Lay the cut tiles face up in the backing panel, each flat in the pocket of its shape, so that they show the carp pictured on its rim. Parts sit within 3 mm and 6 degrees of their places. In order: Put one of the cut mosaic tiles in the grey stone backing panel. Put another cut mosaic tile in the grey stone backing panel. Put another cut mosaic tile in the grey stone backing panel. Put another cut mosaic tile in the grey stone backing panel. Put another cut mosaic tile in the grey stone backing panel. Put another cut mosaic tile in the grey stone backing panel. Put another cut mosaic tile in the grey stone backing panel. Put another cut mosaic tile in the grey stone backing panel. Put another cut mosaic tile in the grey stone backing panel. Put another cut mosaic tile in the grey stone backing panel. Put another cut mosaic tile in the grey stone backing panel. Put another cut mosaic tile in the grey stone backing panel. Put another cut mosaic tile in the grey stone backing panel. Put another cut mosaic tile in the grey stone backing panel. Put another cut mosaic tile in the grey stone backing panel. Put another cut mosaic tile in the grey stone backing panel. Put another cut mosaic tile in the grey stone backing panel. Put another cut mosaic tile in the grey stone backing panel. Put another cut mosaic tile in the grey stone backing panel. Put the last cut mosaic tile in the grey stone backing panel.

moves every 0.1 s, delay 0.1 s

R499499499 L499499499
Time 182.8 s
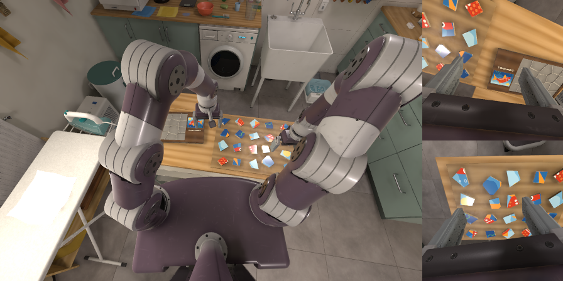C562 R584662325499600500400499498094e571541302 L500656352500600500400500498094e479547310 E499562

B500500497
B499499490
B499498481
B498497472
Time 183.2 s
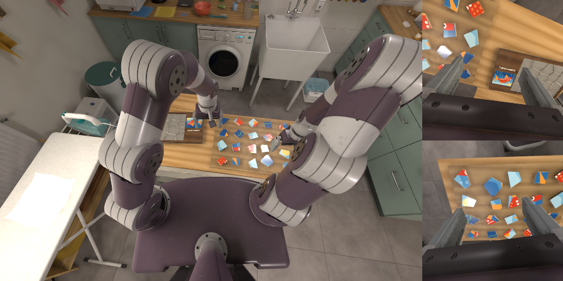C562 R584662325499600499400499498094e571541302 L500656352500600499400500498094e479547310 E499562

B498496462
B497496453
B496495445
B496494439
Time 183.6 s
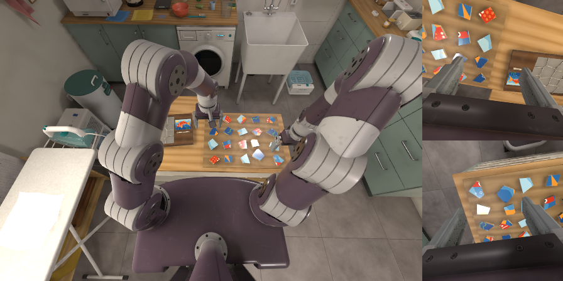C562 R584662325499600499400499498094e569541303 L500656352499600499400499498094e477547309 E499562

B496494433
B495493428
B495493424
B495493422
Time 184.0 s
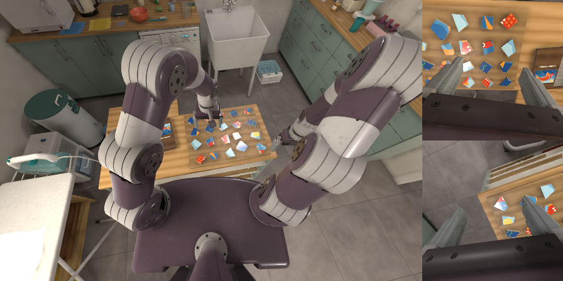C562 R584662325499600499400499498094e571541302 L500656352499600499400499498094e479547310 E499562

B495492420
B495492420
B495493421
B495493423
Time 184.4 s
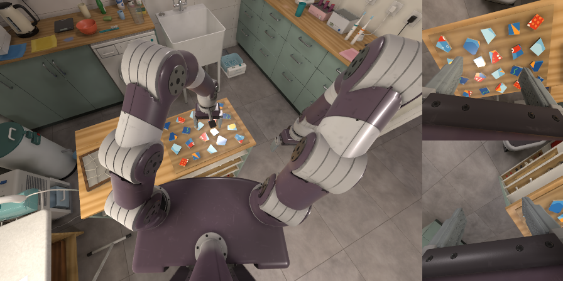C562 R584662325499600499400499498094e569541304 L499656352499600499400499498094e476547309 E499562

B495493427
B495493431
B496494437
B496495443
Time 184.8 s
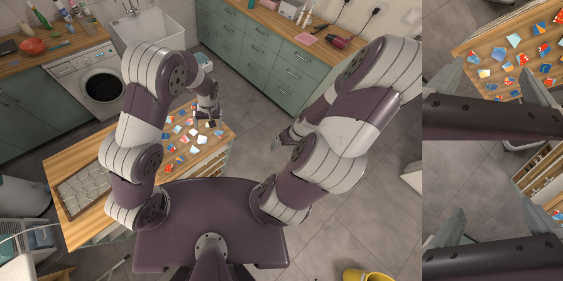C562 R584662325499600500400499498094e569540304 L499656352499600499400499498094e477547310 E499562

B497495451
B497496459
B498497468
B499498477
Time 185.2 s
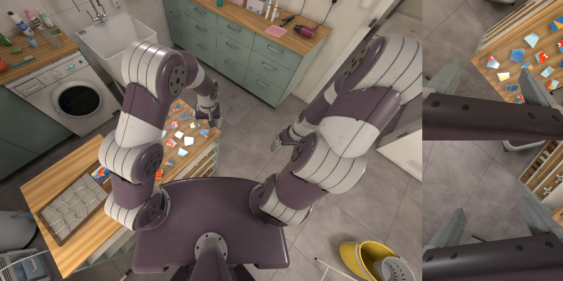C562 R584662326499600500400499498094e570541302 L499656352499600499400499498094e478547310 E499562

B499499487
B500500493
B503500488
B506501474
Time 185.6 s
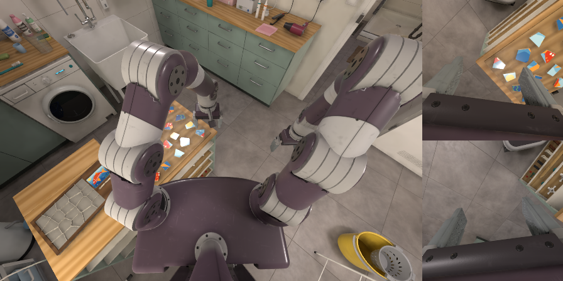C562 R584662326499600500400499498094e571541302 L500655353500600500400500498094e479547311 E499562

B509501458
B511501445
B513501437
B514502432
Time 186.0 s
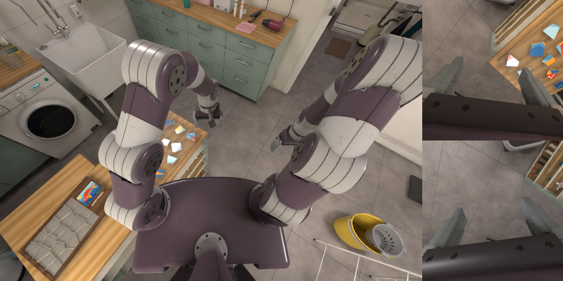C562 R584662326499600499400499498094e570541303 L500656352500600499400500498094e478547309 E499562

B515502431
B514501435
B512501442
B510501452
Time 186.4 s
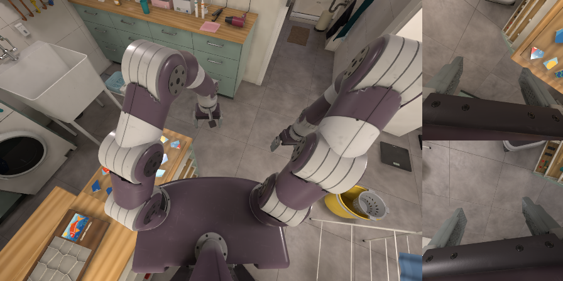C562 R584662325499600499400499498094e570541302 L500656352499600499400499498094e478547309 E499562

B507501466
B503501483
hold
hold
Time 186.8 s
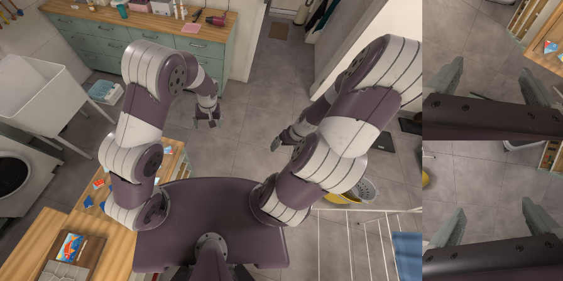C562 R584662325499600499400499498094e570540301 L499656352499600499400499498094e478547309 E499562

hold
hold
hold
R499502499 L499502499
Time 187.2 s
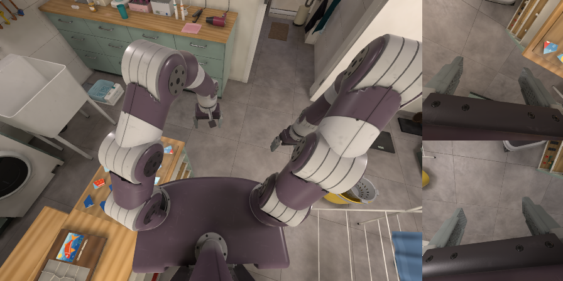C562 R584662326499600499400499498094e571541302 L500656352499600499400499498094e479547310 E499562

R499508498e500509500 L499508498e500509500
R499516498e500517499 L499516498e500518500
R499522499e500523501 L499522499e500523501
R499525500e502524504 L499525500e501524503
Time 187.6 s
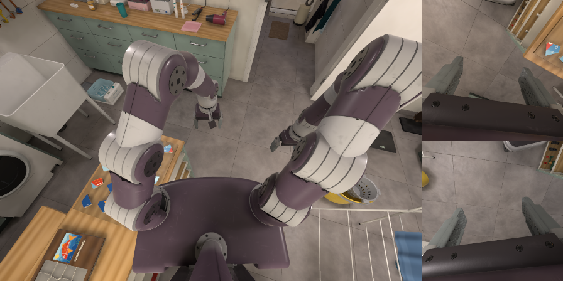C562 R584663325499600499400499498094e571540302 L500656352499600499400499498094e479546310 E499562

R499522500e501522502 L499523499e501522502
R499519499e500520500 L499519499e500520500
R499517498e499519498 L499517498e499519499
R499513498e497516495 L499513498e498517497
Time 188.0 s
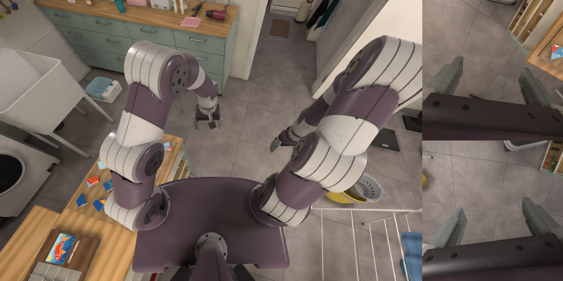C562 R584664325499600499400499498094e572541303 L500657352499600499400499498094e479547311 E499562

Le499510498
hold
hold
hold
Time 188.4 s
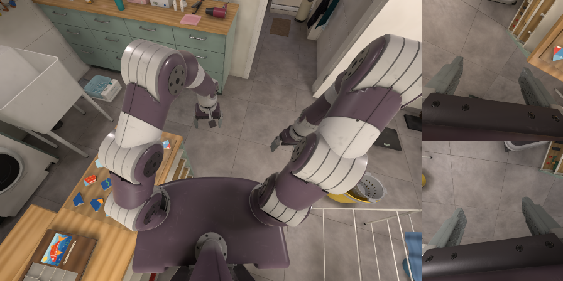C562 R584662326499600500400499498094e571540302 L500655352500600500400500498094e479547310 E499562

hold
E502500
E514499
E539497
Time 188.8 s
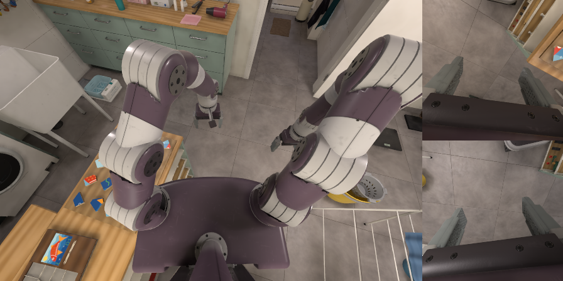C562 R585662325499600499400499499094e571541301 L500656352499600499400499498094e479547310 E499562

E570495
E601492
E627490
E645489
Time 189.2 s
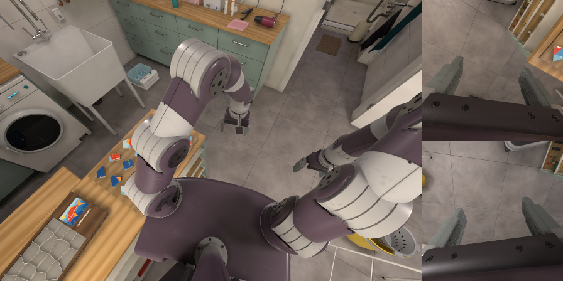C561 R609662295499600500404499530094e589541277 L537656347499600500404499529094e504547313 E517561

E654489
E652489
E641489
E621491
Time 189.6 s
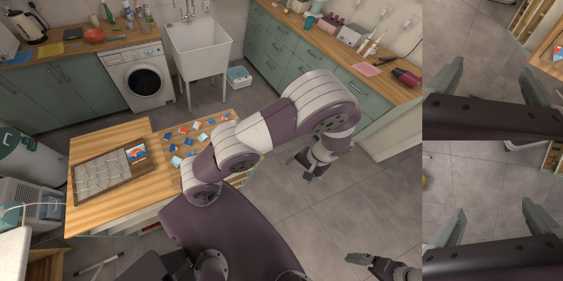C558 R623663208499600500449499586094e595542208 L604657295499600500449499586094e557548292 E559558

E593493
E559495
hold
hold
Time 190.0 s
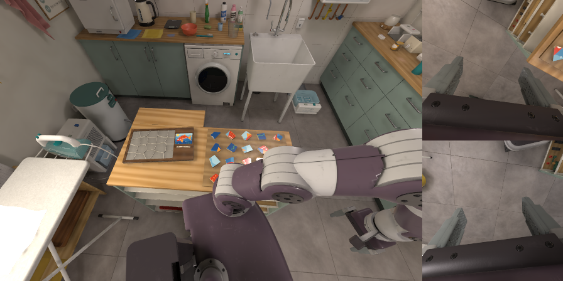C556 R609664172499600501478499598094e583542180 L618657260499600500478499598094e573549272 E577556

hold
hold
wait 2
L496502507500497500462
L492504515500493500500
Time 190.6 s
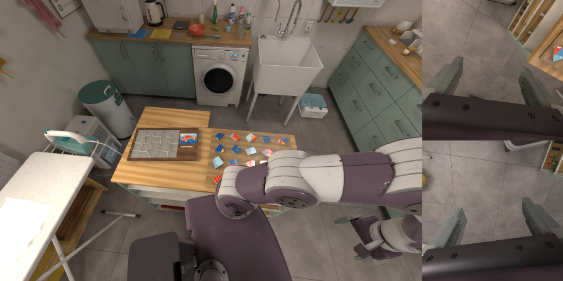C556 R607664169499600501480499598094e582542178 L619657257499600500480499598094e574549270 E578556

L487507526500489500500
L483510535500485500500
L481512540500482500500
L481513541500481500500
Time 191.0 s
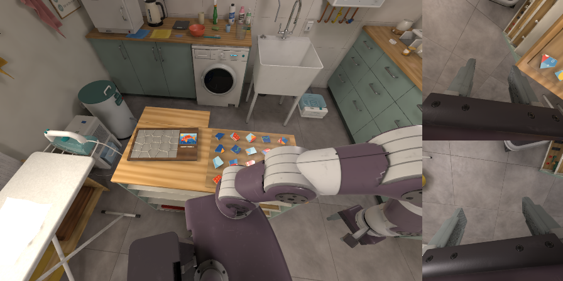C556 R607664169499600501480499598094e582542178 L614661268499600500465500594056e573548275 E578556

L480513542501481500500
L480513542501481500500
L480513542501481500500
L480514542501481500500
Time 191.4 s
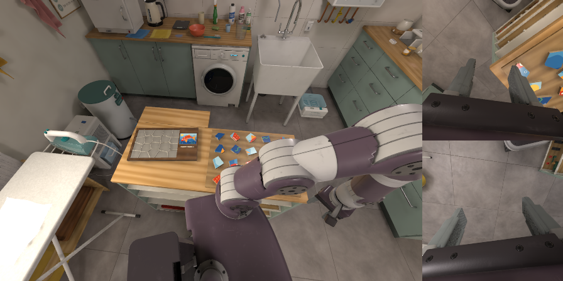C556 R607664169499600501480499598094e582542178 L605668287499600499437500577056e573548288 E578556

L480514541501481500500
L479514541501481500500
L480514541501481500500
L480514541501481500500
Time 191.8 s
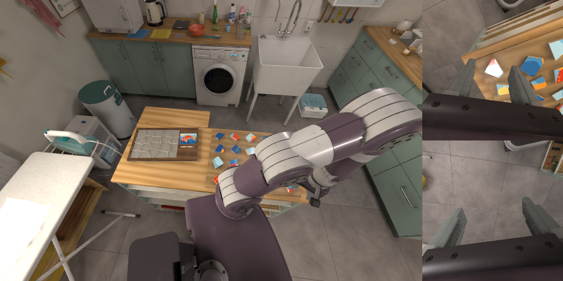C556 R607664169499600501480499598094e582542178 L596674305499600499417500556056e574552301 E578556

L480515542501481500500
L480515541501481500500
L481515541501481500500
L480516541501481500500
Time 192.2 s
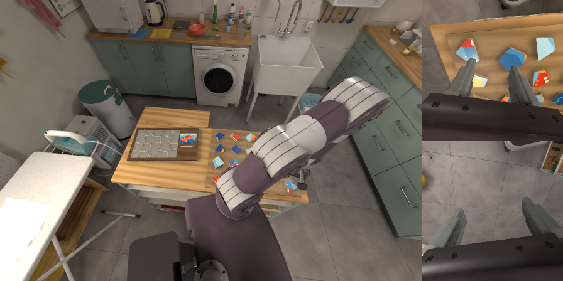C556 R607664169499600501480499598094e582542178 L589680320499600499406500534056e572555312 E578556

L480517541501481500500
L481517539501481500500
L483517535501483500500
L486516529501485500500
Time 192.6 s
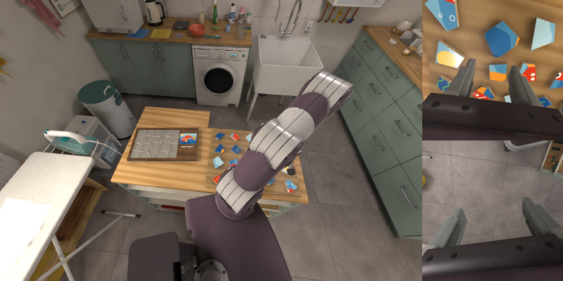C556 R607664169499600501480499598094e582542178 L581687337500600499400500505056e568562326 E578556

L490513519501489500500
L494509510501494500500
L498504504
L499501501501499500500
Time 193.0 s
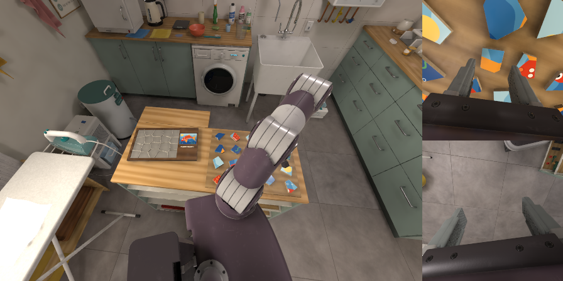C556 R608664169499600500480499598094e582542177 L577694346500600499401500489056e566568334 E578556

hold
hold
hold
hold
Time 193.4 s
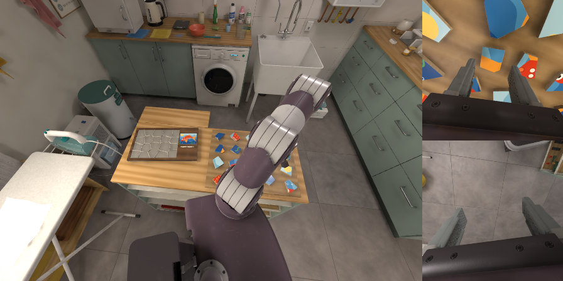C556 R607664169499600500480499598094e582542178 L577694347500600500401500488056e566569334 E578556

hold
L499498499
hold
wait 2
L499506500
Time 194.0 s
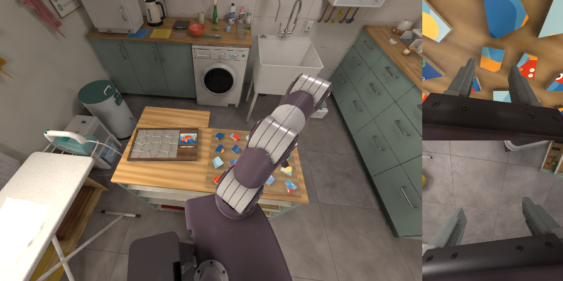C556 R607664169499600500480499598094e582542178 L577694347500600500401500488056e566568334 E578556

L500512500
L500514500
L500513500
L499513500
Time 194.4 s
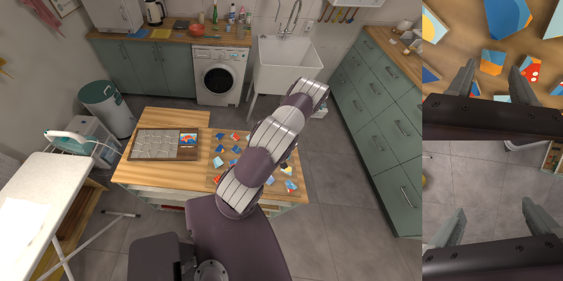C556 R608664169499600500480499598094e582542178 L577699347500600500401500488056e568574336 E578556

L499512500500500500500
L499509499
L500504500
hold
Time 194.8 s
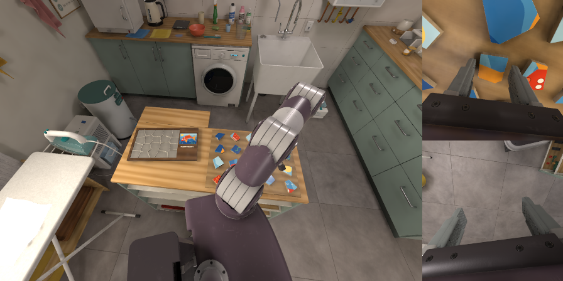C556 R607664169499600500480499598094e582542178 L577704347499600499401499488056e569578337 E578556

hold
L499499499500500500481
hold
hold
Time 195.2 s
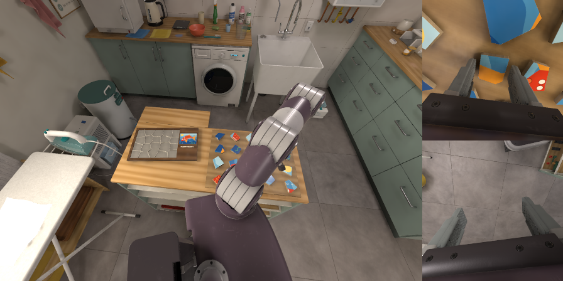C556 R607664169499600500480499598094e582542178 L577704347499600499401499488042e569578337 E578556

hold
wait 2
L499492500
L496484501500499500500
L481483505500494500500
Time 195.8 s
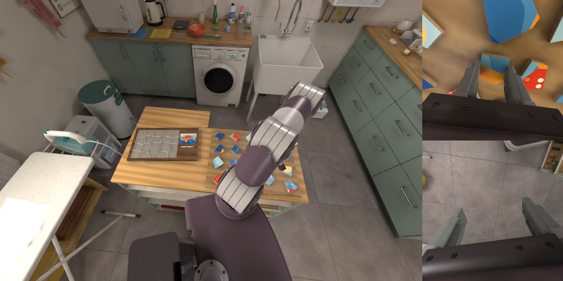C556 R607664169499600500480499598094e582542178 L577702347499600499401499488041e569577337 E578556

L464486511500488500500
L453490515500485500500
L449494516500485500500
L448496517500484500500
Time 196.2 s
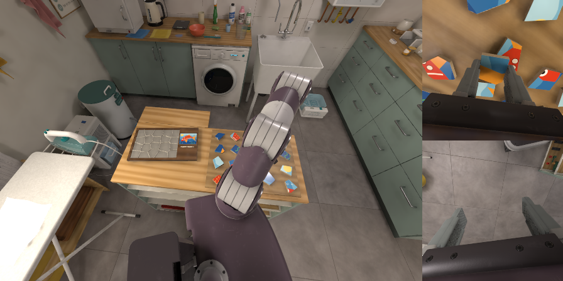C556 R608664169499600501480499598094e582542178 L559696353500600500405500467041e554570343 E578556

L448496516500484500500
L448496516500484500500
L447497515500484500500
L447498515500484501500
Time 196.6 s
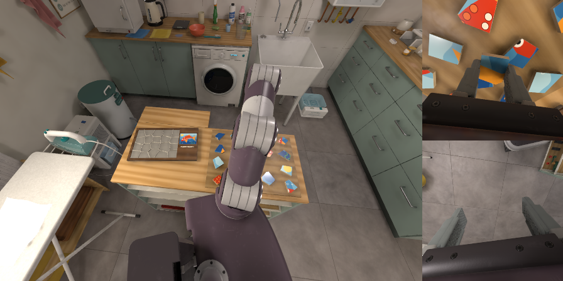C556 R608664169499600501480499598094e582542178 L540695359500600499414500448041e539569347 E578556

L448498515500484501500
L447498516500484501500
L448497517500484501500
L448498516500484501500
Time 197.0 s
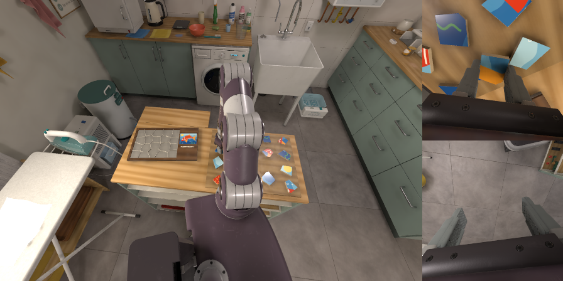C556 R608664169499600501480499598094e582542177 L517694366501600499429500429041e521569350 E578556

L448498516501484501500
L448498516501484501500
L448498517500484501500
L448499517500484501500
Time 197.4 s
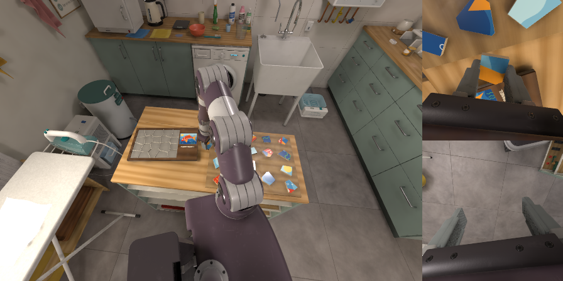C556 R608664169499600501480499598094e583542178 L492694375501600499451500413041e501572349 E578556

L448499516500484501500
L448499516501485501500
L449499517501484501500
L449500517500484501500
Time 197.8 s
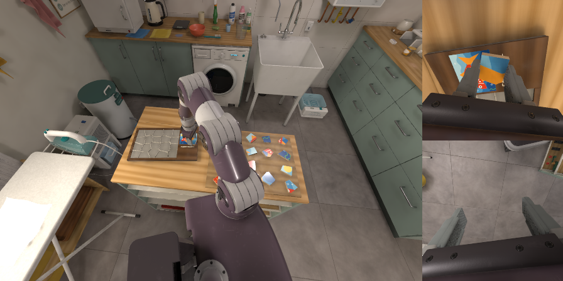C556 R608664169499600501480499598094e583542177 L473694381501600499470500405041e492577348 E578556

L450500516500485501500
L455501514501486501500
L462502512501488501500
L474503508501491501500
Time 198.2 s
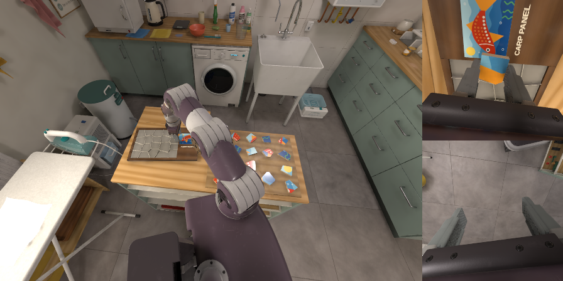C556 R608664169500600500480499598094e583542177 L453694387501600499492499400041e481586347 E578556

L485503504501495501500
L493502502
L498500500500499500500
hold
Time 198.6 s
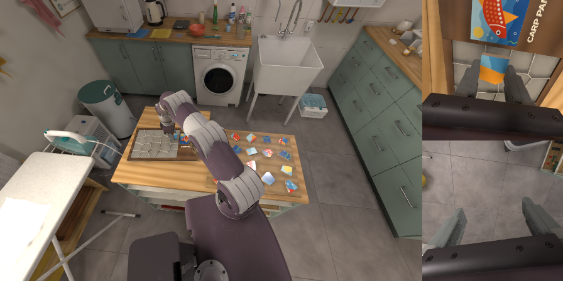C556 R608664169500600500480499598094e583542177 L447696389500600500498500400041e478593347 E578556

hold
hold
hold
L502498500
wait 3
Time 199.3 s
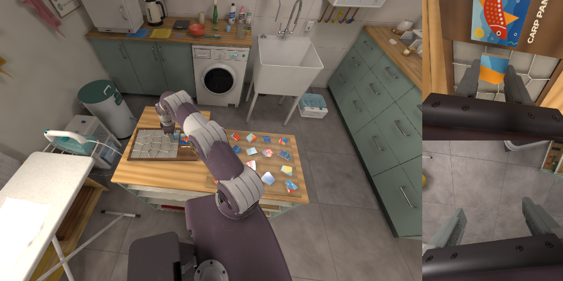C556 R608664169500600500480500598094e583542177 L447696390501600499499499400041e478593347 E578556

L501505496
L502511494
L502514495
L501513497
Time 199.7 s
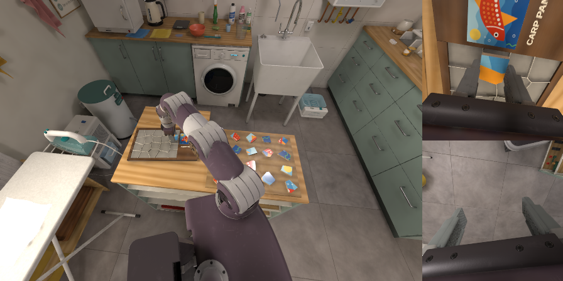C556 R608664169500600500480500598094e583542178 L447699388501600499499499400041e477594347 E578556

L500509498
L500504499500500501510
L501501499500500500507
L501500499
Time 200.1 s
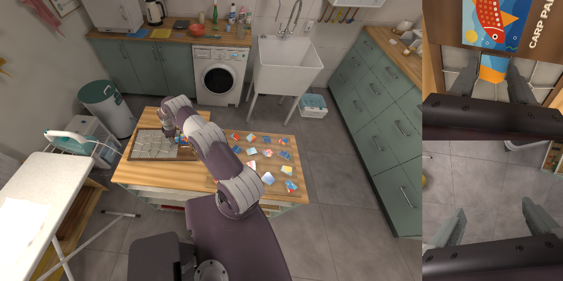C556 R608664169500600500480500598094e583542177 L447703388501600499499499400049e477598348 E578556

hold
hold
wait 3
L501490499
L505483498500500501528
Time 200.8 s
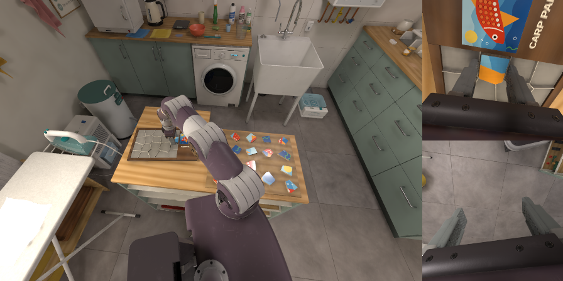C556 R608664169500600500480500598094e583542177 L447702388501600499499499400048e477597347 E578556

L523483495500499500500
L542486492500498500500
L552489491500498500500
L555492490500498500500
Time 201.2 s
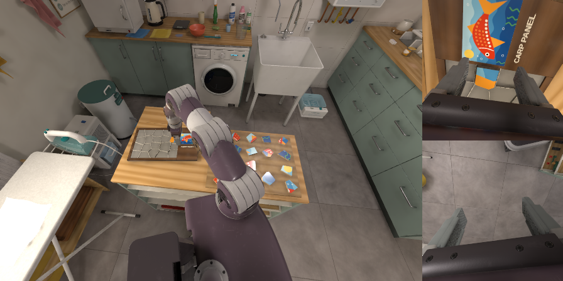C556 R608664169500600500480500598094e583542178 L459696386500600500501500400076e482587348 E578556

L556495490500498499500
L556496490499498499500
Re499500500 L555496490499497499500e531483508
L555497490500497499500
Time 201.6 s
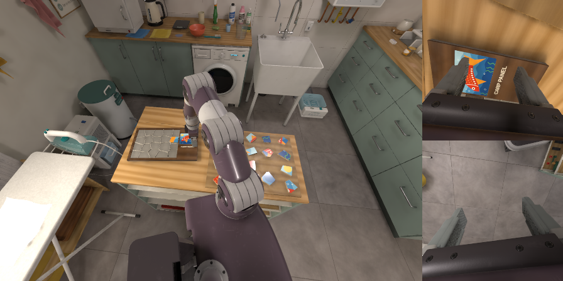C556 R608664169499600500480500598094e582543178 L486694381500600500505500400076e498575351 E578556

L556498490500498499500
L556499489500498499500
L556499489500498499500
L556500490499498499500
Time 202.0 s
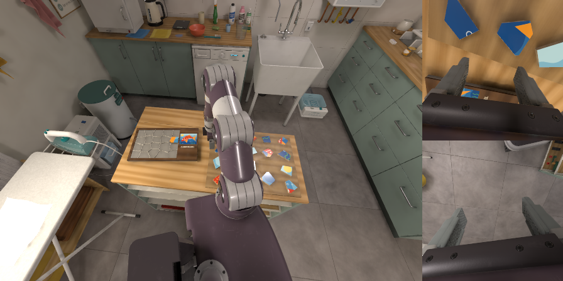C556 R608664169499600500480500598094e582543178 L510694377500600500508500400076e514571352 E578556

L556501490499498499500
L554503490500498499500
L549504491500498499500
L542505492500498499500
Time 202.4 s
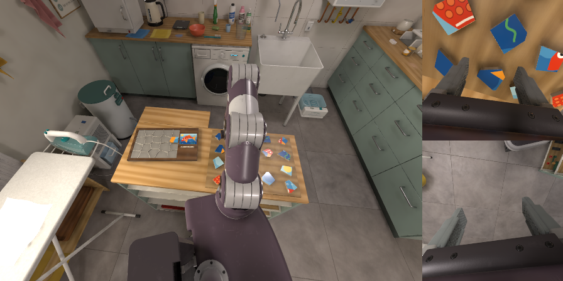C556 R608664169499600500480500598094e582543178 L530695374500600500511500401076e527571352 E578556

L528507494
L515507496
L506504498
L502501500
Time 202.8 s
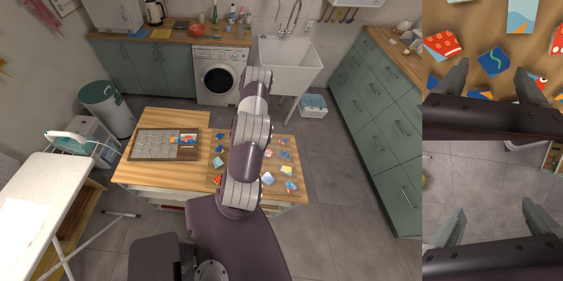C556 R608664169499600500480499598094e582543178 L540698372500600499512500401076e536573352 E578556

hold
hold
hold
hold
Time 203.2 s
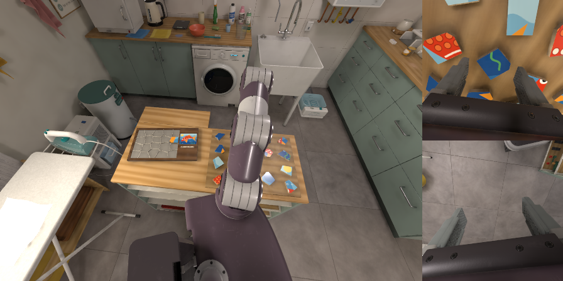C556 R608664169499600500480499598094e582543178 L541698372500600500512500401076e537574352 E578556

L499499499
L498499499
hold
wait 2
L500505499
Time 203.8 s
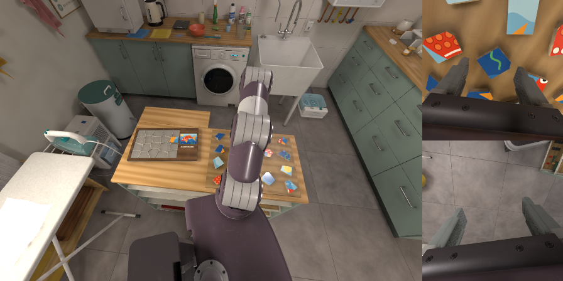C556 R608664169499600500480499598094e582543178 L541698372500600500512500401076e537574352 E578556

L499510498500499500500
L499512498
L499510498
L500507499
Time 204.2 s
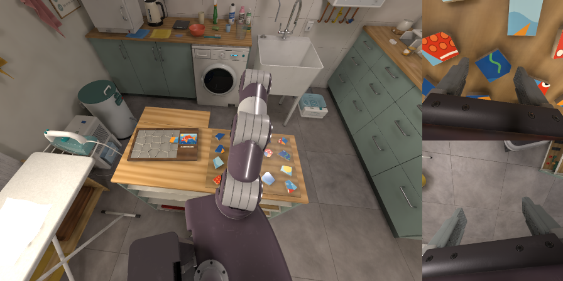C556 R608664169499600500480499598094e582543178 L540702372500600499513499401076e537577354 E578556

L500504499
hold
hold
L499499499500500500480
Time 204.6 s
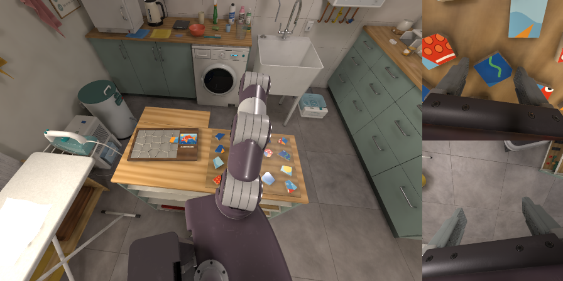C556 R608664169499600500480499598094e582543178 L541704372500600499513499401076e537579354 E578556

hold
hold
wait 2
L500499499500500500493
L500499499500500500504
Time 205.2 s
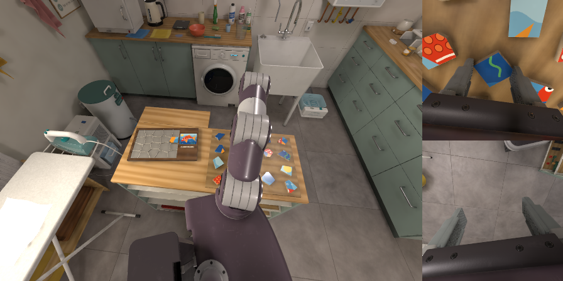C556 R608664169499600500480499598094e582543178 L540704372500600499513499401062e537579354 E578556

hold
hold
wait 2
L499491500
L498484499500501500500
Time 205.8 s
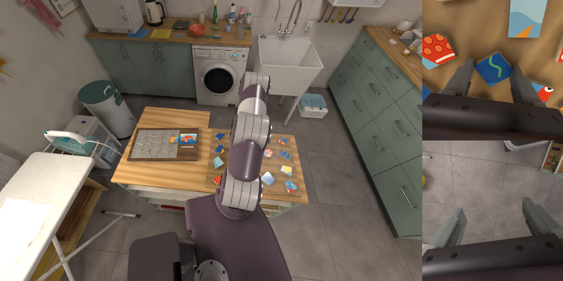C556 R608664169499600500480500598094e582543177 L540703372500600499513499401062e537578354 E578556

L491484498500507500500
L482488498500514500500
L476492497500517500500
L474494497500518500500
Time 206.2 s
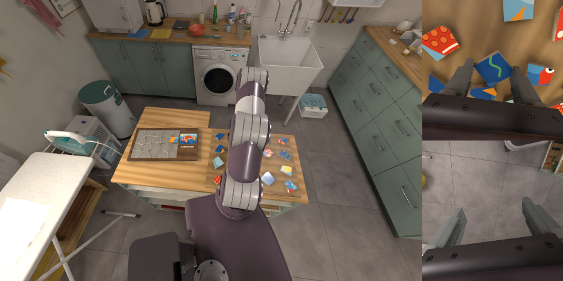C556 R608664169499600500480499598094e582543178 L535698371500600500499500400062e534574353 E578556

L474496497500519500500
L475497497500519500500
L475497497500518501500
L474497497500518501500
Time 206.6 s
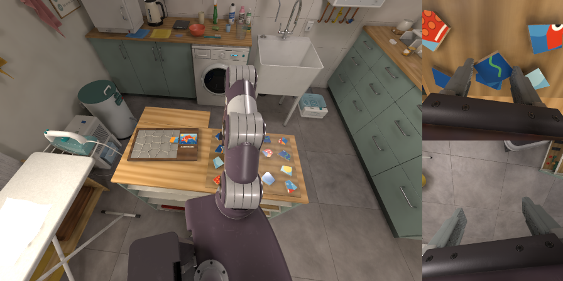C556 R608664169499600500480499598094e582543178 L523697370501600499467500405062e523572352 E578556

L474497497500519501500
L474497497500519500500
L474498497500518500500
L474498497500518501500
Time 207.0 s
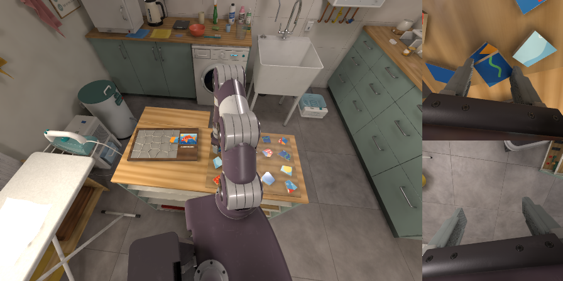C556 R608664169499600500480499598094e582543178 L513696369501600499445500417062e516571351 E578556

L474498497500519501500
L475498497500519501500
L475498497500518501500
L474498498500518500500
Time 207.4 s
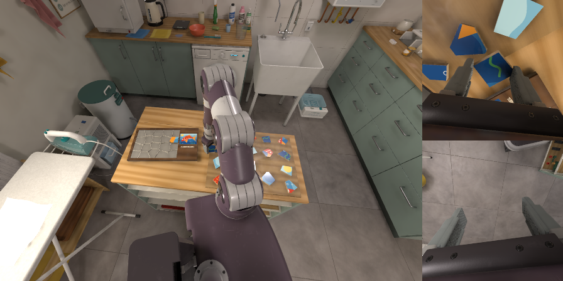C556 R608664169499600500480499598094e582543178 L502696368500600499423500436062e508571350 E578556

L474498498500518500500
L474498497500519501500
L475498496500519501500
L475499497500518501500
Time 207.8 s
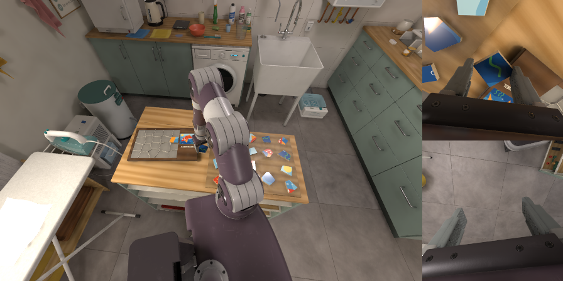C556 R608664169499600500480499598094e582543178 L491695367500600499408500460062e500571348 E578556

L475499497500518501500
L475499497500519501500
L475498497500519500500
L474499497500518500500
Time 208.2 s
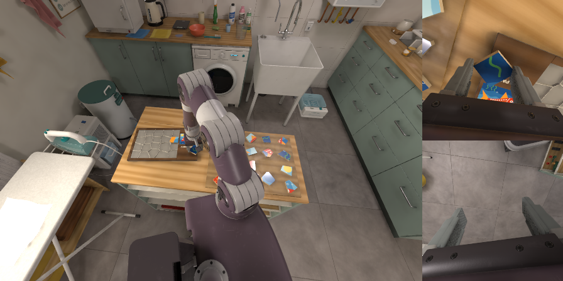C556 R608664169499600500480499598094e582543178 L480695366500600500401500487062e492572345 E578556

L475499497500518501500
L475499497500518501500
L475499497500519501500
L475500497500519501500
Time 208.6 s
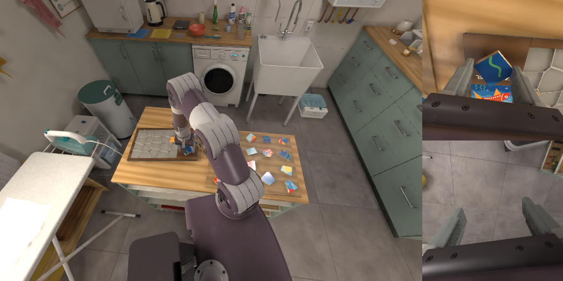C556 R608664169499600500480499598094e583543178 L467695365500600500402500519062e484574342 E578556

L475500498500518501500
L475500497500518500500
L475500497500518500500
L476501497500518501500
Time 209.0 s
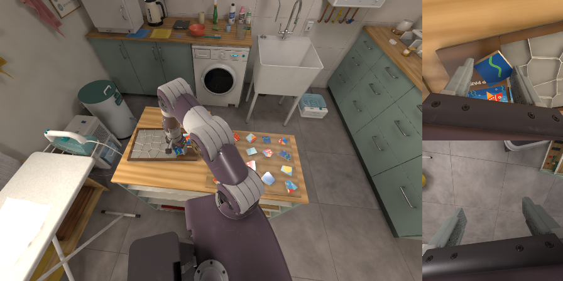C556 R608664169499600500480499598094e583543178 L456696364500600500411500546062e478577339 E578556

L478502497500517501500
L482502498500514501500
L488502499500509501500
L494502499501506501500
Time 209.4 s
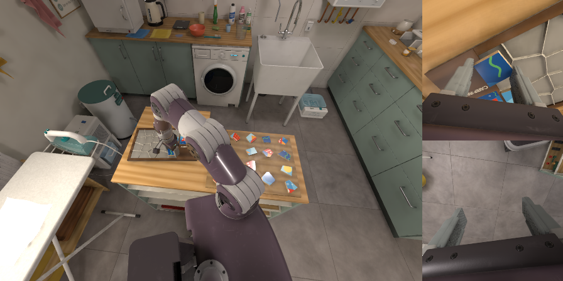C556 R608664169500600500480499598094e583543178 L449697364500600499422500562062e474579338 E578556

L498501499
hold
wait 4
L502498500
hold
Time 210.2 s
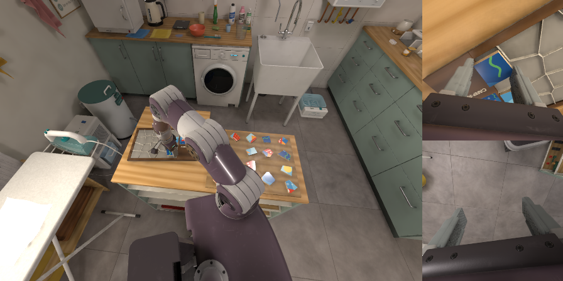C556 R608664169500600500480499598094e583543178 L447697363499600500424499565062e473580337 E578556

L501499499
hold
hold
L501504499
L502509499
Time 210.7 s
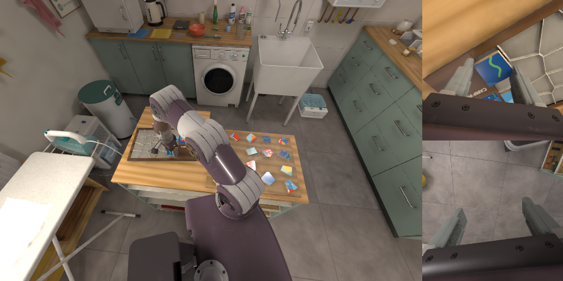C556 R608664169500600500480499598094e583543178 L448697363499600500424499565062e473580337 E578556

L502510500
L502510500
L501507500500500500500
L500504499500500500510
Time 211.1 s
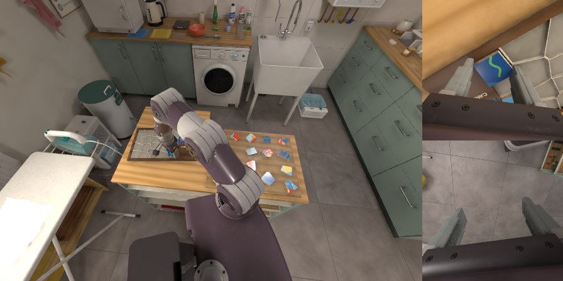C556 R608664169500600500480499598094e583543178 L448702363499600500424499565062e473584338 E578556

L500502499500500500507
hold
hold
hold
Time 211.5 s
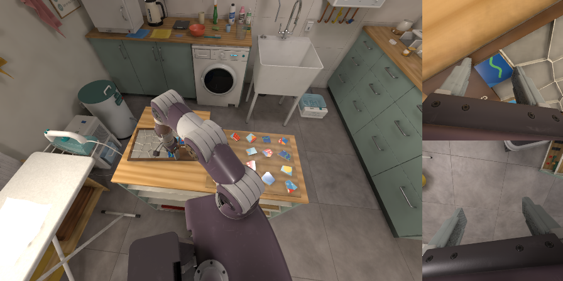C556 R608664169500600500480499598094e583543178 L448703363500600500424500565069e472586339 E578556

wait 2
L501491500
L504484499500500500504
L520484495500501500500
L538488491
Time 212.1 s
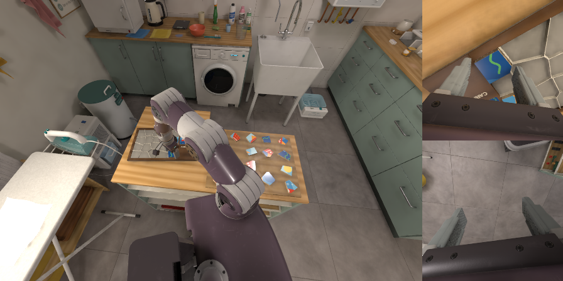C556 R608664169500600500480500598094e583543178 L450699363500600500424500565073e475580338 E578556

L548491490500501500500
L551493489500501500500
L552495489
L553496489500502499500
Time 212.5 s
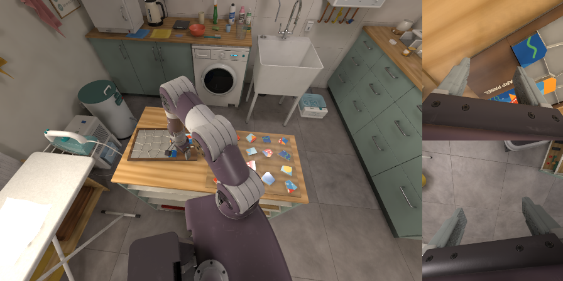C556 R608664169500600500480500598094e582543178 L470696359499600500425499566073e486572341 E578556

L553497488
L552497488
L553498488499501499500
Re501500500 L553498487e541497496
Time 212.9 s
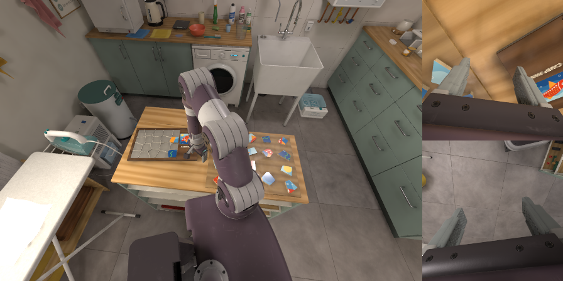C556 R608664169500600500480500598094e582543178 L490695355499600501426499568073e496569343 E578556

Re502500500 L553498486499502500500e545499487
Re502500500 L552498485e545499485
Re502500499 L552498485e544500484
Re502500499 L551499485500501500500e544500483
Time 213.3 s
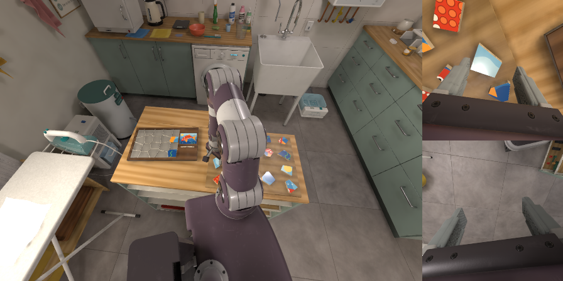C556 R608663169499600500480500598094e583542178 L515693349500600500428500569073e519567338 E578556

Re502500499 L550499484e542500482
Re502500499 L550499483500501500500e541501480
Re502500499 L550500482e540502476
L550500481499502501500e538502474
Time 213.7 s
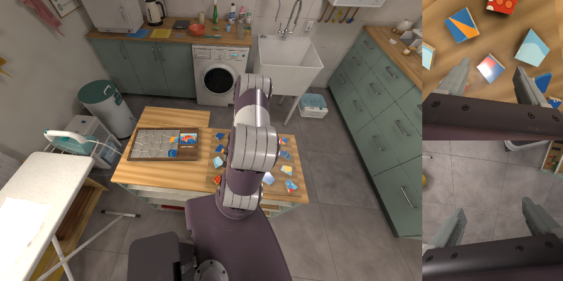C556 R608664169499600500480500598094e583542177 L536694342500600501429500570073e536567331 E578556

L550499480
L550500478500501499500
L549502476500501498500
L548504477
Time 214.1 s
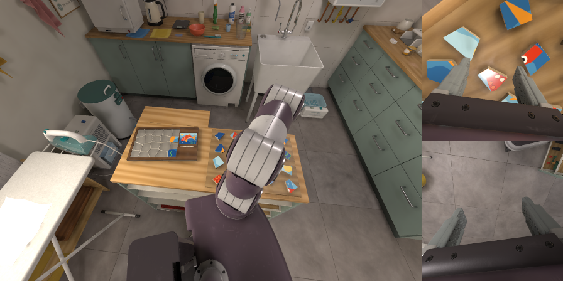C556 R608663169500600500480500598094e583541178 L555693335498600501430498571073e548567322 E578556

L543505480499501499500
L535506482
L524506487499501499500
L513506493
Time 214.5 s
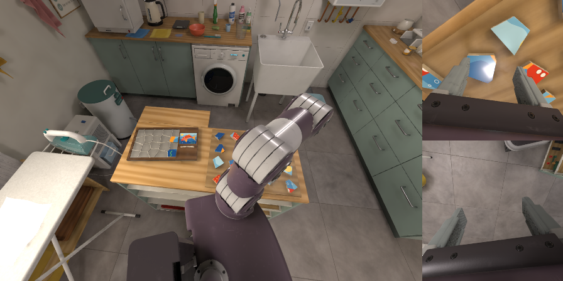C556 R608663169499600500480500598094e582541178 L573695326498600501431498572073e561570315 E578556

L505504497
hold
hold
hold
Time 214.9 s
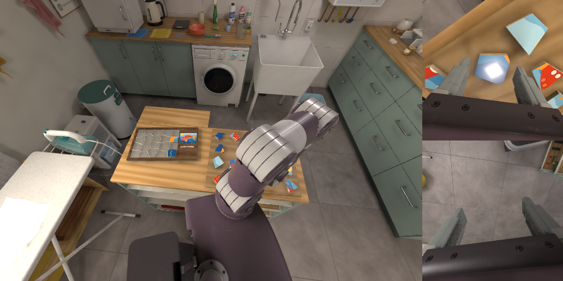C556 R608663169499600500480499598094e583541178 L577697325499600500431499573073e563572314 E578556

hold
hold
L498499500
hold
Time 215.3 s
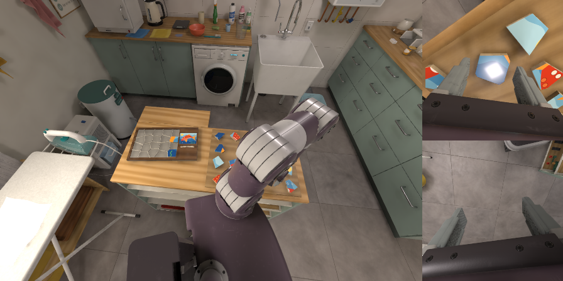C556 R608663169499600500480499598094e583541178 L577697325499600500431499573073e563572314 E578556

L498500500
hold
hold
L500504500
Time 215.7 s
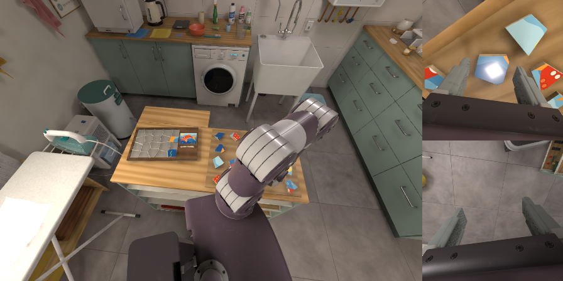C556 R608663169499600500480499598094e583541178 L576697325499600500431499573073e563572315 E578556

L500509501
L499511501
L499510501
L500507500
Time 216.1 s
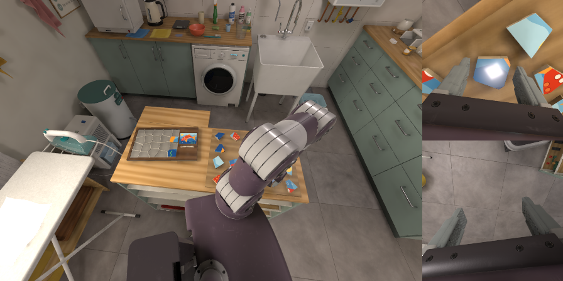C556 R608663169499600500480499598094e583541178 L576701325499600500431499573073e565575316 E578556

L500503500
L499501500
hold
hold
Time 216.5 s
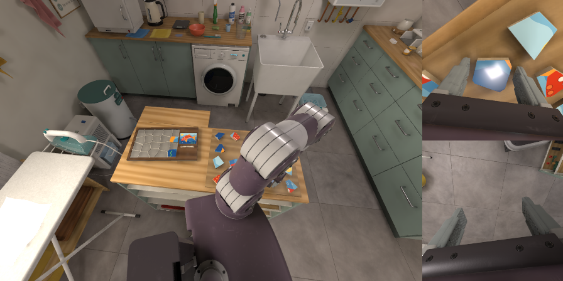C556 R608663169499600500480499598094e583541178 L577703325499600500431499573073e566577316 E578556

L499499500500501500479
hold
hold
hold
hold
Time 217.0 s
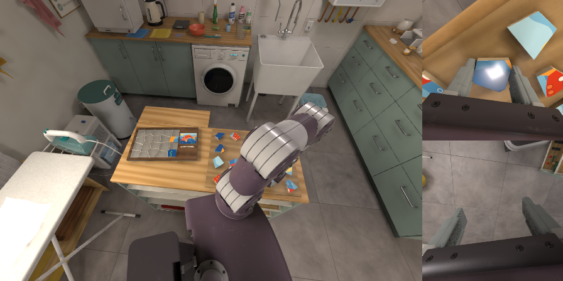C556 R608663169499600500480499598094e583541178 L577703325499600500432499573058e566577316 E578556

L499499499500500499493
L499499499500500499504
L499499500
hold
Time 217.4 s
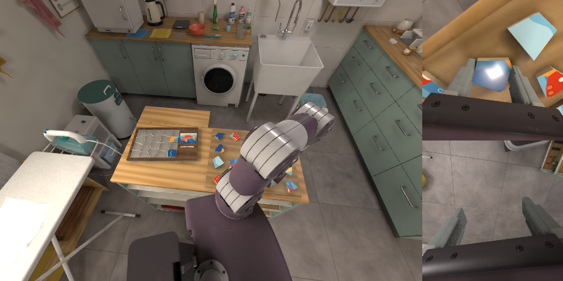C556 R608663169499600500480499598094e583541178 L577703325500600500432500573058e565577316 E578556

hold
hold
L499491500
L498483501500498500500
L490484504500492500500
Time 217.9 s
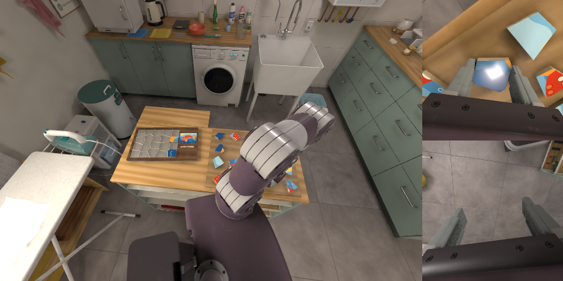C556 R608663169499600500480499598094e583541178 L577701325500600500432500573058e565576316 E578556

L482490507500486500500
L478495509500482501500
L476497510500481501500
L476497511500481500500
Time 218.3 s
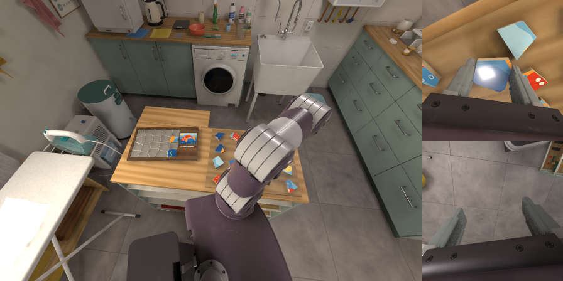C556 R608663169499600501480499598094e583541178 L569697328499600500417500556058e558571319 E578556

L476497511500481500500
L475497510500480500500
L475497510500480500500e482498507
L475498511500481501500e482499507
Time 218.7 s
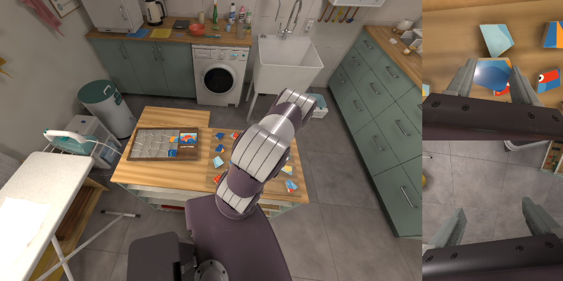C556 R608663169499600501480499598094e583541178 L560696332500600499406500533058e552570322 E578556

L474498511500481501500e482499509
L474498511500481500500e482499508
L475498511501481500500e481499507
L475498511500481500500e481500507
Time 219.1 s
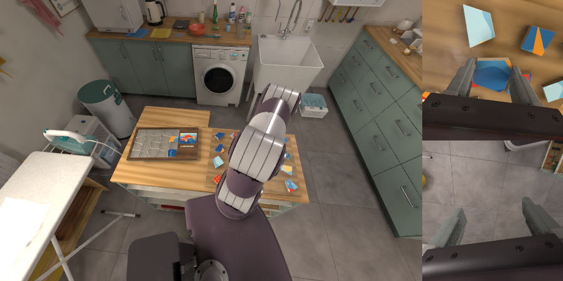C556 R608663169499600501480499598094e582541178 L550695337500600499400500505058e544569326 E578556

L474498511500481500500e481500506
L474499511500480501500e480499506
L474499510500480501500e481499506
L474499510500481500500e480499505
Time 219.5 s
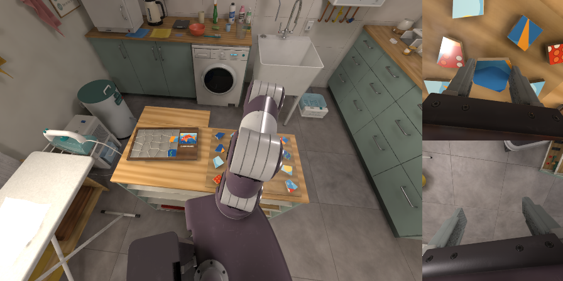C556 R608662169499600501480499598094e583541178 L539694342500600499403500475058e536568329 E578556

L474498511501481500500e480499504
L473498510501481501500e481500504
Re501500500 L473499510500481501500e481501503
L474499510500481500500
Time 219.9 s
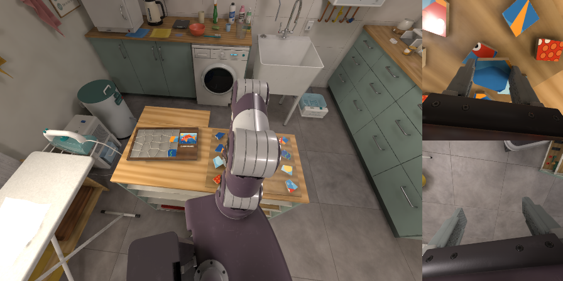C556 R608662169499600501480499598094e583541178 L528694346500600500414500449058e527568331 E578556

L474499510500481500500
L474499509500481501500
L474499509500480501500
L474499510500480501500
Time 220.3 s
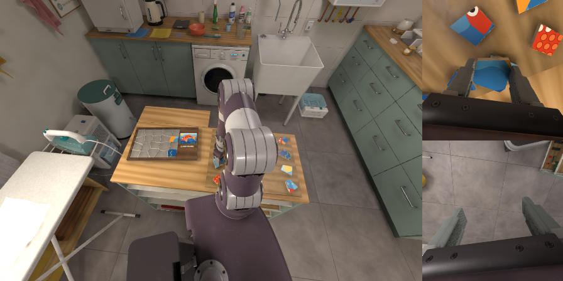C556 R608663169499600501480499598094e583541178 L517694350501600499433500426058e519569332 E578556

L474499510500481501500
L474499509500481501500
L474498509500481500500
L474499509501481500500
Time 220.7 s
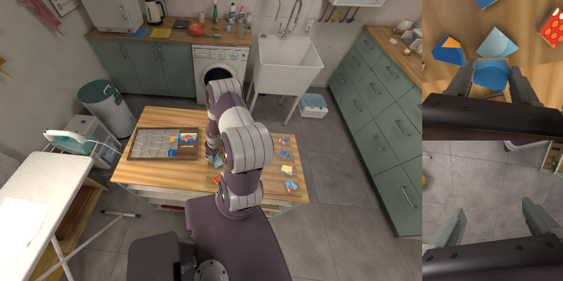C556 R608663169499600500480499598094e583541178 L506693354500600499457499410058e511570333 E578556

L474499509501481501500
L475499508500481501500
L475499509500481501500
L475499509500481500500
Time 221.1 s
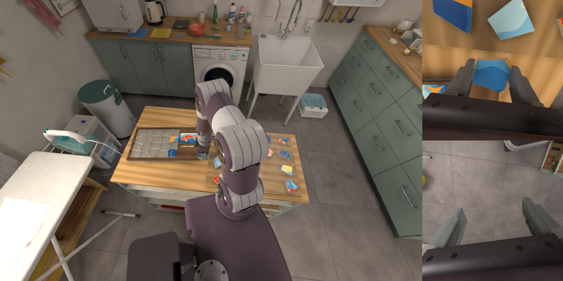C556 R608663169499600501480499598094e583541178 L495693358501600500485500401058e504572334 E578556

L475499508500481500500
L475499508500481501500
L476499508500481501500
L477499508500481500500
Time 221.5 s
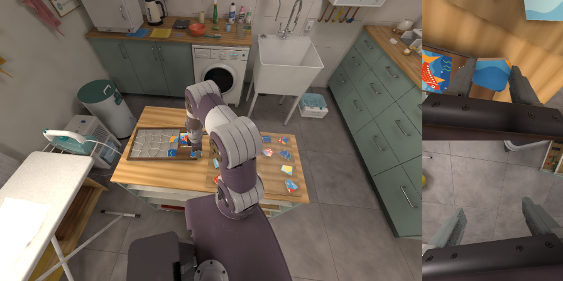C556 R608662169499600500480499598094e583541177 L484693362501600499515499401058e498574335 E578556

L476499508501481500500
L476499507501481501500
L476499507500481501500
L476499508500481500500
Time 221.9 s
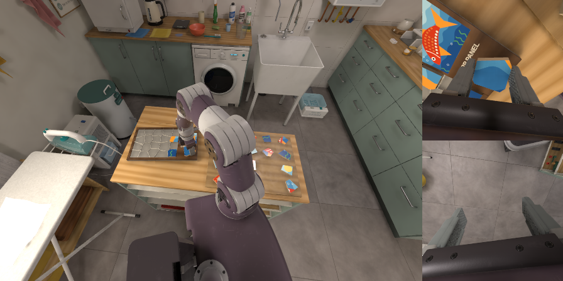C556 R608662169499600500480499598094e583541177 L472693366501600500546499411058e491577335 E578556

L477499508500481500500
L477499508500481501500
L477499507500481501500
L477499507501482501500
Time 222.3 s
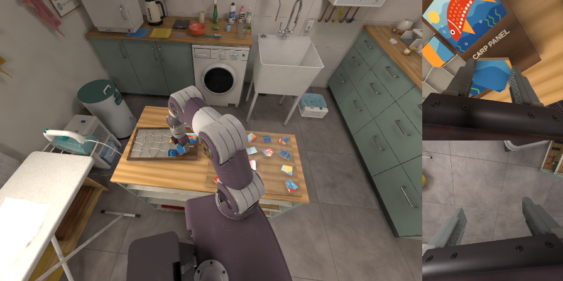C556 R608662169499600500480499598094e583541177 L463693369501600499568499426058e487580336 E578556

L476499508501482501500
L477499508500481500500
L477500507500481500500
L477500507500481501500
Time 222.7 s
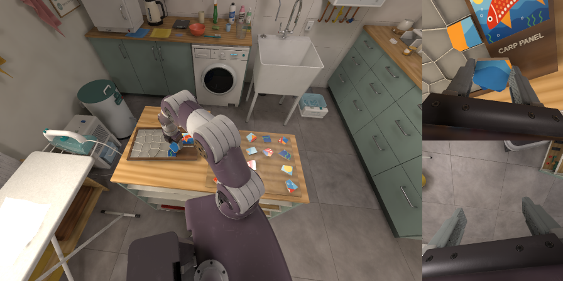C556 R608662169499600500480499598094e583541177 L451694373501600500588499452058e480586337 E578556

L477500507500481501500
L478500508501481500500
L478501508501481500500
L480501506500483501500
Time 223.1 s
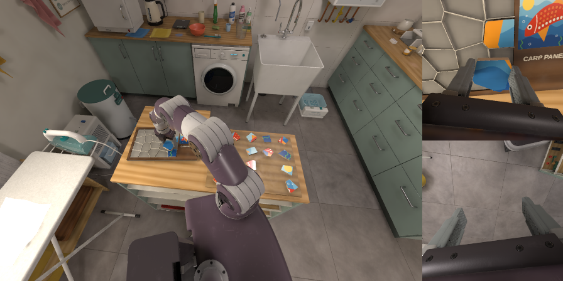C556 R608662169499600500480499598094e583541177 L442694376501600500597499476058e476591338 E578556

L483502505500486501500
L489502504501490501500
L494501502501494501500
hold
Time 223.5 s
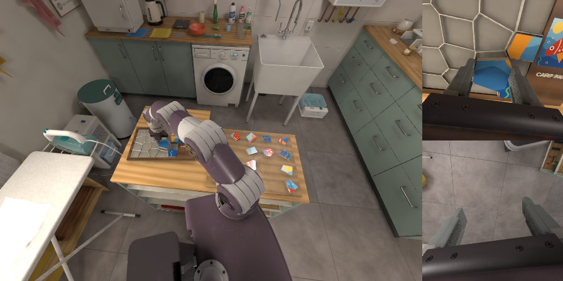C556 R608662169500600500480499598094e583541177 L435696379501600500600499497058e473597338 E578556

L501499499500499500500
L501499499
hold
L501500499
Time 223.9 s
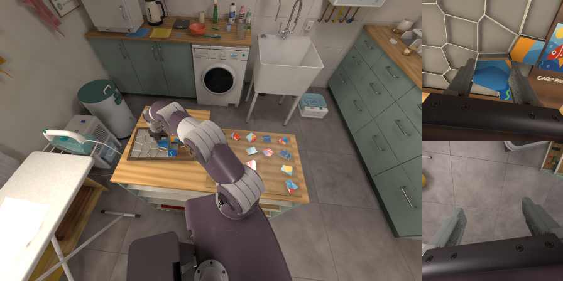C556 R608662169500600500480500598094e583541177 L434696379500600500600500500058e473597338 E578556

L501506498
L501512498
L501511498
L501506499500501500510
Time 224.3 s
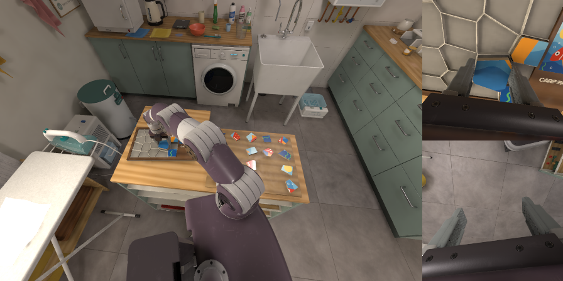C556 R608662169500600500480499598094e583541178 L434699379501600500600499500058e472600339 E578556

L500501499500501500507
L501499499
L501499499
hold
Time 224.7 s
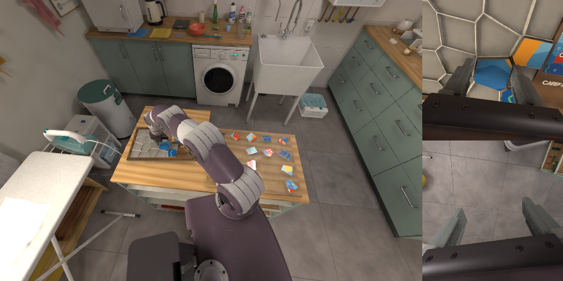C556 R608662169500600500480500598094e583541177 L434701379501600500600499499065e472601339 E578556

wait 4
L502498499
hold
L502499499
hold
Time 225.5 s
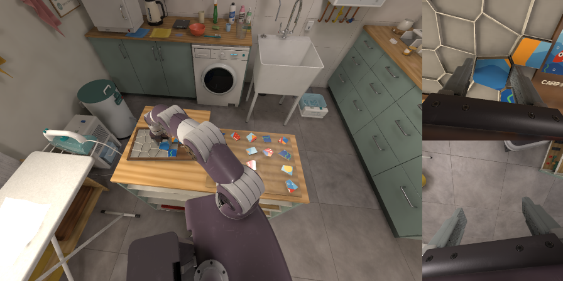C556 R608662169500600500480500598094e583541177 L435700379501600500600499499065e472601339 E578556

hold
L501491500
L505483500500501500505
L523484500500507500500
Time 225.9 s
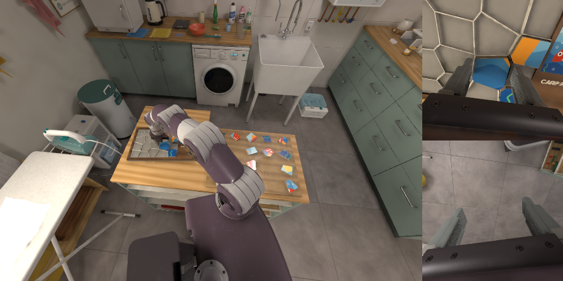C556 R608662169500600500480500598094e583541177 L435698379501600500600499499065e473598338 E578556

L543489501500514500500
L553492502500517500500
L556494502500518500500
Re501500500 L557496501500518500500e531483503
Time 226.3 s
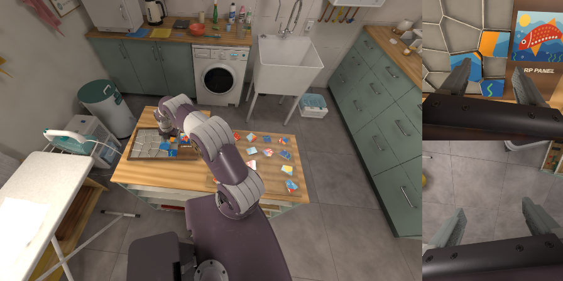C556 R608662169500600500480500598094e583541178 L450694380500600501598500482070e481589340 E578556

L556496502500518499500
L556496502499518499500
L556497502499518499500
L556498502500518499500
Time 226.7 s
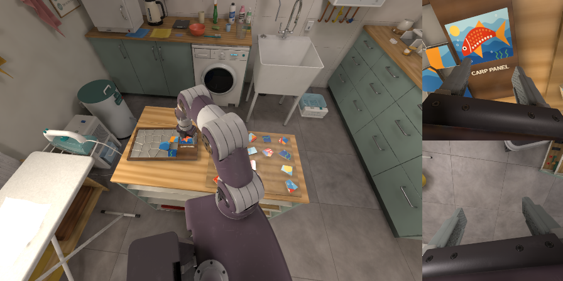C556 R608663169500600500480500598094e583541177 L474693381500600500590500456070e494582342 E578556

L557498502500518499500
L556498502500518499500
L556498502500518499500
L556499502500518499500
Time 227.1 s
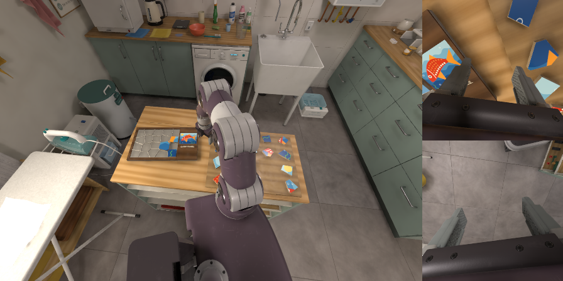C556 R608663169499600500480500598094e583541177 L501692382500600500572500431070e512577344 E578556

L556499501500518499500
L556498502500518499500
L557498502500518499500
L556499502500518499500
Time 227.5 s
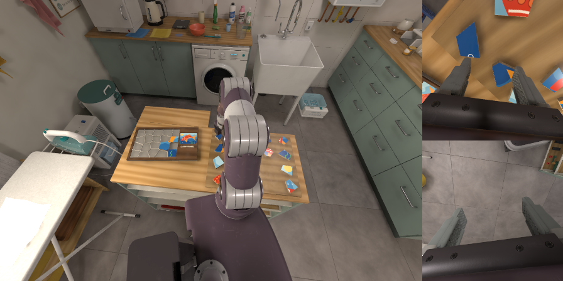C556 R608663169499600500480500598094e583541177 L522692383499600500554500416070e523577344 E578556

L556500502500518499500
L556500502499518499500
L556499502500518499500
L556499502500519498500
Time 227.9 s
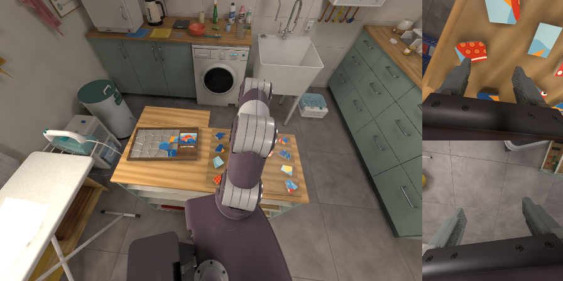C556 R608663169499600500480500598094e583541177 L549692384499600499526500403070e541579344 E578556

L556500502500518498500
L556501502500518499500
L555501502500518499500
L555501502500518499500
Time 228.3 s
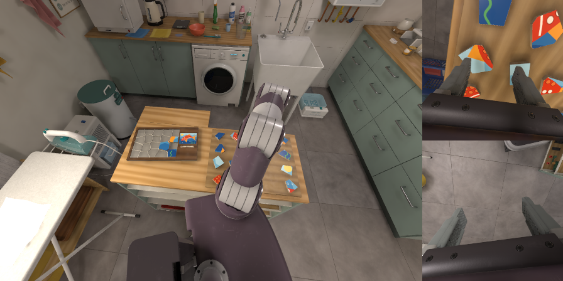C556 R608663169499600500480500598094e583541177 L573693385499600499499499400070e555584344 E578556

L556501502500518499500
L555502502500518499500
L554503501500518499500
L549504501501516498500
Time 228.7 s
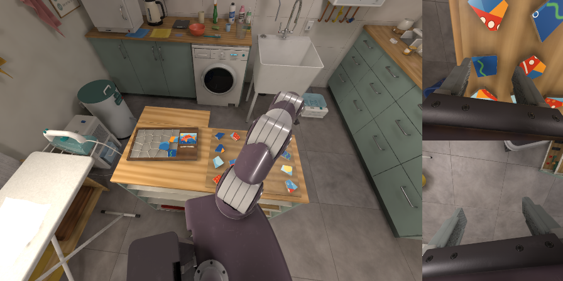C556 R607663169499600500480499598094e582541177 L594693386499600499475499403070e564591343 E578556

L542505501501514498500e523525499
L529505501500510499500e516520502
L517505500500506499500
L507503500
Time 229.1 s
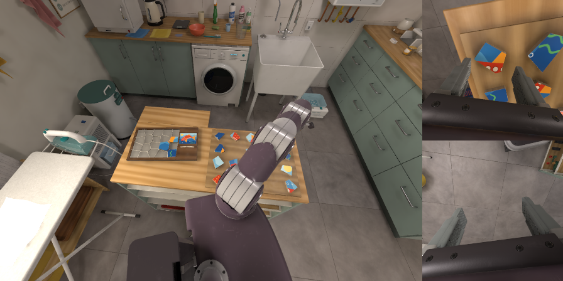C556 R607663169499600500480499598094e582541177 L612696387499600499456499410070e573602343 E578556

hold
hold
hold
hold
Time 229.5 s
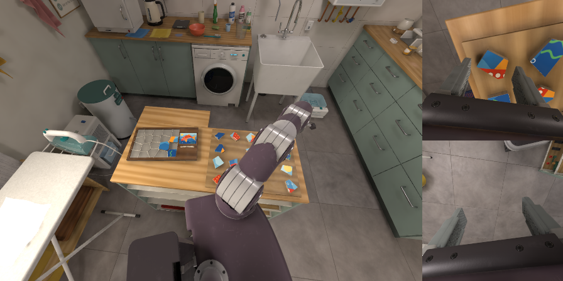C556 R607663169499600500480499598094e582541177 L614697387500600499454499411070e574604343 E578556

hold
hold
L498499499
hold
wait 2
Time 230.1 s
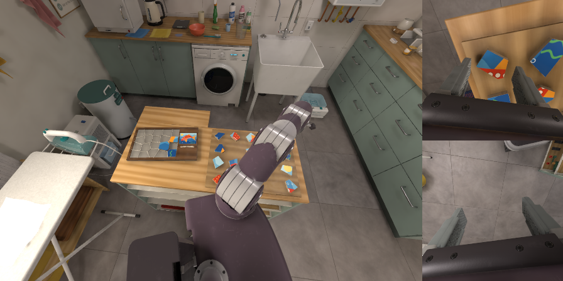C556 R607663169499600500480499598094e582541177 L614697387500600499454499411070e574604343 E578556

L498504500
L497508501500499500500
L498510501500498500500
L499509501e502507502
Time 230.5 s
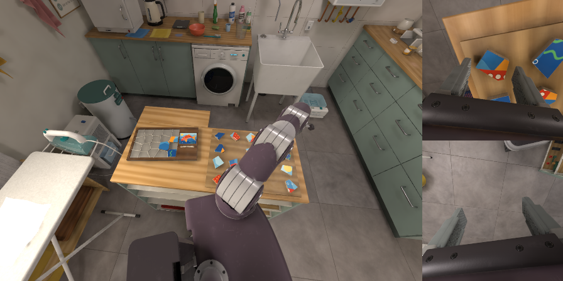C556 R607663169499600500480499598094e582541177 L613699387500600499455499411070e574606343 E578556

L498507499
L499504499
hold
hold
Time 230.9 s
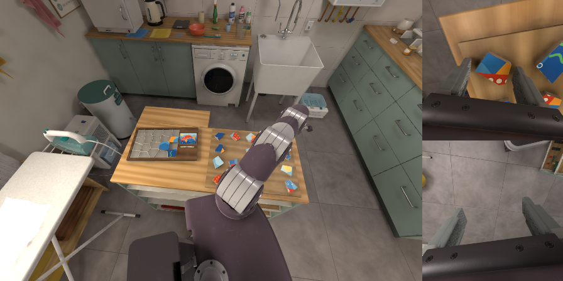C556 R607663169499600500480499598094e583541177 L613703387500600499455499410070e574608344 E578556

L499498499500500500479
hold
hold
hold
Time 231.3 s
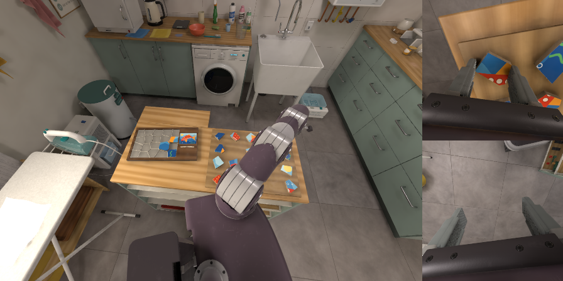C556 R607663169499600500480499598094e582541177 L613703387500600499455499410054e575608344 E578556

hold
L499499500500500500493
L499499500501500500504
hold
L499499499500500500500
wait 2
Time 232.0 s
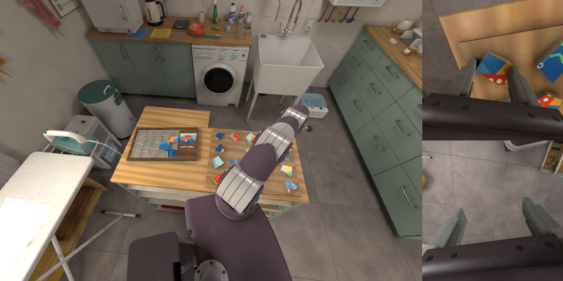C556 R607663169499600500480499598094e583541177 L613703388500600499455499410054e575609344 E578556

L499491499
L496483499
L480482500500504500500
L461486500500508500500
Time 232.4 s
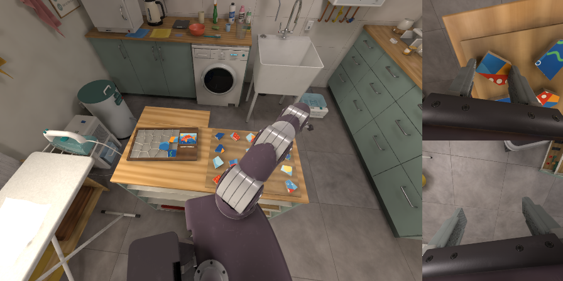C556 R607663169499600500480500598094e582541177 L612699388500600500455500411054e573601344 E578556

L449490500500509500500
L445493501500509501500
L445495501499510501500
L445496501499511501500
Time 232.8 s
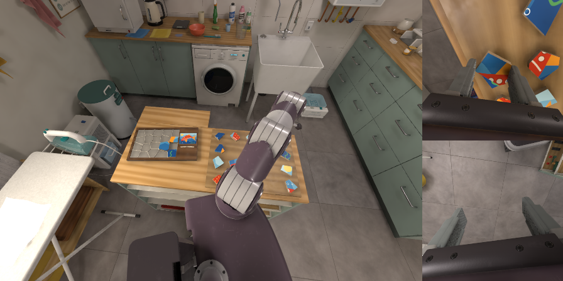C556 R607663169499600500480499598094e583541177 L593695388501600500444501417054e565590346 E578556

L445496501500510501500
L445496501500510501500
L445496501500510501500
L445497501500510501500
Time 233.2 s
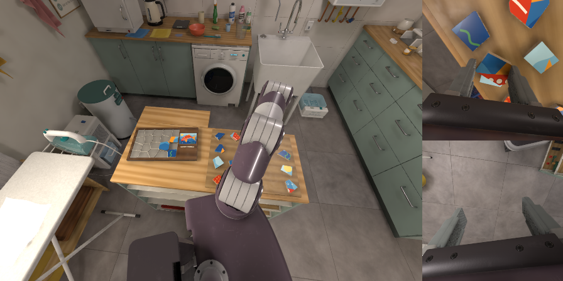C556 R607663169499600500480499598094e583541177 L570694389501600500432500427054e552582349 E578556

L445497501500510501500
L444498501500510501500
L444498501500510501500
L444498501500511501500
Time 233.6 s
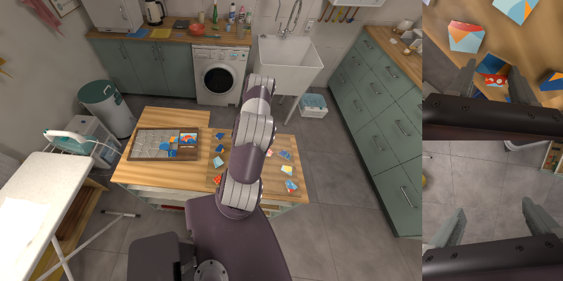C556 R608663169499600500480499598094e583541177 L546693390501600500422500438054e538579351 E578556

L445498501500511501500
L445498501500510501500
L445498501500510501500
L445498501500510501500
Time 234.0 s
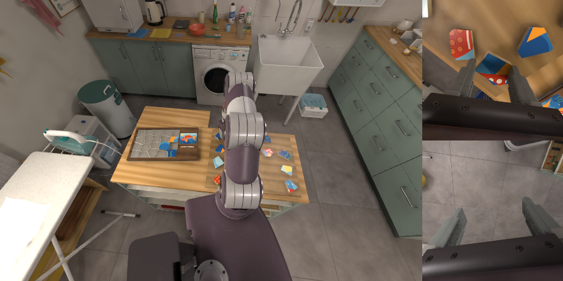C556 R608663169499600500480499598094e583541177 L520693390501600500412501453054e519577352 E578556

L445499501500510501500
L444499501500510501500
L445499502500510501500
L445500502500510501500
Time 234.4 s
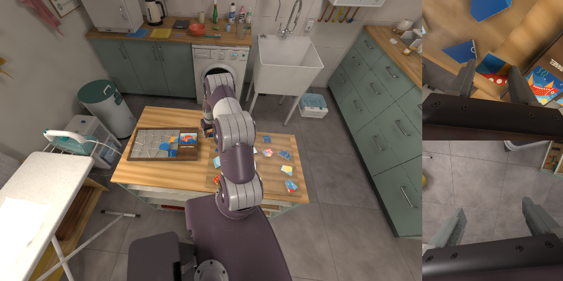C556 R608663169499600500480499598094e583541177 L499693391501600499406501465054e508579351 E578556

L445500501500510502500
L446500501501510502500
L451501501501509501500
L459502500500508501500
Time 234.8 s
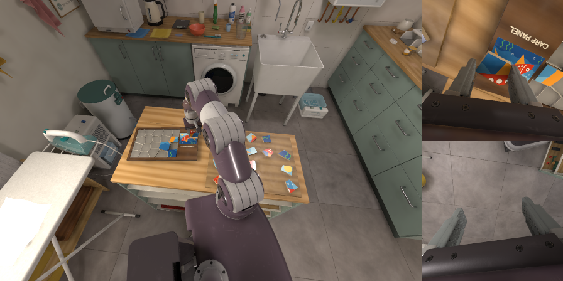C556 R608663169499600500480499598094e583541177 L473693392500600500402500481054e492585349 E578556

L471503500500506501500
L483503500500503501500
L493501500
hold
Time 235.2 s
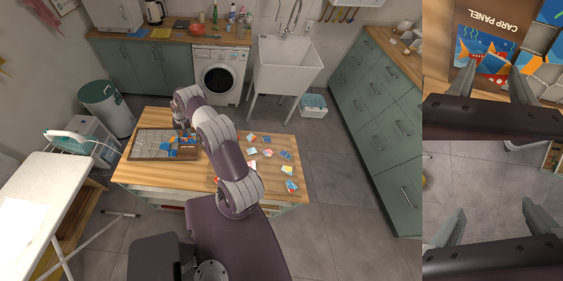C556 R608663169500600500480499598094e584541177 L463694392500600499401500488054e488589349 E578556

hold
hold
L500499500
B498501504
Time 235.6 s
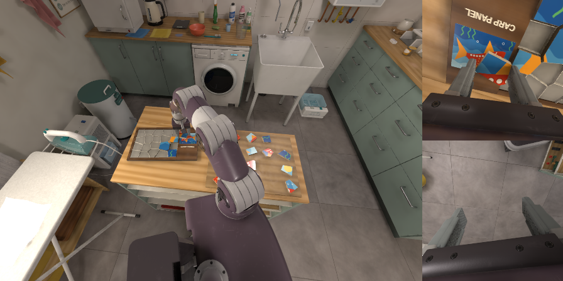C556 R608663169499600500480500598094e583541177 L462695392499600499401499488054e487589349 E578556

B494503518
B489505536
B484507550
B482507554
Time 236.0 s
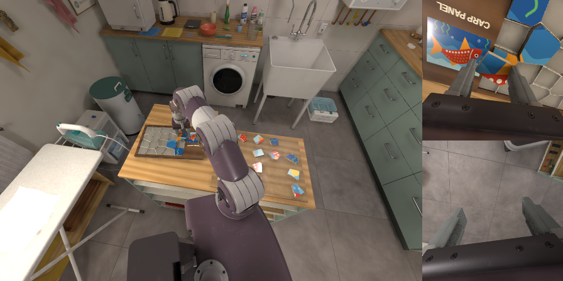C556 R607663169499600500480499598094e582541176 L462695392499600499401499488054e489589350 E578556

B484507550
B488505537
B494503519
hold
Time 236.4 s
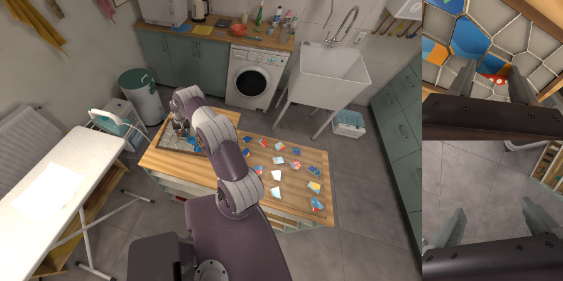C556 R608662169500600500480500598094e585541176 L463695392500600499401500488054e490589349 E578556

hold
hold
hold
hold
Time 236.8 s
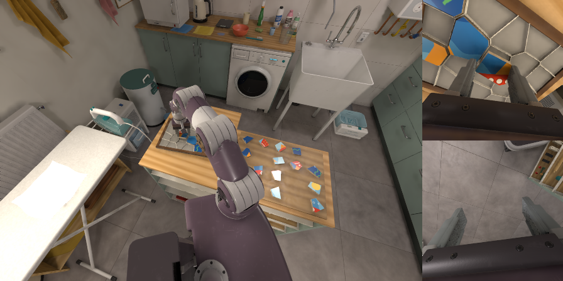C556 R608663169499600500480499598094e583541177 L462695392499600499401499488054e487589349 E578556

hold
hold
hold
L501501499
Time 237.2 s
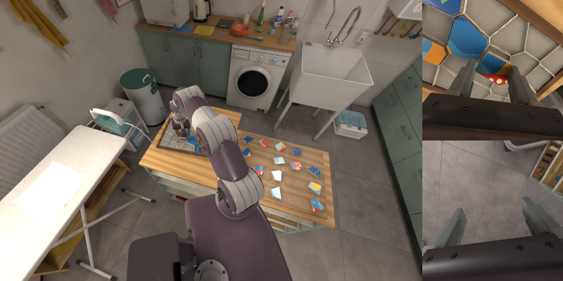C556 R608663169500600500480500598094e584541177 L462695392499600499401499488054e487589349 E578556

L500504499
L499506499
L499506499
L500503499
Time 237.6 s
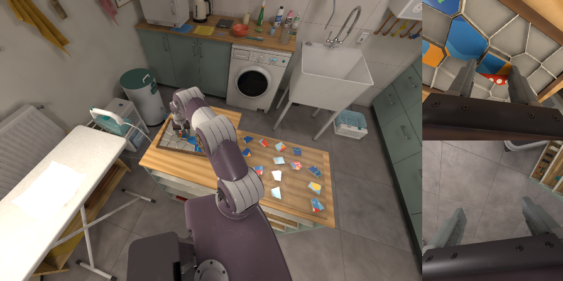C556 R608663169500600500480500598094e584541177 L462697392500600499401499488054e487591349 E578556

hold
hold
hold
L500503499
L500508499
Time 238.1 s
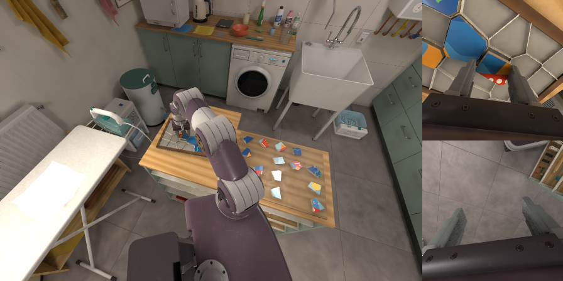C556 R608663169500600500480500598094e583541177 L462698392499600499401499488054e487591350 E578556

L500507499
L500504499500500500510
L501501499500500500507
L501500499
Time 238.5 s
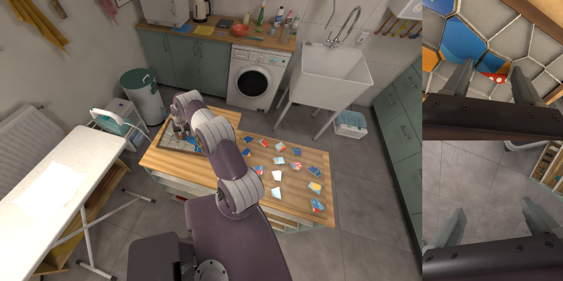C556 R608663169500600500480500598094e583541177 L462701392500600499401499488061e487594350 E578556

hold
hold
hold
hold
L501491499
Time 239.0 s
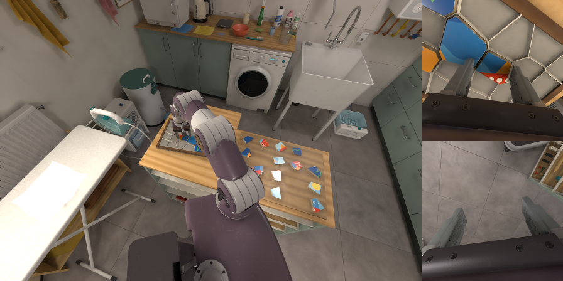C556 R608663169499600500480500598094e583541177 L462701392500600499401500488061e487594350 E578556

L505484497500502500493
L521484493500508500500
L540488488500513500500
L550491485500516500500
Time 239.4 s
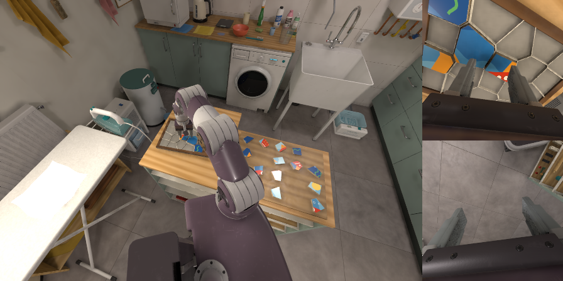C556 R608663169500600500480500598094e584541177 L471695389499600500400499499054e492585349 E578556

L553494484500517500500
L553496484500517500500
L553496484500518499500
L554497484499518499500
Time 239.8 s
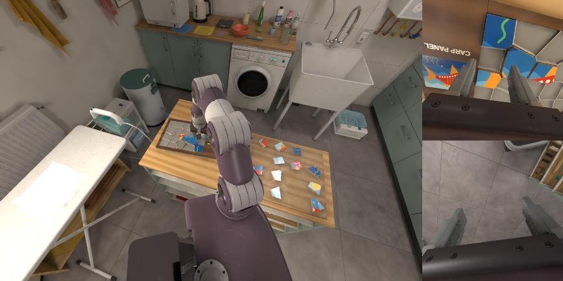C556 R608663169499600500480500598094e583541177 L491694384498600500402498521054e501578348 E578556

L554497483499517499500
L553497483500517499500
L553498484500517499500
L553499484499517499500
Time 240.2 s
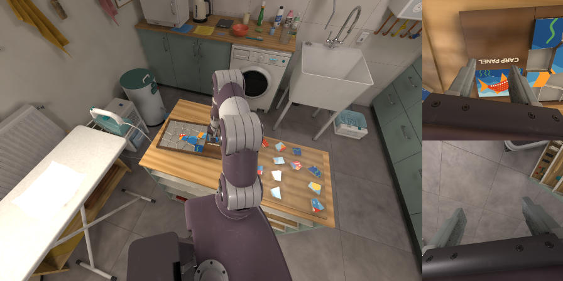C556 R608663169499600500480500598094e583541177 L514693377499600500411499546054e516573347 E578556

L554499484499518499500
L553499484500518499500
L553499484500517499500
L553499484500517499500
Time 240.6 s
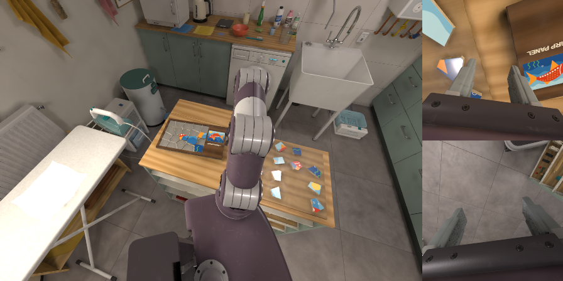C556 R608663169499600500480500598094e583541177 L537692370499600500426499568054e531570345 E578556

L553499484500518499500
L553500483499518499500
L554501483499517499500
L553501484500517499500
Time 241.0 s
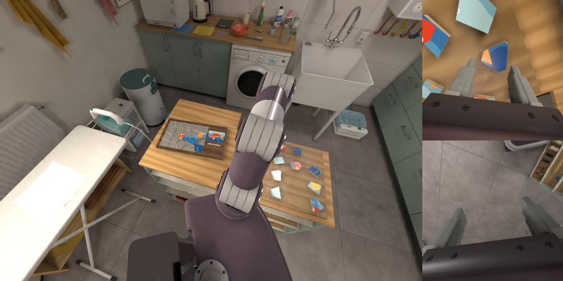C556 R608663169499600500480500598094e583541177 L559693364498600500447499585054e547570340 E578556

L553501484500517498500
L553502484499517498500
L553503485499517499500
L547504486500516499500
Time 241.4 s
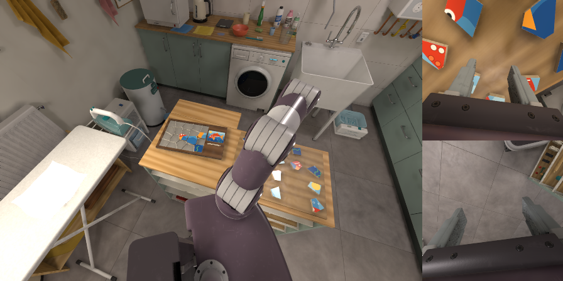C556 R608663169499600500480500598094e583541177 L585694356499600500473499596054e566574333 E578556

L540505488500514499500
L527506491499510499500
L515506495499506499500
L506504498
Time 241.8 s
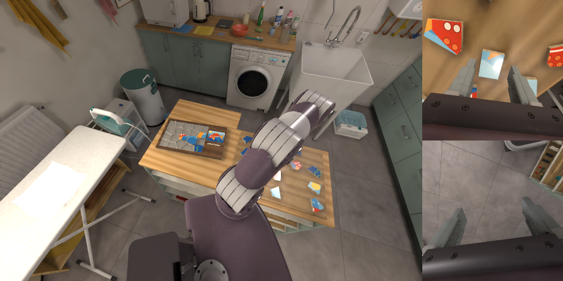C556 R607663169499600500480499598094e582541178 L597696353499600500487500599054e572578330 E578556

hold
L500499499
hold
L500500500
L499504501
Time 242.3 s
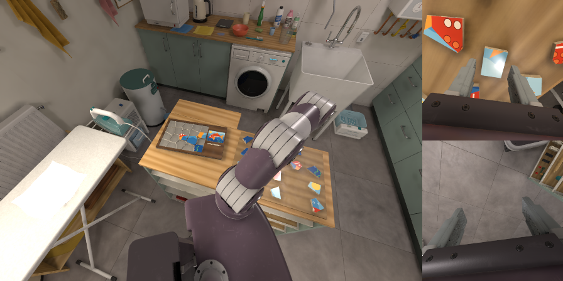C556 R607663169499600500480499598094e583541177 L598697352499600500489500599054e573579330 E578556

L498509501
L498511500
L499510500
L499507499
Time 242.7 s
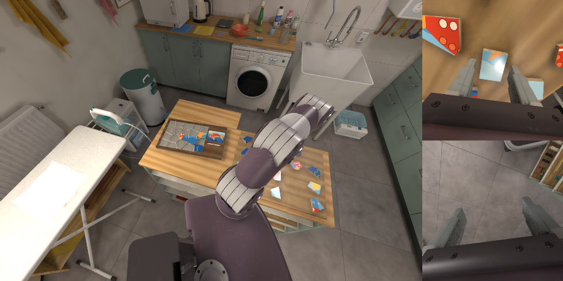C556 R607663169499600500480499598094e583541177 L598701353499600500489500599054e574582330 E578556

L499503499
L499501499
hold
hold
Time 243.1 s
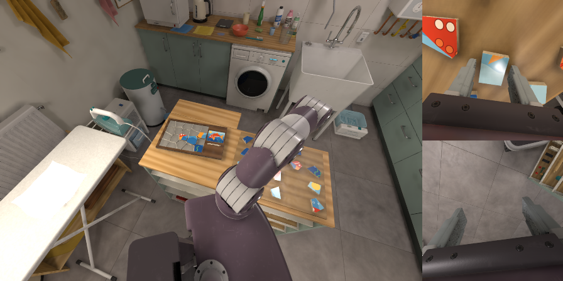C556 R607663169499600500480499598094e583541177 L598703353499600500489500599054e574584331 E578556

L499499500500500499479
hold
hold
hold
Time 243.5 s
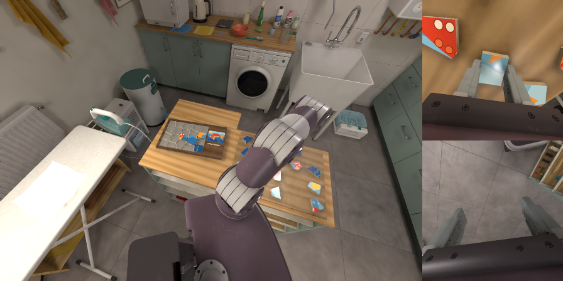C556 R607663169499600500480499598094e583541177 L598703353500600500489500599040e574584331 E578556

hold
L500499500500500500493
hold
L499499499
hold
L499498499
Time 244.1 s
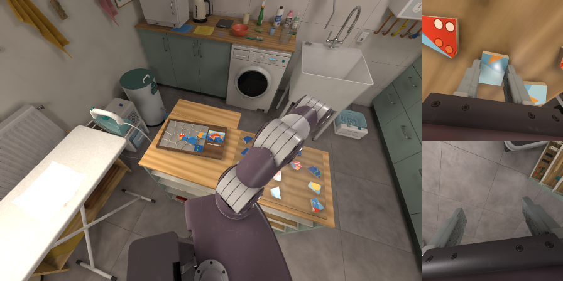C556 R607663169499600500480499598094e583541177 L598703353500600500489500599040e574584331 E578556

L499491500
L496484501500499500500
L481483510500494500500
L464486518500488500500
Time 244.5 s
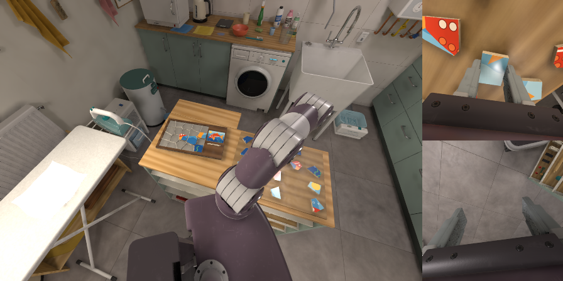C556 R607663169499600500480499598094e582541177 L596699353500600500487500599040e573581330 E578556

L454491523500484500500
L451494526500483501500
L451496526500483501500
L451496526501483501500
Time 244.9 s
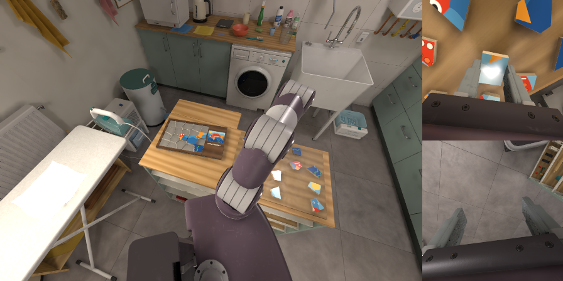C556 R608663169499600500480499598094e583541177 L575695365501600499461501592040e558575339 E578556

L450497526501483501500
L450497525500484501500
L449497525500484501500
L450498526500483501500
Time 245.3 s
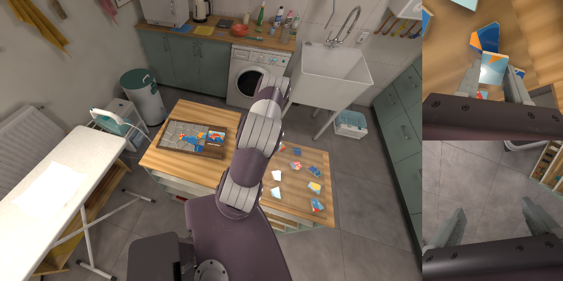C556 R608663169499600501480499598094e583541177 L556694375501600500442501582040e547575344 E578556

L450498526501483501500
L450498526501483501500
L450499525500483501500
L450499526500483501500
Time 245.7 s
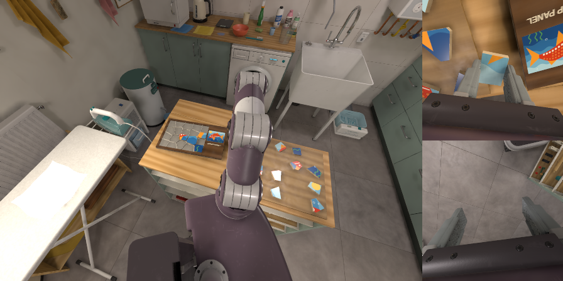C556 R608663169499600501480499598094e583541177 L535694386500600499423501564040e533576350 E578556

L450499526501484501500
L450500525501484501500
L450500525501483501500
L451501525501483500500
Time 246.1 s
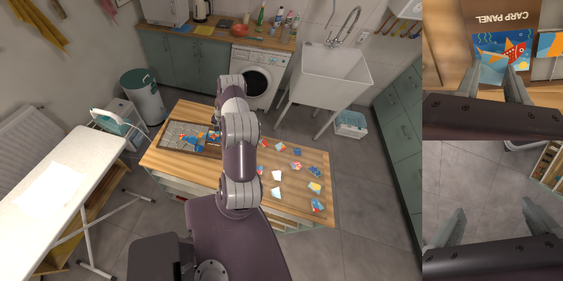C556 R608663169499600500480499598094e583541177 L511694399500600500409500540040e516583355 E578556

L456502523500485500500
L463503519500487501500
L474503513501491501500
L484503508501494501500
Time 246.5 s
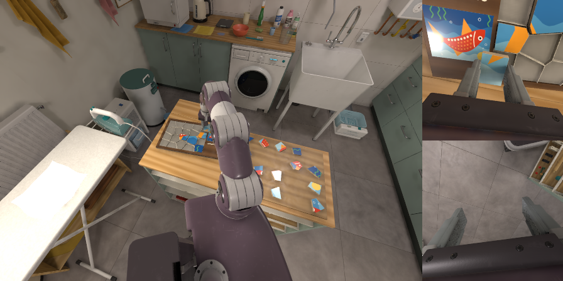C556 R608663169499600500480499598094e583541177 L497695406500600499403501523040e508590357 E578556

L493501503
hold
hold
hold
L500504500
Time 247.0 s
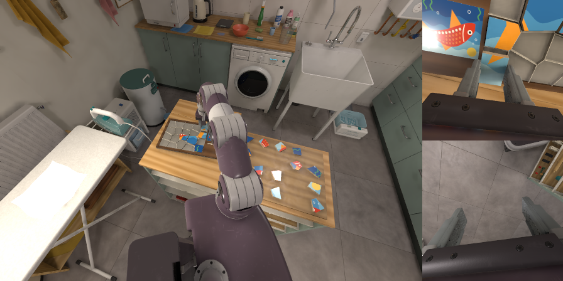C556 R608663169499600500480499598094e583541177 L494696408500600500402500520040e506593358 E578556

L499508500
L499510499
L500508499
L500507499
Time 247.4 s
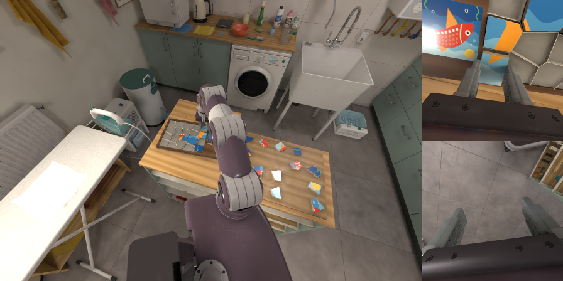C556 R608663169499600500480500598094e583541177 L493700408500600499402500520040e506596358 E578556

L500504499501500500510
L500501499501500500507
hold
hold
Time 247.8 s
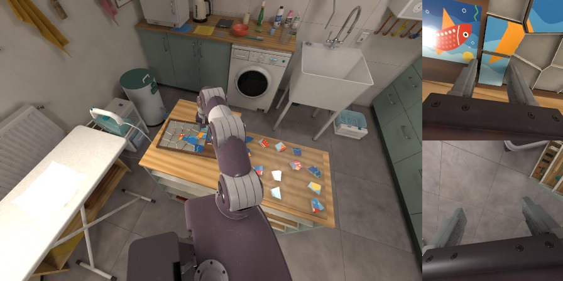C556 R608663169499600500480500598094e583541177 L493702408500600500402500520047e506597358 E578556

hold
hold
L500492499
L502485496500500500512
L509483483500496500500
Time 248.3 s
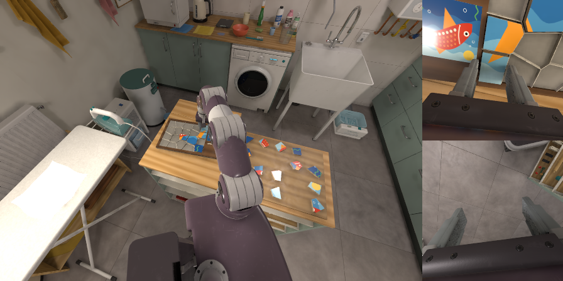C556 R608663169499600500480500598094e583541177 L494699408500600500402500520051e506594358 E578556

L517486467500491500500
L522489458499489500500
L524492455499489499500
L525495454499489499500
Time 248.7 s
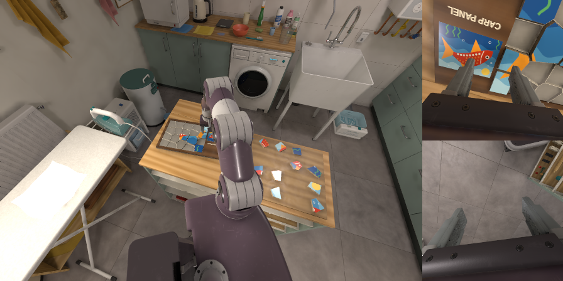C556 R608663169499600500480500598094e583541177 L501695394499600500400499507059e509583354 E578556

L525496454499488500500
L525497454499488500500
L525497453499489499500
L524497453499489499500
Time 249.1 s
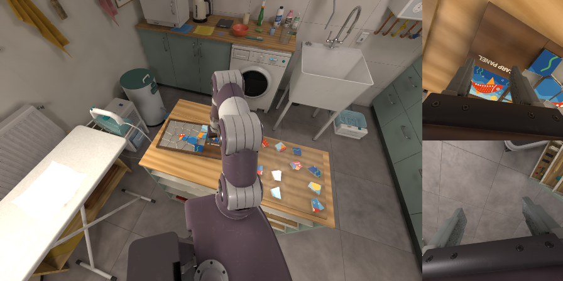C556 R608663169499600500480500598094e583541177 L513693372500600500401500488059e517571345 E578556

L524498453499488500500
L525499453499488500500
L525500454500489499500
Re501500500 L525500454500489499500e519496480
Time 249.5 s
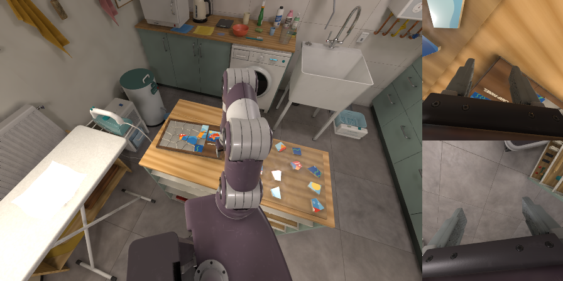C556 R608663169499600500480500598094e583541177 L523693355499600500404499473059e522567341 E578556

L525501454499488500500e521498478
L524502454499488500500e525500484
L524503456499489500500e526502486
L521504462500491499500e526505488
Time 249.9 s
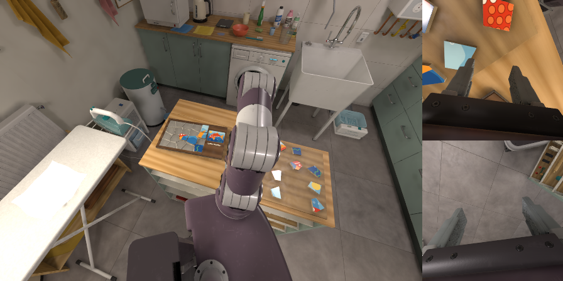C556 R608663169499600500480500598094e583541178 L533693335499600500410499456059e532566334 E578556

L517506468499492499500e524507492
L511507478499494499500
L506507488500496499500
L502504495
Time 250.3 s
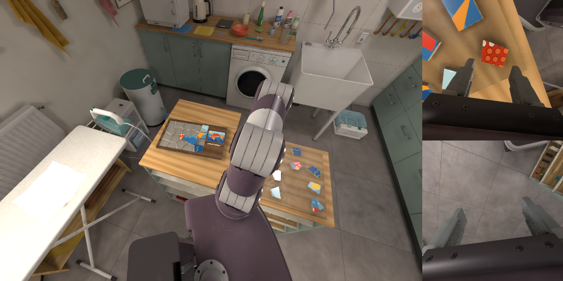C556 R608663169499600500480499598094e583541178 L540697323499600500416499446059e544570330 E578556

hold
hold
hold
hold
L500500501
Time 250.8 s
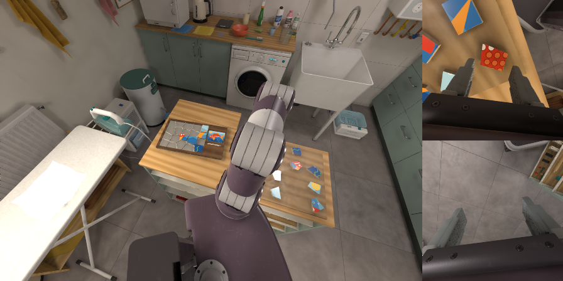C556 R608663169499600500480499598094e583541177 L540697322500600500416500446059e544571330 E578556

hold
hold
hold
L500505498
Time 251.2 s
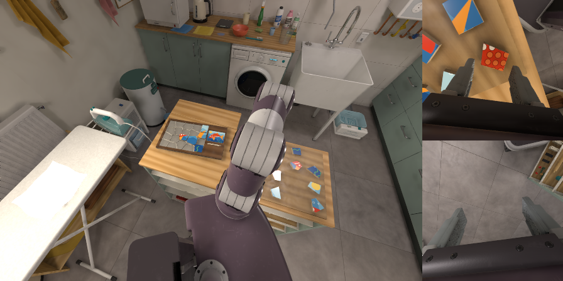C556 R608663169499600500480499598094e583542177 L540697323500600500416500446059e544571330 E578556

L500510497500501500500
L500511498
L500510499
L500508500
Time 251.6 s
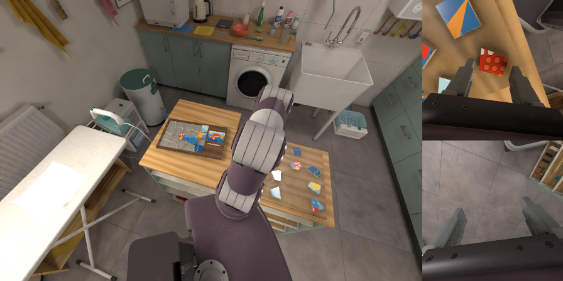C556 R608663169499600500480499598094e583541177 L541701322499600500415500447059e545575331 E578556

L499504499
L499501500
hold
hold
L500499500500500500479
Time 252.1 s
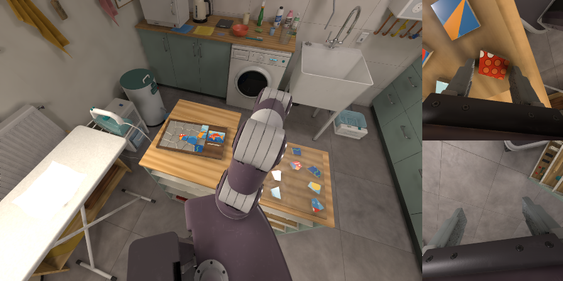C556 R608663169499600500480499598094e583542177 L540703322500600500415500447059e546577332 E578556

hold
hold
hold
hold
L499500499500500499493
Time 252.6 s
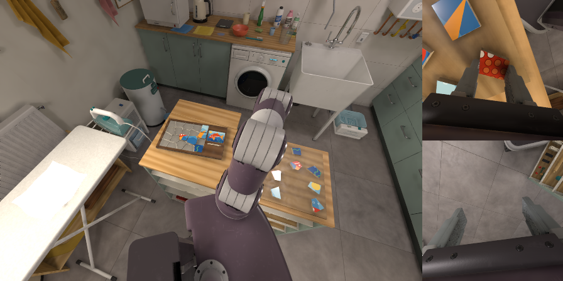C556 R608663169499600500480499598094e583542177 L541703322499600500415500447044e546577332 E578556

L499500499500500499504
L499500500500500500500
hold
hold
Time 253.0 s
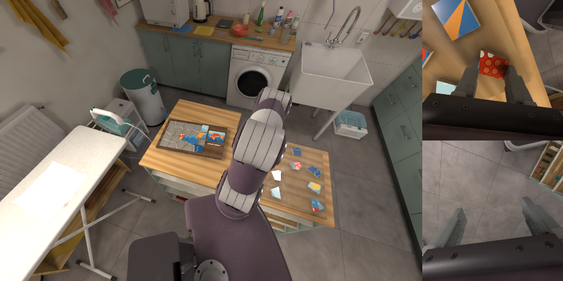C556 R608663169499600500480499598094e583542178 L540703322500600500415500447044e545577332 E578556

hold
L500492500
L497484502500501500500
L486484513500504500500
L474487526500506500500
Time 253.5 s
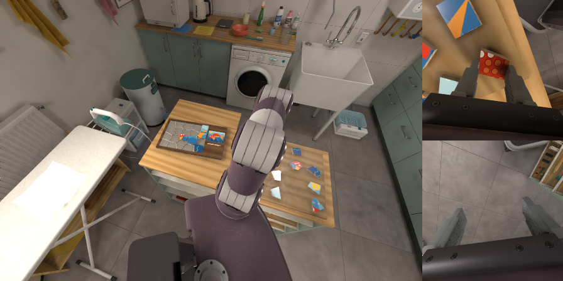C556 R608663169499600500480499598094e583542177 L540700322500600500415500448044e544574331 E578556

L466491535499508501500
L464494539500509501500
L464496539500509501500
Re499500500 L464496538500509501500e469498518
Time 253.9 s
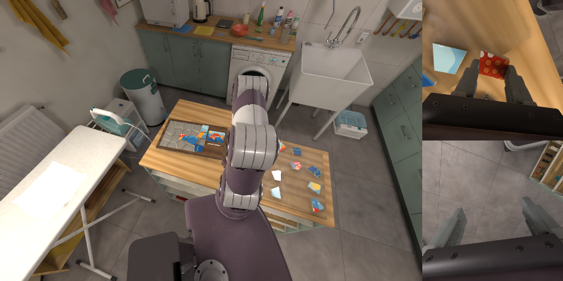C556 R608663169499600501480499598094e584541177 L527696336501600500409501458044e527569336 E578556

Re498500500 L464496539501509501500e470498526
Re498500500 L464498540501509501500e470500527
Re498500500 L464499540500509501500e472502521
L463498540500509500500
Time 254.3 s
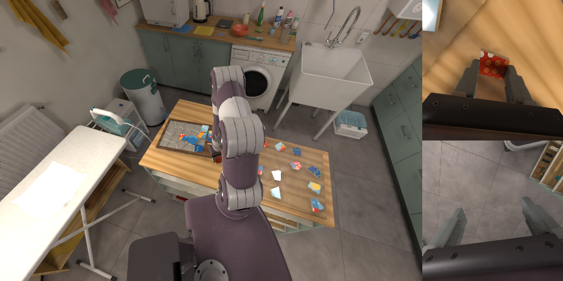C556 R608663169499600501480499598094e583542177 L510695355500600499404500472044e510568348 E578556

L462497540501509500500
L463498539501509501500
L464499538501509501500
L464499539500509501500
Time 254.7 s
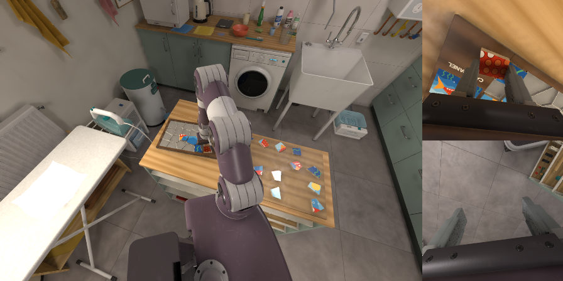C556 R608664169499600501480499598094e583542177 L496694370500600499401500484044e503571349 E578556

L464499539500509501500
L463500539501509501500
L464501538501510500500
L465501537501509500500
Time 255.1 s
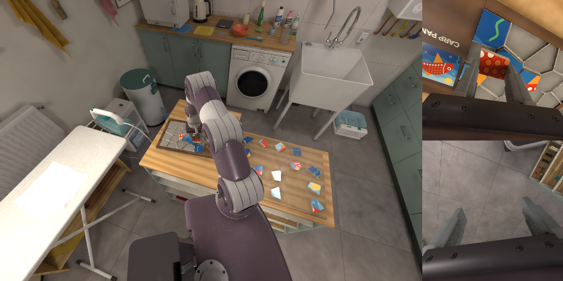C556 R608663169499600500480499598094e583542177 L480694387500600499400500497044e495579352 E578556

L469502534501508501500
L474503529501507501500
L482504520501505501500
L489504511
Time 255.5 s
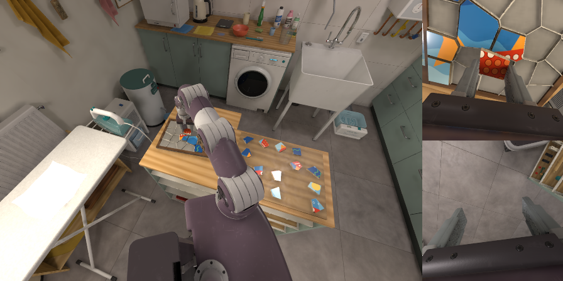C556 R608663169499600500480499598094e583542177 L465696403500600499401500511044e489596355 E578556

L496502504501501501500
hold
hold
hold
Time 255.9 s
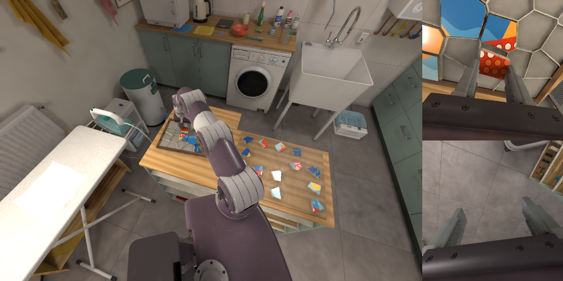C556 R608663169500600500480499598094e583542177 L463697405499600500401499512044e489598355 E578556

L500499500
hold
L501501499
L501506498
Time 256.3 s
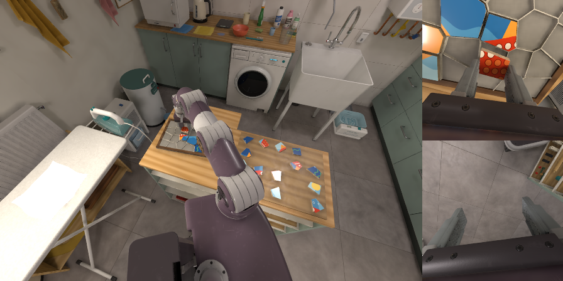C556 R608663169499600500480500598094e583542177 L463697405499600500401499512044e489598355 E578556

L501509498
L501510499
L501508499
L500506499
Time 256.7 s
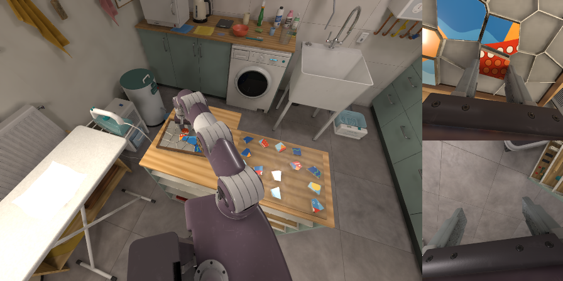C556 R608663169500600500480500598094e583542177 L464701405500600499401500512044e488602356 E578556

L500502499500500500510
L500500499500500500507
hold
hold
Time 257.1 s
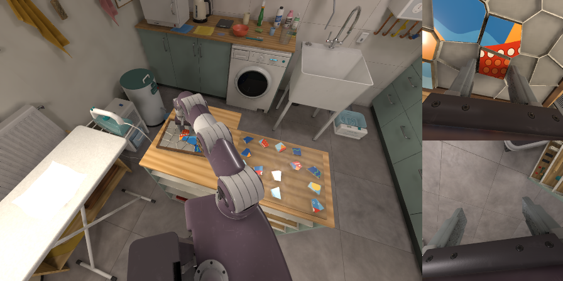C556 R608663169500600500480500598094e583542177 L463703405500600499401500512052e488603356 E578556

hold
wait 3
L501498498
hold
hold
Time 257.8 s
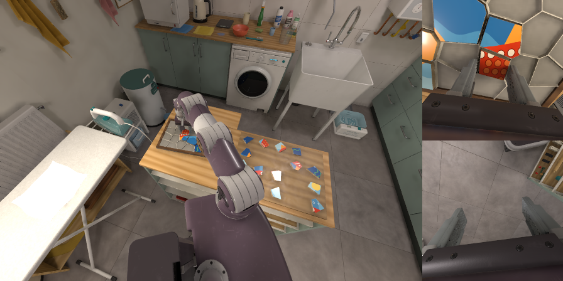C556 R608663169500600500480500598094e583542177 L464703404500600499401500512051e488603356 E578556

hold
L501491500
L504483499501498500519
L520483495500492500500
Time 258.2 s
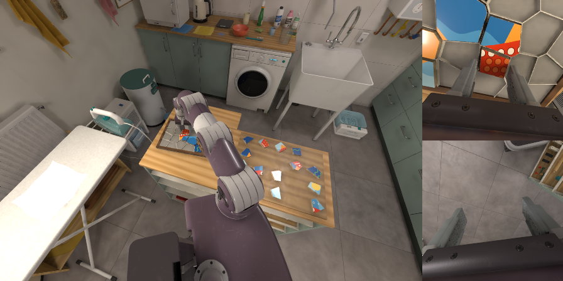C556 R608663169500600500480500598094e583542177 L464699404499600500401499511062e489599355 E578556

L538487492500486500500
L547490491500482499500
L550493491500481499500
L551495490499481499500
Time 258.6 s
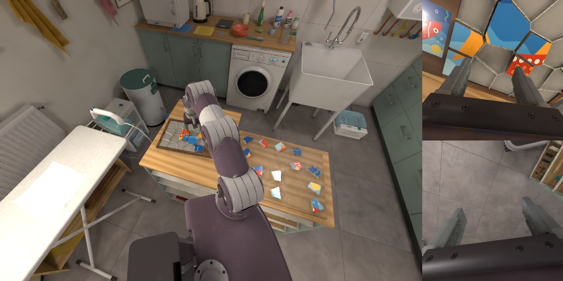C556 R608664169500600500480500598094e583542177 L480695402500600501400500490070e496589356 E578556

L551496490499481499500
L550496490500481499500
L550496490500482499500
L551497490499482499500
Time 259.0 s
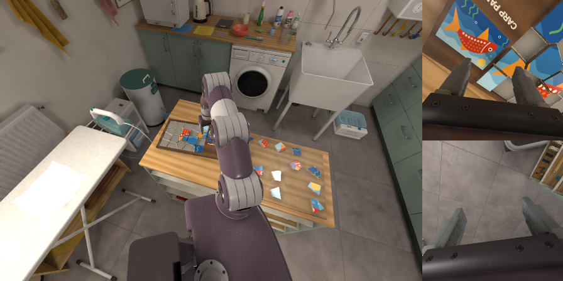C556 R608664169499600500480500598094e583542177 L502694398499600500407500462070e508581357 E578556

L551498490499481499500
L551499490500481499500
L551499490500481499500
L551499491500481499500
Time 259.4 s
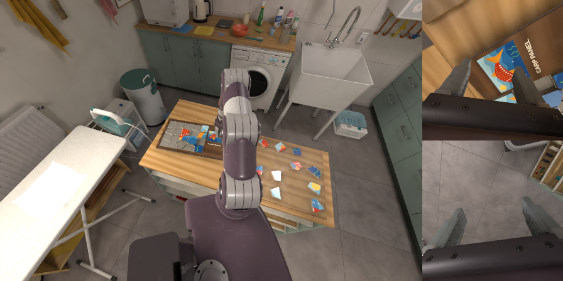C556 R608664169499600500480500598094e583542177 L523693394499600500422500438070e522578356 E578556

L550501490500481499500
L550502490500482499500
L549502491500482499500
L545504492500483499500
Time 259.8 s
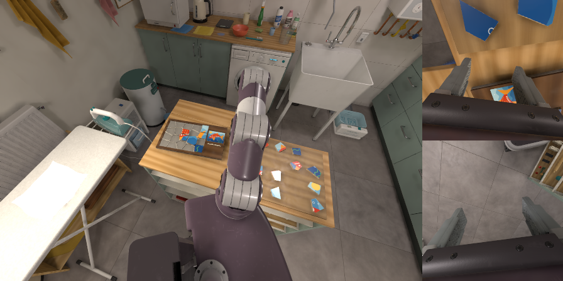C556 R608664169499600500480500598094e583542177 L545694390499600500442500419070e536577355 E578556

L538506493500486499500
L525507494500490499500
L513506497500494499500
L505503498500497499500
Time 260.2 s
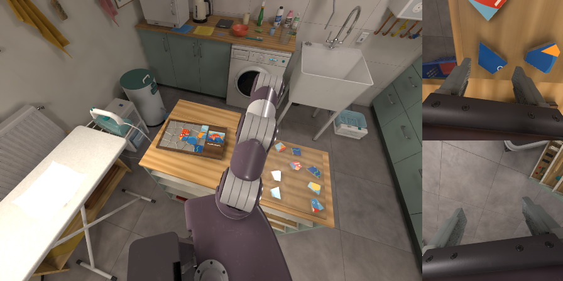C556 R608664169499600500480500598094e582542177 L559697388499600500459500409070e547581353 E578556

hold
hold
hold
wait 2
L499499500
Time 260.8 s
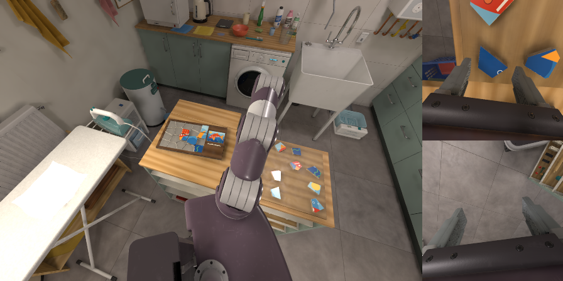C556 R608664169499600500480499598094e583542177 L560697388500600500460500408070e548581353 E578556

L498499500
hold
L499499499
hold
L500500499
L499504498
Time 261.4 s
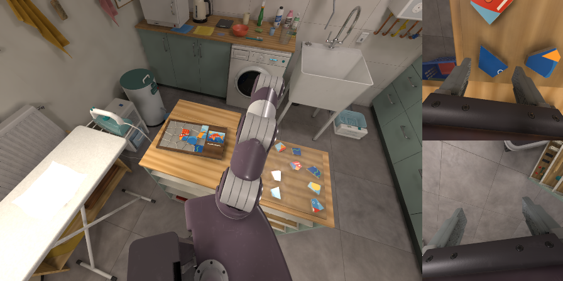C556 R608664169499600500480500598094e583542177 L560698388500600500460500408070e547581353 E578556

L498508498500499500500
L498510499
L498510499
L499507499
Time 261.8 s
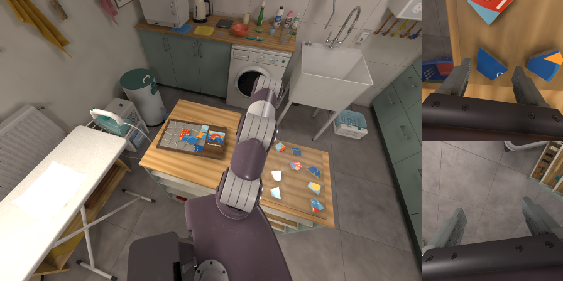C556 R608664169499600500480499598094e583542177 L559702388500600500461500408070e548585354 E578556

L499504499
hold
hold
L500499499500500500478
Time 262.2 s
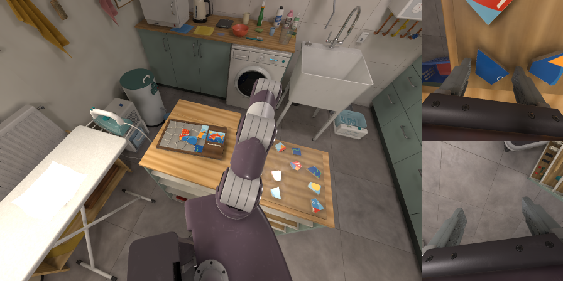C556 R608664169499600500480500598094e583542177 L559704388500600500461500408070e548586355 E578556

hold
L499499499
hold
hold
hold
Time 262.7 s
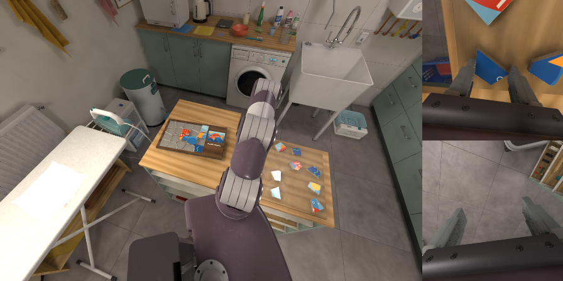C556 R608664169499600500480500598094e583542177 L559704388500600500461500408055e548586355 E578556

L499490499
L496483499
L479483497500504500500
L461486496500509500500
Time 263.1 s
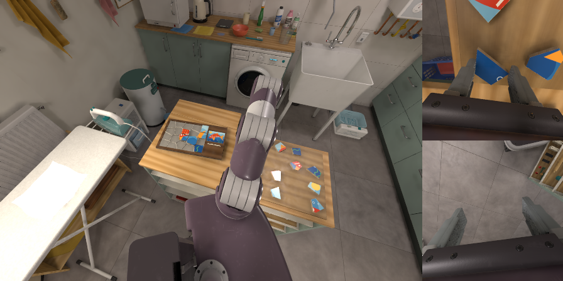C556 R607664169499600500480500598094e582542177 L555699387500600500458500409055e545581354 E578556

L450490495500511500500
L446493495500511501500
L445496494500511501500
L445496495500511501500
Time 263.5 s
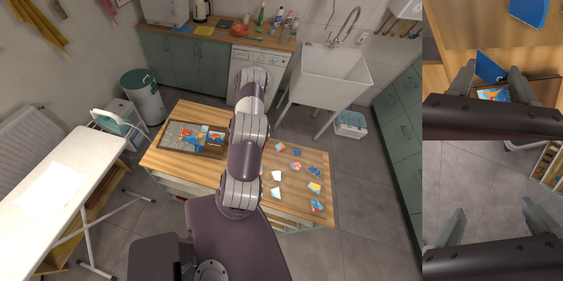C556 R608664169499600500480499598094e583542177 L534696385501600500444501417055e530576354 E578556

L445497495500511501500
L445497495500512501500
L445497494500512501500
L445498494500511501500
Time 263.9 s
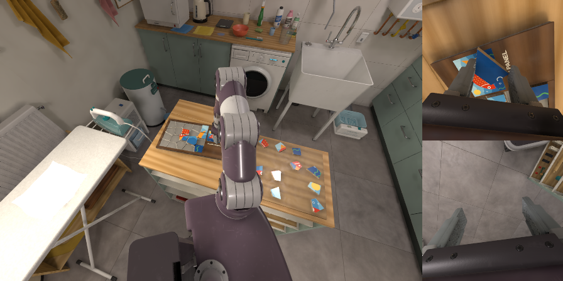C556 R608664169499600500480499598094e583542177 L513695384501600500432501427055e518575354 E578556

L445498495500511501500
L445498495500511501500
L445499495500511501500
L445499495500512501500
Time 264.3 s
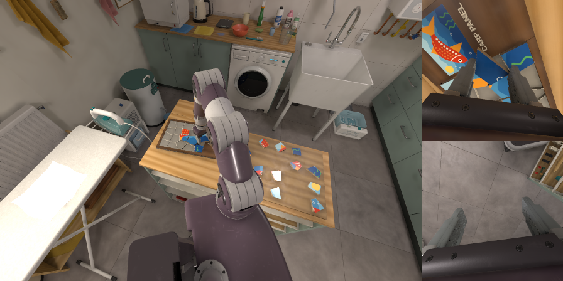C556 R608664169499600500480499598094e583542177 L486694382501600500419501441055e498576350 E578556

L445499495500512501500
L445499494500511502500
L445500494500511502500
L446501495500511501500
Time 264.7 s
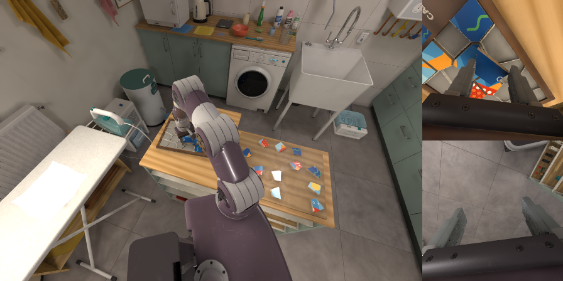C556 R608663169499600500480499598094e583542177 L466694380501600500411500454055e488579347 E578556

L451502496500510501500
L459503496500509501500
L472503497500507501500
L484503498500504501500
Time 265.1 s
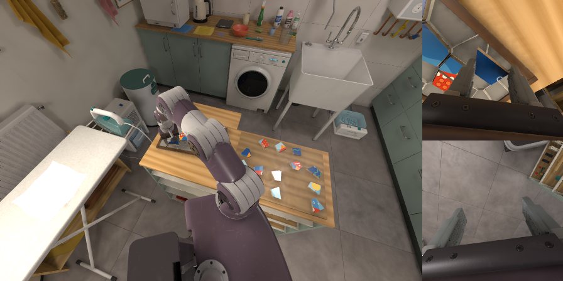C556 R608663169500600500480499598094e583542177 L446696378501600500405501468055e475587343 E578556

L493502499
hold
hold
hold
hold
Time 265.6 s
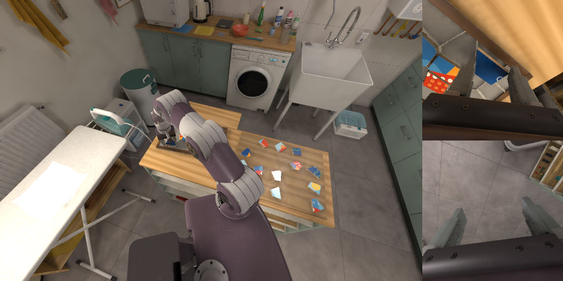C556 R608663169500600500480500598094e583542177 L443697378500600500405500469055e474588342 E578556

hold
L502498500
hold
L501499499
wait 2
L501504499
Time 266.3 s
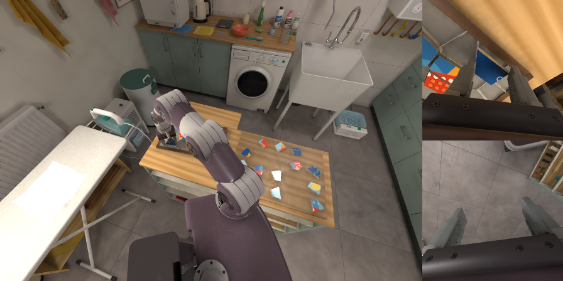C556 R608663169500600500480500598094e583542177 L444697378500600500405500469055e474588342 E578556

L501509500
L501510500
L501510499
L501508499
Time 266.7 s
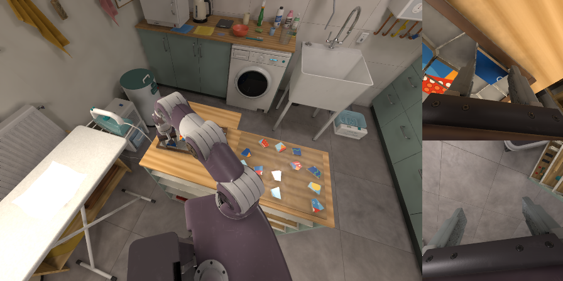C556 R608663169500600500480500598094e583542177 L444701378500600499405500469055e474592343 E578556

L500504499501500500510
L500501500501500500507
hold
hold
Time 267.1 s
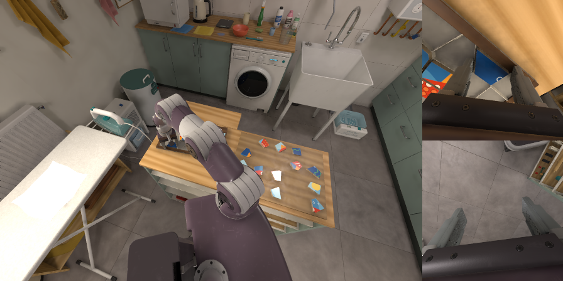C556 R608663169500600500480500598094e583542177 L444703378500600500405500469062e474593343 E578556

hold
hold
L501491499
L505484499500501501500
L522484498500502501497
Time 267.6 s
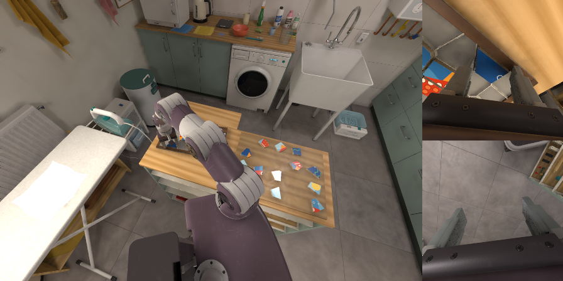C556 R608663169500600500480500598094e583542177 L444700378500600500405500469062e474592343 E578556

L540488496500503500500
L551492495499504499500
Re499500500 L554495495499504499500e526479510
L555496495500503499500
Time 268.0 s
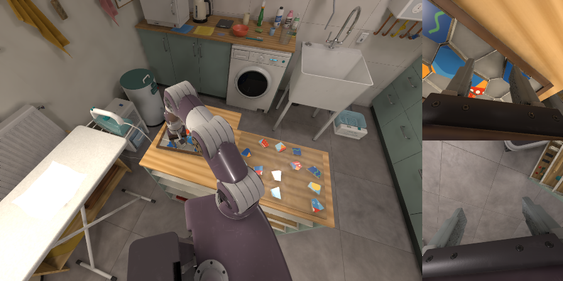C556 R608664169499600500480500598094e583542178 L464696377499600500403499475059e484580346 E578556

L554496495500503499500
L554497495500504499500
L555497495499504499500
L555497495499504499500
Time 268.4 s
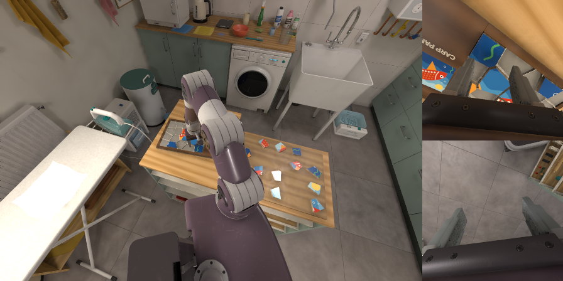C556 R608664169500600500480500598094e583542177 L485695375499600500402499479059e495575348 E578556

L555498495500504499500
L554498496500504499500
L554498496500504499500
L554498495500504499500
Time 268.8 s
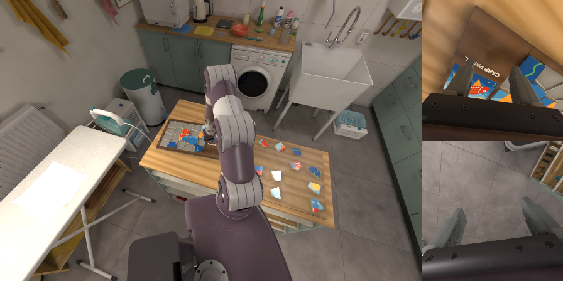C556 R608664169499600500480500598094e583542177 L508694374499600500401499485059e510571351 E578556

L554498495500504499500
L555498495500504499500
L554499495500504499500
L554499495500504499500
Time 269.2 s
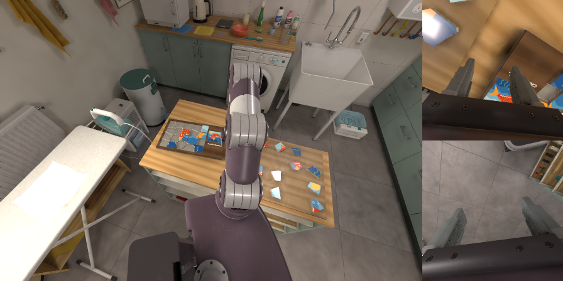C556 R608664169499600500480500598094e583542178 L534694372499600500400499491059e532570350 E578556

L554499495499504499500
L554499495499503499500
L554499496500503499500
L555499495500504499500
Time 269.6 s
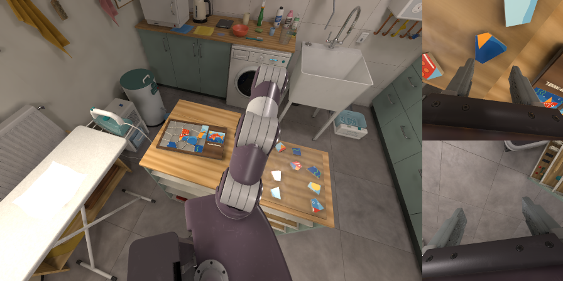C556 R608664169499600500480500598094e582542177 L554694370499600500400499496059e545571348 E578556

L555499495500504499500
L554500495500504498500
L554500496500504498500
L554500495500504499500
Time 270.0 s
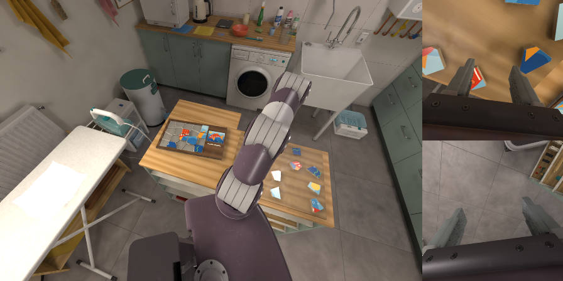C556 R608664169499600500480500598094e582542178 L581694368499600500400499502059e563574342 E578556

L553500495500504499500
L554501495500504499500
L554502496500504499500
L554502496500504499500
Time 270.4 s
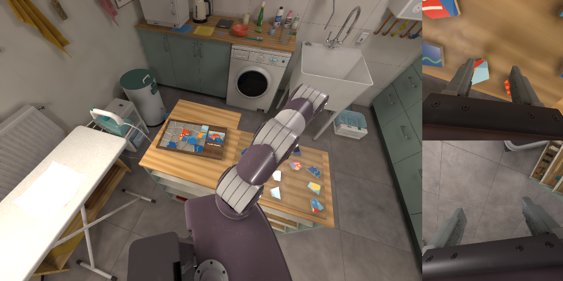C556 R607664169499600500480500598094e582542178 L601694367499600500400499507059e572579338 E578556

L552502496500504499500
L547504496500503498500
L540505496500503498500
L527505497
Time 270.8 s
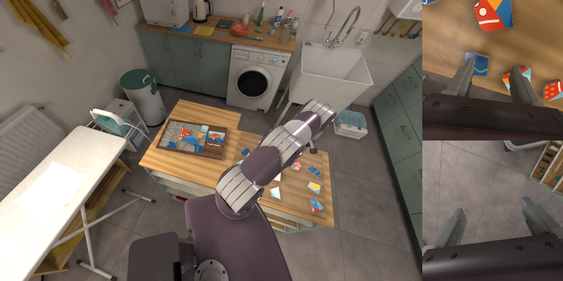C556 R607664169499600500480499598094e582542178 L622696365499600500401499512059e582590333 E578556

L515505498500501499500
L506503499
hold
hold
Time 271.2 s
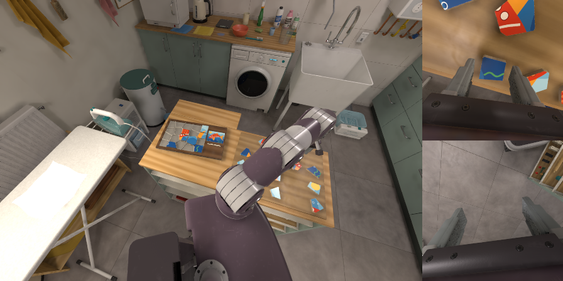C556 R607664169499600500480499598094e582542177 L628698365500600500401500514059e585597332 E578556

hold
hold
L499499500
L498499501
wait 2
L499499499
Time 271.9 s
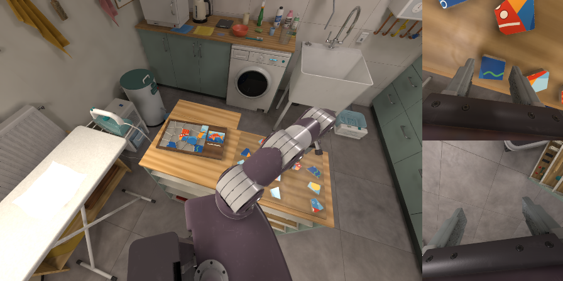C556 R607664169499600500480499598094e582542178 L628698365500600500401500514059e585597332 E578556

hold
L499502500500501500500
L499507501
L498510501500501500500
L498510500
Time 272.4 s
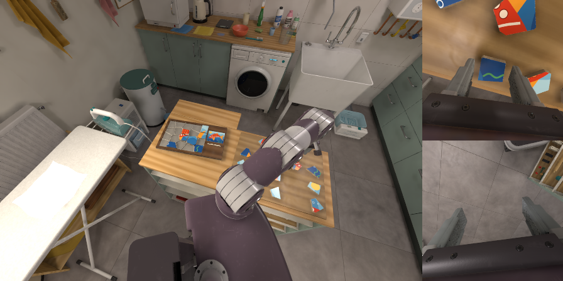C556 R607664169499600500480499598094e582542178 L628700365500600500401500515059e585598332 E578556

L499509500
L499505500
L499502500
hold
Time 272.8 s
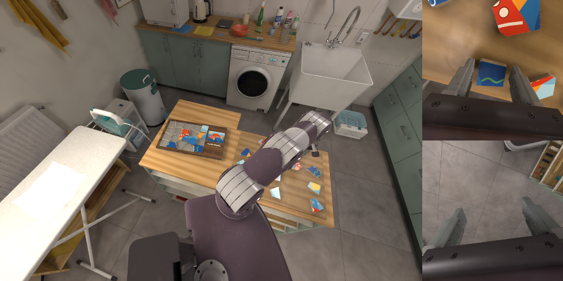C556 R607664169499600500480499598094e582542177 L628704365500600500401500515059e585602333 E578556

hold
L499499499500500500480
L499499499
hold
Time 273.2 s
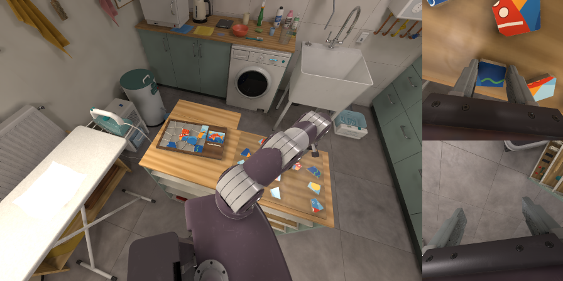C556 R607664169499600500480499598094e582542178 L628704365500600500401500515045e585602333 E578556

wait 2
L500499500500500500493
hold
L499499499
hold
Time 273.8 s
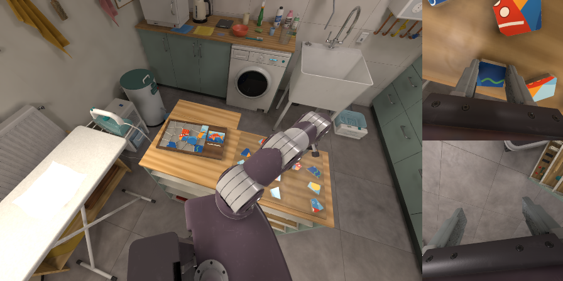C556 R607664169499600500480499598094e582542178 L628704366499600500401500515045e586603333 E578556

L499497499
L499490499
L495483500
L477484502500496500500
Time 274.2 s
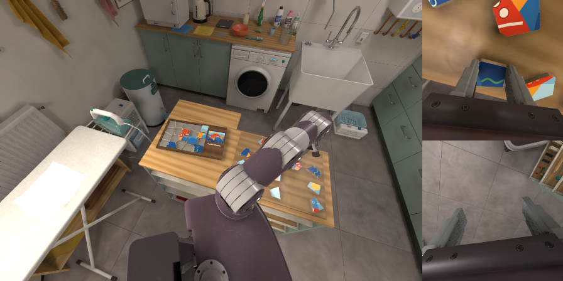C556 R607664169499600500480499598094e582542177 L628701365500600500401500515045e585598333 E578556

L458488503500491500500
L447492504500489500500
L443494505500488501500
L443496505500488501500
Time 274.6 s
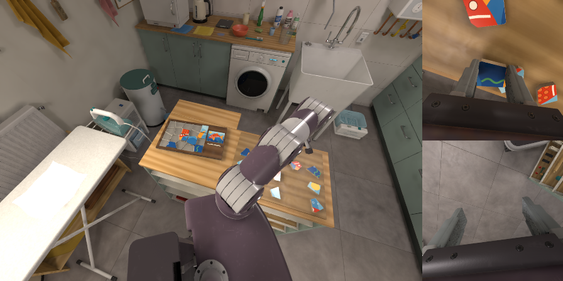C556 R607664169499600500480499598094e582542178 L610697367501600500400501503045e576584337 E578556

L443497504500488501500
L444497504499488501500
L443497505500488501500
L443497505500489501500
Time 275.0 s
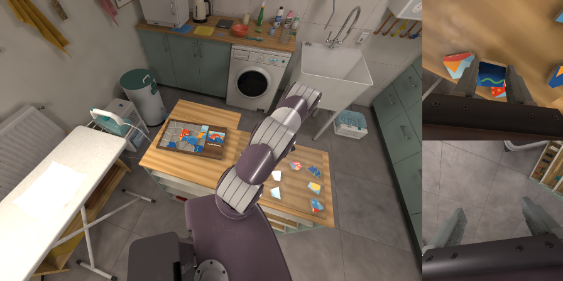C556 R607664169499600500480499598094e582542177 L589696369501600500401501487045e567578341 E578556

L442498504500489501500
L443498504500488501500
L443498505500488501500
L443498505500488501500
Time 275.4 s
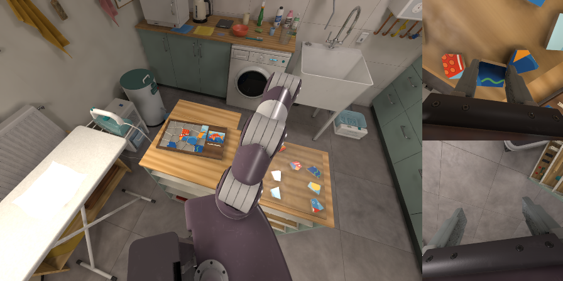C556 R608664169499600500480499598094e582542177 L564695371501600500405501470045e552574346 E578556

L443499505500488501500
L443499504500488501500
L443499504500488501500
L442498504500488501500
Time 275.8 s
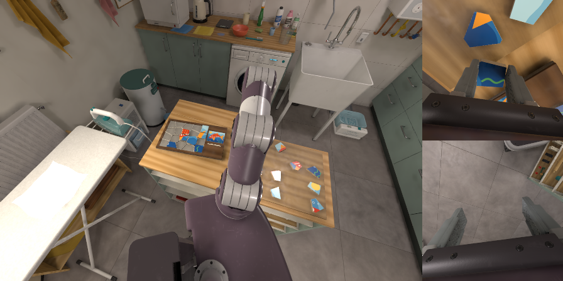C556 R608664169499600500480499598094e582542177 L540695373501600500412501453045e536572350 E578556

L442498505500488501500
L443499505500488501500
L443499504500489501500
L443499505500489501500
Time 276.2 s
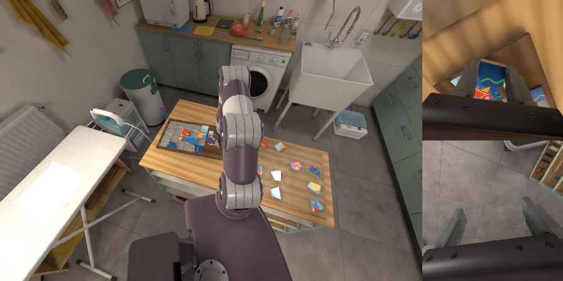C556 R608664169499600500480499598094e583542177 L513695375501600500423500437045e513572351 E578556

L443499505500488501500
L443500504500488501500
L443500504500488501500
L443499505500488501500
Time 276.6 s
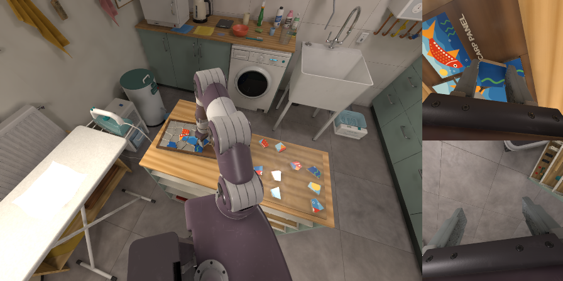C556 R608664169499600501480499598094e583542177 L489695377501600499435500424045e497575349 E578556

L443500505500488501500
L443500504500488501500
L443500504500488501500
L444501505500489501500
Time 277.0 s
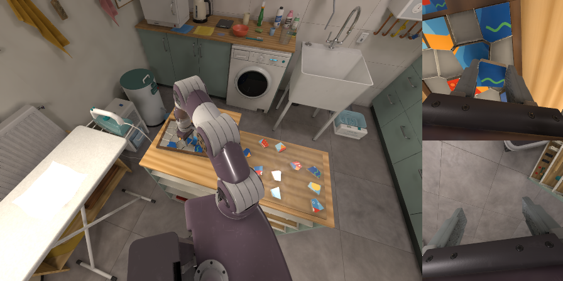C556 R608664169499600501480499598094e583542177 L467695379501600499448500415045e487580346 E578556

L445501505501489502500
L449502504501489502500
L457502503500491501500
L470503502500494501500
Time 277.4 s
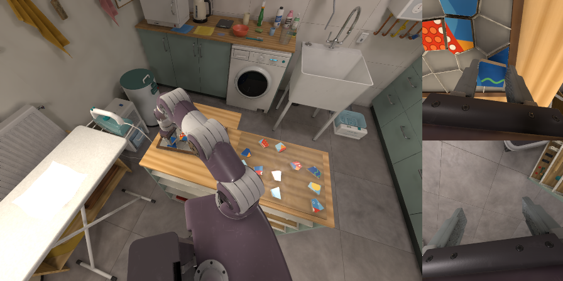C556 R608664169500600501480499598094e583542177 L444696381501600500463500407045e476589344 E578556

L482503500501496501500
L492501500
L498499500
hold
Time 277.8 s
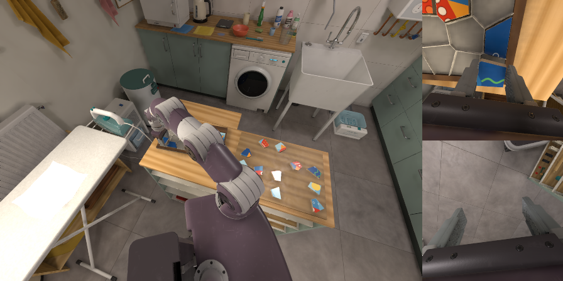C556 R608664169500600500480500598094e583542177 L435697382500600500469500405045e471596342 E578556

hold
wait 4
L501503499
L501508499
L501510499
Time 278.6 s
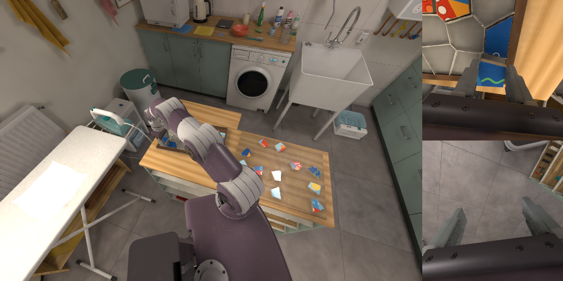C556 R608664169500600500480500598094e583542177 L435698382500600500469500405045e471596342 E578556

L501509499
L501507499
L501504499500500500510
L501501499500499500507
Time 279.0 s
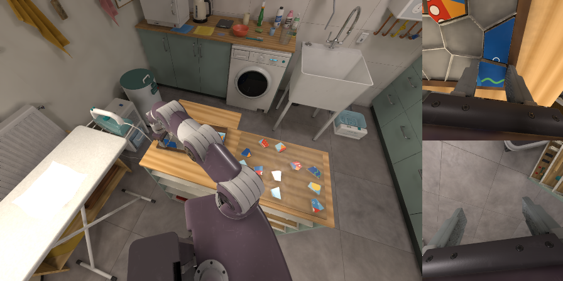C556 R608664169500600500480500598094e583542177 L435702382500600500469500405045e471600343 E578556

hold
L501499499500500500500
hold
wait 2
L501491499
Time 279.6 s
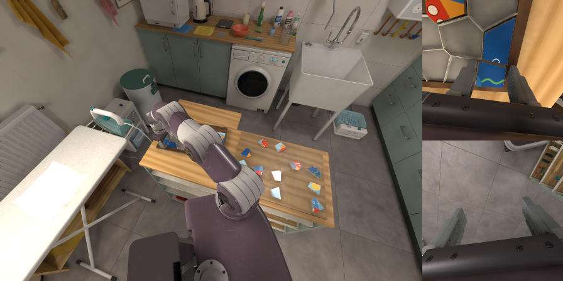C556 R608664169500600500480500598094e583542177 L435703382500600500469500405052e471601343 E578556

L504483498500502500504
L520483490500508500500
L537488481500515500500
L546491477500518500500
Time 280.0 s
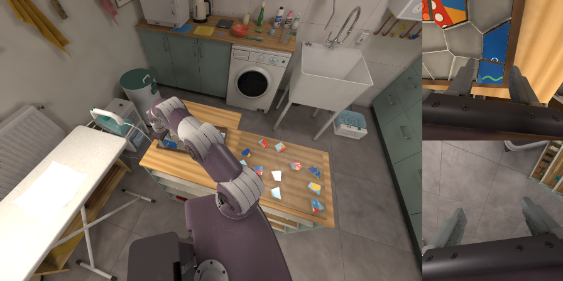C556 R608664169500600500480500598094e583542177 L439698380500600500464500407056e473593342 E578556

L549493476499519500500
L550495475499519500500
L550496475499519500500
L550496475499519499500
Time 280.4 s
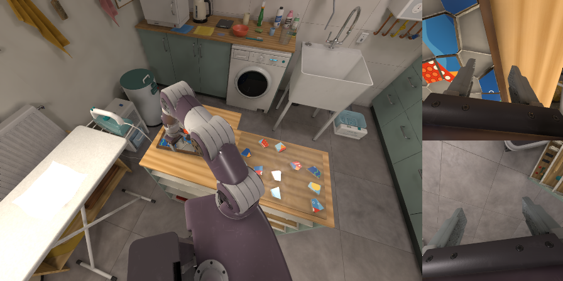C556 R608664169500600500480500598094e583542178 L462695369499600500437500422056e484576341 E578556

Re499500500 L551497475499519499500e521482503
L551498475500519499500
L551498475500519499500
L550498474499519500500
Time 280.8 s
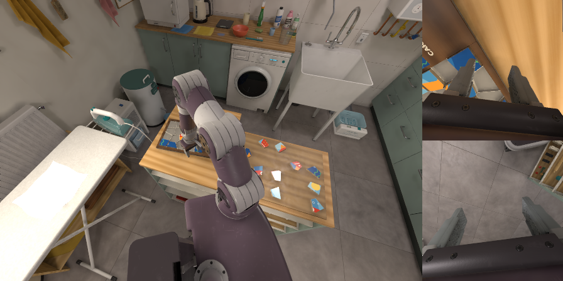C556 R608664169500600500480500598094e583543178 L481694360499600500420500440056e491570342 E578556

L551499474499519499500
L551499475500518499500
L550499473500517500500
L549500472499518500500
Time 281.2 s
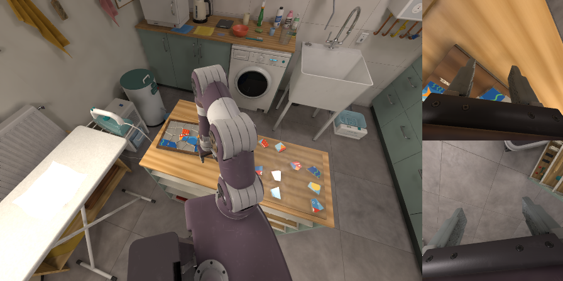C556 R608664169500600500480500598094e583543178 L502693350500600500406500465056e505567342 E578556

L549501473499518499500
L549500473500517499500
L549500472500517499500
L548501472500518499500
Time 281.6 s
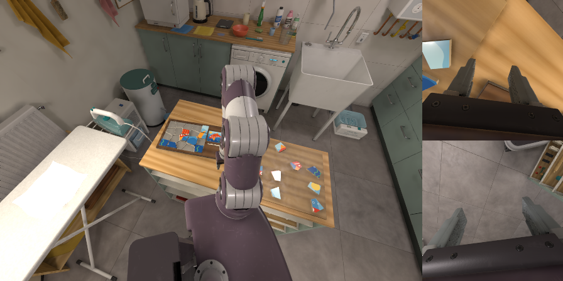C556 R608664169500600500480500598094e582543178 L524694338499600500400499490056e524567343 E578556

L548502471500518498500
L548502470499517498500
L546503470499517498500
L541504473500517498500
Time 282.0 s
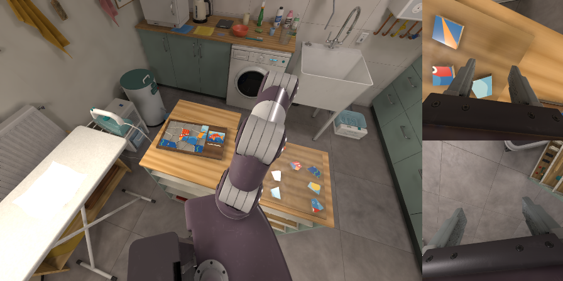C556 R608664169499600500480500598094e582543178 L547695324498600500402498519056e557569332 E578556

L535505477499515499500
L524506484499510499500
L513507491499506498500
L506504496
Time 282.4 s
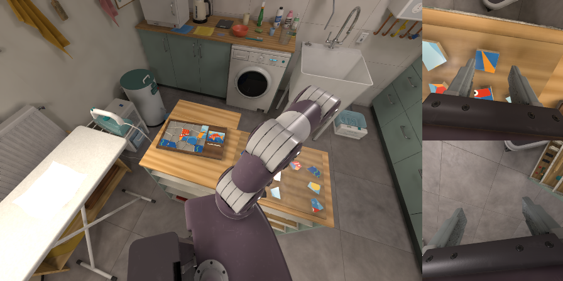C556 R607664169499600500480499598094e582543178 L559697316498600501407498536056e569571324 E578556

L501501499
hold
L499500500500500500500
hold
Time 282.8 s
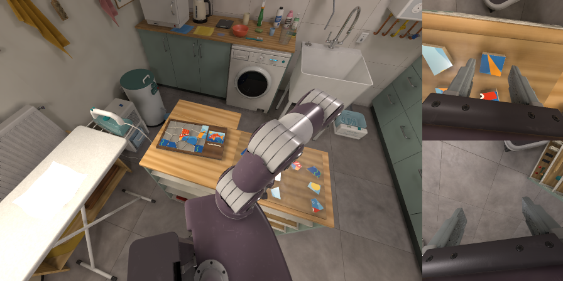C556 R608664169499600500480499598094e582543178 L561698315500600500408500539056e570572323 E578556

hold
hold
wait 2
L498499501
hold
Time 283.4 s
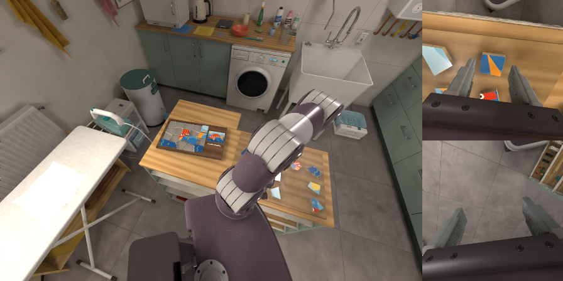C556 R608664169499600500480499598094e582543178 L560698315500600500408500539056e570572323 E578556

hold
hold
L500505499
L501510499
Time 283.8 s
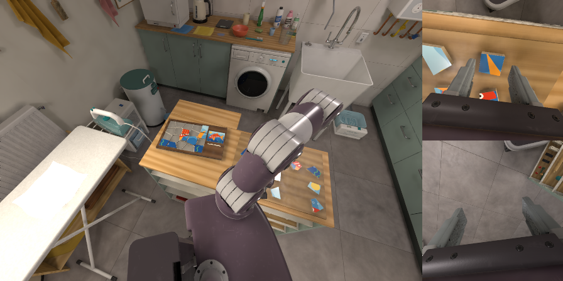C556 R608664169499600500480499598094e582543178 L560698315500600500408500539056e570572323 E578556

L500511500
L500510500
L500507500
L499504500
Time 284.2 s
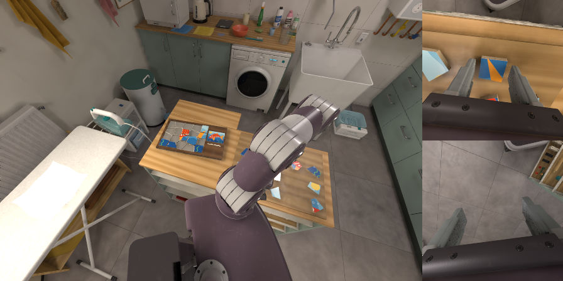C556 R608664169499600500480499598094e582543178 L561703315499600500408500539056e572577324 E578556

hold
hold
L499499500500501500478
hold
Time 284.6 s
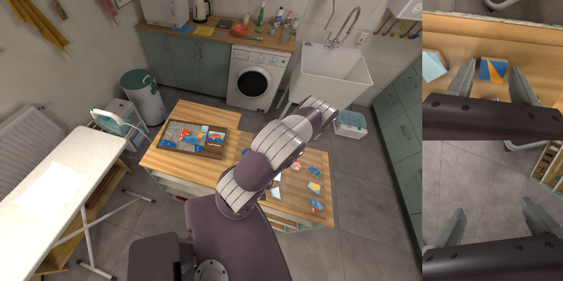C556 R608664169499600500480499598094e582543178 L561704315500600500408500539055e572578324 E578556

hold
L499500499
L499500499500500500493
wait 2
L499492500
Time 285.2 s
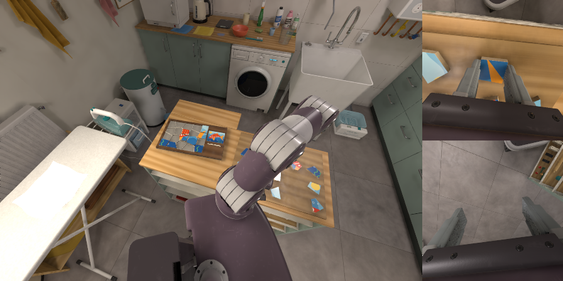C556 R608664169499600500480499598094e582543178 L561704315500600500408500539041e572578324 E578556

L497485502
L486484513500498500500
L474486525
L465490532500497500500
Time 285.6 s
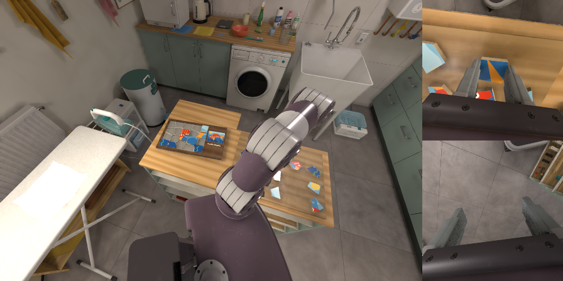C556 R607664169499600501480499598094e582543178 L557698319500600500407500538041e567573327 E578556

L462494535501497501500
L461496537501497501500
L462496536501497501500
L462496536501497501500
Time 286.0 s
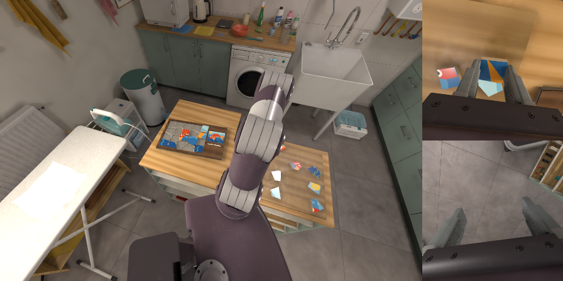C556 R608664169499600501480499598094e582543177 L541696334501600499406501534041e546569340 E578556

L462497536501497502500
L461498536501497502500
L462498535500497501500
Re499500500 L464498534500497500500e467501513
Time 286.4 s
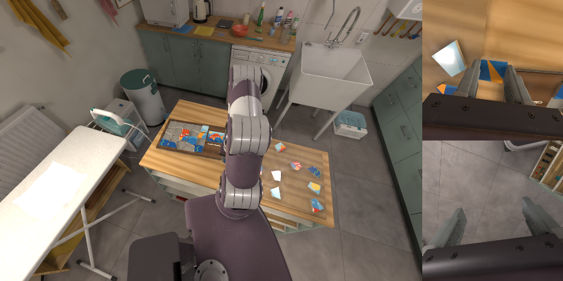C556 R608664169499600501480499598094e582543178 L522695352500600499404500530041e523568346 E578556

Re498500500 L465499533501497500500e470502518
L464501532501497500500
L462501534501497500500
L461501535501497501500
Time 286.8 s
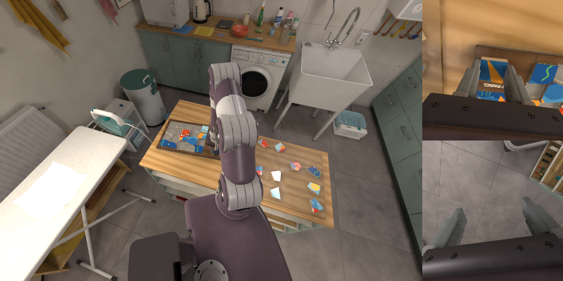C556 R608665169499600501480499598094e582544177 L509695364501600499403501526041e513569350 E578556

L461501535501497501500
L464501531500497501500
L470502527500498501500
L479503520501498501500
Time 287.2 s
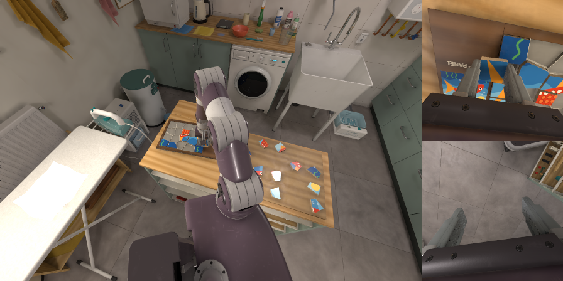C556 R608665169499600501480499598094e582544178 L493696378500600499402501522041e503574352 E578556

L488504512
L494503505
hold
hold
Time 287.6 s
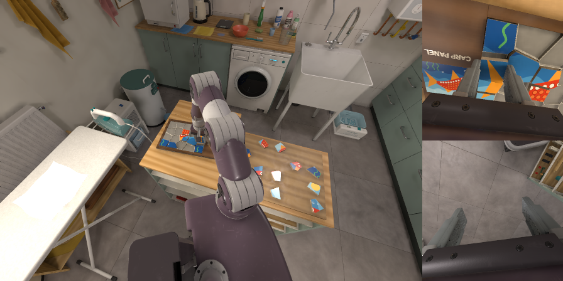C556 R608665169499600500480499598094e582544177 L488698383500600500402500520041e499578353 E578556

hold
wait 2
L501498498
hold
L501499499
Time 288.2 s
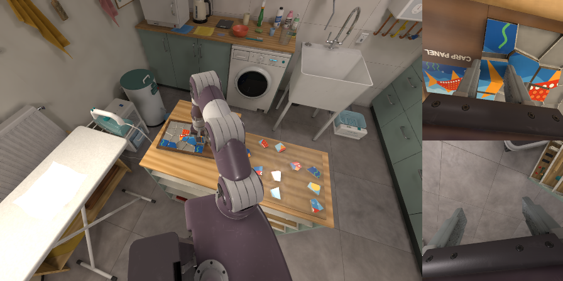C556 R608665169499600500480500598094e582544178 L489698383500600500402500520041e499578353 E578556

hold
hold
L500507499
L500513499
L500511500
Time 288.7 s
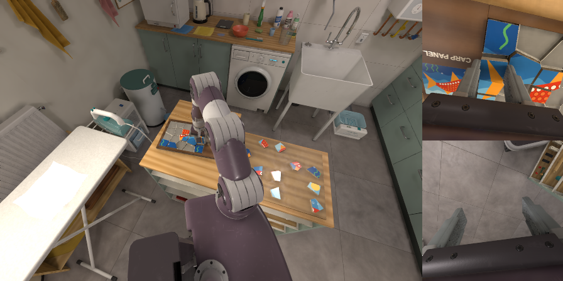C556 R608665169499600500480499598094e582544178 L489700383500600500402500520041e499579354 E578556

L500506500500500500510
L500502499500500500507
hold
L500499499
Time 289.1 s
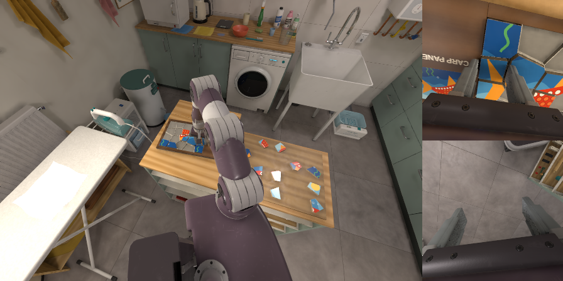C556 R608665169499600500480500598094e582544178 L489703383500600500402500520048e499583354 E578556

hold
hold
L500491499
L503484497500501500521
L515483489500508500500
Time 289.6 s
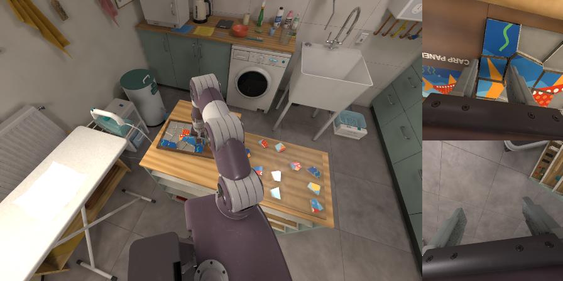C556 R608665169499600500480500598094e582544177 L489700383500600500402500521048e499582354 E578556

L528486480500514500500
L536489476500517500500
L539493475500518500500
L539495474500519500500
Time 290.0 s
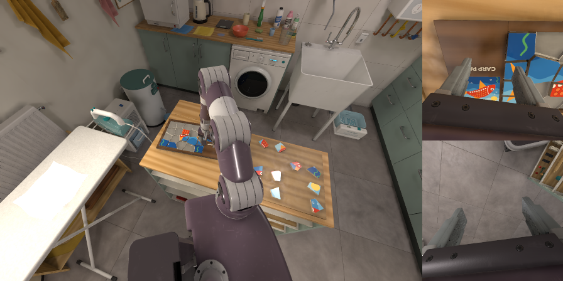C556 R608665169500600500480500598094e582544178 L501695375499600500409499541069e506573352 E578556

L539497474500519499500
L539498474500519499500
L539498473499518500500
L539499473499518500500
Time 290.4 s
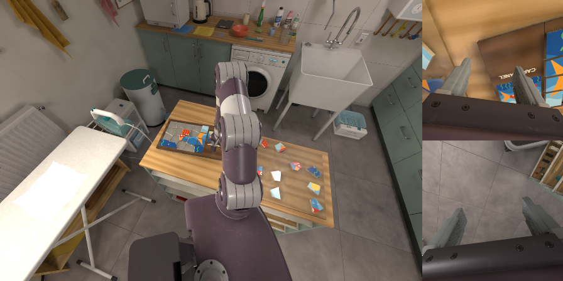C556 R608665169499600500480500598094e582544178 L520694363500600500426500567069e521568350 E578556

Re500501500 L539500474500519500500e533499487
Re501500500 L539502473500519500500e534502480
Re502500500 L539504473500518500500e533504478
Re502499499 L534505475500516500500e530506481
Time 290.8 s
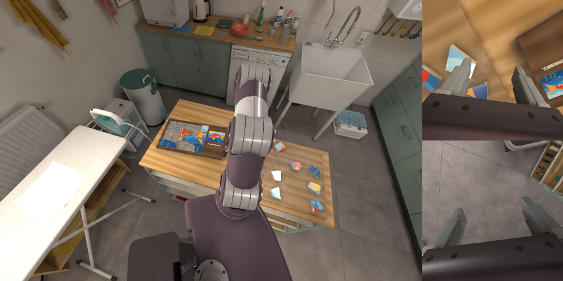C556 R608663169499600500480500598094e582542178 L535693353500600500445500583069e532567344 E578556

Re502500499 L528507479500514500500e525507486
Re502500499 L518509486500510500500e517508493
Re502500499 L509508493500506500500e509508498
L503505497
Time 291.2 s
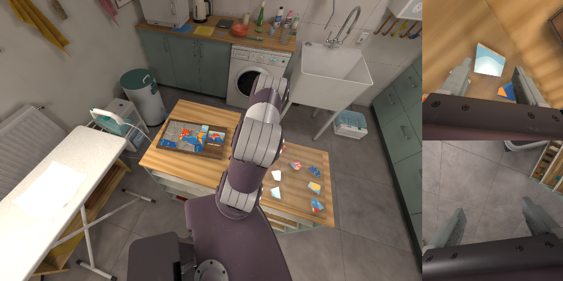C556 R608664169499600500480499598094e583542178 L545696346500600500461500592069e541570337 E578556

L500502498
hold
hold
hold
hold
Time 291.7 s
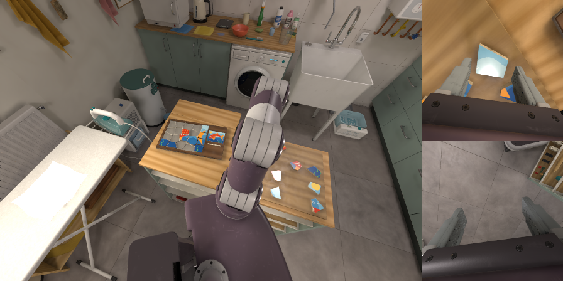C556 R608664169499600500480499598094e583542177 L546698346500600500462500592069e542571336 E578556

hold
L499500500
hold
L499499500
hold
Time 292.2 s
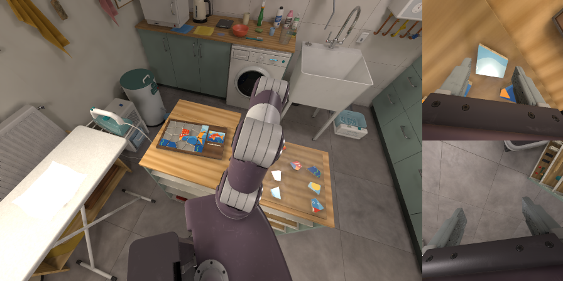C556 R608664169499600500480499598094e583542177 L546698346500600500462500592069e542571336 E578556

hold
L500504499
L500509499
L500511499500499500500
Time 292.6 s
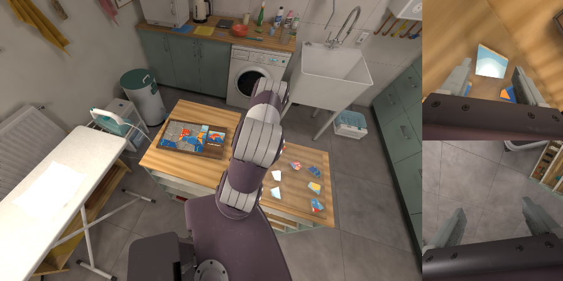C556 R608664169499600500480499598094e583542178 L546699346500600500462500592069e542572336 E578556

L500510499
L500507499
L500504500
hold
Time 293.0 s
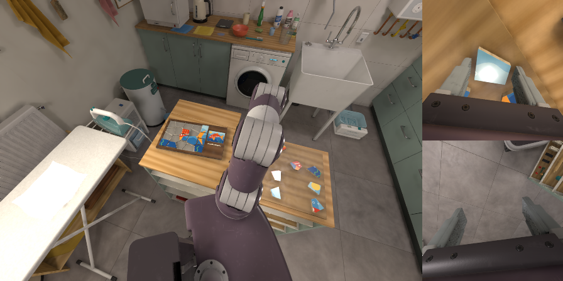C556 R608664169499600500480499598094e583542177 L546703346500600500461500592069e543577336 E578556

hold
L499499499500500500479
hold
hold
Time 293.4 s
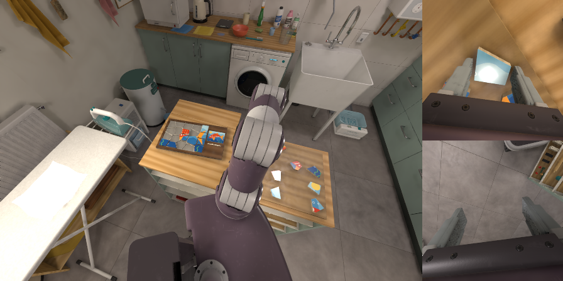C556 R608664169499600500480499598094e583542177 L546703346500600500461500592054e543577336 E578556

hold
hold
L499499500500500500493
L499499500500500500504
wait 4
L500491499
Re499500500 L497484501500499500500e499484504
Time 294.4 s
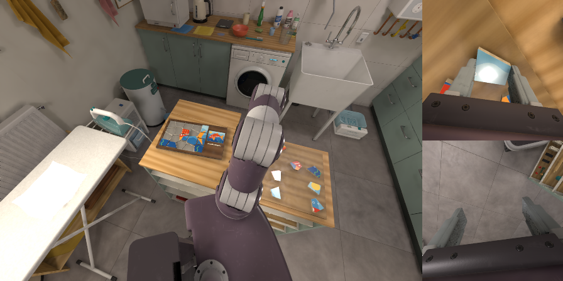C556 R608664169499600500480499598094e583542177 L546703346500600500461500592054e543577336 E578556

Re498500500 L485483514500494500500e489483517
Re498500500 L472486527500488500500e478487528
Re498500500 L464491536500485500500e471491532
L462494540500484500500
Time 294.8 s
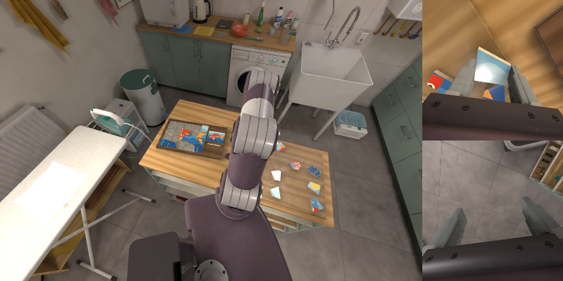C556 R608664169499600501480499598094e582543178 L536697355500600500448500585054e534570347 E578556

L461495541500484500500
L461494541501483500500
L460496539501483500500
L460497538500484501500
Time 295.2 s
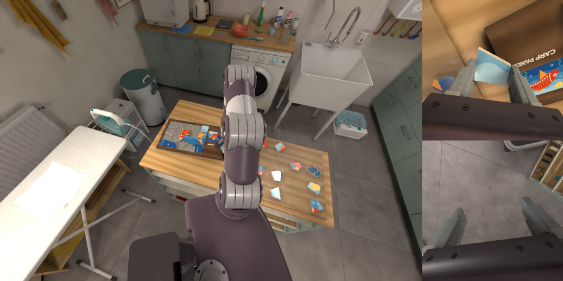C556 R608664169499600501480499598094e582543177 L522695370501600500430500572054e524571350 E578556

L461498539500484501500
L461499539501483501500
L461499539501483501500
L461499539501484501500
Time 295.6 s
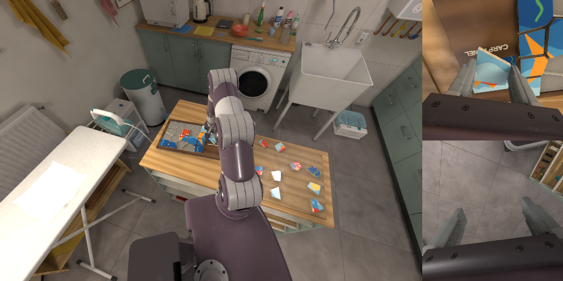C556 R608664169499600500480499598094e583543177 L505695387500600499415501553054e512576354 E578556

L461499539501484500500
L462500537501484500500
L465502534501485501500
L470503529501487501500
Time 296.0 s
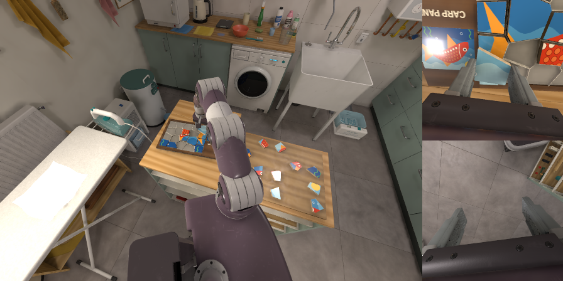C556 R608664169499600500480499598094e583543177 L487696406500600499404500529054e502590358 E578556

L480504520501491500500
L488504511501495500500
L495502504501497501500
hold
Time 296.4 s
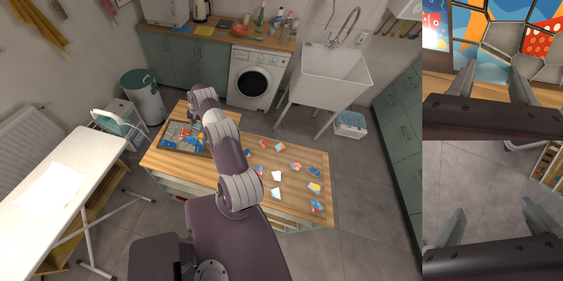C556 R608664169499600500480499598094e583543177 L481698412500600500402500519054e499598359 E578556

L500499499
hold
L500500500
L500506499
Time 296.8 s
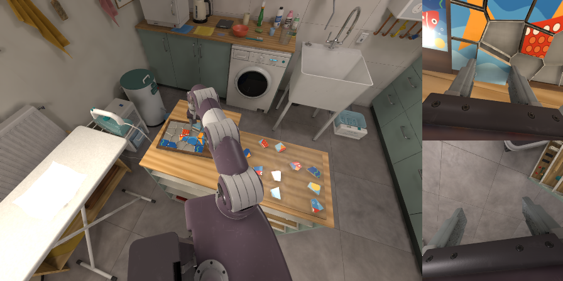C556 R608664169499600500480499598094e583543177 L481698412500600500402500519054e499598359 E578556

L499512498
L499511498
L500505499500500500510
L500501499500500500507
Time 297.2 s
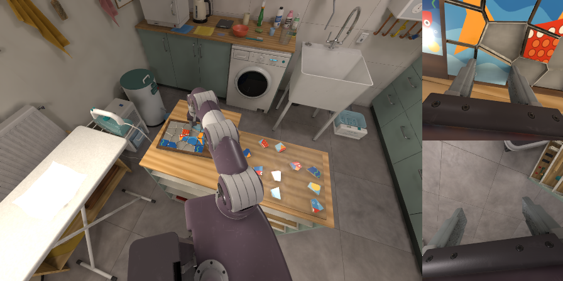C556 R608664169499600500480500598094e583543177 L481702411500600500402500519054e499602359 E578556

hold
hold
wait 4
L501499498
hold
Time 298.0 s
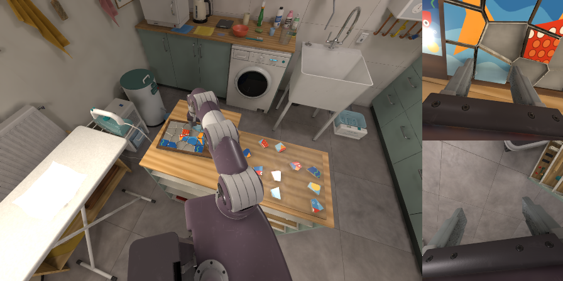C556 R608664169499600500480500598094e583543177 L481702411500600500402500519061e498603359 E578556

hold
hold
L500491499
L504484498500500500506
L520484490500498500500
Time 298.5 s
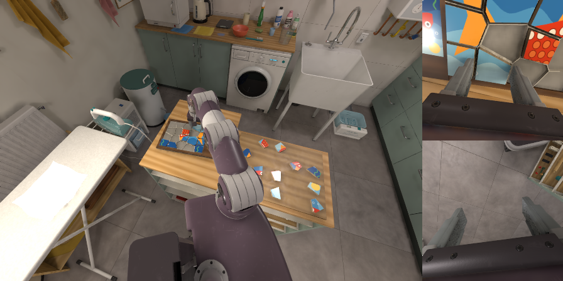C556 R608664169499600500480500598094e583543177 L481700411500600500402500519061e499599359 E578556

L538488482500496500500
L548491478500495500500
L550494476500495500500
L550496476500495499500
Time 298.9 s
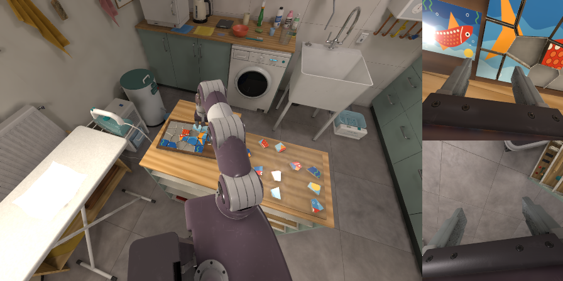C556 R608664169500600500480500598094e583543177 L495696405499600500401499514067e506588358 E578556

L550497476499495499500
L550497476499495499500
L551497476499495499500
L551497476499495499500
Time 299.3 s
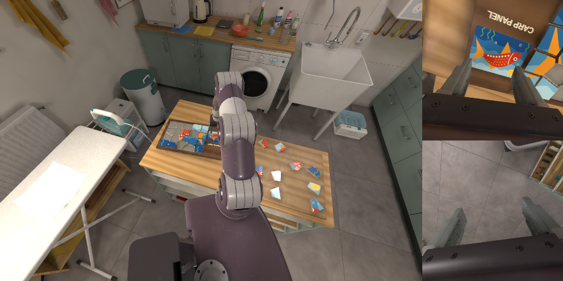C556 R608664169499600500480500598094e583543177 L516695395499600501400499506067e519579356 E578556

L550497476499495499500
L550498475500495499500
L550498476500495499500
L550499476499495499500
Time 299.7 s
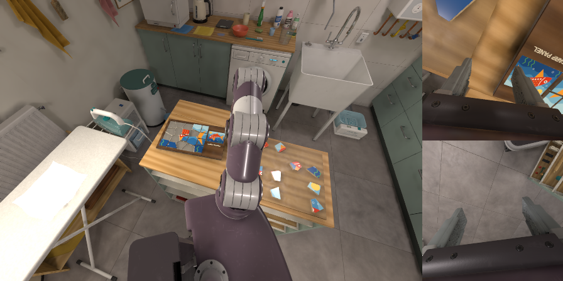C556 R608664169499600500480500598094e582543177 L538694385499600500400499498067e534575353 E578556

L551499476499495499500
L550499476500495499500
L550499476500495499500
L550500476499495499500
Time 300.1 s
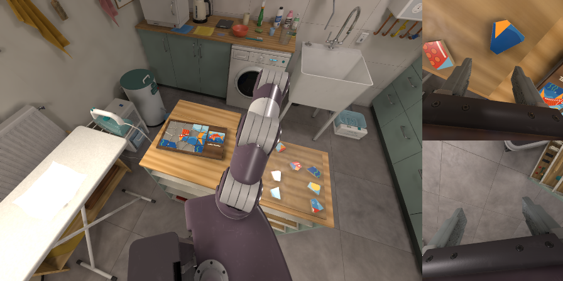C556 R608664169499600500480500598094e582543178 L562694374499600501401499489067e553573346 E578556

L550500476499495499500
L551500476500495499500
L551500476500495499500
L550501476499495499500
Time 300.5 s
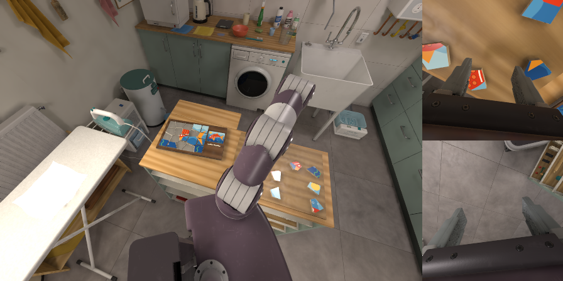C556 R608664169499600500480500598094e582543178 L582694366499600500402499483067e564574340 E578556

L550502476499495499500
L550502476500495499500
L549503477500495499500
L544504479500495499500
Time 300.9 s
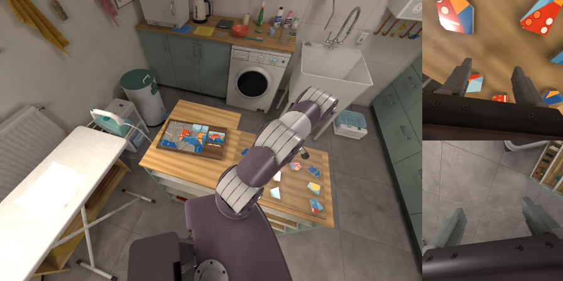C556 R607664169499600500480500598094e582543178 L603695355499600500403499475067e576578331 E578556

L537506482499496499500
L526506488
L514506493500499499500
L506503497
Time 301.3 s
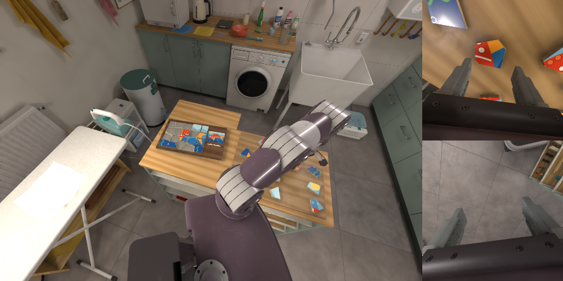C556 R607664169499600500480499598094e582543178 L619697348499600500405499469067e584584325 E578556

hold
L500499499500500499500
hold
L499500500
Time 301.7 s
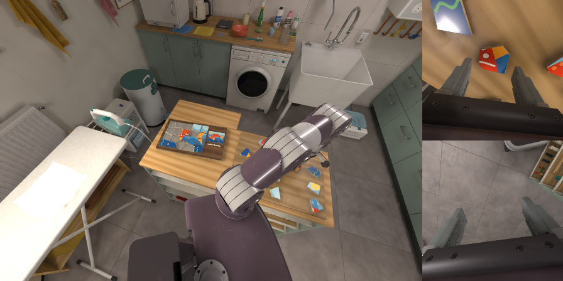C556 R607664169499600500480499598094e582543178 L621698347500600500405500469067e585585325 E578556

L498504501
L498509502
L498511501
L499510501
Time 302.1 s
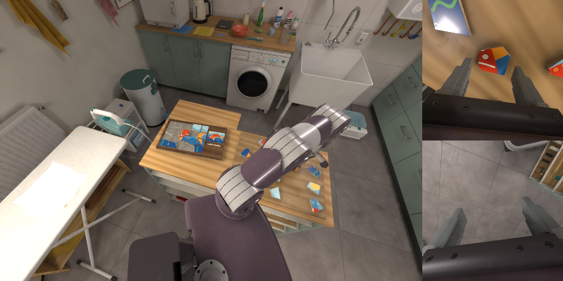C556 R607664169499600500480499598094e582543178 L620701348500600500405500469067e586588325 E578556

L499507500
L499503500
L499501499
hold
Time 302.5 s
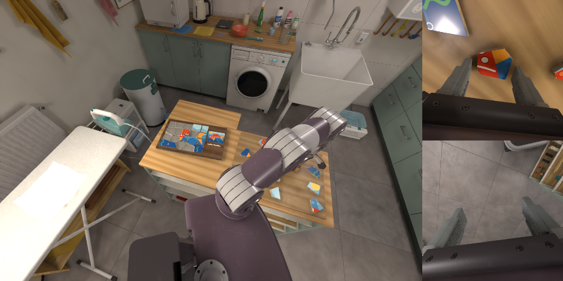C556 R607664169499600500480499598094e582543178 L620704348500600500405500469067e586590326 E578556

hold
L499499500500499500478
hold
hold
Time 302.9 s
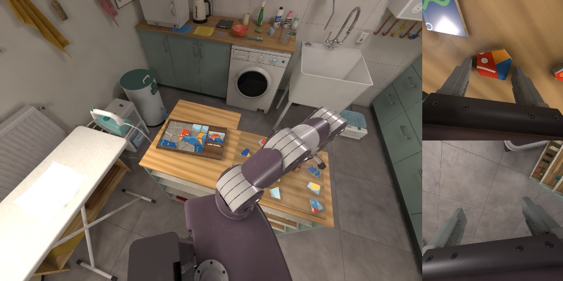C556 R607664169499600500480499598094e582543178 L620704348500600500405500468052e586590326 E578556

hold
hold
L499499500500500500493
L499499500500500500504
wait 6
L499499500
hold
hold
L498490500
L495482501
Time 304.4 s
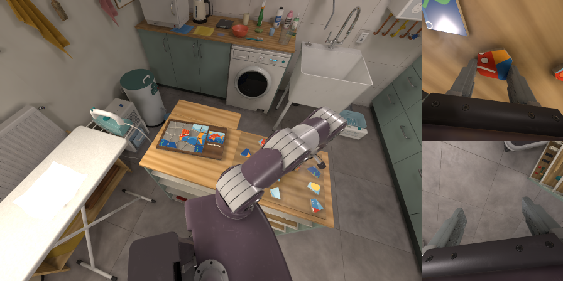C556 R607664169499600500480499598094e582543178 L620703348500600500405500468052e586589326 E578556

L479483505500497500500
L459488509500493500500
L449492513500491500500
L446495514500491501500
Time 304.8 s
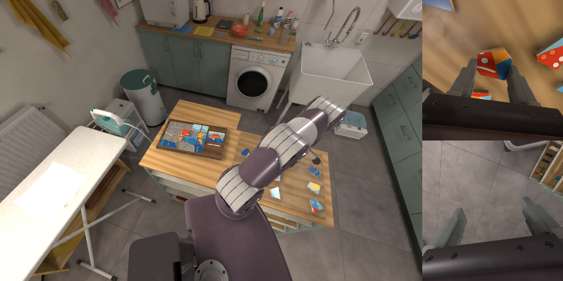C556 R607665169499600501480499598094e582543178 L608698351501600500408501462052e581582328 E578556

L445497513500491501500
L445497513500491501500
L445497513500491501500
L445497513500491501500
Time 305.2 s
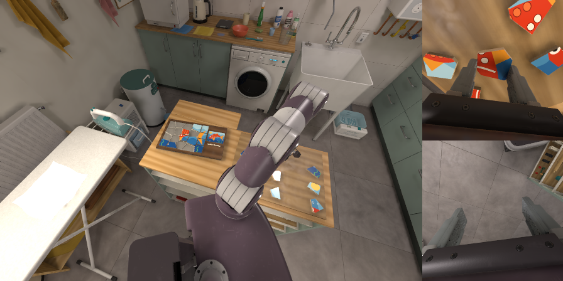C556 R607664169499600500480499598094e582543178 L585696357501600500414500449052e569575335 E578556

L445497513500491501500
L445498514500491501500
L445498513500491501500
L445498513500491501500
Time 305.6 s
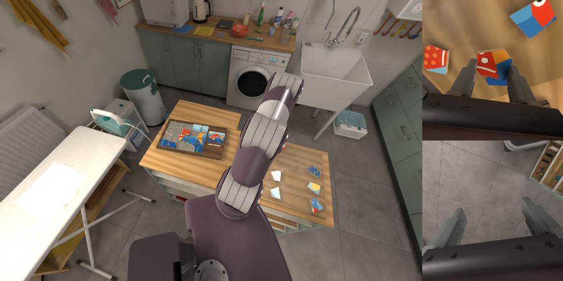C556 R608664169499600501480499598094e582543177 L559696363501600499422500437052e550572344 E578556

L444498513500491501500
L444499513500491501500
L445498513501491501500
L445498513501491501500
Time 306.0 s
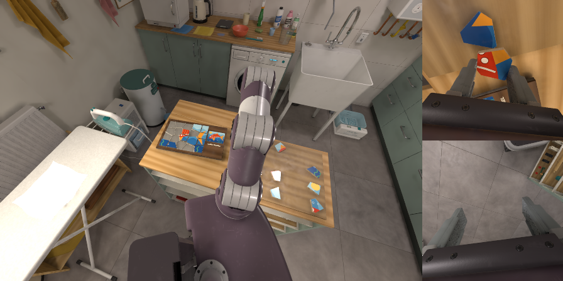C556 R608664169499600501480499598094e582543177 L538695369501600499431500428052e537571348 E578556

L445499513500491501500
L445499513500491501500
L444499514500491501500
L444499514500491501500
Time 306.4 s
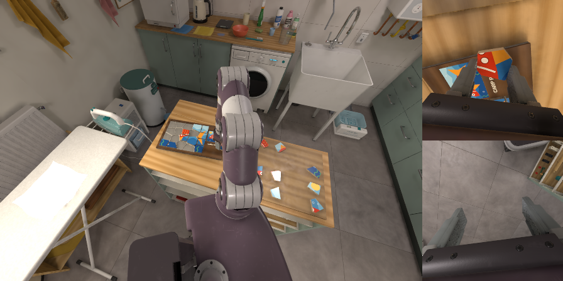C556 R608664169499600501480499598094e582543177 L512695375501600500443500418052e515572350 E578556

L445499513500491501500
L445499513500491501500
L445500513500491501500
L445500513501491501500
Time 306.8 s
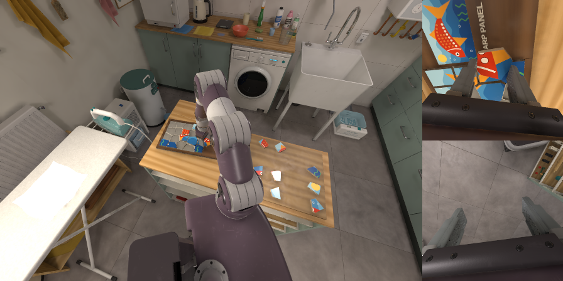C556 R608664169499600501480499598094e583543177 L488695381501600499454500411052e500577350 E578556

L445500514501491501500
L446500513500491501500
L446500513500491501500
L446501513501491501500
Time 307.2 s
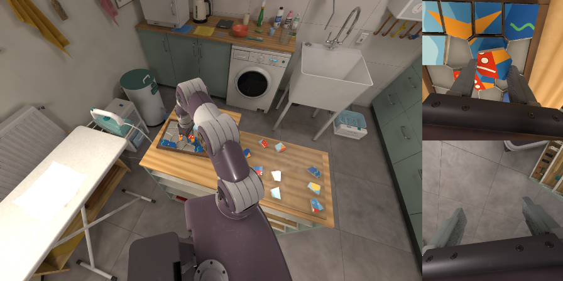C556 R608664169499600501480499598094e583543177 L468695386501600499465500406052e490582349 E578556

L451502512501492501500
L458502510500493501500
L470502507500495502500
L483503504501497501500
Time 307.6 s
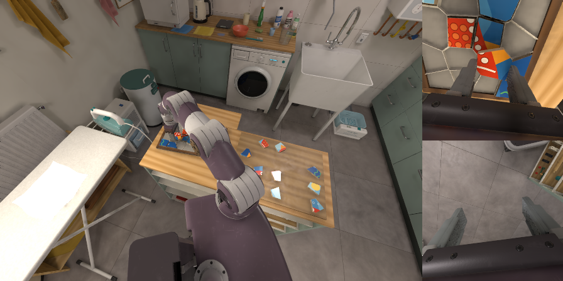C556 R608664169500600501480499598094e583543177 L448696391501600499476499403052e480593348 E578556

L493501502
hold
L500499500500500501500
hold
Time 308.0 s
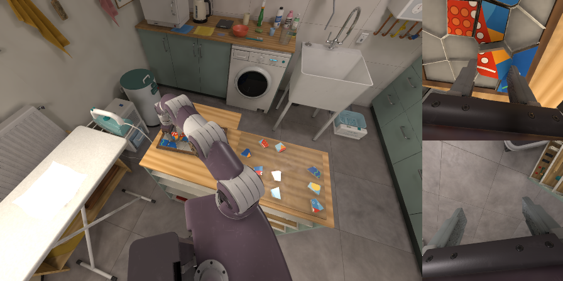C556 R608664169500600500480499598094e583543177 L445697392500600500478500402052e478597348 E578556

hold
hold
hold
L502498498
hold
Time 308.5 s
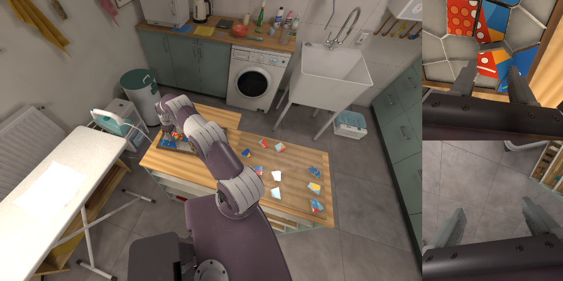C556 R608664169500600500480500598094e583543177 L445697392500600500478500402052e478597348 E578556

L502498499
hold
hold
hold
L501503498
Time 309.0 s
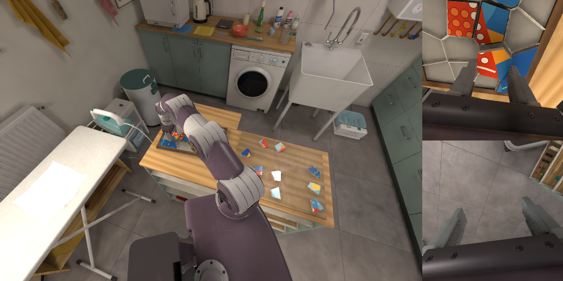C556 R608664169500600500480500598094e583543177 L446697392500600500478500402052e478597348 E578556

L501507498
L501508498
L500507499
L501506499
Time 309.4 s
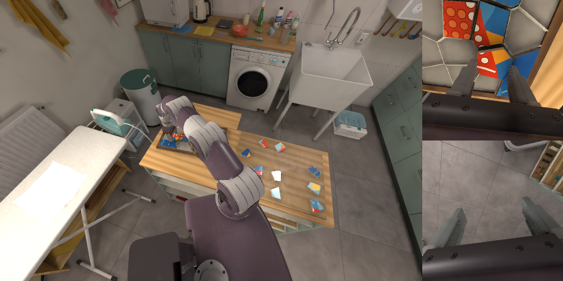C556 R608664169500600500480500598094e583543177 L446700392500600500478500402052e478599348 E578556

L501504499500500500510
L500501499500500500507
hold
L501499499
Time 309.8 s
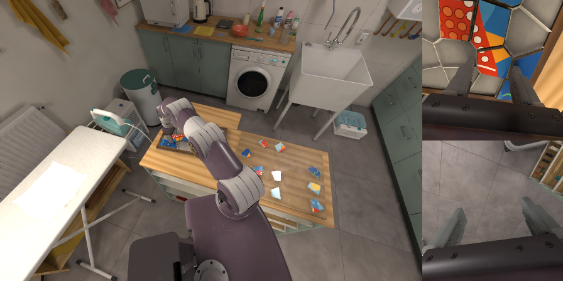C556 R608664169500600500480500598094e583543177 L446702392500600499478500402059e478601348 E578556

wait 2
L501491499
L505484498500502500522
L522484493500508500500
L540490488500514500500
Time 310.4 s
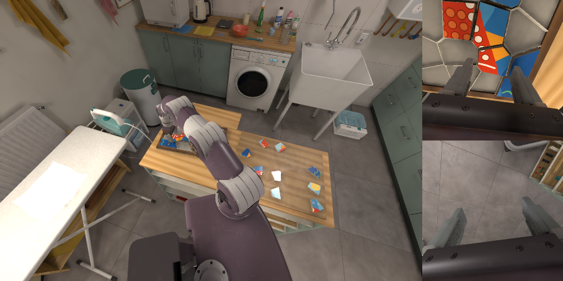C556 R608664169500600500480500598094e583543177 L446699391500600500477500403079e478598348 E578556

L548493486500518500500
L551494485500519500500
L552495484500519500500
L552497484499519499500
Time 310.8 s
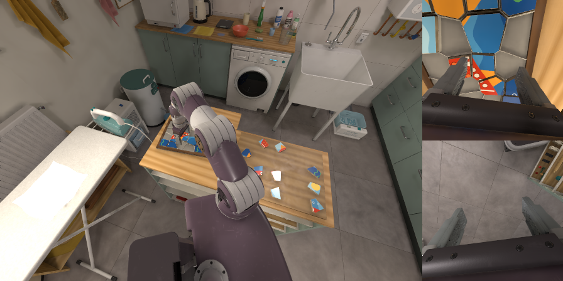C556 R608664169500600500480500598094e583543178 L465696386499600500454500411081e487584348 E578556

Re499500500 L552497484499519499500e526481505
L551497485500519500500
L551498485500519500500
L552498484499519499500
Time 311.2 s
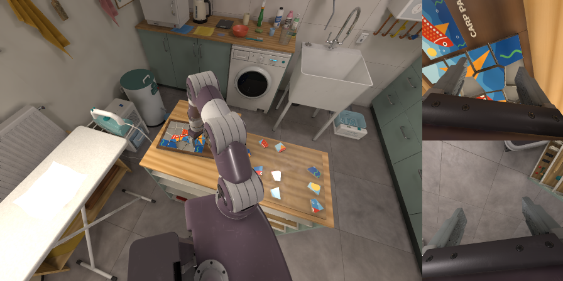C556 R608665169499600500480500598094e583543178 L490695379499600500428499431081e503574350 E578556

L552498484499519499500
L552498485500519499500
L552498485500519499500
L551498485500519499500
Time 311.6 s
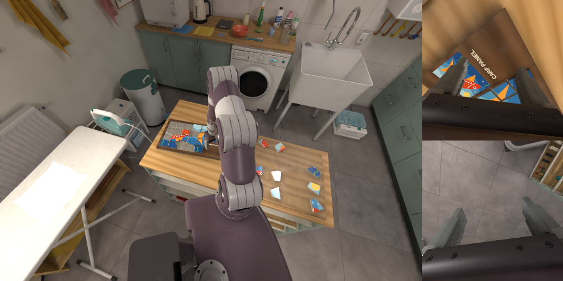C556 R608665169499600500480500598094e582543178 L513694372499600500411499454081e518571350 E578556

L551499484499520499500
L551499485499520499500
L552499485500519499500
L552499485500519499500
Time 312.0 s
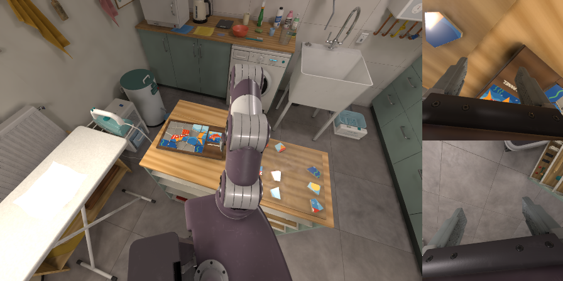C556 R608665169499600500480500598094e582543178 L532694367499600500402499478081e530569348 E578556

L552499485500519499500
L551499485500519499500
L552499485500519499500
L552499485499519499500
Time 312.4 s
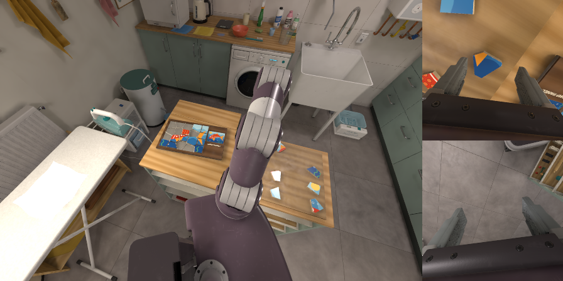C556 R608665169499600500480500598094e582543178 L554694361499600500400499507081e548569344 E578556

L552500485499519499500
L551500485500519499500
L551500484500520499500
L552499485500520499500
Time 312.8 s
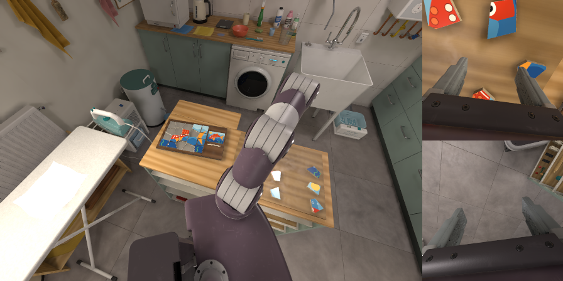C556 R608665169499600500480500598094e582543178 L576694354499600500406499534081e563571336 E578556

L552500485500519499500
L552500485500519499500
L551500485499519499500
L551501485499519499500
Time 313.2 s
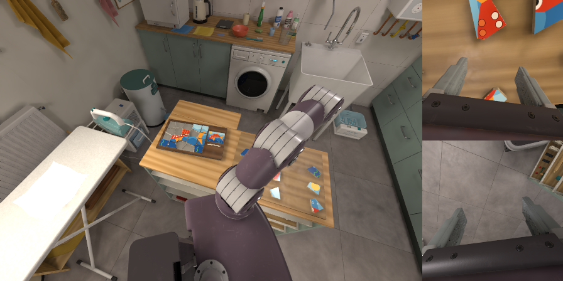C556 R607665169499600500480500598094e582543178 L599694348499600501420499560081e576574328 E578556

L551502484500519499500
L551502485500519499500
L552502485500519499500
L551502485500519499500
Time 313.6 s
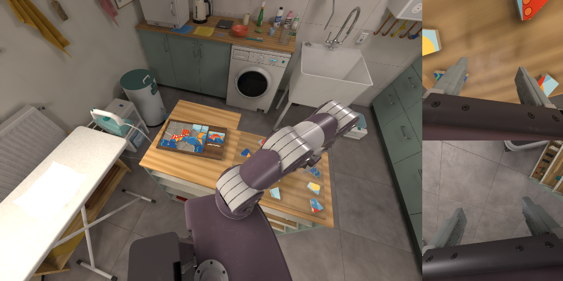C556 R607665169499600500480499598094e582543178 L621695342499600500440499580081e586581321 E578556

L546504487500518498500
L539505489499515498500
L526505492500510499500
L515505495500506499500
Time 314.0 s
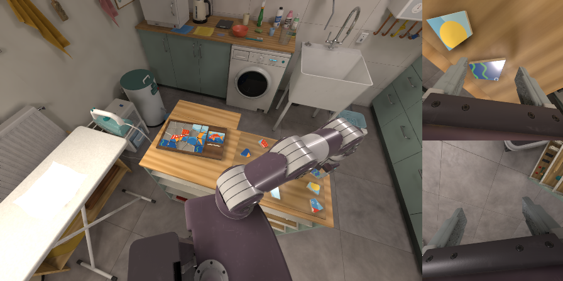C556 R607665169499600500480499598094e581543178 L640697336499600500463500593081e593593315 E578556

L507503498500503499500
hold
hold
hold
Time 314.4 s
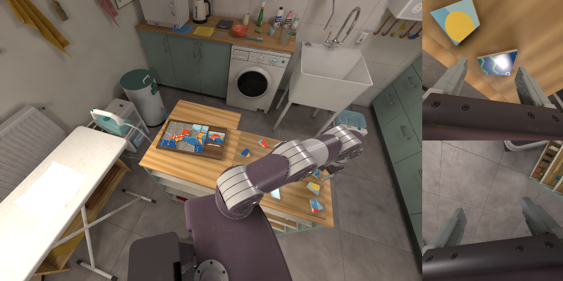C556 R607665169499600500480499598094e581543178 L644699335499600500468500595081e595597314 E578556

L499499500
hold
L498499501
hold
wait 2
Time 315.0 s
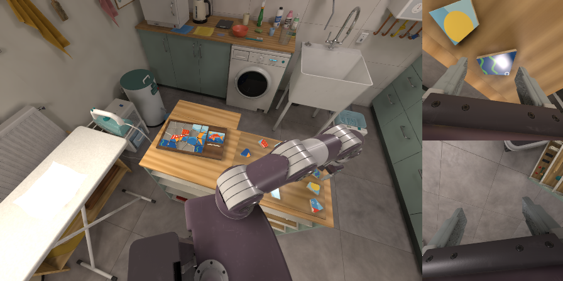C556 R607665169499600500480499598094e581543178 L644699335500600500468500595081e595597314 E578556

L498504501
L498509502500501500500
L499511502
L499510501
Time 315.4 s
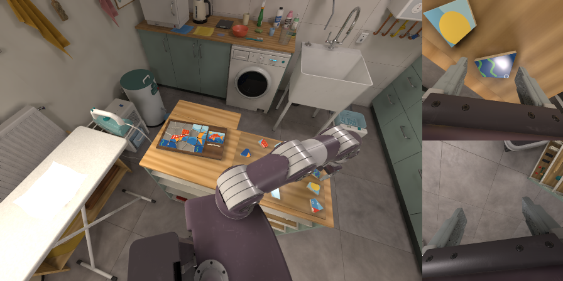C556 R607665169499600501480499598094e581543178 L644701336500600500469500595081e595599315 E578556

L499507500
L499504500
hold
hold
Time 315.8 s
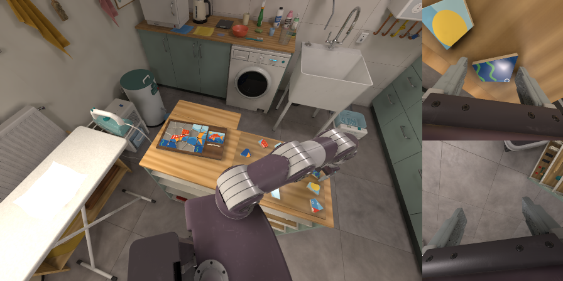C556 R607665169499600500480499598094e581543178 L644705336500600500469500595081e595602315 E578556

L499499500500500500479
L499499500
hold
hold
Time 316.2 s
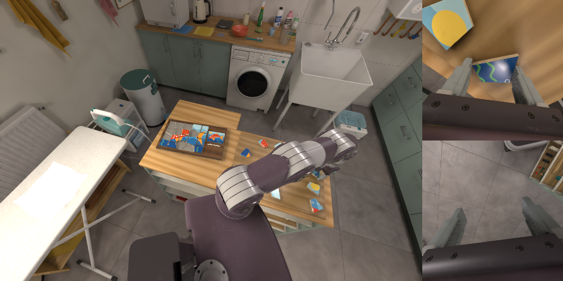C556 R607665169499600500480499598094e581543178 L644705336499600500469500595066e595602315 E578556

hold
L499498500500500499493
hold
L499499500500500500500
hold
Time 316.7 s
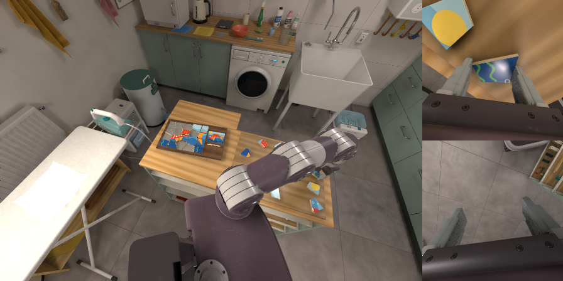C556 R607665169499600500480499598094e581543178 L644704336500600500469500595066e595602315 E578556

hold
L499490499
L495483500
L479483504500498500500
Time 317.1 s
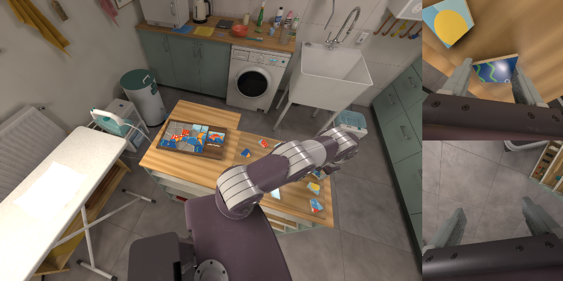C556 R607665169499600500480499598094e581543178 L643701336500600500469500595066e595598315 E578556

L460488508500496500500
L450491511500495501500
L446494512500494501500
L445496512500494501500
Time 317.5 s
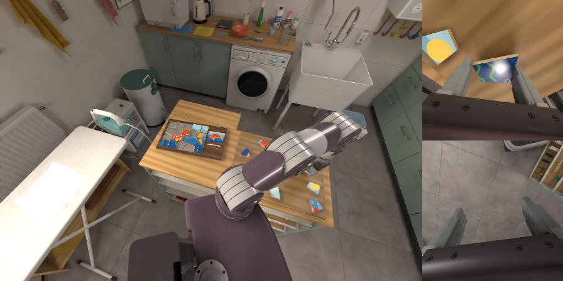C556 R607665169499600501480499598094e581543178 L627698340501600501464500593066e590587318 E578556

L445497511500494501500
L446497511500494501500
L445497512500494501500
L445498512500494501500
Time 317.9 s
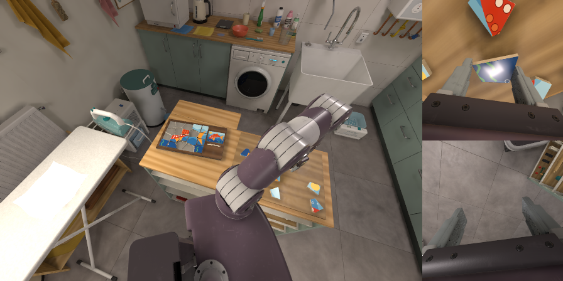C556 R607665169499600501480499598094e582543178 L601696345501600500454500589066e577576327 E578556

L445498511500494501500
L445498512500494501500
L445498512500494501500
L445499512500494501500
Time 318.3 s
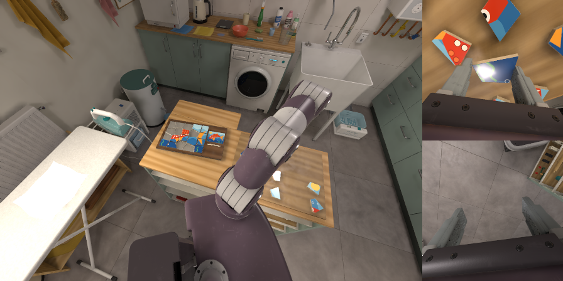C556 R607665169499600501480499598094e582543178 L578696350501600500447500585066e564571334 E578556

L445499512500494501500
Re499500500 L445499511500494501500e466496520
L446498511500494501500
L446499512500494501500
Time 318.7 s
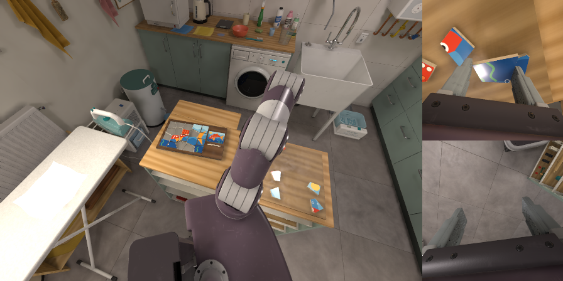C556 R608665169499600501480499598094e582544178 L557696354500600500440500580066e553570341 E578556

L445499512500494501500
L445499512500495500500
L445498512500495500500
L445498513500494500500
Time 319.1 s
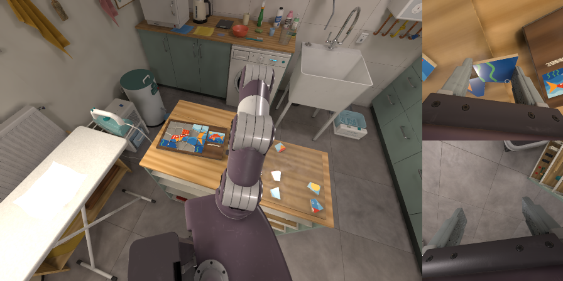C556 R608665169499600501480499598094e582544178 L534696359500600500434500575066e535569347 E578556

L445499513501494500500
L444500512501494501500
L444500511500494501500
L445500511500494501500
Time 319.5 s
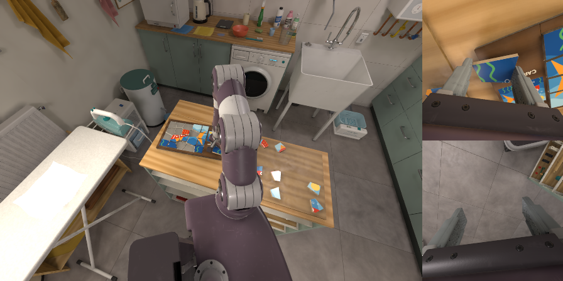C556 R608665169499600501480499598094e582544178 L511695364500600500428500569066e516570349 E578556

L445500512500494501500
L445501511500494501500
L446501512501494501500
L451502510500495501500
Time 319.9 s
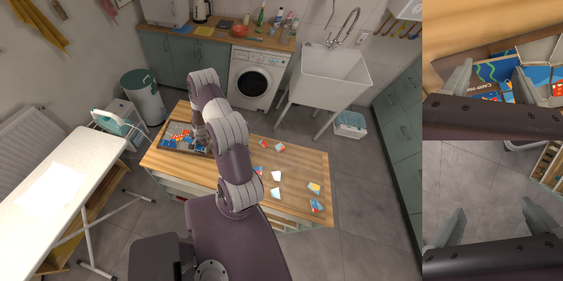C556 R608665169499600501480499598094e582544178 L488696369501600500422501562066e499573347 E578556

L458502508500496501500
L471502506500497501500
L483503503500498501500
L492502502
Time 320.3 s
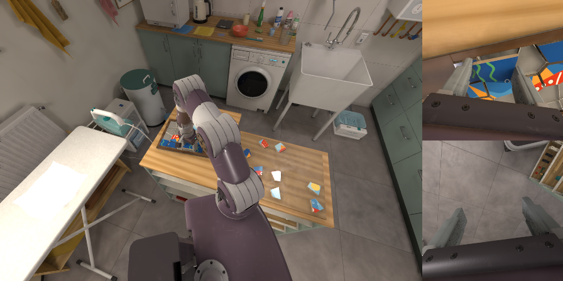C556 R608665169500600500480499598094e583544178 L473697372501600499418501558066e489577346 E578556

hold
hold
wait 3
L501499498
hold
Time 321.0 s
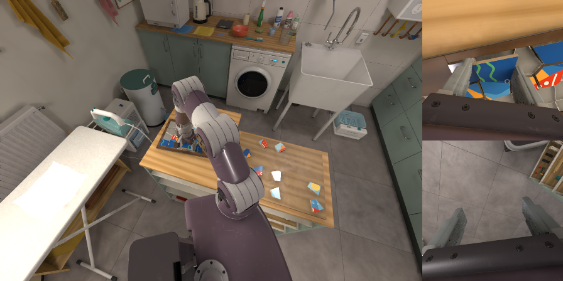C556 R608665169500600500480500598094e582544178 L471698373500600500418500557066e488578346 E578556

hold
hold
L501506500
L502513501500499500500
L502511501
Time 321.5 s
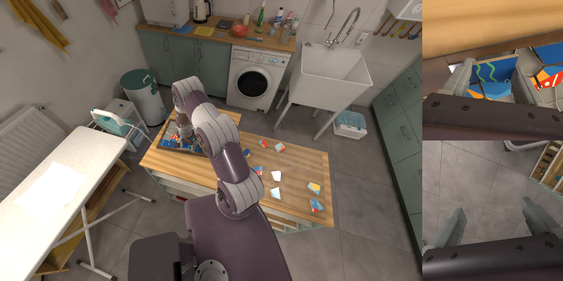C556 R608665169500600500480499598094e582544178 L471699373500600500418500557066e487579346 E578556

L501505500501500500510
L500502499501500500507
hold
L500499499
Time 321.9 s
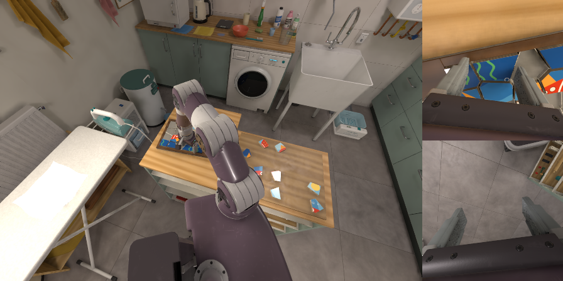C556 R608665169500600500480500598094e582544178 L472703373500600500418500557073e487582347 E578556

hold
hold
L501491499
L504484498500501500500
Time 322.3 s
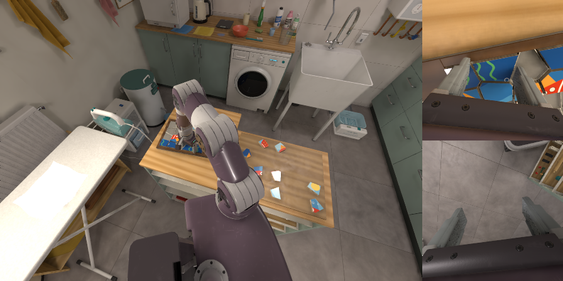C556 R608665169500600500480500598094e582544178 L472701373500600500418500557073e487581347 E578556

L520484492500504500500
L538488486500508500500
L548492482500510500500
L551494481500510500500
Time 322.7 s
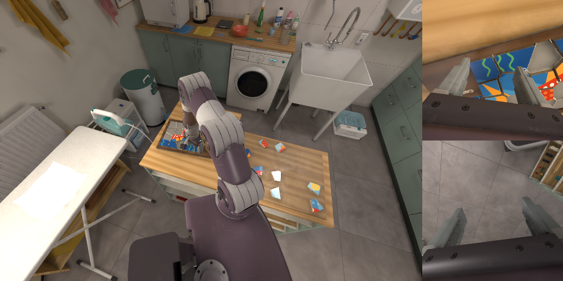C556 R608665169500600500480500598094e583544178 L483696369500600501423499563073e493575346 E578556

L551496481499510500500
L551497481499510500500
L551497481500510499500
L551497480500510499500
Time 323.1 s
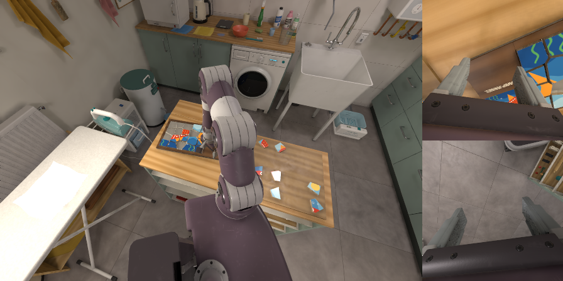C556 R608665169500600500480500598094e582544178 L507695361499600501434499575073e511569347 E578556

L552498479499510499500e541496496
Re502499499 L552499480499510500500e544499489
Re504498497 L552499481500510500500e544500483
L551498481500510500500e545499482
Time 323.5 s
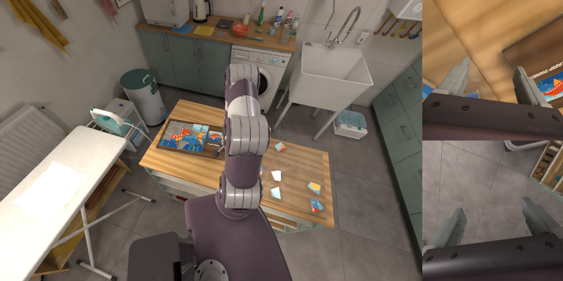C556 R608664169500600500480500598094e582543178 L527694353500600500445500583073e524567345 E578556

Re500501500 L551499481500510500500e543501478
Re501500500 L551498483500510500500e541501473
L552498484499510500500e540501473
Re501500500 L552499483499510500500e535503470
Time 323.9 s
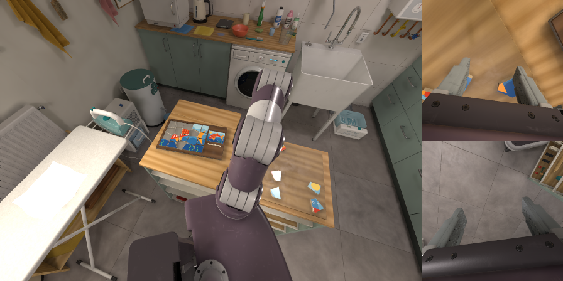C556 R608664169499600500480500598094e582542178 L549694345500600500458500591073e543567338 E578556

L552499483500510500500e534504470
Re501500500 L552500482500510500500e533504474
L551502481500510499500
L550504480499510499500
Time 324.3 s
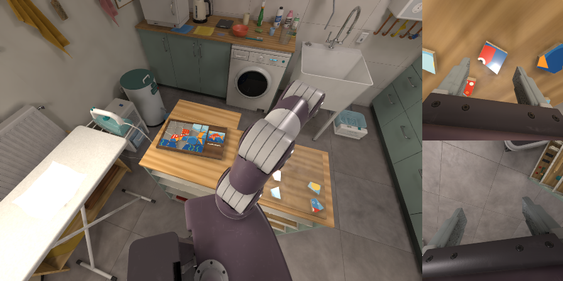C556 R608664169499600500480500598094e582542178 L571694338499600501472499596073e559568326 E578556

L545505483499509499500
L538506486500507498500
L526506490500505498500
L514506494499503499500
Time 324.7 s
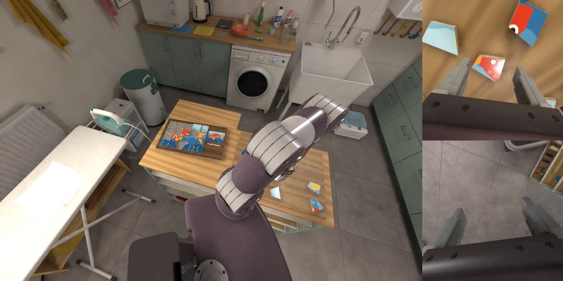C556 R607664169499600500480500598094e582542178 L589696331499600501484499599073e571572319 E578556

L505504498499502499500
hold
L500499500
hold
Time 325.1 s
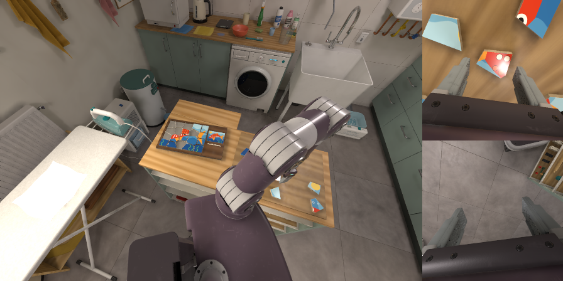C556 R607664169499600500480499598094e582542178 L591698330500600500486500599073e573574318 E578556

L499500499
L499504500
L499509500500499500500
L499511500
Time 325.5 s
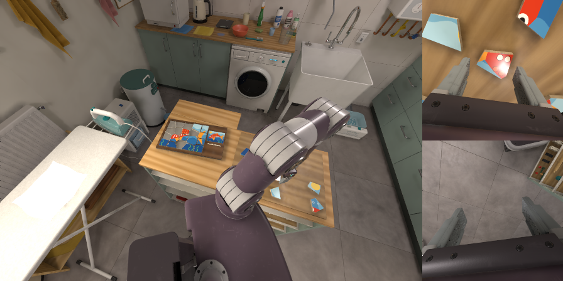C556 R607664169499600500480499598094e582542178 L592699330500600500486500599073e573575318 E578556

L499510500
L499507500
L499504500
hold
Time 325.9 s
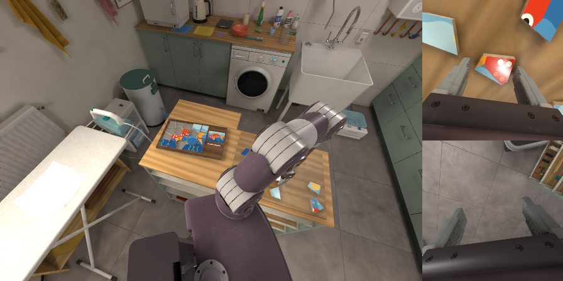C556 R607664169499600500480499598094e582542178 L591703330500600500485500599073e575579319 E578556

hold
L499499500500500500479
hold
hold
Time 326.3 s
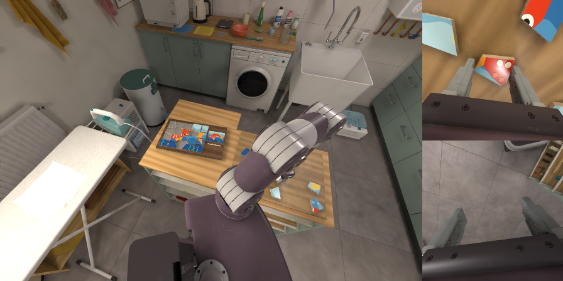C556 R607664169499600500480499598094e582542178 L591704330500600500485500599059e575579319 E578556

hold
L499499500500500500493
L499499500500500500504
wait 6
L498499500
hold
hold
hold
L499490500
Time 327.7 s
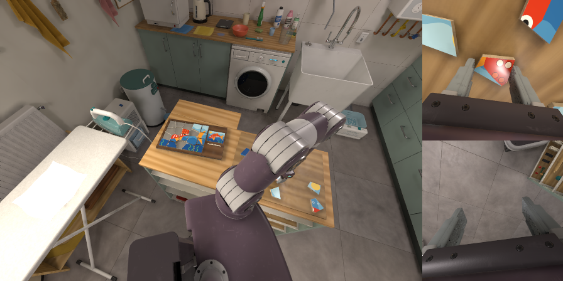C556 R607664169499600500480499598094e582542178 L591704330500600500485500599058e575579319 E578556

L496483501500499500500
L481483511500494500500
L464488522500488500500
L454492528500485500500
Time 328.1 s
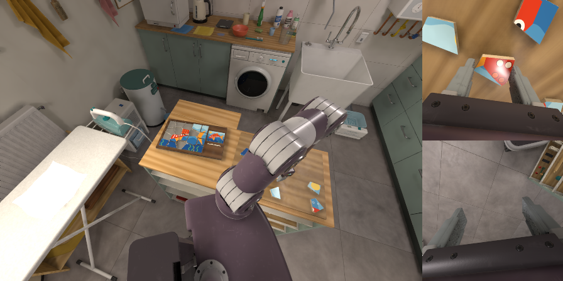C556 R607664169499600501480499598094e582542178 L587698332500600500481500598058e571574320 E578556

L451495530500484501500
L451496530500484501500
L451497530501484501500
L451497530501484501500
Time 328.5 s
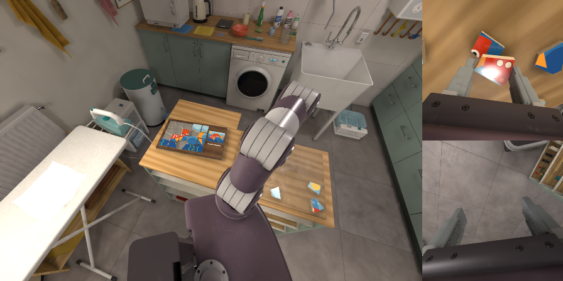C556 R608664169499600501480499598094e583542177 L568696345501600499459501591058e557571331 E578556

L451497530500484501500
L450498530500484501500
L450499530501484501500
L450498530501484501500
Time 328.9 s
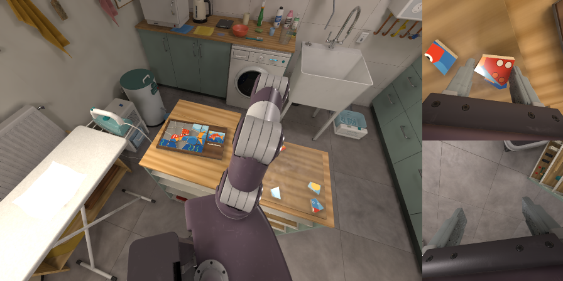C556 R608664169499600501480499598094e583542177 L547695358501600499439501579058e541571339 E578556

L450498529500484501500
L450498530500483501500
L451499530501483501500
L451499530501484502500
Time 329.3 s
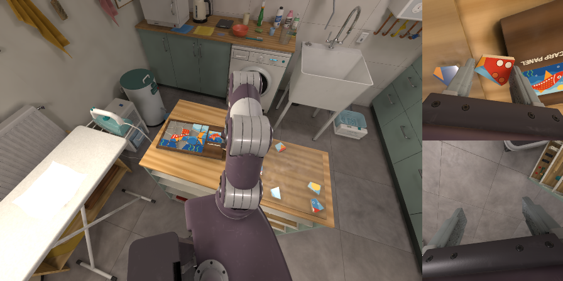C556 R608664169499600501480499598094e583542177 L526694371501600499421501561058e525572345 E578556

L451500529500484502500
L451500529500484501500
L451500530501484501500
L451501530501484501500
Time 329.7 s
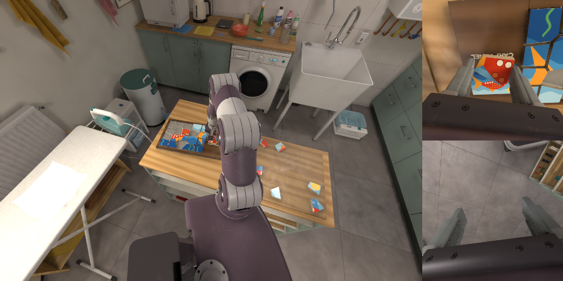C556 R608664169499600501480499598094e583542177 L506694383501600499409501541058e512577349 E578556

L452501529501484501500
L456502527501485501500
L463503522501488501500
L474503515501491501500
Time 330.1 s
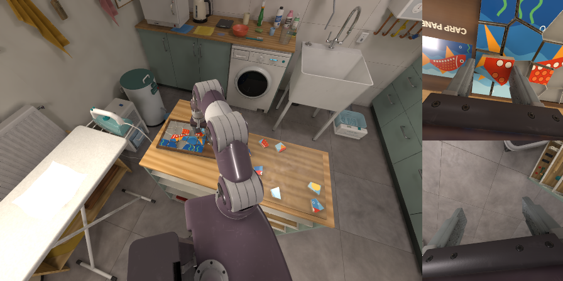C556 R608664169499600500480499598094e583542177 L484696397500600499401500516058e499589353 E578556

L485503509501494500500
L493502504
hold
hold
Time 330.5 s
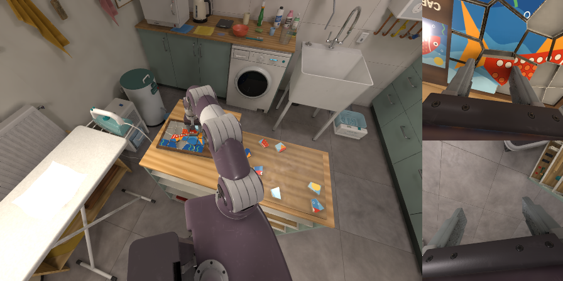C556 R608664169499600500480499598094e583542177 L478697401500600500400500509058e496592353 E578556

hold
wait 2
L501499499
L502498499
hold
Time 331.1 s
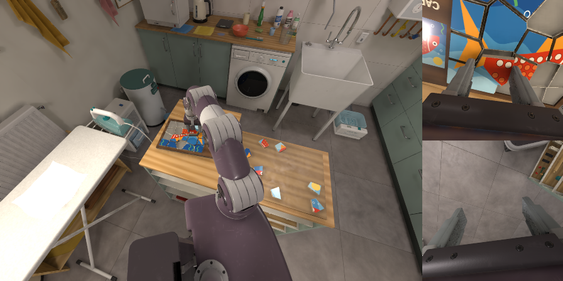C556 R608664169500600500480500598094e583542177 L478697401500600500400500509058e497592354 E578556

hold
hold
L499507499
L498513498
L499511499
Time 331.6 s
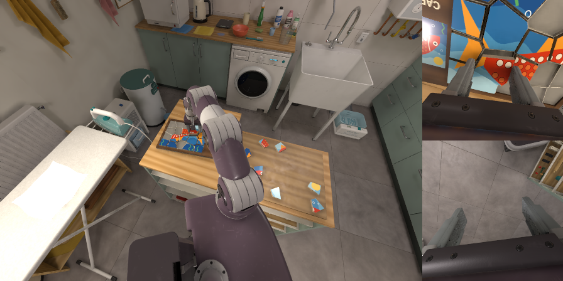C556 R608664169499600500480499598094e583542177 L478699401500600500400500509058e496595354 E578556

L500505499500500501510
L500501499500500501507
hold
hold
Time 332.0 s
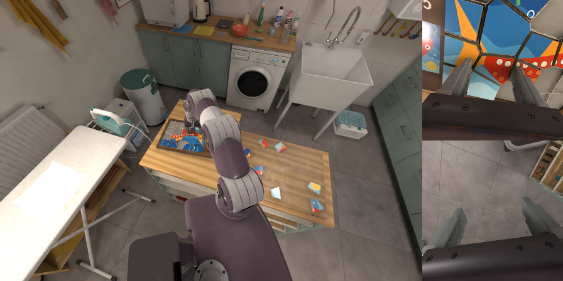C556 R608664169499600500480500598094e583542177 L478702401500600500400500509065e496596354 E578556

hold
hold
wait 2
L500492499
L503484498500498500505
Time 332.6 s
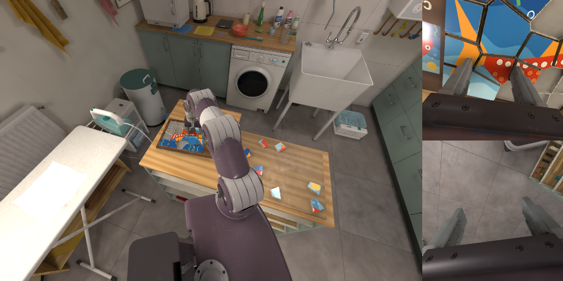C556 R608664169499600500480500598094e583542177 L478701401500600500400500509065e496596354 E578556

L516483492500492500500
L530487485500486500500
L537490483500483500500
L540493482500482499500
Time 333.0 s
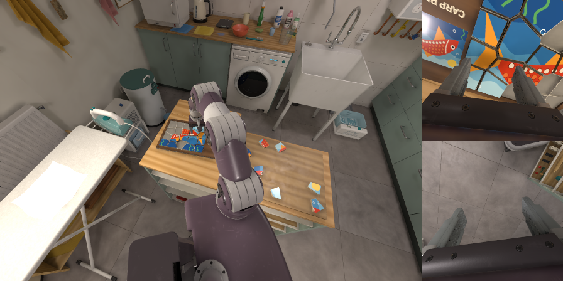C556 R608664169500600500480500598094e583542177 L486695397499600500400499494070e500588353 E578556

L541495481500481499500
L541496481499481499500
L541497481499481499500
L541497481500481500500
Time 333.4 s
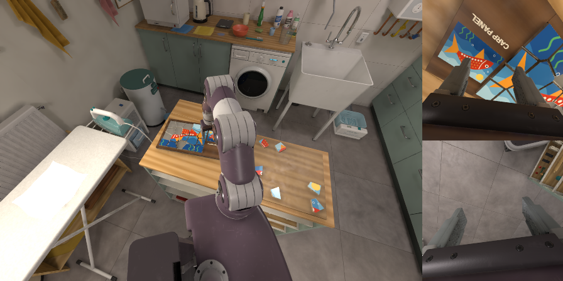C556 R608664169499600500480500598094e583542177 L506694388500600500407500463070e513578350 E578556

L541498481500481500500
L542498481500482499500
L542499481500482499500
L541500482500481499500
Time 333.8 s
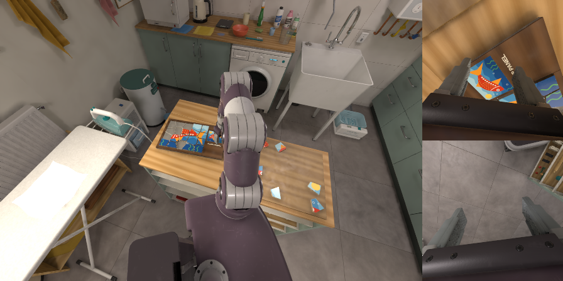C556 R608664169499600500480500598094e583542177 L522693381499600500419499442070e521575348 E578556

L541500481500481499500
L541501481499481499500
L541502482500481498500
L540504481500482499500
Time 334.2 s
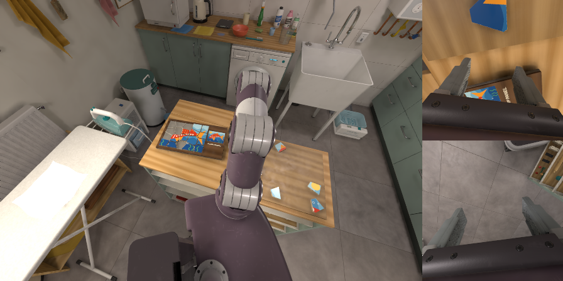C556 R608664169499600500480500598094e583542178 L539694373499600500439499421070e533573345 E578556

L536505483500483499500
L530506486499486499500
L520507491500490499500
L510506495500494499500
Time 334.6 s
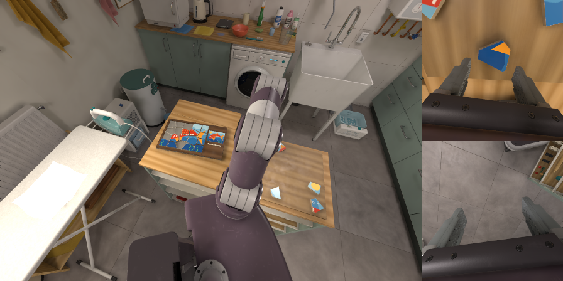C556 R608664169499600500480500598094e582542178 L553696367499600500458499409070e544574343 E578556

L504503498500497499500
L500501499
L499500499
hold
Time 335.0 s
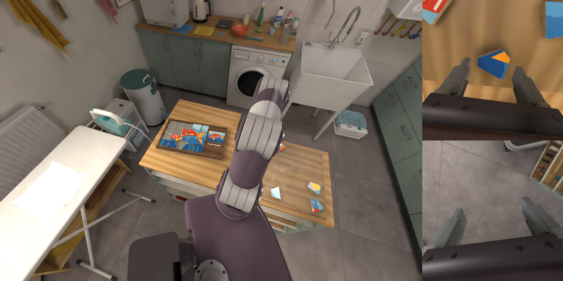C556 R608664169499600500480499598094e583542177 L555698366500600500462500407070e546576342 E578556

hold
hold
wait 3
L498504499
L498509499500501500500
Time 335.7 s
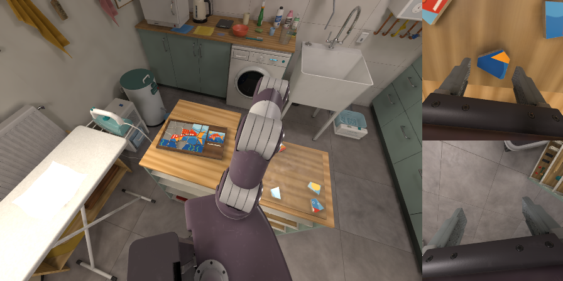C556 R608664169499600500480499598094e583542177 L555698366500600500462500407070e546576343 E578556

L499510500
L499509500
L499507500
L499504500
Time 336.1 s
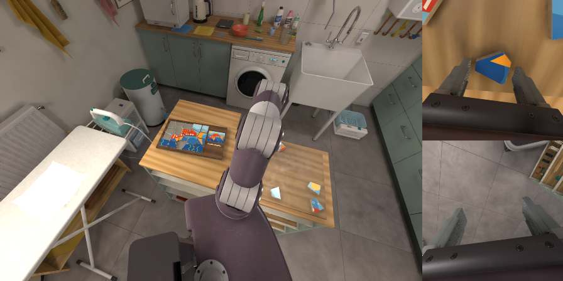C556 R608664169499600500480499598094e583542177 L555703366500600500461499408070e546579344 E578556

hold
hold
L500499499500500500478
hold
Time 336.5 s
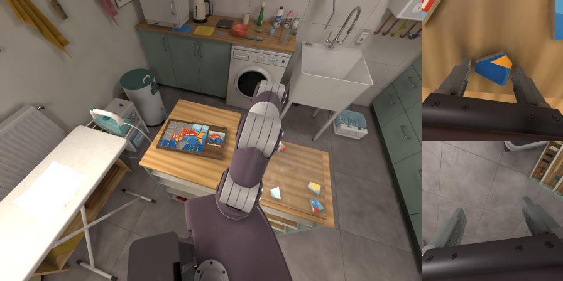C556 R608664169499600500480499598094e583542177 L555704366500600500461500408055e547581345 E578556

L499499499
hold
L499499499500500500492
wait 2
L499490500
L498482500500501499500
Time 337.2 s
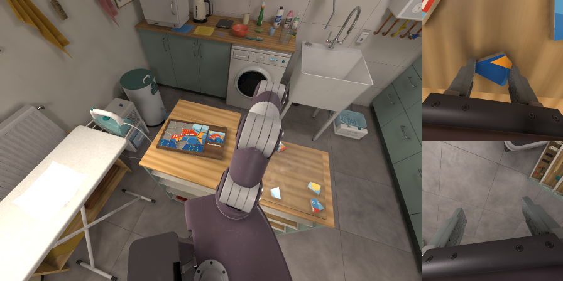C556 R608664169499600500480499598094e583542177 L555703366499600500461499408055e547580344 E578556

L491484500500508500500
L483490501500515500500
L479493502500518500500
L477495502500519500500
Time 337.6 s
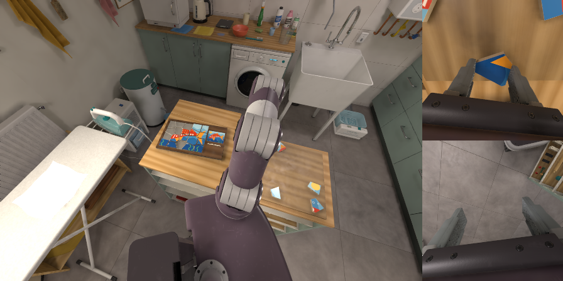C556 R608664169499600500480499598094e583542178 L549697367500600500445500417055e541575343 E578556

L477496503500519501500
L477497503500519501500
L477497502500519501500
L477497502500519500500
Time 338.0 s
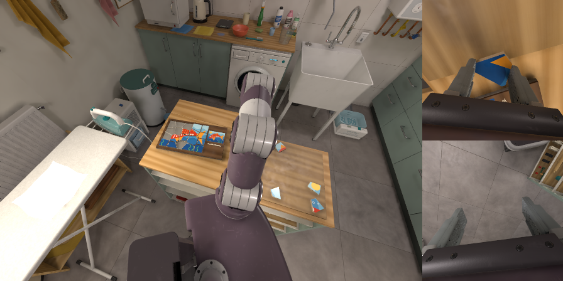C556 R608664169499600500480499598094e583542177 L540696368500600500425500434055e536574344 E578556

L477498502500519500500
L477498503501519501500
L477497503501519501500
L478497502500519501500
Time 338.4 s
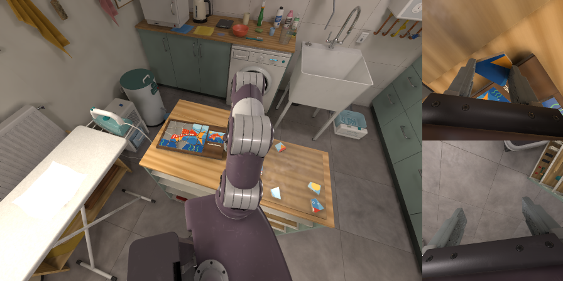C556 R608664169499600500480499598094e583542177 L531695369500600500409500458055e529573345 E578556

L478498502500519500500
L477498502500519500500
L477498502500519501500
L477498502500519501500
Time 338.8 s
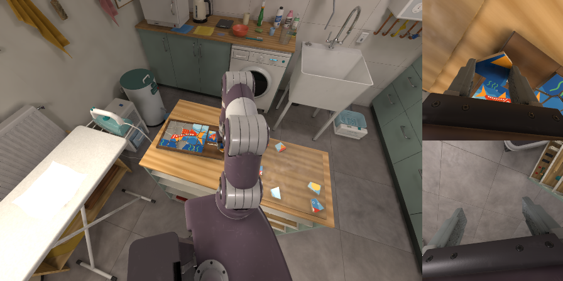C556 R608664169499600500480499598094e583542177 L520695371500600500400500490055e521573345 E578556

L477499502500519501500
L477499502500519501500
L477498502500519501500
L477498503500519500500
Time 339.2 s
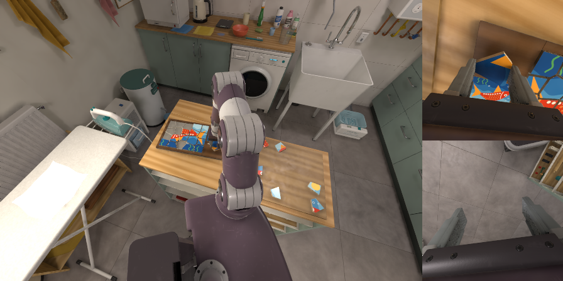C556 R608664169499600500480499598094e583542177 L511695372500600500401500516055e516573345 E578556

L478498503500519500500
L478499502500519501500
L477499502500519501500
L477498502500519501500
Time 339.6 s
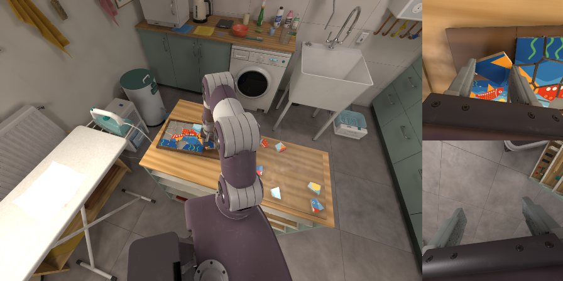C556 R608664169499600500480499598094e583542177 L501694373500600500410500544055e509574345 E578556

L478498502501519500500
L478499502501519500500
L477499502500519501500
L477499502500519501500
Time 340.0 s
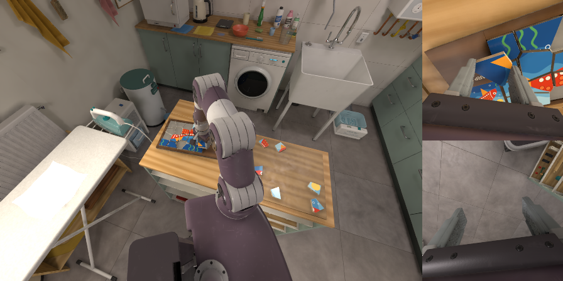C556 R608664169499600500480499598094e583542177 L490694375500600500429500571055e501575344 E578556

L477499503500519501500
L478499502500520501500
L478499502500519500500
L478499502500519500500
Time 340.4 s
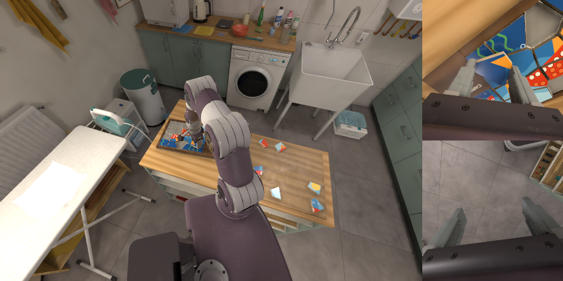C556 R608664169499600500480499598094e583542177 L480694376500600500453500588055e495577344 E578556

L478500502501519501500
L478499503501519501500
L478500502500519501500
L478500502500519501500
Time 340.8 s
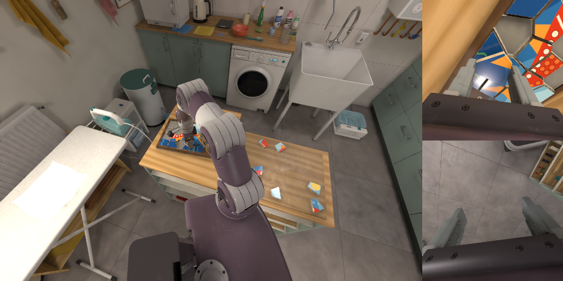C556 R608664169499600500480499598094e583542177 L471694377500600500478500597055e491579343 E578556

L478500502500519500500
L478501502500519500500
L480501502501517501500
L484502501501514501500
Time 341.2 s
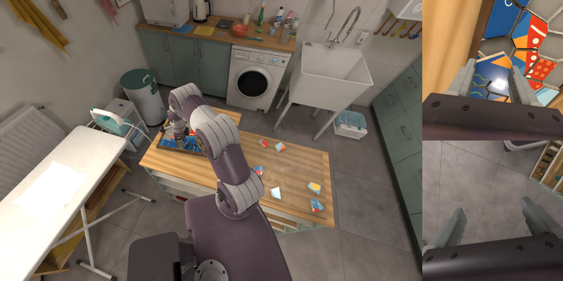C556 R608664169499600500480499598094e583542177 L462695378500600500507500600055e486582343 E578556

L489502501500510500500
L494501500500506500500
L498501499
L500500500500501501500
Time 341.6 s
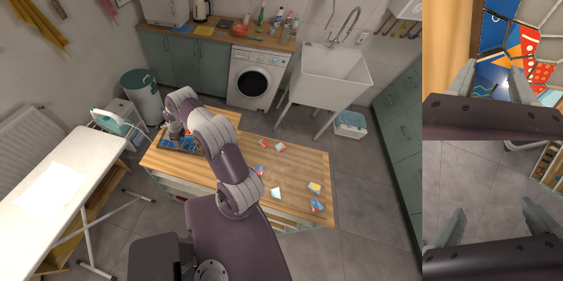C556 R608664169500600500480500598094e583542177 L457696379500600500520500598055e483585343 E578556

hold
hold
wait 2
L501498498
hold
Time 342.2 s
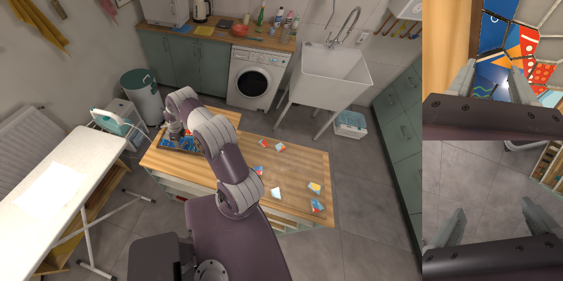C556 R608664169500600500480500598094e583542177 L457697379500600500520500598055e483586343 E578556

hold
L501499499
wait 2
L501503499
L502507499
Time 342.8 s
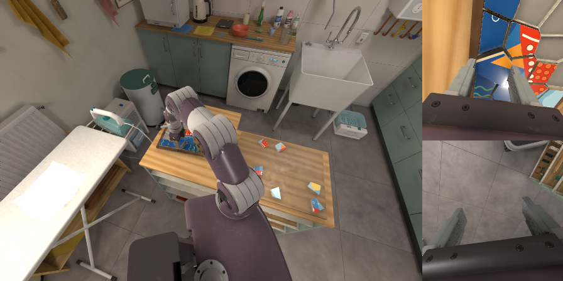C556 R608664169500600500480500598094e583542177 L458697379500600500520500598055e483585343 E578556

L502508499
L501508499
L500506499501500500500
L500504500501500500510
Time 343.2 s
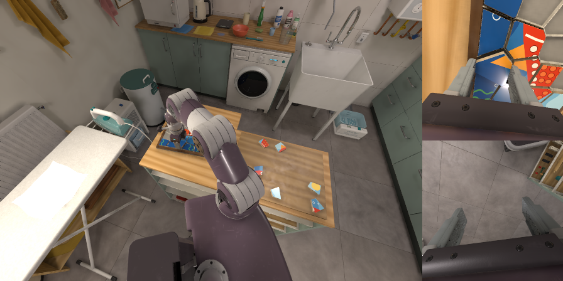C556 R608664169500600500480500598094e583542177 L458700378500600499520501598055e483588344 E578556

L501502499500500500507
hold
hold
hold
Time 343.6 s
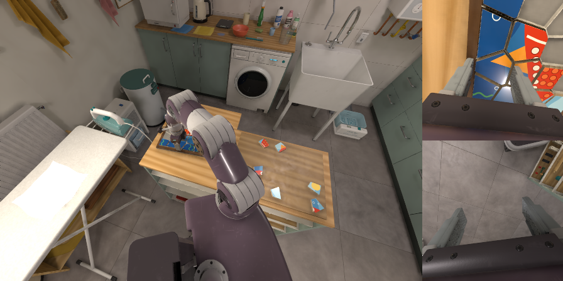C556 R608664169500600500480500598094e583542177 L458702379500600500520500598062e483589344 E578556

hold
L501491499
L505484498500499500508
L521485493500496500500
L539489486500493500500
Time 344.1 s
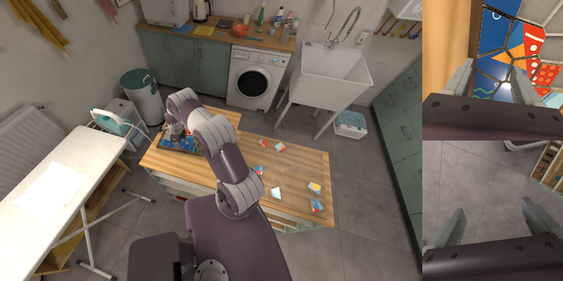C556 R608664169500600500480500598094e583542177 L459699378500600500520500598067e484586343 E578556

L550492483500491500500
L553495481500490499500
L553496481500490499500
L552497482500490499500
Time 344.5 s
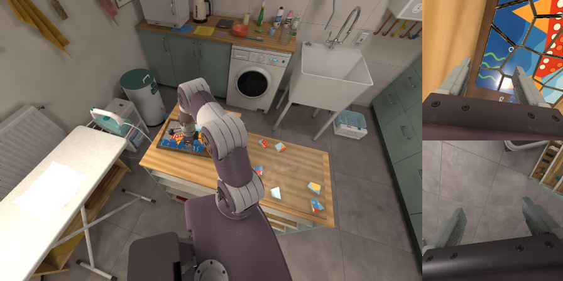C556 R608664169500600500480500598094e583542178 L478695372499600501507500600070e494577342 E578556

L552497482500490499500
L553497481499490499500
L553498481499490499500
L552498482500490499500
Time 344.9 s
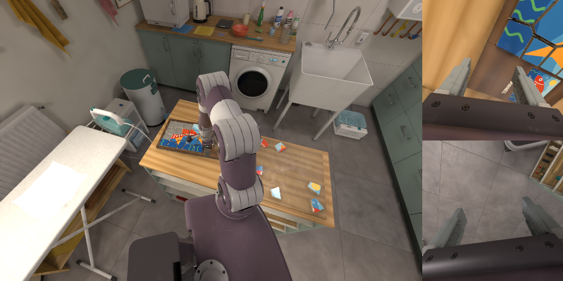C556 R608664169500600500480500598094e583542178 L501694364499600500492500600070e507571342 E578556

L552498482500490499500
Re501500500 L553498482500490499500e539496492
L553499481499490499500
L553499481499490499500
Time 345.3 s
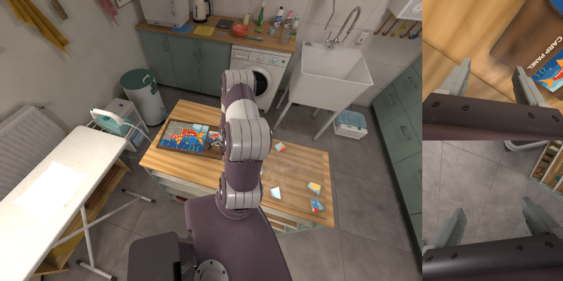C556 R608664169499600500480500598094e583542177 L526693356499600501475499597070e528568339 E578556

L553499481500490499500
L553499482500490499500
L552499482500490499500
L553499481500491499500
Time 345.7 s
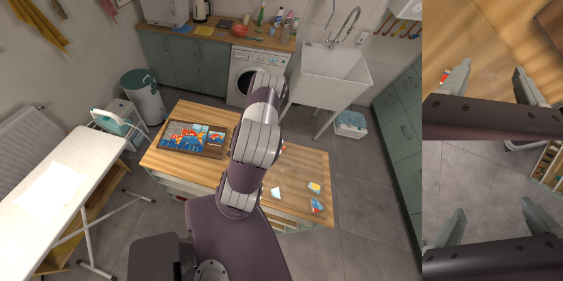C556 R608664169499600500480500598094e583542178 L546693349499600500462499592070e541567335 E578556

L553500480499491499500
L553500480499490498500
L553500481500490498500
L552500481499490499500
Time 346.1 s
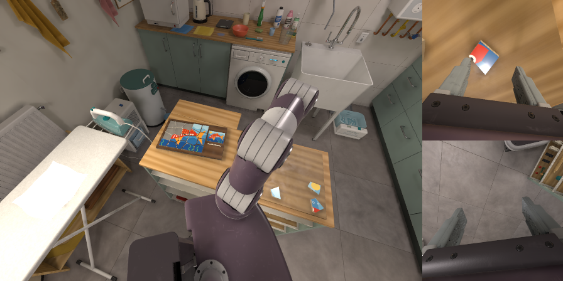C556 R608664169499600500480500598094e583542178 L571693340499600501447499585070e562569325 E578556

L552500481499490499500
L553500481499490498500
L553500482499490498500
L553500482500490499500
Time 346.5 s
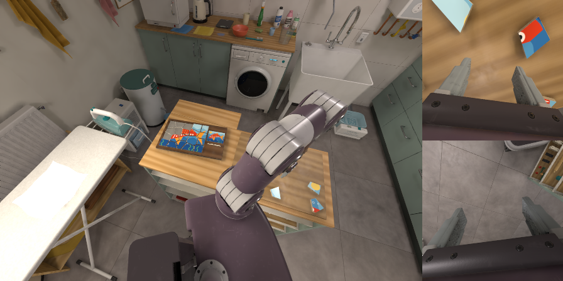C556 R608664169499600500480500598094e583542178 L591693333499600500436499577070e571571319 E578556

L552501481500490499500
L552502481499490498500
L552502482499490498500
L552503482499491499500
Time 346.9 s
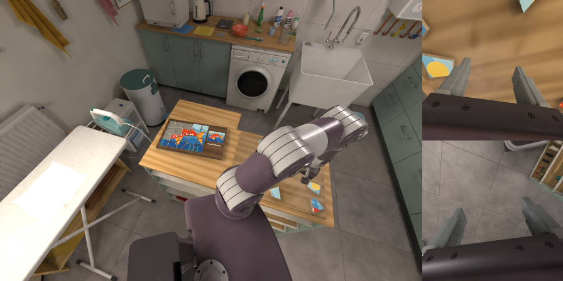C556 R607664169499600500480499598094e582542178 L616694325499600500424499565070e584578309 E578556

L547504484500492499500
L539505486500492499500
L527505491500494498500
L515505495500497498500
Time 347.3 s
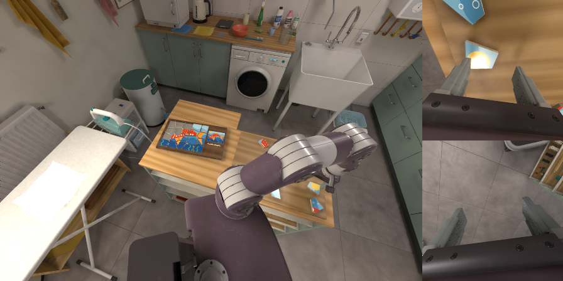C556 R607664169499600500480499598094e582542178 L634697318499600500416499555070e591587305 E578556

L506503498
hold
hold
hold
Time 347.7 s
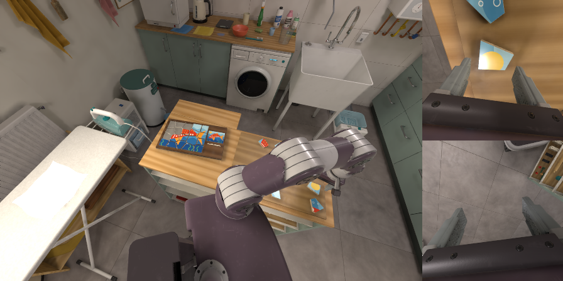C556 R607664169499600500480499598094e582542178 L637698317500600500416500554070e592589304 E578556

hold
hold
L499499501
L499499502
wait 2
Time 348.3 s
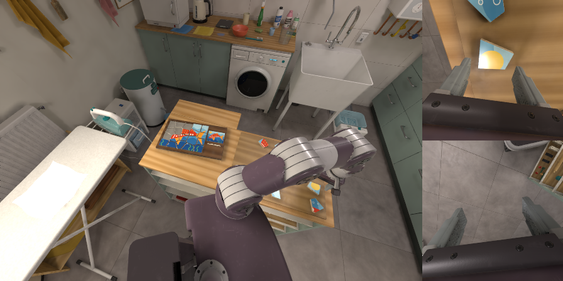C556 R607664169499600500480499598094e582542178 L637698318500600500416500554070e592589305 E578556

hold
L498504500
L498509501500499500500
L499512502
L499511501
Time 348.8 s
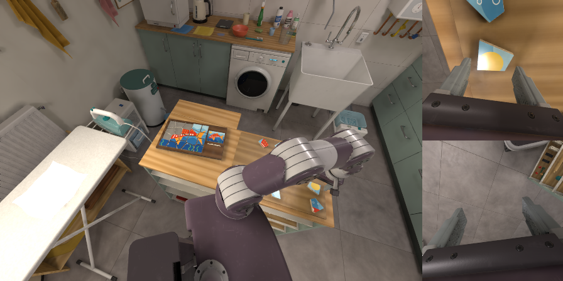C556 R607664169499600501480499598094e582542178 L637701318500600500415500553070e593592305 E578556

L499507500
L498504500
hold
hold
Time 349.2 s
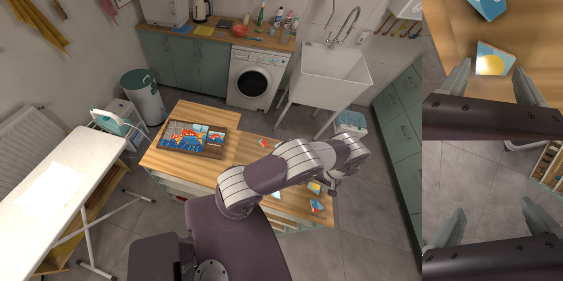C556 R607664169499600500480499598094e582542178 L637704318500600500415500553070e593594305 E578556

L499499500500500500479
hold
hold
hold
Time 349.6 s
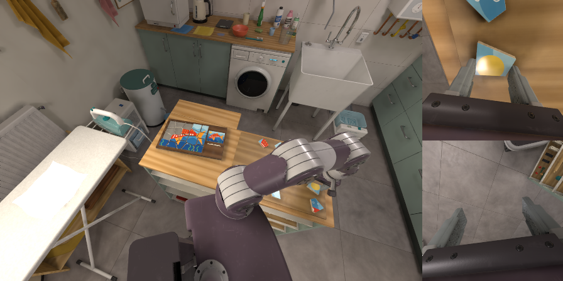C556 R607664169499600500480499598094e582542178 L637704318500600500415500553055e593594305 E578556

L499499500500500500493
L499499500500500500504
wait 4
L499491500
L496483502
L479483508500502500500
L460488515500505500500
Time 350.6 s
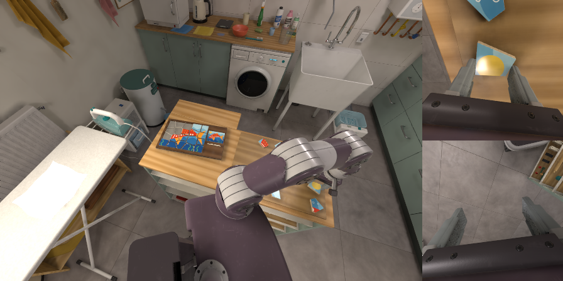C556 R607664169499600500480499598094e582542178 L635700319500600501415500553055e591588306 E578556

L450492519500506501500
L448494520500506501500
L447496521500506501500
L447497520500506501500
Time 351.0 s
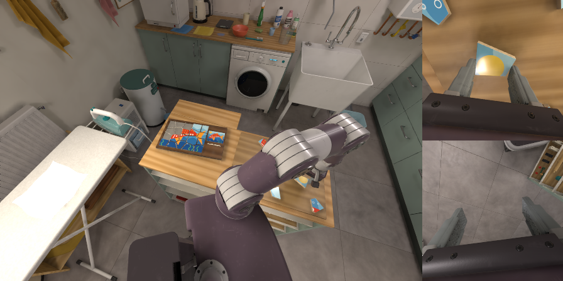C556 R607664169499600501480499598094e582542178 L617697326501600500420500560055e584580311 E578556

L447497520500506501500
L446497520500506501500
Re501500500 L446498521501506501500e471492518
L446498521501506501500
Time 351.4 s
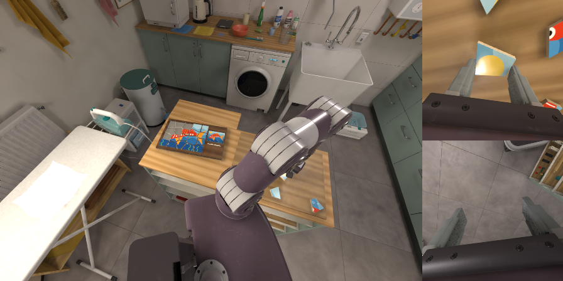C556 R607664169499600501480499598094e582542178 L595695335501600500426501567055e573573320 E578556

L446498520500506501500
L447498520500505501500
L447498521501505501500
L446498520501506501500
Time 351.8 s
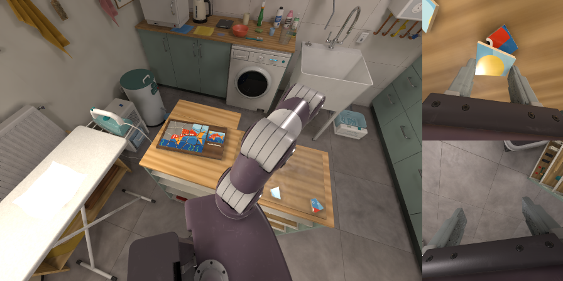C556 R608664169499600501480499598094e583542177 L572695343501600499432501573055e559571328 E578556

L446498520501506501500
L446498520500506501500
L446498521500506501500
L446499521501506502500
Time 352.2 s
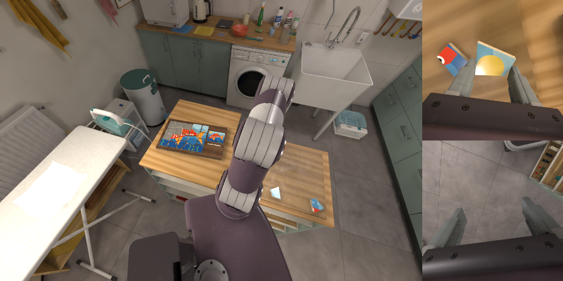C556 R608664169499600501480499598094e583542177 L550694352501600500439501579055e543569336 E578556

L446499520501506502500
L447498520500506501500
L446499520500506501500
L446499521501506501500
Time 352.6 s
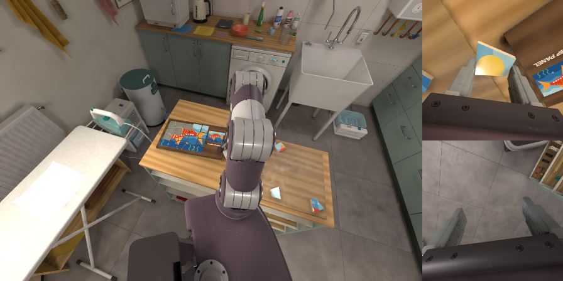C556 R608664169499600501480499598094e583542177 L527694361501600499447501585055e526570341 E578556

L446499520501506501500
L446499520500506502500
L446499520500506502500
L447499520500506501500
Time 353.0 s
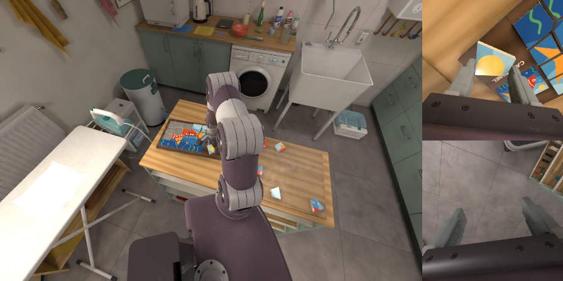C556 R608664169499600501480499598094e583542177 L501694371501600500456501590055e506573344 E578556

L447499520501506501500
L447499520501506501500
L447500520500506501500
L447500520500506501500
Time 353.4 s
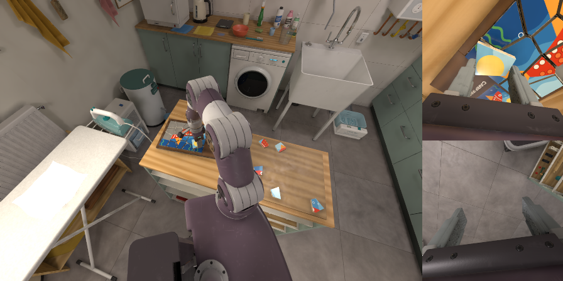C556 R608664169499600501480499598094e583542177 L482694378501600500463501593055e496578344 E578556

L447500520501506501500
L448501520501506501500
L453502518501505502500
L459502515501505502500
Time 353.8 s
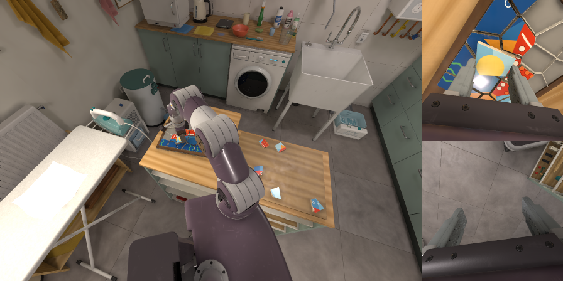C556 R608664169499600501480499598094e583542177 L459694387501600499472501596055e485588346 E578556

L471502510
L483503506501502501500
L493501503
hold
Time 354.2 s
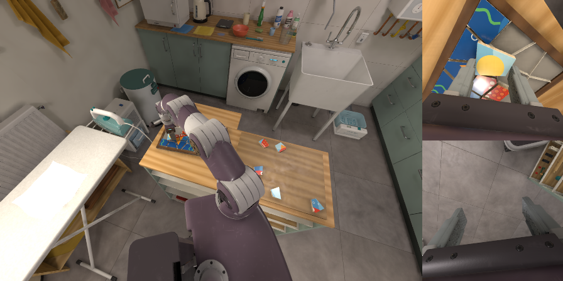C556 R608664169500600500480499598094e584542177 L446696392500600500477500597055e479598346 E578556

hold
hold
hold
hold
hold
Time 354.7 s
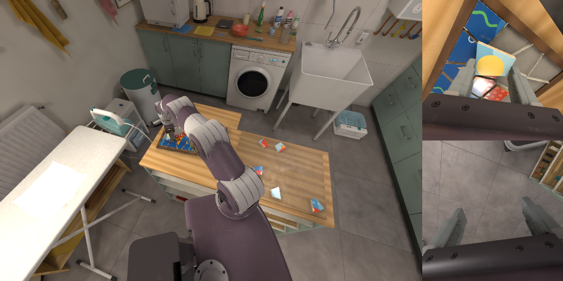C556 R608664169500600500480500598094e584542177 L445696392500600500477500597055e479598346 E578556

L501499498
hold
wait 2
B497502497
B487507489
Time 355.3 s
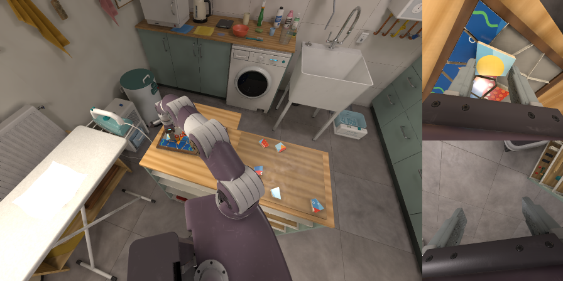C556 R608664169500600500480500598094e584542177 L445696392500600500477500597055e479598346 E578556

B474514479
B463521469
B455527462
B451529459
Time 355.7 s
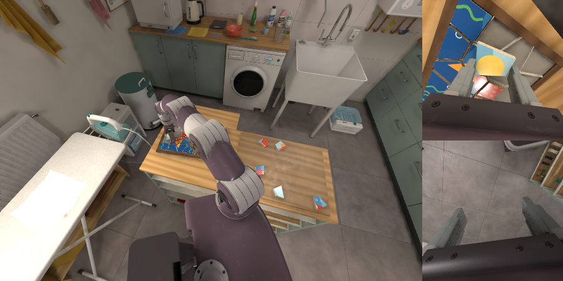C556 R607664169499600501480499598094e578542178 L444696392499600500477499597055e476598349 E578556

B453528460
B459524465
B467519472
B480511482
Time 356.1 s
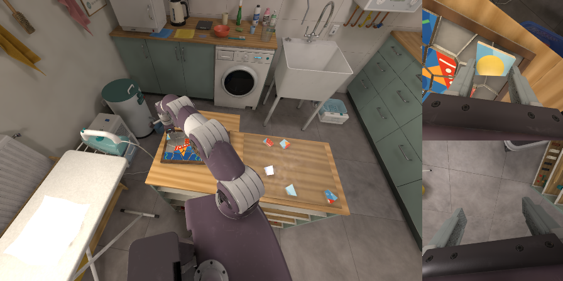C556 R609663169500600500480500598094e585542177 L446696392500600500477500597055e481598346 E578556

B492504493
hold
hold
hold
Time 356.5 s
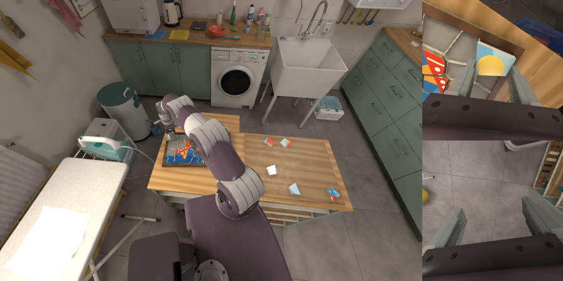C556 R609664169500600500480499598094e585543177 L446696392500600500477500597055e480597346 E578556

hold
hold
hold
hold
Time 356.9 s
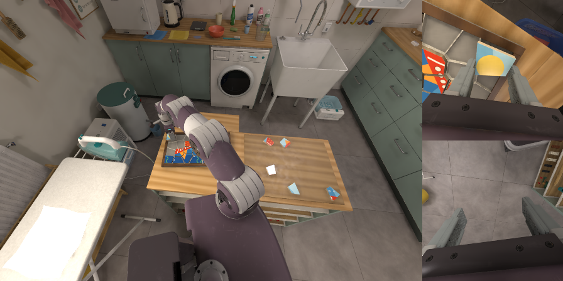C556 R608664169500600500480500598094e584542177 L446696392500600500477500597055e479598346 E578556

L503501499
L503505500
L502507501
L502507501
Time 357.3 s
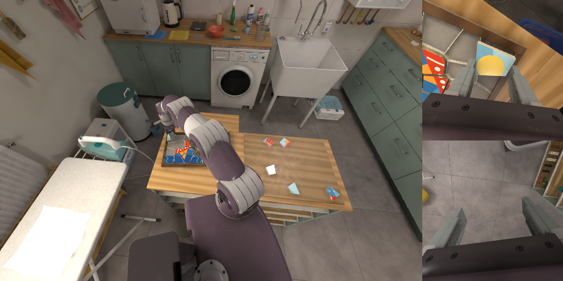C556 R608664169499600500480499598094e583542177 L446697392500600500477500597055e479599347 E578556

L501504500
L501500499
hold
hold
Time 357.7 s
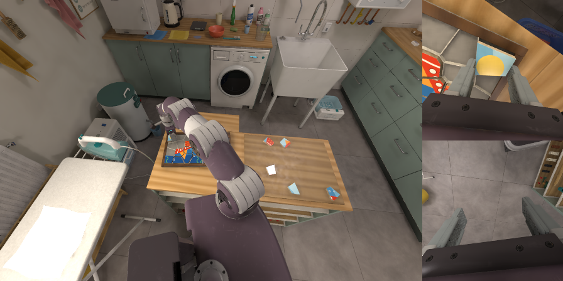C556 R608664169500600500480500598094e584542177 L446700392500600500477500597055e479601347 E578556

L500503500
L499507500
L500507500
L500504500500500500510
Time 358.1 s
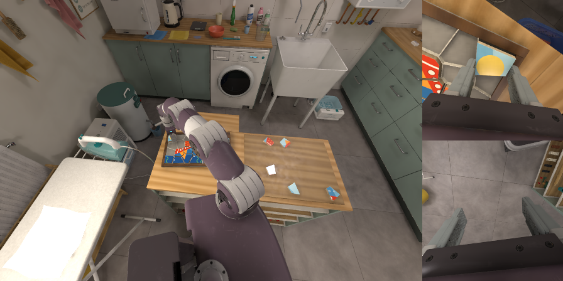C556 R608664169500600500480500598094e583542177 L446702392500600500477500597055e479603347 E578556

L501502499500500500507
hold
hold
hold
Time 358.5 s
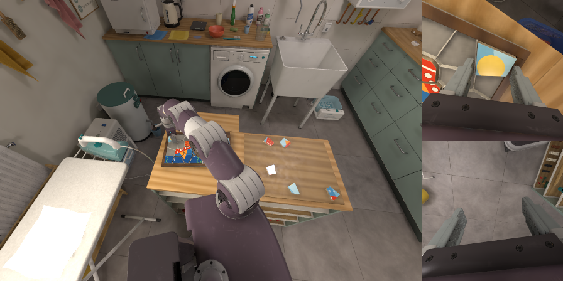C556 R608664169500600500480500598094e584542177 L446703392500600500477500597062e479604347 E578556

hold
L501491499
L505483498500500500509
L521484491500499500500
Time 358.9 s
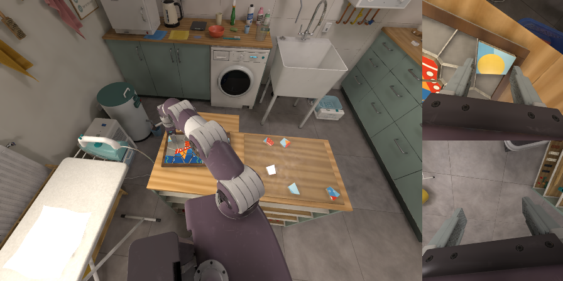C556 R608664169500600500480500598094e584542177 L447701392500600500477500597063e479603347 E578556

L539489483500498500500
L548493479500497500500
L551494479500497500500
L552496479
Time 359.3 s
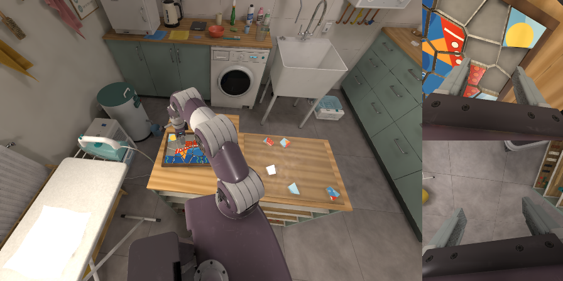C556 R608664169500600500480500598094e583542177 L466696385499600501473499596071e489586346 E578556

L551497478499498499500
L551497478499497499500
L551497478499497499500
L552497478499498499500
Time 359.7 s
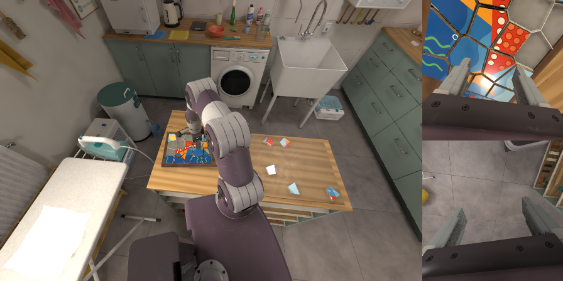C556 R608664169500600500480500598094e583542177 L485696377499600501470499595071e497579345 E578556

L552497478500498499500
L551498479500497499500
L551499479499497499500
L551499478499498499500
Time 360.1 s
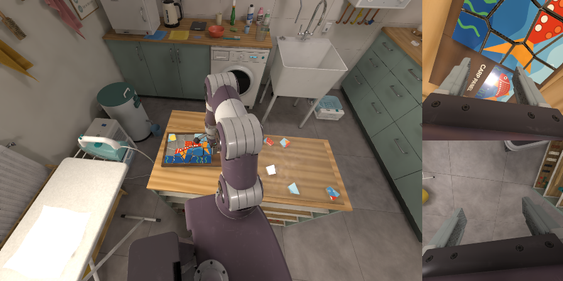C556 R608664169499600500480500598094e583542177 L507695368499600501466499594071e511573343 E578556

L552498479500498499500
L552498479500497499500
L551499478
L551499479500498499500
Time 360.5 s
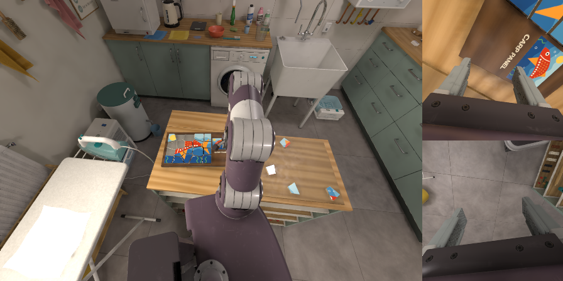C556 R608664169499600500480500598094e583542177 L529694359498600501463499593071e526570341 E578556

L552499479499497499500
L552499478499497498500
L552499478500498498500
L551499479500498499500
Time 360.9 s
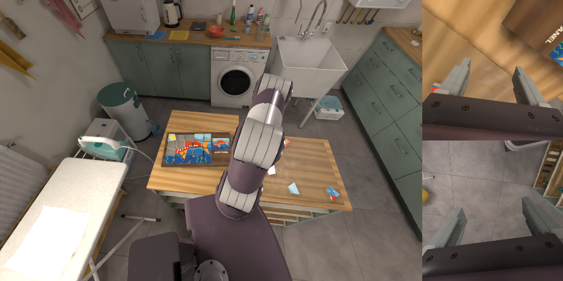C556 R608664169499600500480500598094e583542177 L551694350499600501459499591071e543569335 E578556

L552499479499497499500
L552500478499497499500
L552500478499498499500
L551499478499498498500
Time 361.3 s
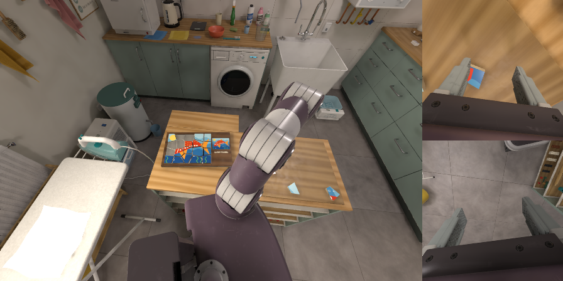C556 R608664169499600500480500598094e583542178 L576694340498600501455499589071e563570324 E578556

L551500478499498498500
L552500479500497499500
L552499479500497499500
L551500478499498498500
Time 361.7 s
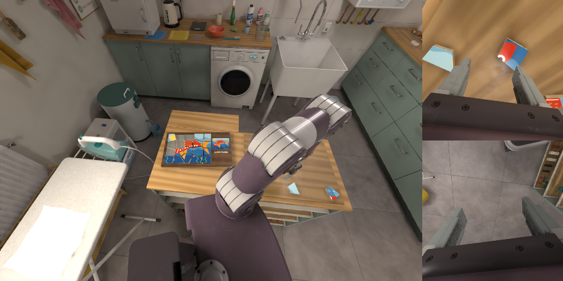C556 R608664169499600500480500598094e583542178 L596694332498600501452498588071e572572318 E578556

L551500478499498498500
L551500479499497499500
L551500479499497499500
L552501479
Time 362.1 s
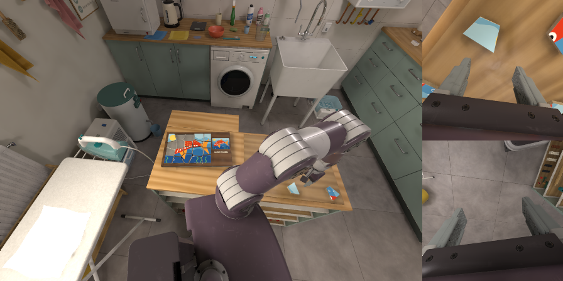C556 R607664169499600500480499598094e583542178 L618694323498600500448499586071e582577310 E578556

L551502479500498499500
L551502479500497499500
L550502480
L545504482499498498500
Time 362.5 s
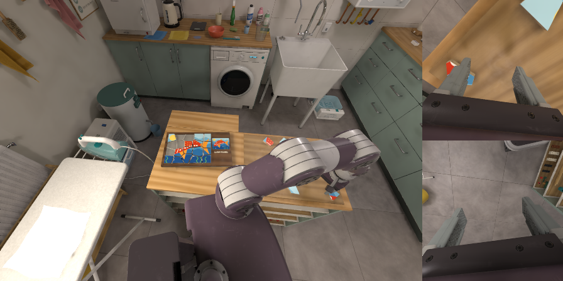C556 R607664169499600500480499598094e582542178 L640695314498600501445498584071e592587302 E578556

L539505485499498498500
L527505489500499499500
L515505494500499499500
L506503497
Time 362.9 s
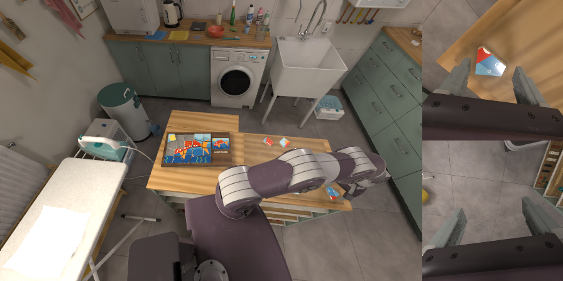C556 R607664169499600500480499598094e582542178 L654697308498600500444499583071e598600298 E578556

hold
hold
L500499501
hold
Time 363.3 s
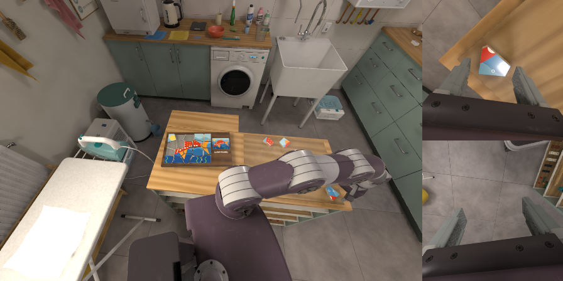C556 R607664169499600501480499598094e582542178 L655698308499600500443500582071e599602298 E578556

hold
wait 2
L498499501
L497499501
hold
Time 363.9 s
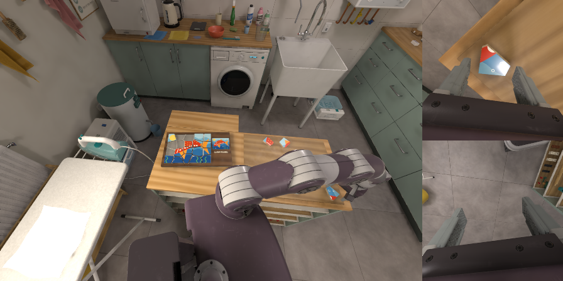C556 R607664169499600501480499598094e582542178 L655698308500600500443500582071e599602298 E578556

hold
hold
L498504502
L498509503500501500500
L499512503
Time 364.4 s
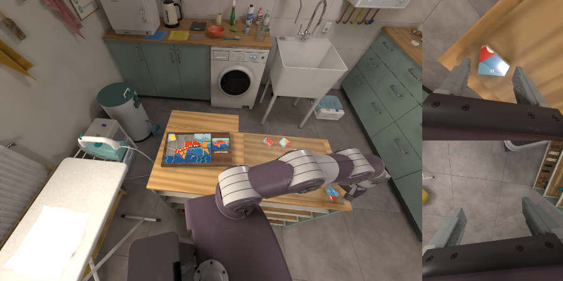C556 R607664169499600501480499598094e582542178 L655699308499600500443500582071e599602298 E578556

L499511502500501500500
L499507501
L499503500
L499501500
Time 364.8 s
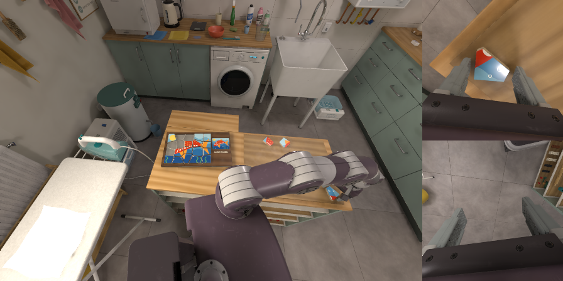C556 R607664169499600500480499598094e582542178 L655704309499600500444499583071e599607298 E578556

hold
hold
L498499500500500500478
hold
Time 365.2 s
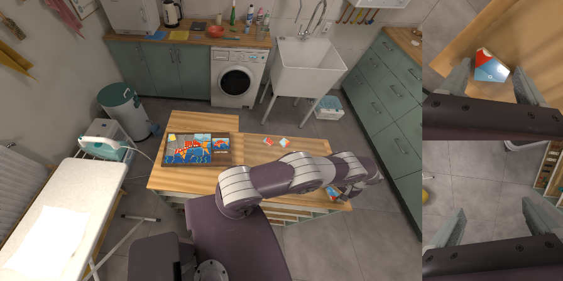C556 R607664169499600501480499598094e582542178 L655704309499600500444499583071e599607299 E578556

L499499500
hold
hold
hold
L499491500
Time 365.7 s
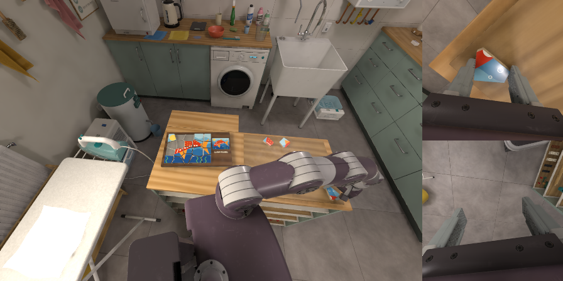C556 R607664169499600501480499598094e582542178 L655704309499600500444499583056e599607298 E578556

L496484501
L480484507500497500500
L461488513500494500500
L451491516500492500500
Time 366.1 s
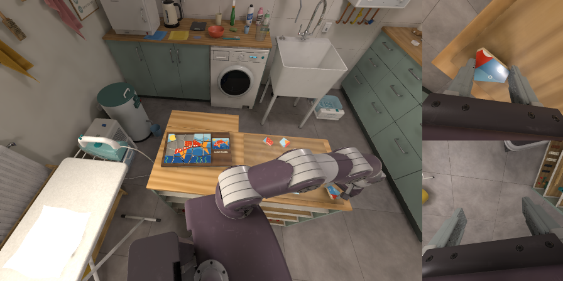C556 R607664169499600501480499598094e582542178 L651700310500600500443499582056e597600299 E578556

L448494517500492501500
L448496517500492501500
L448496517500492501500
L447497517500491501500
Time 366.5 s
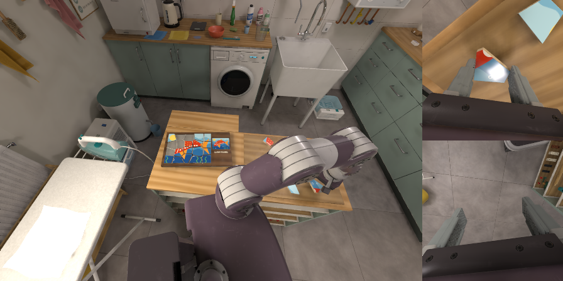C556 R607664169499600501480499598094e582542178 L631697317501600500434500575056e589585305 E578556

L447497518500491501500
L447497518500492501500
L447498517500492501500
L447498517500492501500
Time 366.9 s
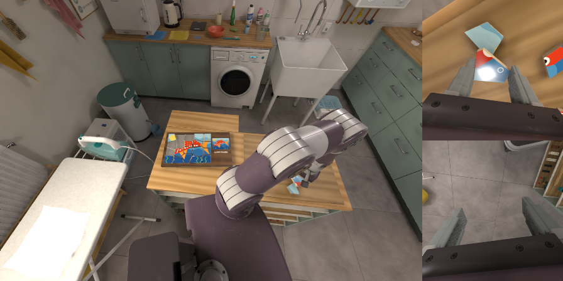C556 R607664169499600501480499598094e582542178 L608696324501600500425500566056e580576311 E578556

L448498518500492501500
L448498518500491501500
L447499517501491501500
L447499517501492501500e470495518
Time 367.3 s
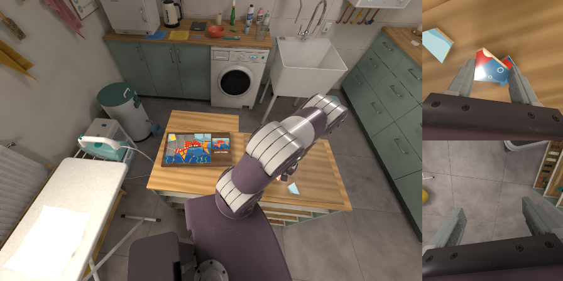C556 R607664169499600501480499598094e583542177 L583695333501600499416501555056e566571321 E578556

L447498517500492501500e468496518
L447498517500492501500e467497519
L447499517500492501500e466498519
L447499517500492501500
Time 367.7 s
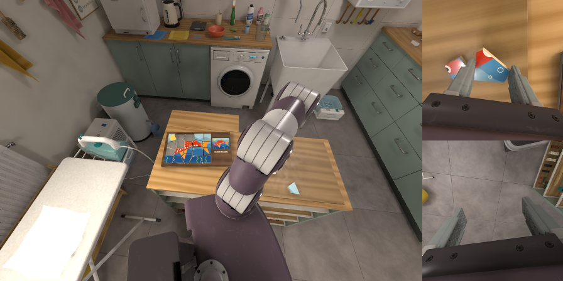C556 R608664169499600501480499598094e583542177 L561695340500600500411500545056e551569330 E578556

L447499518500492501500
L448499518500491501500
L448498518500491500500
L448497519501492500500
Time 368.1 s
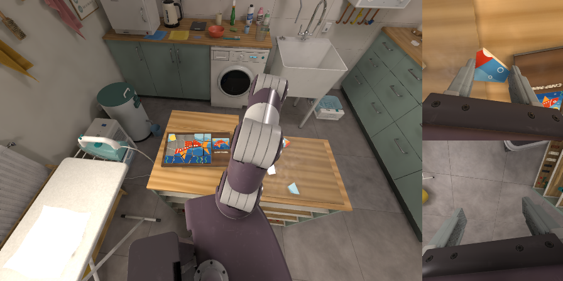C556 R608664169499600501480499598094e583542177 L541695346500600499406500534056e538569336 E578556

L448498519500492500500
L448498519500492500500
L447498519500492500500
L447498518500492501500
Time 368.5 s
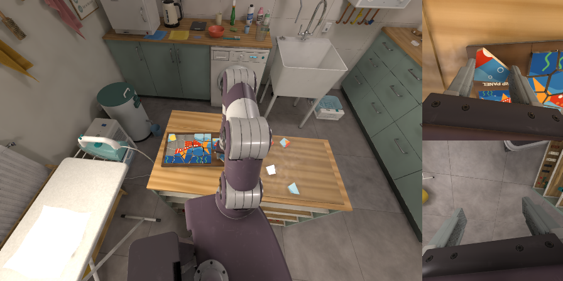C556 R608664169499600501480499598094e583542177 L516695354500600500402500521056e515569342 E578556

L447499517500492501500
L447499517500491501500
L446500517500491501500
L447500517500492501500
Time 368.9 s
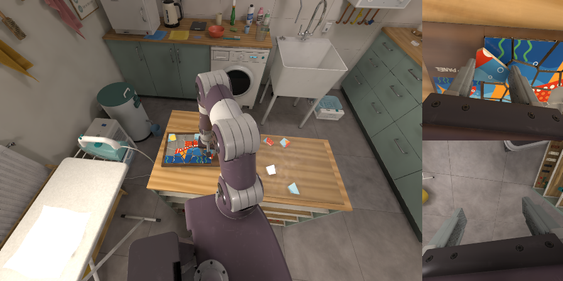C556 R608664169499600501480499598094e583542177 L497695361501600499401501511056e503571342 E578556

L447500517500492501500
L447500517501492501500
L447500517501492501500
L448500517500492501500
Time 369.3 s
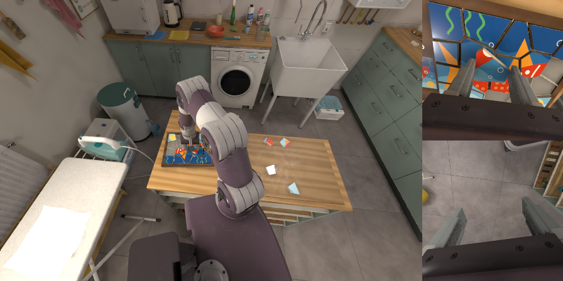C556 R608664169499600501480499598094e583542177 L474695368501600499400501498056e490576341 E578556

L449501516500492501500
L453502515501492502500
L461502512501494502500
L473502508500496501500
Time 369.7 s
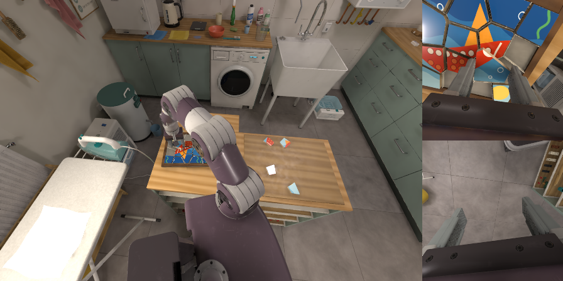C556 R608664169499600501480499598094e584542177 L453696375501600499401500486056e480584341 E578556

L484502505500497501500
L492501503
hold
hold
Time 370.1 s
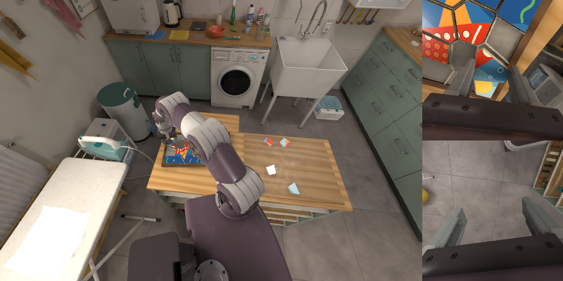C556 R608664169500600500480499598094e584542177 L444697378499600499402499482056e476590341 E578556

hold
hold
L501499499
L502499499
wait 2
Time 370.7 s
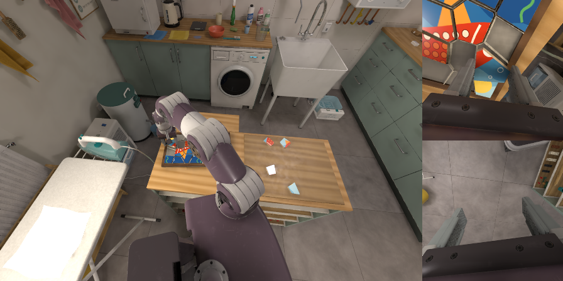C556 R608664169500600500480500598094e584542177 L445697378499600499402499482056e476590341 E578556

L501498499
hold
L501500499
L501504499
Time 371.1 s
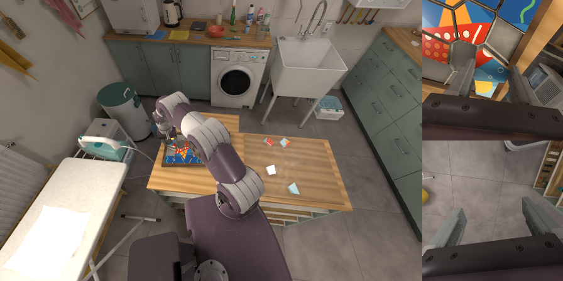C556 R608664169500600500480500598094e584542177 L445697378499600499402499482056e476589341 E578556

L501507500
L501509500
L501510500
L500507499
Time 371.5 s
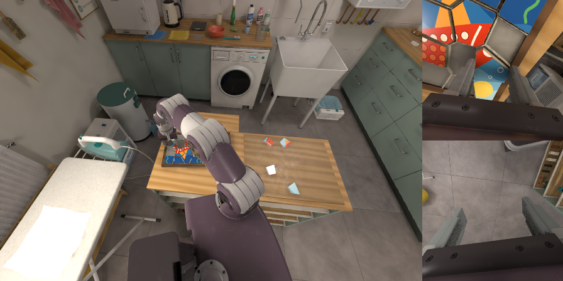C556 R608664169500600500480500598094e584542177 L445701378499600499402499482056e476592342 E578556

L501504499500500500510
L501501499500500500507
hold
hold
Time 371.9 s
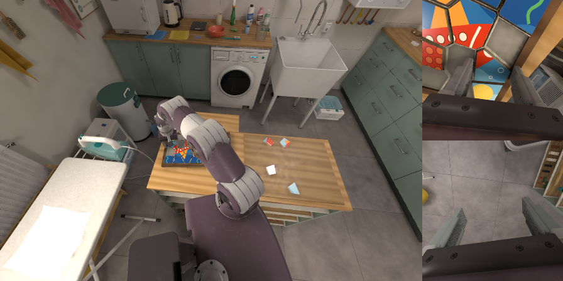C556 R608664169500600500480500598094e584542177 L445703378499600499402499482063e476594342 E578556

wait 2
L501491499
L505484498501500500493
L521484492
L539489484500501500500
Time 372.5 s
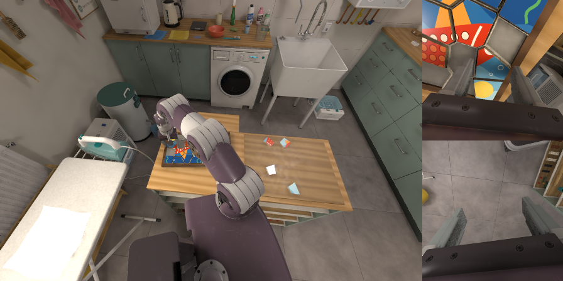C556 R608664169500600500480500598094e584542177 L446700378499600500402499482061e476591342 E578556

L549492481
L551494480
L552495480
L552496480
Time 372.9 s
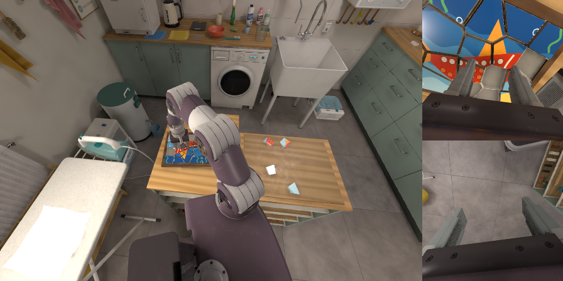C556 R608664169500600500480500598094e583542177 L464696371499600500401499483056e485579341 E578556

L552497480
L552497480
L552498480
L552498480
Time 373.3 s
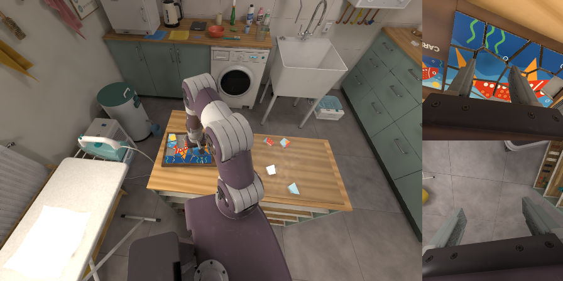C556 R608664169500600500480500598094e583542177 L490695361499600500401499483056e501571341 E578556

L552498480499501499500
L552498480
L552499480
L552499479
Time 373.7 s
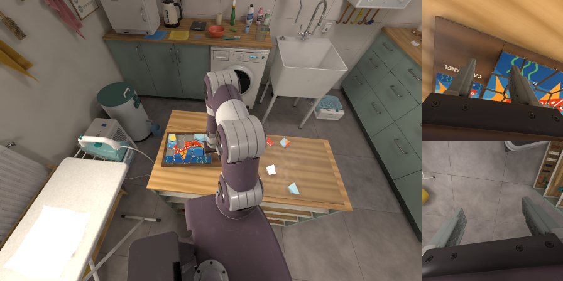C556 R608664169500600500480500598094e583542177 L512694353499600499401498484056e517568338 E578556

L552499478
L552500478
L552501477500501499500
L551501476e542500489
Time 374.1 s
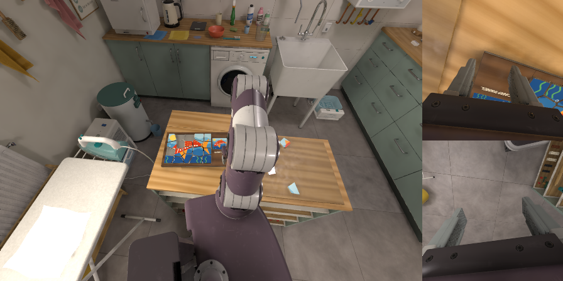C556 R608664169499600500480500598094e583542178 L531693346499600499401498484056e530567333 E578556

Re499501501 L551501476e539501482
Re501500500 L551501476500500499500e537502478
L551500475e537502480
L550500475e535502481
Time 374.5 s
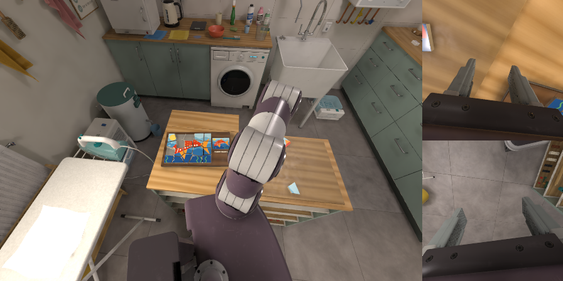C556 R608663169499600500480500598094e583542178 L553693336498600500401498484056e547567324 E578556

Re501500500 L551500475e532503478
L550501475
L550501475499501498500
L550501475
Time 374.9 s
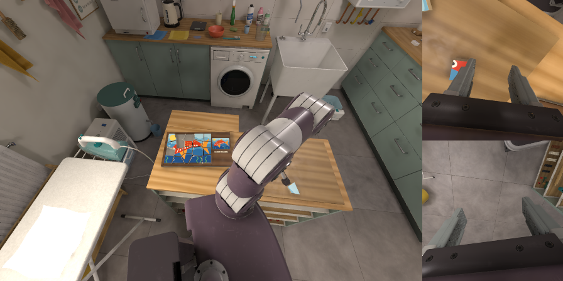C556 R608664169499600500480500598094e583542178 L574694326498600501401498484056e561569314 E578556

L550502475
L549503476
L545504479
L537505482
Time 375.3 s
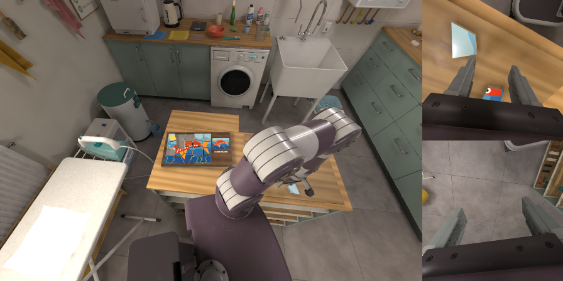C556 R608664169499600500480500598094e583542178 L596695316499600501401499485056e573573305 E578556

L525505487
L514505493
L507503497
hold
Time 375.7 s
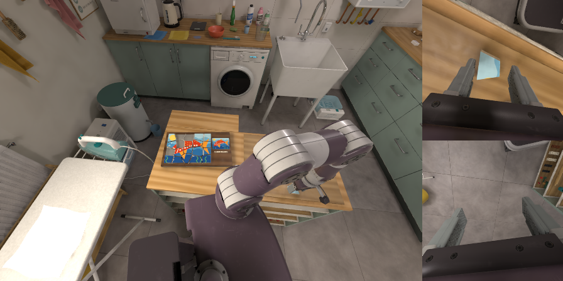C556 R607664169499600500480499598094e582542178 L607697310499600500401499485056e579577301 E578556

hold
hold
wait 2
L498499501
hold
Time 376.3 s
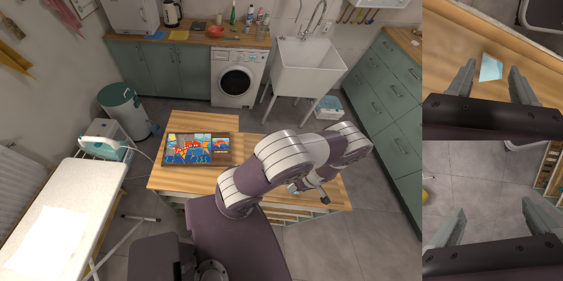C556 R607664169499600500480499598094e583542178 L608698310500600500401500485056e579577301 E578556

hold
hold
L499505501500501500500
L499510502
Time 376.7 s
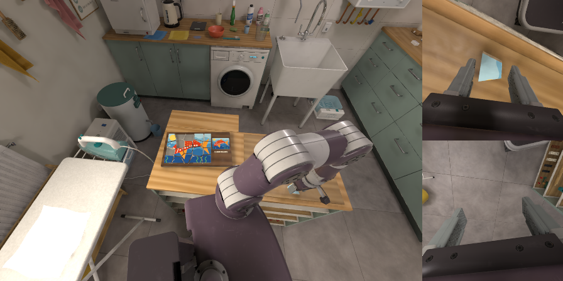C556 R607664169499600500480499598094e583542178 L608698310500600500401500485056e579577301 E578556

L499511501
L499510501
L499507500
L499504500
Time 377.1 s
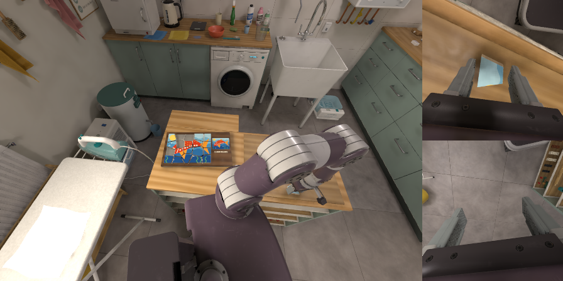C556 R607664169499600500480499598094e583542178 L608703310499600500401499486056e581581302 E578556

hold
hold
L500499500500500500479
hold
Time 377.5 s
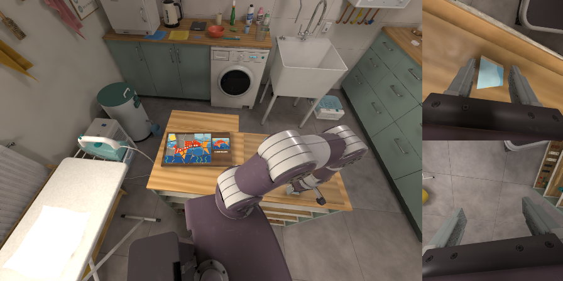C556 R607664169499600500480499598094e583542178 L608704310499600500401499486052e581583302 E578556

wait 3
L499499500500500500493
hold
hold
L499490501500500500504
L496482502
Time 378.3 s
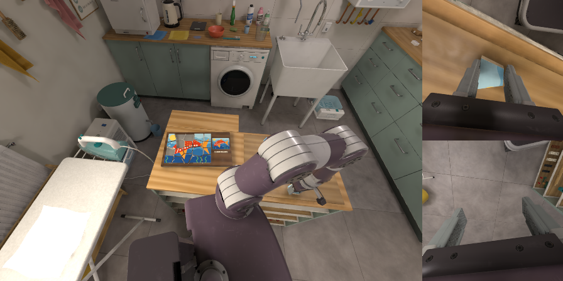C556 R607664169499600500480499598094e582542178 L608702310499600500401499486041e580581302 E578556

L479484511500495500500
L462489521500489500500
L453493526500487500500
L450495528500487501500
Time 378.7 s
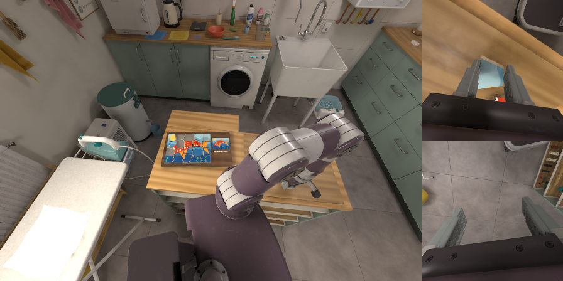C556 R607664169499600501480499598094e582542178 L597697317501600500403500476041e575575306 E578556

L449496528500487501500
L449497528501486501500
L449498527501486501500
L449498527501487501500
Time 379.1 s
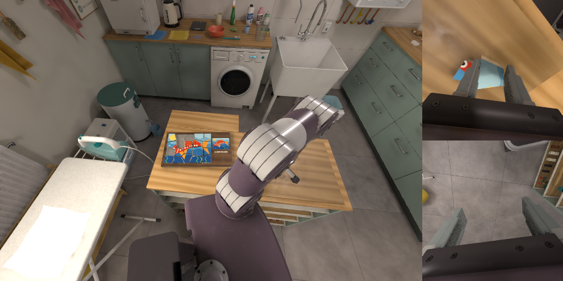C556 R608664169499600501480499598094e583542178 L574696330501600499411500454041e560571319 E578556

L449498528500487501500
L449498528500486501500
L448498528501486501500
L448499527501487501500
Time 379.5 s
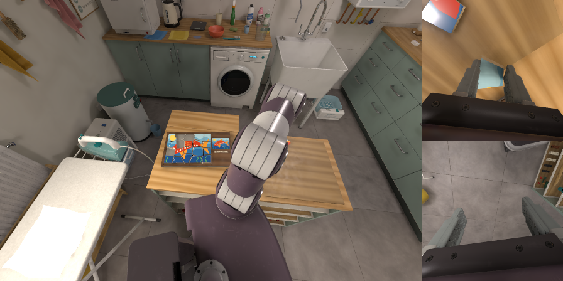C556 R608664169499600501480499598094e583542177 L555695340501600499421500439041e549570326 E578556

L449499527500487501500
L449499528500486502500
L448499528500486502500
L448499527501486501500
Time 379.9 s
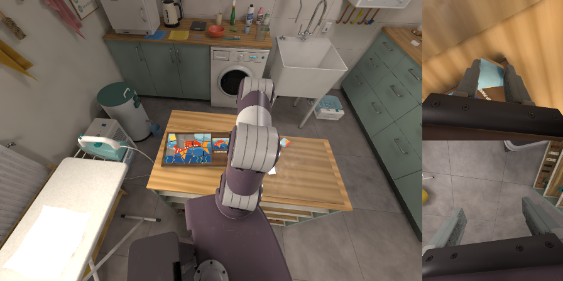C556 R608664169499600501480499598094e583542177 L531694354501600499437500423041e528570336 E578556

L449499527501487501500
L449499528500487502500
L449499528500486502500
L450500527500486501500
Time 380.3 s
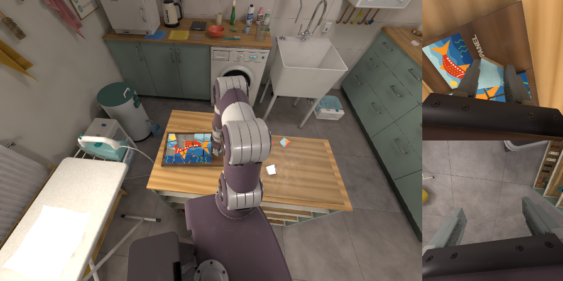C556 R608664169499600501480499598094e583542177 L512694364501600499451500413041e517572339 E578556

L450500527501487501500
L450500528501487501500
L450500528500487501500
L450500527500486501500
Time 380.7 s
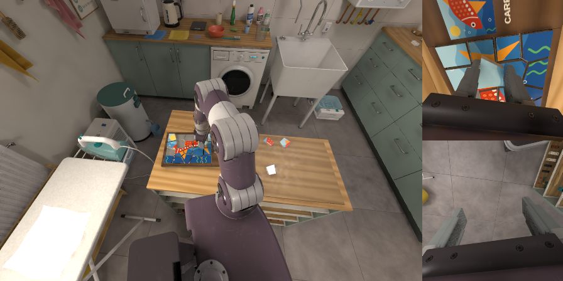C556 R608664169499600501480499598094e583542177 L490694376501600499470500405041e504577342 E578556

L450501527501486501500
L451501527501487501500
L455502525500488501500
L462503521501490501500
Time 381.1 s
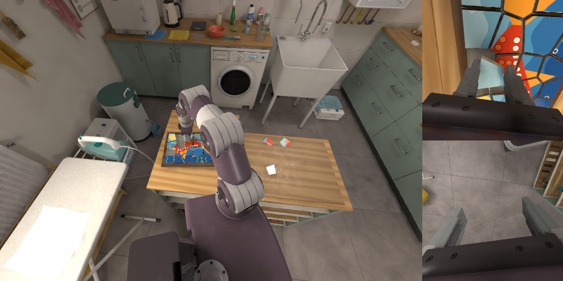C556 R608663169499600501480499598094e584542177 L467695389501600499492499400041e490589347 E578556

L473503515501493501500
L484503508501495501500
L493502503
hold
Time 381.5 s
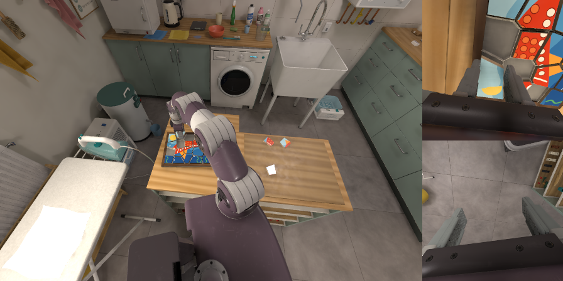C556 R608663169500600500480499598094e584542177 L459697393501600499500499400041e486595348 E578556

hold
L501499500
hold
hold
L501498499
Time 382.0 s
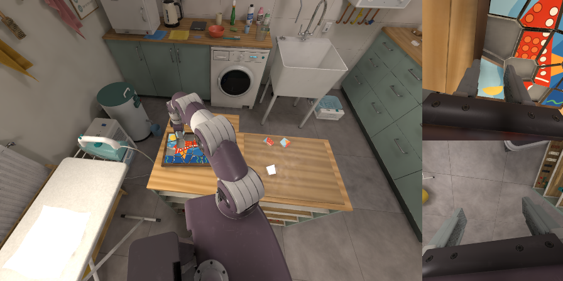C556 R608663169500600500480500598094e584542177 L459697394500600500500500400041e486596348 E578556

hold
hold
L501499499
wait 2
L500503499
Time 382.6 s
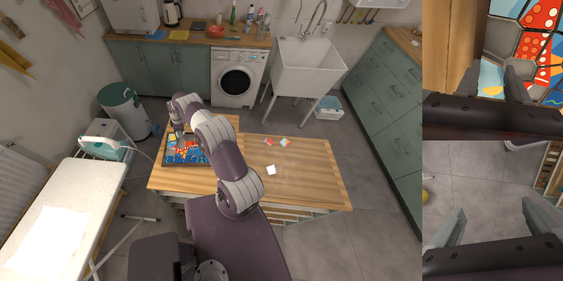C556 R608663169500600500480500598094e584542177 L459697394500600500500500400041e486595348 E578556

L500508498
L500510498
L500509499
L500506499
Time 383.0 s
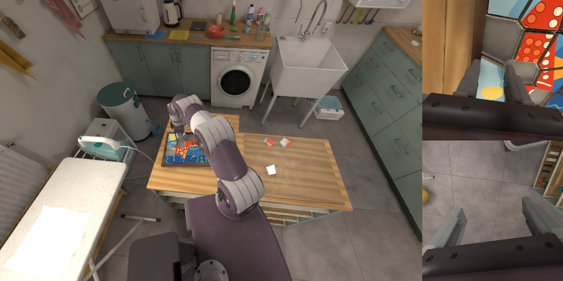C556 R608663169500600500480500598094e584542177 L459701394501600500500500400041e486599348 E578556

L500503500500499500510
L501501499500499500507
L501500499
hold
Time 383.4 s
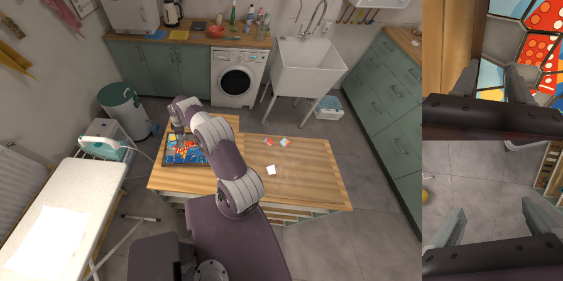C556 R608663169500600500480500598094e583542177 L459703394500600500501500400048e486600349 E578556

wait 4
L500499498
hold
hold
hold
L501491499
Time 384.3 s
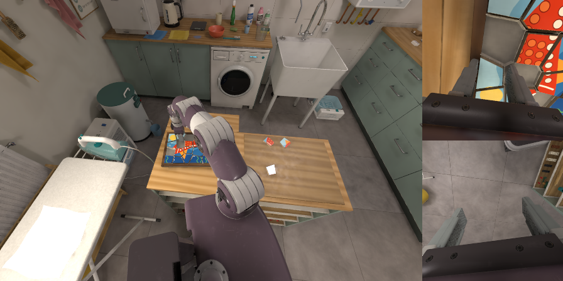C556 R608663169500600500480500598094e584542177 L459703393500600500501500400048e486600348 E578556

L504484499500501500507
L521484498500504500500
L539488496500507500500
L549491495500509500500
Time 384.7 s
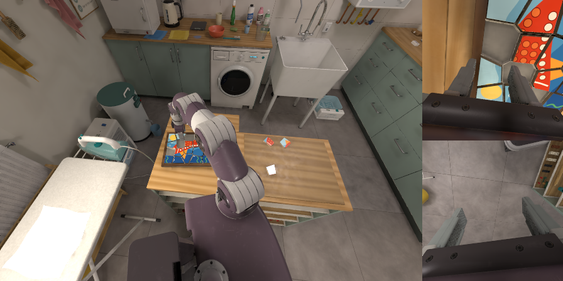C556 R608663169500600500480500598094e584542177 L465697393500600500497500400055e491592348 E578556

L552493495500510500500
L553495495500510500500
L553496495499510499500
L553496495499509499500
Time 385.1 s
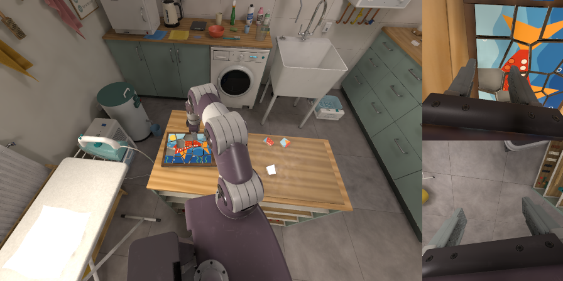C556 R608663169499600500480500598094e583542177 L484695392499600500484500401055e500585349 E578556

L554497496500509499500
L554497495500510499500
L553497495500510499500
L553498495500510499500
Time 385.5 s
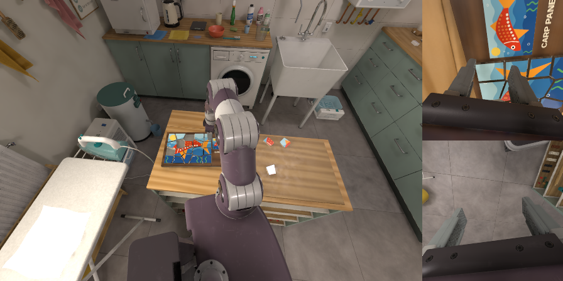C556 R608663169499600500480500598094e583542177 L510694390500600500468500405055e517580349 E578556

L553498495500510499500
L553499495499509499500
L553499495499509499500
L553499495500510499500
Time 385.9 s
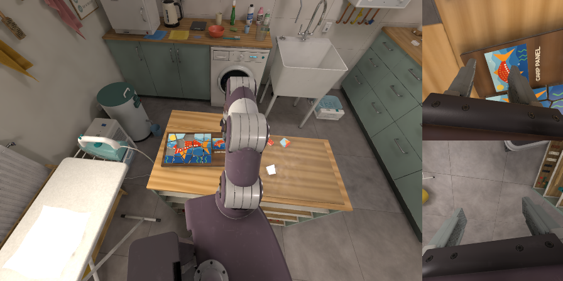C556 R608664169499600500480500598094e583542177 L530693388500600500456499410055e528579348 E578556

L553499495500510499500
Re501500500 L553500495500510499500e531507493
L553500496500510499500
L553500495500509499500
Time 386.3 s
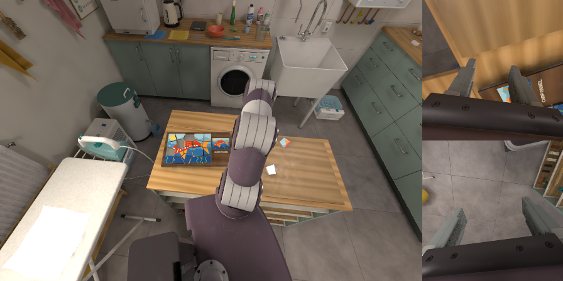C556 R608664169499600500480500598094e583542177 L556694386499600499442499419055e545581346 E578556

L552501496500509499500
L552502496500510499500
L552503495500510499500
L547504496501509499500
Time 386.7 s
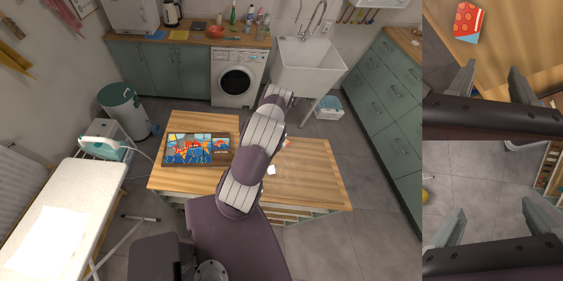C556 R608664169499600500480500598094e583542177 L578694385499600499431499428055e558586344 E578556

L538505497501507499500
L525506497500505499500
L514506498500503499500
hold
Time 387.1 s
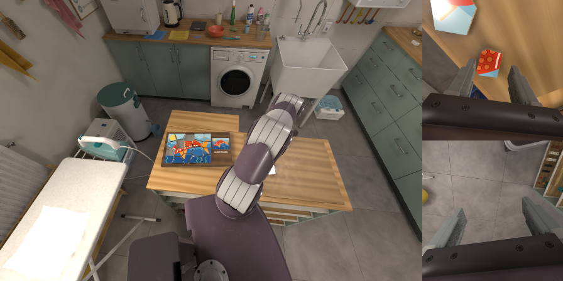C556 R607664169499600500480499598094e583542177 L592697383499600499424499435055e564592343 E578556

L501500500
hold
hold
hold
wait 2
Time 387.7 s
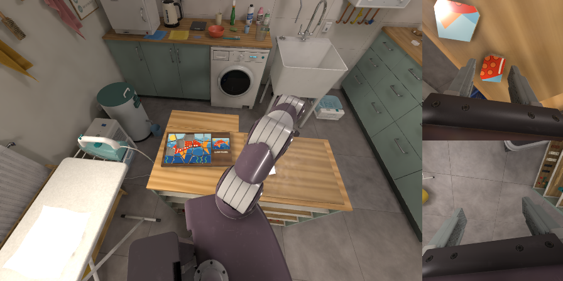C556 R607664169499600500480499598094e583542177 L594698384500600500424499435055e565592343 E578556

L498499500
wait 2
L499499499
hold
L499501499
L498506499
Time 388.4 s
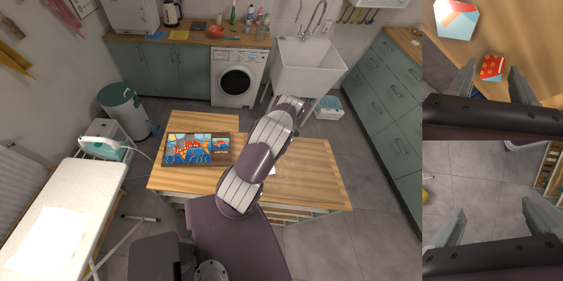C556 R607664169499600500480499598094e583542177 L593698384500600500424499435055e564592343 E578556

L498509499
L498510499
L499509499
L499505499
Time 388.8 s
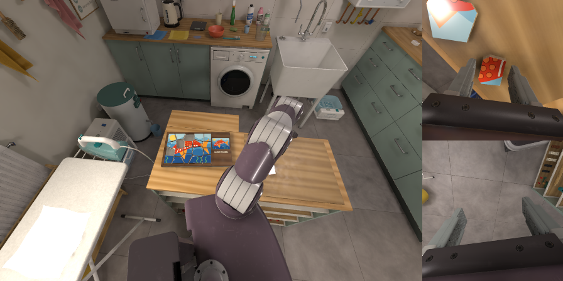C556 R607664169499600500480499598094e583542177 L593702383500600499424499435055e565595343 E578556

L499501499
L499500499
hold
hold
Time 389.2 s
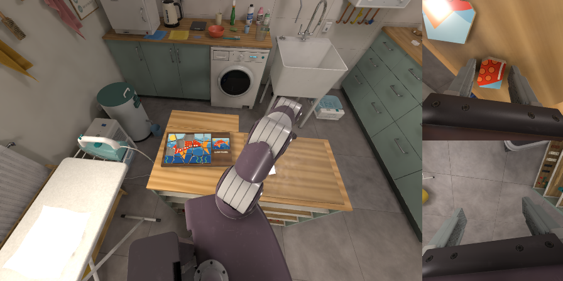C556 R607664169499600500480499598094e583542177 L593704383500600500424499435055e565597344 E578556

L500499500500499500479
hold
hold
hold
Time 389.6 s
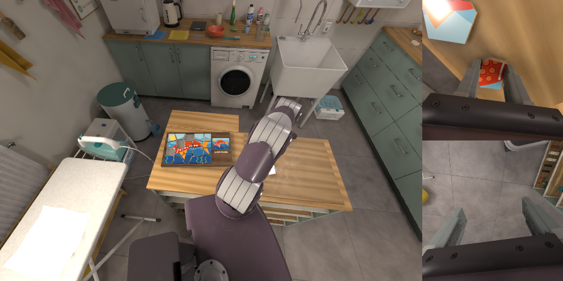C556 R607664169499600500480499598094e583542177 L593703383499600499425499434040e565597344 E578556

hold
L499498499500500500493
L499498499500500500504
L499499499
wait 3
L499491499
L496484499500501499500
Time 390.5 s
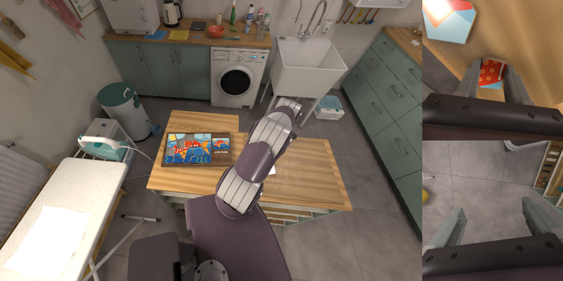C556 R607664169499600500480499598094e583542177 L593703383499600499425499434040e565597343 E578556

L480483499500503500500
L463486498500504500500
L452490497500505500500
L448493497500506501500
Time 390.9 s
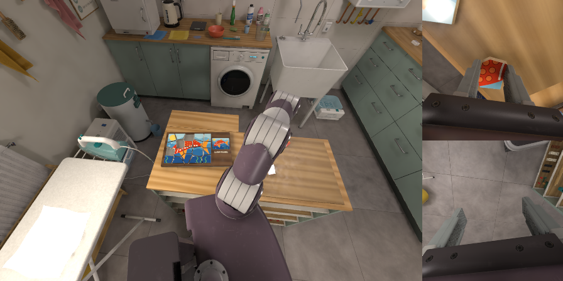C556 R607664169499600500480499598094e583542177 L579697383501600500421501439040e556586344 E578556

L447495497500506501500
L447496497500506501500
L446497497499506501500
L445497497499506501500
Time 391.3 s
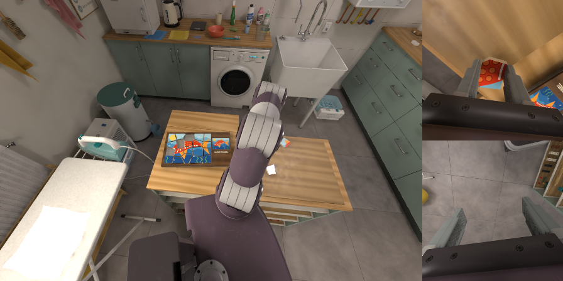C556 R608664169499600500480499598094e583542177 L557695382501600500416501447040e544580345 E578556

L445498497500506501500
L446498497500506501500
L447498497500506501500
L447498497500506502500
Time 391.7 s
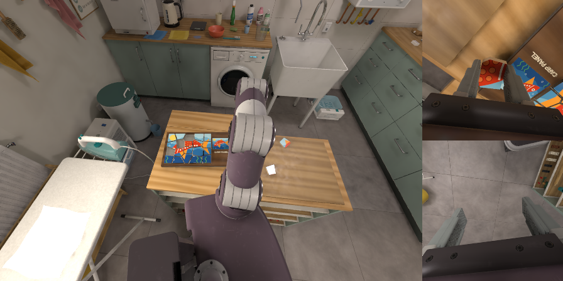C556 R608664169499600500480499598094e583542177 L537695381501600500411501454040e533578345 E578556

L446498497500506502500
L446498497500506501500
L446499497500506501500
L446499497500507501500
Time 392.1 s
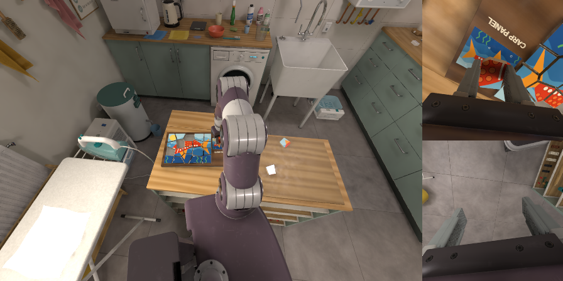C556 R608664169499600500480499598094e583542177 L511694380501600500407501463040e515577345 E578556

L446499497500507501500
L447500498500506501500
L447500498500506501500
L446500497500506501500
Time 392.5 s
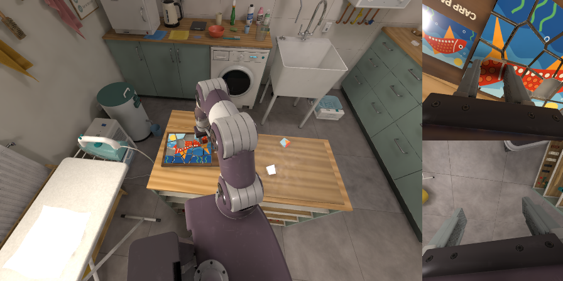C556 R608664169499600500480499598094e584542177 L491694379501600500404501471040e505578344 E578556

L446500497500506502500
L448501497500506502500
L453502497500505501500
L461503498500504501500
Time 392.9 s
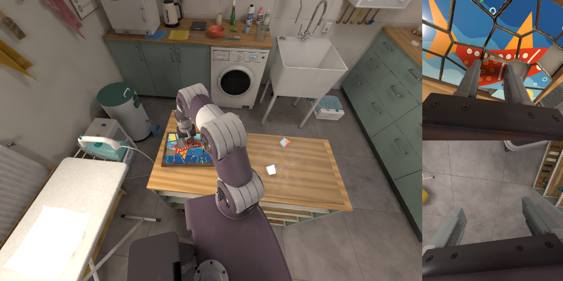C556 R608664169499600501480499598094e584542177 L469695378500600500402500480040e492582342 E578556

L473503499500503501500
L484503499500502501500
L493501500
hold
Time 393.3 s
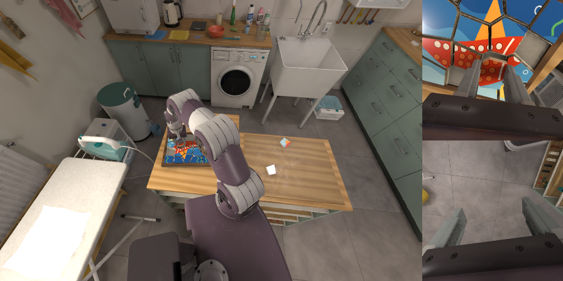C556 R608663169500600500480499598094e584542177 L458697378500600499401500484040e485586341 E578556

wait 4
L501499499
hold
L501499499
hold
hold
L501503499
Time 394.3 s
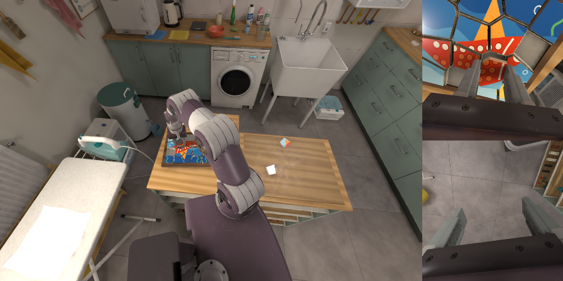C556 R608663169500600500480500598094e584542177 L458697378500600499401500484040e484586341 E578556

L501507500
L501508500
L501508500
L501506499
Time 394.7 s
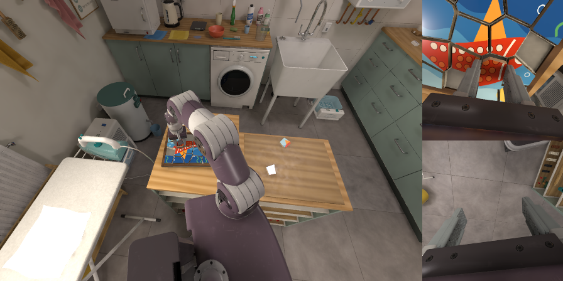C556 R608663169500600500480499598094e584542177 L458699378500600499401500484040e484589342 E578556

L500504499501500500510
L500502499500500500507
L501500499500500500500
hold
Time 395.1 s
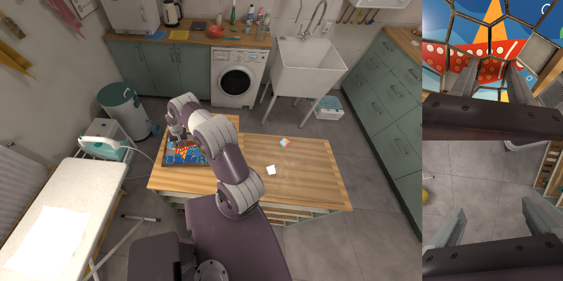C556 R608664169499600500480499598094e584542177 L458702378500600499401500484047e484590342 E578556

hold
hold
L501492499
L505484498500502500516
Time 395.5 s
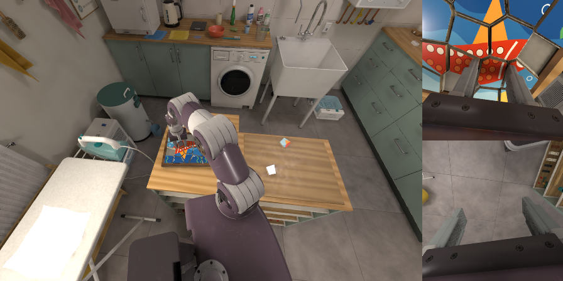C556 R608664169500600500480500598094e584542177 L459701378500600500401500484047e484590342 E578556

L521483493500508500500
L539488487500514500500
L550492484500517500500e528478495
L553494483500518500500e530482494
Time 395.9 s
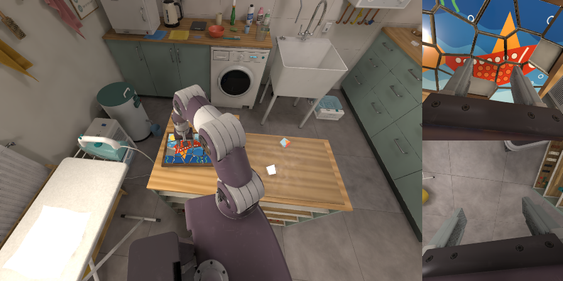C556 R608663169500600500480500598094e584542177 L470696374500600500400500499063e489582341 E578556

L553495482500519500500
L552496482499519500500
L552497483499518499500
L553498483500518499500
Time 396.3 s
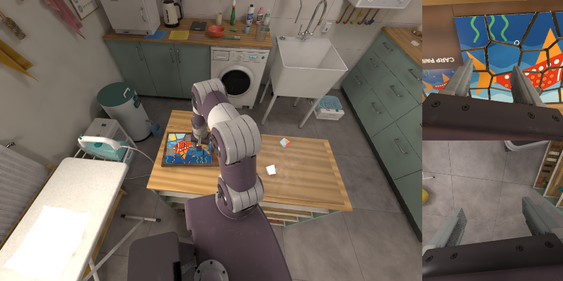C556 R608664169499600500480500598094e584542177 L493694367498600500403499526063e502575338 E578556

L553498483500518499500
L553498482499519499500
L554498482499519499500
L553499483500518499500
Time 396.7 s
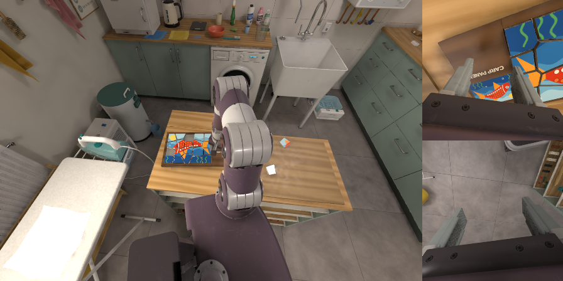C556 R608664169499600500480500598094e583542177 L515693360498600500414499552063e517570337 E578556

L553500483500518499500
L553500482500518499500
L553500483500519498500
L553500482499519498500
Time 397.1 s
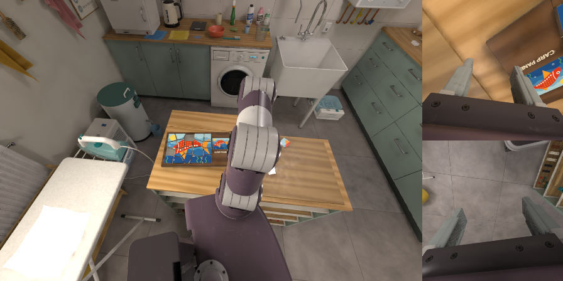C556 R608664169499600500480500598094e583542177 L538693352498600501432498573063e533569334 E578556

L553501482499518499500
L554502482500518499500
L554502483500518499500
L552503483499518498500
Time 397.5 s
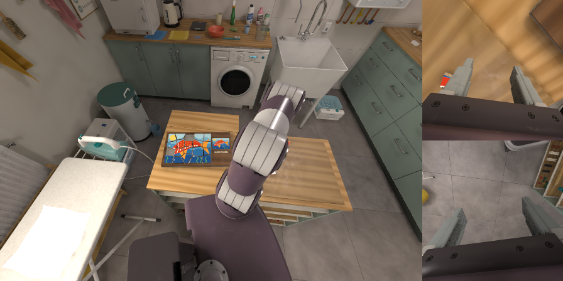C556 R608664169499600500480500598094e583542177 L561694345498600501454498589063e549570328 E578556

L547505485499517498500
L540506487499514499500
L527506491500510499500
L515506494500506498500
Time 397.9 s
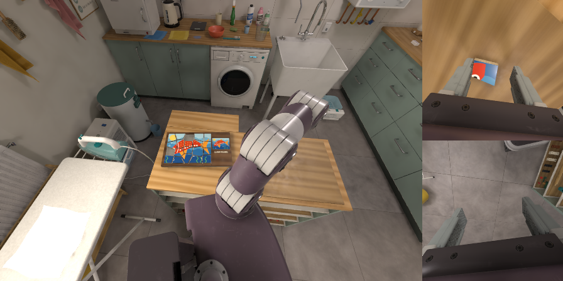C556 R607664169499600500480500598094e583542177 L579696339498600500476499597063e562573323 E578556

Re501500500 Le501506497
L501500499500501499500
L500499500
hold
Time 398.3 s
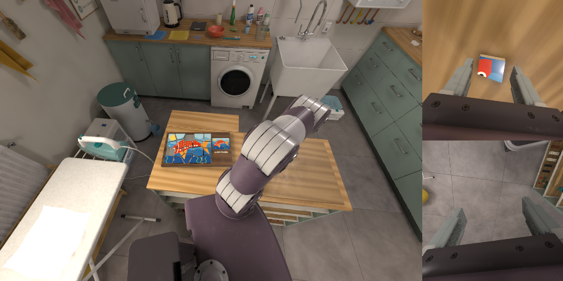C556 R608664169499600500480499598094e583542177 L582698338500600501479499598063e564575321 E578556

L500500500
hold
L498500500
hold
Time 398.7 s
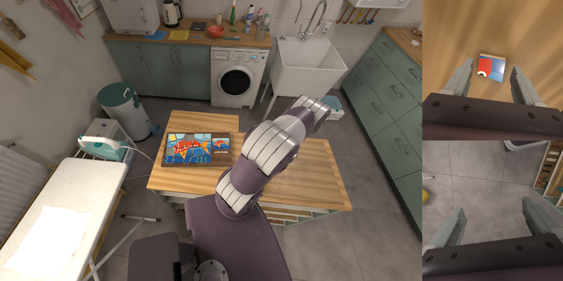C556 R608664169499600500480499598094e583542177 L582698338500600501479499598063e564575321 E578556

hold
hold
L500504500500499500500
L500509500
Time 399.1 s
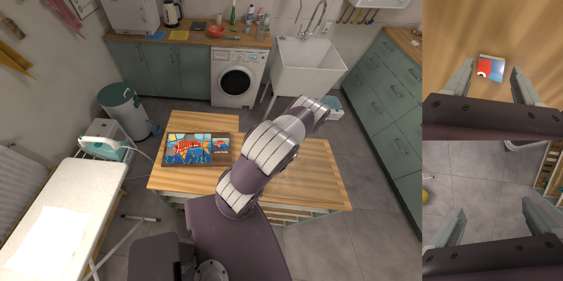C556 R608664169499600500480499598094e583542177 L582699339500600501479499598063e565576322 E578556

L499511499500499500500
L499509499
L499506500
L499504500
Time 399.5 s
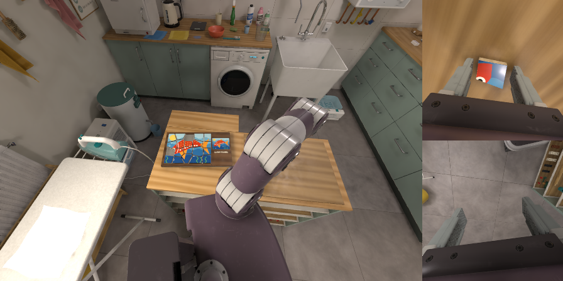C556 R608664169499600500480499598094e583542177 L582703338500600501478499598063e566579323 E578556

hold
hold
L500499500500500500479
hold
hold
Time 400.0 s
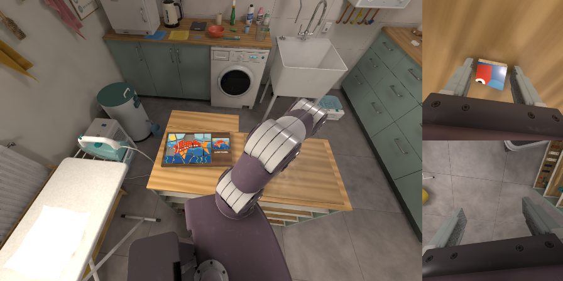C556 R608664169499600500480499598094e583542177 L582704338499600500478499598063e566580323 E578556

hold
hold
hold
hold
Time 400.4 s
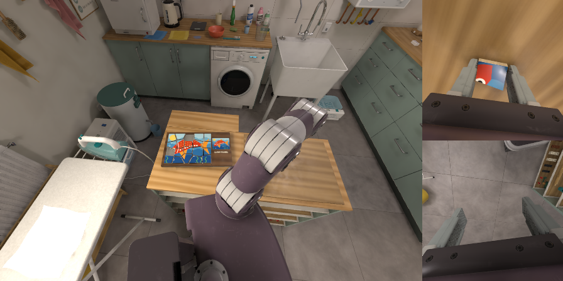C556 R607664169499600500480499598094e583542177 L582704338499600501478499598048e566580323 E578556

hold
L499499499500500500493
hold
hold
L499499500
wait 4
L499498500
hold
hold
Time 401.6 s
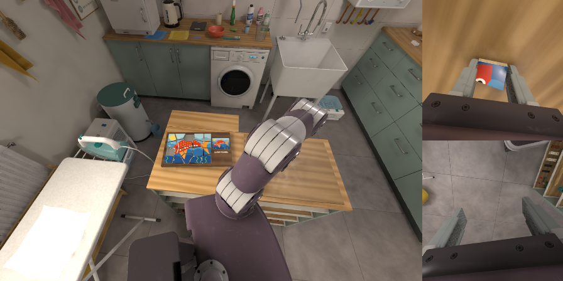C556 R607664169499600500480499598094e583542177 L582704338499600500478499598048e566580323 E578556

hold
L499491499
L496484500500499500500
L478484503500494500500
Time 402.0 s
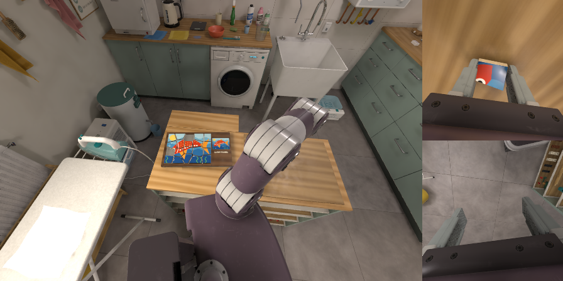C556 R607664169499600500480499598094e583542177 L582701338500600501478499597048e565579322 E578556

L460487507500490500500
L450491509500487500500
L446495510500486501500
L445497510500486501500
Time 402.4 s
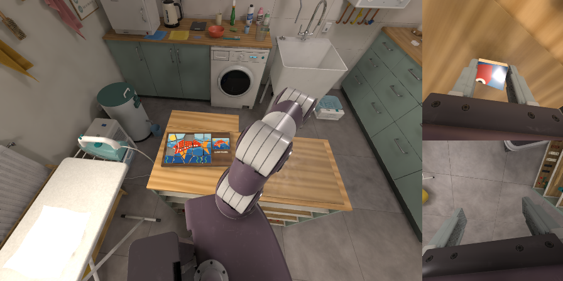C556 R608664169499600501480499598094e583542177 L563696342500600500460500592048e552572327 E578556

L445496511500486501500
L444497511500486501500
L445497510500486501500
L445497510500486501500e458498505
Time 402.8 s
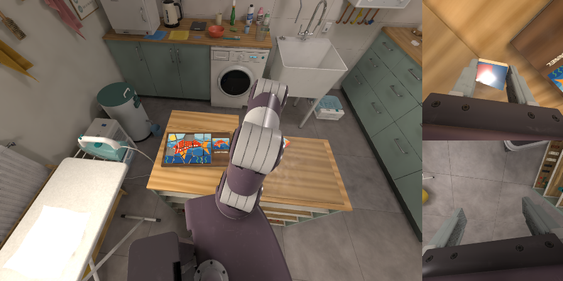C556 R608664169499600501480499598094e583542177 L539695346500600500442500581048e536569333 E578556

L445497510500486501500e458499502
L445498511500486501500e458500501
L444498511500486501500e459501499
L444498511500486501500e461502497
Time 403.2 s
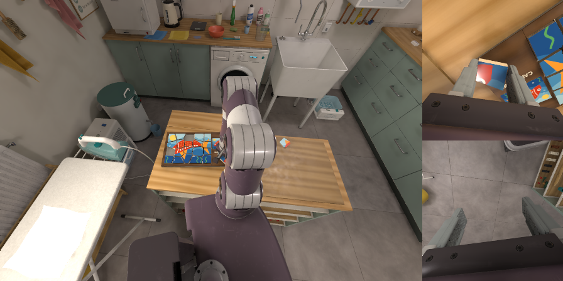C556 R608664169499600501480499598094e584542177 L516695351500600500426500568048e517569335 E578556

L444498511500486501500e463503497
L445498510500486501500e465504497
Re500500500 L445499510500486501500e467506496
L445500510500487501500
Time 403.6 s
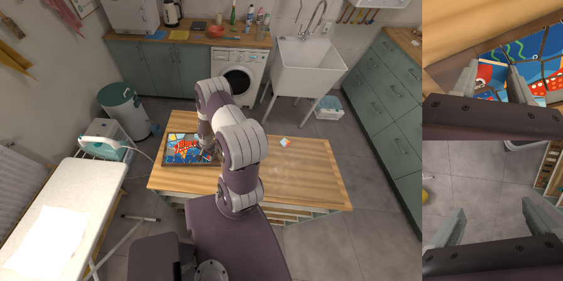C556 R608663169499600501480499598094e583542177 L495694355501600500415501553048e505570334 E578556

L445499510500487501500
L445500510500486501500
L445500510500486501500
L445501510500486502500
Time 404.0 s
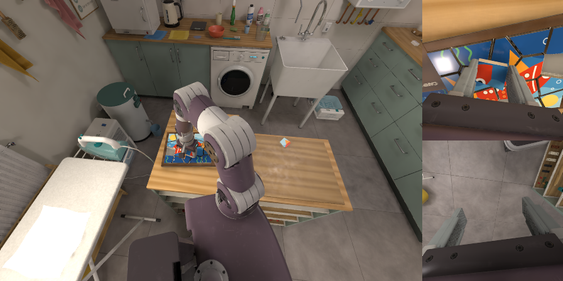C556 R608663169499600501480499598094e584542177 L472694359501600500406501534048e491574333 E578556

L446501510500486502500
L451502509500487501500
L459503507500489501500
L471503505501493501504
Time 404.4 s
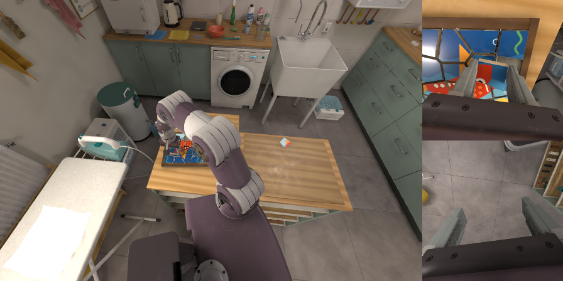C556 R608663169499600501480499598094e584542177 L450695363501600499401501515048e480581333 E578556

L483503503501496501500
L493501501
L499500500500499501500
hold
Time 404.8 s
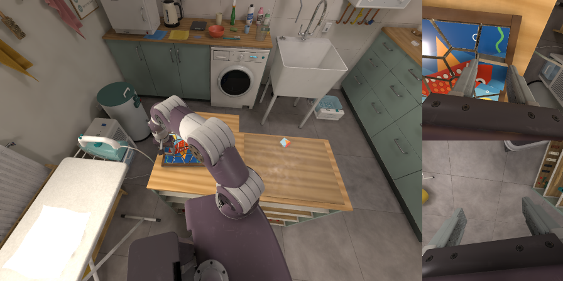C556 R608663169500600500480499598094e584542177 L443697364500600500400500510048e475586333 E578556

hold
hold
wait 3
L502499499
hold
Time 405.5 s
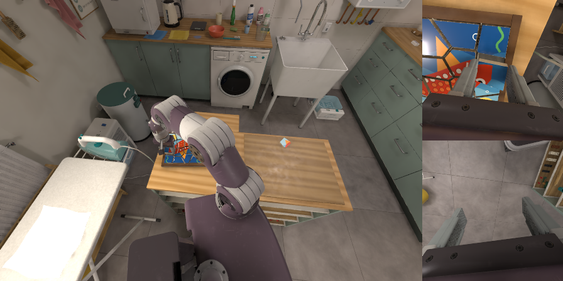C556 R608663169500600500480500598094e584542177 L444697364499600500400499509048e476586333 E578556

hold
hold
L501506500
L501513500
L501511499
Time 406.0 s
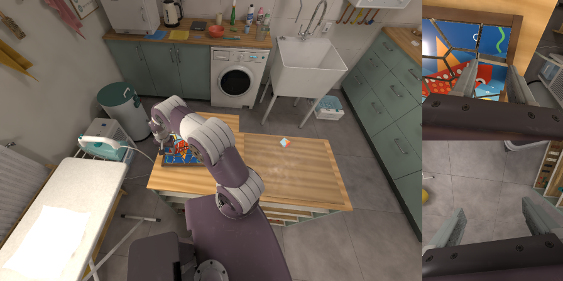C556 R608663169500600500480499598094e584542177 L444698364499600500400500509048e475587333 E578556

L501506499500500500510
L501502499500500500507
hold
hold
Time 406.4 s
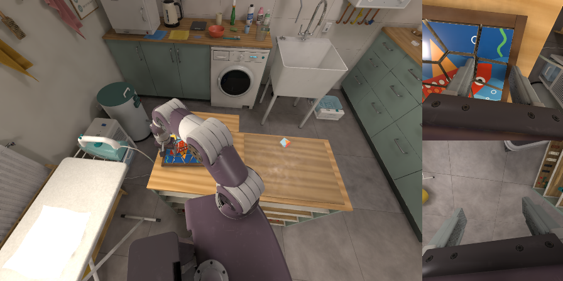C556 R608663169500600500480499598094e584542177 L444701364500600500400500509057e475590334 E578556

hold
hold
L502491500
L506484500500500500509
L524484502500503500500
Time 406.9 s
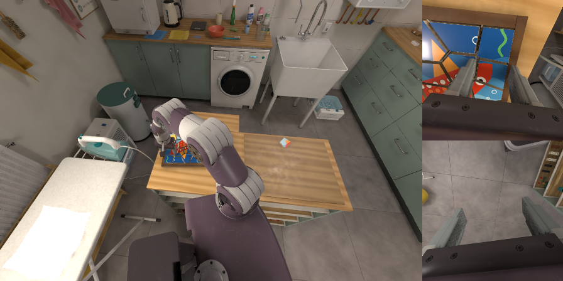C556 R608663169500600500480500598094e584542177 L444700364500600500400500509055e475588334 E578556

L544489504500506500500
L554493505500507500500
L557495505500507500500
L557496506500507499500
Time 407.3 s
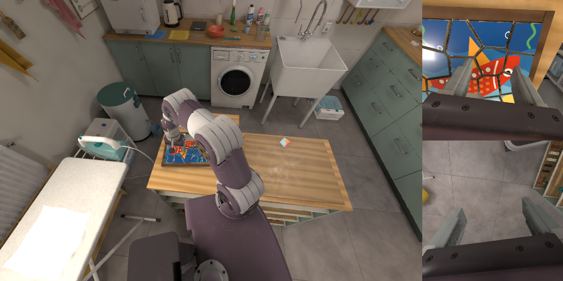C556 R608663169500600500480500598094e584542177 L463695366499600500402499518064e488578336 E578556

L557497506500507499500
L557497505500508499500
L557497505500508499500
L557498505500507499500
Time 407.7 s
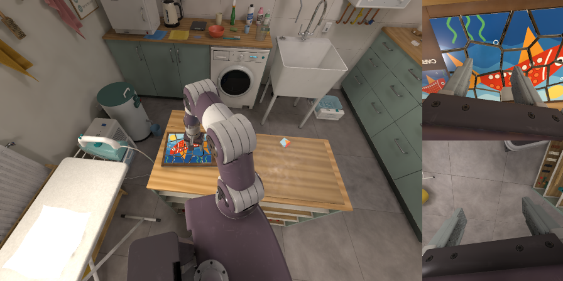C556 R608663169500600500480500598094e584542177 L484694368498600500404499527064e499575339 E578556

L557498505500507499500
L556498506500507498500
L557498506500507498500
L557499506500508499500
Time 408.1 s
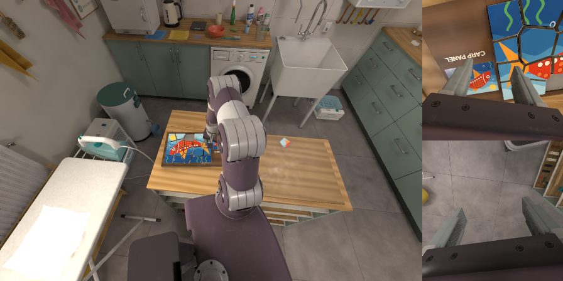C556 R608663169499600500480500598094e583542177 L509693371499600500407499537064e514573342 E578556

L557499505500508499500
L557499505500507499500
L557499505500507498500
L557499506500507498500
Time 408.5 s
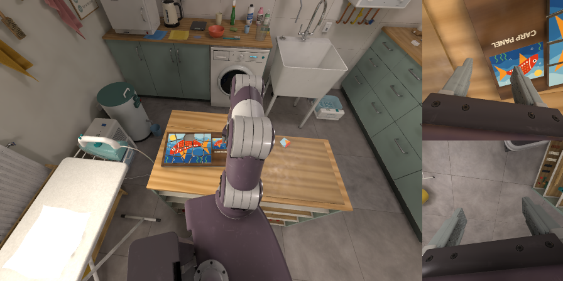C556 R608663169499600500480500598094e583542177 L533693374498600500412498548064e530573343 E578556

L557499506500507499500
L556500506500508499500
L556500505500508498500
L557500505500507498500
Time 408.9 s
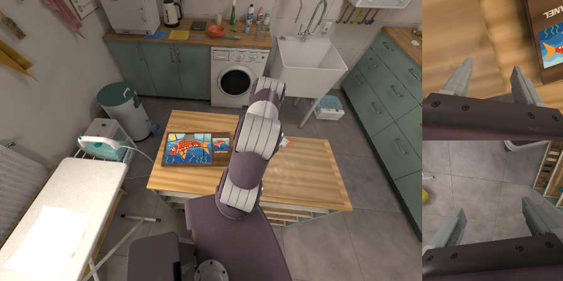C556 R608663169499600500480500598094e583542177 L557693376498600500418499557064e545576342 E578556

L557500506500507499500
L557501506500508499500
L557502505501508499500
L556502505501507499500
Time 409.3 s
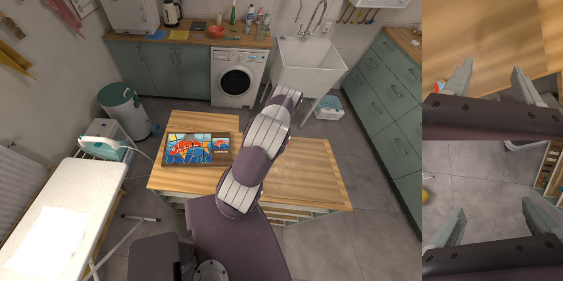C556 R608663169499600500480499598094e583542177 L585694379498600499426499567064e562585341 E578556

L555502505500507498500
L550504505500507498500
L543506505500506499500
L530506503501504499500
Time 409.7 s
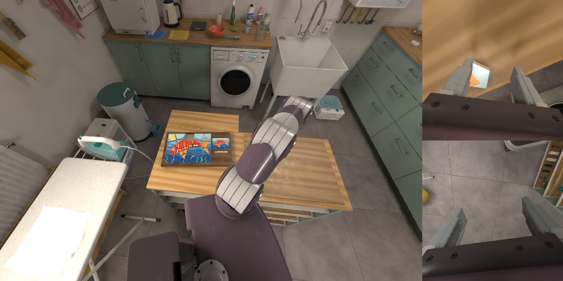C556 R607664169499600500480499598094e583542177 L607696381499600499433499574064e573597340 E578556

L517505501
L507503501500501499500
hold
hold
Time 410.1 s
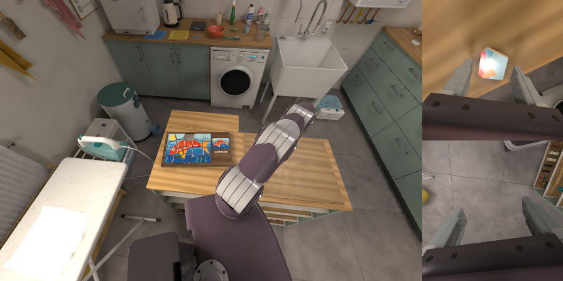C556 R607664169499600500480499598094e583542177 L614698382499600500435499576064e575602340 E578556

hold
hold
hold
L499498499
L498498499
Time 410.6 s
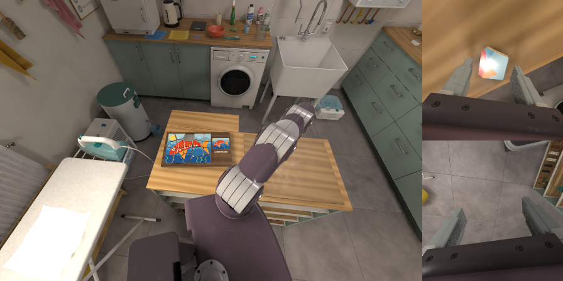C556 R607664169499600500480499598094e583542177 L614698382499600500435500576064e575602340 E578556

hold
hold
hold
L499504499500499500500
L498509499500498500500
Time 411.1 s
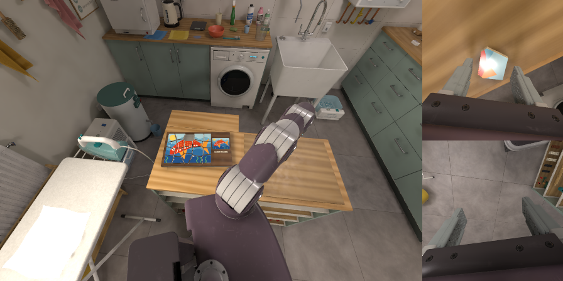C556 R607664169499600500480499598094e583542177 L614698382499600500435500576064e575602340 E578556

L498511499
L499510500
L499507500
L499503499
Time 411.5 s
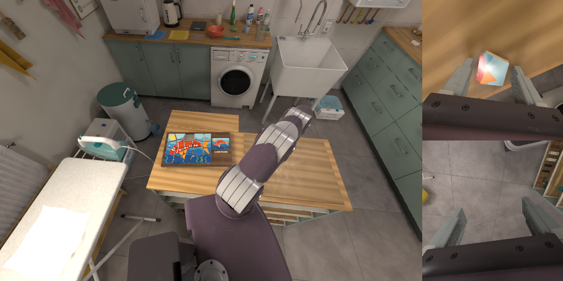C556 R607663169499600500480499598094e583542177 L614702382499600499434500575064e575606341 E578556

L500500499
hold
L499499500501500499479
hold
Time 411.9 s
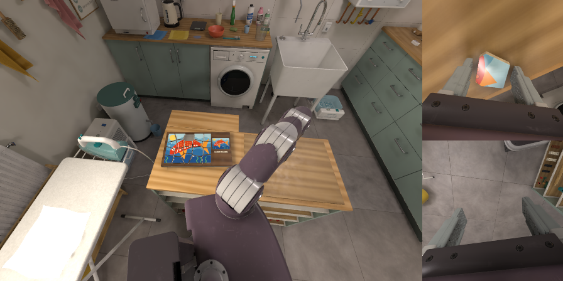C556 R607664169499600500480499598094e583542177 L614703382499600500434500575064e575606341 E578556

hold
hold
L499499499500500500493
L499499499500500500504
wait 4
L499490499
L496482499
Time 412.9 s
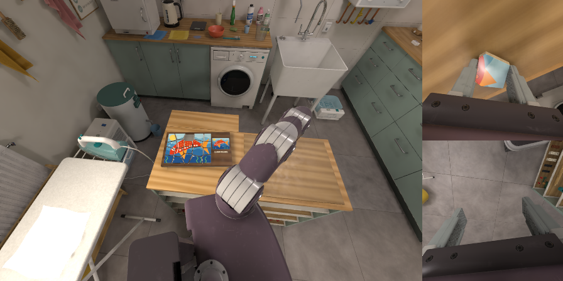C556 R607664169499600500480499598094e583542177 L614703382500600500434500575049e575605340 E578556

L477482501500503500500
L457487502500506501500
L447491503499508501500
L444493503499508501500
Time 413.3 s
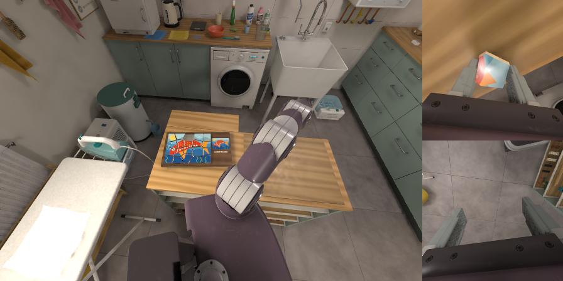C556 R607664169499600500480499598094e582542177 L604697383500600501438499578049e570596341 E578556

L443495503500508501500
L443496504500508501500
L442497504500508501500
L442497503500508501500
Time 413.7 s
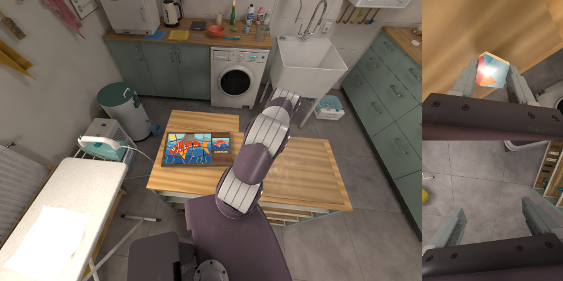C556 R607663169499600500480499598094e583542177 L581695385500600500448500585049e558586345 E578556

L443497503500508501500
L443498503500508501500
L442498503500509501500
L442498503500509501500
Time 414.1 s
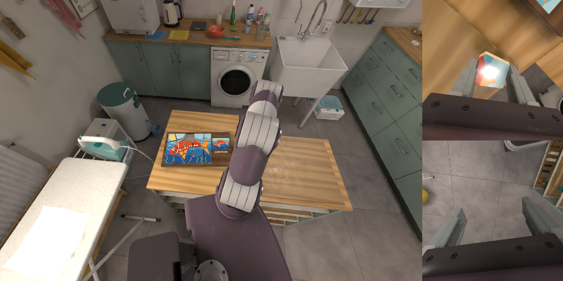C556 R608663169499600500480499598094e583542177 L553695386500600500460500592049e540580348 E578556

L443498504500508501500
L443498504500508501500
L442498504501508501500
L442499503501508501500
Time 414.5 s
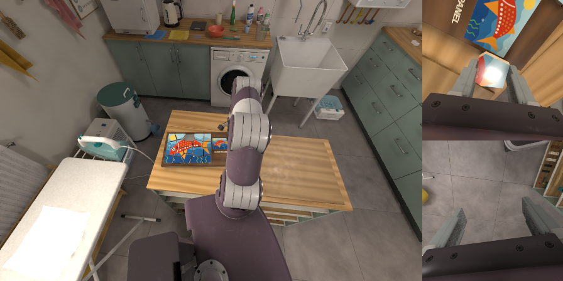C556 R608663169499600500480499598094e583542177 L532694388500600500470500596049e528579349 E578556

L443499503500508501500
L443499503500508501500
L443500504500508501500
L443500504500509501500
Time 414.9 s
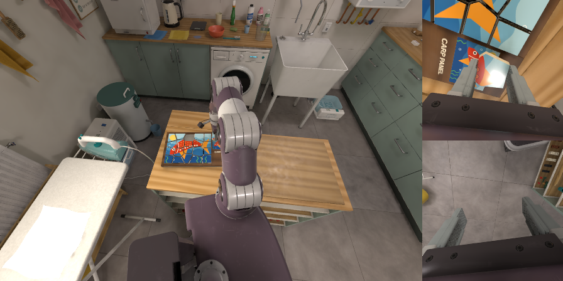C556 R608663169499600500480499598094e583542177 L507694390500600500482500598049e513580350 E578556

L442500504501509501500
L444501503501508501500
L449501503500507501500
L455502503500506501500
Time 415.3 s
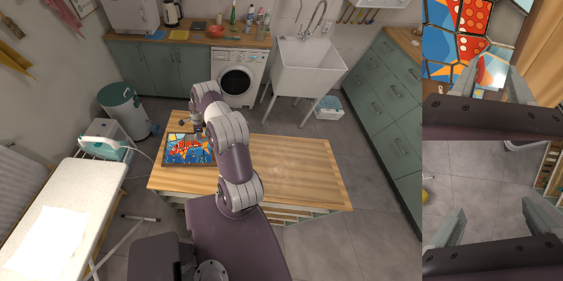C556 R608663169499600500480499598094e584542177 L483695391501600500495500600049e499584349 E578556

L469503502501505501500
L482503501501503501500
L492502500
L498500499
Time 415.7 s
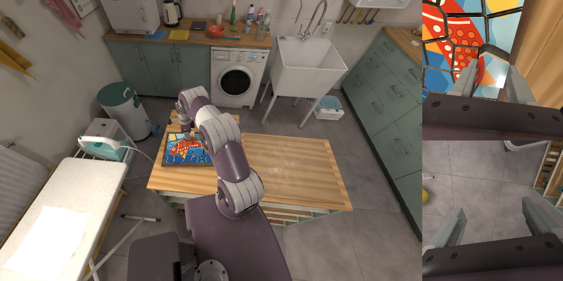C556 R608663169500600500480499598094e584542177 L469696392500600500502500600049e491589348 E578556

hold
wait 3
L501499500
hold
hold
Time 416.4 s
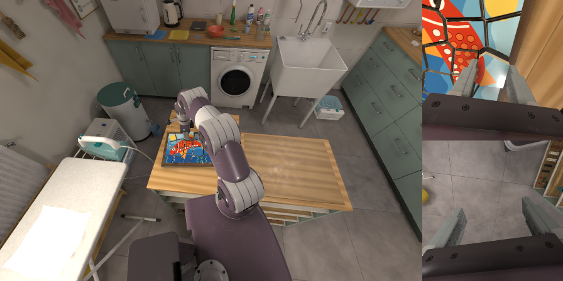C556 R608663169500600500480500598094e584542177 L468697392500600501502499600049e491590349 E578556

hold
L501506499
L500513499500501500500
L500511499
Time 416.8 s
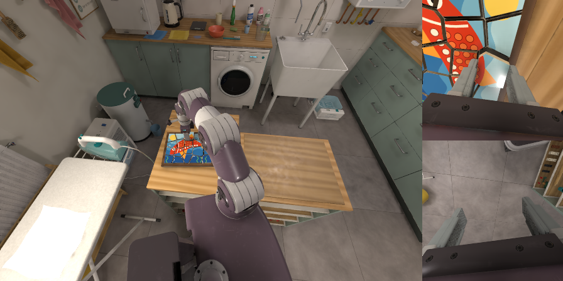C556 R608663169499600500480499598094e584542177 L468699393500600500502500600049e491591349 E578556

L500505499500500500510
L500501499500500500507
hold
hold
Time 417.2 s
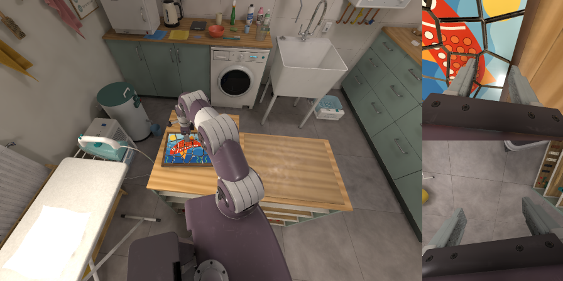C556 R608663169499600500480500598094e584542177 L468701392500600500503500600056e490594349 E578556

hold
hold
L501491499
L503483498500500500538
L515476494
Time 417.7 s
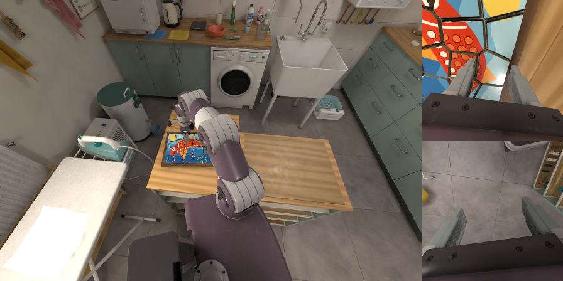C556 R608663169500600500480500598094e584542177 L469698392500600500503500600058e491591349 E578556

L531473487
L541475483
L547480480500500500500
L549485480
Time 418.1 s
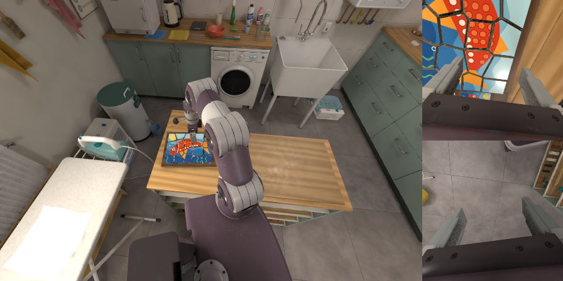C556 R608663169500600500480500598094e584542177 L482689387499600501503499600094e498580346 E578556

L549487480
L549488479
L549488479
L549489479
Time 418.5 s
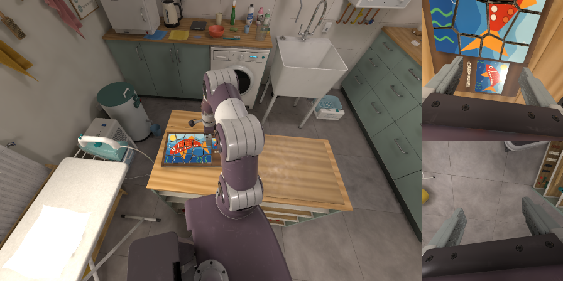C556 R608663169500600500480500598094e583542177 L503684379499600501503499600094e510569342 E578556

L550490479
L550491479
L550491479
Re501500500 L550491479e528491483
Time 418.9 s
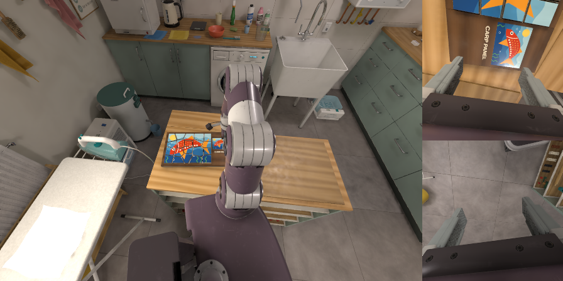C556 R608663169499600500480500598094e583542177 L527679369499600501503499600094e526560335 E578556

L550491479
L550492479
L548493479
L543494482
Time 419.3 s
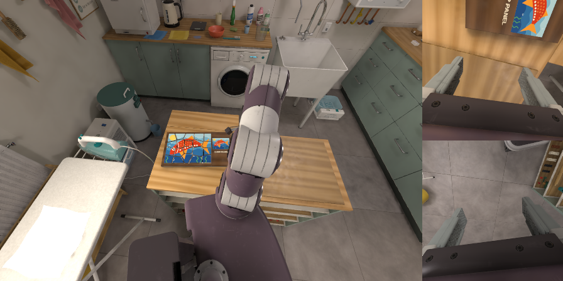C556 R608664169499600500480500598094e583542177 L549676360498600501503499600094e538557328 E578556

L537494485499500498500
L527496488
L516497493
L507498497
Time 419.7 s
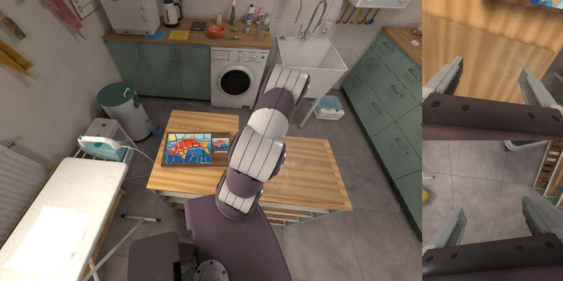C556 R608664169499600500480499598094e583542177 L560674355499600501503499600094e544556324 E578556

hold
hold
hold
hold
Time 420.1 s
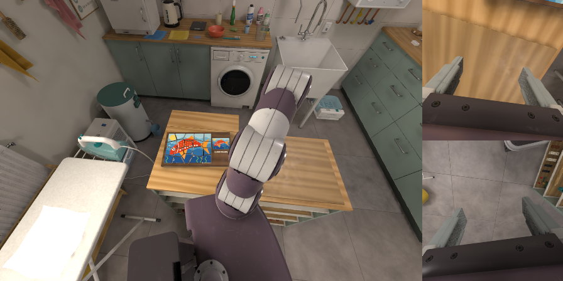C556 R608664169499600500480499598094e583542177 L561674355500600500503500600094e545556324 E578556

hold
hold
L499500500
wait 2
L499499499
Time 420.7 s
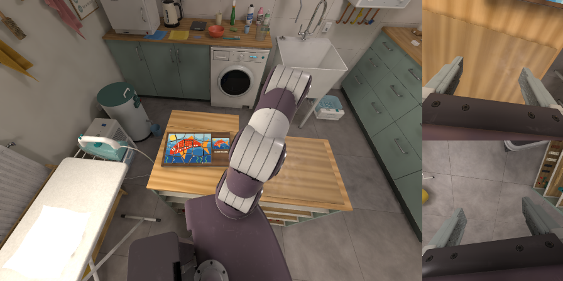C556 R608664169499600500480499598094e583542177 L561674355500600500503500600094e545557324 E578556

hold
hold
hold
hold
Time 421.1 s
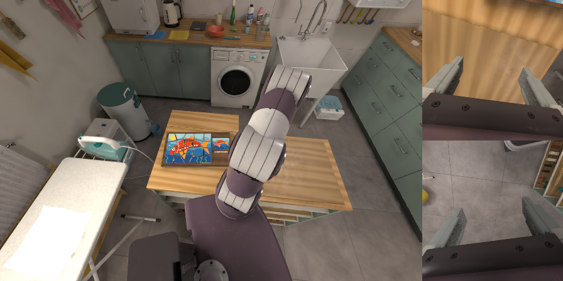C556 R608664169499600500480499598094e583542177 L561674355500600500503500600094e544556324 E578556

hold
hold
hold
hold
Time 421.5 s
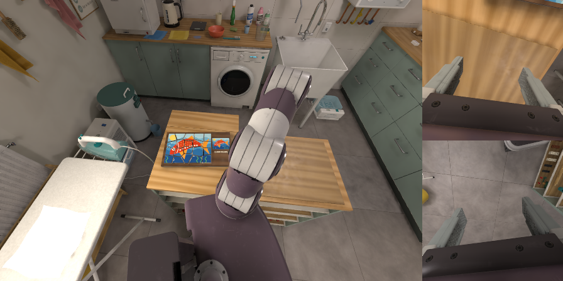C556 R608664169499600500480499598094e583542177 L561674355500600500503500600094e544556324 E578556

done
